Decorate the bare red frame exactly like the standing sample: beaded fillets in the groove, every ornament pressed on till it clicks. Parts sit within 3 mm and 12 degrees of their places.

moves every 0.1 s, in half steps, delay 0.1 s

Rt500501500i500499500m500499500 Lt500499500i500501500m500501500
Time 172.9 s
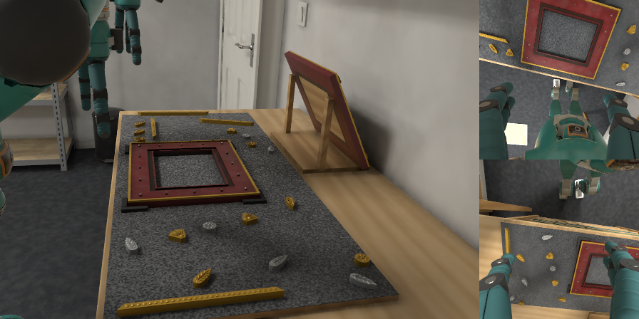C523 R447550416500600500461500592126t500425646i512574647m488574647e458511343 L446537483500600500540500408126t500575645i512426647m488426647e391499530

R500502500t500509500i500491500m500491500 L500502500t500491500i500509500m500509500
R500504500t500512500i500488500m500488500 L500504500t500488500i500512500m500512500
R500504500t500511500i500489500m500489500 L500504500t500489500i500511500m500511500
Rt500508499i500490499m500490499 Lt500492500i500511500m500511500
Rt500506500i500489500m500489500 Lt500493500i500511500m500511500
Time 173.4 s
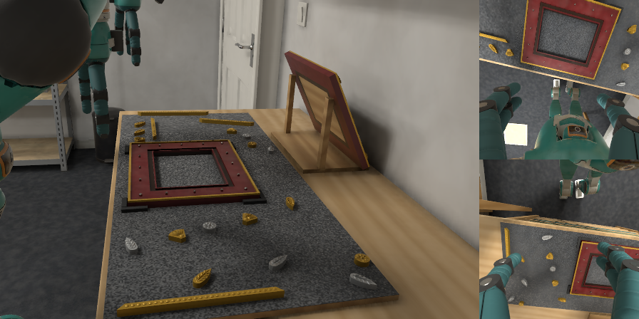C523 R447551416500600500461500592106t500438646i512561647m488561647e459511343 L446538483500600501540500408107t500563646i512439647m488439647e391499531

Rt500506500i500489500m500489500 Lt500494500i500511500m500511500
Rt500506500i500488500m500488500 Lt500494500i500511500m500511500
Rt500507500i500489500m500489500 Lt500494500i500511500m500511500
Rt500508500i500489500m500489500 Lt500493500i500511500m500511500 B501501498
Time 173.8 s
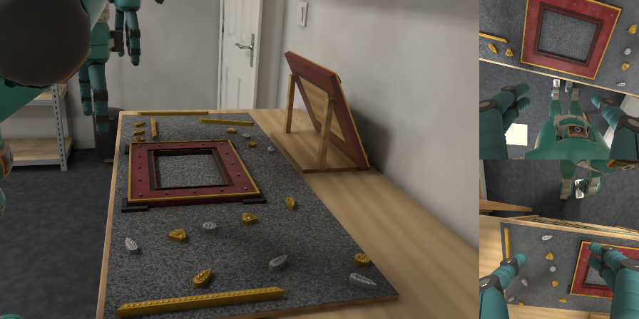C523 R447551416500600500461500592085t500445646i512547647m488547647e459511343 L446538483500600501540500408086t500555646i512452647m488452647e391499531

Rt500509500i500488500m500488500 Lt500492500i500511500m500511500 B502506491
Rt500509500i500488500m500488500 Lt500491500i500512500m500512500 B505512482
Rt500509500i500488500m500488500 Lt500491500i500512500m500512500 B507517473
Rt500508500i500488500m500488500 Lt500491500i500512500m500512500 B510522464
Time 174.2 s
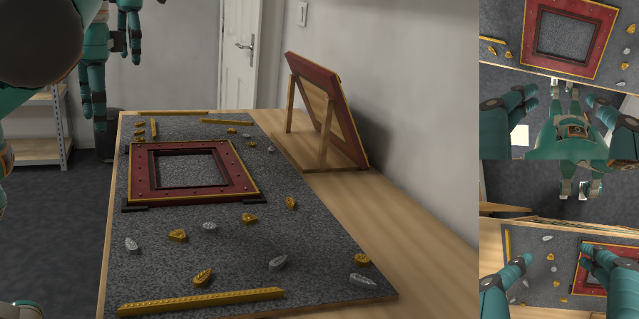C523 R447551416500600500464500593061t500455646i512533647m488533647e454511343 L448538483500600501536501407063t500545646i512466647m488466647e396499533

Rt500511500i500488500m500488500 Lt500490500i500512500m500512500 B512527457
Rt500512500i500494500m500494500 Lt500489500i500506500m500506500 B514531452
Rt500512500i500495500m500495500 Lt500488500i500505500m500505500 B515533448
Rt500513500 Lt500487499 B515534446
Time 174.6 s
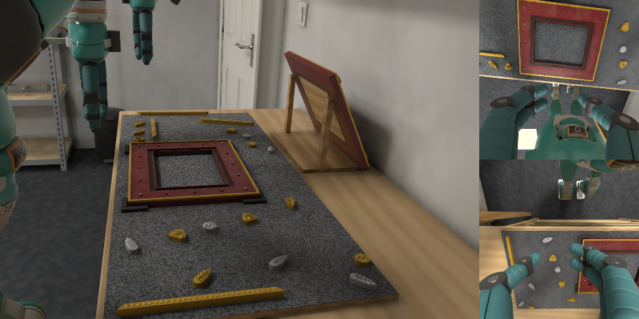C523 R446551417500600500477500597037t500468646i512522647m488522647e443511344 L456538484500600501523501403039t500533646i512477647m488477647e413499541

Rt500503499i500496499m500496499 Lt500497499i500504499m500504499 B516534445
Rt500503500i500499500m500499500 Lt500495498i500506498m500506498 B516533446
Rt500503500 Lt500499500i500501500m500501500 B515531449
Ri500501500m500501500 Lt500495499i500502499m500502499 B513529454
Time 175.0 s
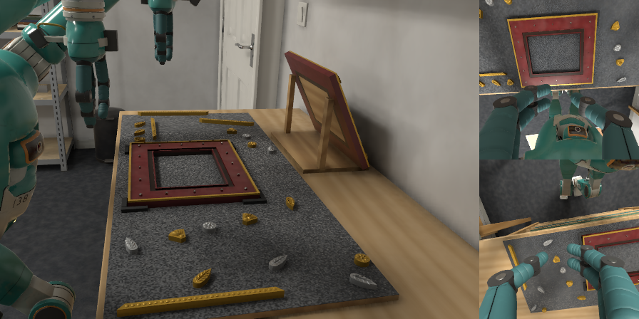C523 R445551418500600500494500600027t500475646i512519647m488519647e430511346 L466538482500600500507500400026t500525645i512482646m488482646e433499545

Lt500493499i500503499m500503499 B511525460
Lt500498501i500498501m500498501 B509520467
Lt500500501i500499501m500499501 B506515475
Li500497501m500497501 B504510484
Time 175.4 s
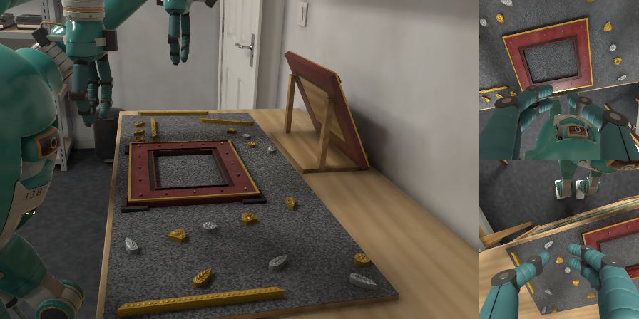C523 R445551419500600500505500600024t500479646i512520647m488520647e422511349 L473538481500600500495500400021t500520645i512482646m488482646e445499547

L498500499
hold
hold
hold
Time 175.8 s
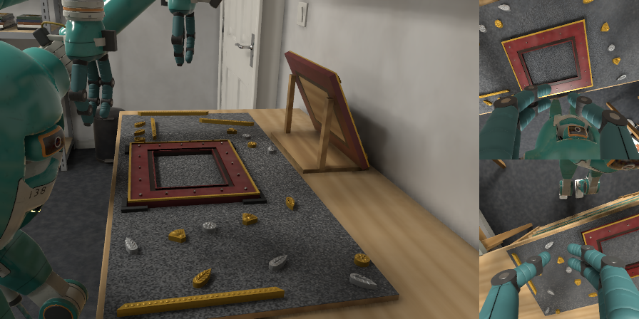C523 R444551419500600500507500600024t500479646i512520647m488520647e421511349 L474538480500600500493500400023t500521645i512480647m488480647e447499547

hold
hold
hold
hold
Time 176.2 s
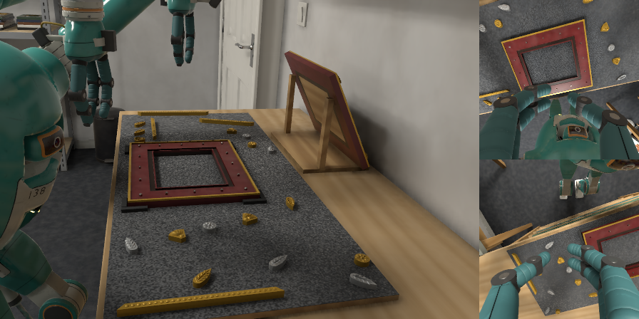C523 R444551419500600500507500600024t500479646i512520647m488520647e421511349 L474538480500600500493500400024t500521645i512480647m488480647e447499547

R508508491500498500500 L514492520501498494500
R516518481500496500500 L531482542503496488500
R523528472500496500500 L550472564503494483500
R528534465500494500500 L563468582503494479500
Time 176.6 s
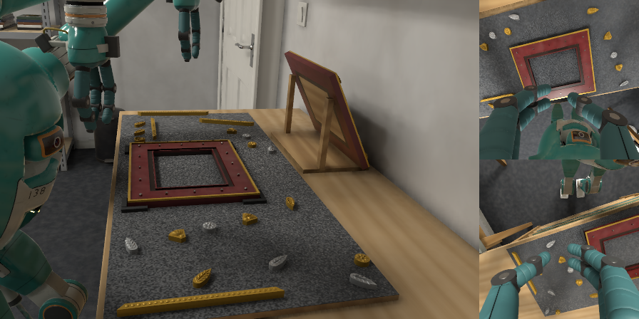C523 R448554415500600500505500600024t500479646i512520647m488520647e420514347 L480534488508600502496502400024t500521645i512480647m488480647e445500552

R531538460500494500500 L574468595505492473500e477504547
R534540458500492500500 L580470601506492471500e476506544
R536542454500492500500 L582474602505492473500e482512543
R538546451498492499500 L584482601505492473500e486518540
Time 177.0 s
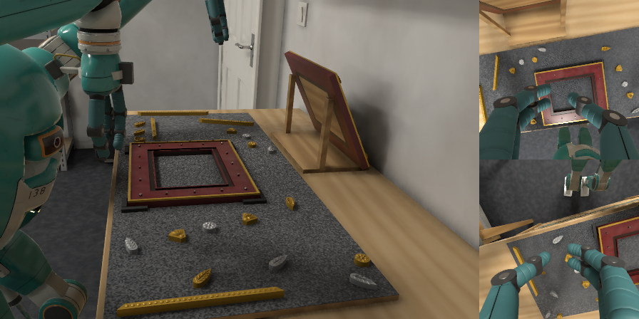C523 R455563406500600500499500600024t500479646i512520647m488520647e418520342 L498528510528596506503505400024t500521645i512480647m488480647e441502562

R540546452498492499500 L585488599504492470500e487518539
R540546452500492500500 L588494598503492472500
R540544452501492498500 L590496599503492472500
R540546452501492498500 L591500598503492472500
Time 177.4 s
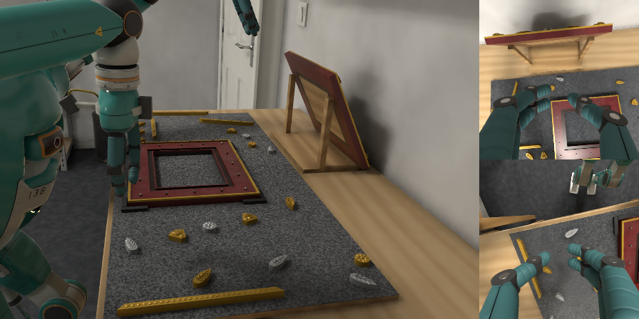C523 R464573395500600501493499600024t500479646i512520647m488520647e415525338 L518525532546588510510506401024t500521645i512480647m488480647e439507569

R540546452498492499500 L591506598503494472500
R538546451498492499500 L594512597503494472500
R538544451500492500500 L593516594500494472500
R540544452500492500500 L594518593500494472500e507524511
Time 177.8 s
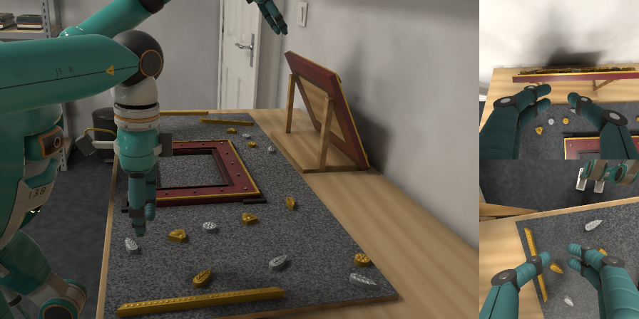C523 R473584384499600500487500599024t500479646i512520647m488520647e414530336 L538527554562577514516505401024t500521645i512480647m488480647e440513574

R537540457498492499500 L594522593500494472500
R533536459499492497500 L593526590500494472500
R530532462501494498500 L587528584501496475500
R525526469500496500500 L578524572502496478500
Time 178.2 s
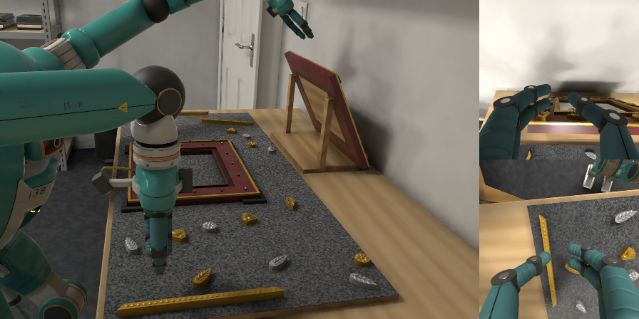C523 R481593374500600501481499598024t500479646i512520647m488520647e415533336 L560533576576563517521502402024t500521645i512480647m488480647e444519573

R519524476498496499500 L560518552500498481500
R515522483498496499500 L541514533500498488500
R508512491 L519508516
L506502501499500497500
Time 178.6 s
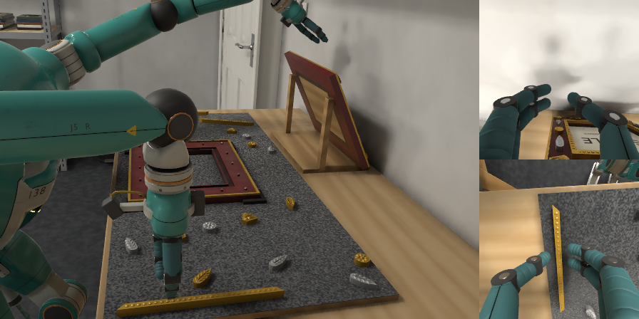C523 R484596371500600500479500598024t500479646i512520647m488520647e417534336 L567535582579558518522501402024t500521645i512480647m488480647e449524570

hold
hold
R502516501e503498502
R504530500e505500503
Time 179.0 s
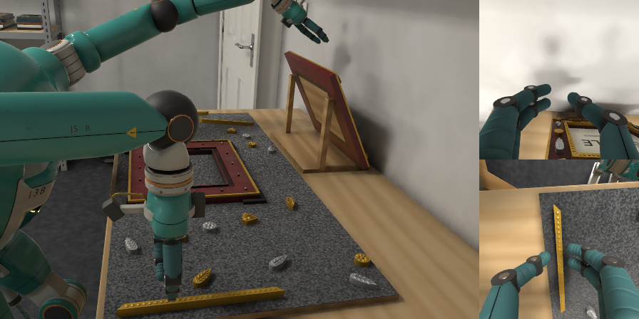C523 R484598371500600500479500598024t500479646i512520647m488520647e417534336 L567535582580558518522500402024t500521645i512480647m488480647e449523571

R504532500
R502528501
R500526500 L500498500
R498522499
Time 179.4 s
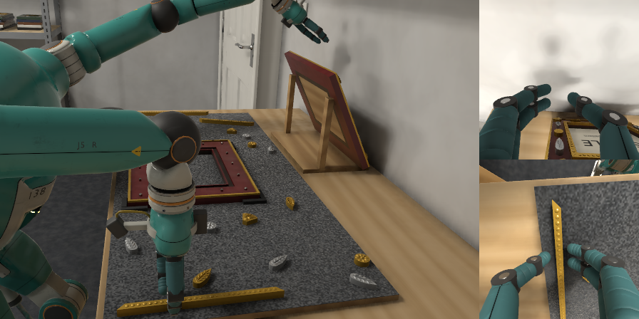C523 R484604371500600500479500598024t500479646i512520647m488520647e418535336 L567535582580558518522500402024t500521645i512480647m488480647e449524571

R498514499
hold
R500506500502500501500
hold
hold
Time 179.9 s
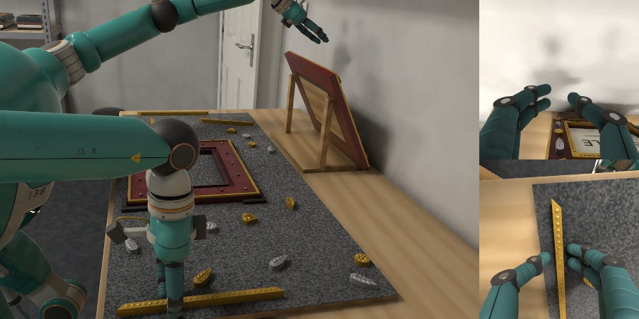C523 R484605371500600500479500598024t500479646i512520646m488520646e418536336 L567535582580558518522500402024t500521645i512480647m488480647e449524571

R500500500503500502500t500504500i500496500m500496500
R500496500506500501500t500505500i500495500m500495500
R500496500t500506500
Rt500505500i500495500m500495500
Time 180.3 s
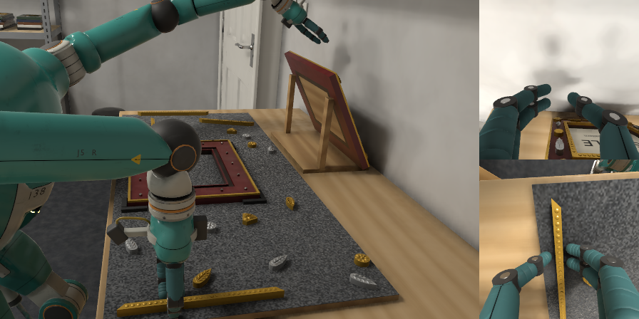C523 R484605371500600502479498598017t500483646i512516646m488517646e418536336 L568535582580558518522500402024t500521645i512480647m488480647e449524571

Rt500505500i500495500m500495500
R500498500t500505500i500495500m500495500
Rt500505500i500495500m500495500
Rt500502499i500499499m500499499
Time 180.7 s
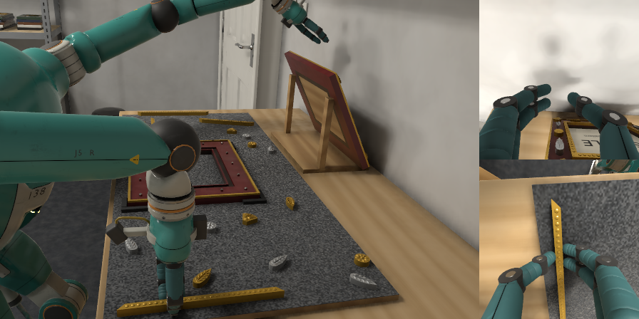C523 R484604371500600503479497598008t500487646i512512647m488512647e417536336 L568535582580558518522500402024t500521645i512480647m488480647e449524571

Rt500505497i500496498m500496498
Rt500509495i500494497m500494497
R500496500 L497500501
R501470505500498500500i500493498m500493498 L479494499501502505500
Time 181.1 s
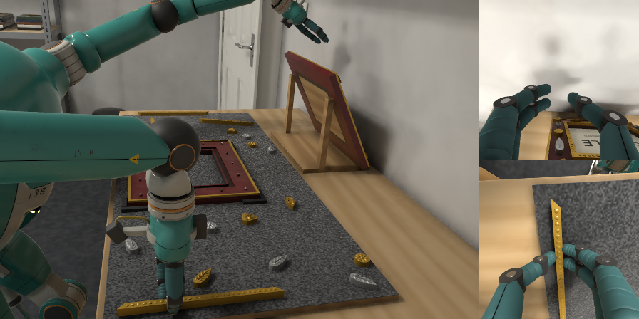C523 R484604371500600503479497598007t500488645i512512646m488512646e417536336 L567535582580558518522500402024t500521645i512480647m488480647e449524571

R503442515500494500500t500508497 L457486498500502512500
R507436544500482500500 L431484499499504521500
R510446573498470499500m500493497 L412488499500506528500
R515468604498460499500e557484538 L401500499500508532500e452480534
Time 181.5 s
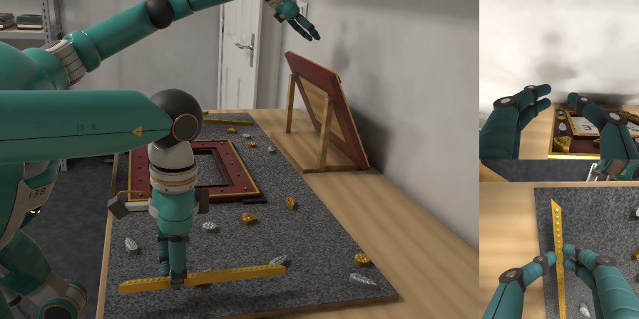C523 R485593378500600503470498595006t500488645i512512647m488512647e422533339 L556533582573566516519503402024t500521645i512480647m488480647e442520577

R518490622500452500500e570488551 L397514502499510537500e451486532
R519500630500448500500e577494562 L397532505498510538500
R519502630500448500500e574498567 L404550506497510540500
R519498630501448498500e574500576 L413566506497512540500
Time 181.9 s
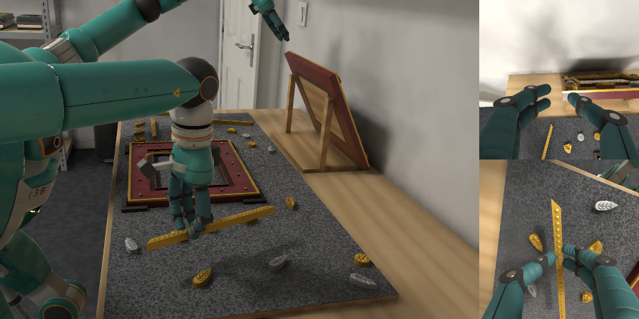C523 R489590404499600501438498578006t500488645i512511647m488511646e438531352 L533538583555583512512506401024t500521645i512480647m488480647e432520584

R519500630501448498500e568500582 L423580508497510537500
R519500630501448498500e566504592 L437592509496510535500
R519500630501448498500e559504600 L447598511497510533500
R520500628499448497500e550504604 L456602511496510530500
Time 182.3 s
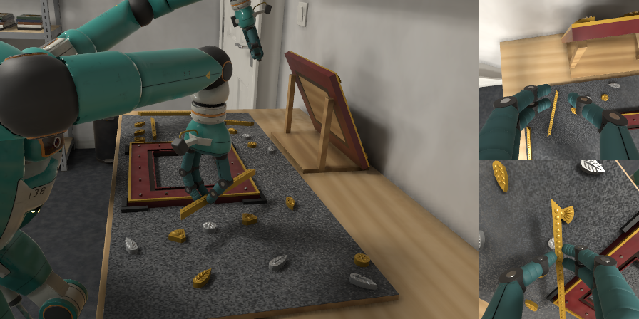C523 R493590437499600501410499543006t500488645i512511647m488511646e453531373 L516559585529596506501506400024t500521645i512480647m488480647e427524589

R521498631499448497500e544506614 L463606511495508527500
R519498630501448498500e535508618 L471606511495508525500
R519502630501448498500e526514622 L475608511496508523500
R519512618501452498500e517520617 L481600509498506520500
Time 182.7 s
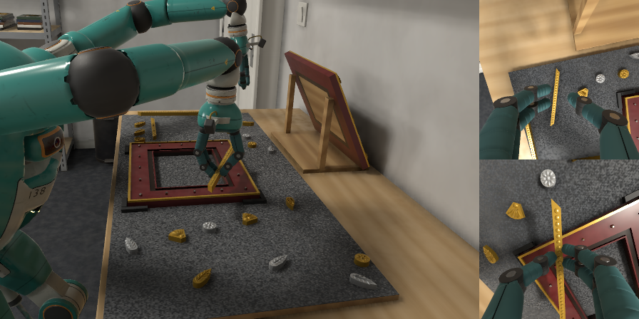C523 R497590466500600500400500505006t500488645i512511647m488511646e461534399 L508582587510599502494503400024t500521645i512480647m488480647e427529591

R515522604501458498500e509520607 L486590508498504515500
R513526577501470498500 L491564507496504511500
R507522551501480498500 L495538504498502508500
R505510524501490498500 L499514502
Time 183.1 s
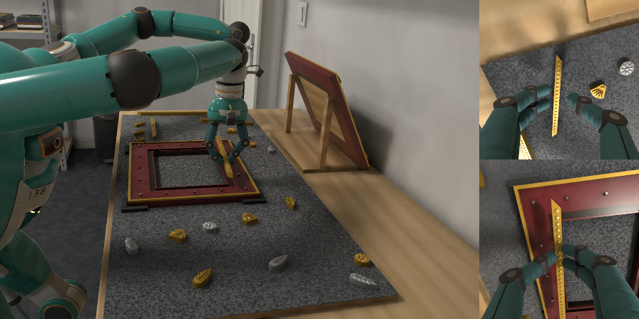C523 R500595482500600500402500482006t500488645i512511647m488511646e461538418 L506596589501600500491500400024t500521645i512480647m488480647e430533590

R501504505
hold
hold
R498512499501500491500 L496514502500502500500
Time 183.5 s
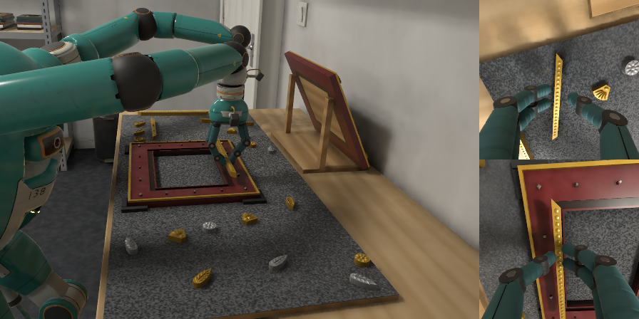C523 R500595484500600500402500479006t500488645i512511647m488511646e461538419 L505598589500600500491500400024t500521645i512480647m488480647e430533590

R496522500502500485500 L494528506
R496522500504500486500 L497534505
R497516501504500489500 L499530502
R497510501502500492500 L500526500
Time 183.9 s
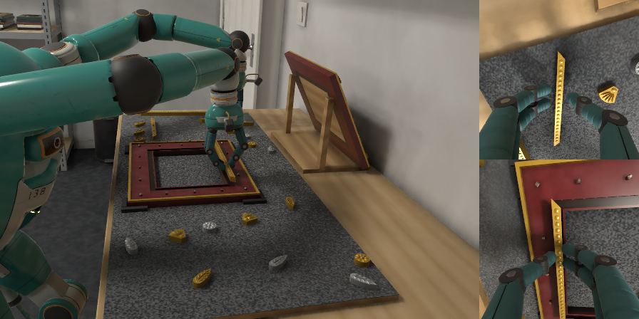C523 R500599484510600502403510479006t500488645i512511647m488511646e462539414 L505603590500600500490500400024t500521645i512480647m488480647e430534591

R498506499 L500522500
R497502498499500502500 L500514500
R496502500500500504500
R500502500499500509500 L500508500499500502500
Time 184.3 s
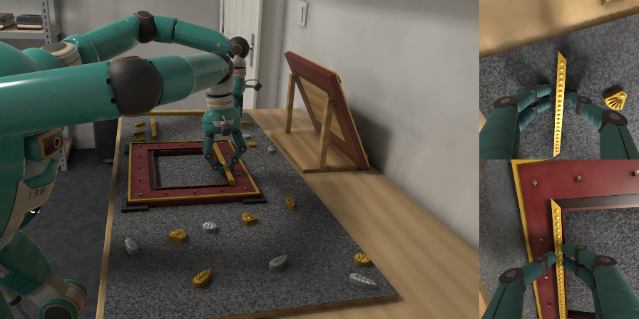C523 R499601484511599502403511479006t500488645i512511647m488511646e462539414 L505606590501600500491500400023t500521645i512480646m488480646e431535591

R504502498497500512500 Li500499500
R503502502497500512500
R502502508497500510500 Lm500499501
R501502505499500506500 Li500499501
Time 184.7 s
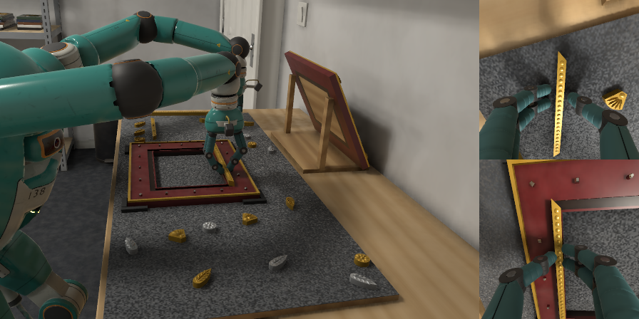C523 R499601484503600501402503479006t500488645i512511647m488511646e462541418 L505606590500600500491500400024t500521645i512480646m488480646e431535591

R503502499500500504500
hold
hold
R503496499502500489500 L500502500502500501500t500497501i500503501m500503501
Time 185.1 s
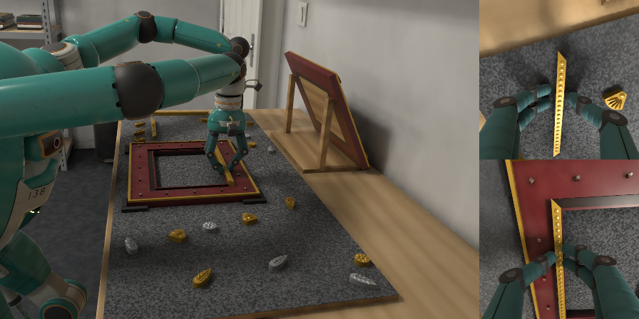C523 R499601484500600500402500479006t500488645i512511647m488511646e462542418 L505606590500600500491500400023t500521645i512480646m488480646e431535591

R503490499503500479500e498474468 L500496500503500499500t500496500i500504500m500504500
R501494498504500481500 L500496500503500499500t500495500i500505500m500505500
R498500499 Lt500494500i500506500m500506500
R497506501 Lt500495500i500505500m500505500
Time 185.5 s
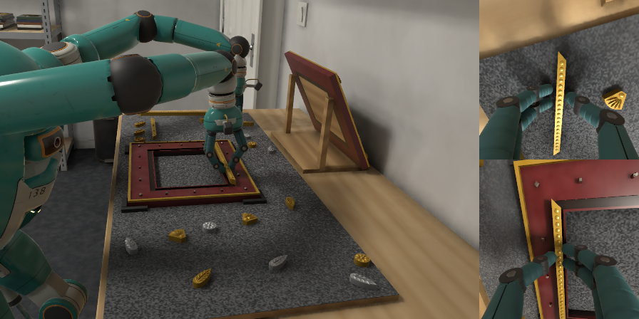C523 R500600484511599503403512479006t500488645i512511647m488511646e462538414 L505605590500600502491502400016t500517646i512484647m488484647e431534591

R498504499501500503500t500508497i500493497 Lt500495500i500506500m500505500
R499502497498500508500 Lt500494500i500506500m500506500
R502500497497500512500 Lt500498499i500501499m500501499
R502500504497500512500 Lt500495498i500503498m500503498
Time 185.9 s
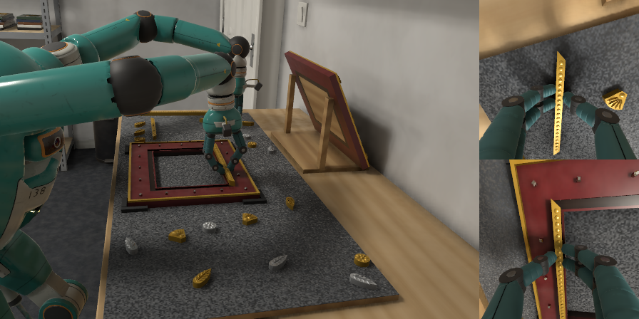C523 R499601484507600502403508479006t500488645i512511646m488511646e462539415 L505605590500600502491502400008t500513647i512488648m488488648e431534591

R502502508497500510500 Lt500492496i500506497m500506497
R501502505499500506500 Lt500491496i500508497m500507497
R501504498500500504500
R502504497 Lt500491496m500507497
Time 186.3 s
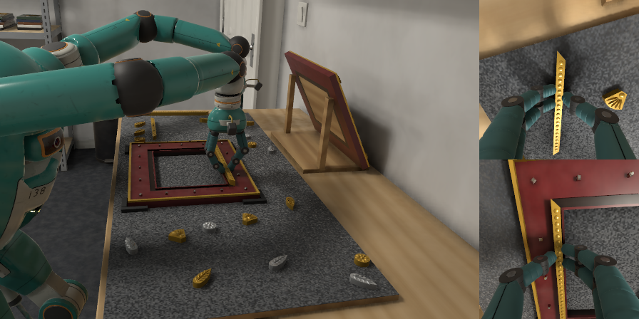C523 R499601484500600500402501479006t500488645i512511646m488511646e462541418 L505605590500600502491502400007t500512646i512489647m488489646e431534591

hold
hold
R501502498t500504499i500497499m500497499
R501500498t500499500i500499500m500499500
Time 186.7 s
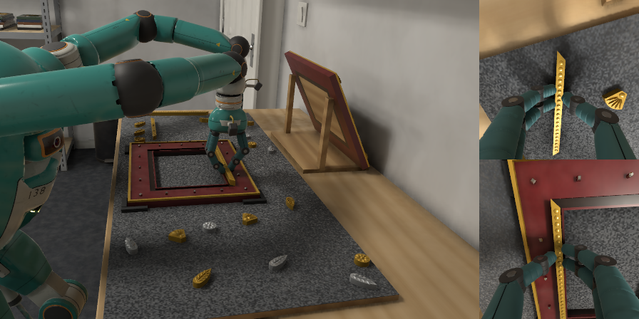C523 R499601484500600500402500479007t500488646i512511646m488511646e462541419 L505606590500600502491502400006t500512645i512489647m488489646e431534591

Rt500498500i500501500m500501500
R501500498t500497500i500503500m500503500
R501498498t500497500i500504500m500504500
R500496500t500494500i500507500m500507500
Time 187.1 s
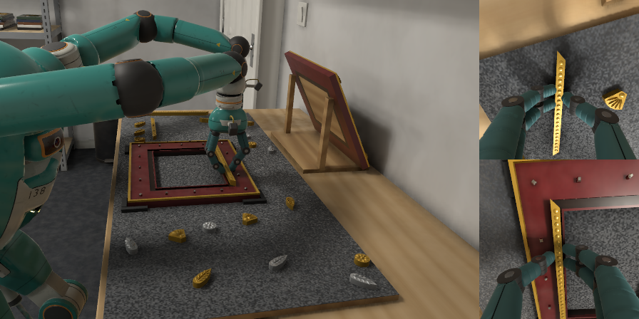C523 R500601484500600500402500479012t500484646i512514647m488514647e462541418 L505606590500600502491502400006t500512645i512489647m488489646e431534591

R500486500m500505500
R500474500t500497500i500503500m500503500 L498496499
R500454500500504500500t500498500i500502500m500502500 L498478496
R500444500500512500500 L496458491
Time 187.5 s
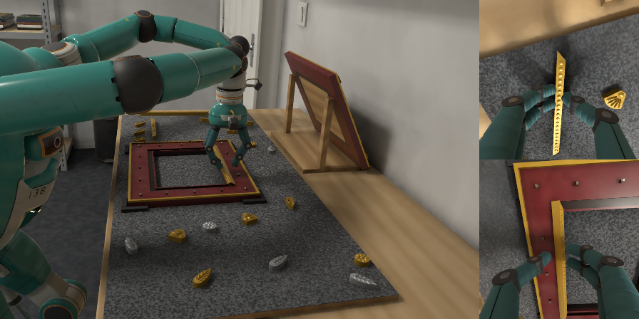C523 R500595484500600500402500480022t500480646i512519647m488519647e461538419 L505604589500600502491502400006t500512645i512489647m488489646e430534591

R499468497500530500500e496476502 L492452482500498500500
R499504495500552500500e500490496 L488454470500496500500
R501514491500572500500 L483462455500494500500
R501508491499586502500 L477472445499492502500
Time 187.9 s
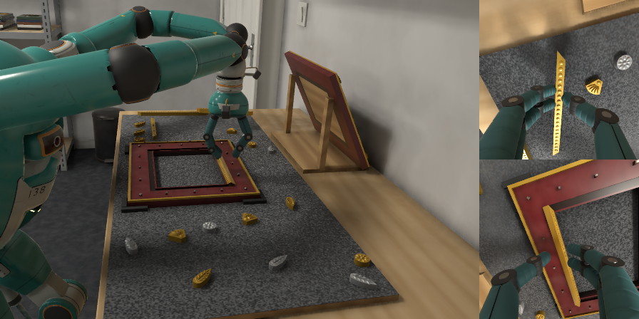C523 R500592483500600500403500525024t500479646i512520647m488520647e461535418 L501593581501600502494502400006t500512645i512489647m488489646e427531592

R501500491500592500500e500490493 L474484434499490502500
R499500490500594500500e498486492 L469496426499490502500e496492500
R499498490500594500500e499486495 L470500422497490501500
R499502490499592502500e496490491 L469500423497490501500
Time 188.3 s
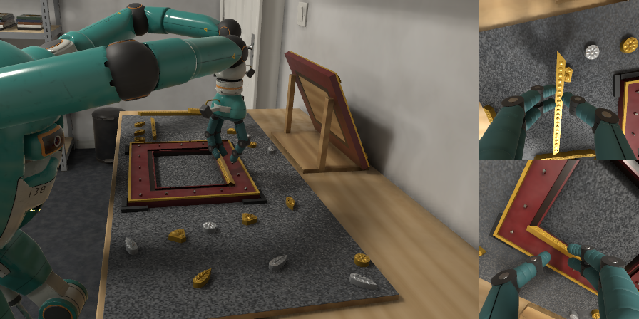C523 R499593481500600500436500577024t500479646i512520647m488520647e461533416 L496592567500600502501502400006t500512645i512489647m488489646e425530592

R501496491500594500500 L469498423500490500500
R501500491500594500500 L468500421499490502500
R499502490500592500500 L470500422497490501500
R499500490500594500500e497484494 L470500422497490501500
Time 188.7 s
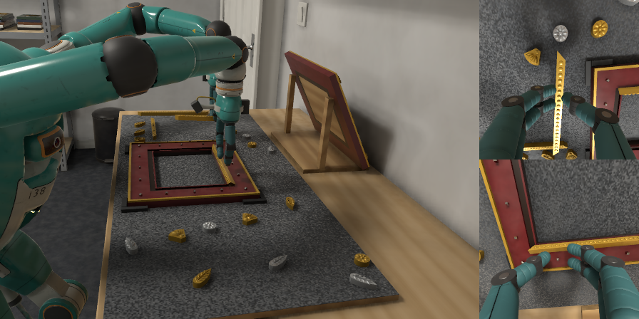C523 R500592479500600500501500600024t500479646i512520647m488520647e460531414 L489592550500600501509501400006t500512645i512489647m488489646e427529591

R501496491500594500500e494480494 L470500422499490502500
R501492491500594500500e494482494 L469500423500490500500
R499492490500594500500e496484495 L471506427500490500500
R499490490500592500500e495484492 L474510434497492501500
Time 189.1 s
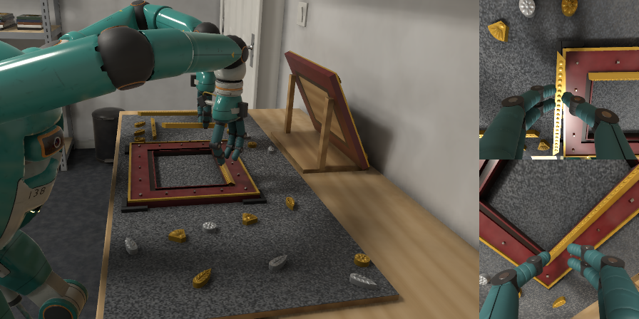C523 R500591477500600500566500575024t500479646i512520647m488520647e459527413 L482592533500600501516501401006t500512645i512489647m488489646e431527588

R501492491500586500500e494484494 L476514442497492501500
R500494493500574500500e495484497 L480516451499494502500
R499496495500556500500 L486516461499496502500
R500496496500538500500 L488514472500496500500
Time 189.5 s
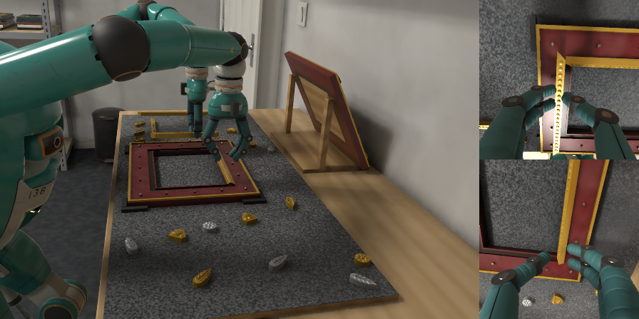C523 R499589475501600500596500529024t500479646i512520647m488520647e458524412 L478595522500600500521500402006t500512645i512489647m488489646e437525584

R501498498500518500500 L495508485
R500498500500506500500 L498502496
hold
hold
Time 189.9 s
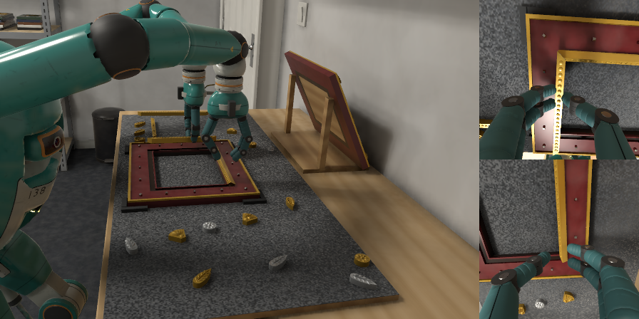C523 R499589475500600500598500520024t500479646i512520647m488520647e458524412 L477596520500600500522500402006t500512645i512489647m488489646e438525583

R496518523 L495486527
R491534543 L489474554
R488538548 L487472557497500501500
R490530541e499514534 L489476547
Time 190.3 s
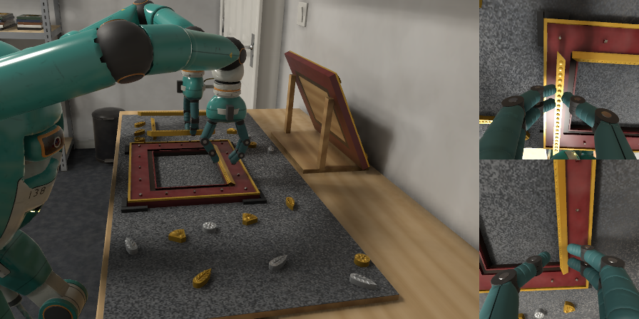C523 R498595482500600500598500521024t500479646i512520647m488520647e459527418 L475592529500600499522500402006t500512645i512489647m488489646e430526589

R495518520e499508521 L494484526
Re499498506
R500500500502500501500
hold
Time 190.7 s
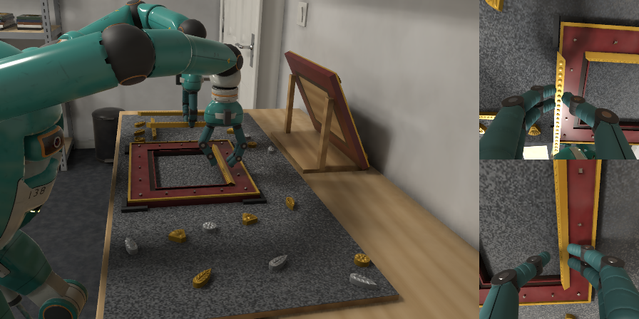C523 R497597485500600500598500520024t500479646i512520647m488520647e458528421 L474590532500600499522499402006t500512645i512489647m488489646e427527591

hold
hold
R500508500
R498516499
R498516499
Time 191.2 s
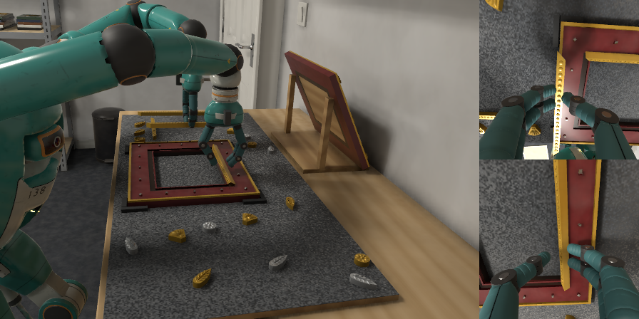C523 R497598485500600500598500521024t500479646i512520647m488520647e459529421 L474590532500600499522500402006t500512645i512489647m488489646e427527590

R500510500
R500506500
R500506500
R500506500
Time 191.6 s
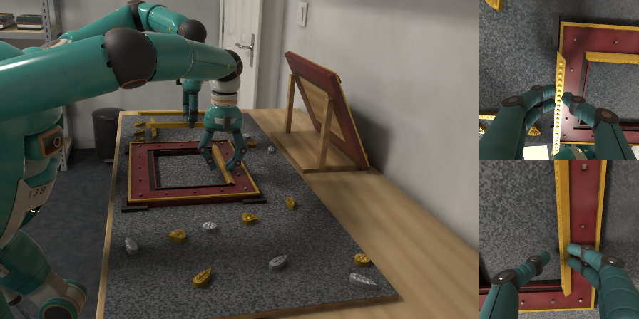C523 R497600485500600500598500521024t500479646i512520647m488520647e459530421 L474590532500600499522500402006t500512645i512489647m488489646e427527590

R500506500
hold
R500506500
hold
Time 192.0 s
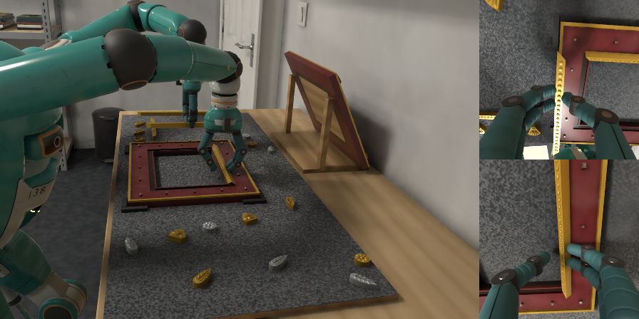C523 R497601485500600500598500521024t500479646i512520647m488520646e459530421 L474590532500600499522500402006t500512645i512489647m488489646e427527590

hold
hold
R498500499501500487500
R497498498504500474500i500501500
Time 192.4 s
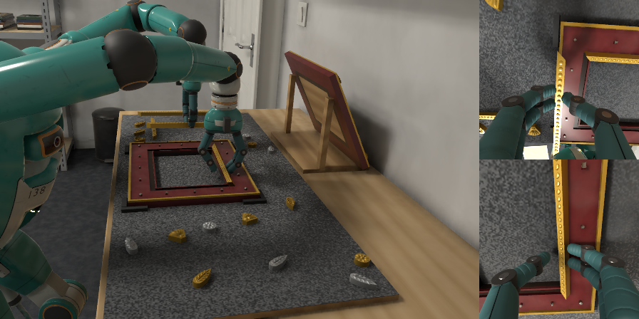C523 R497601485502600500598498520024t500479646i512519646m488520646e459529420 L474590532500600499522500402006t500512645i512489647m488489646e427527590

R497496498507500469500i500501500
R496496500509500468500
R497498501507500469500e484460484
R498500499507500469500
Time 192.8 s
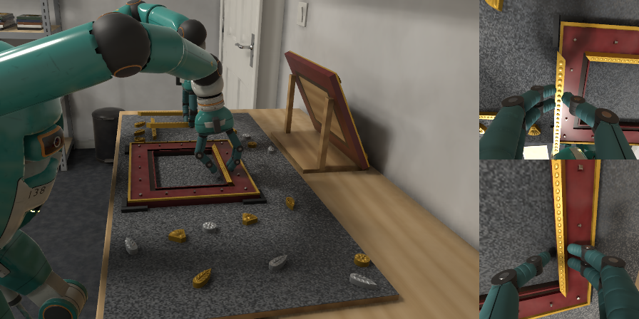C523 R497601485525597505595474520024t500479646i512520647m488520646e456520414 L474590532500600499522500402006t500512645i512489647m488489646e427527590

R496504500507500469500
R496504500507500472500
R498504499506500482500
R500500500501500494500
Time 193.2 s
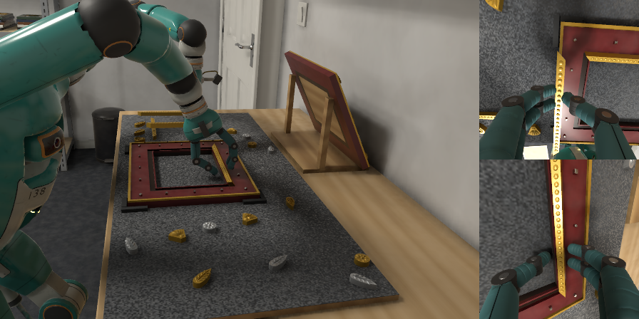C523 R497601485545589510587454518024t500479646i512520647m488520646e454515414 L474590532500600499522499402006t500512645i512489647m488489646e427527591

hold
hold
R499498502
R498498503t500505500i500496500m500496500e497494505
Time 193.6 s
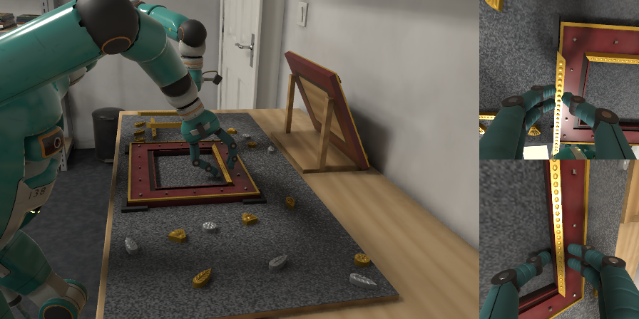C523 R497601485547588510586452518024t500479646i512520647m488520646e454515414 L474590532500600499522500402006t500512645i512489647m488489646e427527591

R499498502t500506500i500495500m500495500
Rt500506500
Rt500506500i500495500m500495500
Rt500506500i500495500m500495500
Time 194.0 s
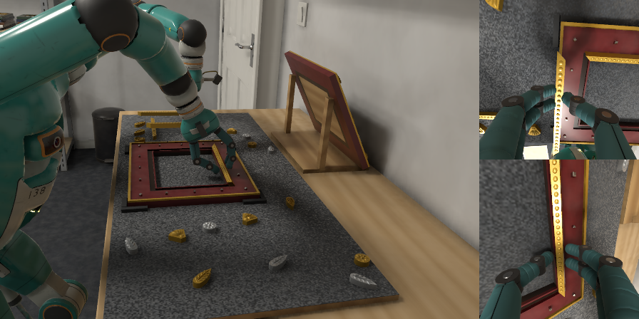C523 R497601485546588510586453518014t500485646i512516647m488515646e453514415 L474590532500600499522500402006t500512645i512489647m488489646e427527590

Rt500506500i500495500m500495500
Rt500506500i500495500m500495500
Rt500501500i500495500m500500499
Rt500504498i500498499m500498499
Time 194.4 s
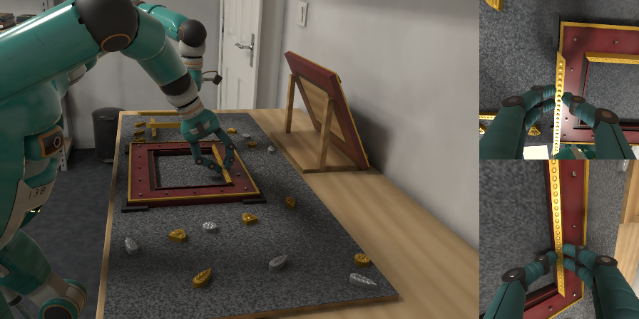C523 R497600485546588510586453518003t500491646i512511647m488511647e453514414 L474590532500600499522500402006t500512645i512489647m488489646e427527590

Rt500505497i500498498m500497498
Lt500492497i500508497m500507498
Rt500504498i500497499m500496499
hold
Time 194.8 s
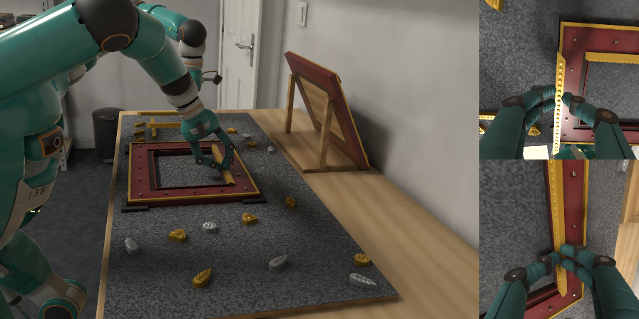C523 R497600485546588510586453518000t500495644i512509645m488509645e453514414 L474590532500600499522500402006t500512645i512489647m488488647e427527590

Rt500501500
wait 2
Ri500499500m500499500
Ri500500499m500500499
Rt500498500i500502500m500502500
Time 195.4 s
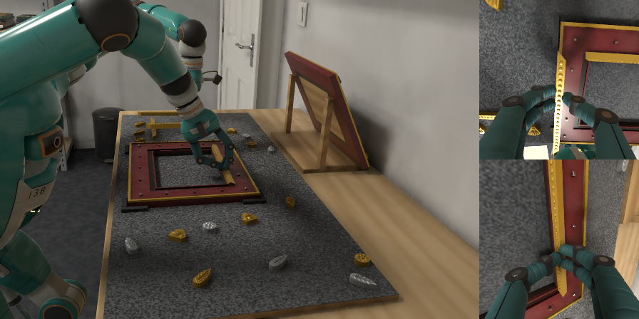C523 R497600485547588510586452518000t500496644i512509646m488509646e453514414 L474590532500600499522500402006t500512646i512489647m488489647e427527590

Rt500497500i500503500m500503500
Rt500495500i500504500m500504500
Rt500491500i500507500m500507500
Rt500490502m500506501
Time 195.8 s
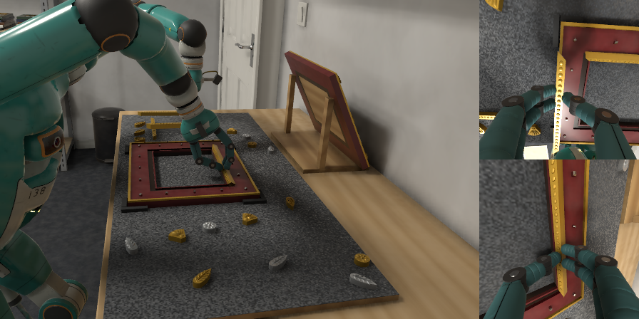C523 R497601485546588510586453518005t500491644i512513646m488513646e453514414 L474590532500600499522500402006t500512646i512489647m488489647e427527590

Ri500503501m500503501
Rt500495501i500501501m500501501
hold
R500498500499500502500
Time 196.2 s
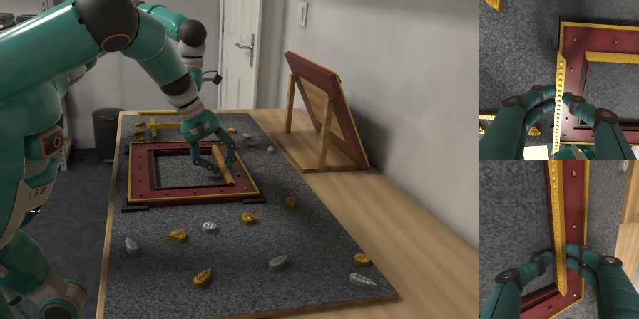C523 R497601485546588510586453518017t500483645i512517647m488517647e453514415 L474590532500600499522500402006t500512646i512489647m488489647e427527590

R501496503499498506500
R500494504499498509500
R499494502498500511500
R499494502498500508500
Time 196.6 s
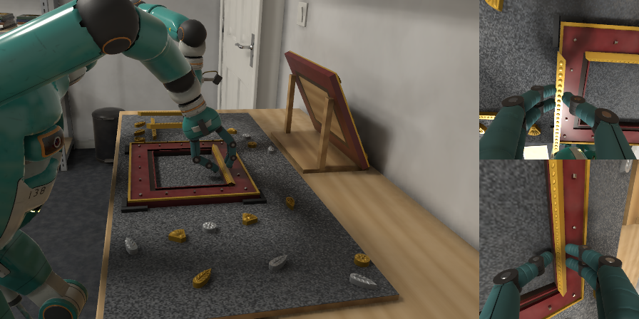C523 R497600486541591509589458519017t500482645i512517647m488517647e454515414 L474590532500600499522500402006t500512646i512489647m488489647e427527590

hold
hold
hold
R504508498
R509514493
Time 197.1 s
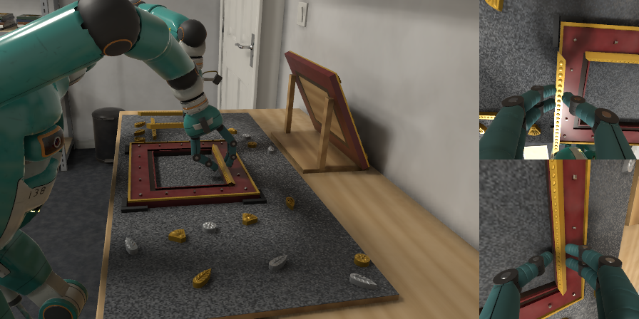C523 R497599486540591509589459520017t500482645i512517647m488517647e454516414 L474590532500600499522500402006t500512646i512489647m488489647e427527590

R508512495
R504508498
R500508500
R500506500
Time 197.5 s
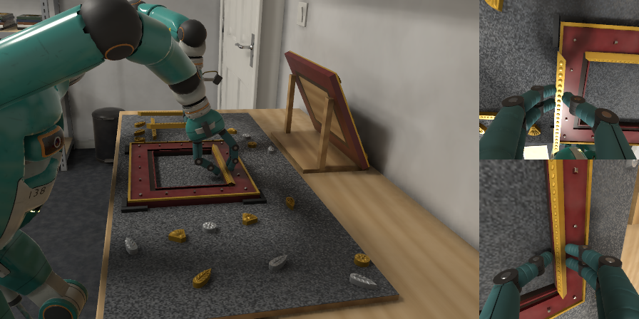C523 R498602485540591509589459520017t500482645i512517647m488517647e455517414 L474590532500600499522500402006t500512646i512489647m488489647e427527590

R500504500
R500506500
R498506499
R498506499
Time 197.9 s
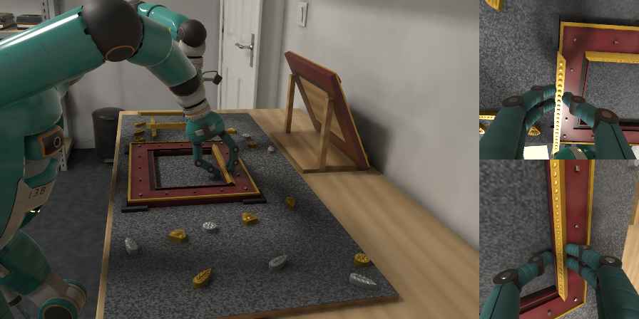C523 R498603485540591509589459520017t500482645i512517647m488517647e455518414 L474590532500600499522500402006t500512646i512489647m488489647e427527590

hold
hold
R500500500
R501496498
R501494498
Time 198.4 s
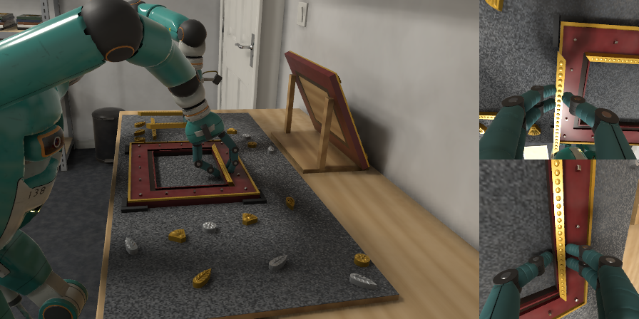C523 R498603485540591509589459520018t500482645i512517647m488517647e455518414 L474590532500600499522500402006t500512646i512489647m488489647e427527590

R500492500
hold
hold
Rt500503501i500496500m500495500
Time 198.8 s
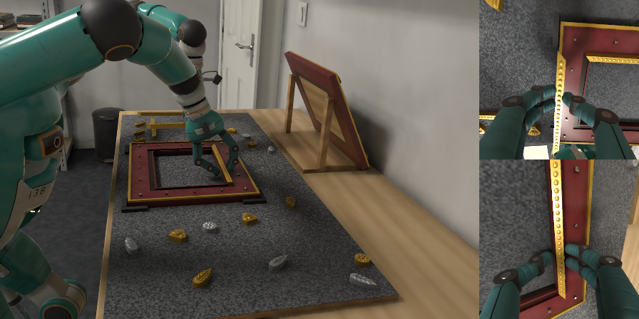C523 R498602485540591509589459520017t500482645i512517647m488517647e455517414 L474590532500600499522500402006t500512646i512489647m488489647e427527590

Rt500504501i500495500
Rt500504500i500495500m500494500
Rt500506500i500495500m500494500
Rt500506500i500499500m500499500
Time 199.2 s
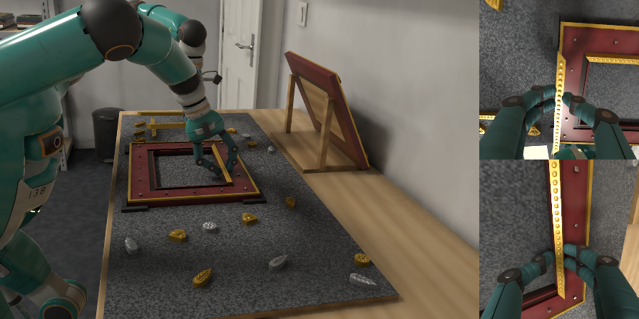C523 R498602485540591509589459520010t500486646i512513647m488513647e455517414 L474590532500600499522500402006t500512646i512489647m488489647e427527590

Rt500501499i500498499m500497499
Rt500504497i500495497m500494497
R500500500t500507496i500492497m500491496
Rt500508496i500492497m500491496
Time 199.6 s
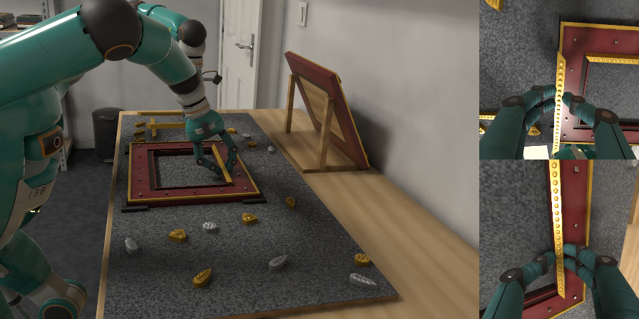C523 R498602485540591509589459520007t500487645i512512647m488512647e455517414 L474590532500600499522500402006t500512646i512489647m488489647e427527590

Rm500492497 L500500500
hold
hold
hold
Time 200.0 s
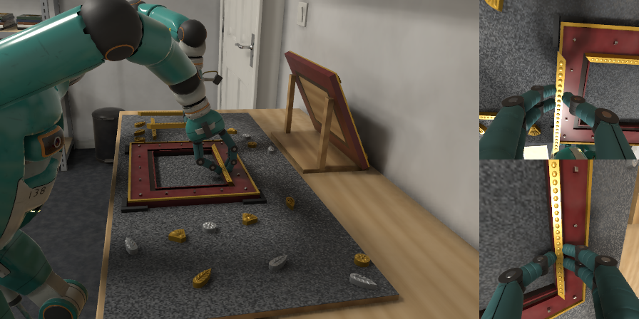C523 R498602485540591509589459520007t500488645i512512646m488512647e455517414 L474590532500600499522500402006t500512646i512489647m488489647e427527590

hold
R503498499497502512500
R504496500494502526500
R506496501493500531500
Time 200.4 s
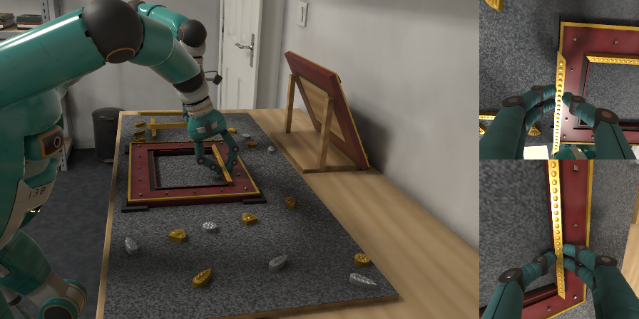C523 R498601485531595506593469519007t500488645i512512646m488512647e456520414 L474590532500600499522500402006t500512646i512489647m488489647e427527590

R506496501493500531500
R506498501494500529500e508528526
R506500501495500525500
R503500502496500514500
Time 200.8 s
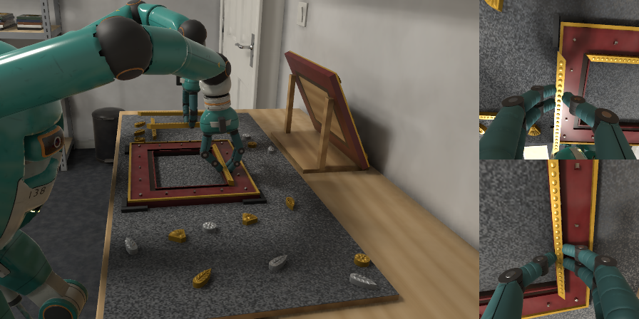C523 R499601485509600502597491521007t500488645i512512646m488512647e458527419 L474590532500600500522500402006t500512646i512489647m488489647e427527590

R502500501500500504500
hold
R500500500500500500500
R500500500
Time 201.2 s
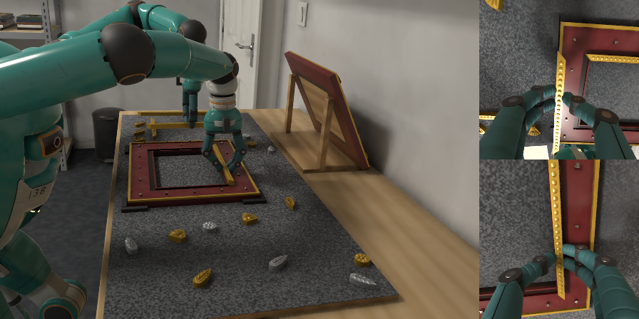C523 R499601485507600501598493521007t500488645i512512646m488512647e458528420 L474590532500600499522500402006t500512646i512489647m488489647e427527590

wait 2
R500502500
R500504500
Rt500505498i500495498m500494498
R500502500t500502499i500498499m500498499
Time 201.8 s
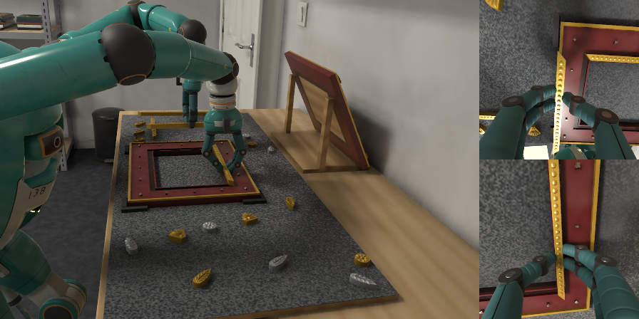C523 R499601485507600501598493521007t500488645i512512646m488511647e458528420 L474590532500600499522500402006t500512646i512489647m488489647e427527590

Rt500499500i500501500m500501500
R500500500t500498500i500502500m500503500
Rt500497500i500504500m500504500
Rt500496500i500505500m500505500
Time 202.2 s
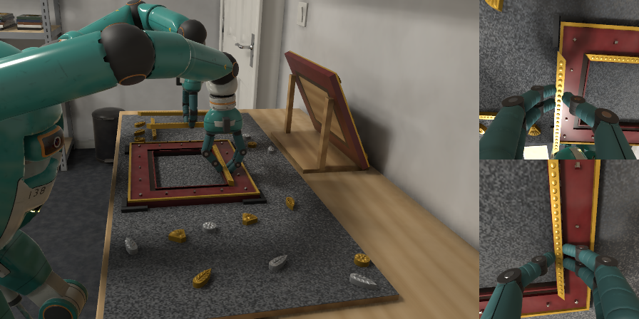C523 R499601485507600501598493521011t500485645i512514647m488514647e458528420 L474590532500600499522500402006t500512646i512489647m488489647e427527590

R500498500t500495500i500506500m500506500
R500496500i500504500
R500492500t500497500
R500484500
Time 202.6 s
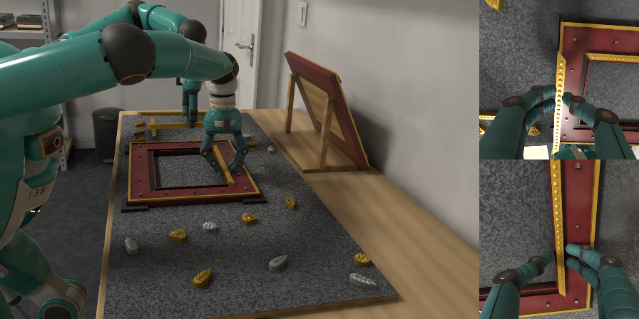C523 R499600485507600501598493521022t500480645i512519647m488519647e458527420 L474590532500600499522500402006t500512646i512489647m488489647e427527590

R500478500
R500484500
hold
hold
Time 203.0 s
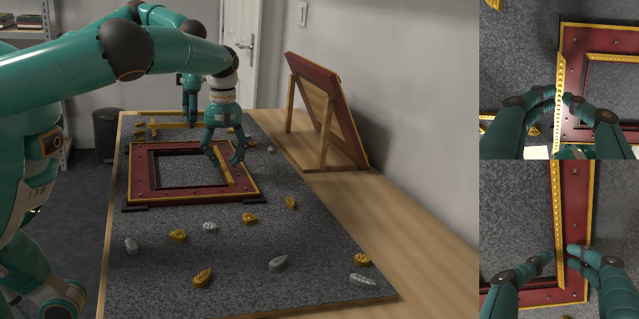C523 R499597485507600501598493521023t500480645i512519647m488520647e458526420 L474590532500600499522500402006t500512646i512489647m488489647e427527590

hold
R501470498i500501500 L505508484
R501444491499500502500 L510516467
R501464470499500506500 L512520460e533488475
R502500453498500511500 L510520464501500498500
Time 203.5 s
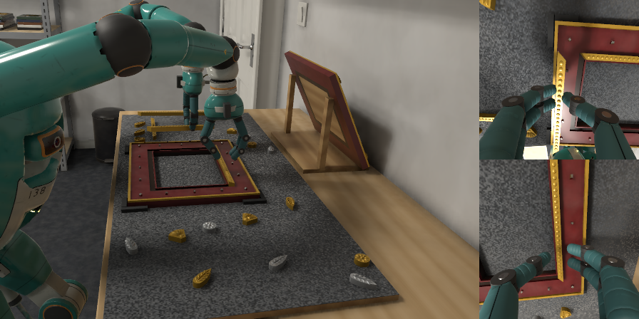C523 R499590484506600501598494521023t500480645i512520647m488520647e457523417 L475593528500600499522500402006t500512646i512489647m488489647e432526587

R502502457499500509500 L509518468
R501490475499500506500e497492485 L507518472
R499490490 L505512484
hold
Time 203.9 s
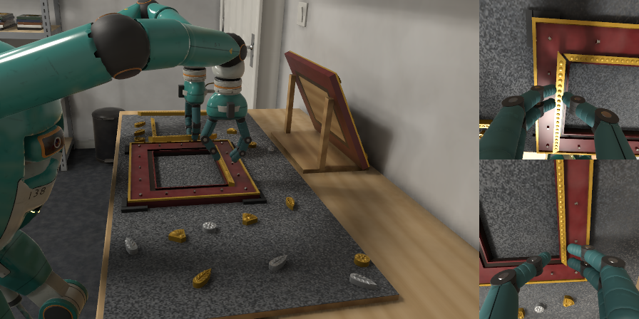C523 R499589476500600500598500521023t500480645i512520647m488520647e457523413 L477597521500600500522500402006t500512646i512489647m488489647e437525583

hold
hold
L497510498508500502500
L495520497514500504500
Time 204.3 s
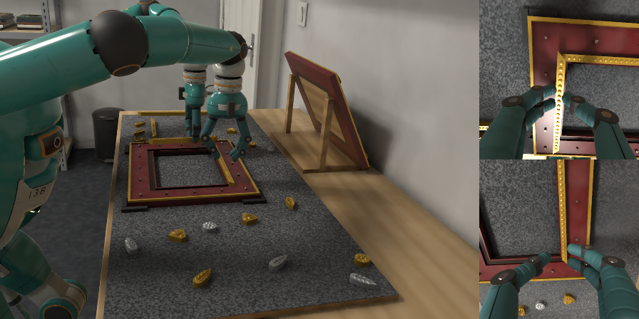C523 R499589476500600500598500521023t500480645i512520647m488520647e457523413 L477597521500600501522501402006t500512646i512489647m488489647e438525582

R501500498 L496522495516500505500
L500516496514500504500
L502510497
L499506497
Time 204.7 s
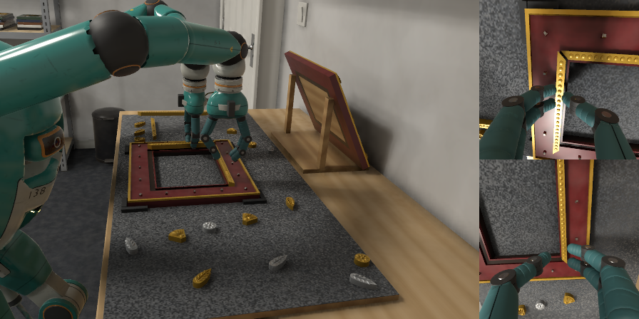C523 R499589476500600500598500521023t500480645i512520647m488520647e457523413 L477601520497599511522512403006t500512646i512489647m488489647e444525577

L499504497
L500502496497500498500
L503502499492500498500
L502502504488500497500
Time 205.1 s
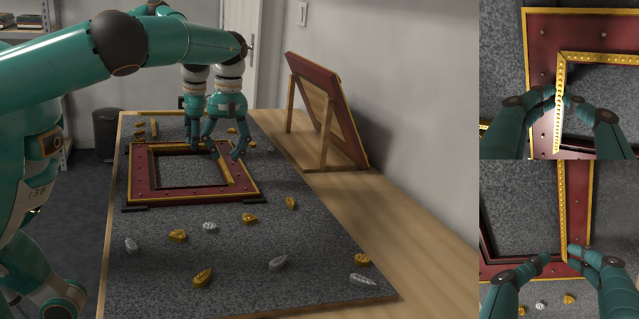C523 R499589476500600500598500521023t500480645i512520647m488520647e457523413 L477602519498599510522510403006t500512646i512489647m488489647e443525578

L498502503488500497500m500508497
L495502501489500498500
L496502502494500499500
L501504503496500500500
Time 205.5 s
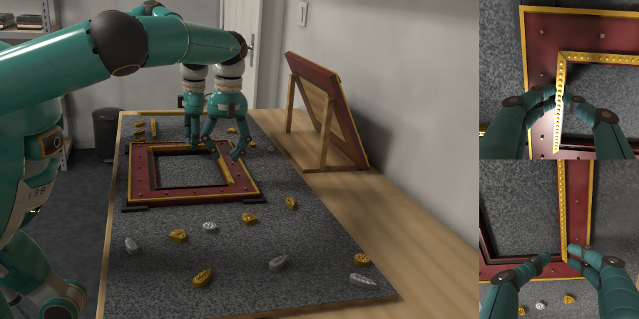C523 R499589476500600500598500521023t500480645i512520647m488520647e457523413 L476602520500600502522502402006t500512646i512489647m488489647e439527582

hold
hold
Li500506498m500507497
hold
Lt500493497i500505498m500505498
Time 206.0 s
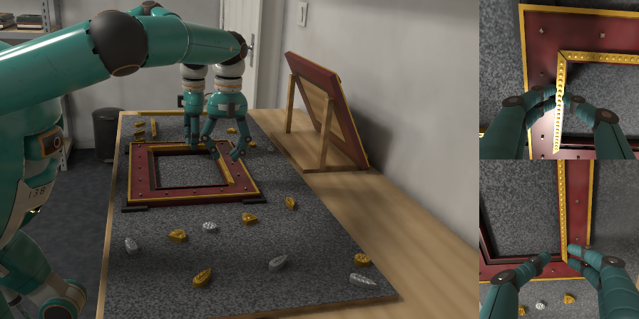C523 R499589476500600500598500521023t500480645i512520647m488520647e457523413 L476602520500600500522500402006t500512646i512489646m488489646e439527583

Lt500498499i500502499m500502499
L500502500t500501500i500499500m500499500
L500500500t500502500i500498500m500498500
Lt500503500i500496500m500496500
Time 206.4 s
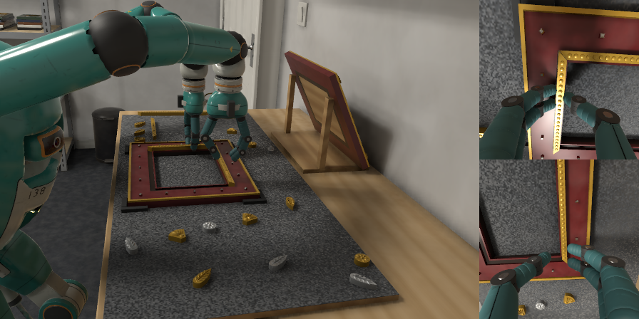C523 R499589476500600500598500521023t500480645i512520647m488520647e457523413 L477602520500600500522500402010t500515646i512488646m488488646e439527583

L500498500t500504500i500495500m500495500
L500496500t500506499i500493500m500493500
L500486500
L500476500
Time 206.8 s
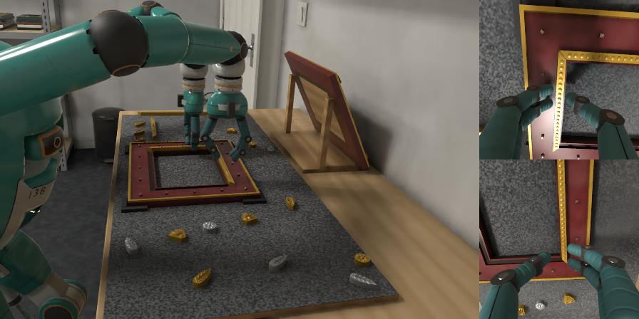C523 R499589476500600500598500521023t500480645i512520647m488520647e457523413 L476601520500600500522500402021t500520645i512482646m488482646e438527583

L500458500
L500448500t500500501
Lt500499500
L500498500
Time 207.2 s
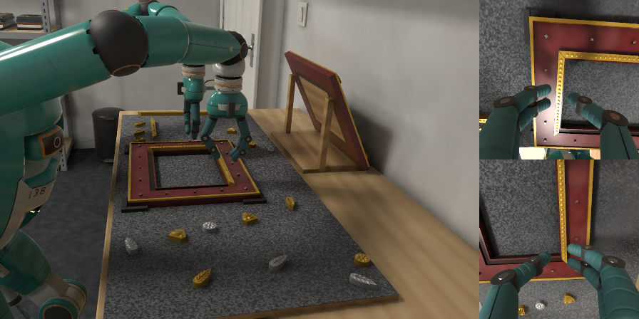C523 R499589476500600500598500521023t500480645i512520647m488520647e457523413 L476592520500600500522500402024t500521646i512481646m488480646e437525583

L502502501
L500494500
L500492500
hold
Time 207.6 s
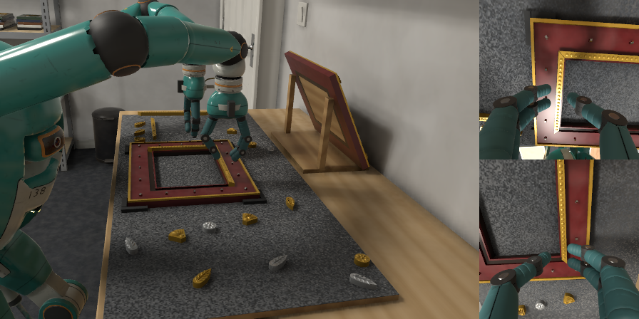C523 R499589476500600500598500521023t500480645i512520647m488520647e457523413 L477592520500600500522500402023t500520645i512481646m488480646e437524583

hold
hold
B499501504
B496504515
B492508530
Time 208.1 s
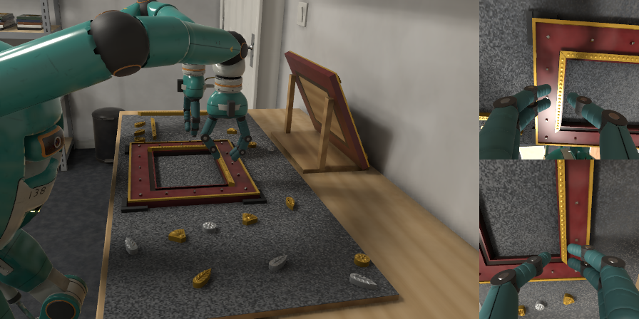C523 R499589478500600500597500523023t500480645i512520647m488520647e458523415 L475592522500600500524501403023t500520645i512481646m488480646e434524585

B488512545
B485515557
B482517565
B481518568
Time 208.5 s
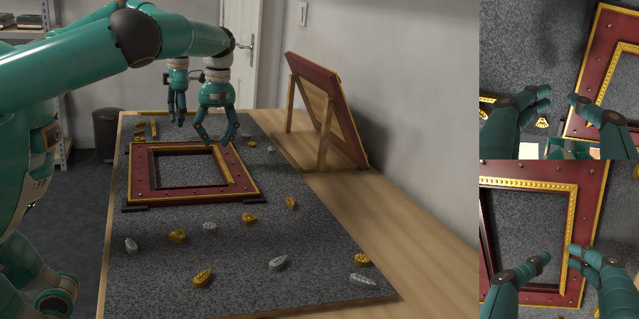C523 R488589507500600500592500538023t500480645i512520647m488520647e459523438 L458592547500600500539500408023t500520645i512481646m488480646e408524601

B482518568
B483517564
B485515557
B488512545
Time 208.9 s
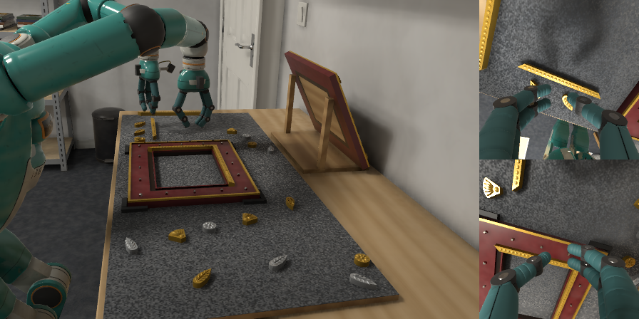C523 R471589538500600500583500556023t500480645i512520647m488520647e455523465 L433592571500600500556500417023t500520645i512481646m488480646e373525615

B492508531
B496503515
hold
hold
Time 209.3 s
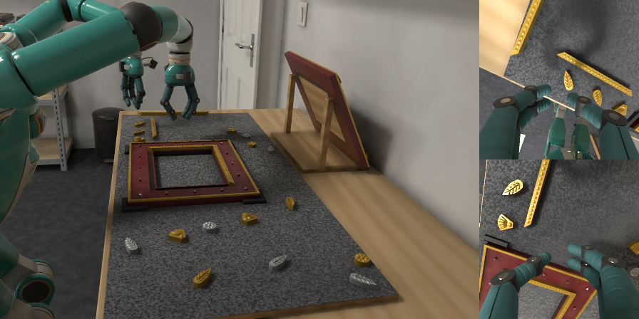C523 R464589547500600500580500560023t500480645i512520647m488520647e453523472 L425592577500600500561500421023t500520645i512481646m488480646e362525617

hold
hold
R487504513500506500500 L507500520500506500500t500501500
R477508523500512500500 L518498541500512500500
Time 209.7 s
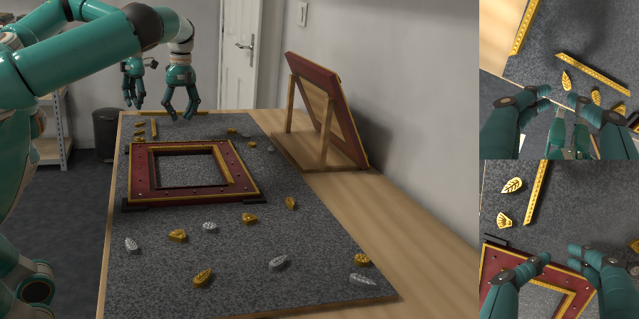C523 R464589547500600500581500559023t500480645i512520647m488520647e453523473 L426592579500600500560500420023t500520645i512481646m488480646e363525617

R466508534500516500500 L527498565500518500500
R461506539500520500500 L535498583500524500500
R454506547500524500500 L537498594500526500500
R451506552500526500500 L540498598501528498500
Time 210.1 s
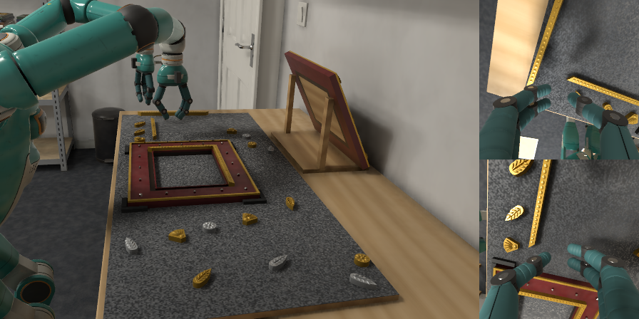C523 R453591557500600500590500544023t500480645i512520647m488520647e448524481 L434591598499600500544500410024t500521645i512481646m488480646e362527618

R448508553500526500500e457504553 L542498599501528498500
R450510549500524500500 L542498599501528498500
R458512543501522498500 L538498592501526498500e529504494
R465514535500518500500 L534498580501524498500
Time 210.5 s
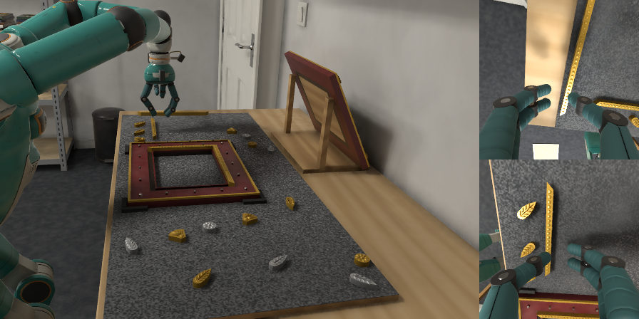C523 R444594566500600500596500529023t500480645i512520647m488520647e439527492 L442591617499600499527500404024t500521645i512481646m488480646e367529618

R472516528500514500500 L525496559501518498500
R478518522500510500500 L516500540501512498500
R488512512501506498500 L509500519
hold
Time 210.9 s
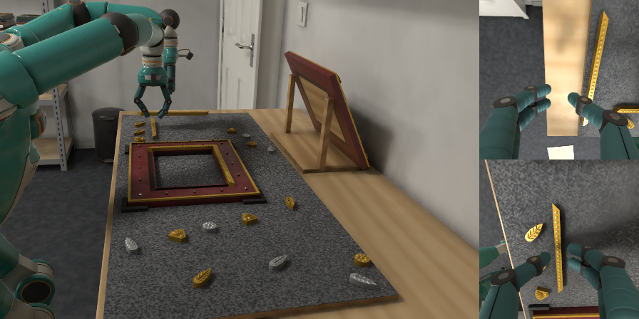C523 R439597571500600500598500521023t500480645i512520647m488520647e435530496 L446591627500600499517499402024t500521645i512481646m488480646e371531617

hold
hold
hold
hold
R498516499
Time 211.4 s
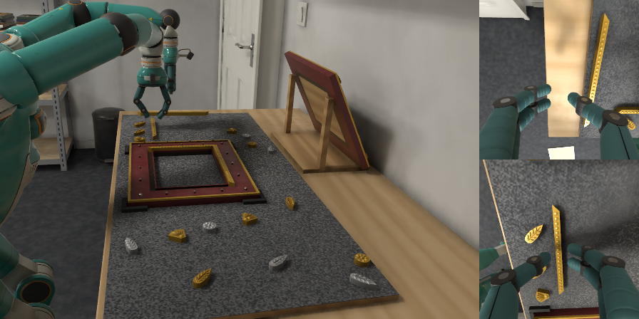C523 R439597571501600500598499521023t500480645i512520647m488520647e435529496 L446591627500600500517500402024t500521645i512481646m488480646e371530617

R497530498499500502500
R498534499
R500530500
R498524499
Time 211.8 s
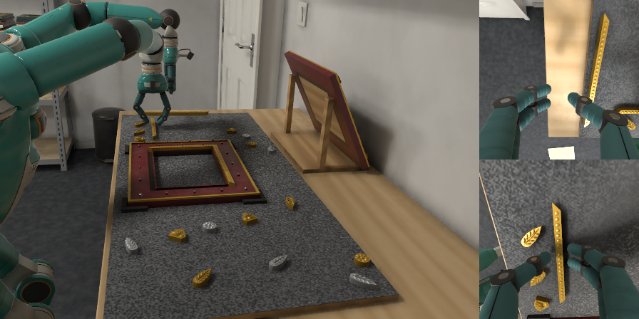C523 R439604571500600499598500521023t500480645i512520647m488520647e436533497 L446591627500600500517500402024t500521645i512481646m488480646e371530617

R498518499
hold
R500504500
hold
Rm500501500
Rt500503500i500497500m500497500
R500500500501500498500t500504500i500496500m500496500
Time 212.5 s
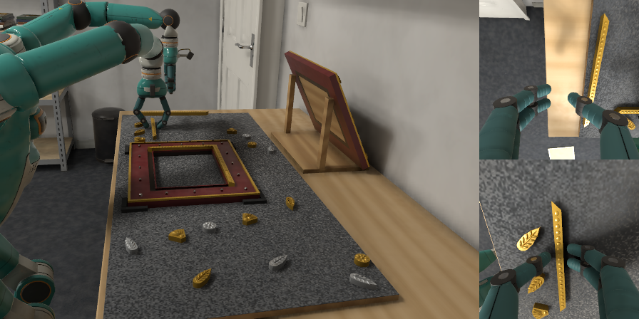C523 R439605571500600500598500521023t500480645i512519646m488519646e436534497 L446591627500600500517500402024t500521645i512481646m488480646e371530617

R500496500502500497500
R500494500t500504500i500496500m500496500
Rt500504500i500496500m500496500 L500500500
Rt500504500i500496500m500496500
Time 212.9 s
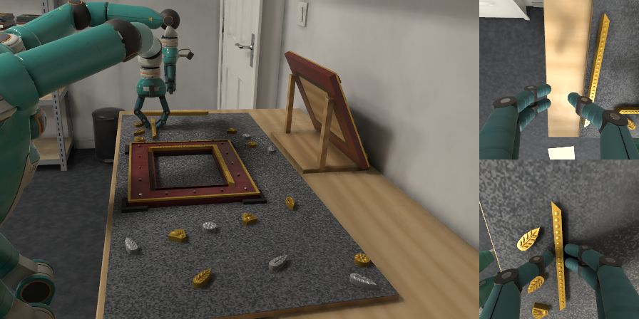C523 R439604571502600501598498521014t500484645i512515646m488515646e437533496 L446591627500600500517500402024t500521645i512481646m488480646e371530617

R500500500t500504500i500496500m500496500
Rt500504500i500496500m500496500
Rt500499500i500501500m500499500
Rt500503499i500498499m500497499
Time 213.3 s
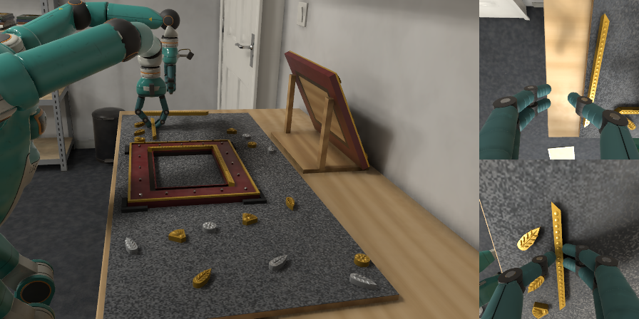C523 R439604571502600501598498521008t500487646i512512647m488512647e437533496 L446591627500600500517500402024t500521645i512481646m488480646e371530617

Rt500506497i500495498m500495498
R500496500t500509496i500494497m500494497
R500470496500498500500i500494498e496476495 L505502496
R505442484500494500500m500493497 L511504490
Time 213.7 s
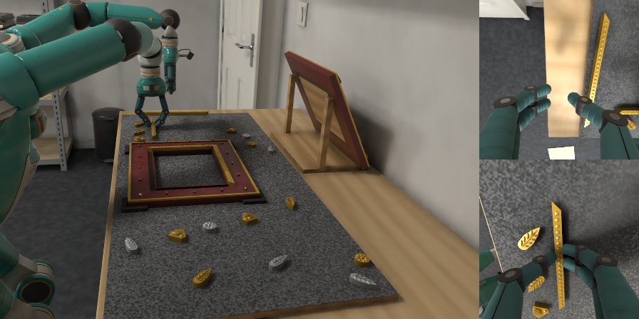C523 R439602570502600501598498521007t500488645i512512646m488512646e436531496 L446591626500600500517500402024t500521645i512481646m488480646e372531617

R516434456498482499500 L512504488
R525442426498470499500i500494498 L512504488
R534466399499460502500e563452400 L513506487
R540490382499452502500e567464386 L513506487
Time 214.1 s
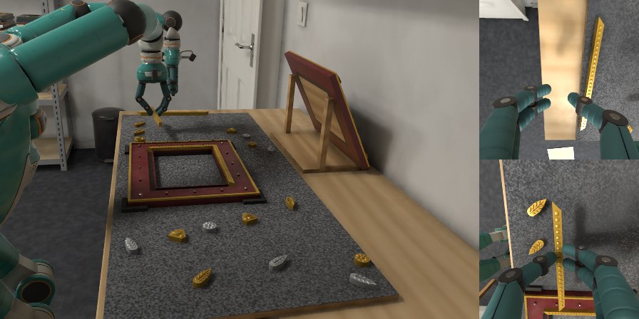C523 R444590556502600501591498541006t500488645i512512646m488512646e446519481 L449592624500600500517500402024t500521645i512481646m488480646e374531616

R541500371499448502500e562476379 L515504483
R541500371499446502500e554488376 L518502481
R541502371497448501500e544498378 L522502478
R542502374497448501500e533502378 L524500475
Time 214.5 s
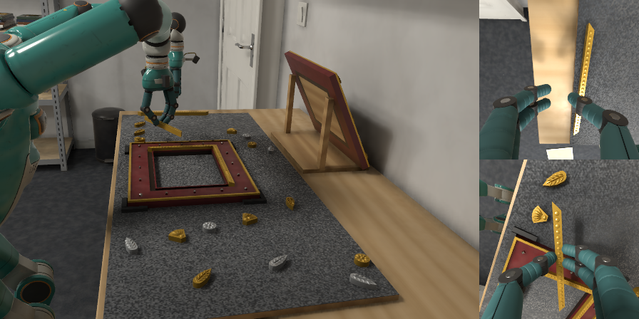C523 R454590528502600501568498573006t500488645i512512646m488512646e458516453 L453593620500600500517500402024t500521645i512481646m488480646e378531615

R542502374496448502500e522508376 L525502473
R543500372497448501500e512512373 L524502475
R542500374499448502500e501516375 L523504477
R542500374499448502500e490518376 L519504479
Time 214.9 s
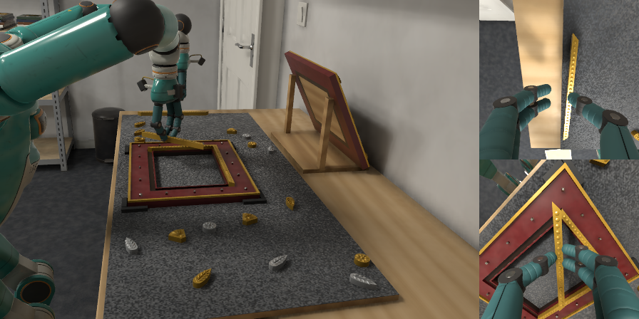C523 R463590500501600501534499594006t500488645i512512646m488512646e460518425 L458593614500600500517500402024t500521645i512481646m488480646e383531612

R542502374497448501500e481522379 L514508485
R542502378497448501500e473524389 L511510490
R538512385497452501500e468526400 L509514493
R534522399500458500500e466526415 L507514492
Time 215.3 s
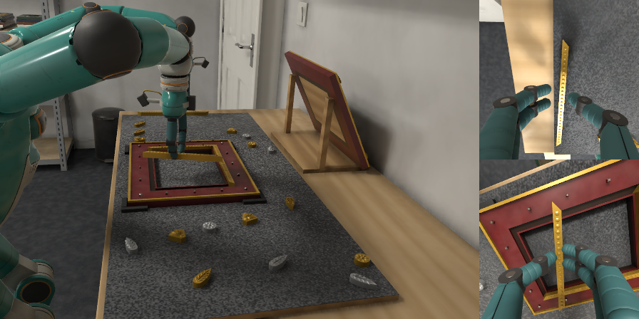C523 R472591472500600500497500600006t500488645i512512646m488512646e454524399 L461595611500600500517500402024t500521645i512481646m488480646e386532611

R526524425500468500500 L507514492
R515520451497478501500 L507514492
R507512476 L505508496
R504504493 L503502499
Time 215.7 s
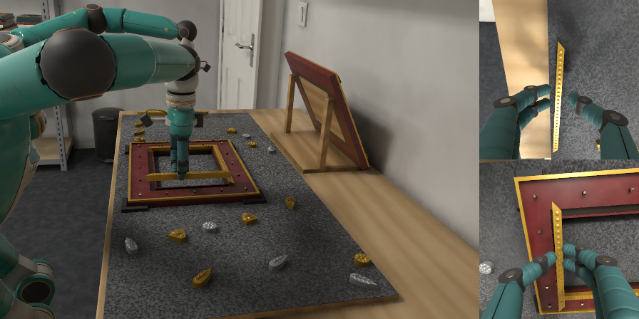C523 R476596460499600500479500598006t500488645i512512646m488512646e450527390 L462598610500600500517500402024t500521645i512481646m488480646e387533610

hold
hold
R506512501492498498500 L499514502
R513522501486496496500 L498528503502500501500
R510522503484498495500 L498534503
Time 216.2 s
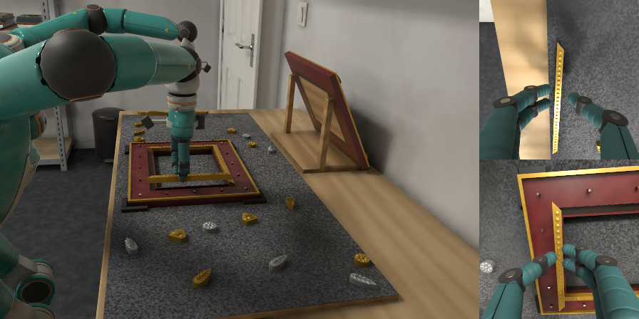C523 R477597460501600496479504598006t500488645i512512646m488512646e452527393 L462600610500600500517500402024t500521645i512481646m488480646e387534611

R504514505486500496500 L499530502
R499510502 L500524500
R499508502 L500518500
R499504502503500499500
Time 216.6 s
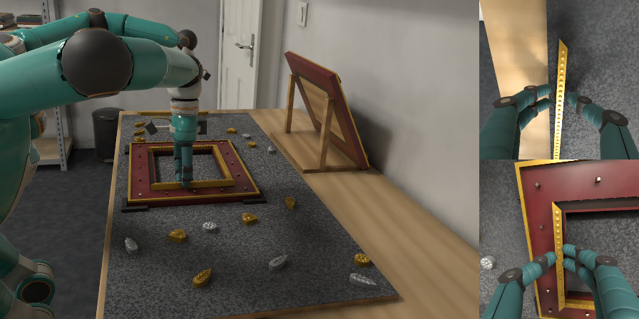C523 R478600461502599488478512597006t500488645i512512646m488512646e455528397 L462606610500600501517501401024t500521645i512481646m488480646e388537611

R500502504504500500500
R499502502508500502500
R497502498512500503500
R502500497512500503500 Lt500500501
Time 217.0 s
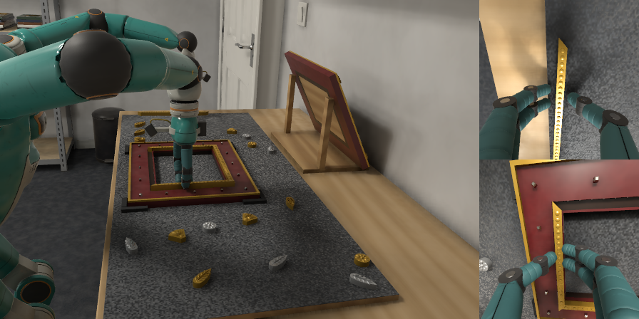C523 R478601461501600494478506597006t500488645i512512646m488512646e453528394 L462606610500600500517500401024t500521645i512480646m488480646e388537611

R505500499511500502500
R504502500506500501500
R498502499503500502500
R498502499
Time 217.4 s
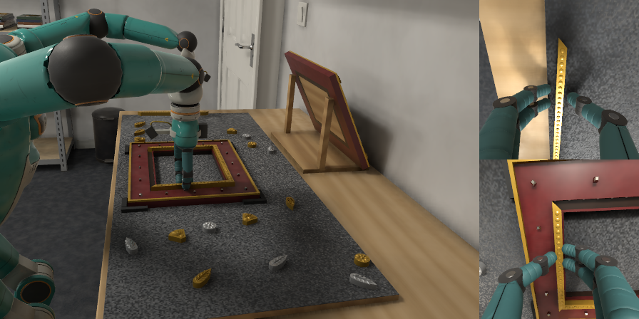C523 R479601461500600499478501598006t500488645i512512646m488512646e452529391 L462606610500600500517500401023t500521646i512480646m488480646e388537611

hold
Lt500501500
hold
Rt500505498i500495498m500495498 Lt500496500i500504500m500504500
R500500500t500502499i500498499m500498499 L500500500502500501500
Rt500499500i500501500m500501500 L500496500503500502500t500495500i500499500m500504500
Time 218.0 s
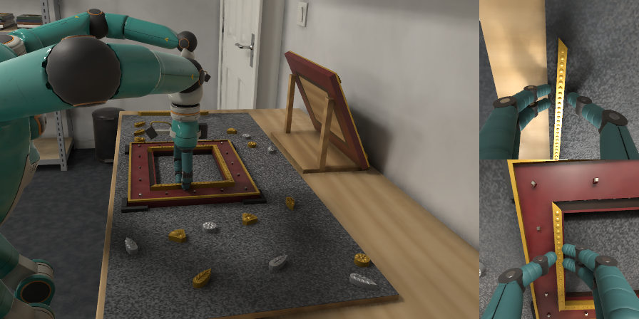C523 R478601461500600500478500598007t500488644i512512646m488512646e452529391 L462606610500600500517500401022t500520646i512481647m488481647e388536611

Rt500498500i500502500m500502500 L500496500t500494500i500499500m500499500
R500498500t500497500i500503500m500503500 L500496500503500499500t500495500
Rt500495500i500504500m500504500 Lt500495500
R500494500t500494500i500505500m500505500 Lt500495500
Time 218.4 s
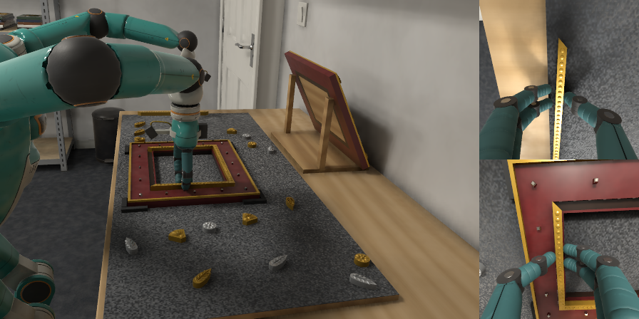C523 R478601461500600500478500598012t500486645i512515646m488514646e452529391 L462605610500600502517502402015t500514646i512481647m488482647e388536611

R500488500t500495501 Lt500495500
R500482500 Lt500495500
R500486500 Lt500499499i500501500m500501500
Ri500501500m500501500 Lt500497498i500504499m500504499
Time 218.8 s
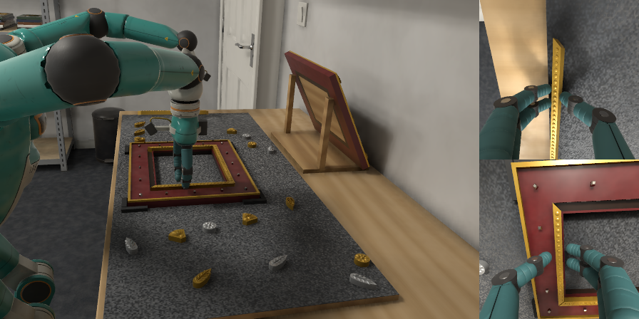C523 R478598461500600500478500598022t500480645i512519646m488519646e451529391 L462605610500600503517503402011t500509646i512481647m488481647e388536611

Lt500494496i500506498m500507498
Lt500493497i500506498m500507498
Lt500493497i500506498
hold
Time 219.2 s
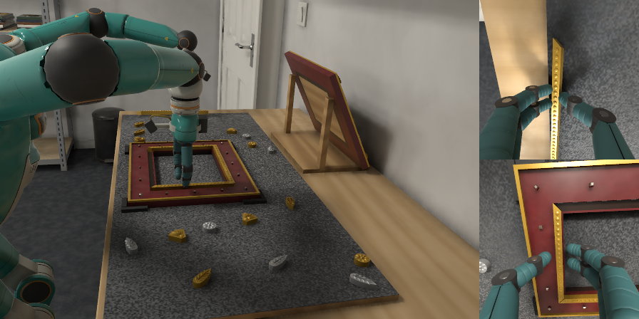C523 R478598461500600500478500598022t500480646i512519646m488519646e451529391 L462605610500600503517503402008t500508645i512483646m488483646e388536611

L501500498
hold
hold
hold
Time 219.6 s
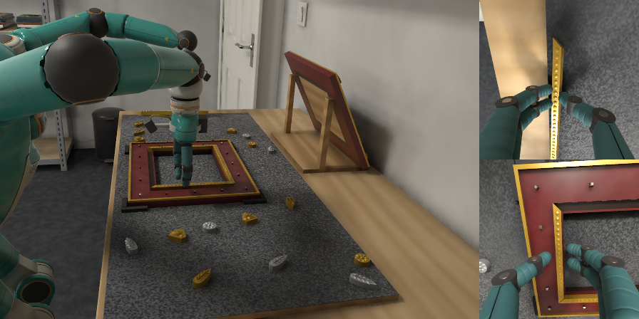C523 R478598461500600500478500598023t500480646i512519646m488519646e451529391 L462605610500600503517503402007t500507645i512483646m488483646e388536611

R505478496t500497500i500503500m500503500 L501470494500498500500e501480494
R508458491500498500500 L499440483500494500500
R515464479501496498500i500502500m500502500 L497432454500482500500
R526482464500492500500e485496482 L494444424500470500500
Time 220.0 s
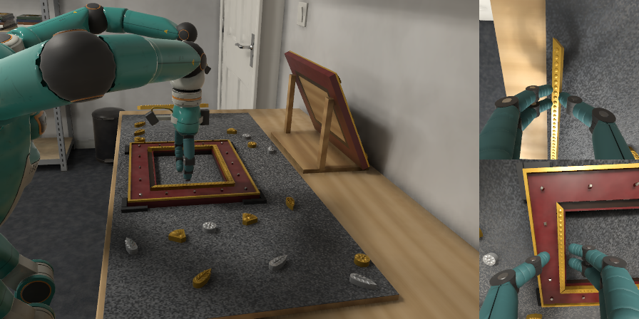C523 R480592458500600500477500597028t500477646i512522646m488522646e450527389 L462596605500600503524502403007t500507645i512483646m488483646e387530609

R537492450500490500500e483500478 L492466395500460500500
R544498440500488500500e481506473 L490490376497450501500
R550502432500486500500 L489500368497446501500
R555502426500486500500 L491500369500446500500
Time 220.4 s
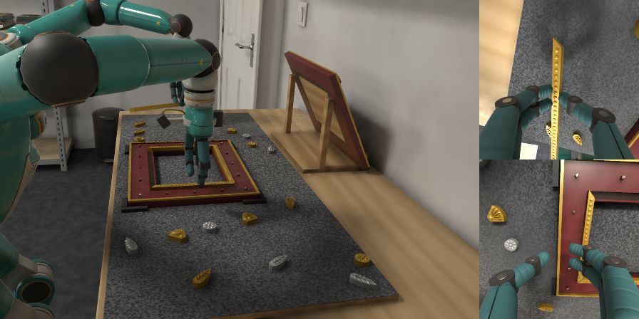C523 R489591446500600500468500595028t500477646i512522646m488522646e446528384 L460591580500600502556502417007t500507645i512483646m488483646e390525605

R556500424500486500500 L489502368500446500500
R557500422498484499500 L490500367498446499500e540474452
R555500423498484499500 L489500368497446501500e543472442
R556500421498484499500 L489500368497446501500e545474436
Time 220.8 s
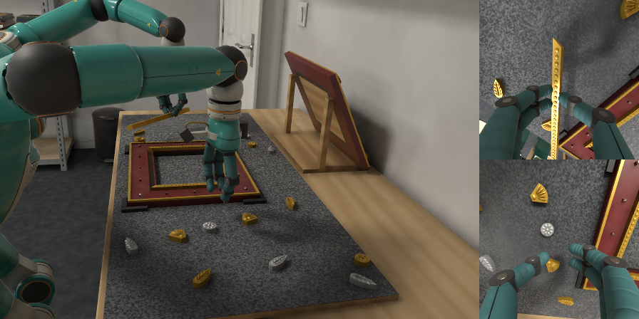C523 R502591429499600500457500590028t500477646i512522646m488522646e444531380 L457591550500600502584501446007t500507645i512483646m488483646e399519594

R557500422499484497500 L489500368498446499500
R556502424501484498500 L491500369498446499500
R554504428500486500500 L491500369499446502500
R552508431498486499500e516502516 L491502369499446502500
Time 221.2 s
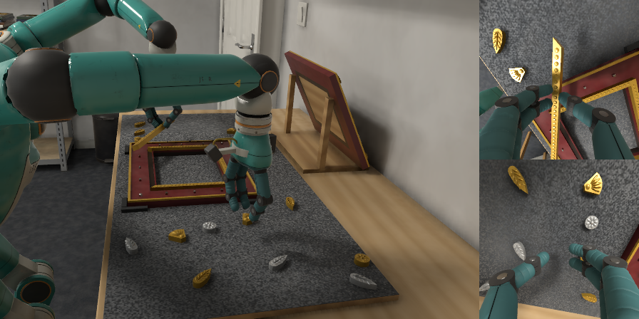C523 R514591412499600501447499585028t500477646i512522646m488522646e445533381 L455591521499600501599501483007t500507645i512483646m488483646e409515577

R546514439498488499500 L491512381498450499500
R539518446498488499500 L492522395498456499500e525492415
R529522459498492499500 L493524422498466499500
R522522471499494497500 L496520449498478499500
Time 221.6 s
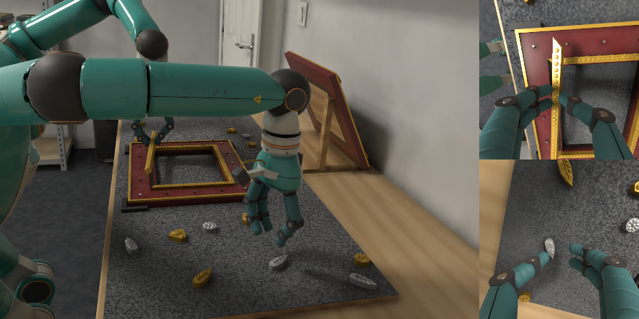C523 R523595400499600500440499580028t500477646i512522646m488522646e449534385 L453595498500600501599500516007t500507645i512483646m488483646e415513558

R512514488 L498512476
R504504498 L500504493500498500500
Lt500494498m500507498
hold
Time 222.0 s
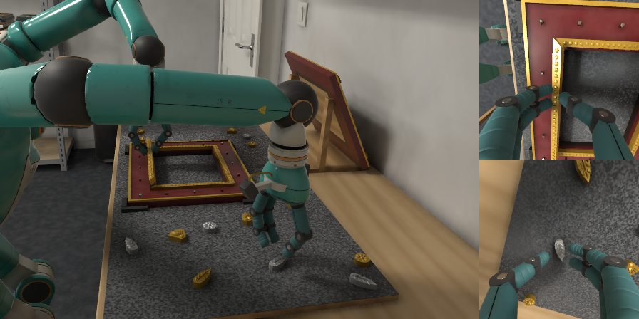C523 R524597398500600500439500579028t500477646i512522646m488522646e450535385 L453597495500600501598500520007t500508645i512483646m488484646e416514555

hold
hold
R503514502501502503500 L500512504498500508500
R504528505502504504500 L501524505495500516500
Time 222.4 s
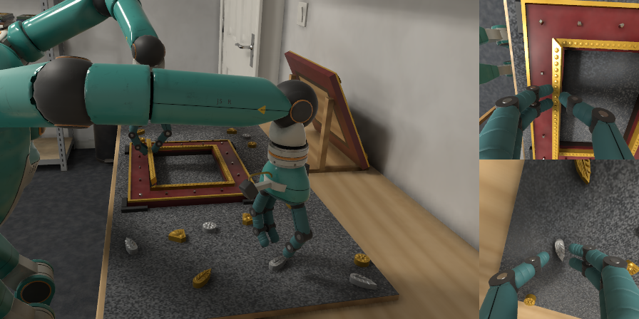C523 R524598398500600500439499580028t500477646i512522646m488522646e450536386 L453598495498600500598502520007t500508645i512483646m488484646e416515556

R505534503 L502524504495500516500
R502530501t500504500i500496500m500496500 L502516501496502514500
R498524499502500501500t500505500i500495500m500495500 L502510501
R500518500t500505500 L503508499
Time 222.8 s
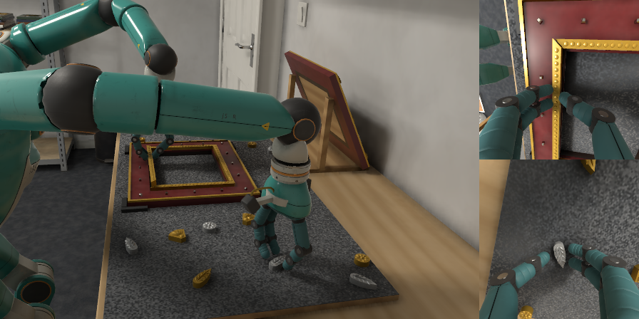C523 R525604399498600502440498580022t500480646i512519647m488519647e452538387 L453602496488599497597512519007t500508645i512484646m488485646e419521556

Rt500505500i500495500m500495500 L503506499501500498500
R499506502500500500500t500505500i500495500m500495500 L504506500500500496500
Rt500505500i500495500m500495500 L501506503502500492500
Rt500506500i500495500m500495500 L498504503503500488500
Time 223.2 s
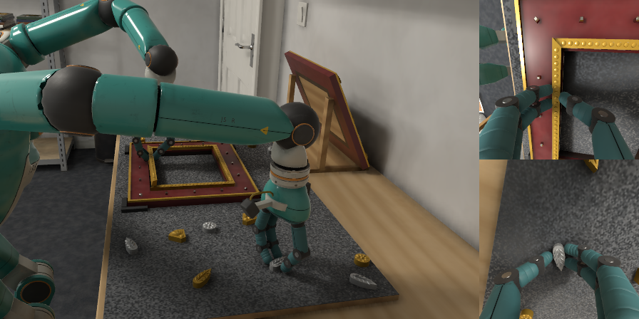C523 R525605398499600501441498581015t500482646i512514647m488514647e451538386 L453602496491600498598509519007t500508645i512484646m488485646e419520556

Rt500506499i500495500m500495500 L498504499503500488500
Rt500503499i500499500m500499500 L499506495503498490500
Rt500506497i500497498m500497498 L499506497502500492500
Rt500510496i500495497m500495497 L500506500501500494500
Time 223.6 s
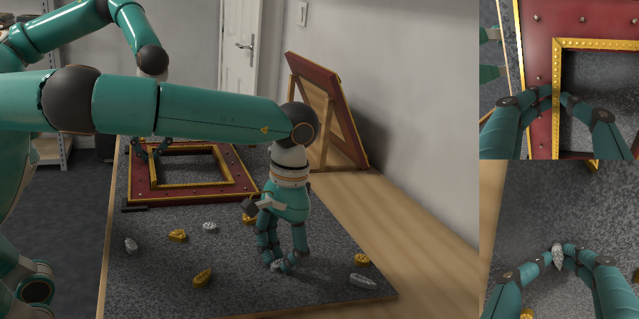C523 R525605398499600501441499581013t500482646i512512647m488512647e451538386 L453602496499600500598502520007t500508645i512484646m488485646e418517556

Rt500511496 L499506502
hold
hold
hold
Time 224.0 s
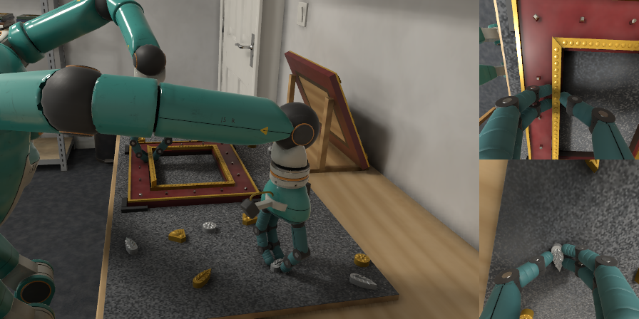C523 R525605398499600501441499581012t500483646i512511646m488511646e451538386 L453602496500600500598500520007t500508645i512484646m488485646e417516556

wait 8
L500502500
L500498500
L498498499500502500500
hold
L498500499504502500500
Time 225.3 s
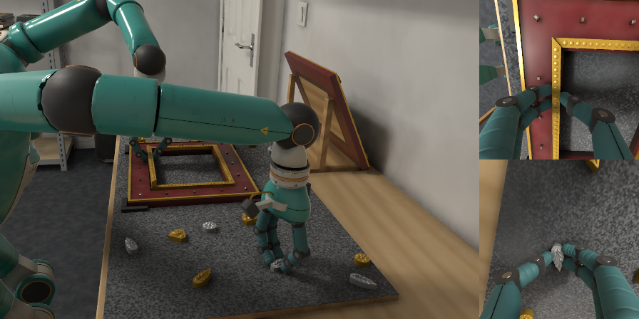C523 R525605398499600501441499581012t500483646i512511646m488511646e451538386 L453602496500600500598500519007t500508645i512484646m488485646e417516556

L500500500508502502500
L503502499506500501500
hold
L502504501
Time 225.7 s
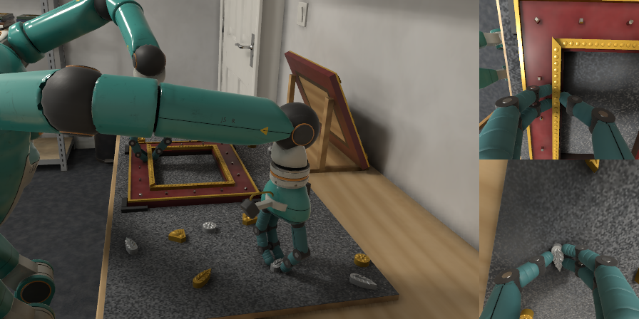C523 R525605398499600501441498581012t500483646i512512646m488511646e451538386 L453602496499600504598500519007t500508645i512484646m488484646e418516553

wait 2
L502502501
L502500501500502500500
hold
L502502501
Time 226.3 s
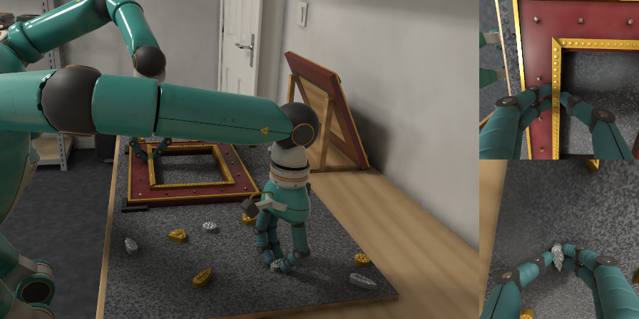C523 R525605398499600501441498581012t500483646i512512646m488511646e451538386 L453602496499600504598500518007t500508645i512484646m488484646e418516554

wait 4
L501502498
hold
Lt500495498i500503500m500505499
Lt500498500i500501500m500502500
Lt500501500i500499500m500499500
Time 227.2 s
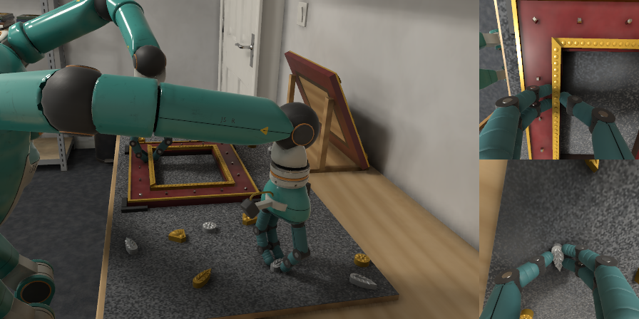C523 R525605398499600501441498581012t500483646i512512646m488511646e451538386 L453602496499600504598500518008t500508646i512483646m488485646e418516554

Lt500502500i500498500m500497500
Lt500503499i500496499m500496500
Lt500504499i500495499m500495500
Lt500510500i500496500m500492501
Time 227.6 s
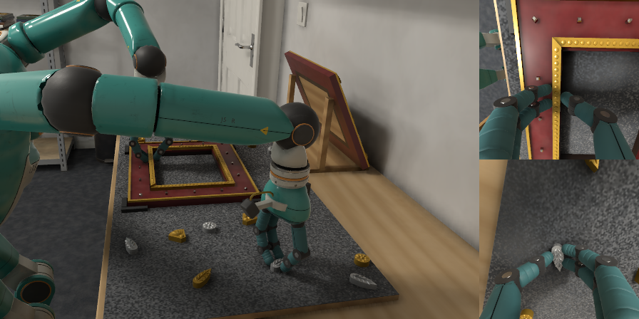C523 R525605398499600501441498581012t500483646i512512646m488511646e451538386 L453602496499600504598500518013t500512645i512480645m488482646e418516554

Li500499501m500492501
Li500502501m500492501
Lm500493501
L500500500
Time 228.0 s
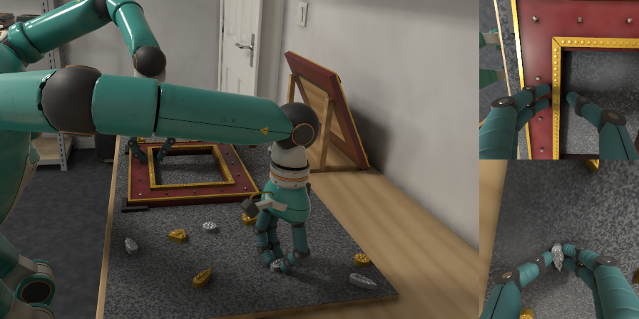C523 R525605398499600501441498581012t500483646i512512646m488511646e451538386 L453602496499600504598500518025t500520646i512480646m488476646e418516554

hold
Lm500497501
L500498500
L500496500m500499501
L502488501m500502501
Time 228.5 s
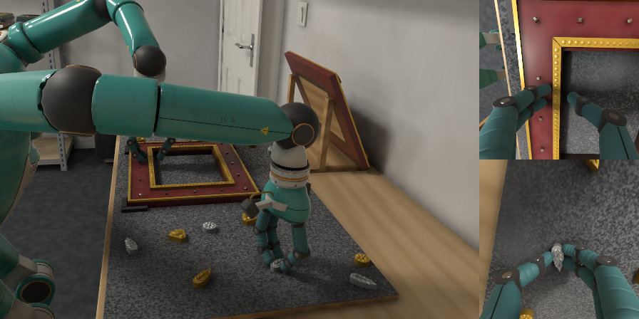C523 R525605398499600501441498581012t500483646i512512646m488511646e451538386 L453602496499600504598500518027t500520646i512480646m488473647e417516554

L502482501m500506500
L500486500m500507499
hold
hold
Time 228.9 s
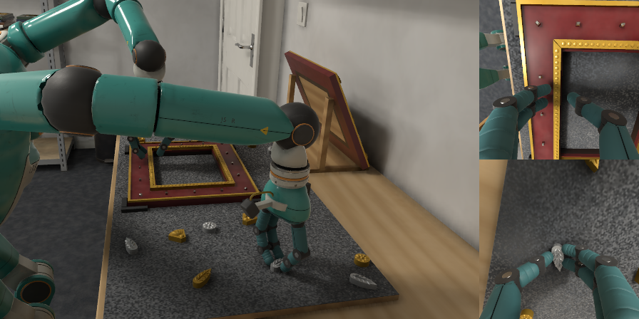C523 R525605398499600501441498581012t500483646i512512646m488511646e451538386 L453599496499600504598500518024t500520646i512480646m488478647e417515554

hold
R496474507 L502474501500502500500t500506500i500494500m500495500
R489444514502502501500 L502452501500508500500
R469432528500508500500 L502466504500522500500
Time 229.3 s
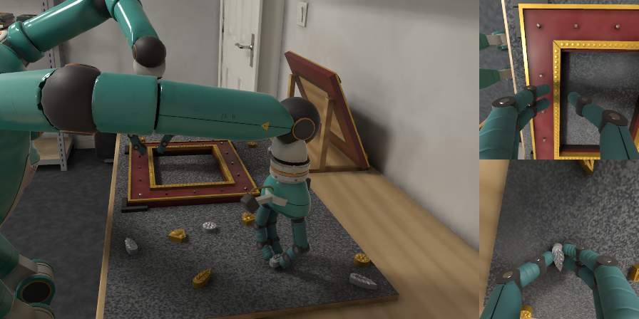C523 R524599400499600502441498581011t500484645i512513646m488512646e450536386 L453594496499600504599500515031t500525646i512477646m488476646e416513555

R448440548500512500500e465466472 L502494504499538502500
R433464567500516500500 L506508506499552502500
R419488578499520502500 L507508509497562501500
R413500581499522502500i500493498m500494498 L506506510497568501500
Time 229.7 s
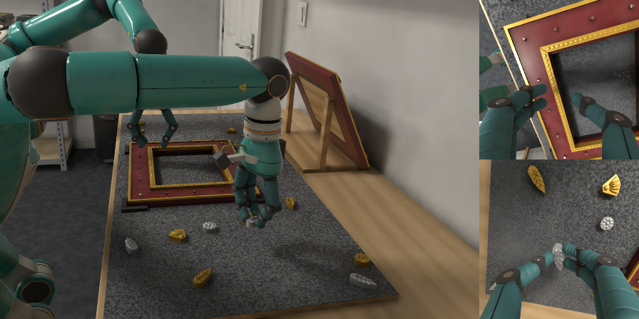C523 R510591413500600501451499587011t500484645i512513646m488512646e442531379 L454594497500600503598501478035t500526646i512475646m488475646e417516558

R412500583499522502500 L507500511497570501500e505516515
R413500584501522503500 L508498510499572502500e504514514
R412500585502522501500 L508496510499574502500e503514515
R412502585500522500500 L507496509497572501500
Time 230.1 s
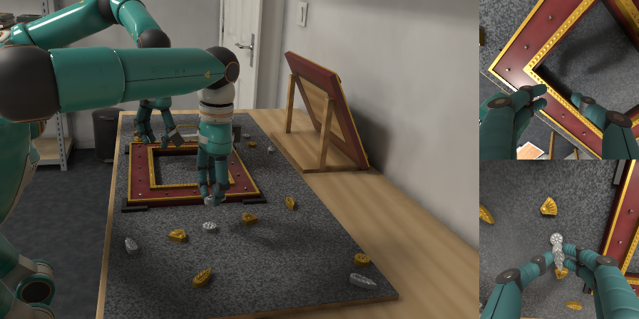C523 R491590431500600500466500594011t500484645i512513646m488512646e439530376 L456593499499600502572502430035t500526646i512475646m488475646e418519561

R413504584499522502500 L507494509497568501500
R420510576501520503500 L507490509498562499500
R431520566502518501500 L507490509498554499500
R447528550502514501500 L504492505498542499500
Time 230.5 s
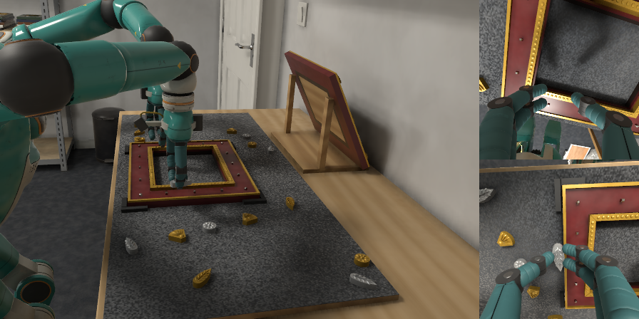C523 R474593448501600500481500598011t500484645i512513646m488512646e442529379 L457591501500600500532500405035t500526646i512475646m488475646e418522564

R465528533501508503500e513492517 L502496504500528500500
R484518516501504503500e507494511 L502498501500514500500
hold
hold
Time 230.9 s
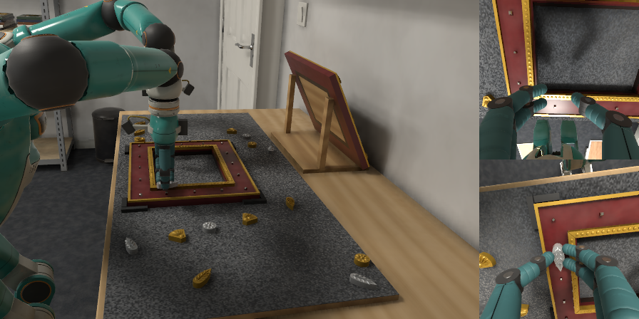C523 R469597453500600500485500599011t500484645i512513646m488512646e444529382 L458591501500600500519500402035t500526646i512475646m488475646e418523565

R500500500 L500500500500500500500
hold
R501506498
R502510497500502500500
R499512497
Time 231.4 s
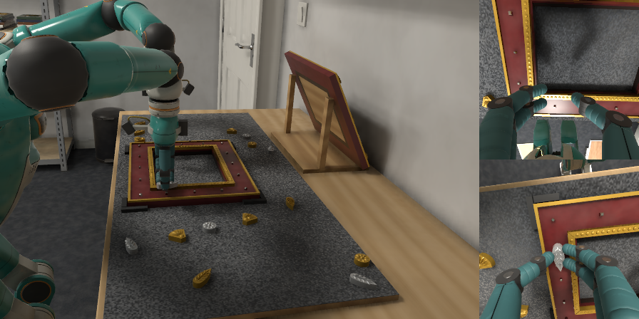C523 R469597452500600500485500599011t500484645i512513646m488512646e444529382 L458591501500600500519500402035t500526646i512475646m488475646e418523565

R498514499
R500512500
R502510501
R500506500
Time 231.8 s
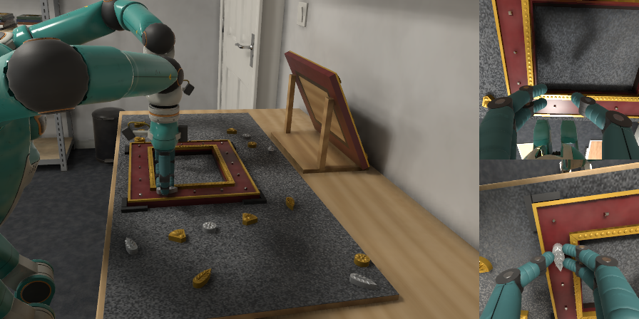C523 R469600452500600500486500599011t500484645i512512646m488512646e444529382 L458591501500600500519500402035t500526646i512475646m488475646e418523565

hold
R500502500
hold
Rt500507498i500495499m500495499
R500500500t500502499i500498499m500498499
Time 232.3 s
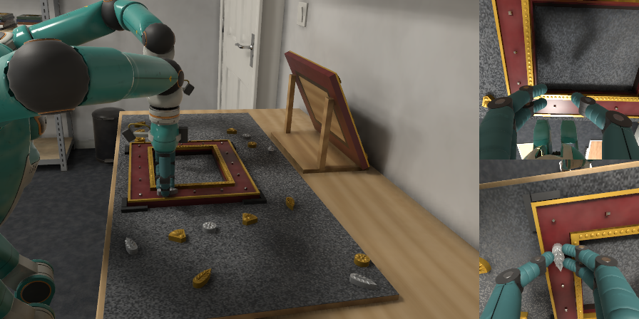C523 R469600452500600500486500599011t500484646i512512646m488512646e444530382 L458591501500600500519500402035t500526646i512475646m488475646e418523565

Rt500499500i500501500m500501500
R500498500t500498500i500503500m500502500
R500494500t500497500i500504500m500504500
R499486502t500496500i500505500m500504500
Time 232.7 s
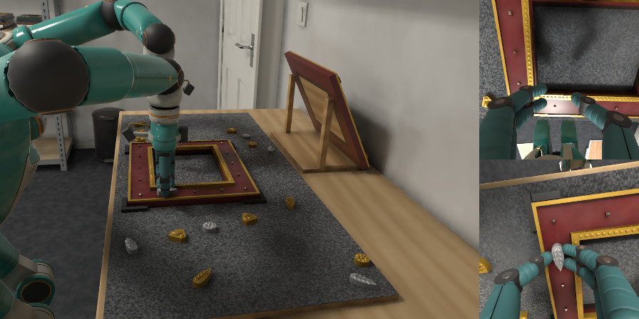C523 R469600452500600500486500599016t500481646i512514646m488514646e444529382 L458591501500600500519500402035t500526646i512475646m488475646e418523565

R500478504503500499500t500498500i500505500m500504500
R500478516509500501500m500503500
R500486523513500501500
R499500521511500502500
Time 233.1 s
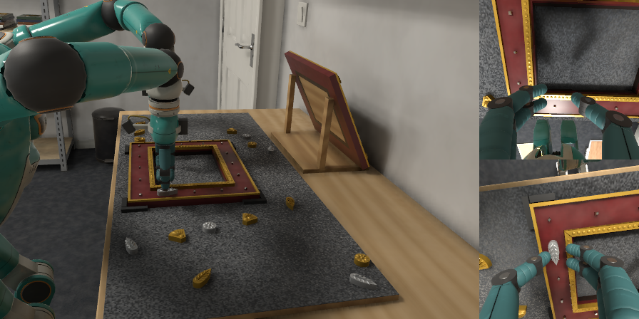C523 R469596455499600506486494599022t500479646i512519646m488518646e444529381 L458591501500600500519500402035t500526646i512475646m488475646e418523565

R499514509506500501500i500501500m500501500
R500524504
R499530502
R499530502
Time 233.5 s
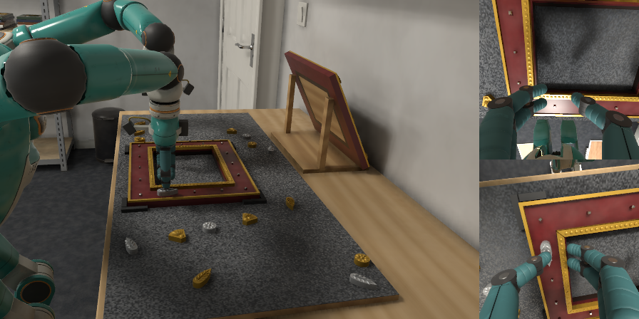C523 R469598456500600508486492599022t500480644i512519646m488519646e444529381 L457590501500600500519500402035t500526646i512475646m488475646e418523565

hold
hold
Rt500498502
R500520504
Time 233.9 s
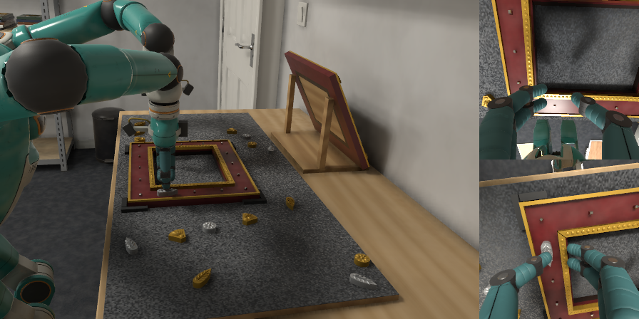C523 R469598456500600507486493599022t500480644i512519646m488519646e444530382 L457591501500600500519500402035t500526646i512475646m488475646e418523565

R501496503t500498503
R501470503502500501500t500498503
R499466502496500500500
R499480502489500498500t500501499
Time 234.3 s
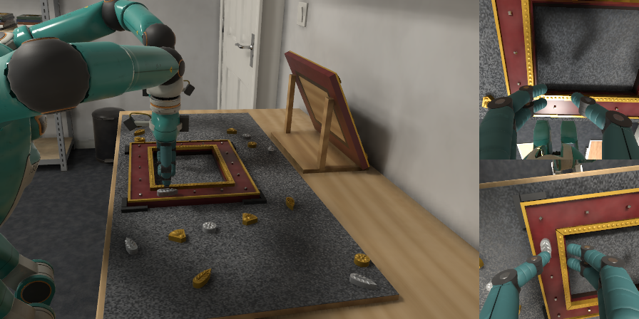C523 R469593457499600506486494599024t500478647i512519646m488519646e444529382 L458591502500600500519500402035t500526646i512475646m488475646e418523565

R501486503489500498500
R502484501494500499500
R500488500
hold
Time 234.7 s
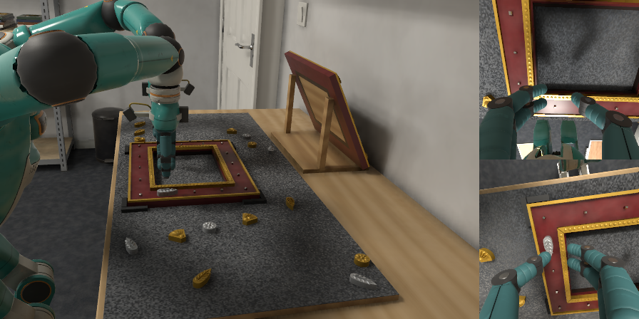C523 R469591457500600500486500599023t500480646i512519646m488519646e446527385 L458591501500600500519500402035t500526646i512475646m488475646e418523565

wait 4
R501500498
hold
hold
hold
B501498496
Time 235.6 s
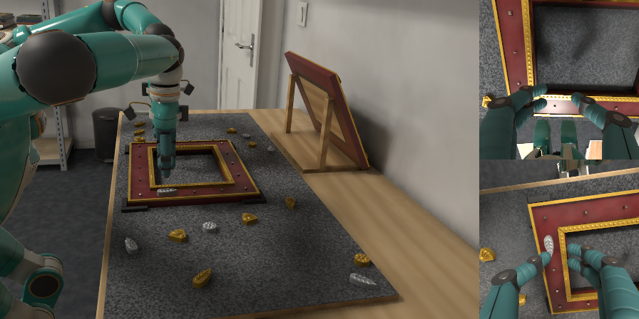C523 R469590457500600500486500599023t500480645i512519646m488519646e446527384 L458591501500600500519500402035t500526646i512475646m488475646e418523565

B504495485
R501502498 B508491470
B511486455
B514482443
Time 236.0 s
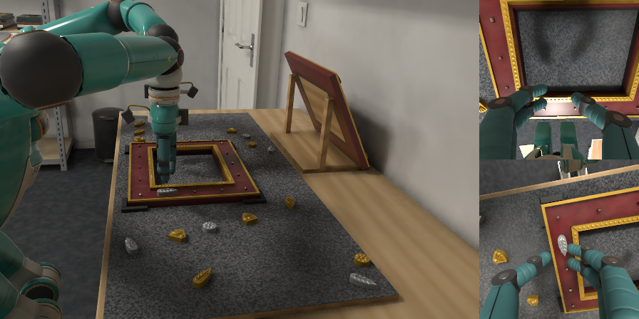C523 R470590444500600500494500600023t500480645i512519646m488519646e441527374 L463591490500600500511500401035t500526646i512475646m488475646e429523556

B516479436
B516478432
B516479432
B515480435
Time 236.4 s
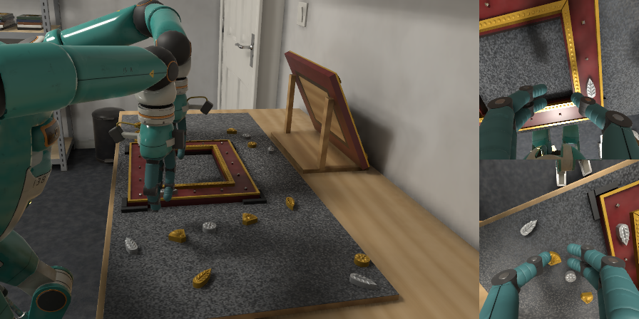C523 R470591413500600500515499599023t500480645i512519646m488519646e427527350 L472591459500600500491500400035t500526646i512475646m488475646e452523531

B514482443
B511486456
B507491470
B503496485
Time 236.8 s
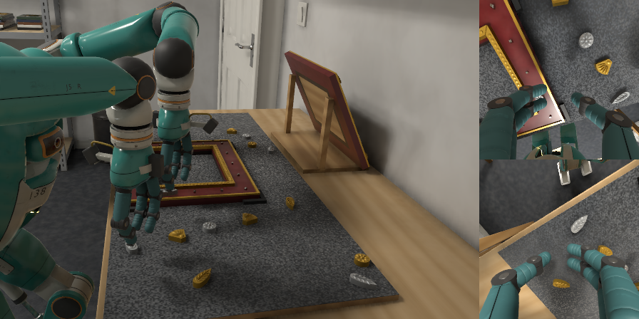C523 R466591391500600501529499596023t500480645i512519646m488519646e415527336 L475591437500600500477500403035t500526646i512475646m488475646e465523511

hold
hold
hold
hold
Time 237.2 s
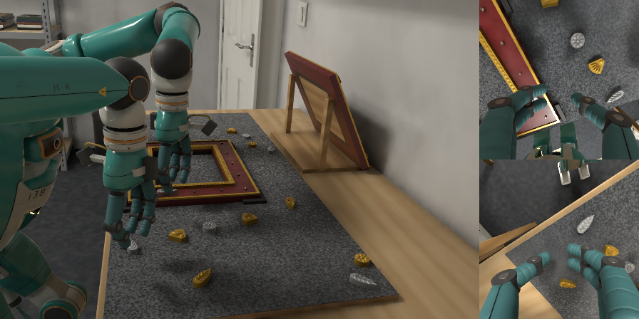C523 R466591391500600500529500596023t500480645i512519646m488519646e414527335 L475591437500600500476500403035t500526646i512475646m488475646e465523511

hold
hold
R505502508500490500500t500498500i500502500m500502500 L509502524500498500500
R510504515500482500500t500492500i500508500m500508500 L523504551500494500500
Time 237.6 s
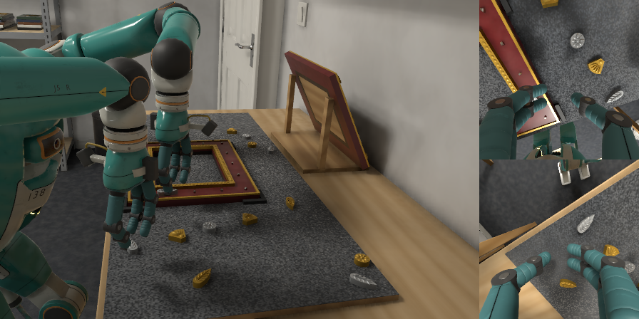C523 R466591392500600500526500596023t500479645i512520646m488520646e415527336 L475591438500600500477500403035t500526646i512475646m488475646e466523512

R512504519500478500500 L536502581500490500500
R512504519500478500500 L544500603500488500500
R515504523500472500500 L549500617500486500500
R518502529500464500500 L552500621500484500500e484498602
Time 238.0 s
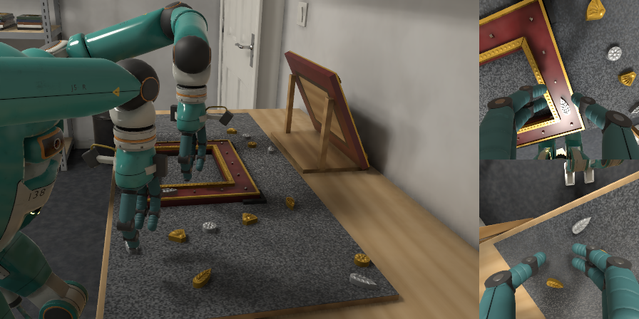C523 R469592396500600500508500600038t500472646i512527646m488527647e420527338 L484591459500600500485500401035t500526646i512475646m488475646e466524532

R522500534500460500500 L553502622500484500500
R522500534500458500500 L553500622502486501500
R522502534500458500500 L552502624502486501500
R523504532501460498500 L552500624500484500500
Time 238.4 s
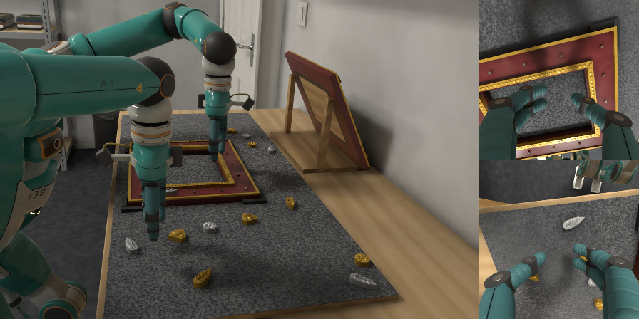C523 R474592403500600500477500597038t500472646i512527646m488527647e428527343 L496591486500600500497500400035t500526646i512475646m488475646e461526552

R521504531500460500500e530496524 L552500624500484500500e468508567
R519504530500462500500 L553500622500486500500e469506556
R518506529500464500500 L553498622501486498500e475510546
R517508526500468500500 L553502619503484499500e478512538
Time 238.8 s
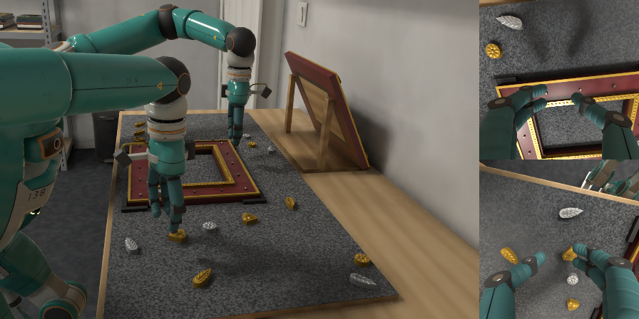C523 R478593410500600500450500586038t500472646i512527646m488527647e435527349 L508591514500600499508499400035t500526646i512475646m488475646e454528566

R514512520500474500500 L550514613500486500500e484518530
R510514515501480498500 L543524600500488500500e490516522
R508514514501484498500 L532528572501490498500e494516515
R507512511500486500500 L521528547501494498500e499518509
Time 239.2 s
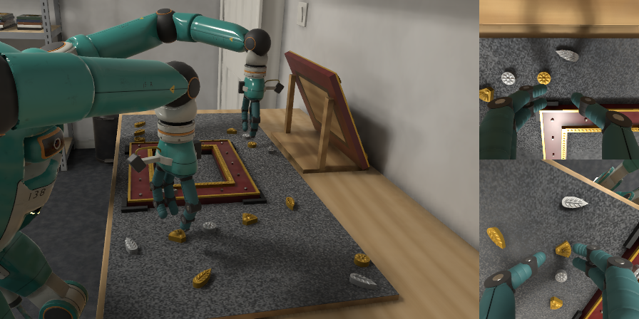C523 R480596414500600500436500577038t500472646i512527646m488527647e438528352 L517596535500600499518499402035t500526646i512475646m488475646e452532571

R506508506500492500500 L511518525e500510504
hold
hold
R498500499
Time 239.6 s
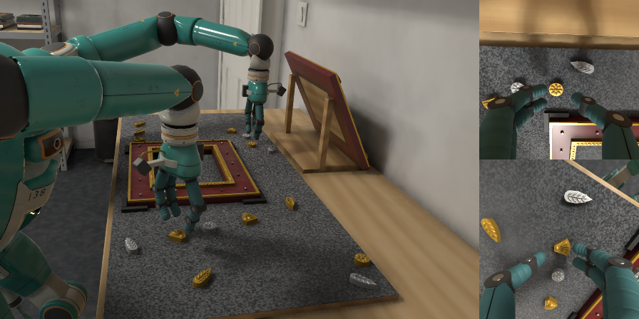C523 R481597415500600500433500574038t500472646i512527646m488527647e439529353 L519598538500600500519500402035t500526646i512475646m488475646e451533572

hold
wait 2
R499498502 L500500500
hold
hold
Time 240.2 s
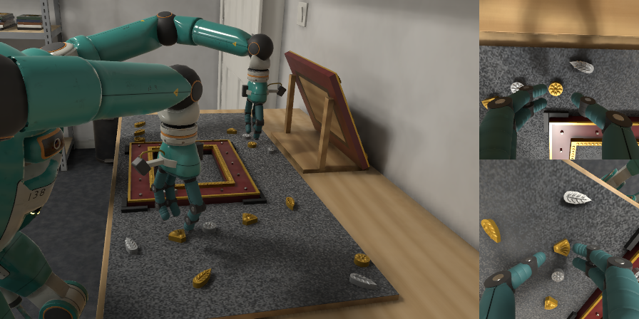C523 R481596415500600500433500574038t500472646i512527646m488527647e439529353 L519598538500600500519500402035t500526646i512475646m488475646e451533572

hold
R501516503502500501500
R499530506502500504500
R500534504
R501530503502500501500t500504500i500496500m500496500
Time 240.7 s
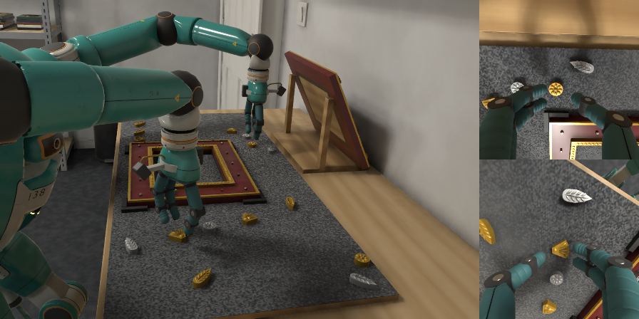C523 R481601416498600501433498574038t500472646i512527646m488527647e441531353 L519598538500600500519500402035t500526646i512475646m488475646e451533572

R500524500t500505500m500495500
R498516499t500505500i500496500m500495500
R500510500t500505500i500496500m500495500
Rt500505500i500496500m500495500
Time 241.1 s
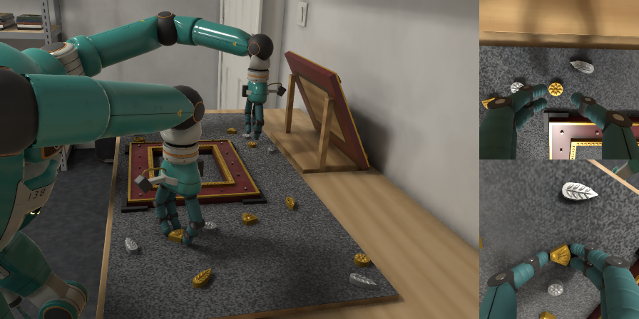C523 R481605416499600501433498574029t500476645i512523646m488522647e441533353 L519598538500600500519500402035t500526646i512475646m488475646e451533572

Rt500505500i500496500m500495500
Rt500505500i500496500m500495500
Rt500501500i500496500m500501500
Rt500503499i500499500m500498499
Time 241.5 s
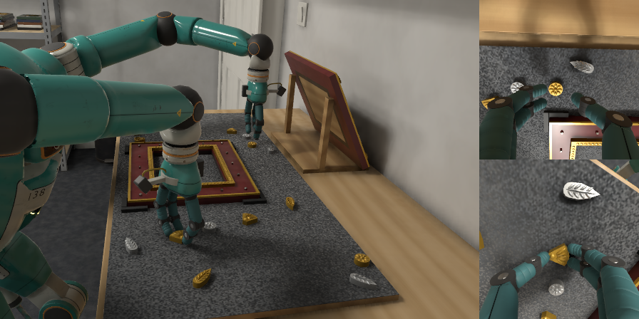C523 R481605416499600501433499575025t500477646i512520647m488519647e441533353 L519598538500600500519500402035t500526646i512475646m488475646e452533572

Rt500507498i500497499m500495498
Rt500510497i500495498m500493498
hold
Rt500510497
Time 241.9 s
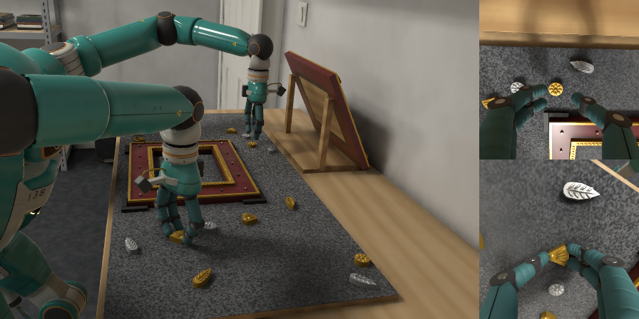C523 R481605416499600501433499575024t500477646i512519646m488518646e441533353 L519598538500600500519500402035t500526646i512475646m488475646e452533572

hold
hold
R495474504502496501500
R492444509502488501500
R485434521500466500500e495468509
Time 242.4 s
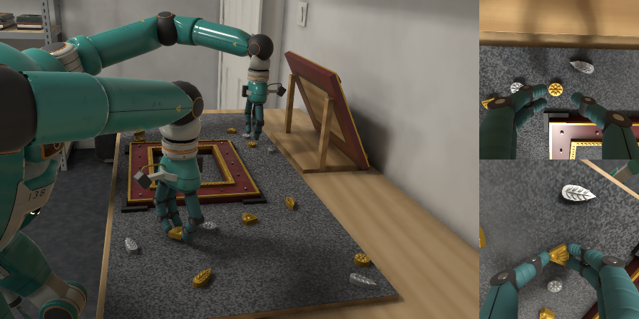C523 R480599417499600502430498572023t500478645i512519646m488518647e440531353 L519598538500600500519500402035t500526646i512475646m488475646e451533572

R475444534501442498500
R465468547501422498500
R458490556500406500500
R457500558500402500500e524498530
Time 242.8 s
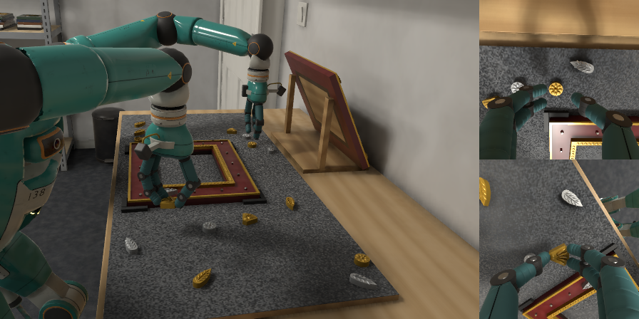C523 R473591427499600501403499523023t500479645i512519646m488518647e443528357 L519598538500600500519500402035t500526646i512475646m488475646e451533572

R454500559501400498500e523496532
R454500559501400498500e527504537
R457502558501402498500e529508541
R459508555500408500500e528506542
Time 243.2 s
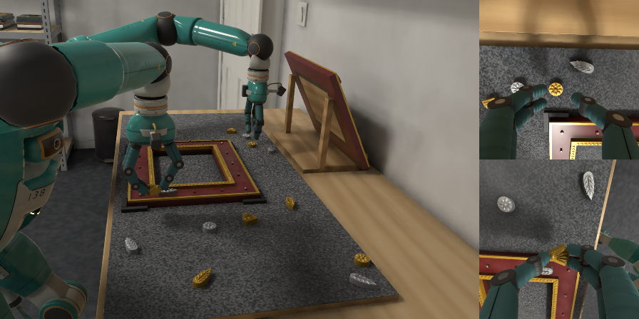C523 R463592440500600500413500450023t500479645i512519646m488518647e449528365 L519598538500600500519500402035t500526646i512475646m488475646e451533572

R463514548500420500500e525506540
R472522535500440500500
R482524522500460500500
R491518511502480501500 L500500500
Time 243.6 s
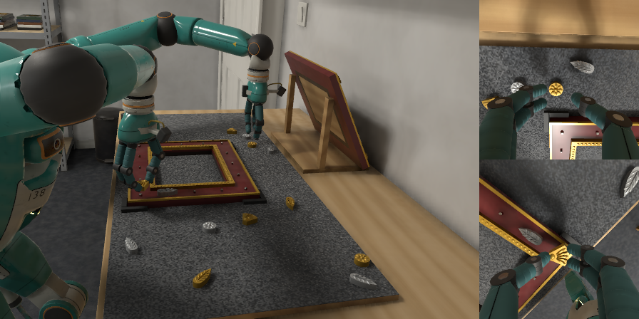C523 R457596448500600499446499416023t500479645i512519646m488518647e454530373 L519598538500600500519500402035t500526646i512475646m488475646e452533572

hold
hold
hold
R498506503 L498516503504496500500
R495514509501502498500 L497530505506494501500
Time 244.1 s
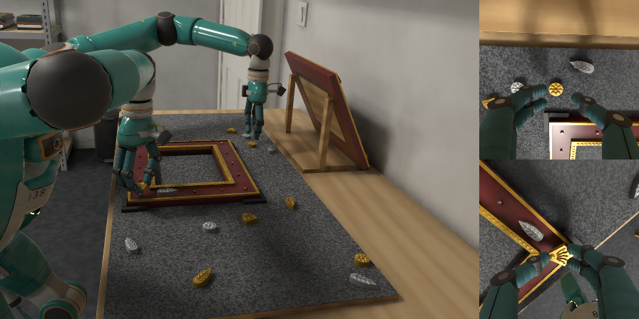C523 R456597448500600500448500415023t500479645i512519646m488518647e454531373 L519598539500600500519500402035t500526646i512475646m488475646e452534572

R496516507 L498534503503496502500
R499512502 L499530502t500496500i500504500m500504500
R500512500 L500524500t500495500m500505500
R500510500 L500518500t500495500i500504500
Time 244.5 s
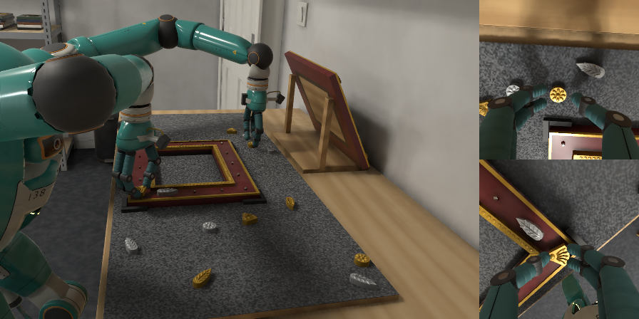C523 R456600449500600501447501415023t500479645i512519646m488518647e455533374 L518605539499600502522503402031t500524646i512476646m488476646e453536571

R500506500 Lt500495500i500504500m500505500
L499506502t500495500i500504500m500505500
Lt500495500i500504500m500505500
Lt500495500i500504500m500505500
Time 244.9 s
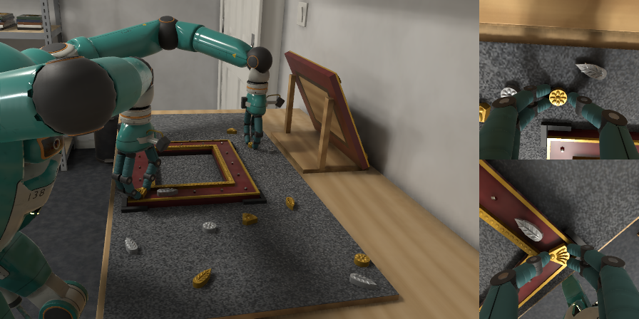C523 R456600449500600501447501415023t500479645i512519646m488518646e455533374 L518606539500600502521502402021t500520646i512481646m488482647e453536571

Rt500507498i500496499m500495499 Lt500499500i500504500m500499500
Rt500502500i500499500m500498500 Li500504500
R502504501t500499500i500501500m500501500 Lt500498499i500499500m500502499
R502502501t500498500i500502500m500502500 Lt500494498i500501499m500505499
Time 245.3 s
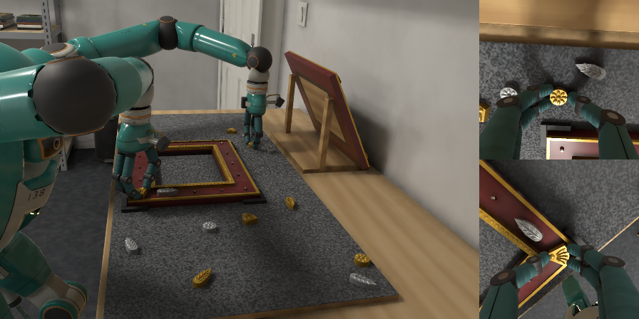C523 R456600449500600500447501415024t500478646i512519646m488518646e455533374 L518606539500600502522502402021t500521646i512484647m488481647e452536572

R500498500498500499500t500497499i500504500m500504500 Lt500490497i500504498m500507498
R498488499497500501500t500496499i500505500m500505500 Lt500488496i500506498m500507498
R498478496496500502500t500497500m500505500
R493478484491500507500t500499500
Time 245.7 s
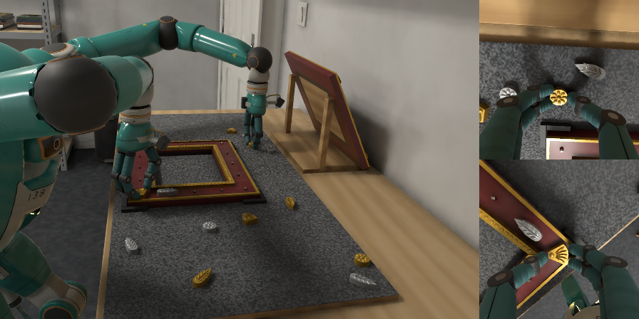C523 R455599449500600499447499415032t500474645i512523646m488522646e455532374 L518606539500600502521502402018t500519645i512485646m488484646e453536572

R487484474486500508500 Lt500490497m500507498
R490498478489500507500
R494512487492500505500i500501500m500501500
R498524496e504506505
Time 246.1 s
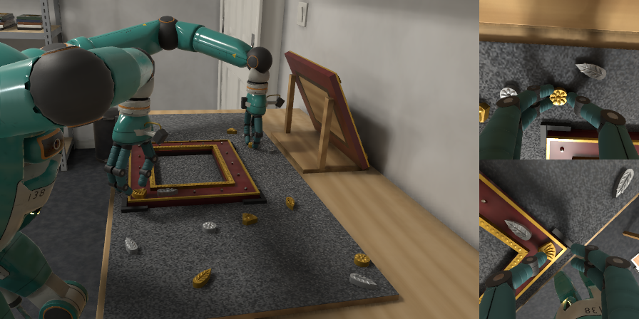C523 R453597444495600492448490415034t500473645i512525646m488525646e454531374 L518606539500600502521502402018t500519645i512485646m488484646e453536572

R500530500e504506505
R498530496e505514503
Rt500496503i500500501e505514503
Rt500495504
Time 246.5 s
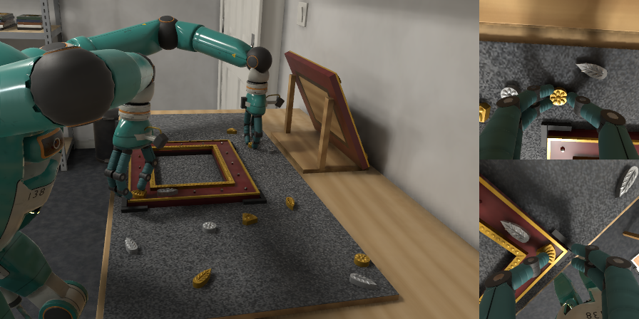C523 R454598445496600493447492415031t500477643i512525646m488525646e454531374 L518606539500600502522502402018t500519645i512485646m488484646e453536572

Rt500494504
R497520494t500498503i500496500m500497500 L499502502502498501500
R499494490495504504500t500498502i500498499m500499500 L496482502502496501500
R503468483494510503500t500502500i500495498m500496499 L490460501502492501500
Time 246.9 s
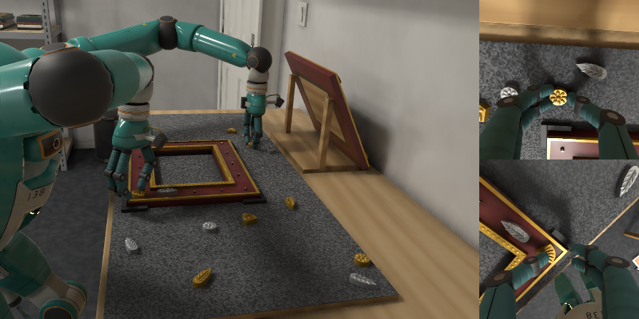C523 R453598445496600493447492415031t500476644i512524647m488524646e454531373 L518606539499600502523502403018t500518645i512484646m488483647e452536572

R518458469496524500500t500508498i500493498m500494499 L479446492500482500500
R534468450498542496500t500508498m500494499 L463450488500470500500
R548486431500560493500t500498501i500502501m500500501e460490437 L449460484500458500500
R558496418500570493500e455496431 L438472480500448500500
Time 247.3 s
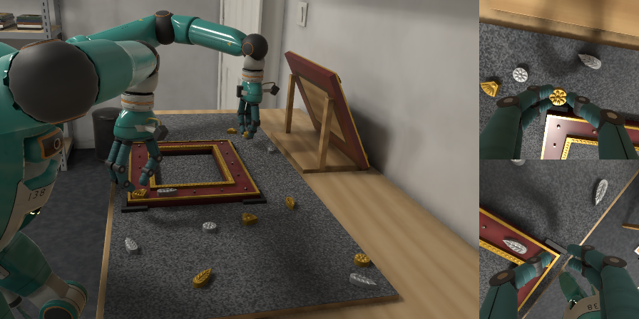C523 R459591436495600492428491431019t500482643i512518645m488519645e448527364 L512595537500600502539502408017t500518645i512484646m488483647e447531575

R561500413501576494500e453502435 L425486477500438500500
R562502411501576494500t500498501e456508444 L416496476500430500500
R562500411500576493500e458506452 L413498474498426499500
R562500411500576493500e463506460 L413502474497426501500e463490523
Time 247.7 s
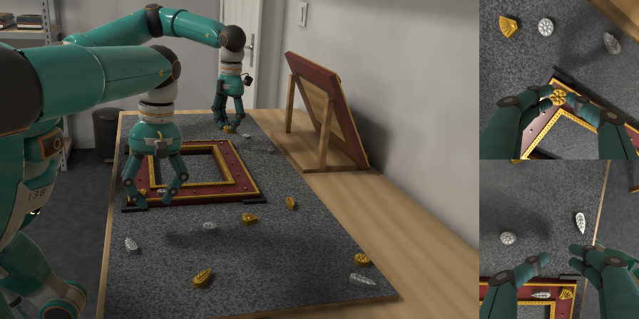C523 R472591416496600496402496481028t500477645i512522646m488521646e438528351 L495592532500600502577501437017t500518645i512484646m488483647e438528582

R561500413501576494500e466506466 L419506476499430502500e467490520
R561502413501574494500e472506472 L425508477499434502500e472492516
R557510420502568497500e480510479 L433514479499442502500e477500515
R549520429502560497500e489512487 L443516483499452502500
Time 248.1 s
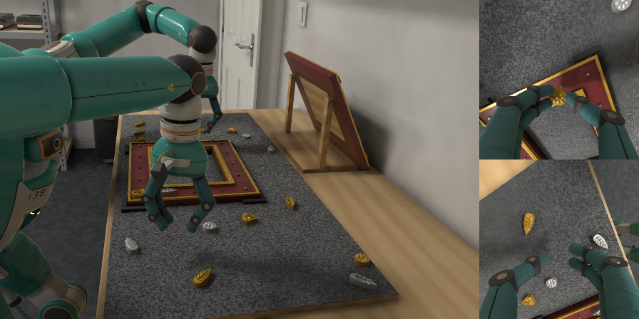C523 R486591397499600498407499537028t500477646i512522646m488521646e432530345 L478594527501600501599500483017t500518645i512484646m488483647e432527586

R536528447502546497500 L456522488499462502500
R525526466499530497500 L470520492499472502500
R512518484498516499500 L484514495499484502500
R505506496 Lm500508497
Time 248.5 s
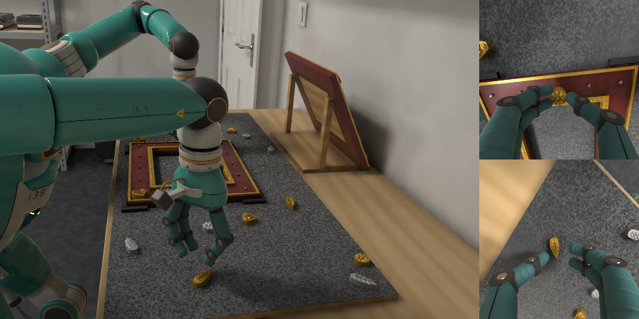C523 R493596387500600500423500564028t500477646i512522646m488521646e431533343 L469598524500600500600500509017t500518645i512484646m488483647e430527587

hold
L500500500
R500502500 L498502499500502500500
R503514499502498501500 L498506503
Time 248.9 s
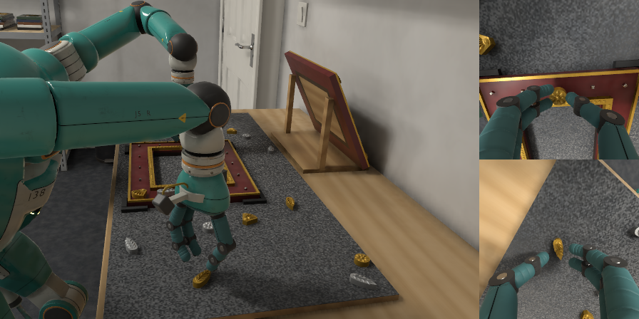C523 R493597387500600500424500565028t500477646i512522646m488521646e431533343 L469598524500600500600500509017t500518645i512484646m488483647e430527587

R507528500505498503500 L497510505500504500500
R505532499 L498512503
R503530499t500504500i500497500m500496500 L499512502
R500524500t500505500i500496500m500495500 L500512500
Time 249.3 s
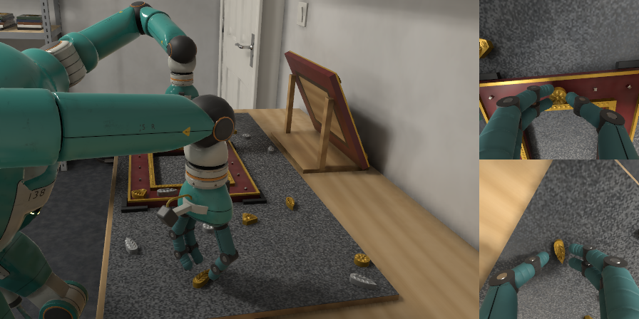C523 R494602386499600502423498564028t500477646i512522646m488521646e432536343 L468600525500600500600500507017t500518645i512484646m488483647e430528588

R499518502t500505500m500495500 L500510500
R499510502t500505500i500496500m500495500 L500506500
Rt500505500i500496500m500495500
Rt500505500i500496501m500495500
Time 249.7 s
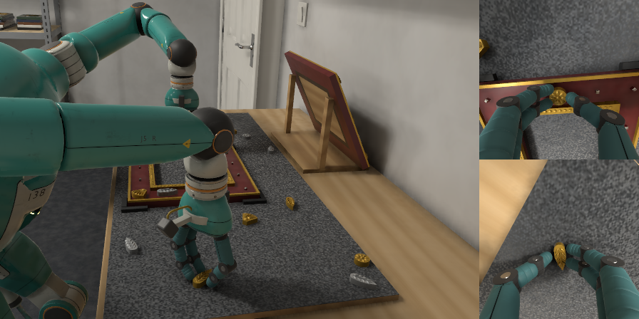C523 R494605386499600502423498564018t500482646i512517646m488515647e433536343 L468602525500600500600500507017t500518645i512484646m488483646e430529588

Rt500506499i500496500m500495500
Rt500507499i500495500m500495500
Rt500502499i500495500m500499500 Lt500494498i500504499m500506498
Rt500505498i500498499m500498499 Lt500498499i500501499m500502499
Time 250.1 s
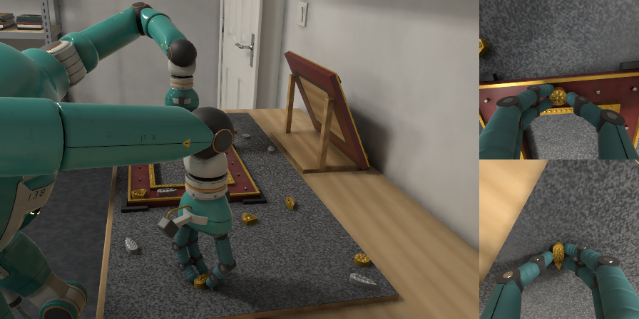C523 R494605386500600501423499564013t500483646i512514647m488512647e432536343 L468602525500600500600500507017t500518646i512484646m488483646e430529588

Rt500508497i500496498m500495498 L502500501t500501500i500499500m500499500
Rt500512495i500495497m500493497 L502498501t500502500i500498500m500498500
Rt500511496 L500494500t500503500i500497500m500497500
L498486499t500504500i500496500m500496500
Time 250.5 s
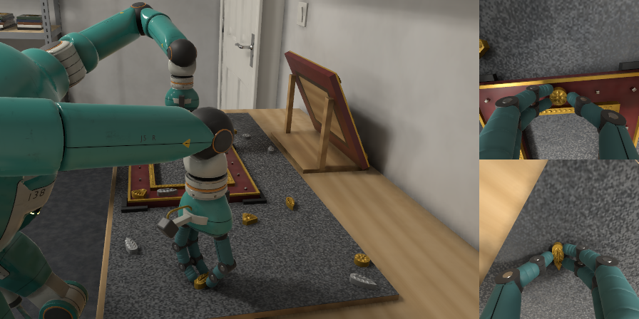C523 R494605386499600501423499564011t500484646i512513646m488511647e433536343 L468601525500600500600500507021t500521646i512483646m488482647e430529588

L494478499499500502500t500503500
L482478499499500509500i500497500
L470486499500500516500
L475498499499500513500
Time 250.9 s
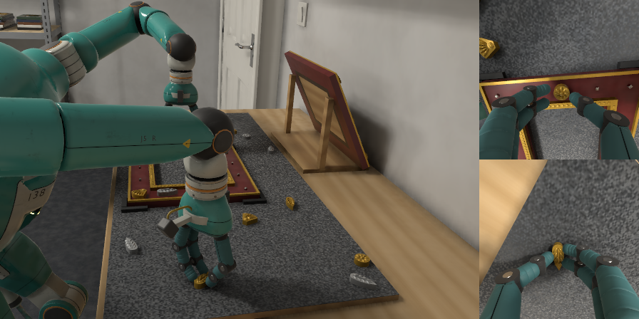C523 R494605386499600502423499564011t500484645i512513646m488511647e433536343 L465597525496600500600504507028t500524646i512479646m488478647e429528588

L488512500500500507500
L496526500
L498530499499500502500
L496530500
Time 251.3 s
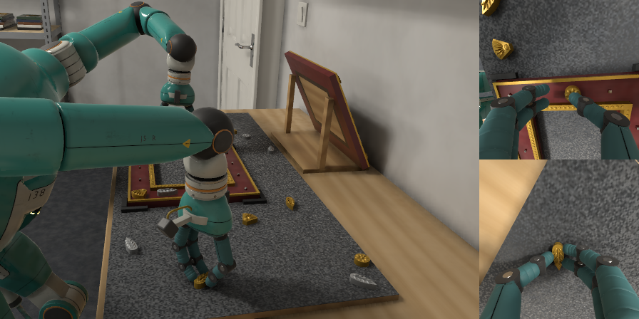C523 R494605386499600502423499564011t500484645i512513646m488511647e433536343 L463599525492600500599508508027t500522644i512478646m488478647e429528588

hold
Lt500505503
hold
R499498502 L493522500t500512504i500494501m500495500
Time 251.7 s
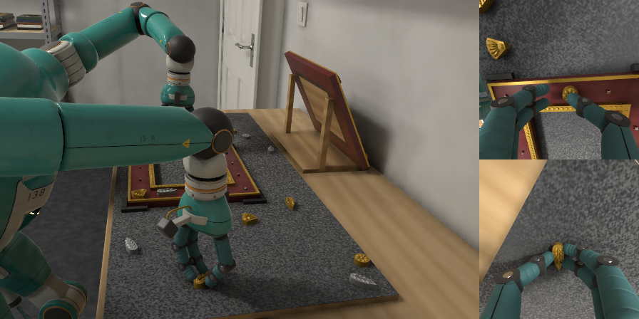C523 R494605386499600502423499564011t500484645i512513646m488511647e433536343 L464599525494600499599506508025t500520643i512478646m488478647e429529588

R497472505499502502500 L495502501500502507500t500513504
R495442513499510502500e496470507 L499480506499504506500t500515505
R483430536500528500500 L515468518498508503500t500513504i500498500m500498500
R469438561500548500500 L525470529497514501500t500502500
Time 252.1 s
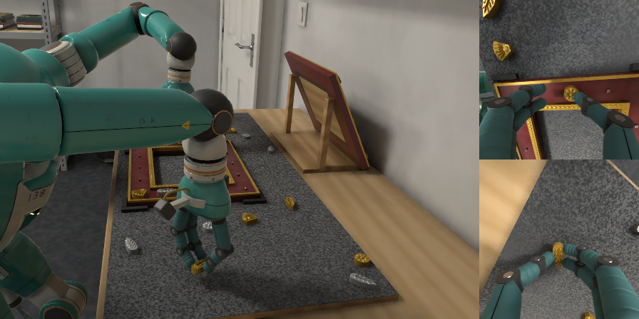C523 R492595390499600501430498571011t500484645i512514646m488511647e432531344 L464595527491600499600509505044t500534648i512473647m488473647e428528589

R457464584499566502500 L536480537498518499500t500496498
R450488601499580502500 L544490547499522497500t500494498
R447498606499586502500e529474538 L554496555500526496500e492502505
R446500607499586502500e533470547 L558498560499528495500e494498503
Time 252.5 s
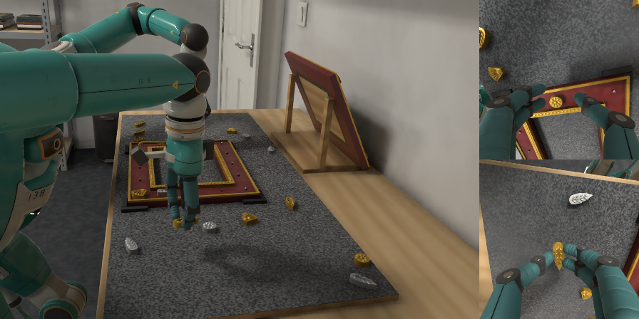C523 R482590411500600501479499598011t500484645i512514646m488511647e436526350 L474592537493600500599507488040t500530646i512473647m488473647e426529590

R446502607499586502500e538472557 L558498562499528495500
R447502606499586502500e538472562 L558500562499528495500
R447500606500586500500e535468570 L558502562500528496500
R447500606500586500500i500494498m500492497e532464579 L558502562500528496500
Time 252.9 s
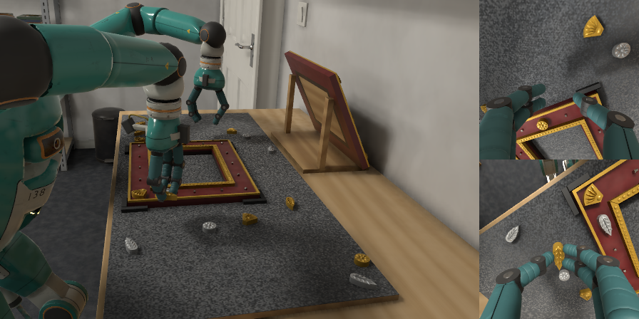C523 R470590435500600500542500591011t500484645i512514646m488511647e444519364 L487592550496600500594504467039t500529646i512473647m488473647e426529590

R445500605502588501500 L556504559500528496500
R448500604500586500500 L552508554500526493500
R450512596500580500500e519470597 L546512548500524493500
R456522586500570500500e513476591 L539518544500520496500
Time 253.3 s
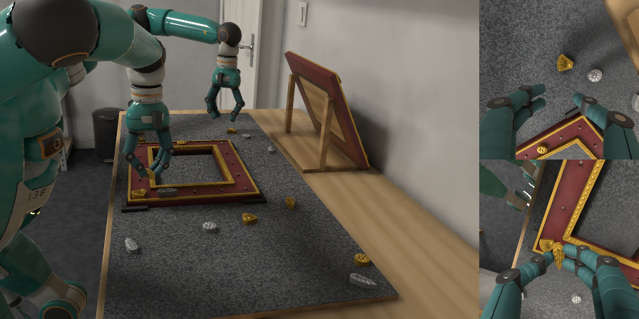C523 R458591457501600499587500549011t500484645i512514646m488511647e450512385 L498594562499600499586501449039t500529646i512473647m488473647e429531589

R467528564502552501500e509490571 L530522532501514498500
R480528542502534501500 L522522522501510498500
R492518518502518501500 L512512512501506498500
R497504505
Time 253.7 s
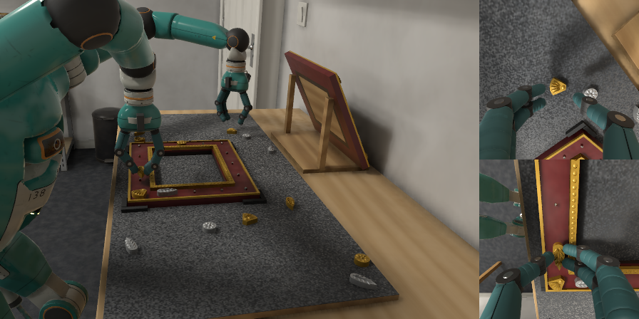C523 R453597467500600500598500522011t500484645i512514646m488511647e452511397 L504598568499600500582500442039t500529646i512473647m488473647e432532588

hold
hold
R497506501500502500500 L500516500502496501500
R496512500500504500500 L497530501502492504500
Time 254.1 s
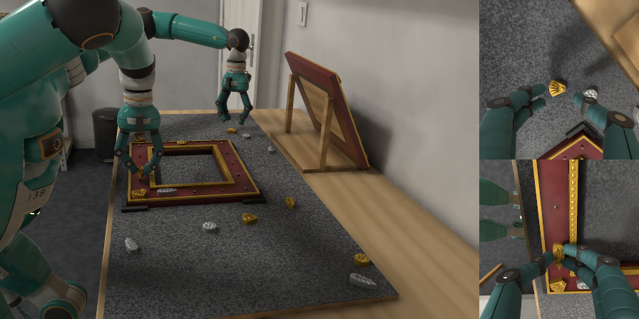C523 R453597468500600500598500521011t500484645i512514646m488511647e452511397 L504599568500600500582501443039t500529646i512473647m488473647e432532588

R496514500 L497534501
R498512499 L500530500t500495500i500505500m500504500
R500512500 L500524500t500494500m500505500
R500510500 L500518500t500494500i500505500m500505500
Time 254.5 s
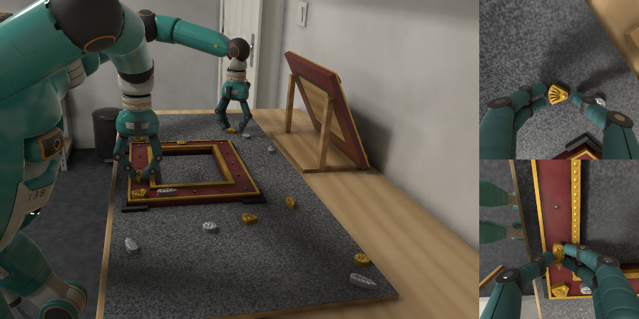C523 R452600467500600500598500520011t500484645i512514646m488511647e452512398 L503606568498600501583502445033t500525646i512476647m488476647e433534588

R500506500 Lt500494500i500506500m500505500
L499506502t500495500i500505500m500505500
Lt500495500i500506500m500505500
Lt500498499i500501499m500501499
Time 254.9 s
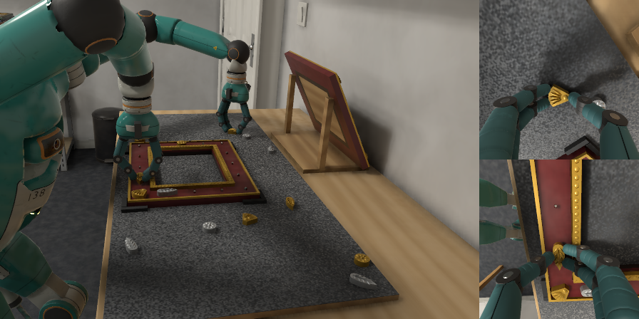C523 R452601467500600500598500520011t500485645i512514646m488511647e453512398 L504606568499600501583501445025t500522646i512480647m488480647e433534588

Rt500506498i500496499m500493497 Lt500495498i500504498m500503498
R500502500t500502499i500498499m500498499 Lt500491497i500506498m500505498
Rt500499500i500501500m500501500 Lt500489497i500507498m500506498
Rt500498500i500502500m500502500 Lt500490497
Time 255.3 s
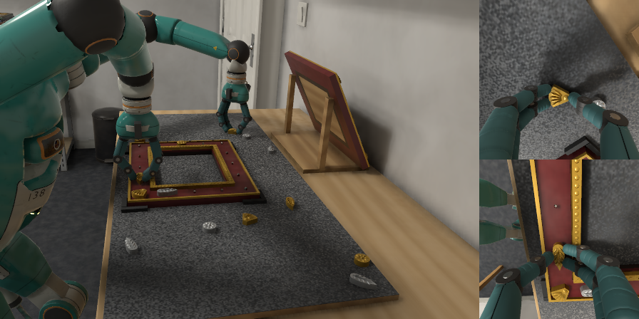C523 R452601467500600500598500520013t500483646i512514646m488512647e453512398 L504606568499600501583501445024t500522645i512481646m488481646e433534588

R500496500t500497500i500504500m500503500 Lm500505499
R502486501t500496500i500505500m500504500
R506476501499500497500t500496500i500505500
R514476504501500491500t500499500i500502501m500505500
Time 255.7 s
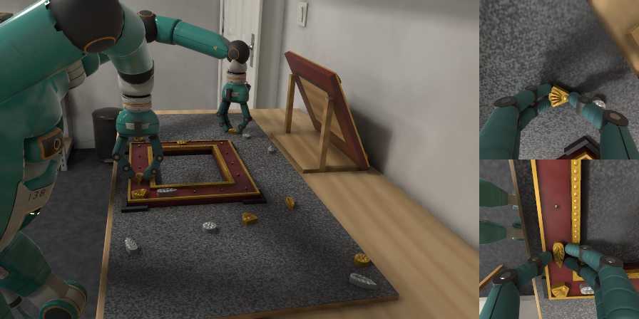C523 R453598467501600500598499520020t500480646i512518646m488516647e452511397 L504606567499600501583501445024t500522645i512481646m488481646e433534588

R522484506503500488500
R519498507503500490500
R511512504501500494500m500501500e499496506
R503526502e503502511
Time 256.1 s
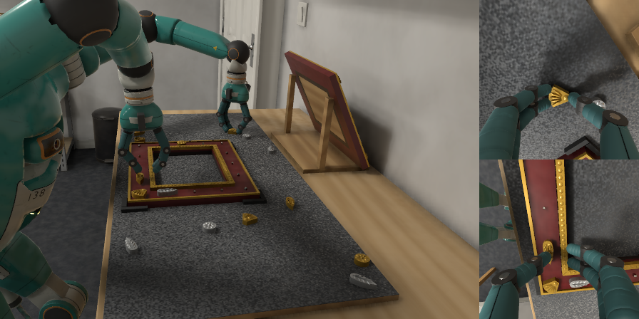C523 R456598468508600502598492520022t500480645i512519647m488519647e451509398 L504606568499600501583501445023t500522645i512481646m488481646e433534588

R499530502
R500528500t500498501i500501500
hold
Rt500495503
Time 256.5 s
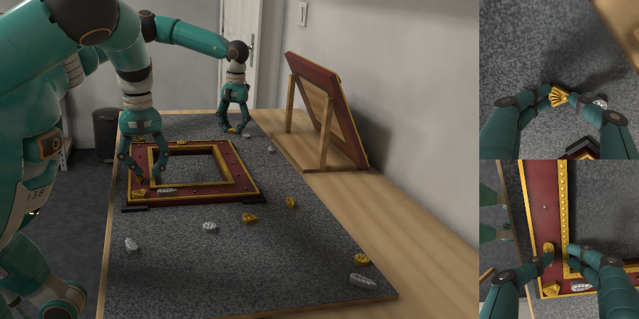C523 R456598468508600501598492520019t500483643i512519647m488519647e451510398 L503606568499600501583501445023t500521645i512481646m488481646e433534588

Rt500494504
R506518501t500490504i500502500m500503500 L499500502
R506492497t500489505 L500474500502502501500
R505466487501498498500t500489505m500502500 L500444493502510501500
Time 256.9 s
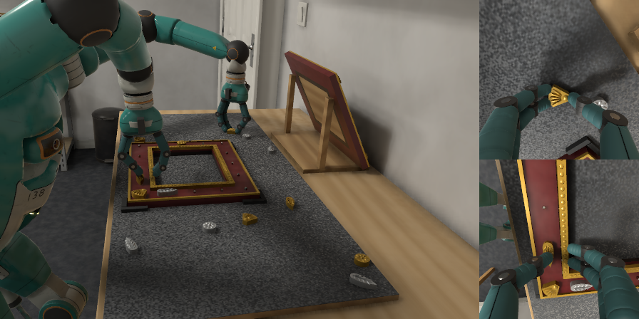C523 R456598468507600501598493520026t500478646i512521647m488521647e451510398 L503604568498600501583502445023t500521645i512481646m488481646e433534588

R502458462501492498500t500494502 L495434476500528500500
R502470434500486500500t500502499 L491446460497548501500e501482494
R503486409498482503500t500504498 L489470445497566501500e505484491
R505496394497478505500e469510396 L489490436500578500500
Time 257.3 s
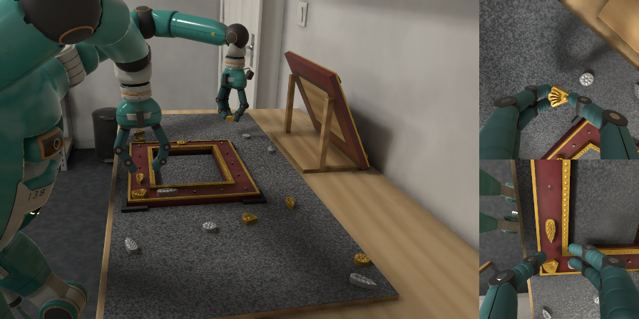C523 R457591452506600502595494532029t500475646i512521647m488522647e447509382 L501593558499600501554501416023t500521645i512481646m488481646e433530587

R504502386498476503500t500502499e459518392 L486500434500584500500
R504500386498478503500e451522394 L487500432498584499500
R504502386497478505500e445530400 L486502434497584501500
R505502389497476505500e440530409 L488500435498582499500
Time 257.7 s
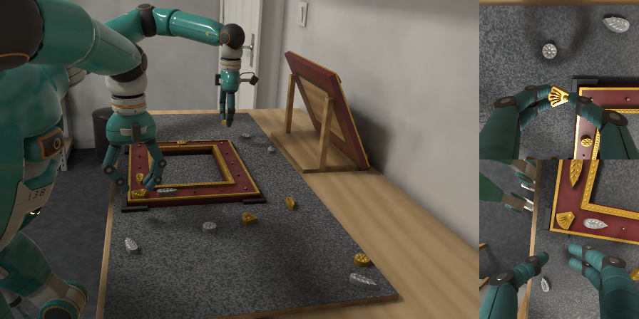C523 R458591426503600501588497548028t500477646i512521647m488522647e436514358 L498593543499600501492501400023t500521645i512481646m488481646e436529585

R504510398498478503500 L488506437498576499500
R504518410498482503500 L490514446498568499500
R503526432496486502500 L493524461497552501500
R503526455497490501500 L494528475497534501500
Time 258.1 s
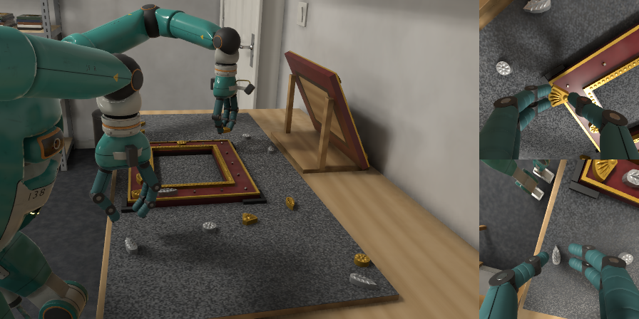C523 R459594410501600501582499558028t500477646i512521647m488522647e424521344 L496596533500600500452500413023t500521645i512481646m488481646e440530582

R501518479 L497518489500516500500
hold
hold
hold
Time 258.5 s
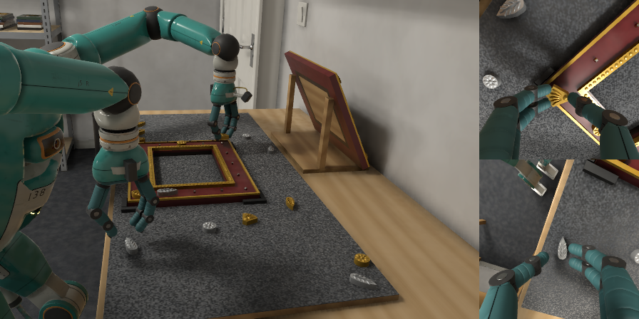C523 R459597407500600500580500560028t500477646i512521647m488522647e423522342 L496598532500600500445500416023t500521645i512481646m488481646e441531581

hold
R505514499501494498500 L499506497
R511528497504490498500 L500512496500498500500
R508532498 L500514496500498500500
R504530500t500505500i500495500m500495500 L500512500
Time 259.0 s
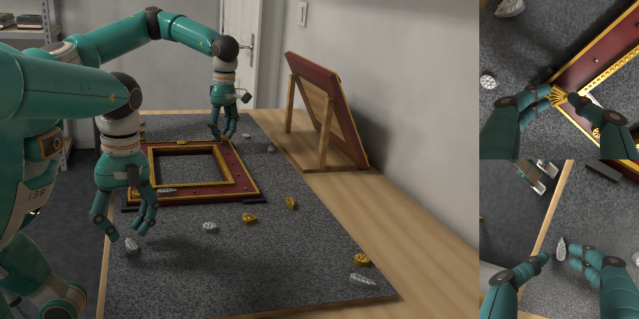C523 R461601407501600501578498563028t500477646i512521647m488522647e424524342 L496600531500600500446500416023t500521645i512481646m488481646e441531581

R499524502t500506500i500494500 L499512502
R500518500t500506500i500494500m500494500 L500512500
Rt500506500i500494500m500494500 L500508500
Rt500505500i500494500m500494500
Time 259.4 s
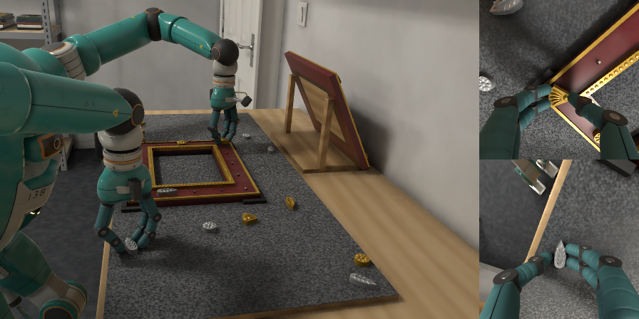C523 R460605407501600501578498563017t500482646i512516647m488517647e425526342 L496601531501600500446501416023t500521645i512481646m488481646e441532581

R502506501t500506500i500494500m500494500
Rt500501499i500494499m500497499
R503506502501500498500t500504498i500497498 Lt500493498i500505499m500505499
Rt500508497i500496498m500495498 L500506500t500498500i500502500m500502500
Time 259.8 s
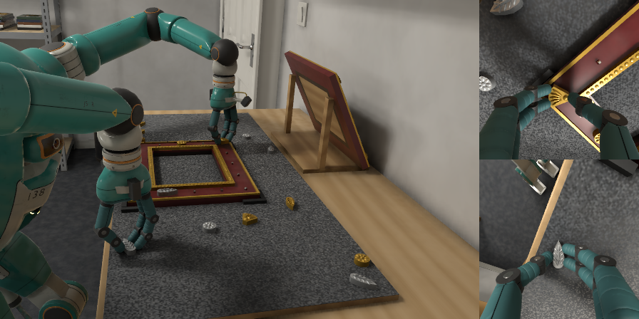C523 R460605406501600501578498563013t500483646i512512647m488513647e425526342 L496601531501600500446501416023t500521645i512481646m488481646e441532581

Rt500511496i500495497m500494497 Lt500501500i500499500m500499500
L500504500t500502500i500498500m500498500
Rm500495498 L502500501t500503499i500496500m500496500
L502490501t500503499i500495500m500495500
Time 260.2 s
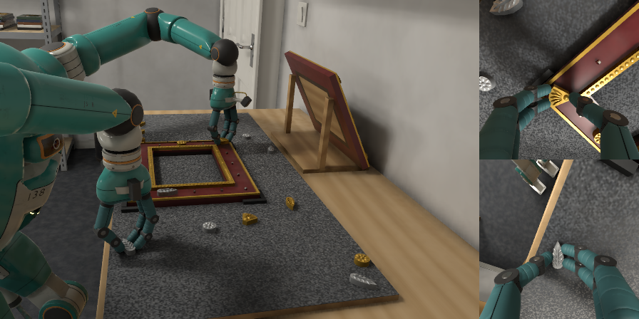C523 R460605406501600501578498563011t500483645i512511646m488512646e425526342 L496601531500600500446501416026t500523646i512480646m488480646e441532581

L504480505503500499500t500503500
L513478517509500493500i500497500
L520484526515500490500m500498500
L516498521511500493500
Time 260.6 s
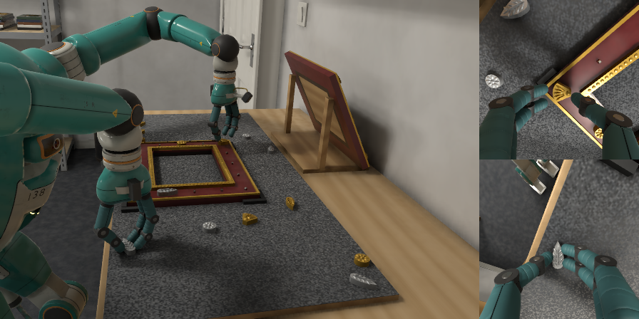C523 R460605406501600501578498563011t500483645i512511646m488512646e425526342 L498597534503600505446506416034t500526645i512476646m488476646e441530581

L510512511506500497500
L504524505
L502530501
L502532504
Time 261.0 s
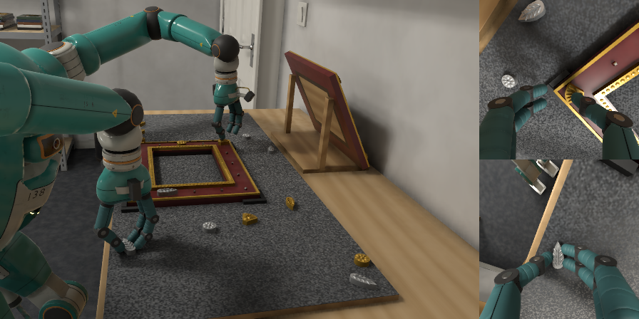C523 R460605406502600501578498563011t500484645i512511646m488512646e425526342 L499599535506599508446510416033t500525644i512475646m488474646e441531581

Lt500503502
hold
Lt500505503
R505498503e498492503 L505524508
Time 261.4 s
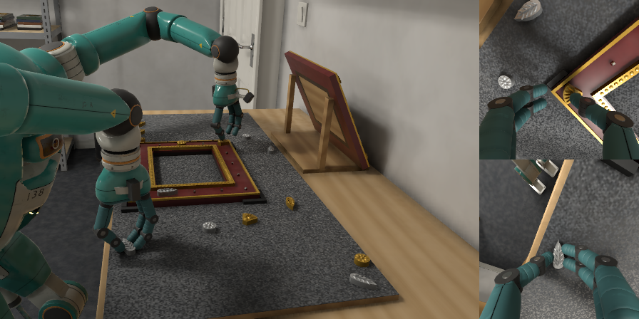C523 R460605406502600501578498563011t500484645i512512646m488512646e425526342 L499599535505600507446509416032t500524643i512475646m488474646e441531581

R508472507500498500500 L507510509505500499500t500506504e499492497
R513444513500492500500 L507492511505504499500t500506504
R526434531500478500500 L509480512503510499500
R540442554500464500500 L511472513500516500500
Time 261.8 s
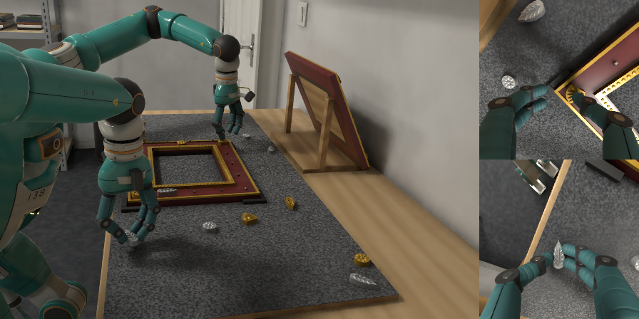C523 R462597409502600501574498567011t500484645i512512646m488513647e426521345 L500597537505599509444510418038t500530647i512475646m488474646e441530581

R555466576498450499500 L516478524499526502500t500498499
R567488591498442499500e580488584 L523490532498536503500t500497498
R573500597497438501500e581498594 L526498539497544505500t500497498
R572502598500436500500i500494498m500493497e574510595 L529500541497548505500
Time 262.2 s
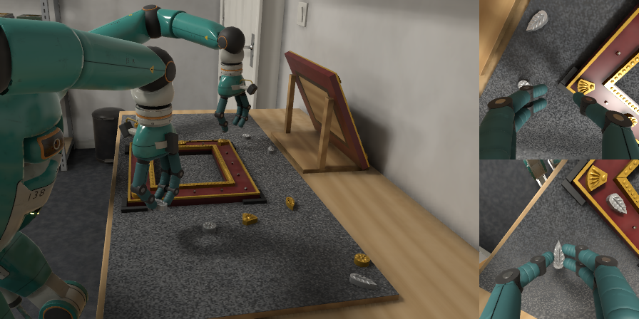C523 R475591426501600501544499590011t500484645i512512646m488513647e442519362 L504594542505600506427508432036t500528646i512475646m488474646e440530582

R569502596500436500500e565514599 L531504542497548505500
R570502595500438500500 L529506541497548505500
R565510587500442500500 L525510536495542504500
R556518577501448498500 L520514528496534502500
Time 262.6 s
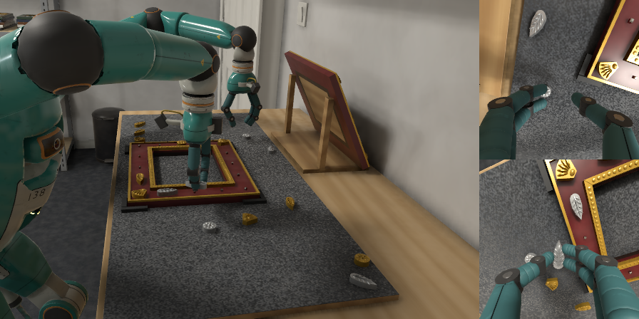C523 R490591447499600500497500600011t500484645i512512646m488513646e455524384 L510594551501600502407502462035t500527645i512475646m488474646e442532581

R543526558499462497500 L516516521497528501500
R527528537499474497500 L513516517499522502500
R513518517 L508510510500512500500
R504506505501496498500
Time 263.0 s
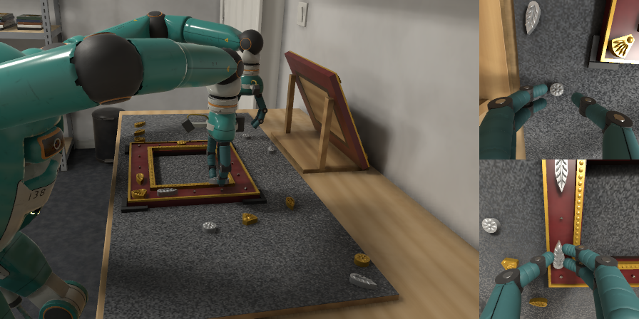C523 R498596459500600499471500596011t500484645i512512646m488513646e460530394 L514598556500600500402500480035t500527645i512475646m488474646e443534581

R501500498
hold
R500502500 L500504500
R500506500 L497516501501504498500
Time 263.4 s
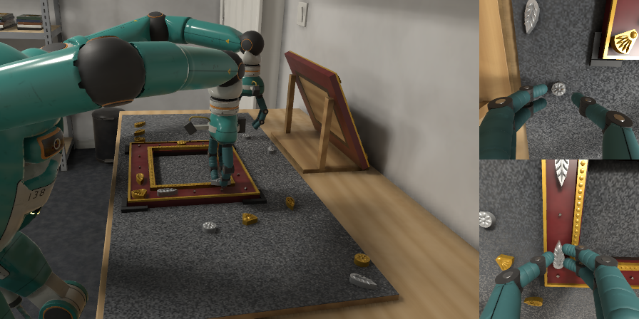C523 R498597459500600500471500596011t500484645i512512646m488513646e460530394 L514598556500600500402501481035t500527645i512475646m488474646e443534581

R500510500e501500503 L496528502500506496500
R500512500e501500503 L497532501
R500512500e501500503 L499530502t500496500i500503500m500503500
R500514500e501506498 L500524500t500495500i500504500m500504500
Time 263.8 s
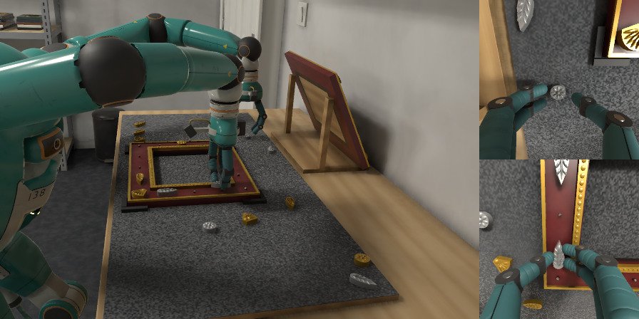C523 R498599459500600500471500596011t500484645i512512646m488513646e460530394 L513604556502600500401502484035t500527645i512475646m488474646e442536582

R500510500e501506498 L500518500t500495500
R500506500 L500510500t500495500i500504500m500504500
Lt500495500i500504500m500504500
Li500504500
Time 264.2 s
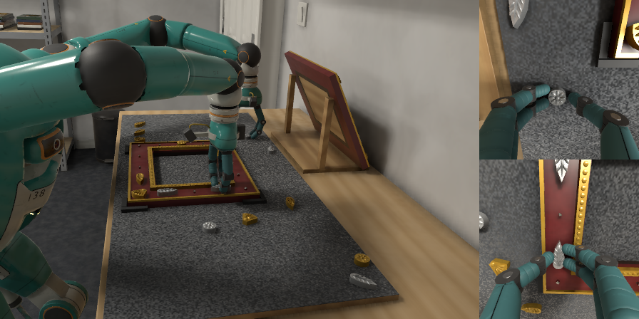C523 R498600459501600500471500596011t500484645i512512646m488512646e460531394 L513606556502600500401502484025t500522645i512480646m488479646e442537582

Lt500495500i500504501m500504501
Lt500494500i500504501m500504501
Li500505500m500504500
Lt500498499i500503499m500501499
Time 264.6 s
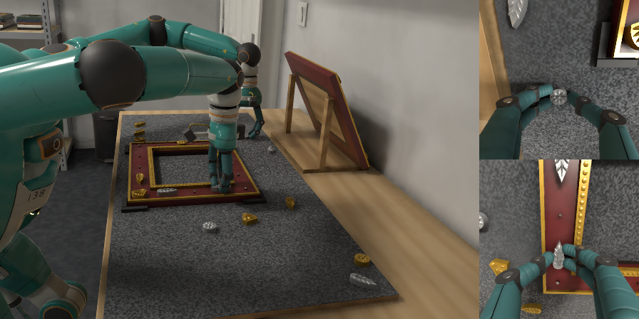C523 R498600459501600500471500596011t500484645i512512646m488512646e460531394 L513606556502600500401502484021t500521646i512484647m488483647e442537582

R502502501 Lt500495498i500503499m500503499
Lt500491497i500505498m500505498
Lt500488496i500506498m500507498
Lm500506498
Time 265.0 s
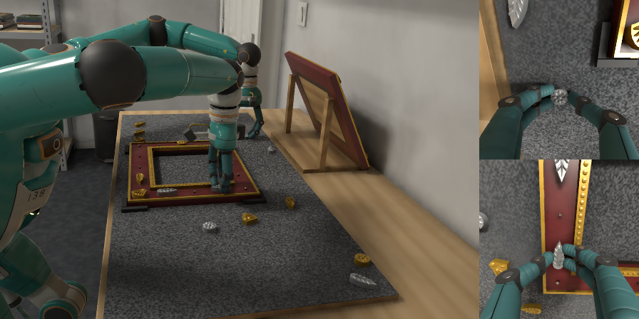C523 R498600459500600500471500596011t500484645i512512646m488512646e460531394 L513606556502600500401502484019t500521646i512485647m488484646e442537582

hold
Rt500504499i500497499m500497499
Rt500501500i500499500m500499500
R502500501t500499500i500502500m500502500
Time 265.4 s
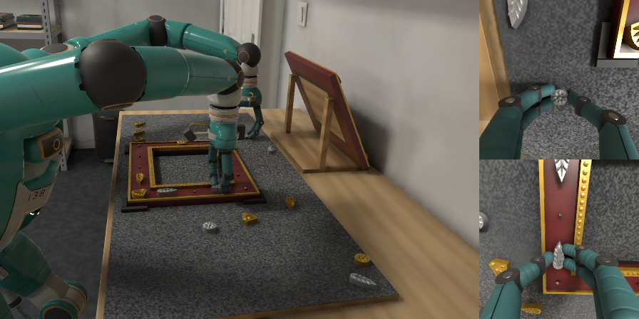C523 R498600459500600500471500596011t500484645i512512646m488512646e460531394 L513606556502600500401502484018t500520646i512486647m488485646e442537582

R502498501t500498500i500503500m500503500
R502492501t500496500i500504500m500505500
R501482503502500501500i500504500
R498478511506500501500i500504500m500504500
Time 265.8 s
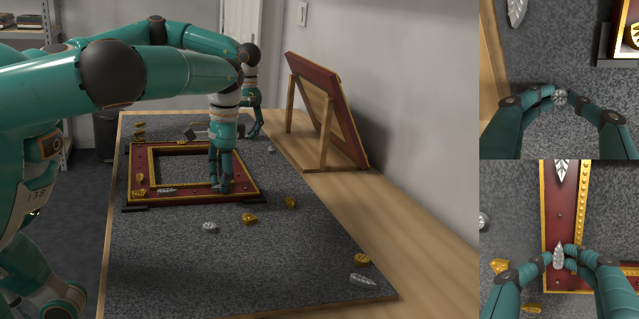C523 R498599459500600500471500596018t500480646i512516647m488515646e460530394 L513606556502600500401502484018t500520646i512486647m488485646e442537582

R495482520511500504500i500504500m500503501
R494492522511500504500
R498506515508500502500
R500520507m500501500
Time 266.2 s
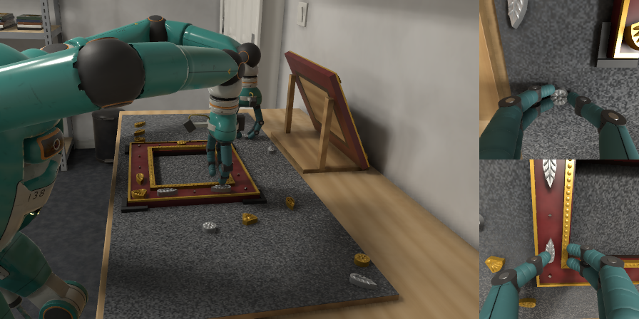C523 R497596463498600507471493595023t500479646i512520647m488519647e460531394 L513606556502600500401502484018t500520646i512486647m488485646e442537582

R501530503502500501500
R500532500
hold
hold
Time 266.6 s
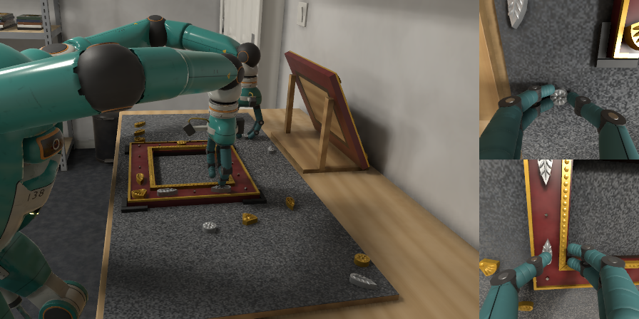C523 R497598463499600508471492595022t500481644i512520647m488520647e460532393 L513606556502600500401502484018t500519645i512486647m488484646e442537582

Rt500497502
hold
R501516503t500488503i500507500m500508500 L504488498
R502494501502502504500t500486503e497490498 L503460495500496500500
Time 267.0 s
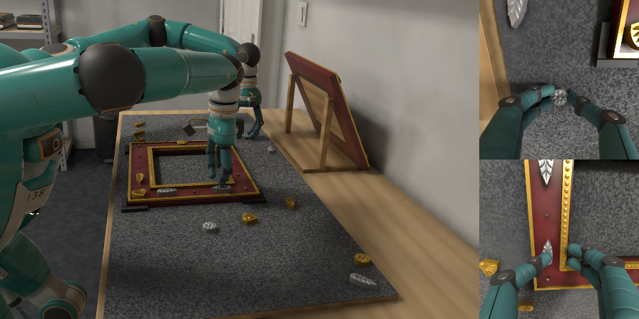C523 R497598463499600507471493595022t500481644i512520647m488520647e460532394 L513606556502600500401502484017t500519645i512485647m488484646e442537582

R506478490501508503500t500485503i500506500 L498438476500480500500
R511470477500516500500 L491434448500460500500
R515476467499524502500t500501499 L487452420499442502500
R520484458497532501500t500504499 L485478400499426502500e522478471
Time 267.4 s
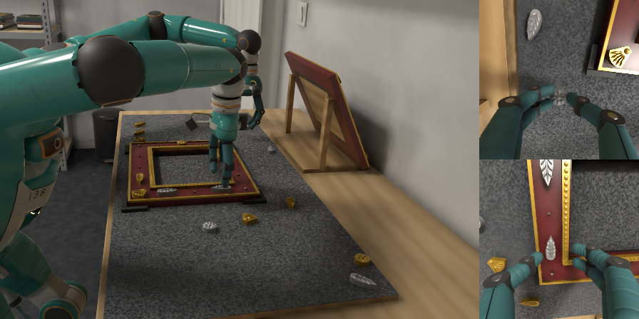C523 R499593459498600507482493598043t500467647i512527647m488527647e459528392 L511593545502600500410502457017t500519645i512485647m488484646e444532579

R528494449495538501500t500505499 L483498390499414502500e530478462
R530498441495544501500 L483500388498412503500e533480457
R532502438495548501500 L483500388498412503500
R530504441494546499500 L483500388499412502500
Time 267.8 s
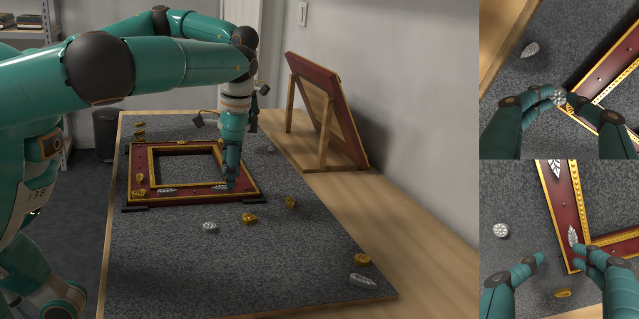C523 R505592446499600504515496599039t500471646i512527647m488527647e458527386 L508592521501600501454501411017t500519645i512485647m488484646e451528570

R527510446494540499500 L482506392499416502500
R523514453496534500500 L484514402499422502500
R520518463497528501500 L487522423499436502500
R515520471498522499500e500500496 L491528444498454499500t500491497i500507497
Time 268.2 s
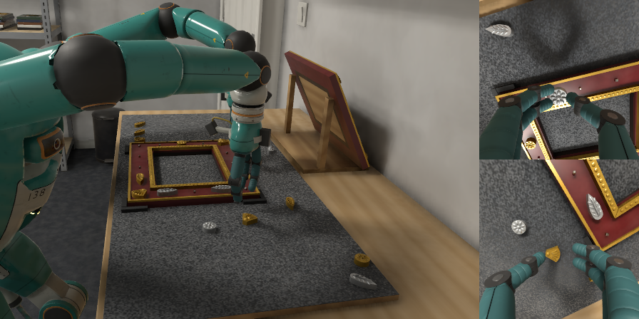C523 R510594437500600501539499592039t500471646i512527647m488527647e457529383 L504594501500600501504501400017t500519645i512485647m488484646e458526558

R509518484498514499500e498500496 L496524467498474499500
R503506495498506499500 L498512487e504496489
L498502499499498502500e500494496
L500498500
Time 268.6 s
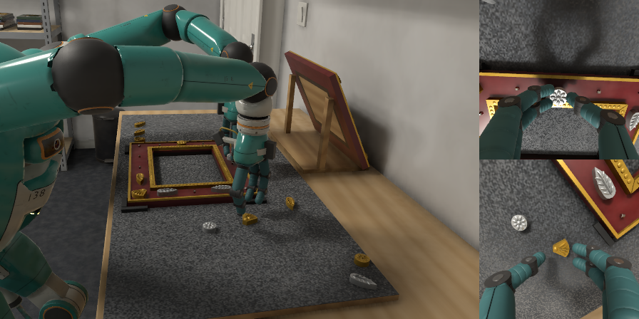C523 R512597434500600500547500588039t500471646i512527647m488527647e457528383 L504598495500600500521500402017t500519645i512485646m488484646e460526555

L500502500500500500500
L502500501
R500508500503502499500 L502504501500498500500
R501522503504504498500 L501512503500494500500
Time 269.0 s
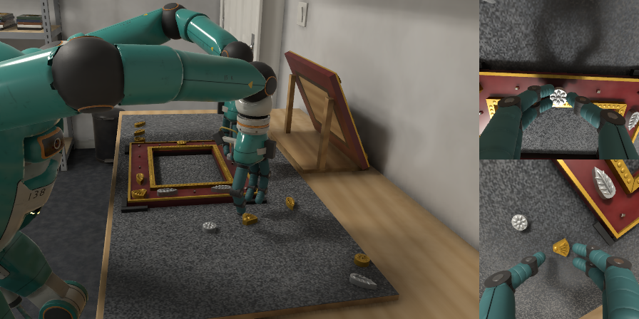C523 R512597434500600500547500588039t500471646i512527647m488527647e457529382 L504598495500600500521500402017t500519645i512485646m488484646e460526555

R502532501503504499500 L502516501500494500500
R500532500 L500514500
R500528500t500505500i500495500m500495500 L500512500
R500520500 L500512500
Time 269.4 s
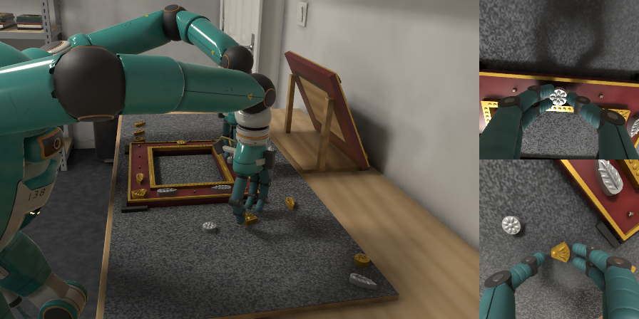C523 R512604434501600502549498587037t500472646i512526647m488527647e458532382 L504601496500600500524500403017t500519645i512485646m488484646e460528555

R500514500t500506500i500495500m500495500 L500510500
Rt500505500i500494500m500495500
Rt500505500i500495500m500495500
Rt500506500i500494500m500495500
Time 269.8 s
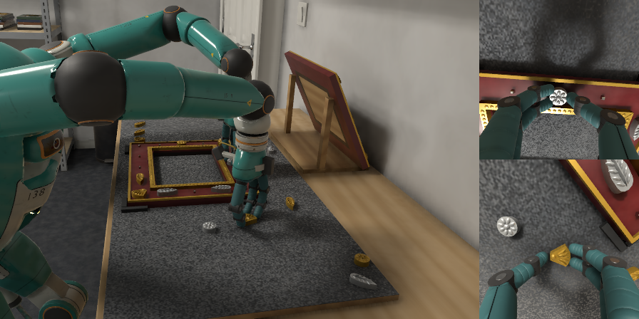C523 R512605434501600501549498587028t500476646i512520647m488521647e458533382 L504602496500600500524500403017t500519645i512485646m488484646e460528555

Ri500494500m500494500
Rt500503499i500499499m500499499 Lt500496499i500503499m500503499
R501508503503500499500t500506498i500497499m500497499 L500502500t500499500i500500501m500500501
Rt500510497i500495498m500495498 L500500500t500501500i500499500m500498500
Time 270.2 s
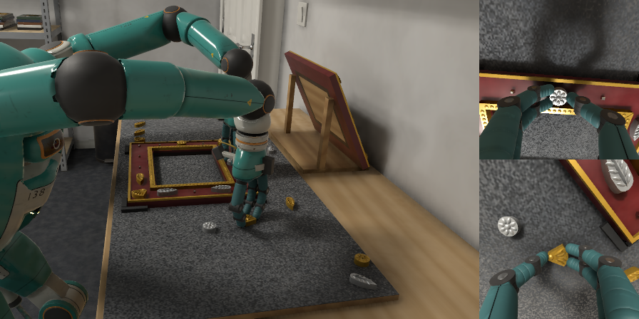C523 R512605434501600501549498587025t500476646i512518647m488518647e458533382 L504602496500600500524500403019t500519646i512484646m488483647e460528555

Rt500511497i500494498m500494498 Lt500503500i500497500m500497500
L499492502t500504499i500496499m500496499
Rt500511497 L500482504502500501500
L500476512506500501500t500501500i500496500m500497500
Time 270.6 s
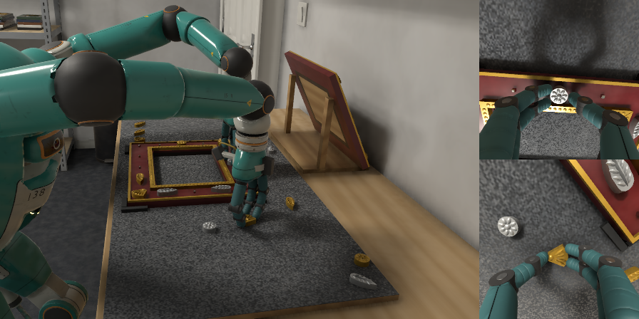C523 R512605434501600501549498587024t500476646i512517646m488517646e458533381 L503600496500600500524500403026t500523645i512481646m488480646e460527555

L497482524512500503500
L495492527514500504500
L496506519510500503500
L499520509
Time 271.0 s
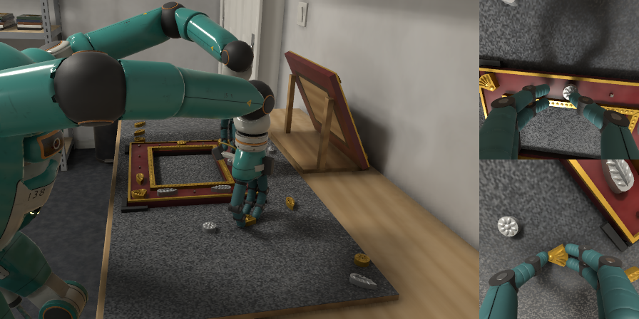C523 R512605434501600501549498587024t500476646i512517646m488517646e458533381 L502598501498600509524509403028t500523646i512478646m488478646e460526555

L501530503502500501500t500501500
L501534503
R502506504 L500532507
Lt500506503
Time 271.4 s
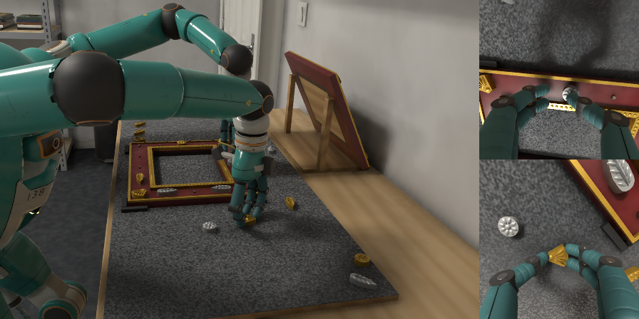C523 R512605433501600502549498587023t500477646i512517646m488517646e458533381 L503599500499600507524507403024t500519643i512478646m488478646e460527555

hold
Lt500508504
R501490505500502500500 L500514512505498503500t500505503i500501500m500501500
R502460508500506500500 L504488514505496503500t500501501i500503499m500504499
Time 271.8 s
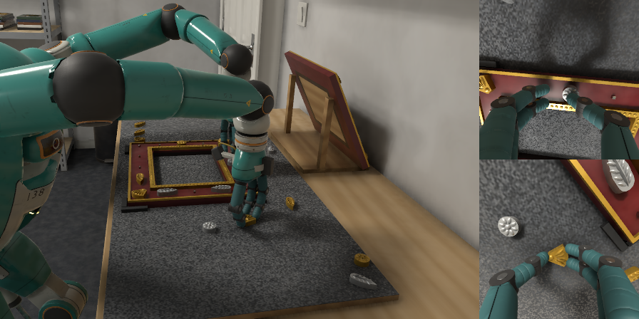C523 R512603434501600501550498587023t500478646i512517647m488518646e458532382 L503599501498600508525508403027t500522644i512479646m488478646e460527556

R504438514502520501500 L512472519504486500500t500496499i500506498m500506498
R501438522502540501500e494462522 L523466523501474498500t500500501i500499501m500499501
R499460534499560502500 L534476534499462497500i500497501m500497501e492488505
R501482545499576502500 L543488546498452496500
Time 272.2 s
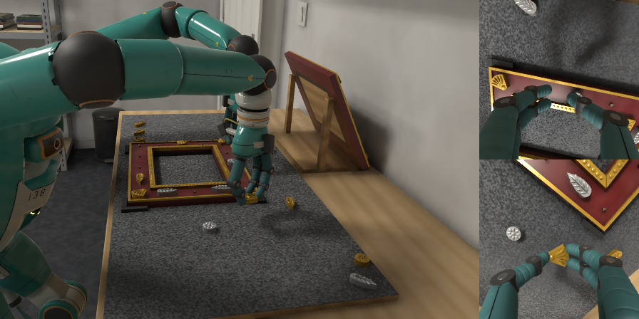C523 R512592439501600502572498569023t500478646i512518647m488518646e457526386 L507594506498600508542508409025t500522645i512480646m488480646e458525556

R501498549499584502500 L552494554496444495500
R501502549499588502500 L557500557496438495500t500501500
R501500549499588502500e503490553 L557500557496436495500
R498500550499588502500 L555504556498438496500
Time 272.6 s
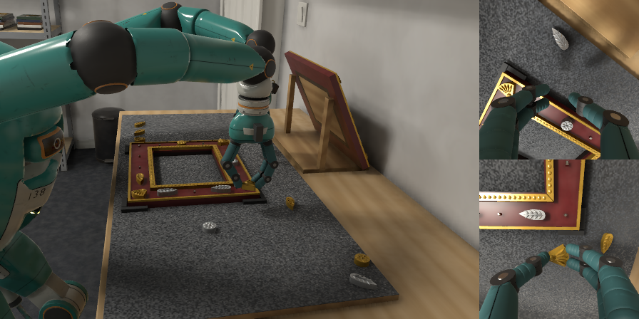C523 R512592450500600501599500511023t500478646i512518647m488518646e458524397 L519593518498600503578503437028t500523646i512478646m488478647e458527558

R499502548500586500500 L550508553498444496500
R500510544500578500500 L545512545498450496500
R500518535500562500500 L538518538497458498500
R502524524500544500500e502504532 L528524528497470498500
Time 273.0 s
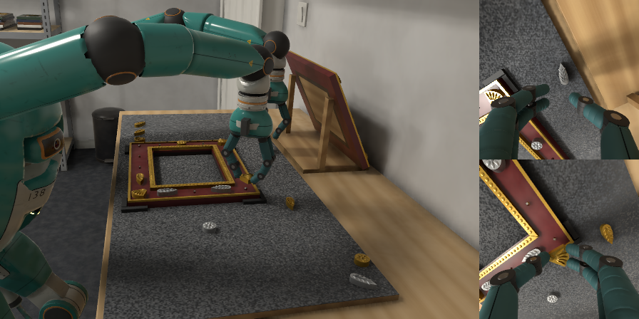C523 R512594459500600500590500456023t500478646i512518647m488518646e459525406 L529595528499600500596501471028t500523646i512478646m488478647e460531557

R501522514500528500500e504506521 L518522517499482497500
R499510506e502502508
Re502500501
L498500499500500500500
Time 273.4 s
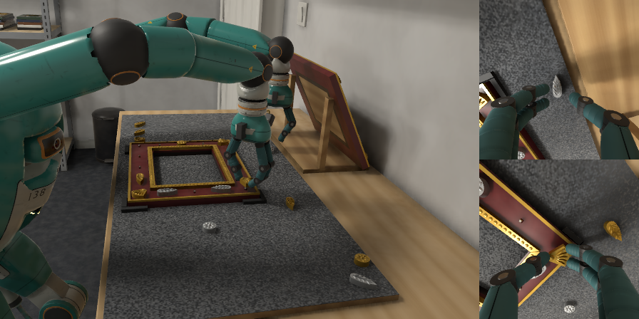C523 R512597461500600500583500445023t500478646i512518647m488518646e459525409 L531598530500600500598500479028t500523646i512478646m488478647e461532556

hold
R502504501 L499510502501500503500
R500510504499502502500 L497522501501498505500
R500514504 L497530501
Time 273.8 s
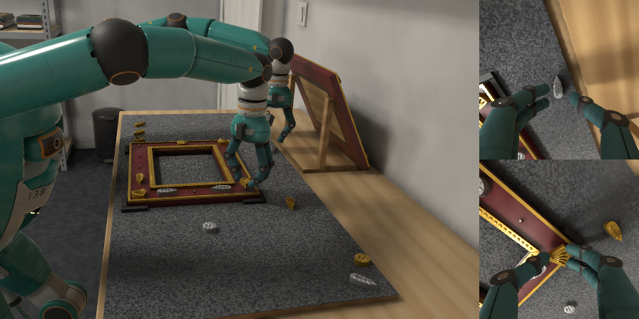C523 R512597461500600500583500444023t500478646i512518647m488518646e459526409 L531600531498600500598502480028t500523646i512478646m488478647e462533556

R499514502500502500500 L499530502
R500512500 L500528500t500495500i500505500m500505500
R500512500 L500522500
R500508500 L500514500t500495500m500505500
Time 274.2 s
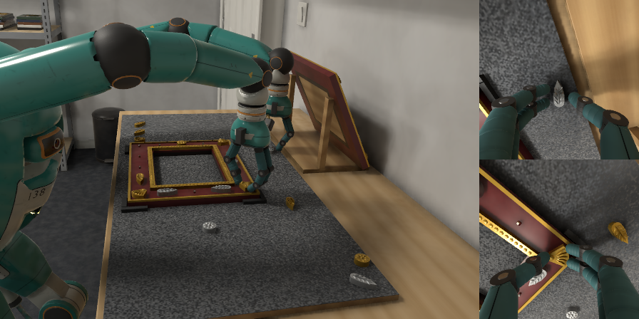C523 R512600462500600500583500444023t500478646i512517646m488518646e460527409 L531606531498600501598502480022t500520646i512481647m488481647e462536556

Lt500495500i500505500m500505500
Lt500495500i500505500m500505500
Lt500495500i500505500m500505500
Lt500494499i500505500m500505500
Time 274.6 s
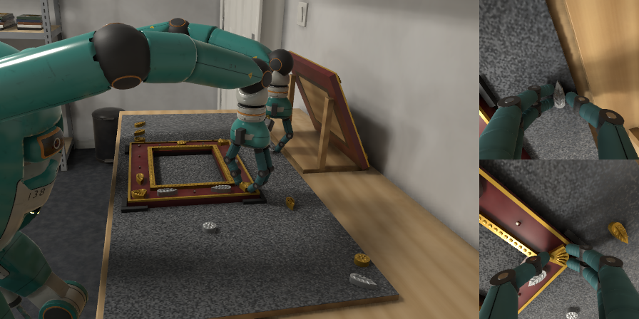C523 R512600462501600500583500444023t500478646i512517646m488518646e460527409 L531606531499600500598501480014t500518646i512486647m488487647e462536556

Lt500498499i500505500m500505500
Rt500505498i500497499m500497499 Lt500496498i500501499m500502499
Rt500499500i500499500m500499500 L497506501t500492497i500503498m500503498
R500504500t500498500i500501500m500501500 Lt500488496i500504497m500505497
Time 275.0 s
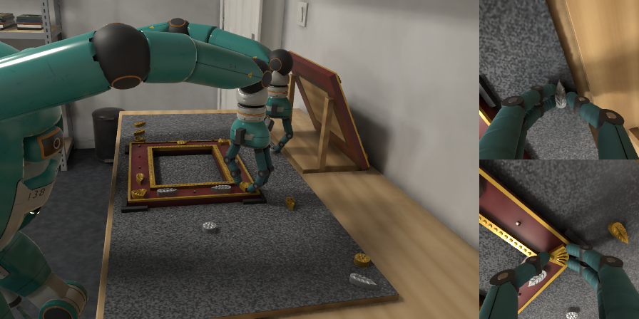C523 R512600462501600500583499444024t500477646i512517646m488518646e460527409 L531606531499600500598501480013t500518646i512488646m488488647e462536556

R500502500t500498500i500503500m500503500 Li500505498
R500494500t500497500i500505500m500505500
R501484498t500497500 Lm500506498
R510476494496500495500t500499500i500505500m500504500
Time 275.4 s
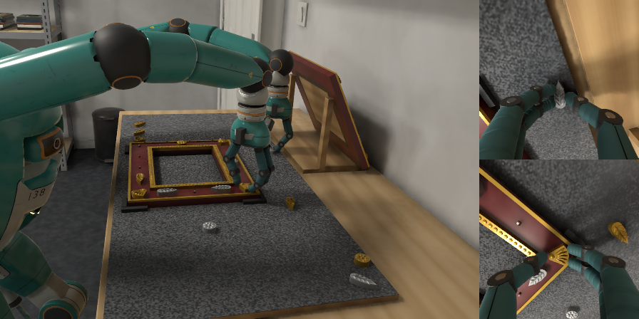C523 R512598461501600500583499444032t500473646i512522646m488523646e459526409 L531606531499600500598501480011t500516646i512488646m488488646e462536556

R522480487491500488500 Li500506498
R523492485492500486500
R515506490493500491500
R506518494
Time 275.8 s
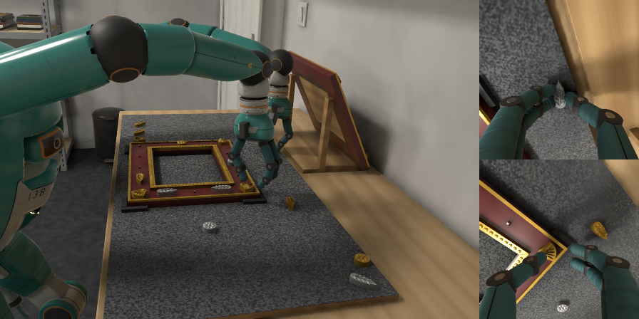C523 R516596459508600494582490444034t500473646i512525646m488524646e459525410 L531606531499600500598501480011t500516646i512488646m488488646e462536556

R501528498498500499500
R501532498
R504530498
R505530496498500499500
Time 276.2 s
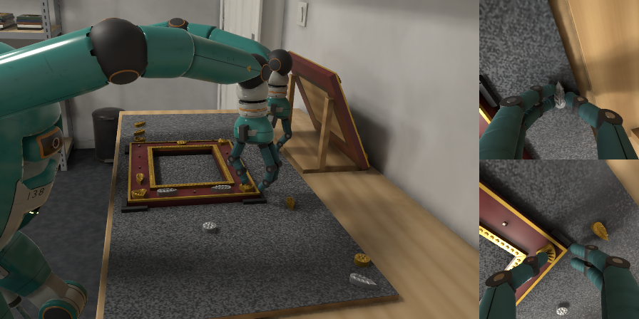C523 R516597459508600495582490444032t500476644i512525646m488524646e459526410 L530606531499600500598502480011t500516646i512488646m488488647e462536556

hold
Rt500497502
R506512494 L503488499
R508482495t500496503e492484505 L503458499e496476495
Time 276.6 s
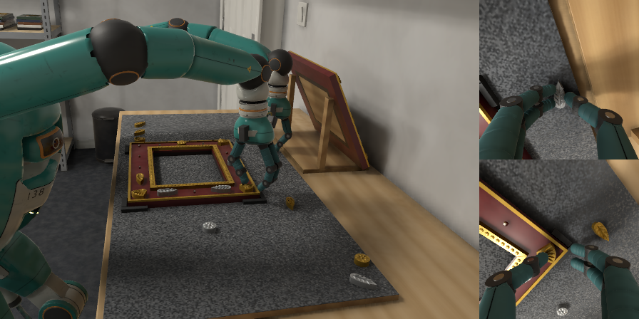C523 R516597459508600495582491444032t500475644i512525646m488524646e459526410 L530605531498600501598502480011t500516645i512488646m488488647e462536556

R505468496501500503500e492484505 L503442499e493468496
R500472500507500509500t500500501 L500448500499500497500
R501486498507500511500t500501499 L499464502499500497500
R502486501507500509500t500502499 L500470500
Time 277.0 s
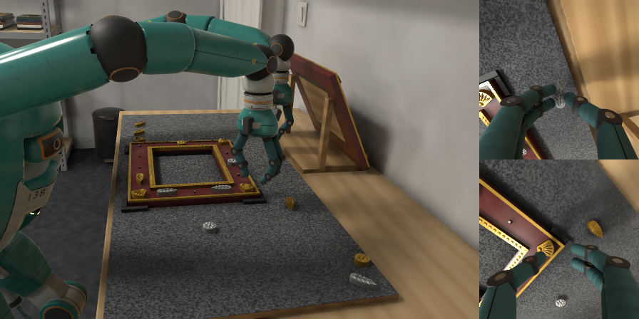C523 R516592458502600498583497444035t500473646i512525646m488524646e459525410 L531595531499600500598501480011t500516645i512488646m488488647e461530556

R502486501504500505500t500501499 L500478500
L500488500t500491497m500508497
hold
R500500500
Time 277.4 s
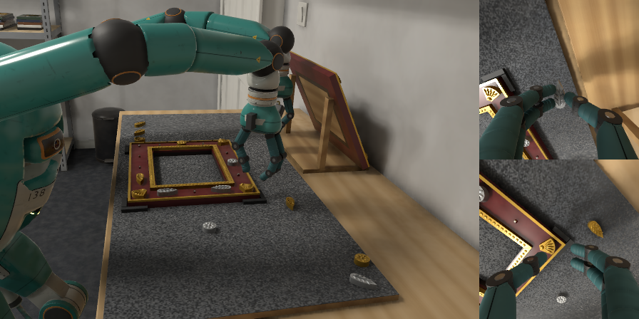C523 R516591459500600500583500444034t500474646i512525646m488524646e459525410 L531592531499600500598501480011t500516646i512488646m488488647e461529556

hold
hold
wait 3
B500499503
B500495513
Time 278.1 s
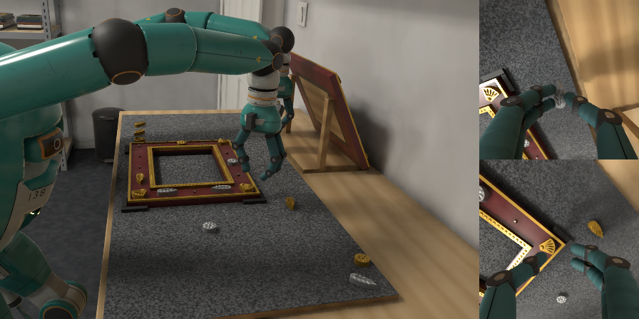C523 R516590459500600500583500444034t500474646i512525646m488524646e459525410 L531592531499600500598501480011t500516646i512488646m488488647e460529556

B500490527
L498498499501500498500 B501484541
B501480552
R501500498 L501500498 B502476561
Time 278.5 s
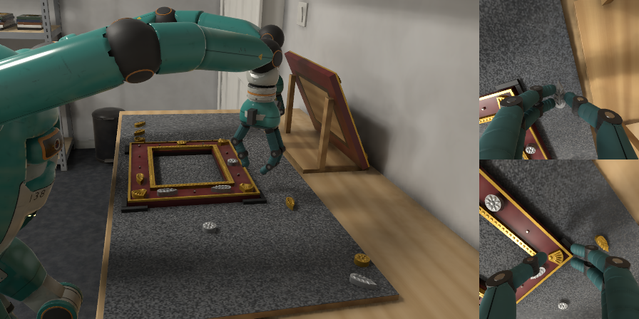C523 R516590470500600500589500454034t500474646i512525646m488524646e465525415 L522592544500600501600500492011t500516646i512488646m488488647e449529560

B502474567
B502473572
B502472573
B502473571
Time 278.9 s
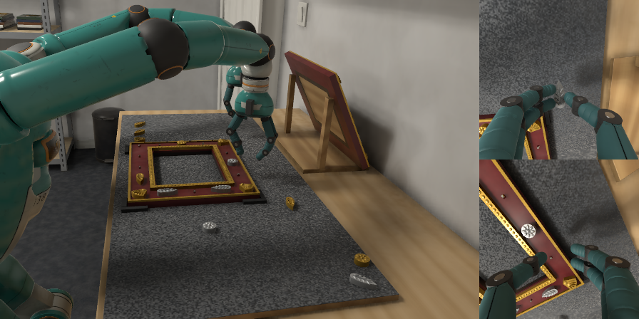C523 R512590490500600500597500474034t500474646i512525646m488524646e474525426 L502592563500600500599500513011t500516646i512488646m488488647e427529564

B502475566
R500500500 B502478558
B501481548
B501486536
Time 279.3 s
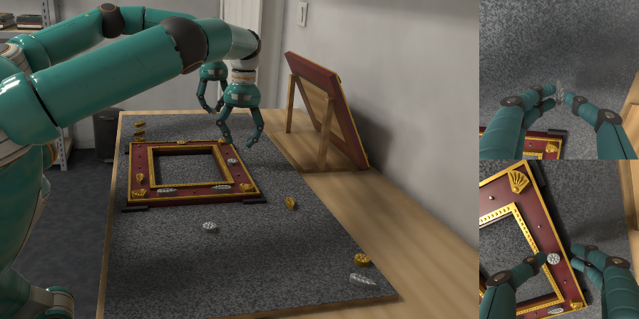C523 R505590508500600500600500493034t500474646i512525646m488524646e479525436 L481592577500600500595500532011t500516646i512488646m488488647e409529564

B500492523
B500497509
hold
hold
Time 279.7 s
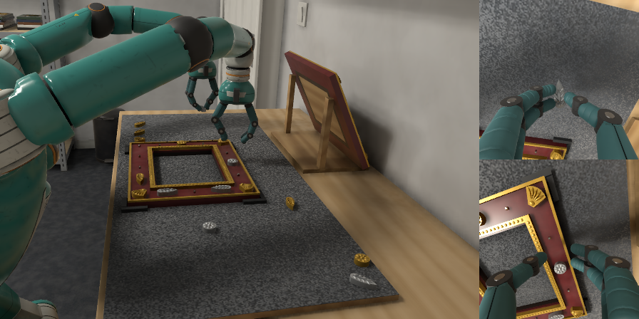C523 R504590510500600500600500496034t500474646i512525646m488524646e480525439 L478592579500600500594500535011t500516646i512488646m488488647e405529563

hold
hold
hold
R513498475i500501500m500501500 L501502487500490500500
R527498446 L503504472500480500500
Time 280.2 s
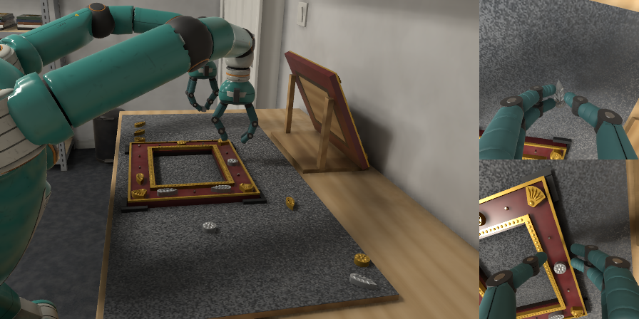C523 R504590510500600500600500496034t500474646i512525646m488524646e482525436 L478592579500600500593500535011t500516646i512488646m488488647e405529563

R544498414 L505502461500472500500
R554500393500498500500e536478403 L505502456500466500500
R561500381e531480395 L505500447500460500500
R563500374499498502500e526490392 L505500440499456502500
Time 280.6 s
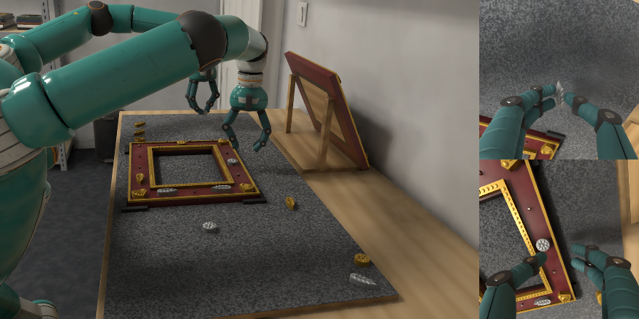C523 R514590490501600500600499497035t500474646i512525646m488525646e489520416 L479593570500600501583500556011t500516646i512488646m488488647e404527562

R566500369e521496394 L505500436499452502500
R568502368500498500500e514500397 L507500432500450500500
R566500372500498500500e508506405 L507500432498448499500
R565502371e502510413 L506500431497448501500
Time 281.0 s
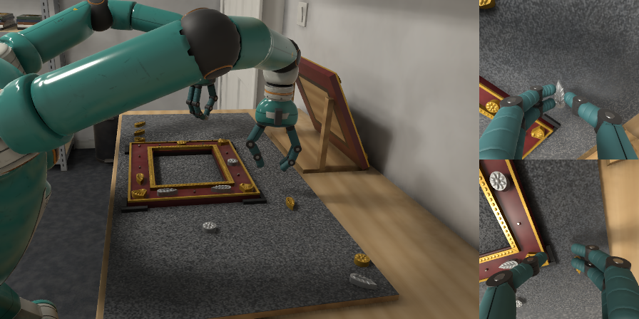C523 R529590461500600501600500498035t500474646i512525646m488525646e492520393 L480592555500600501557499582011t500516646i512488646m488488647e406523559

R566502372e498512420 L505500433499448502500
R568500373500498500500e496514428 L507500432500448500500
R567500370e495518437 L507506437500452500500
R566502372498498499500e496518449 L507510444499458502500
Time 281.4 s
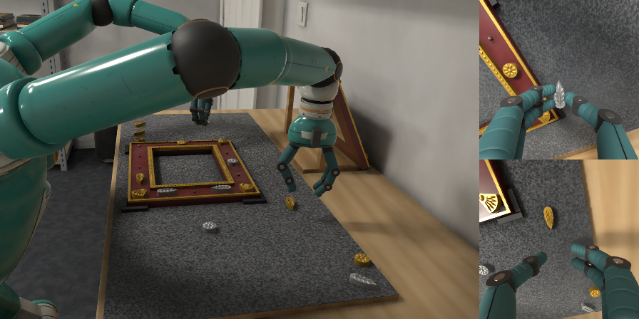C523 R544590433500600501600500499035t500474646i512525646m488525646e492524377 L482593541500600500522500598011t500516646i512488646m488488647e410519555

R560512382498498499500 L504514454497464501500
R554524397 L503516460498470499500
R540530424 L504518470500476500500
R527528451 L503518476500482500500
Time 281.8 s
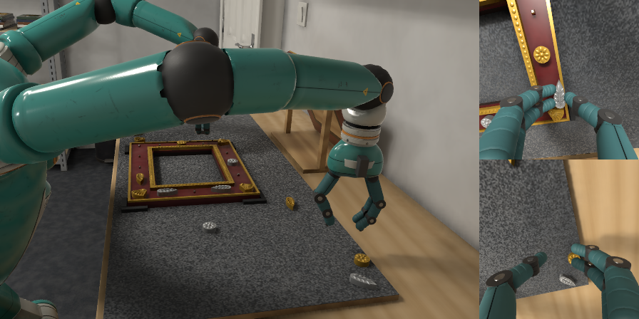C523 R557594408500600501600500500035t500474646i512526646m488525646e492529370 L483596531500600500496500600011t500516646i512488646m488488647e413518551

R513518475 L501512487500490500500
hold
hold
hold
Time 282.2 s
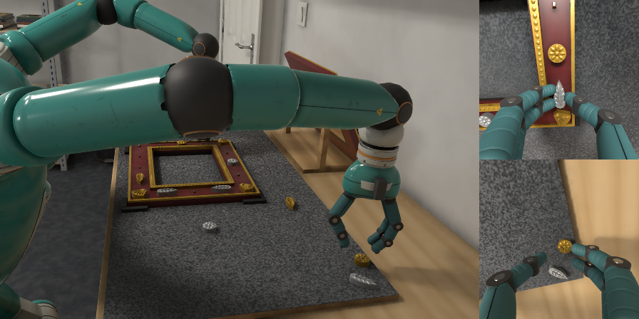C523 R559597403500600500600500500035t500474646i512526646m488525646e492531369 L483598528500600500490500599011t500516646i512488646m488488647e414518551

R506508501499498497500 L500506500
R510516503500498496500 L500512500
R508520502 L500514500
R505520503 L500514500
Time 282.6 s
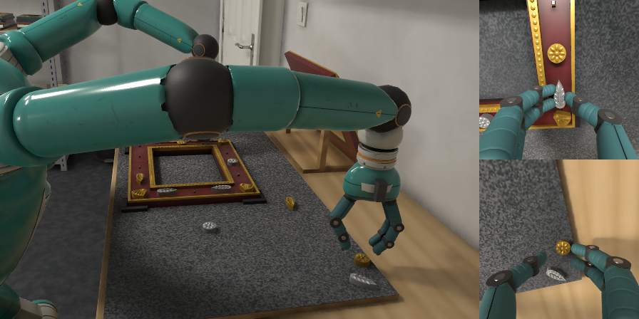C523 R560599404502600500600498501035t500474646i512526646m488525646e492532370 L483599528500600500490500599011t500516646i512488646m488488647e414519551

R503522502 L500512500
R502522501t500504500i500496500m500497500e501502505 L500510500500498500500
R500520500t500505500m500496500 L500506500
R500516500t500505500i500496500m500496500 L500502500500500500500
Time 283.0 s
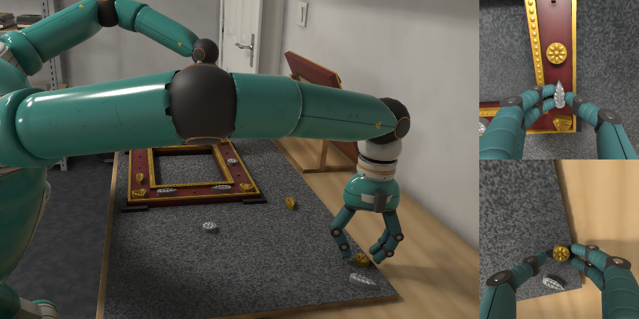C523 R561604404502600500600498501031t500476646i512524646m488524646e493533371 L483602528500600500489500599011t500516646i512488646m488488646e415520551

R500510500t500505500i500496500m500496500
R500508500498500499500t500505500i500496500m500496500
Rt500505500i500496500m500496500
R503508499t500505500i500496500m500496500
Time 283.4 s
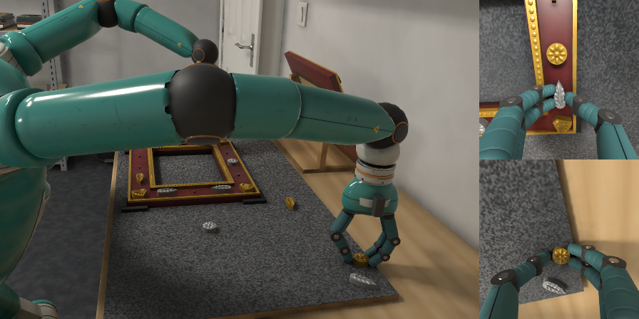C523 R560604404502600500600498501023t500479646i512519646m488519646e493533371 L483602528500600500489500599011t500516646i512488646m488488646e415520551

Rt500506499i500496500m500496500
Rt500502499i500496500m500496500
Rt500503499i500499500m500499500 Lt500496499i500503499m500504499
R503506499t500506498i500498499m500498499 Lt500499500i500501500m500500501
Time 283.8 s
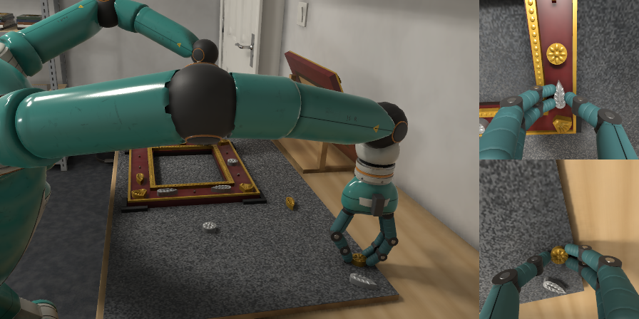C523 R561604404502600500600498501020t500479646i512516647m488516647e493533371 L483602528500600500489500599011t500516646i512488646m488488646e415520551

Rt500510497i500496498m500496498 L502500501t500501500i500498500m500498500
Rt500512496i500495498m500495498 L502498501t500503500i500497500m500497500
Rt500511497 L503492499t500504500i500496500m500495500
L501482498t500504500
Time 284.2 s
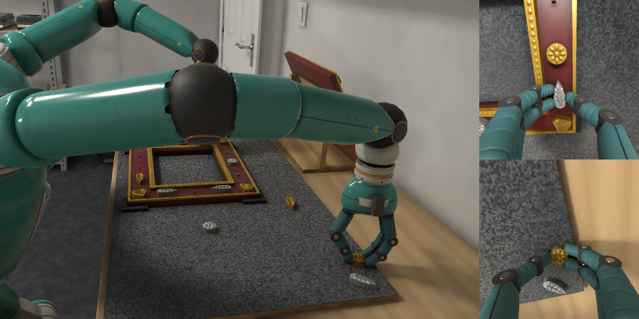C523 R560605404502600500600498501018t500481645i512516646m488516646e493533371 L483601528500600500489500599016t500519646i512485647m488486647e415520551

L501478491496500500500i500497500m500496500
L501480479488500500500m500497500
R503504499 L502492478487500499500t500500499
L502506485i500499500
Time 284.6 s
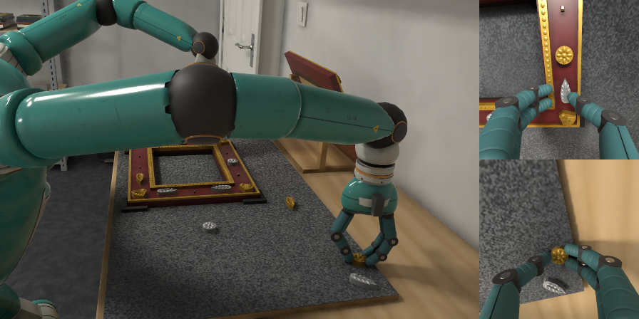C523 R560604404502600500600498501018t500481646i512516646m488516646e493533371 L483597525501600493489507599022t500521646i512482647m488482647e414520551

L501520494496500500500t500499500
L501530498
L500530500
L499530497
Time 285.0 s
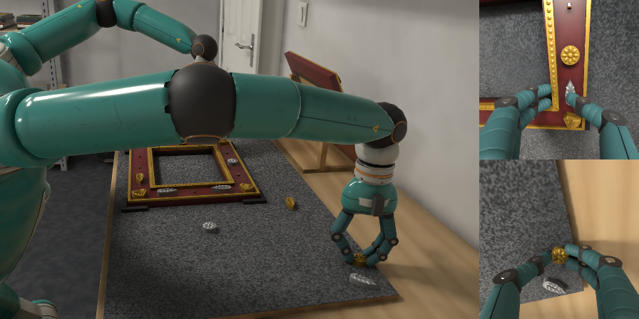C523 R560604404503600500600497501018t500482645i512516646m488516646e493533371 L483599524502600493489508599020t500518644i512481647m488481647e414521552

Lt500502502
Lt500503502
R504504500 Lt500503503
Lt500504503
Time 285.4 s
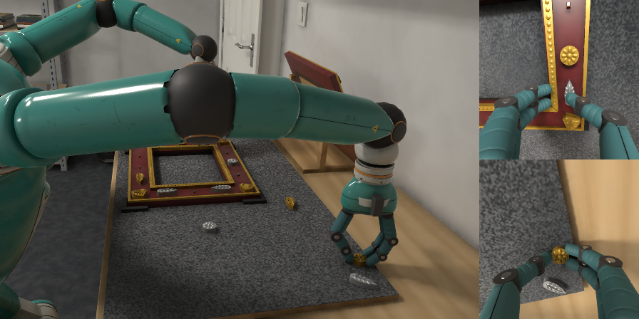C523 R560604404502600500600498501018t500482645i512517646m488516646e493533371 L483599524502600493489507599020t500518644i512481647m488481647e414521552

hold
R502488501 L499516497497502501500t500514503i500491500m500491500
R498458503 L495496497497506501500t500516503
R481436517500498500500t500508497i500493498m500494498 L487480502497510501500t500517503e485486505
R453432533500494500500 L478470510498516499500t500509501
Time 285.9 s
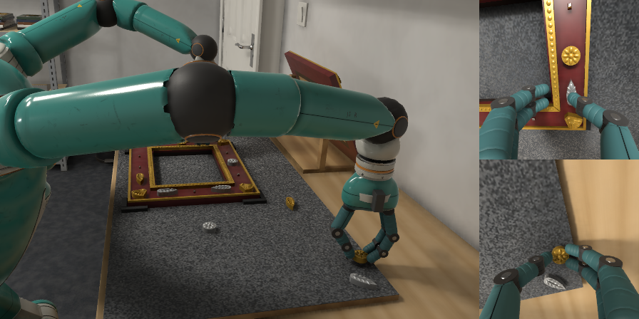C523 R560599404502600500600498501018t500482645i512517646m488517646e492530369 L482598523501600493492507599038t500529647i512474647m488474647e413519552

R426448547500494500500 L468472511499526497500t500498499
R407476559501492503500 L460480513501534498500t500495498
R399496568501492503500e482476483 L449490516504544498500t500495499
R397502569499492502500 L437496521504554498500
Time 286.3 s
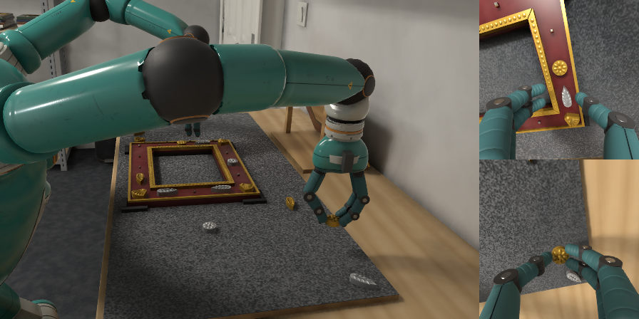C523 R543590416502600500600498507018t500482645i512517646m488517646e487523363 L474593526501600493513506599041t500530646i512472647m488472647e404517557

R394500570501492503500 L428498523504560498500
R395500568501492503500 L427500525504562498500
R396500566501490503500e499480518 L427502525504562498500e433502530
R398500567501490503500e500476528 L427502525503562499500
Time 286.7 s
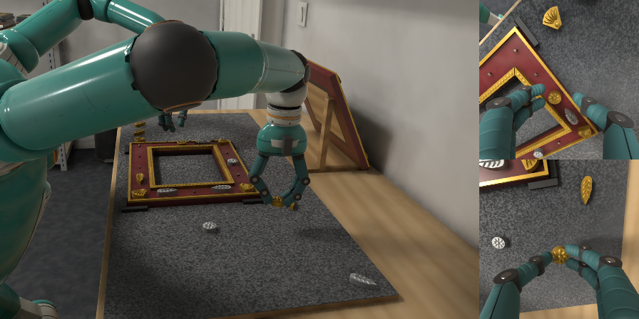C523 R520590431502600500599498513018t500482645i512517646m488517646e486519365 L459592532501600496556503583039t500529646i512472647m488472647e390517565

R398500567501492503500e504478537 L431504522503558499500
R395500568501492503500e506480545 L437510521504554500500
R401506565501492503500e506478552 L445512519504548500500
R411518557501492503500e505480559 L453516516502540501500
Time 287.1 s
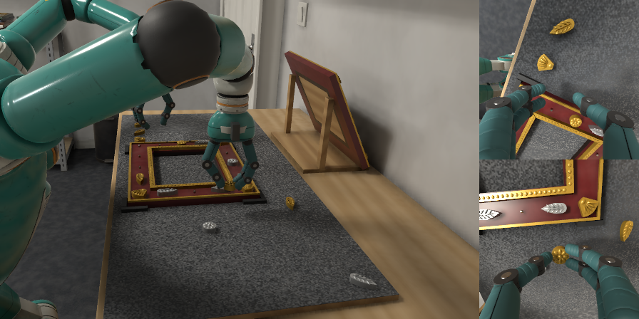C523 R497590446501600500598499520018t500482645i512517646m488517646e486514374 L444594536501600499586500552039t500529646i512472647m488472647e377520570

R429526546501494503500 L462518513502532501500
R448530532 L469520509502524501500
R470524519502498501500 L481514505502516501500
L492508502500508500500
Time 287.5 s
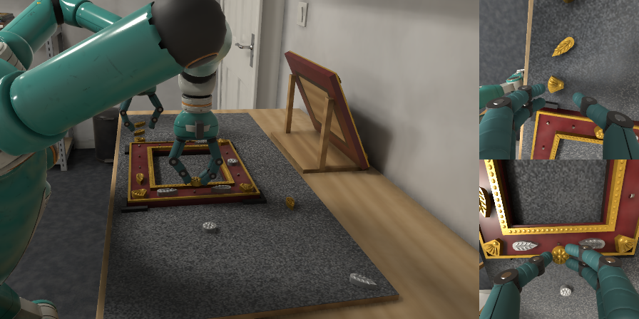C523 R483596455500600500597500523018t500482645i512517646m488517646e488513384 L437597539500600500595500531039t500529646i512472647m488472647e371523572

R499502502
hold
hold
R507504500499502502500 L502514501500496504500
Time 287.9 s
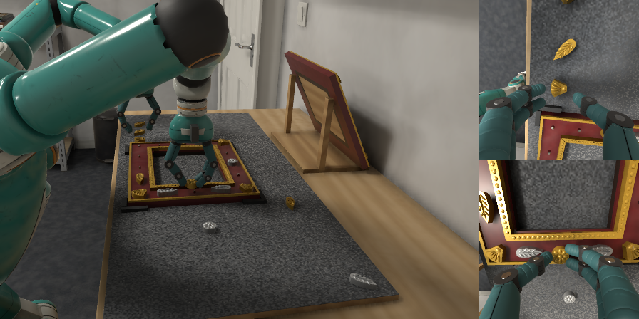C523 R482597455500600500597500524018t500482645i512517646m488517646e488513384 L436598539500600500596500529039t500529646i512472647m488472647e370523572

R512506500 L502530501499492506500
R510508499500502500500 L503534499
R503510499 L503530499t500495500i500504500m500505500
R498510499 L500522500t500494500i500505500
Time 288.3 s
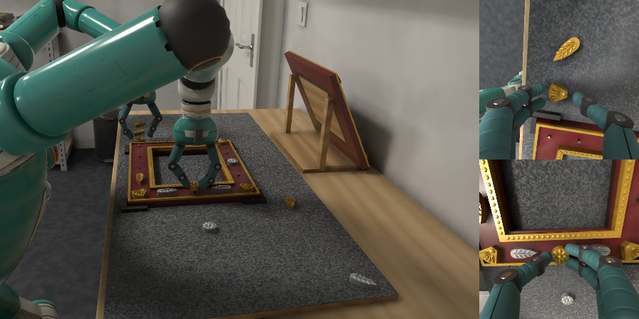C523 R484598455500600500598500522018t500482645i512517646m488517646e489514384 L436604539497600499594503533038t500528646i512473647m488473647e374525572

R498510499 L498516499t500494500i500505500m500505500
R500510500 L500510500t500494500i500505500m500505500
R500510500 Lt500495500i500505500m500505500
R500508500 Lt500495500i500505500m500506500
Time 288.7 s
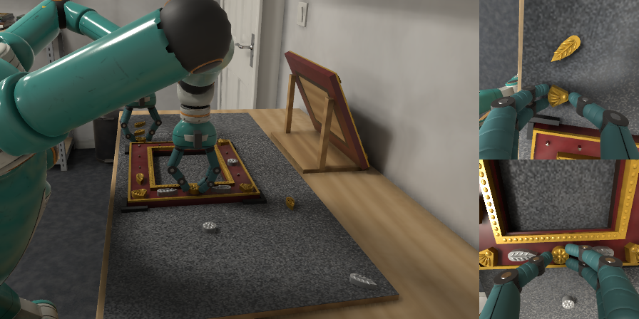C523 R484600455500600500597500522017t500482645i512517646m488517646e489515385 L437606540499600500595501533026t500522646i512479647m488479647e374525573

Lt500499500i500501500m500501500
Lt500496499i500502499m500503499
Rt500507498i500493497 Lt500492497i500505498m500505498
Rt500505498i500494498m500495498 Lt500490497i500506498m500507498
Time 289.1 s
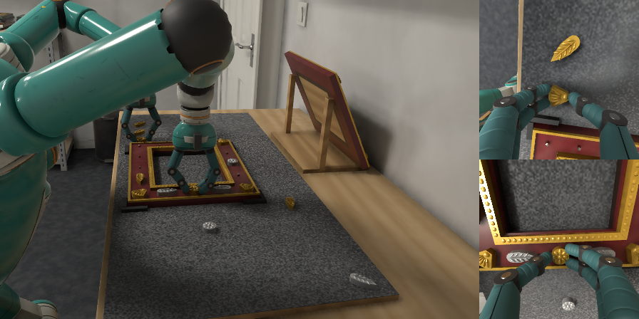C523 R484601455500600500597500522017t500482645i512516646m488516646e489515385 L437606540499600500595501533025t500522646i512480647m488480647e374525573

Rt500502500i500498500m500498500 Lt500490497m500506498
R500502500t500499500i500501500m500501500 L495504497m500506498
Rt500498500i500503500m500503500
R500498500t500497499i500504500m500504500
R502486501t500497499i500504500m500504500
R506474501499500497500
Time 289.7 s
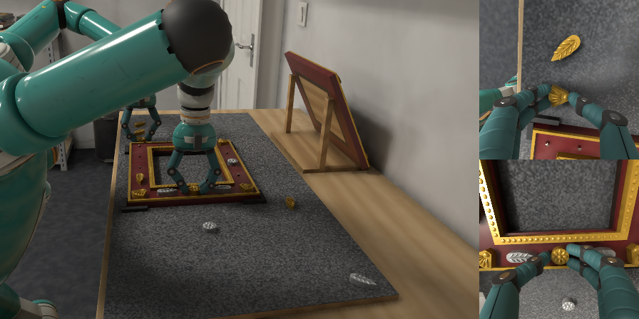C523 R484600455500600500597500522024t500479645i512520646m488520646e489515385 L437606539499600500595501533024t500521645i512481646m488481647e374525573

R518474506502500489500t500498500i500502500m500502500
R529482510505500484500
R525498508503500488500
R514512504501500494500
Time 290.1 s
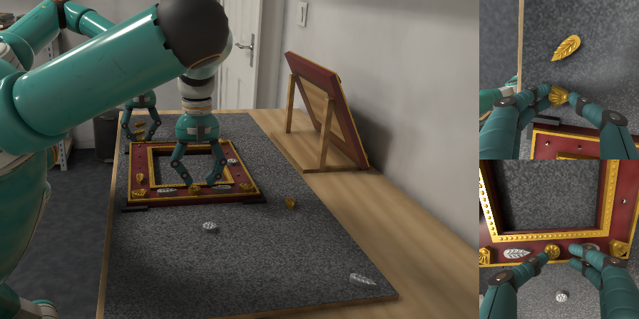C523 R488596457508600502597492522028t500477645i512522646m488522646e488513384 L437606539499600500595501533024t500521645i512481646m488481647e374525573

R504524500m500501500e502502508
R500530500
R502530501t500499501
R504526500
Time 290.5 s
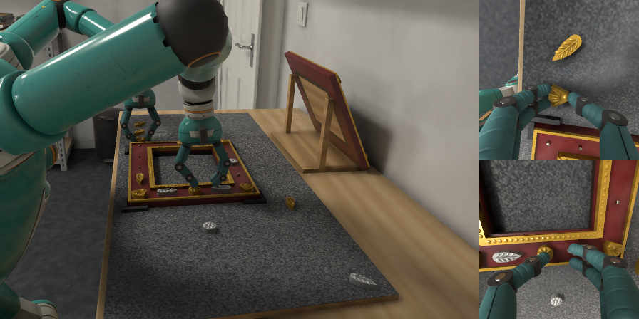C523 R488598457509600502597491522026t500479643i512522646m488523646e488513385 L436606539498600500595502533023t500521645i512481646m488481647e374525572

Rt500495504
hold
R507520500t500491504i500503500m500503500 L500500500
R508500495t500489504 L501474498499502502500
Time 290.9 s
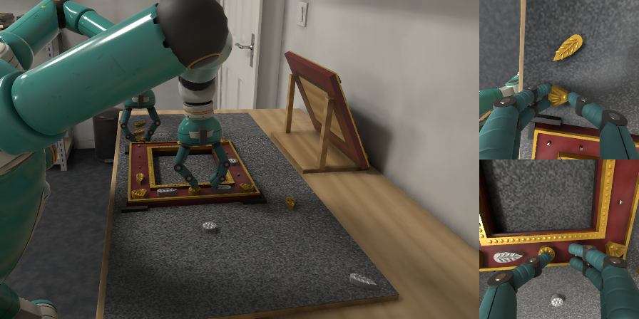C523 R488598457508600502597492523026t500480643i512522646m488523646e488513385 L436606539498600500595502533023t500521645i512481646m488481647e374525573

R508480486501506498500t500488504 L503444495500510500500
R504470465500512500500t500490503 L505436480500528500500e499474490
R505472445501518503500t500499500i500501500 L505448461498548499500e512474488
R508486428500524504500t500504498e489520419 L508472447499568497500e528482488
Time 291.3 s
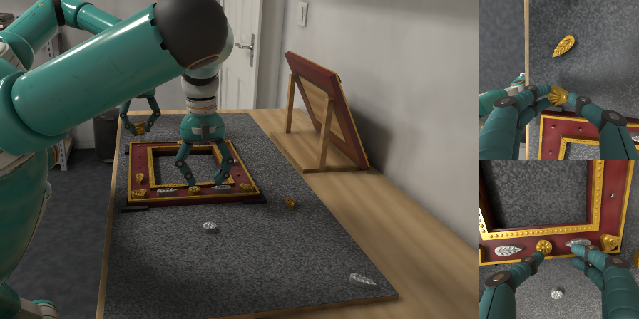C523 R490593452508600501598492516040t500468647i512525646m488526646e486513376 L437595536498600499598502518023t500520645i512480646m488480647e374521571

R511496418500528507500t500505498 L510492441501580498500e537488489
R511508414499530509500 L510504443501578498500e541492489
R508514419498528508500t500502500 L507512448498568499500e541498489
R507518437497522505500 L506520462498552499500e535502493
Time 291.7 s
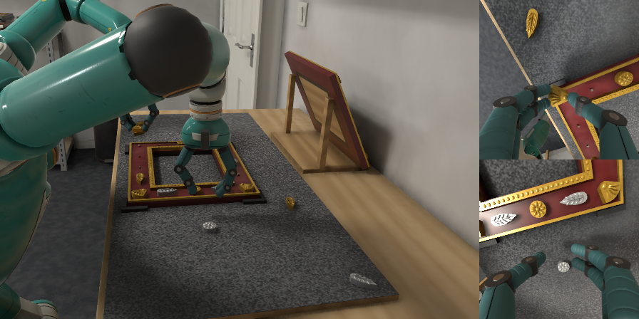C523 R492593433502600501600498495036t500472645i512525646m488526646e482519358 L439594524500600500593501462023t500520645i512480646m488480647e382519568

R505522456498514503500 L505526475498534499500
R503514479499508502500 L503518488498516499500
R501506494
R500500500
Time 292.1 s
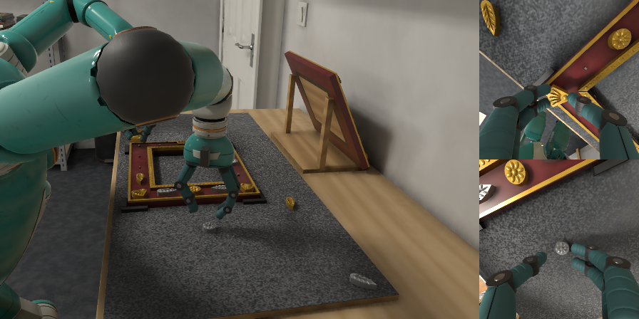C523 R493597425500600500599500485035t500473646i512525646m488526646e480522353 L440598519500600500582500443023t500520645i512480646m488480647e386520568

L499500502500500500500
hold
R500502500 L500502500
R501514498499498497500 L503508499
R503528499500496496500 L505512499500498500500
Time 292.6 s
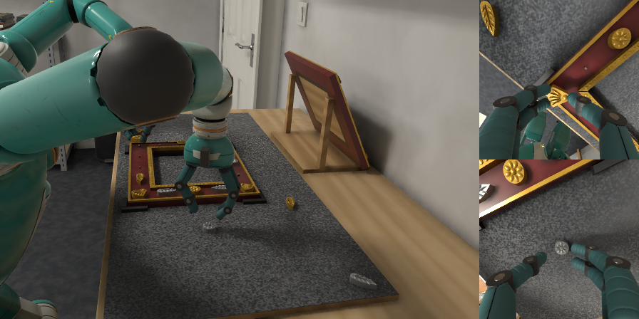C523 R493597425501600500599499486035t500474646i512525646m488526646e480522353 L440598519500600500582500443023t500520645i512480646m488480647e386520568

R503532499 L504514500
R501530498t500505500i500496500m500496500 L503514499
R498524499i500495500 L500512500
R498518499t500506500m500496500 L500510500
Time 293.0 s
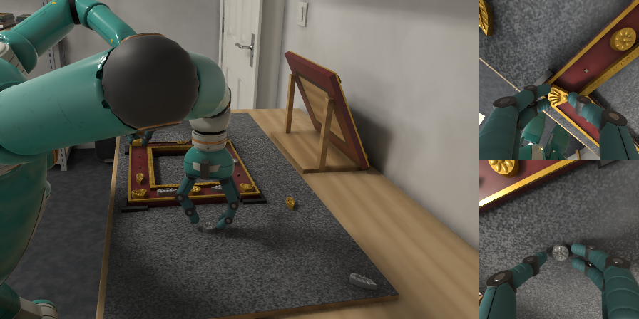C523 R494604425502600500599498487029t500477646i512523646m488523646e482524354 L440601519500600500582500443023t500520645i512480646m488480647e387521568

R500510500t500506500i500495500m500496500
Rt500505500i500495500m500496500
Rt500505500i500495500m500496500
R504506500t500506500i500495500m500496500 L500506500500500500500
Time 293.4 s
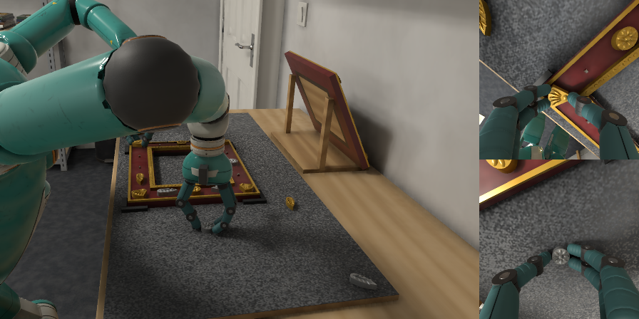C523 R493605425502600500599498488022t500480646i512518647m488519646e482524354 L440601519500600500582500443023t500521645i512481646m488481646e388521568

Rt500501499i500495500m500496500 Lt500493498i500504499m500505499
Rt500502499i500499500m500499500 Lt500498500i500501500m500502500
Rt500506498i500498499m500498499 L500504500t500501500i500499500m500499500
Rt500510497i500496498m500497498 L500502500t500502500i500498500m500498500
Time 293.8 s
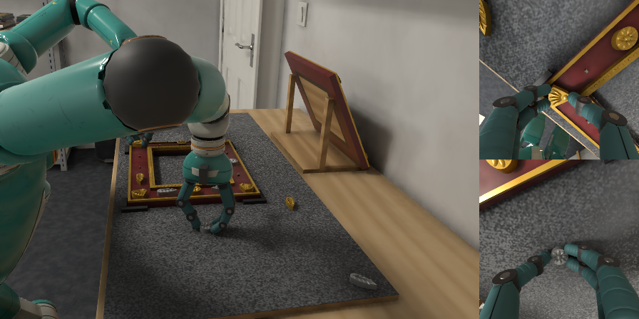C523 R493605425502600500599498488020t500479646i512516647m488517647e482524354 L440601519500600500582500443024t500522646i512480646m488481646e388521568

Rt500512496i500495497m500495498 L500500500t500503499i500496500m500496500
Ri500495498 L499490502t500503499i500495500m500495500
L495478504502500504500t500503500
Rt500510497 L484476511507500509500
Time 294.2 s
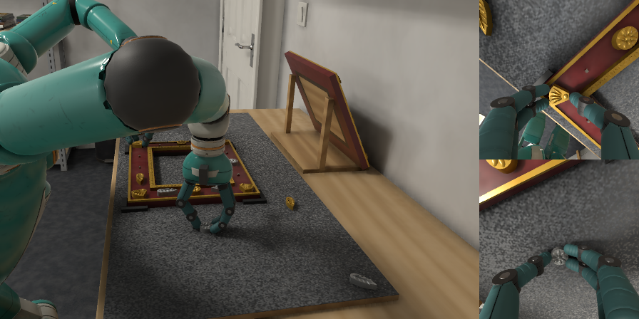C523 R493605425501600500599499488018t500481645i512515646m488517646e482524354 L440600519500600500582500443031t500525645i512477646m488477646e387521568

L475484518510500515500
L481500517507500511500
L492512509505500508500
L496524502
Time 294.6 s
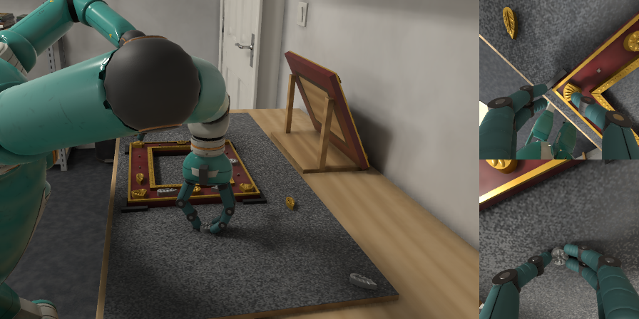C523 R493605425502600500599498488018t500481645i512515646m488517646e482524354 L435598523491599506582510444034t500526646i512475646m488475646e387520567

L500530500e510504499
L496530502
R504504500498500499500 Lt500504502
L492526505t500506503
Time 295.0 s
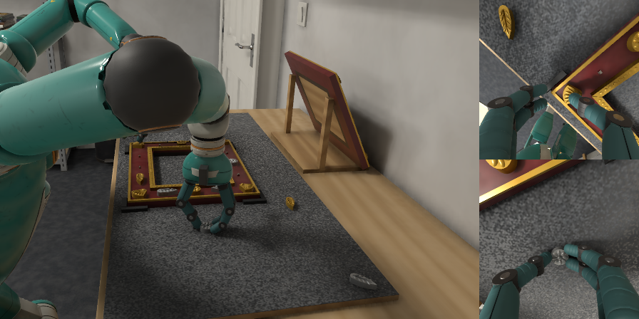C523 R493605425502600500599498487018t500481645i512515646m488517646e482524354 L436599522493600506582509444030t500523643i512475646m488475646e387520567

hold
R504500500 L492522505t500502503i500503500m500503500
R502474504498496499500 L493506508t500502502i500501500m500501500
R496444511500490500500 L494488510t500498501i500503500m500504500
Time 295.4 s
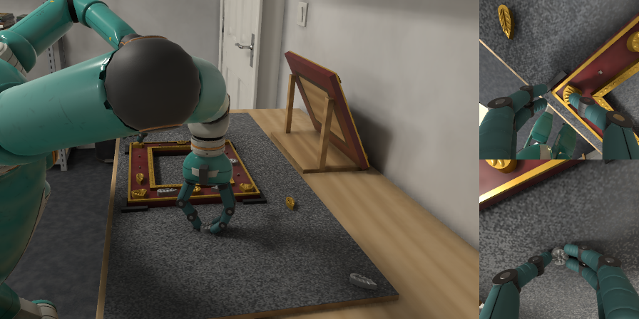C523 R493604425502600499599498488017t500482645i512516646m488517646e482524354 L436599522493600505582508444030t500523644i512476646m488476646e386520568

R476432532500474500500 L494476518501498503500t500493499i500505499m500506499
R460438553500454500500 L497470521500496500500t500492498i500506499
R446464572498436499500e517458570 L498478531501494498500t500493498i500506499m500505499
R439490584499424502500e522460592 L500488539499494497500t500505502i500498501m500497501
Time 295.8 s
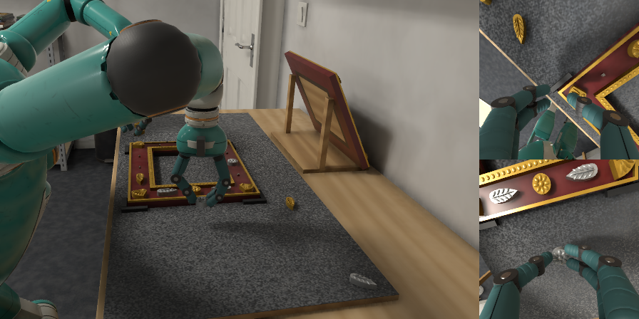C523 R487591434502600500599498514017t500482645i512516646m488518646e483517362 L435594526492600505583510445019t500518643i512481645m488482645e381519569

R433500590499418502500 L497494552498492496500
R431500594499418502500 L496498558498490496500t500506502
R430500591501420503500 L494502561499490495500
R433500590501418503500e505490610 L496502562497490494500
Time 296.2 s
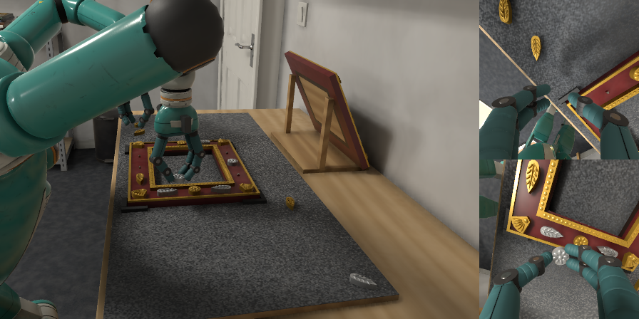C523 R472591454502600499573499569017t500482645i512516646m488518646e488512386 L434593538495600503587506451027t500523645i512479646m488479646e371523572

R433500590501418503500e498496613 L496506558496490495500
R433502590502420501500e493502610 L496510554498490496500
R437510583502426501500e490512603 L497512545500492496500
R445520574501434503500i500493498m500493498e490520592 L498514536499494497500
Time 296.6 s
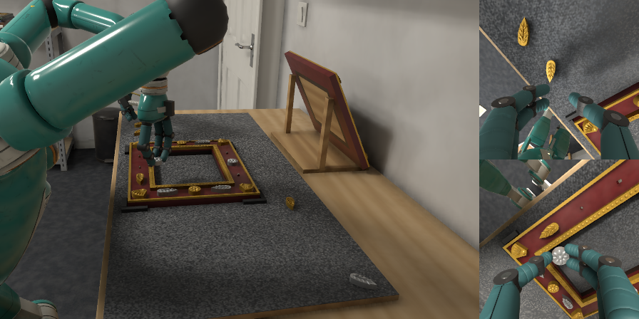C523 R457591474501600500519500598017t500482645i512516646m488518646e486512411 L434594550498600501591502458027t500523645i512479646m488478646e364526574

R459526555501450503500 L499516530499496497500
R474528536502468501500 L500518523499496497500
R488518516502484501500 L500512512
hold
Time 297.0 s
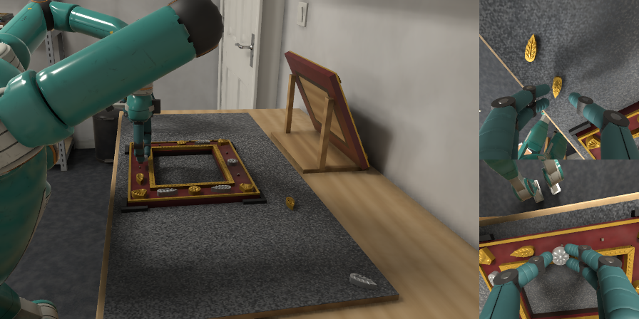C523 R448597484500600499487501599017t500482645i512516646m488517646e485517422 L433598556500600500592500460027t500523645i512479646m488478646e361528574

R500500500
hold
R500502500 L498502499
R498508496 L498514499501498503500
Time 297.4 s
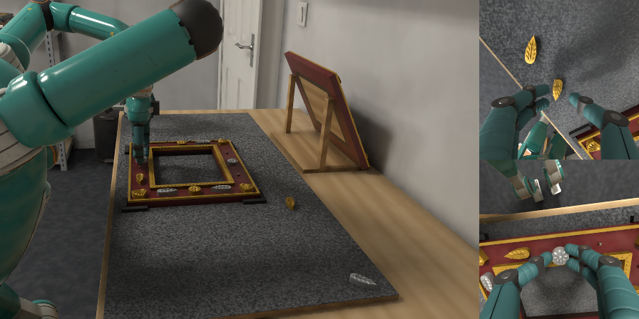C523 R448597485500600500486500599017t500482645i512516646m488517646e485517422 L433598556500600500592500460027t500523645i512479646m488478646e361528574

R494512494501502498500 L498528499502496504500
R496514495 L498532499
R498512499 L499530502t500496500i500504500m500504500e507500500
R498512499 L500524500t500495500
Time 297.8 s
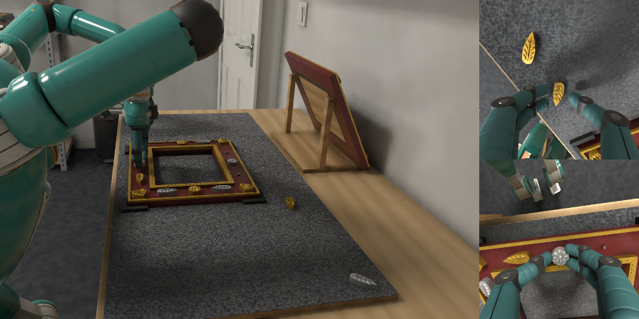C523 R447600484500600500486500599017t500482645i512516646m488517646e485518423 L433605556498600501592502462024t500521645i512480646m488480646e363528574

R500510500 L500516500500500500500t500495500i500504500m500505500
L500510500t500495500i500504500m500505500
Lt500495500i500504500m500505500
R500502500 Li500504500m500505500
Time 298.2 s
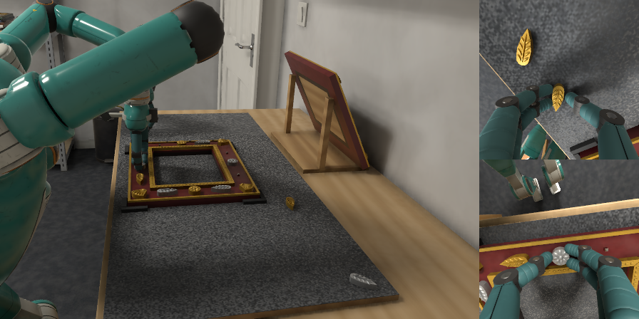C523 R447601484500600500486500599017t500482645i512516646m488518646e486518423 L433606556499600501592501462015t500517646i512484646m488485647e364529574

Lt500495500i500505500m500505500
Lt500499500i500505500m500501500
Lt500496498i500501499m500502499
Rt500504499i500496499m500496499 Lt500493497i500503498m500504498
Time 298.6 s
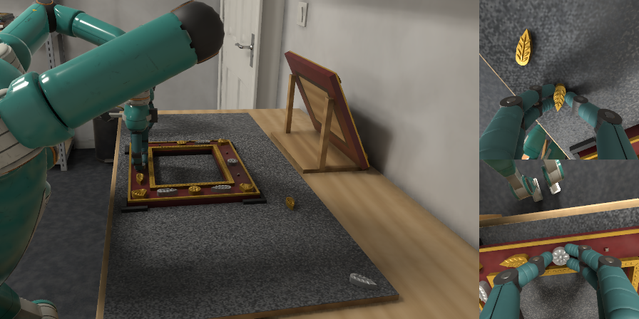C523 R447601484500600500487500599017t500482645i512516646m488518646e486518423 L433606556499600501592501462013t500517646i512487647m488487647e364529574

R500502500t500501500i500499500m500499500 Lt500489496i500505497m500506497
Rt500499500i500502500m500502500 Lt500490496i500505498
R500500500t500497500i500503500m500503500 Lm500505498
R500492500t500496500i500504500m500504500 Lt500491497
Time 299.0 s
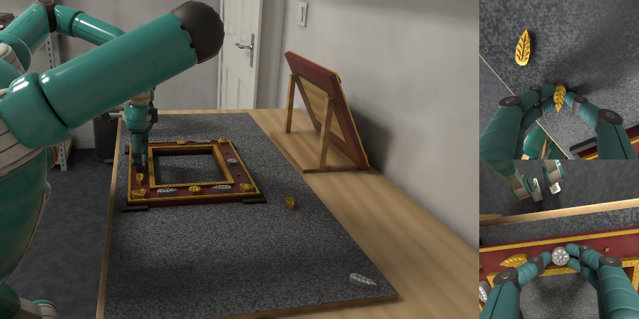C523 R447601484500600500487500599021t500481646i512518647m488520646e486518423 L433606556499600501592501462011t500516645i512487646m488488646e364529574

R499478502502500501500
R499472513506500501500i500503500m500502500
R497478528512500503500t500499500i500503500
R495492532515500502500t500499500e497496501
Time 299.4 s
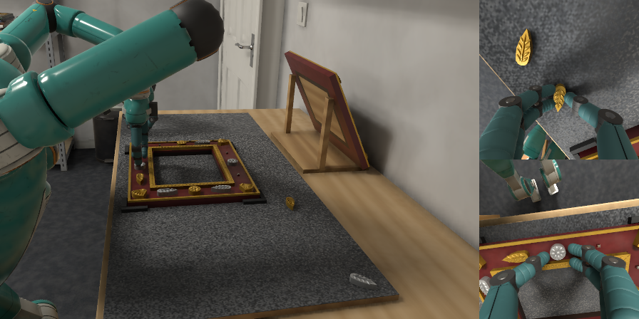C523 R447596487499600505487495599028t500477646i512522647m488522646e486517422 L433606556499600501592501462012t500516645i512487646m488488646e364529574

R497506521t500499500
R499518509504500500500
R501530503
R500530500t500499500
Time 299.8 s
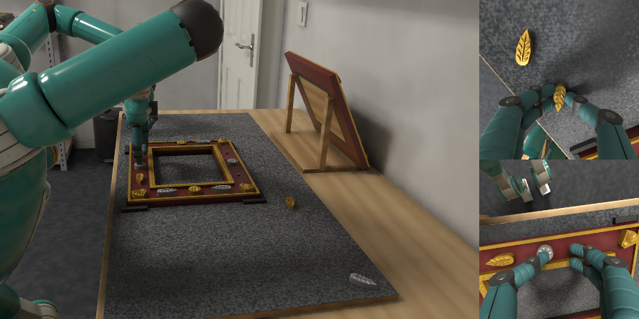C523 R447598489499600510487490599028t500478644i512523647m488523646e486518423 L433606556499600501592501462011t500516645i512487646m488488646e364529574

R501528503
Rt500497502 L499504502
R501526503t500497503
hold
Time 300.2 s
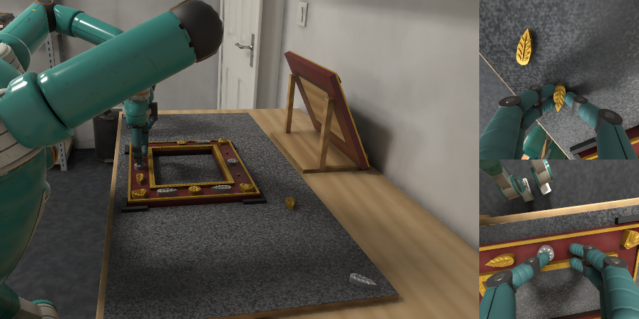C523 R447598489499600509487491599028t500478643i512523647m488523646e485518423 L433606556499600501593502462011t500515645i512487646m488487646e364529574

R503510502t500496503i500499500m500499500 L498488499499502502500
R509480501502496501500t500500501i500496499m500497499 L499458497499506502500
R527460493503486499500t500504499i500493498m500493498 L504436486500520500500
R553456478504472498500t500508498i500493498m500493498e515490444 L506436466500542500500
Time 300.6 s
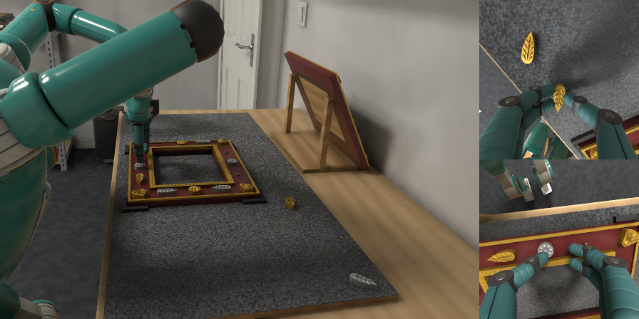C523 R449594489499600509482491598025t500478644i512520646m488520646e486517420 L433598555499600501590502456011t500515645i512486646m488487646e363527574

R580472463499458497500t500499501i500502501m500502501e525504431 L512454449499566502500
R603490456498446496500e530524425 L514480436499584502500
R614500453499440495500e529532424 L516498430497592501500
R616502452497438494500e521528429 L517502429497594501500
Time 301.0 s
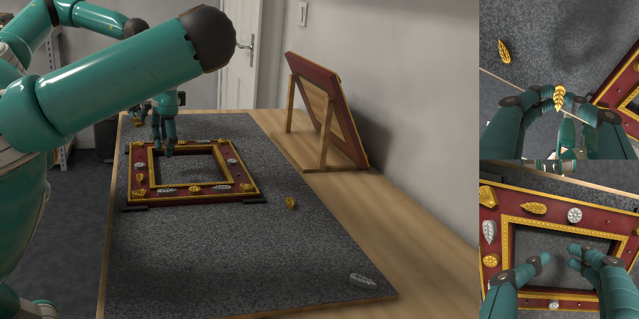C523 R470590480498600507447493584026t500478645i512521647m488521646e492521403 L436592541498600501549502413011t500515645i512486646m488487646e370524572

R616498452497436494500i500501500 L516500426498594499500
R616502452496436495500 L515502428498594499500e551490488
R616500452496436495500 L515500428498594499500e550486486
R616502452498436496500 L517500429497594501500e557490482
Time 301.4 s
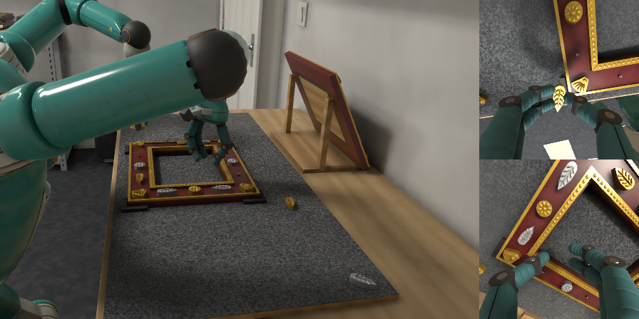C523 R496590469499600504414497550027t500477645i512522647m488521647e495527391 L439592525499600501480501402011t500515645i512486646m488487646e381521570

R616502452498436496500 L514500429497596501500e558494481
R616500452496438495500 L516500430498594499500e556496480
R611506454496440495500 L515504432498590499500e558498476
R602518458497444498500 L514514436498582499500e558506476
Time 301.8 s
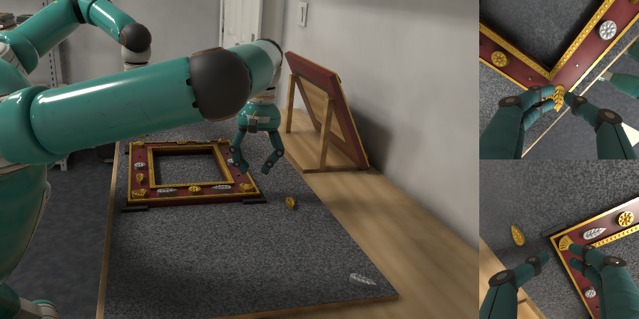C523 R521591458499600502400499506027t500477645i512522647m488521647e496532386 L443593509499600501421500439011t500515645i512486646m488487646e394520565

R582528467497454498500 L512522449498568499500e549510480
R557532478498468496500 L507528465498548499500
R532524489499480497500 L505522480498528499500
R512510495
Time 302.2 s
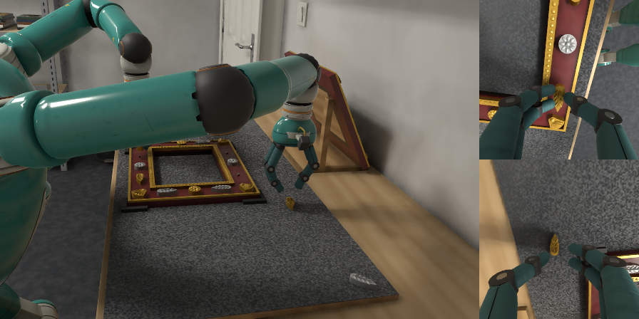C523 R535596453500600500402500480027t500477645i512522647m488521647e497536387 L445598501500600500403500474011t500515645i512486646m488487646e403523561

L500502500
R500500500
hold
hold
R503514502501500503500 L499506497
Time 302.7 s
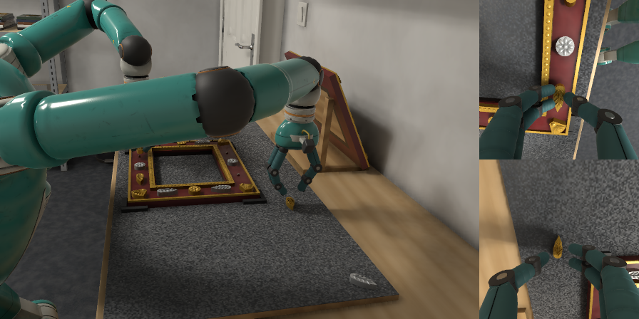C523 R535597453500600500402500480027t500477645i512522647m488521647e497536387 L445598501500600500403500474011t500515645i512486646m488487646e403523561

R506528506500498504500 L499512495
R506534506 L498514496
R502530504t500504500i500495500m500496500 L498514499
R498524499t500505500m500495500 L500512500
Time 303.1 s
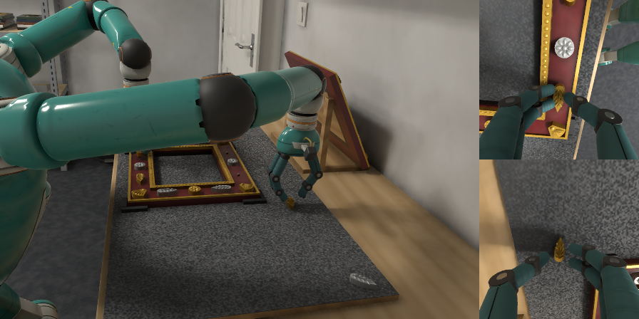C523 R536602454498600500402498479027t500477645i512522647m488521647e498540389 L444600500500600500403500474011t500515645i512486646m488487646e404524561

R498518499i500495500m500495500 L501510498500502500500
Rt500505500i500494500m500495500
Rt500504500i500495500m500495500
R500506500499500502500t500505500i500494500m500495500
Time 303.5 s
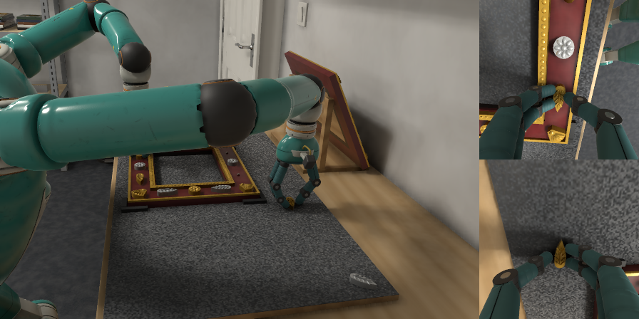C523 R536605454499600500402499479016t500482645i512515647m488516647e498541389 L444602500500600500403500475011t500515645i512487646m488487646e405525561

Rt500505500i500494500m500495500
Rt500501499i500498499m500499499
Rt500504498i500497498m500497498 Lt500494498i500504499m500504499
Rt500508496i500495497m500495497 Lt500498500i500501500m500501500
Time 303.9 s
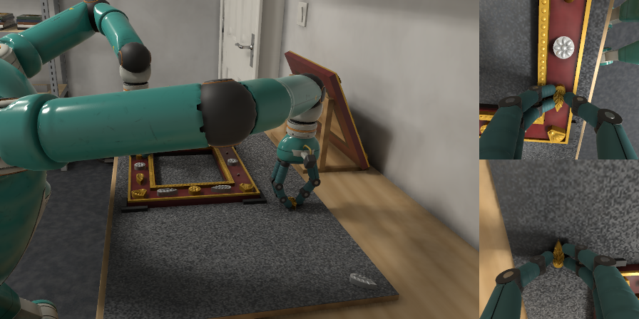C523 R536605454498600500402498479013t500483645i512512647m488513646e498541389 L444602500500600500403500475011t500515645i512487646m488487646e405525561

Rt500510497i500494498m500494498 L502500501t500501500i500499500m500499500
L500498500t500502500i500498500m500498500
Rt500509497i500495498 L500496500t500503500i500496500m500496500
L502488501t500504500i500495500m500496500
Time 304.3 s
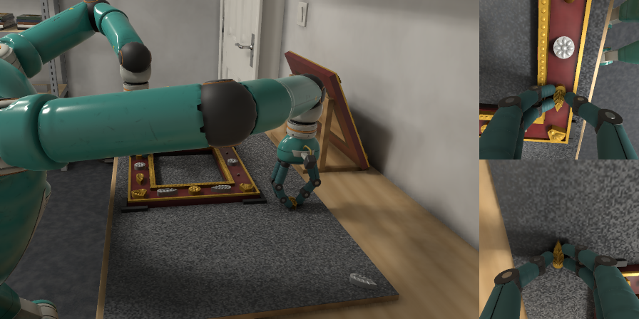C523 R537605454499600500402499479011t500484645i512512647m488512646e499541389 L444601500500600500403500475014t500517646i512486646m488486646e405524561

L505478503501500498500t500504500m500496500
L516478505502500492500m500497500
L524486507503500488500i500498501
L520500505503498490500
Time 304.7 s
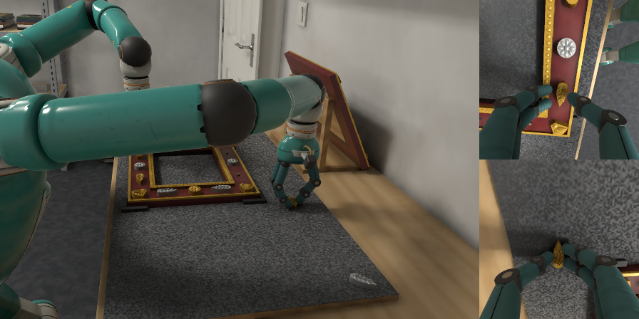C523 R537605454499600500402499479011t500484645i512512646m488512646e498541389 L447597501505600501403506475023t500521646i512481646m488481646e403523561

L511512504501498494500m500499500
L505524503e504502498
L502530501e508508498
L502532501
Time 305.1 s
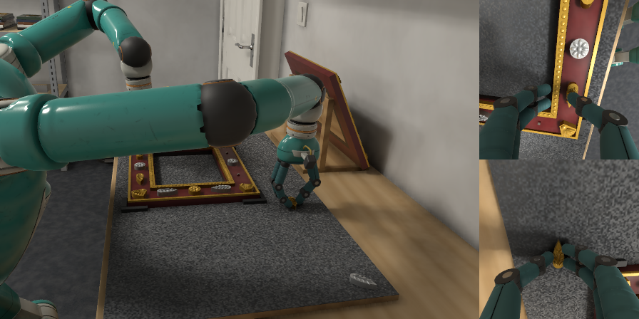C523 R536605453498600500402498479011t500484645i512512646m488513646e498541389 L448599501508600502404508474022t500519644i512480647m488480646e404523561

Lt500502502
L505528503501500498500t500503503
Lt500504504
R502500501 L505522503t500507504i500498500m500498500
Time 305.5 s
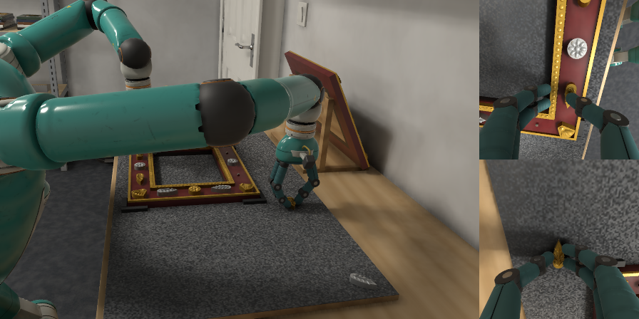C523 R536605453498600500402498479011t500484645i512512646m488513646e498541389 L448599501507600502404507475021t500518643i512480647m488480646e404523561

R499482502 L505496508501496498500t500508504
R496460507 L501468517499488497500t500509504
R487448513 L491458539498470496500
R477450519500498500500e493472508 L480466562497448498500t500499499
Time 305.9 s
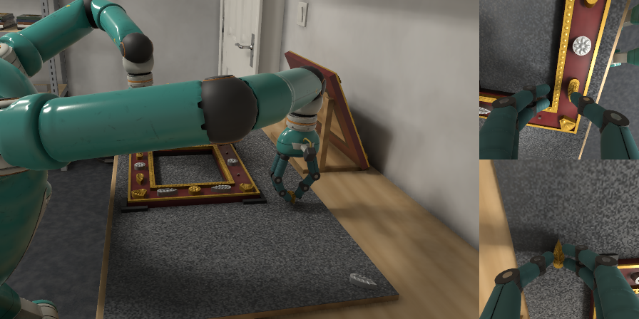C523 R535598455498600500402498479011t500484645i512512646m488513646e498538390 L448594505507600502407508464031t500527647i512478647m488478646e399522563

R468462527e494476510 L473484589495426501500t500497498
R464472534500496500500e495480513 L470496606494412503500
R455486541500496500500 L469500612494408503500
R450496542501496498500 L470500610495408501500t500499500e410514523
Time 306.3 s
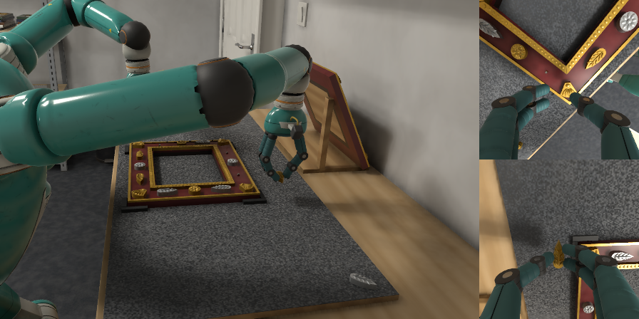C523 R527592462498600500403498476011t500484645i512512646m488513646e497534393 L442592527505600501446504416028t500524645i512478647m488478646e379524571

R449500544501496498500 L470500610496406502500e416512516
R449500544500496500500 L470500610498406503500e427514510
R451504543500496500500 L469500612497408505500e436516506
R455508541 L470502610498410503500
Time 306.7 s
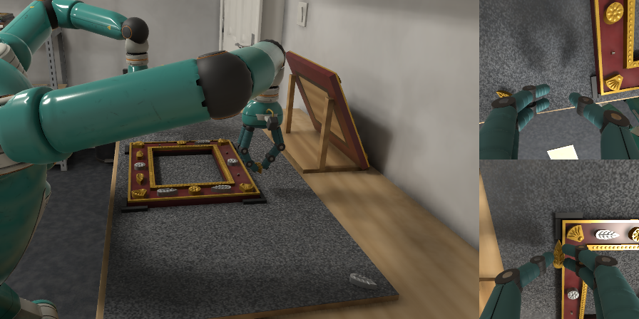C523 R515592472499600500404499473011t500484645i512512646m488513646e497533398 L435592552502600500515500401028t500523645i512478647m488478646e362527574

R461510535500498500500 L473510600498416503500
R465514528500496500500 L475520590498424503500
R473520521 L482528566501444503500
R481522517 L488528544502464501500
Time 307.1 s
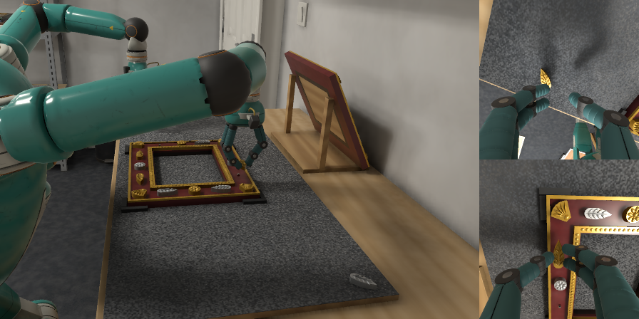C523 R508595478500600500404500471011t500484645i512512646m488513646e497534403 L429596571500600499565499424028t500523645i512478647m488478646e355530574

R490514508 L494518522502482501500
hold
hold
hold
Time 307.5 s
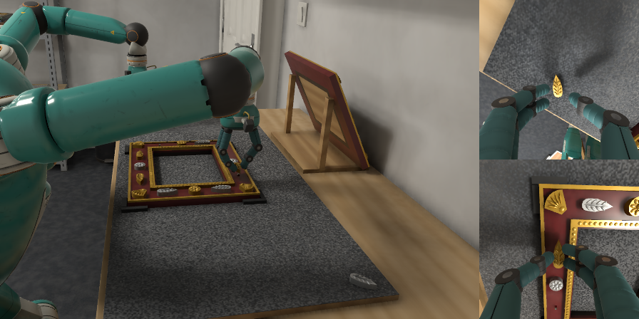C523 R506597479500600500404500472011t500484645i512512646m488513646e497535404 L429598574500600500571500430028t500523645i512478647m488478646e354531574

L500500500500500500500
R502502501 L500502500
R503506502500502500500 L501514503502498501500
R503512502500504500500e499498502 L500528504503494502500
R503514502 L501532503
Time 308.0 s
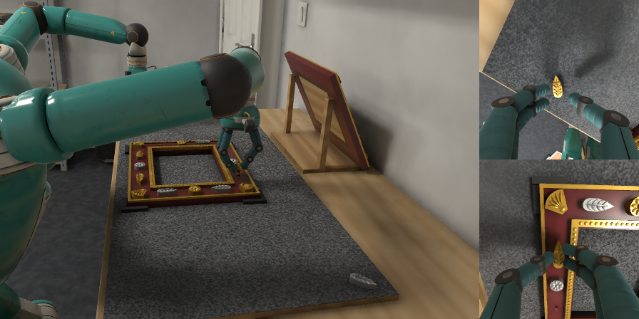C523 R507598479500600500404500473011t500484645i512512646m488513646e497535405 L429600574499600501572501430028t500523645i512478647m488478646e355531575

R501512503 L500530500t500496500i500505500m500504500
R500512500 L500524500t500495500m500505500
R500510500 L500518500t500495500i500505500
R500506500 Lt500495500i500505500m500505500
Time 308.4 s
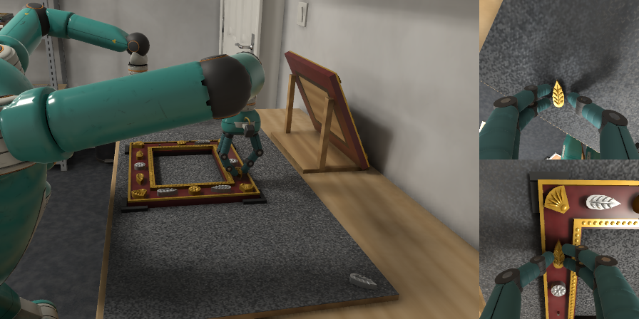C523 R507600480500600500404500473011t500484645i512512646m488513646e497536405 L429606575499600501573502432020t500519645i512482647m488482646e356532575

Lt500496500i500505500m500505500
Lt500495500i500506500m500505500
L499506502501500503500t500495500i500506500m500505500
Lt500499500i500501500m500501500
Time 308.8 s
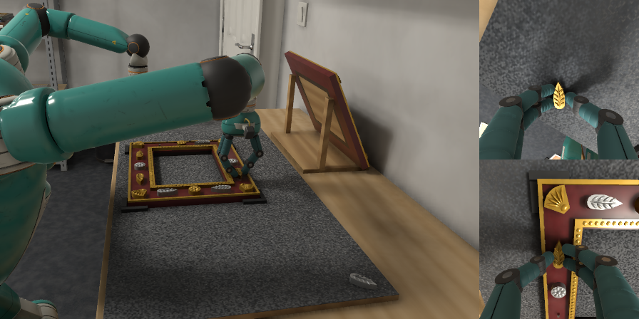C523 R507601480500600500404500473011t500484645i512512646m488512646e497536405 L429606574499600501573501431013t500517646i512487647m488486647e356532575

Lt500496498i500503498m500503499
Rt500506498i500495498m500496498 L496506502t500492497i500506497m500505498
Rt500502499i500498499m500499499 Lt500490496i500507497m500506497
R500500500t500499500i500501500m500501500 L498504503i500506498
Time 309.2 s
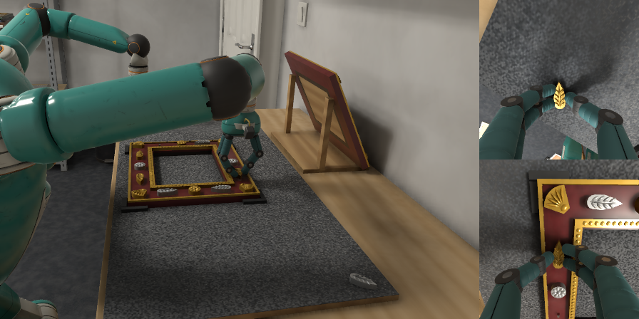C523 R507601480499600500404499473011t500484645i512512646m488512646e497536405 L429606574499600501573502431012t500517646i512488646m488487647e356532575

R500498500t500498500i500502500m500502501
R500494500t500497500i500504500m500504501
R498486499t500496500i500504500m500505500
R496478500499500502500
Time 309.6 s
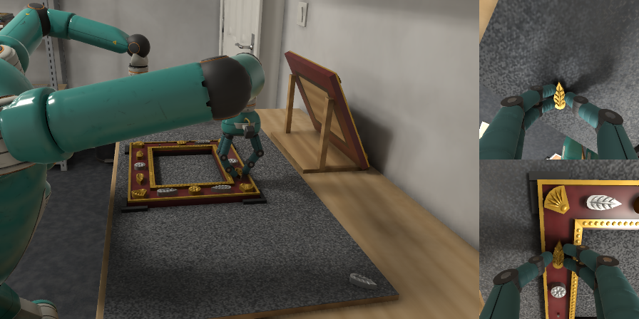C523 R507600479500600500404500473017t500481645i512515646m488514646e497535405 L429606574499600501573502431011t500516645i512488646m488487646e356532575

R486478496498500508500t500499500i500504500m500504500
R478486494497500512500
R482500494497500510500
R489514498499500506500
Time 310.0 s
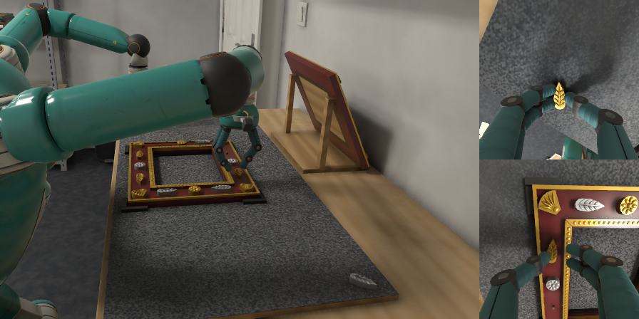C523 R504596478494600498404494473023t500479645i512519646m488519646e497535404 L429606574499600502573502431011t500516645i512488646m488487646e356532575

R496526500
R498530499
R497530498t500498501
R496528500t500497502
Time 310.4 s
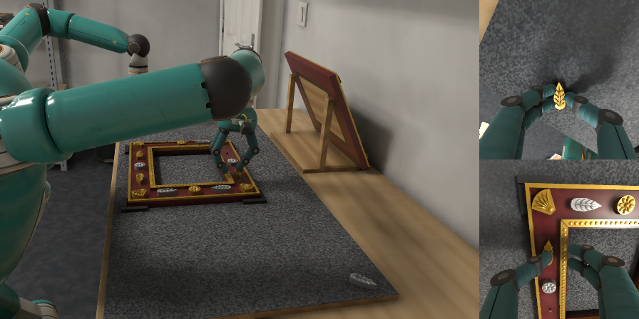C523 R503598478494600499404494474021t500481644i512519647m488519646e497536404 L429606575499600502573502431011t500516645i512488647m488487646e356532575

Rt500497503
Rt500496503
R495520497t500493503i500503500m500503500 L500498500
R497496494497502505500t500492504e497490501 L504472498500498500500
R505468484495510504500t500491504i500502500 L512442491500496500500
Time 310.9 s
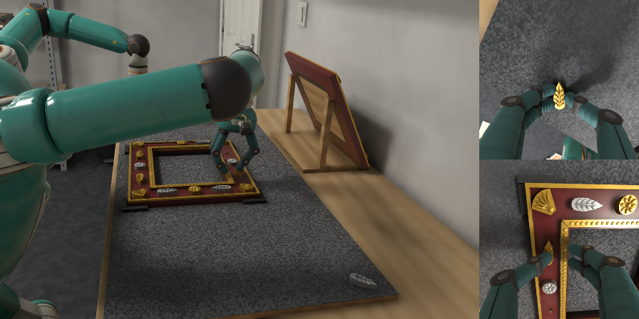C523 R503598478493600498404493474025t500479645i512521647m488521646e497535404 L429604574498600502573502432011t500515645i512488647m488487646e356532575

R524454459496532502500 L532430473500490500500
R540462433496556500500t500500499 L552438452500482500500
R556480405495576497500t500503498 L574462434500474500500e578470490
R566494388494590494500e490484406 L590488423500468500500
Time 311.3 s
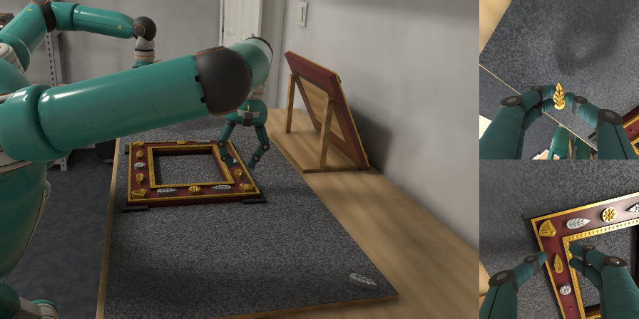C523 R511590464493600498401493513030t500475646i512522647m488522646e496531392 L440592565499600501581502442011t500515645i512488647m488487646e366527574

R570500381494596494500t500502499 L594498419500466500500
R569498383495596497500 L595500417498466499500
R569500383495596497500 L593502418498466499500
R571502384496596495500e480498432 L593502418501466498500
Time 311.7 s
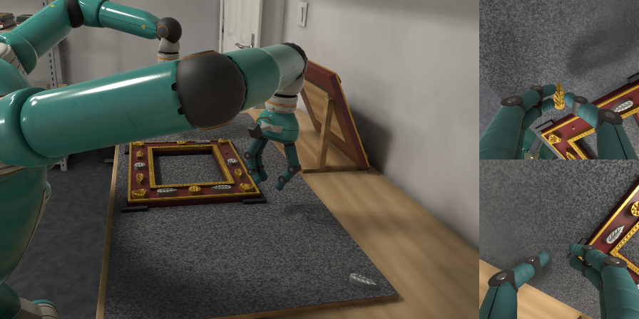C523 R527590438495600499435498576028t500477645i512522647m488522646e493530372 L461591547499600501594502465011t500515645i512488647m488487646e390523568

R570502381496596495500e478500438 L594500419501466498500
R569500383498596496500e479500448 L594500419498466499500
R569502383498596496500 L593500418498466499500
R571502384498594496500 L592502419499468497500
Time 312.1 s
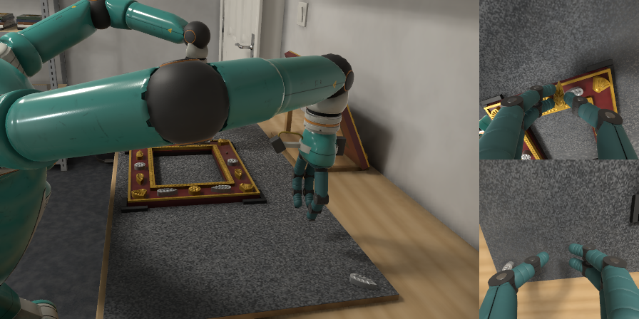C523 R542590412498600500503500600028t500477645i512522647m488522646e488531360 L481591528499600500600501490011t500515645i512488647m488487646e412523554

R564514391498588496500 L586514425499470497500e580508424
R556524405498578496500 L575524435501474498500e570518428
R543530428498558496500 L557528450501480498500e553526445
R526528455499536497500 L537530469498486499500e534520462
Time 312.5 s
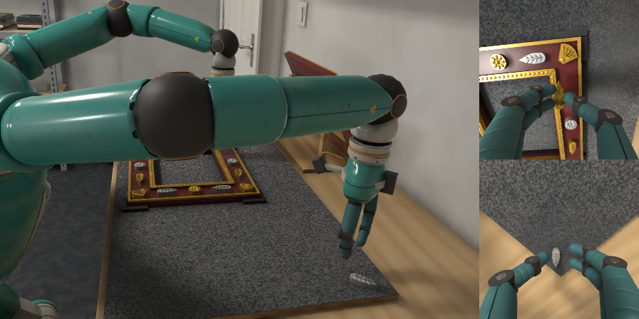C523 R555594391499600500558500582028t500477645i512522647m488522646e487533357 L497596514499600501600501510011t500515645i512488647m488487646e428527539

R512518479498518499500 L518518485e515510483
L504506498501498498500e504504498
R501500503501500498500
L499502502
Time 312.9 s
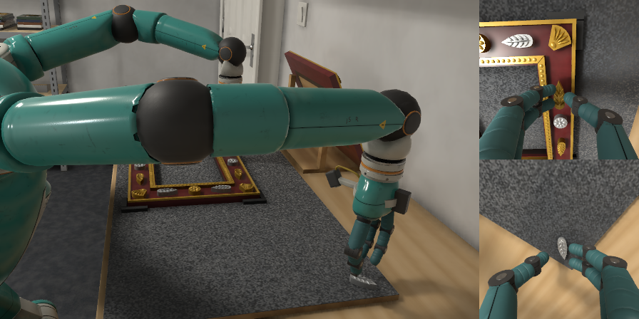C523 R556597389500600500564500577028t500477645i512522647m488522646e488534357 L500598512500600500599500513011t500515645i512488647m488487646e430528537

R500498500500500500500
hold
hold
R502516504501500498500 L500506504
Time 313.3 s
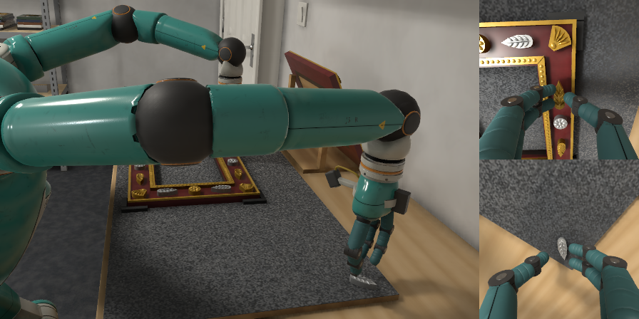C523 R556596389500600500564500577028t500477645i512522647m488522646e488534357 L500598512500600500599500513011t500515645i512488647m488487646e430528537

R506530506504502498500 L500512507
R505534503 L499514506
R502528501501500498500t500504500i500496500m500497500 L499512502
R500524500t500505500i500495500m500496500 L500512500
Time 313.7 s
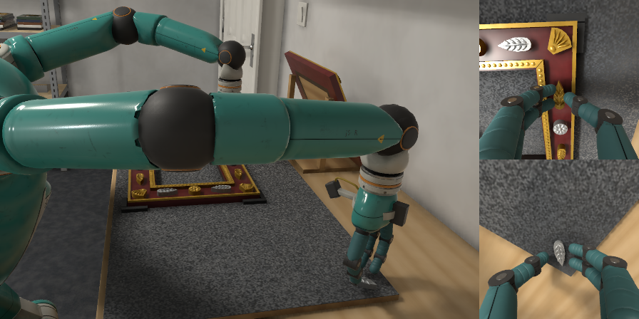C523 R557603389501600502565498576027t500477645i512521647m488521646e488537357 L500601513500600500599500513011t500515645i512488647m488487646e430529538

R500518500i500495500 L500510500
R500510500t500505500i500495500m500496500 L500506500
Ri500495500m500496500
Rt500505500i500495500m500496500
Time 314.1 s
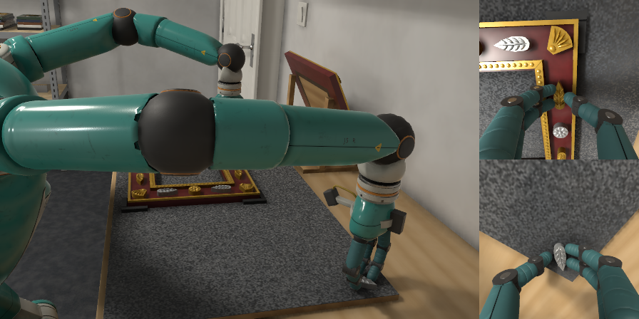C523 R557605389501600501565498576017t500482646i512515647m488517646e488537357 L500602513500600500599500513011t500515645i512488647m488487646e430530538

Rt500505500i500495500m500496500
Rt500505500i500495500m500496500
Rt500501500i500499500m500496501 Lt500494498i500505498m500504499
Rt500504499i500498499m500499500 Lt500498499i500502499m500501499
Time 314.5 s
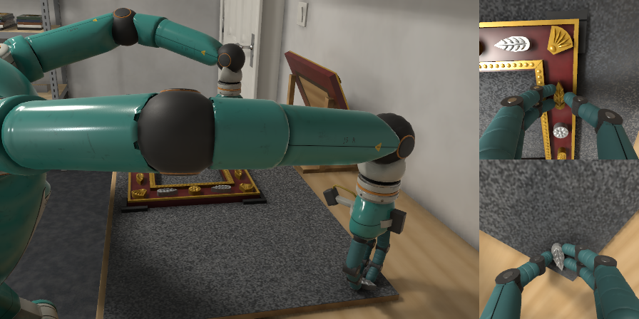C523 R557605389501600501565498576013t500482647i512512647m488514647e488537357 L500602513500600500599500513011t500516645i512488647m488487646e430530538

R501508503t500507497i500496498m500497498 L502500501t500501500i500499500m500499500
Rt500511496i500493497m500495497 L502498501t500502500i500498500m500497500
Rt500511496 L500496500t500503500i500496500m500496501
L500486500t500503500i500496500m500495501
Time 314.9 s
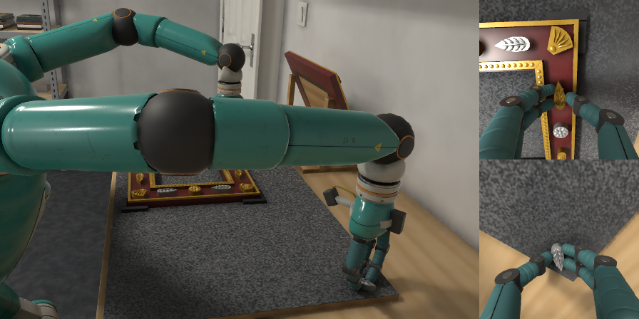C523 R557605389501600501565498576012t500483646i512511646m488512646e488537357 L499601513500600500599500513015t500518646i512486647m488486646e430530538

L498478499499498502500
L488478497498500508500i500496500m500497500
L478486498498500515500m500498500
L482500499498500511500
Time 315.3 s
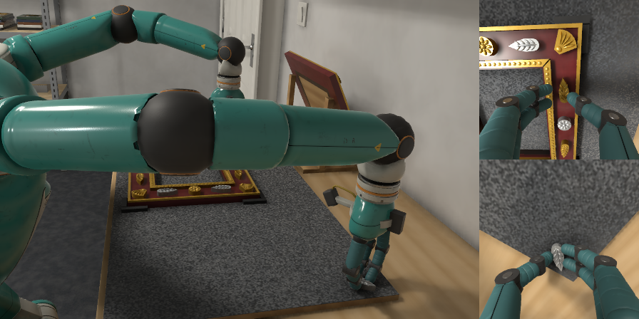C523 R557605389501600501565498576012t500483646i512511646m488512646e488537357 L496597513493600499599507514022t500520646i512481647m488482646e430528537

L491514499499500506500m500499500
R502506504 L497526501
L500530500
L498530499t500502501
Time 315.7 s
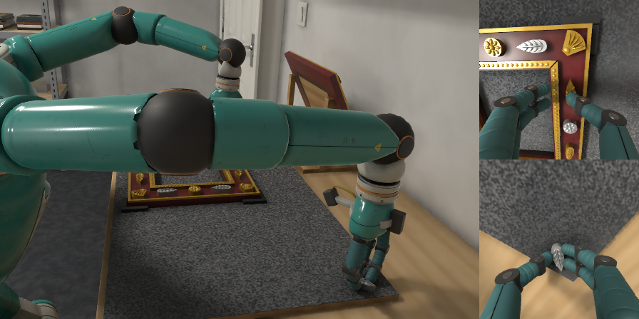C523 R557605389501600501565498576012t500483646i512511646m488512646e488537357 L496599513493600499599507514020t500518644i512480647m488481646e430529538

L496528500
Lt500504502
Lt500505503
R502502504 L496522500t500511503i500495500m500495500
R499476509 L494504503t500519503i500489500m500489500
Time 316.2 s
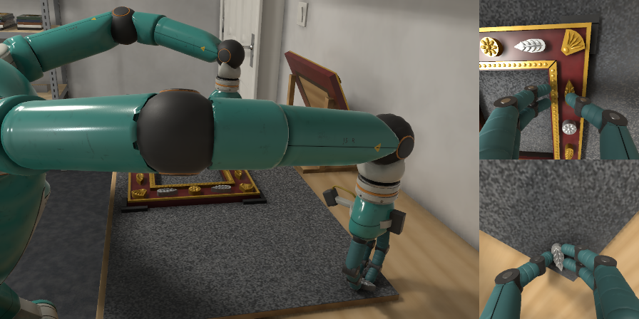C523 R557605389501600501565498576011t500483646i512511646m488513646e488537357 L496599513494600499599506514020t500518644i512480647m488481646e430529538

R494446518502498501500 L491484507t500521503
R472430539500494500500 L490470517t500521502m500493500
R450434566500488500500e485468494 L485466526500500500500t500504500
R430460587500484500500e491472499 L477472535t500495499
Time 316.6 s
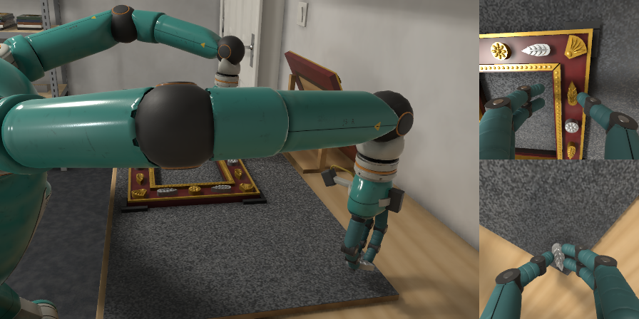C523 R553594396501600502562498578011t500484645i512512647m488513646e486532356 L494595515492600499599508514052t500539646i512470647m488471646e427526541

R418488603500484500500e499484506 L472482544
R415500612499482502500e507488520 L466492557501500498500t500495499
R414500614499480502500e511484532 L461498565
R413500611500482500500 L458500568499500497500t500499500
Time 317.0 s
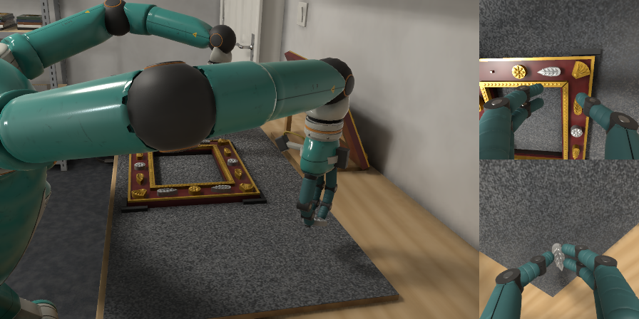C523 R535590418502600501551498586011t500484645i512512647m488513646e487529360 L487592526493600499599507514046t500533645i512470647m488470646e418524550

R413500611502482501500 L458500568
R413502611501480503500 L458500568501500498500
R413502611501480503500e519484574 L459498566501500498500e449492535
R413500611499482502500e517482582 L458492568
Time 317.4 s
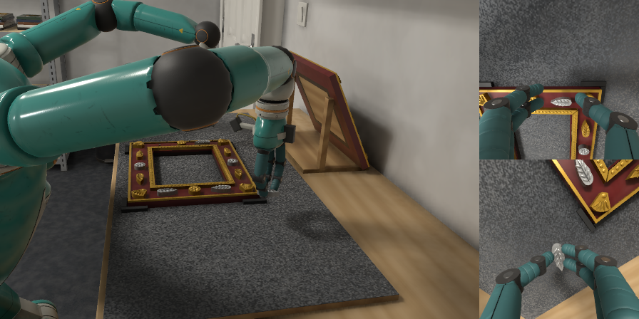C523 R516590443501600501538499592011t500484645i512512647m488513646e491526373 L478592541495600499599505514045t500532645i512470647m488470646e407523559

R413498611500482500500e513484591 L458486568499500497500
R413500611502482501500e509488598 L458484568
R415500612502480501500e502490606 L459480566501500498500
R417500609499480502500e495492611 L459478566
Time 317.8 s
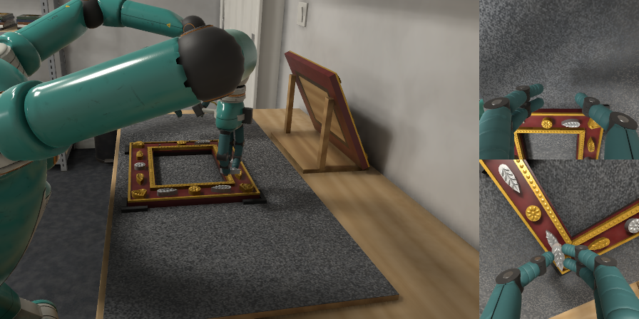C523 R496590467501600501525499597011t500484645i512512647m488513646e493523395 L469588556497600499599503514045t500532645i512470647m488470646e395522565

R416500611499482502500e487498616 L458480568501500498500
R415498612502482501500e478500617 L459478569
R415500612502482501500e468502613 L460478567501500498500
R416500611500482500500e455502615 L462480561
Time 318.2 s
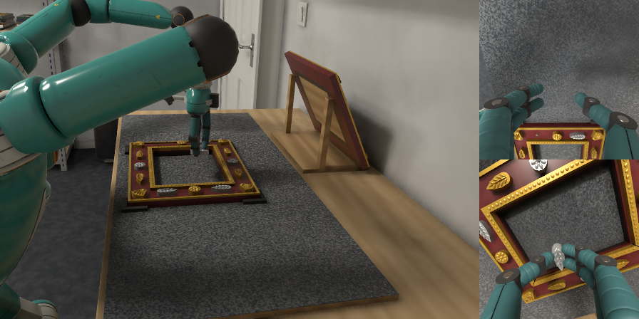C523 R477590492500600500511500599011t500484645i512512647m488513646e489523421 L459583571498600500599502514045t500532645i512469647m488470646e384522569

R417502609500480500500e447510613 L465482556501500498500
R422512600502482501500e443516604 L469484549
R431524589502486501500 L476486541501500498500
R449530567503490499500 L482490531
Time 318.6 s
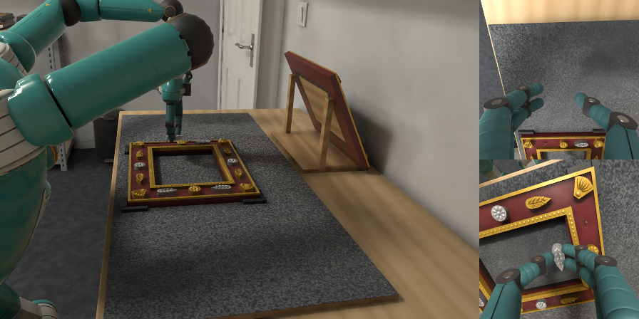C523 R459592515500600499497501600011t500484645i512512647m488513646e476526444 L452579583499600500599501514045t500532645i512469647m488470646e378523571

R467530543503492499500 L486494524
R485518521 L493496512500500500500
L498498503
hold
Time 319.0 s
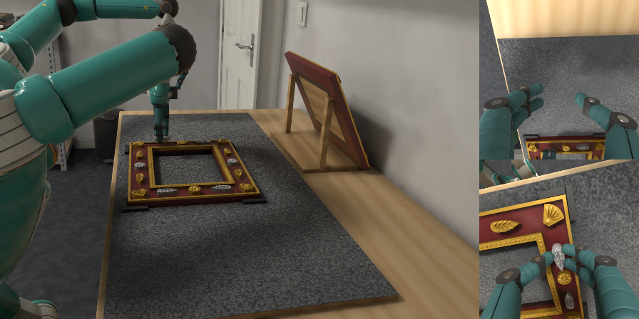C523 R453597523500600500493500600011t500484645i512512647m488513646e472530450 L450578587500600500599500514045t500532645i512469647m488470646e376523571

hold
hold
hold
R495504497
R491506495500502500500
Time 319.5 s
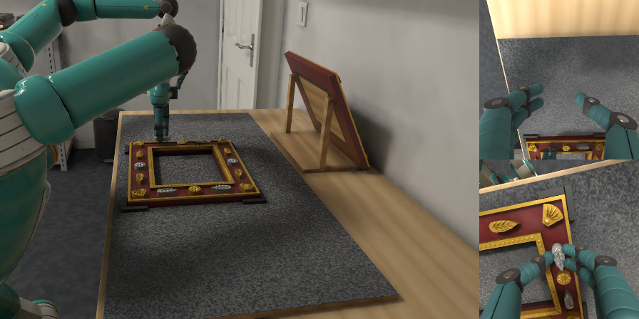C523 R453597523500600500493500600011t500484645i512512647m488513646e473530450 L450578587500600500599500514045t500532645i512469647m488470646e376523571

R493508496
R498508499
R500510500
R500512500
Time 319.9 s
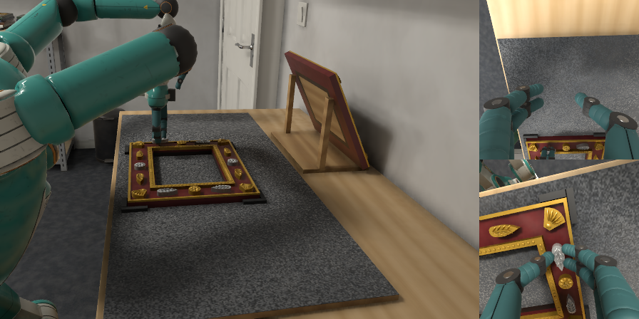C523 R452599522500600500493500600011t500484645i512512647m488513646e473530450 L450578587500600500599500514045t500532645i512469647m488470646e376523571

R500512500
R500510500
R500506500
Rt500507498i500491497m500493498
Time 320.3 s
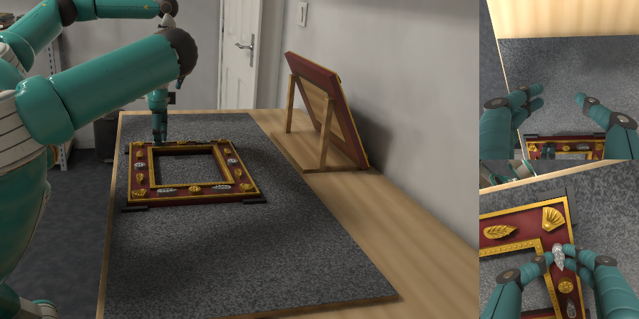C523 R452600522500600500493500600011t500485645i512512647m488514646e473531450 L450578587500600500599500514045t500532645i512469647m488470646e376523571

hold
hold
Rt500504499i500496499m500497499
R500502500t500500499i500501500m500501500
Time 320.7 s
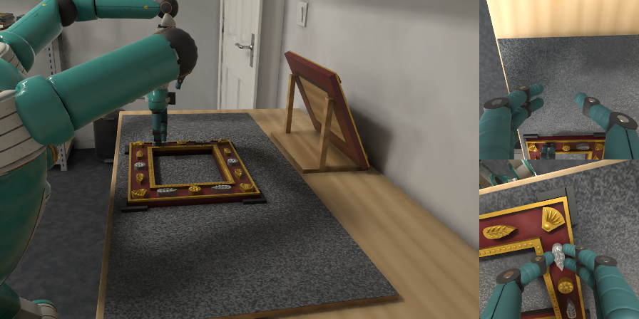C523 R452600522500600500493500600011t500485645i512512647m488513646e473531450 L450578587500600500599500514045t500532645i512469647m488470646e376523571

R501500498t500499500i500502500m500502500
R500496500t500497500i500503500m500503500
R500488500t500495500i500503499m500504499
R500480504502500501500i500503499
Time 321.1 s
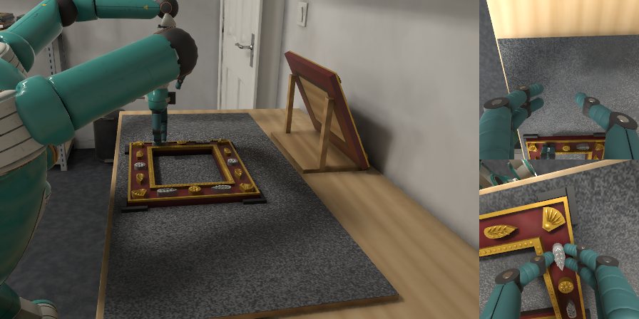C523 R452600522500600500493500600015t500483645i512515647m488516647e473531450 L450578587500600500599500514045t500532645i512469647m488470646e376523571

R500478516509500501500t500498500i500504500m500502500
R500484523513500501500i500503500
R500498519511500502500
R500514512e499504502
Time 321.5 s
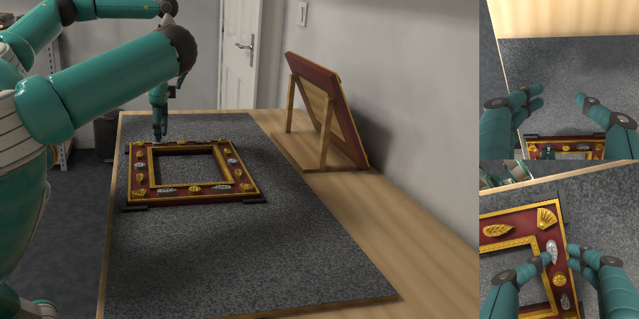C523 R452596526499600507493493600022t500480645i512519647m488519646e473530450 L450578587500600500599500514045t500532645i512469647m488470646e376523571

R500526504503500499500e500508504
R499528502e502508501
R500530500t500499501
R501528503t500498502
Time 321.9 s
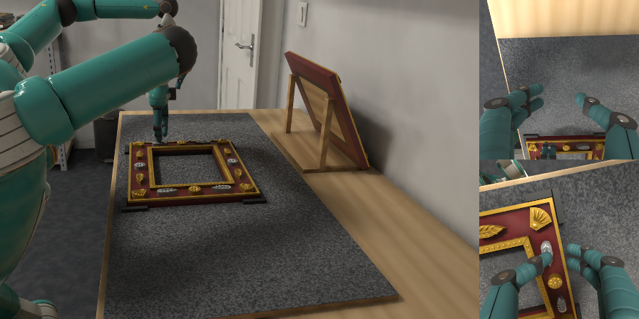C523 R452598526500600508494492599020t500482644i512519647m488519646e473530450 L449577586500600500599500514045t500532645i512469647m488470646e376523571

Rt500497503
hold
R500522504t500490503i500506500m500506500
R501496498t500479503i500514500m500514500
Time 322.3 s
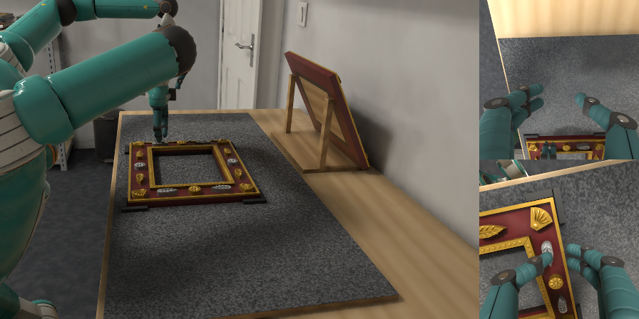C523 R452598526500600508494492600020t500482644i512519647m488519646e473530450 L449578586500600500599500514045t500532645i512469647m488470646e376523571

R503468488t500470502i500518500m500518500
R510456459t500477500m500514500
R516460426500500500500t500494499
R522480397497500501500t500504499e550468416
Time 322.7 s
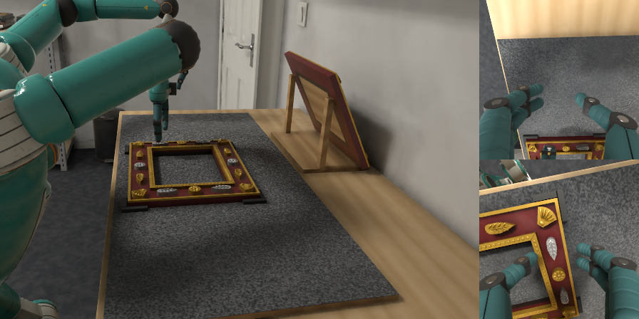C523 R453592521500600508493492599064t500455646i512536647m488536646e478525442 L450578587500600500599500514045t500532645i512469647m488470646e376523572

R524494380496500500500e552472400
R526502374496500500500e548478391
R527500372495500501500t500502500e539482391
R527486372495500501500
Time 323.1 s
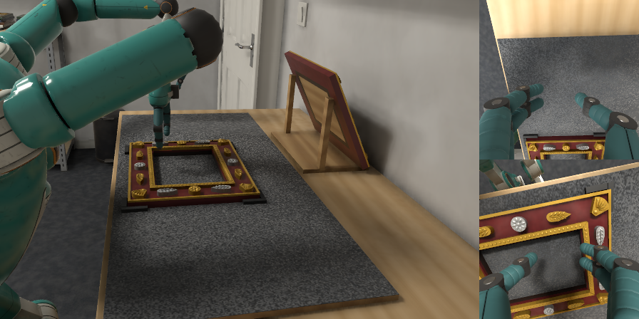C523 R459590495500600507493493600061t500460645i512538647m488538646e488520418 L450578587500600500599500514045t500532645i512469647m488470646e376523572

R527474372495500501500
R527468372495500501500
R526466374496500500500e497488371
R526464374494500499500e485490368
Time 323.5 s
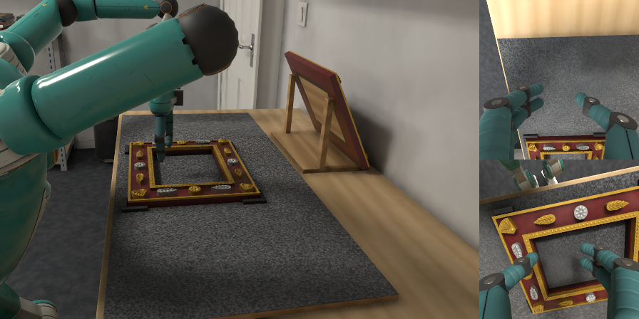C523 R465585467500600504493496600060t500461645i512538647m488538646e491517390 L450578587500600500599500514045t500532645i512469647m488470646e376523571

R526464374e476502367
R524468384495500501500e470510378
R522470397495500501500
R517478424
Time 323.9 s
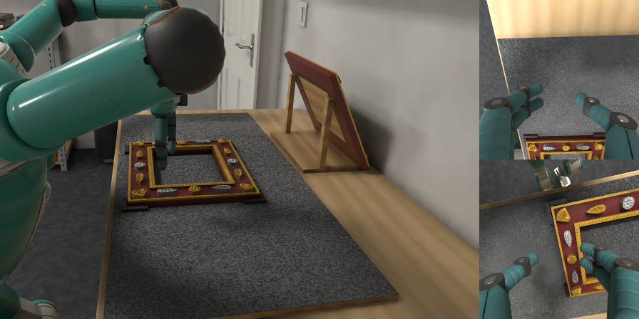C523 R470577440500600502494498600060t500461645i512538647m488538646e484519362 L450578587500600500599500514045t500532645i512469647m488470646e376523571

R512486452
R505494475
R502498492
hold
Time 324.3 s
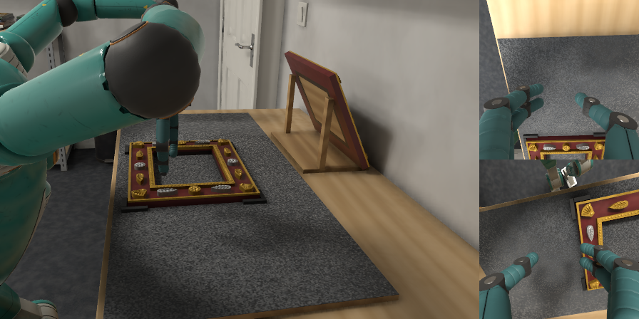C523 R472575431500600501493499600060t500461645i512538647m488538646e481521355 L450578587500600500599500514045t500532645i512469647m488470646e376523572

R501500503498500499500
hold
R500498500
hold
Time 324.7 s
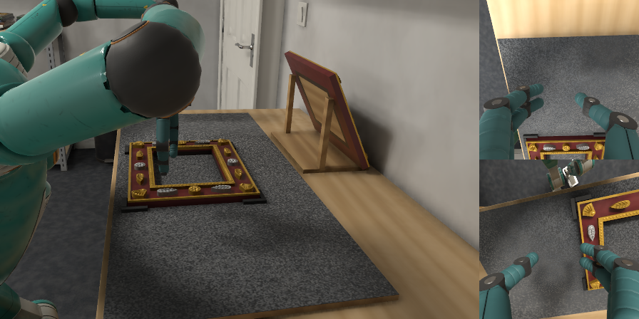C523 R472575431500600500493500600060t500461645i512538647m488538646e482521356 L450578587500600500599500514045t500532645i512469647m488470646e376523571

R500500500
hold
hold
hold
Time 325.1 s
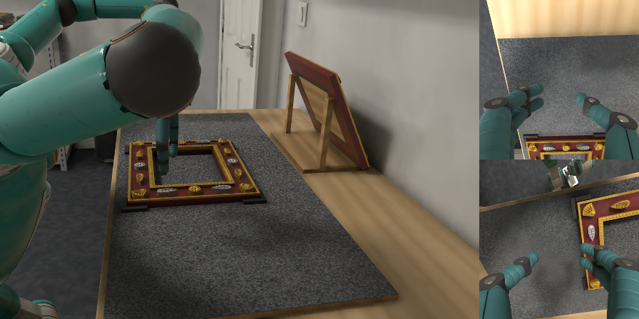C523 R473575431500600500493500600060t500461645i512538647m488538646e482521356 L450578587500600500599500514045t500532645i512469647m488470646e376523571

hold
hold
hold
hold
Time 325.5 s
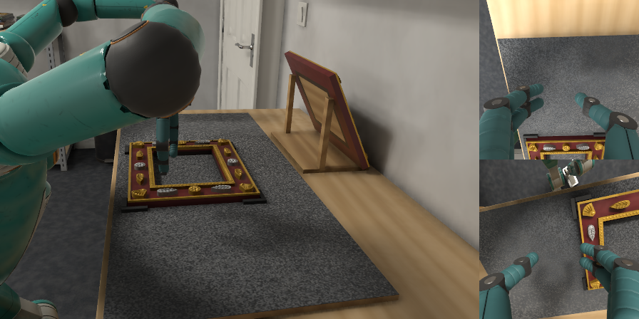C523 R472575431500600500493500600060t500461645i512538647m488538646e482521356 L450578587500600500599500514045t500532645i512469647m488470646e376523571

done
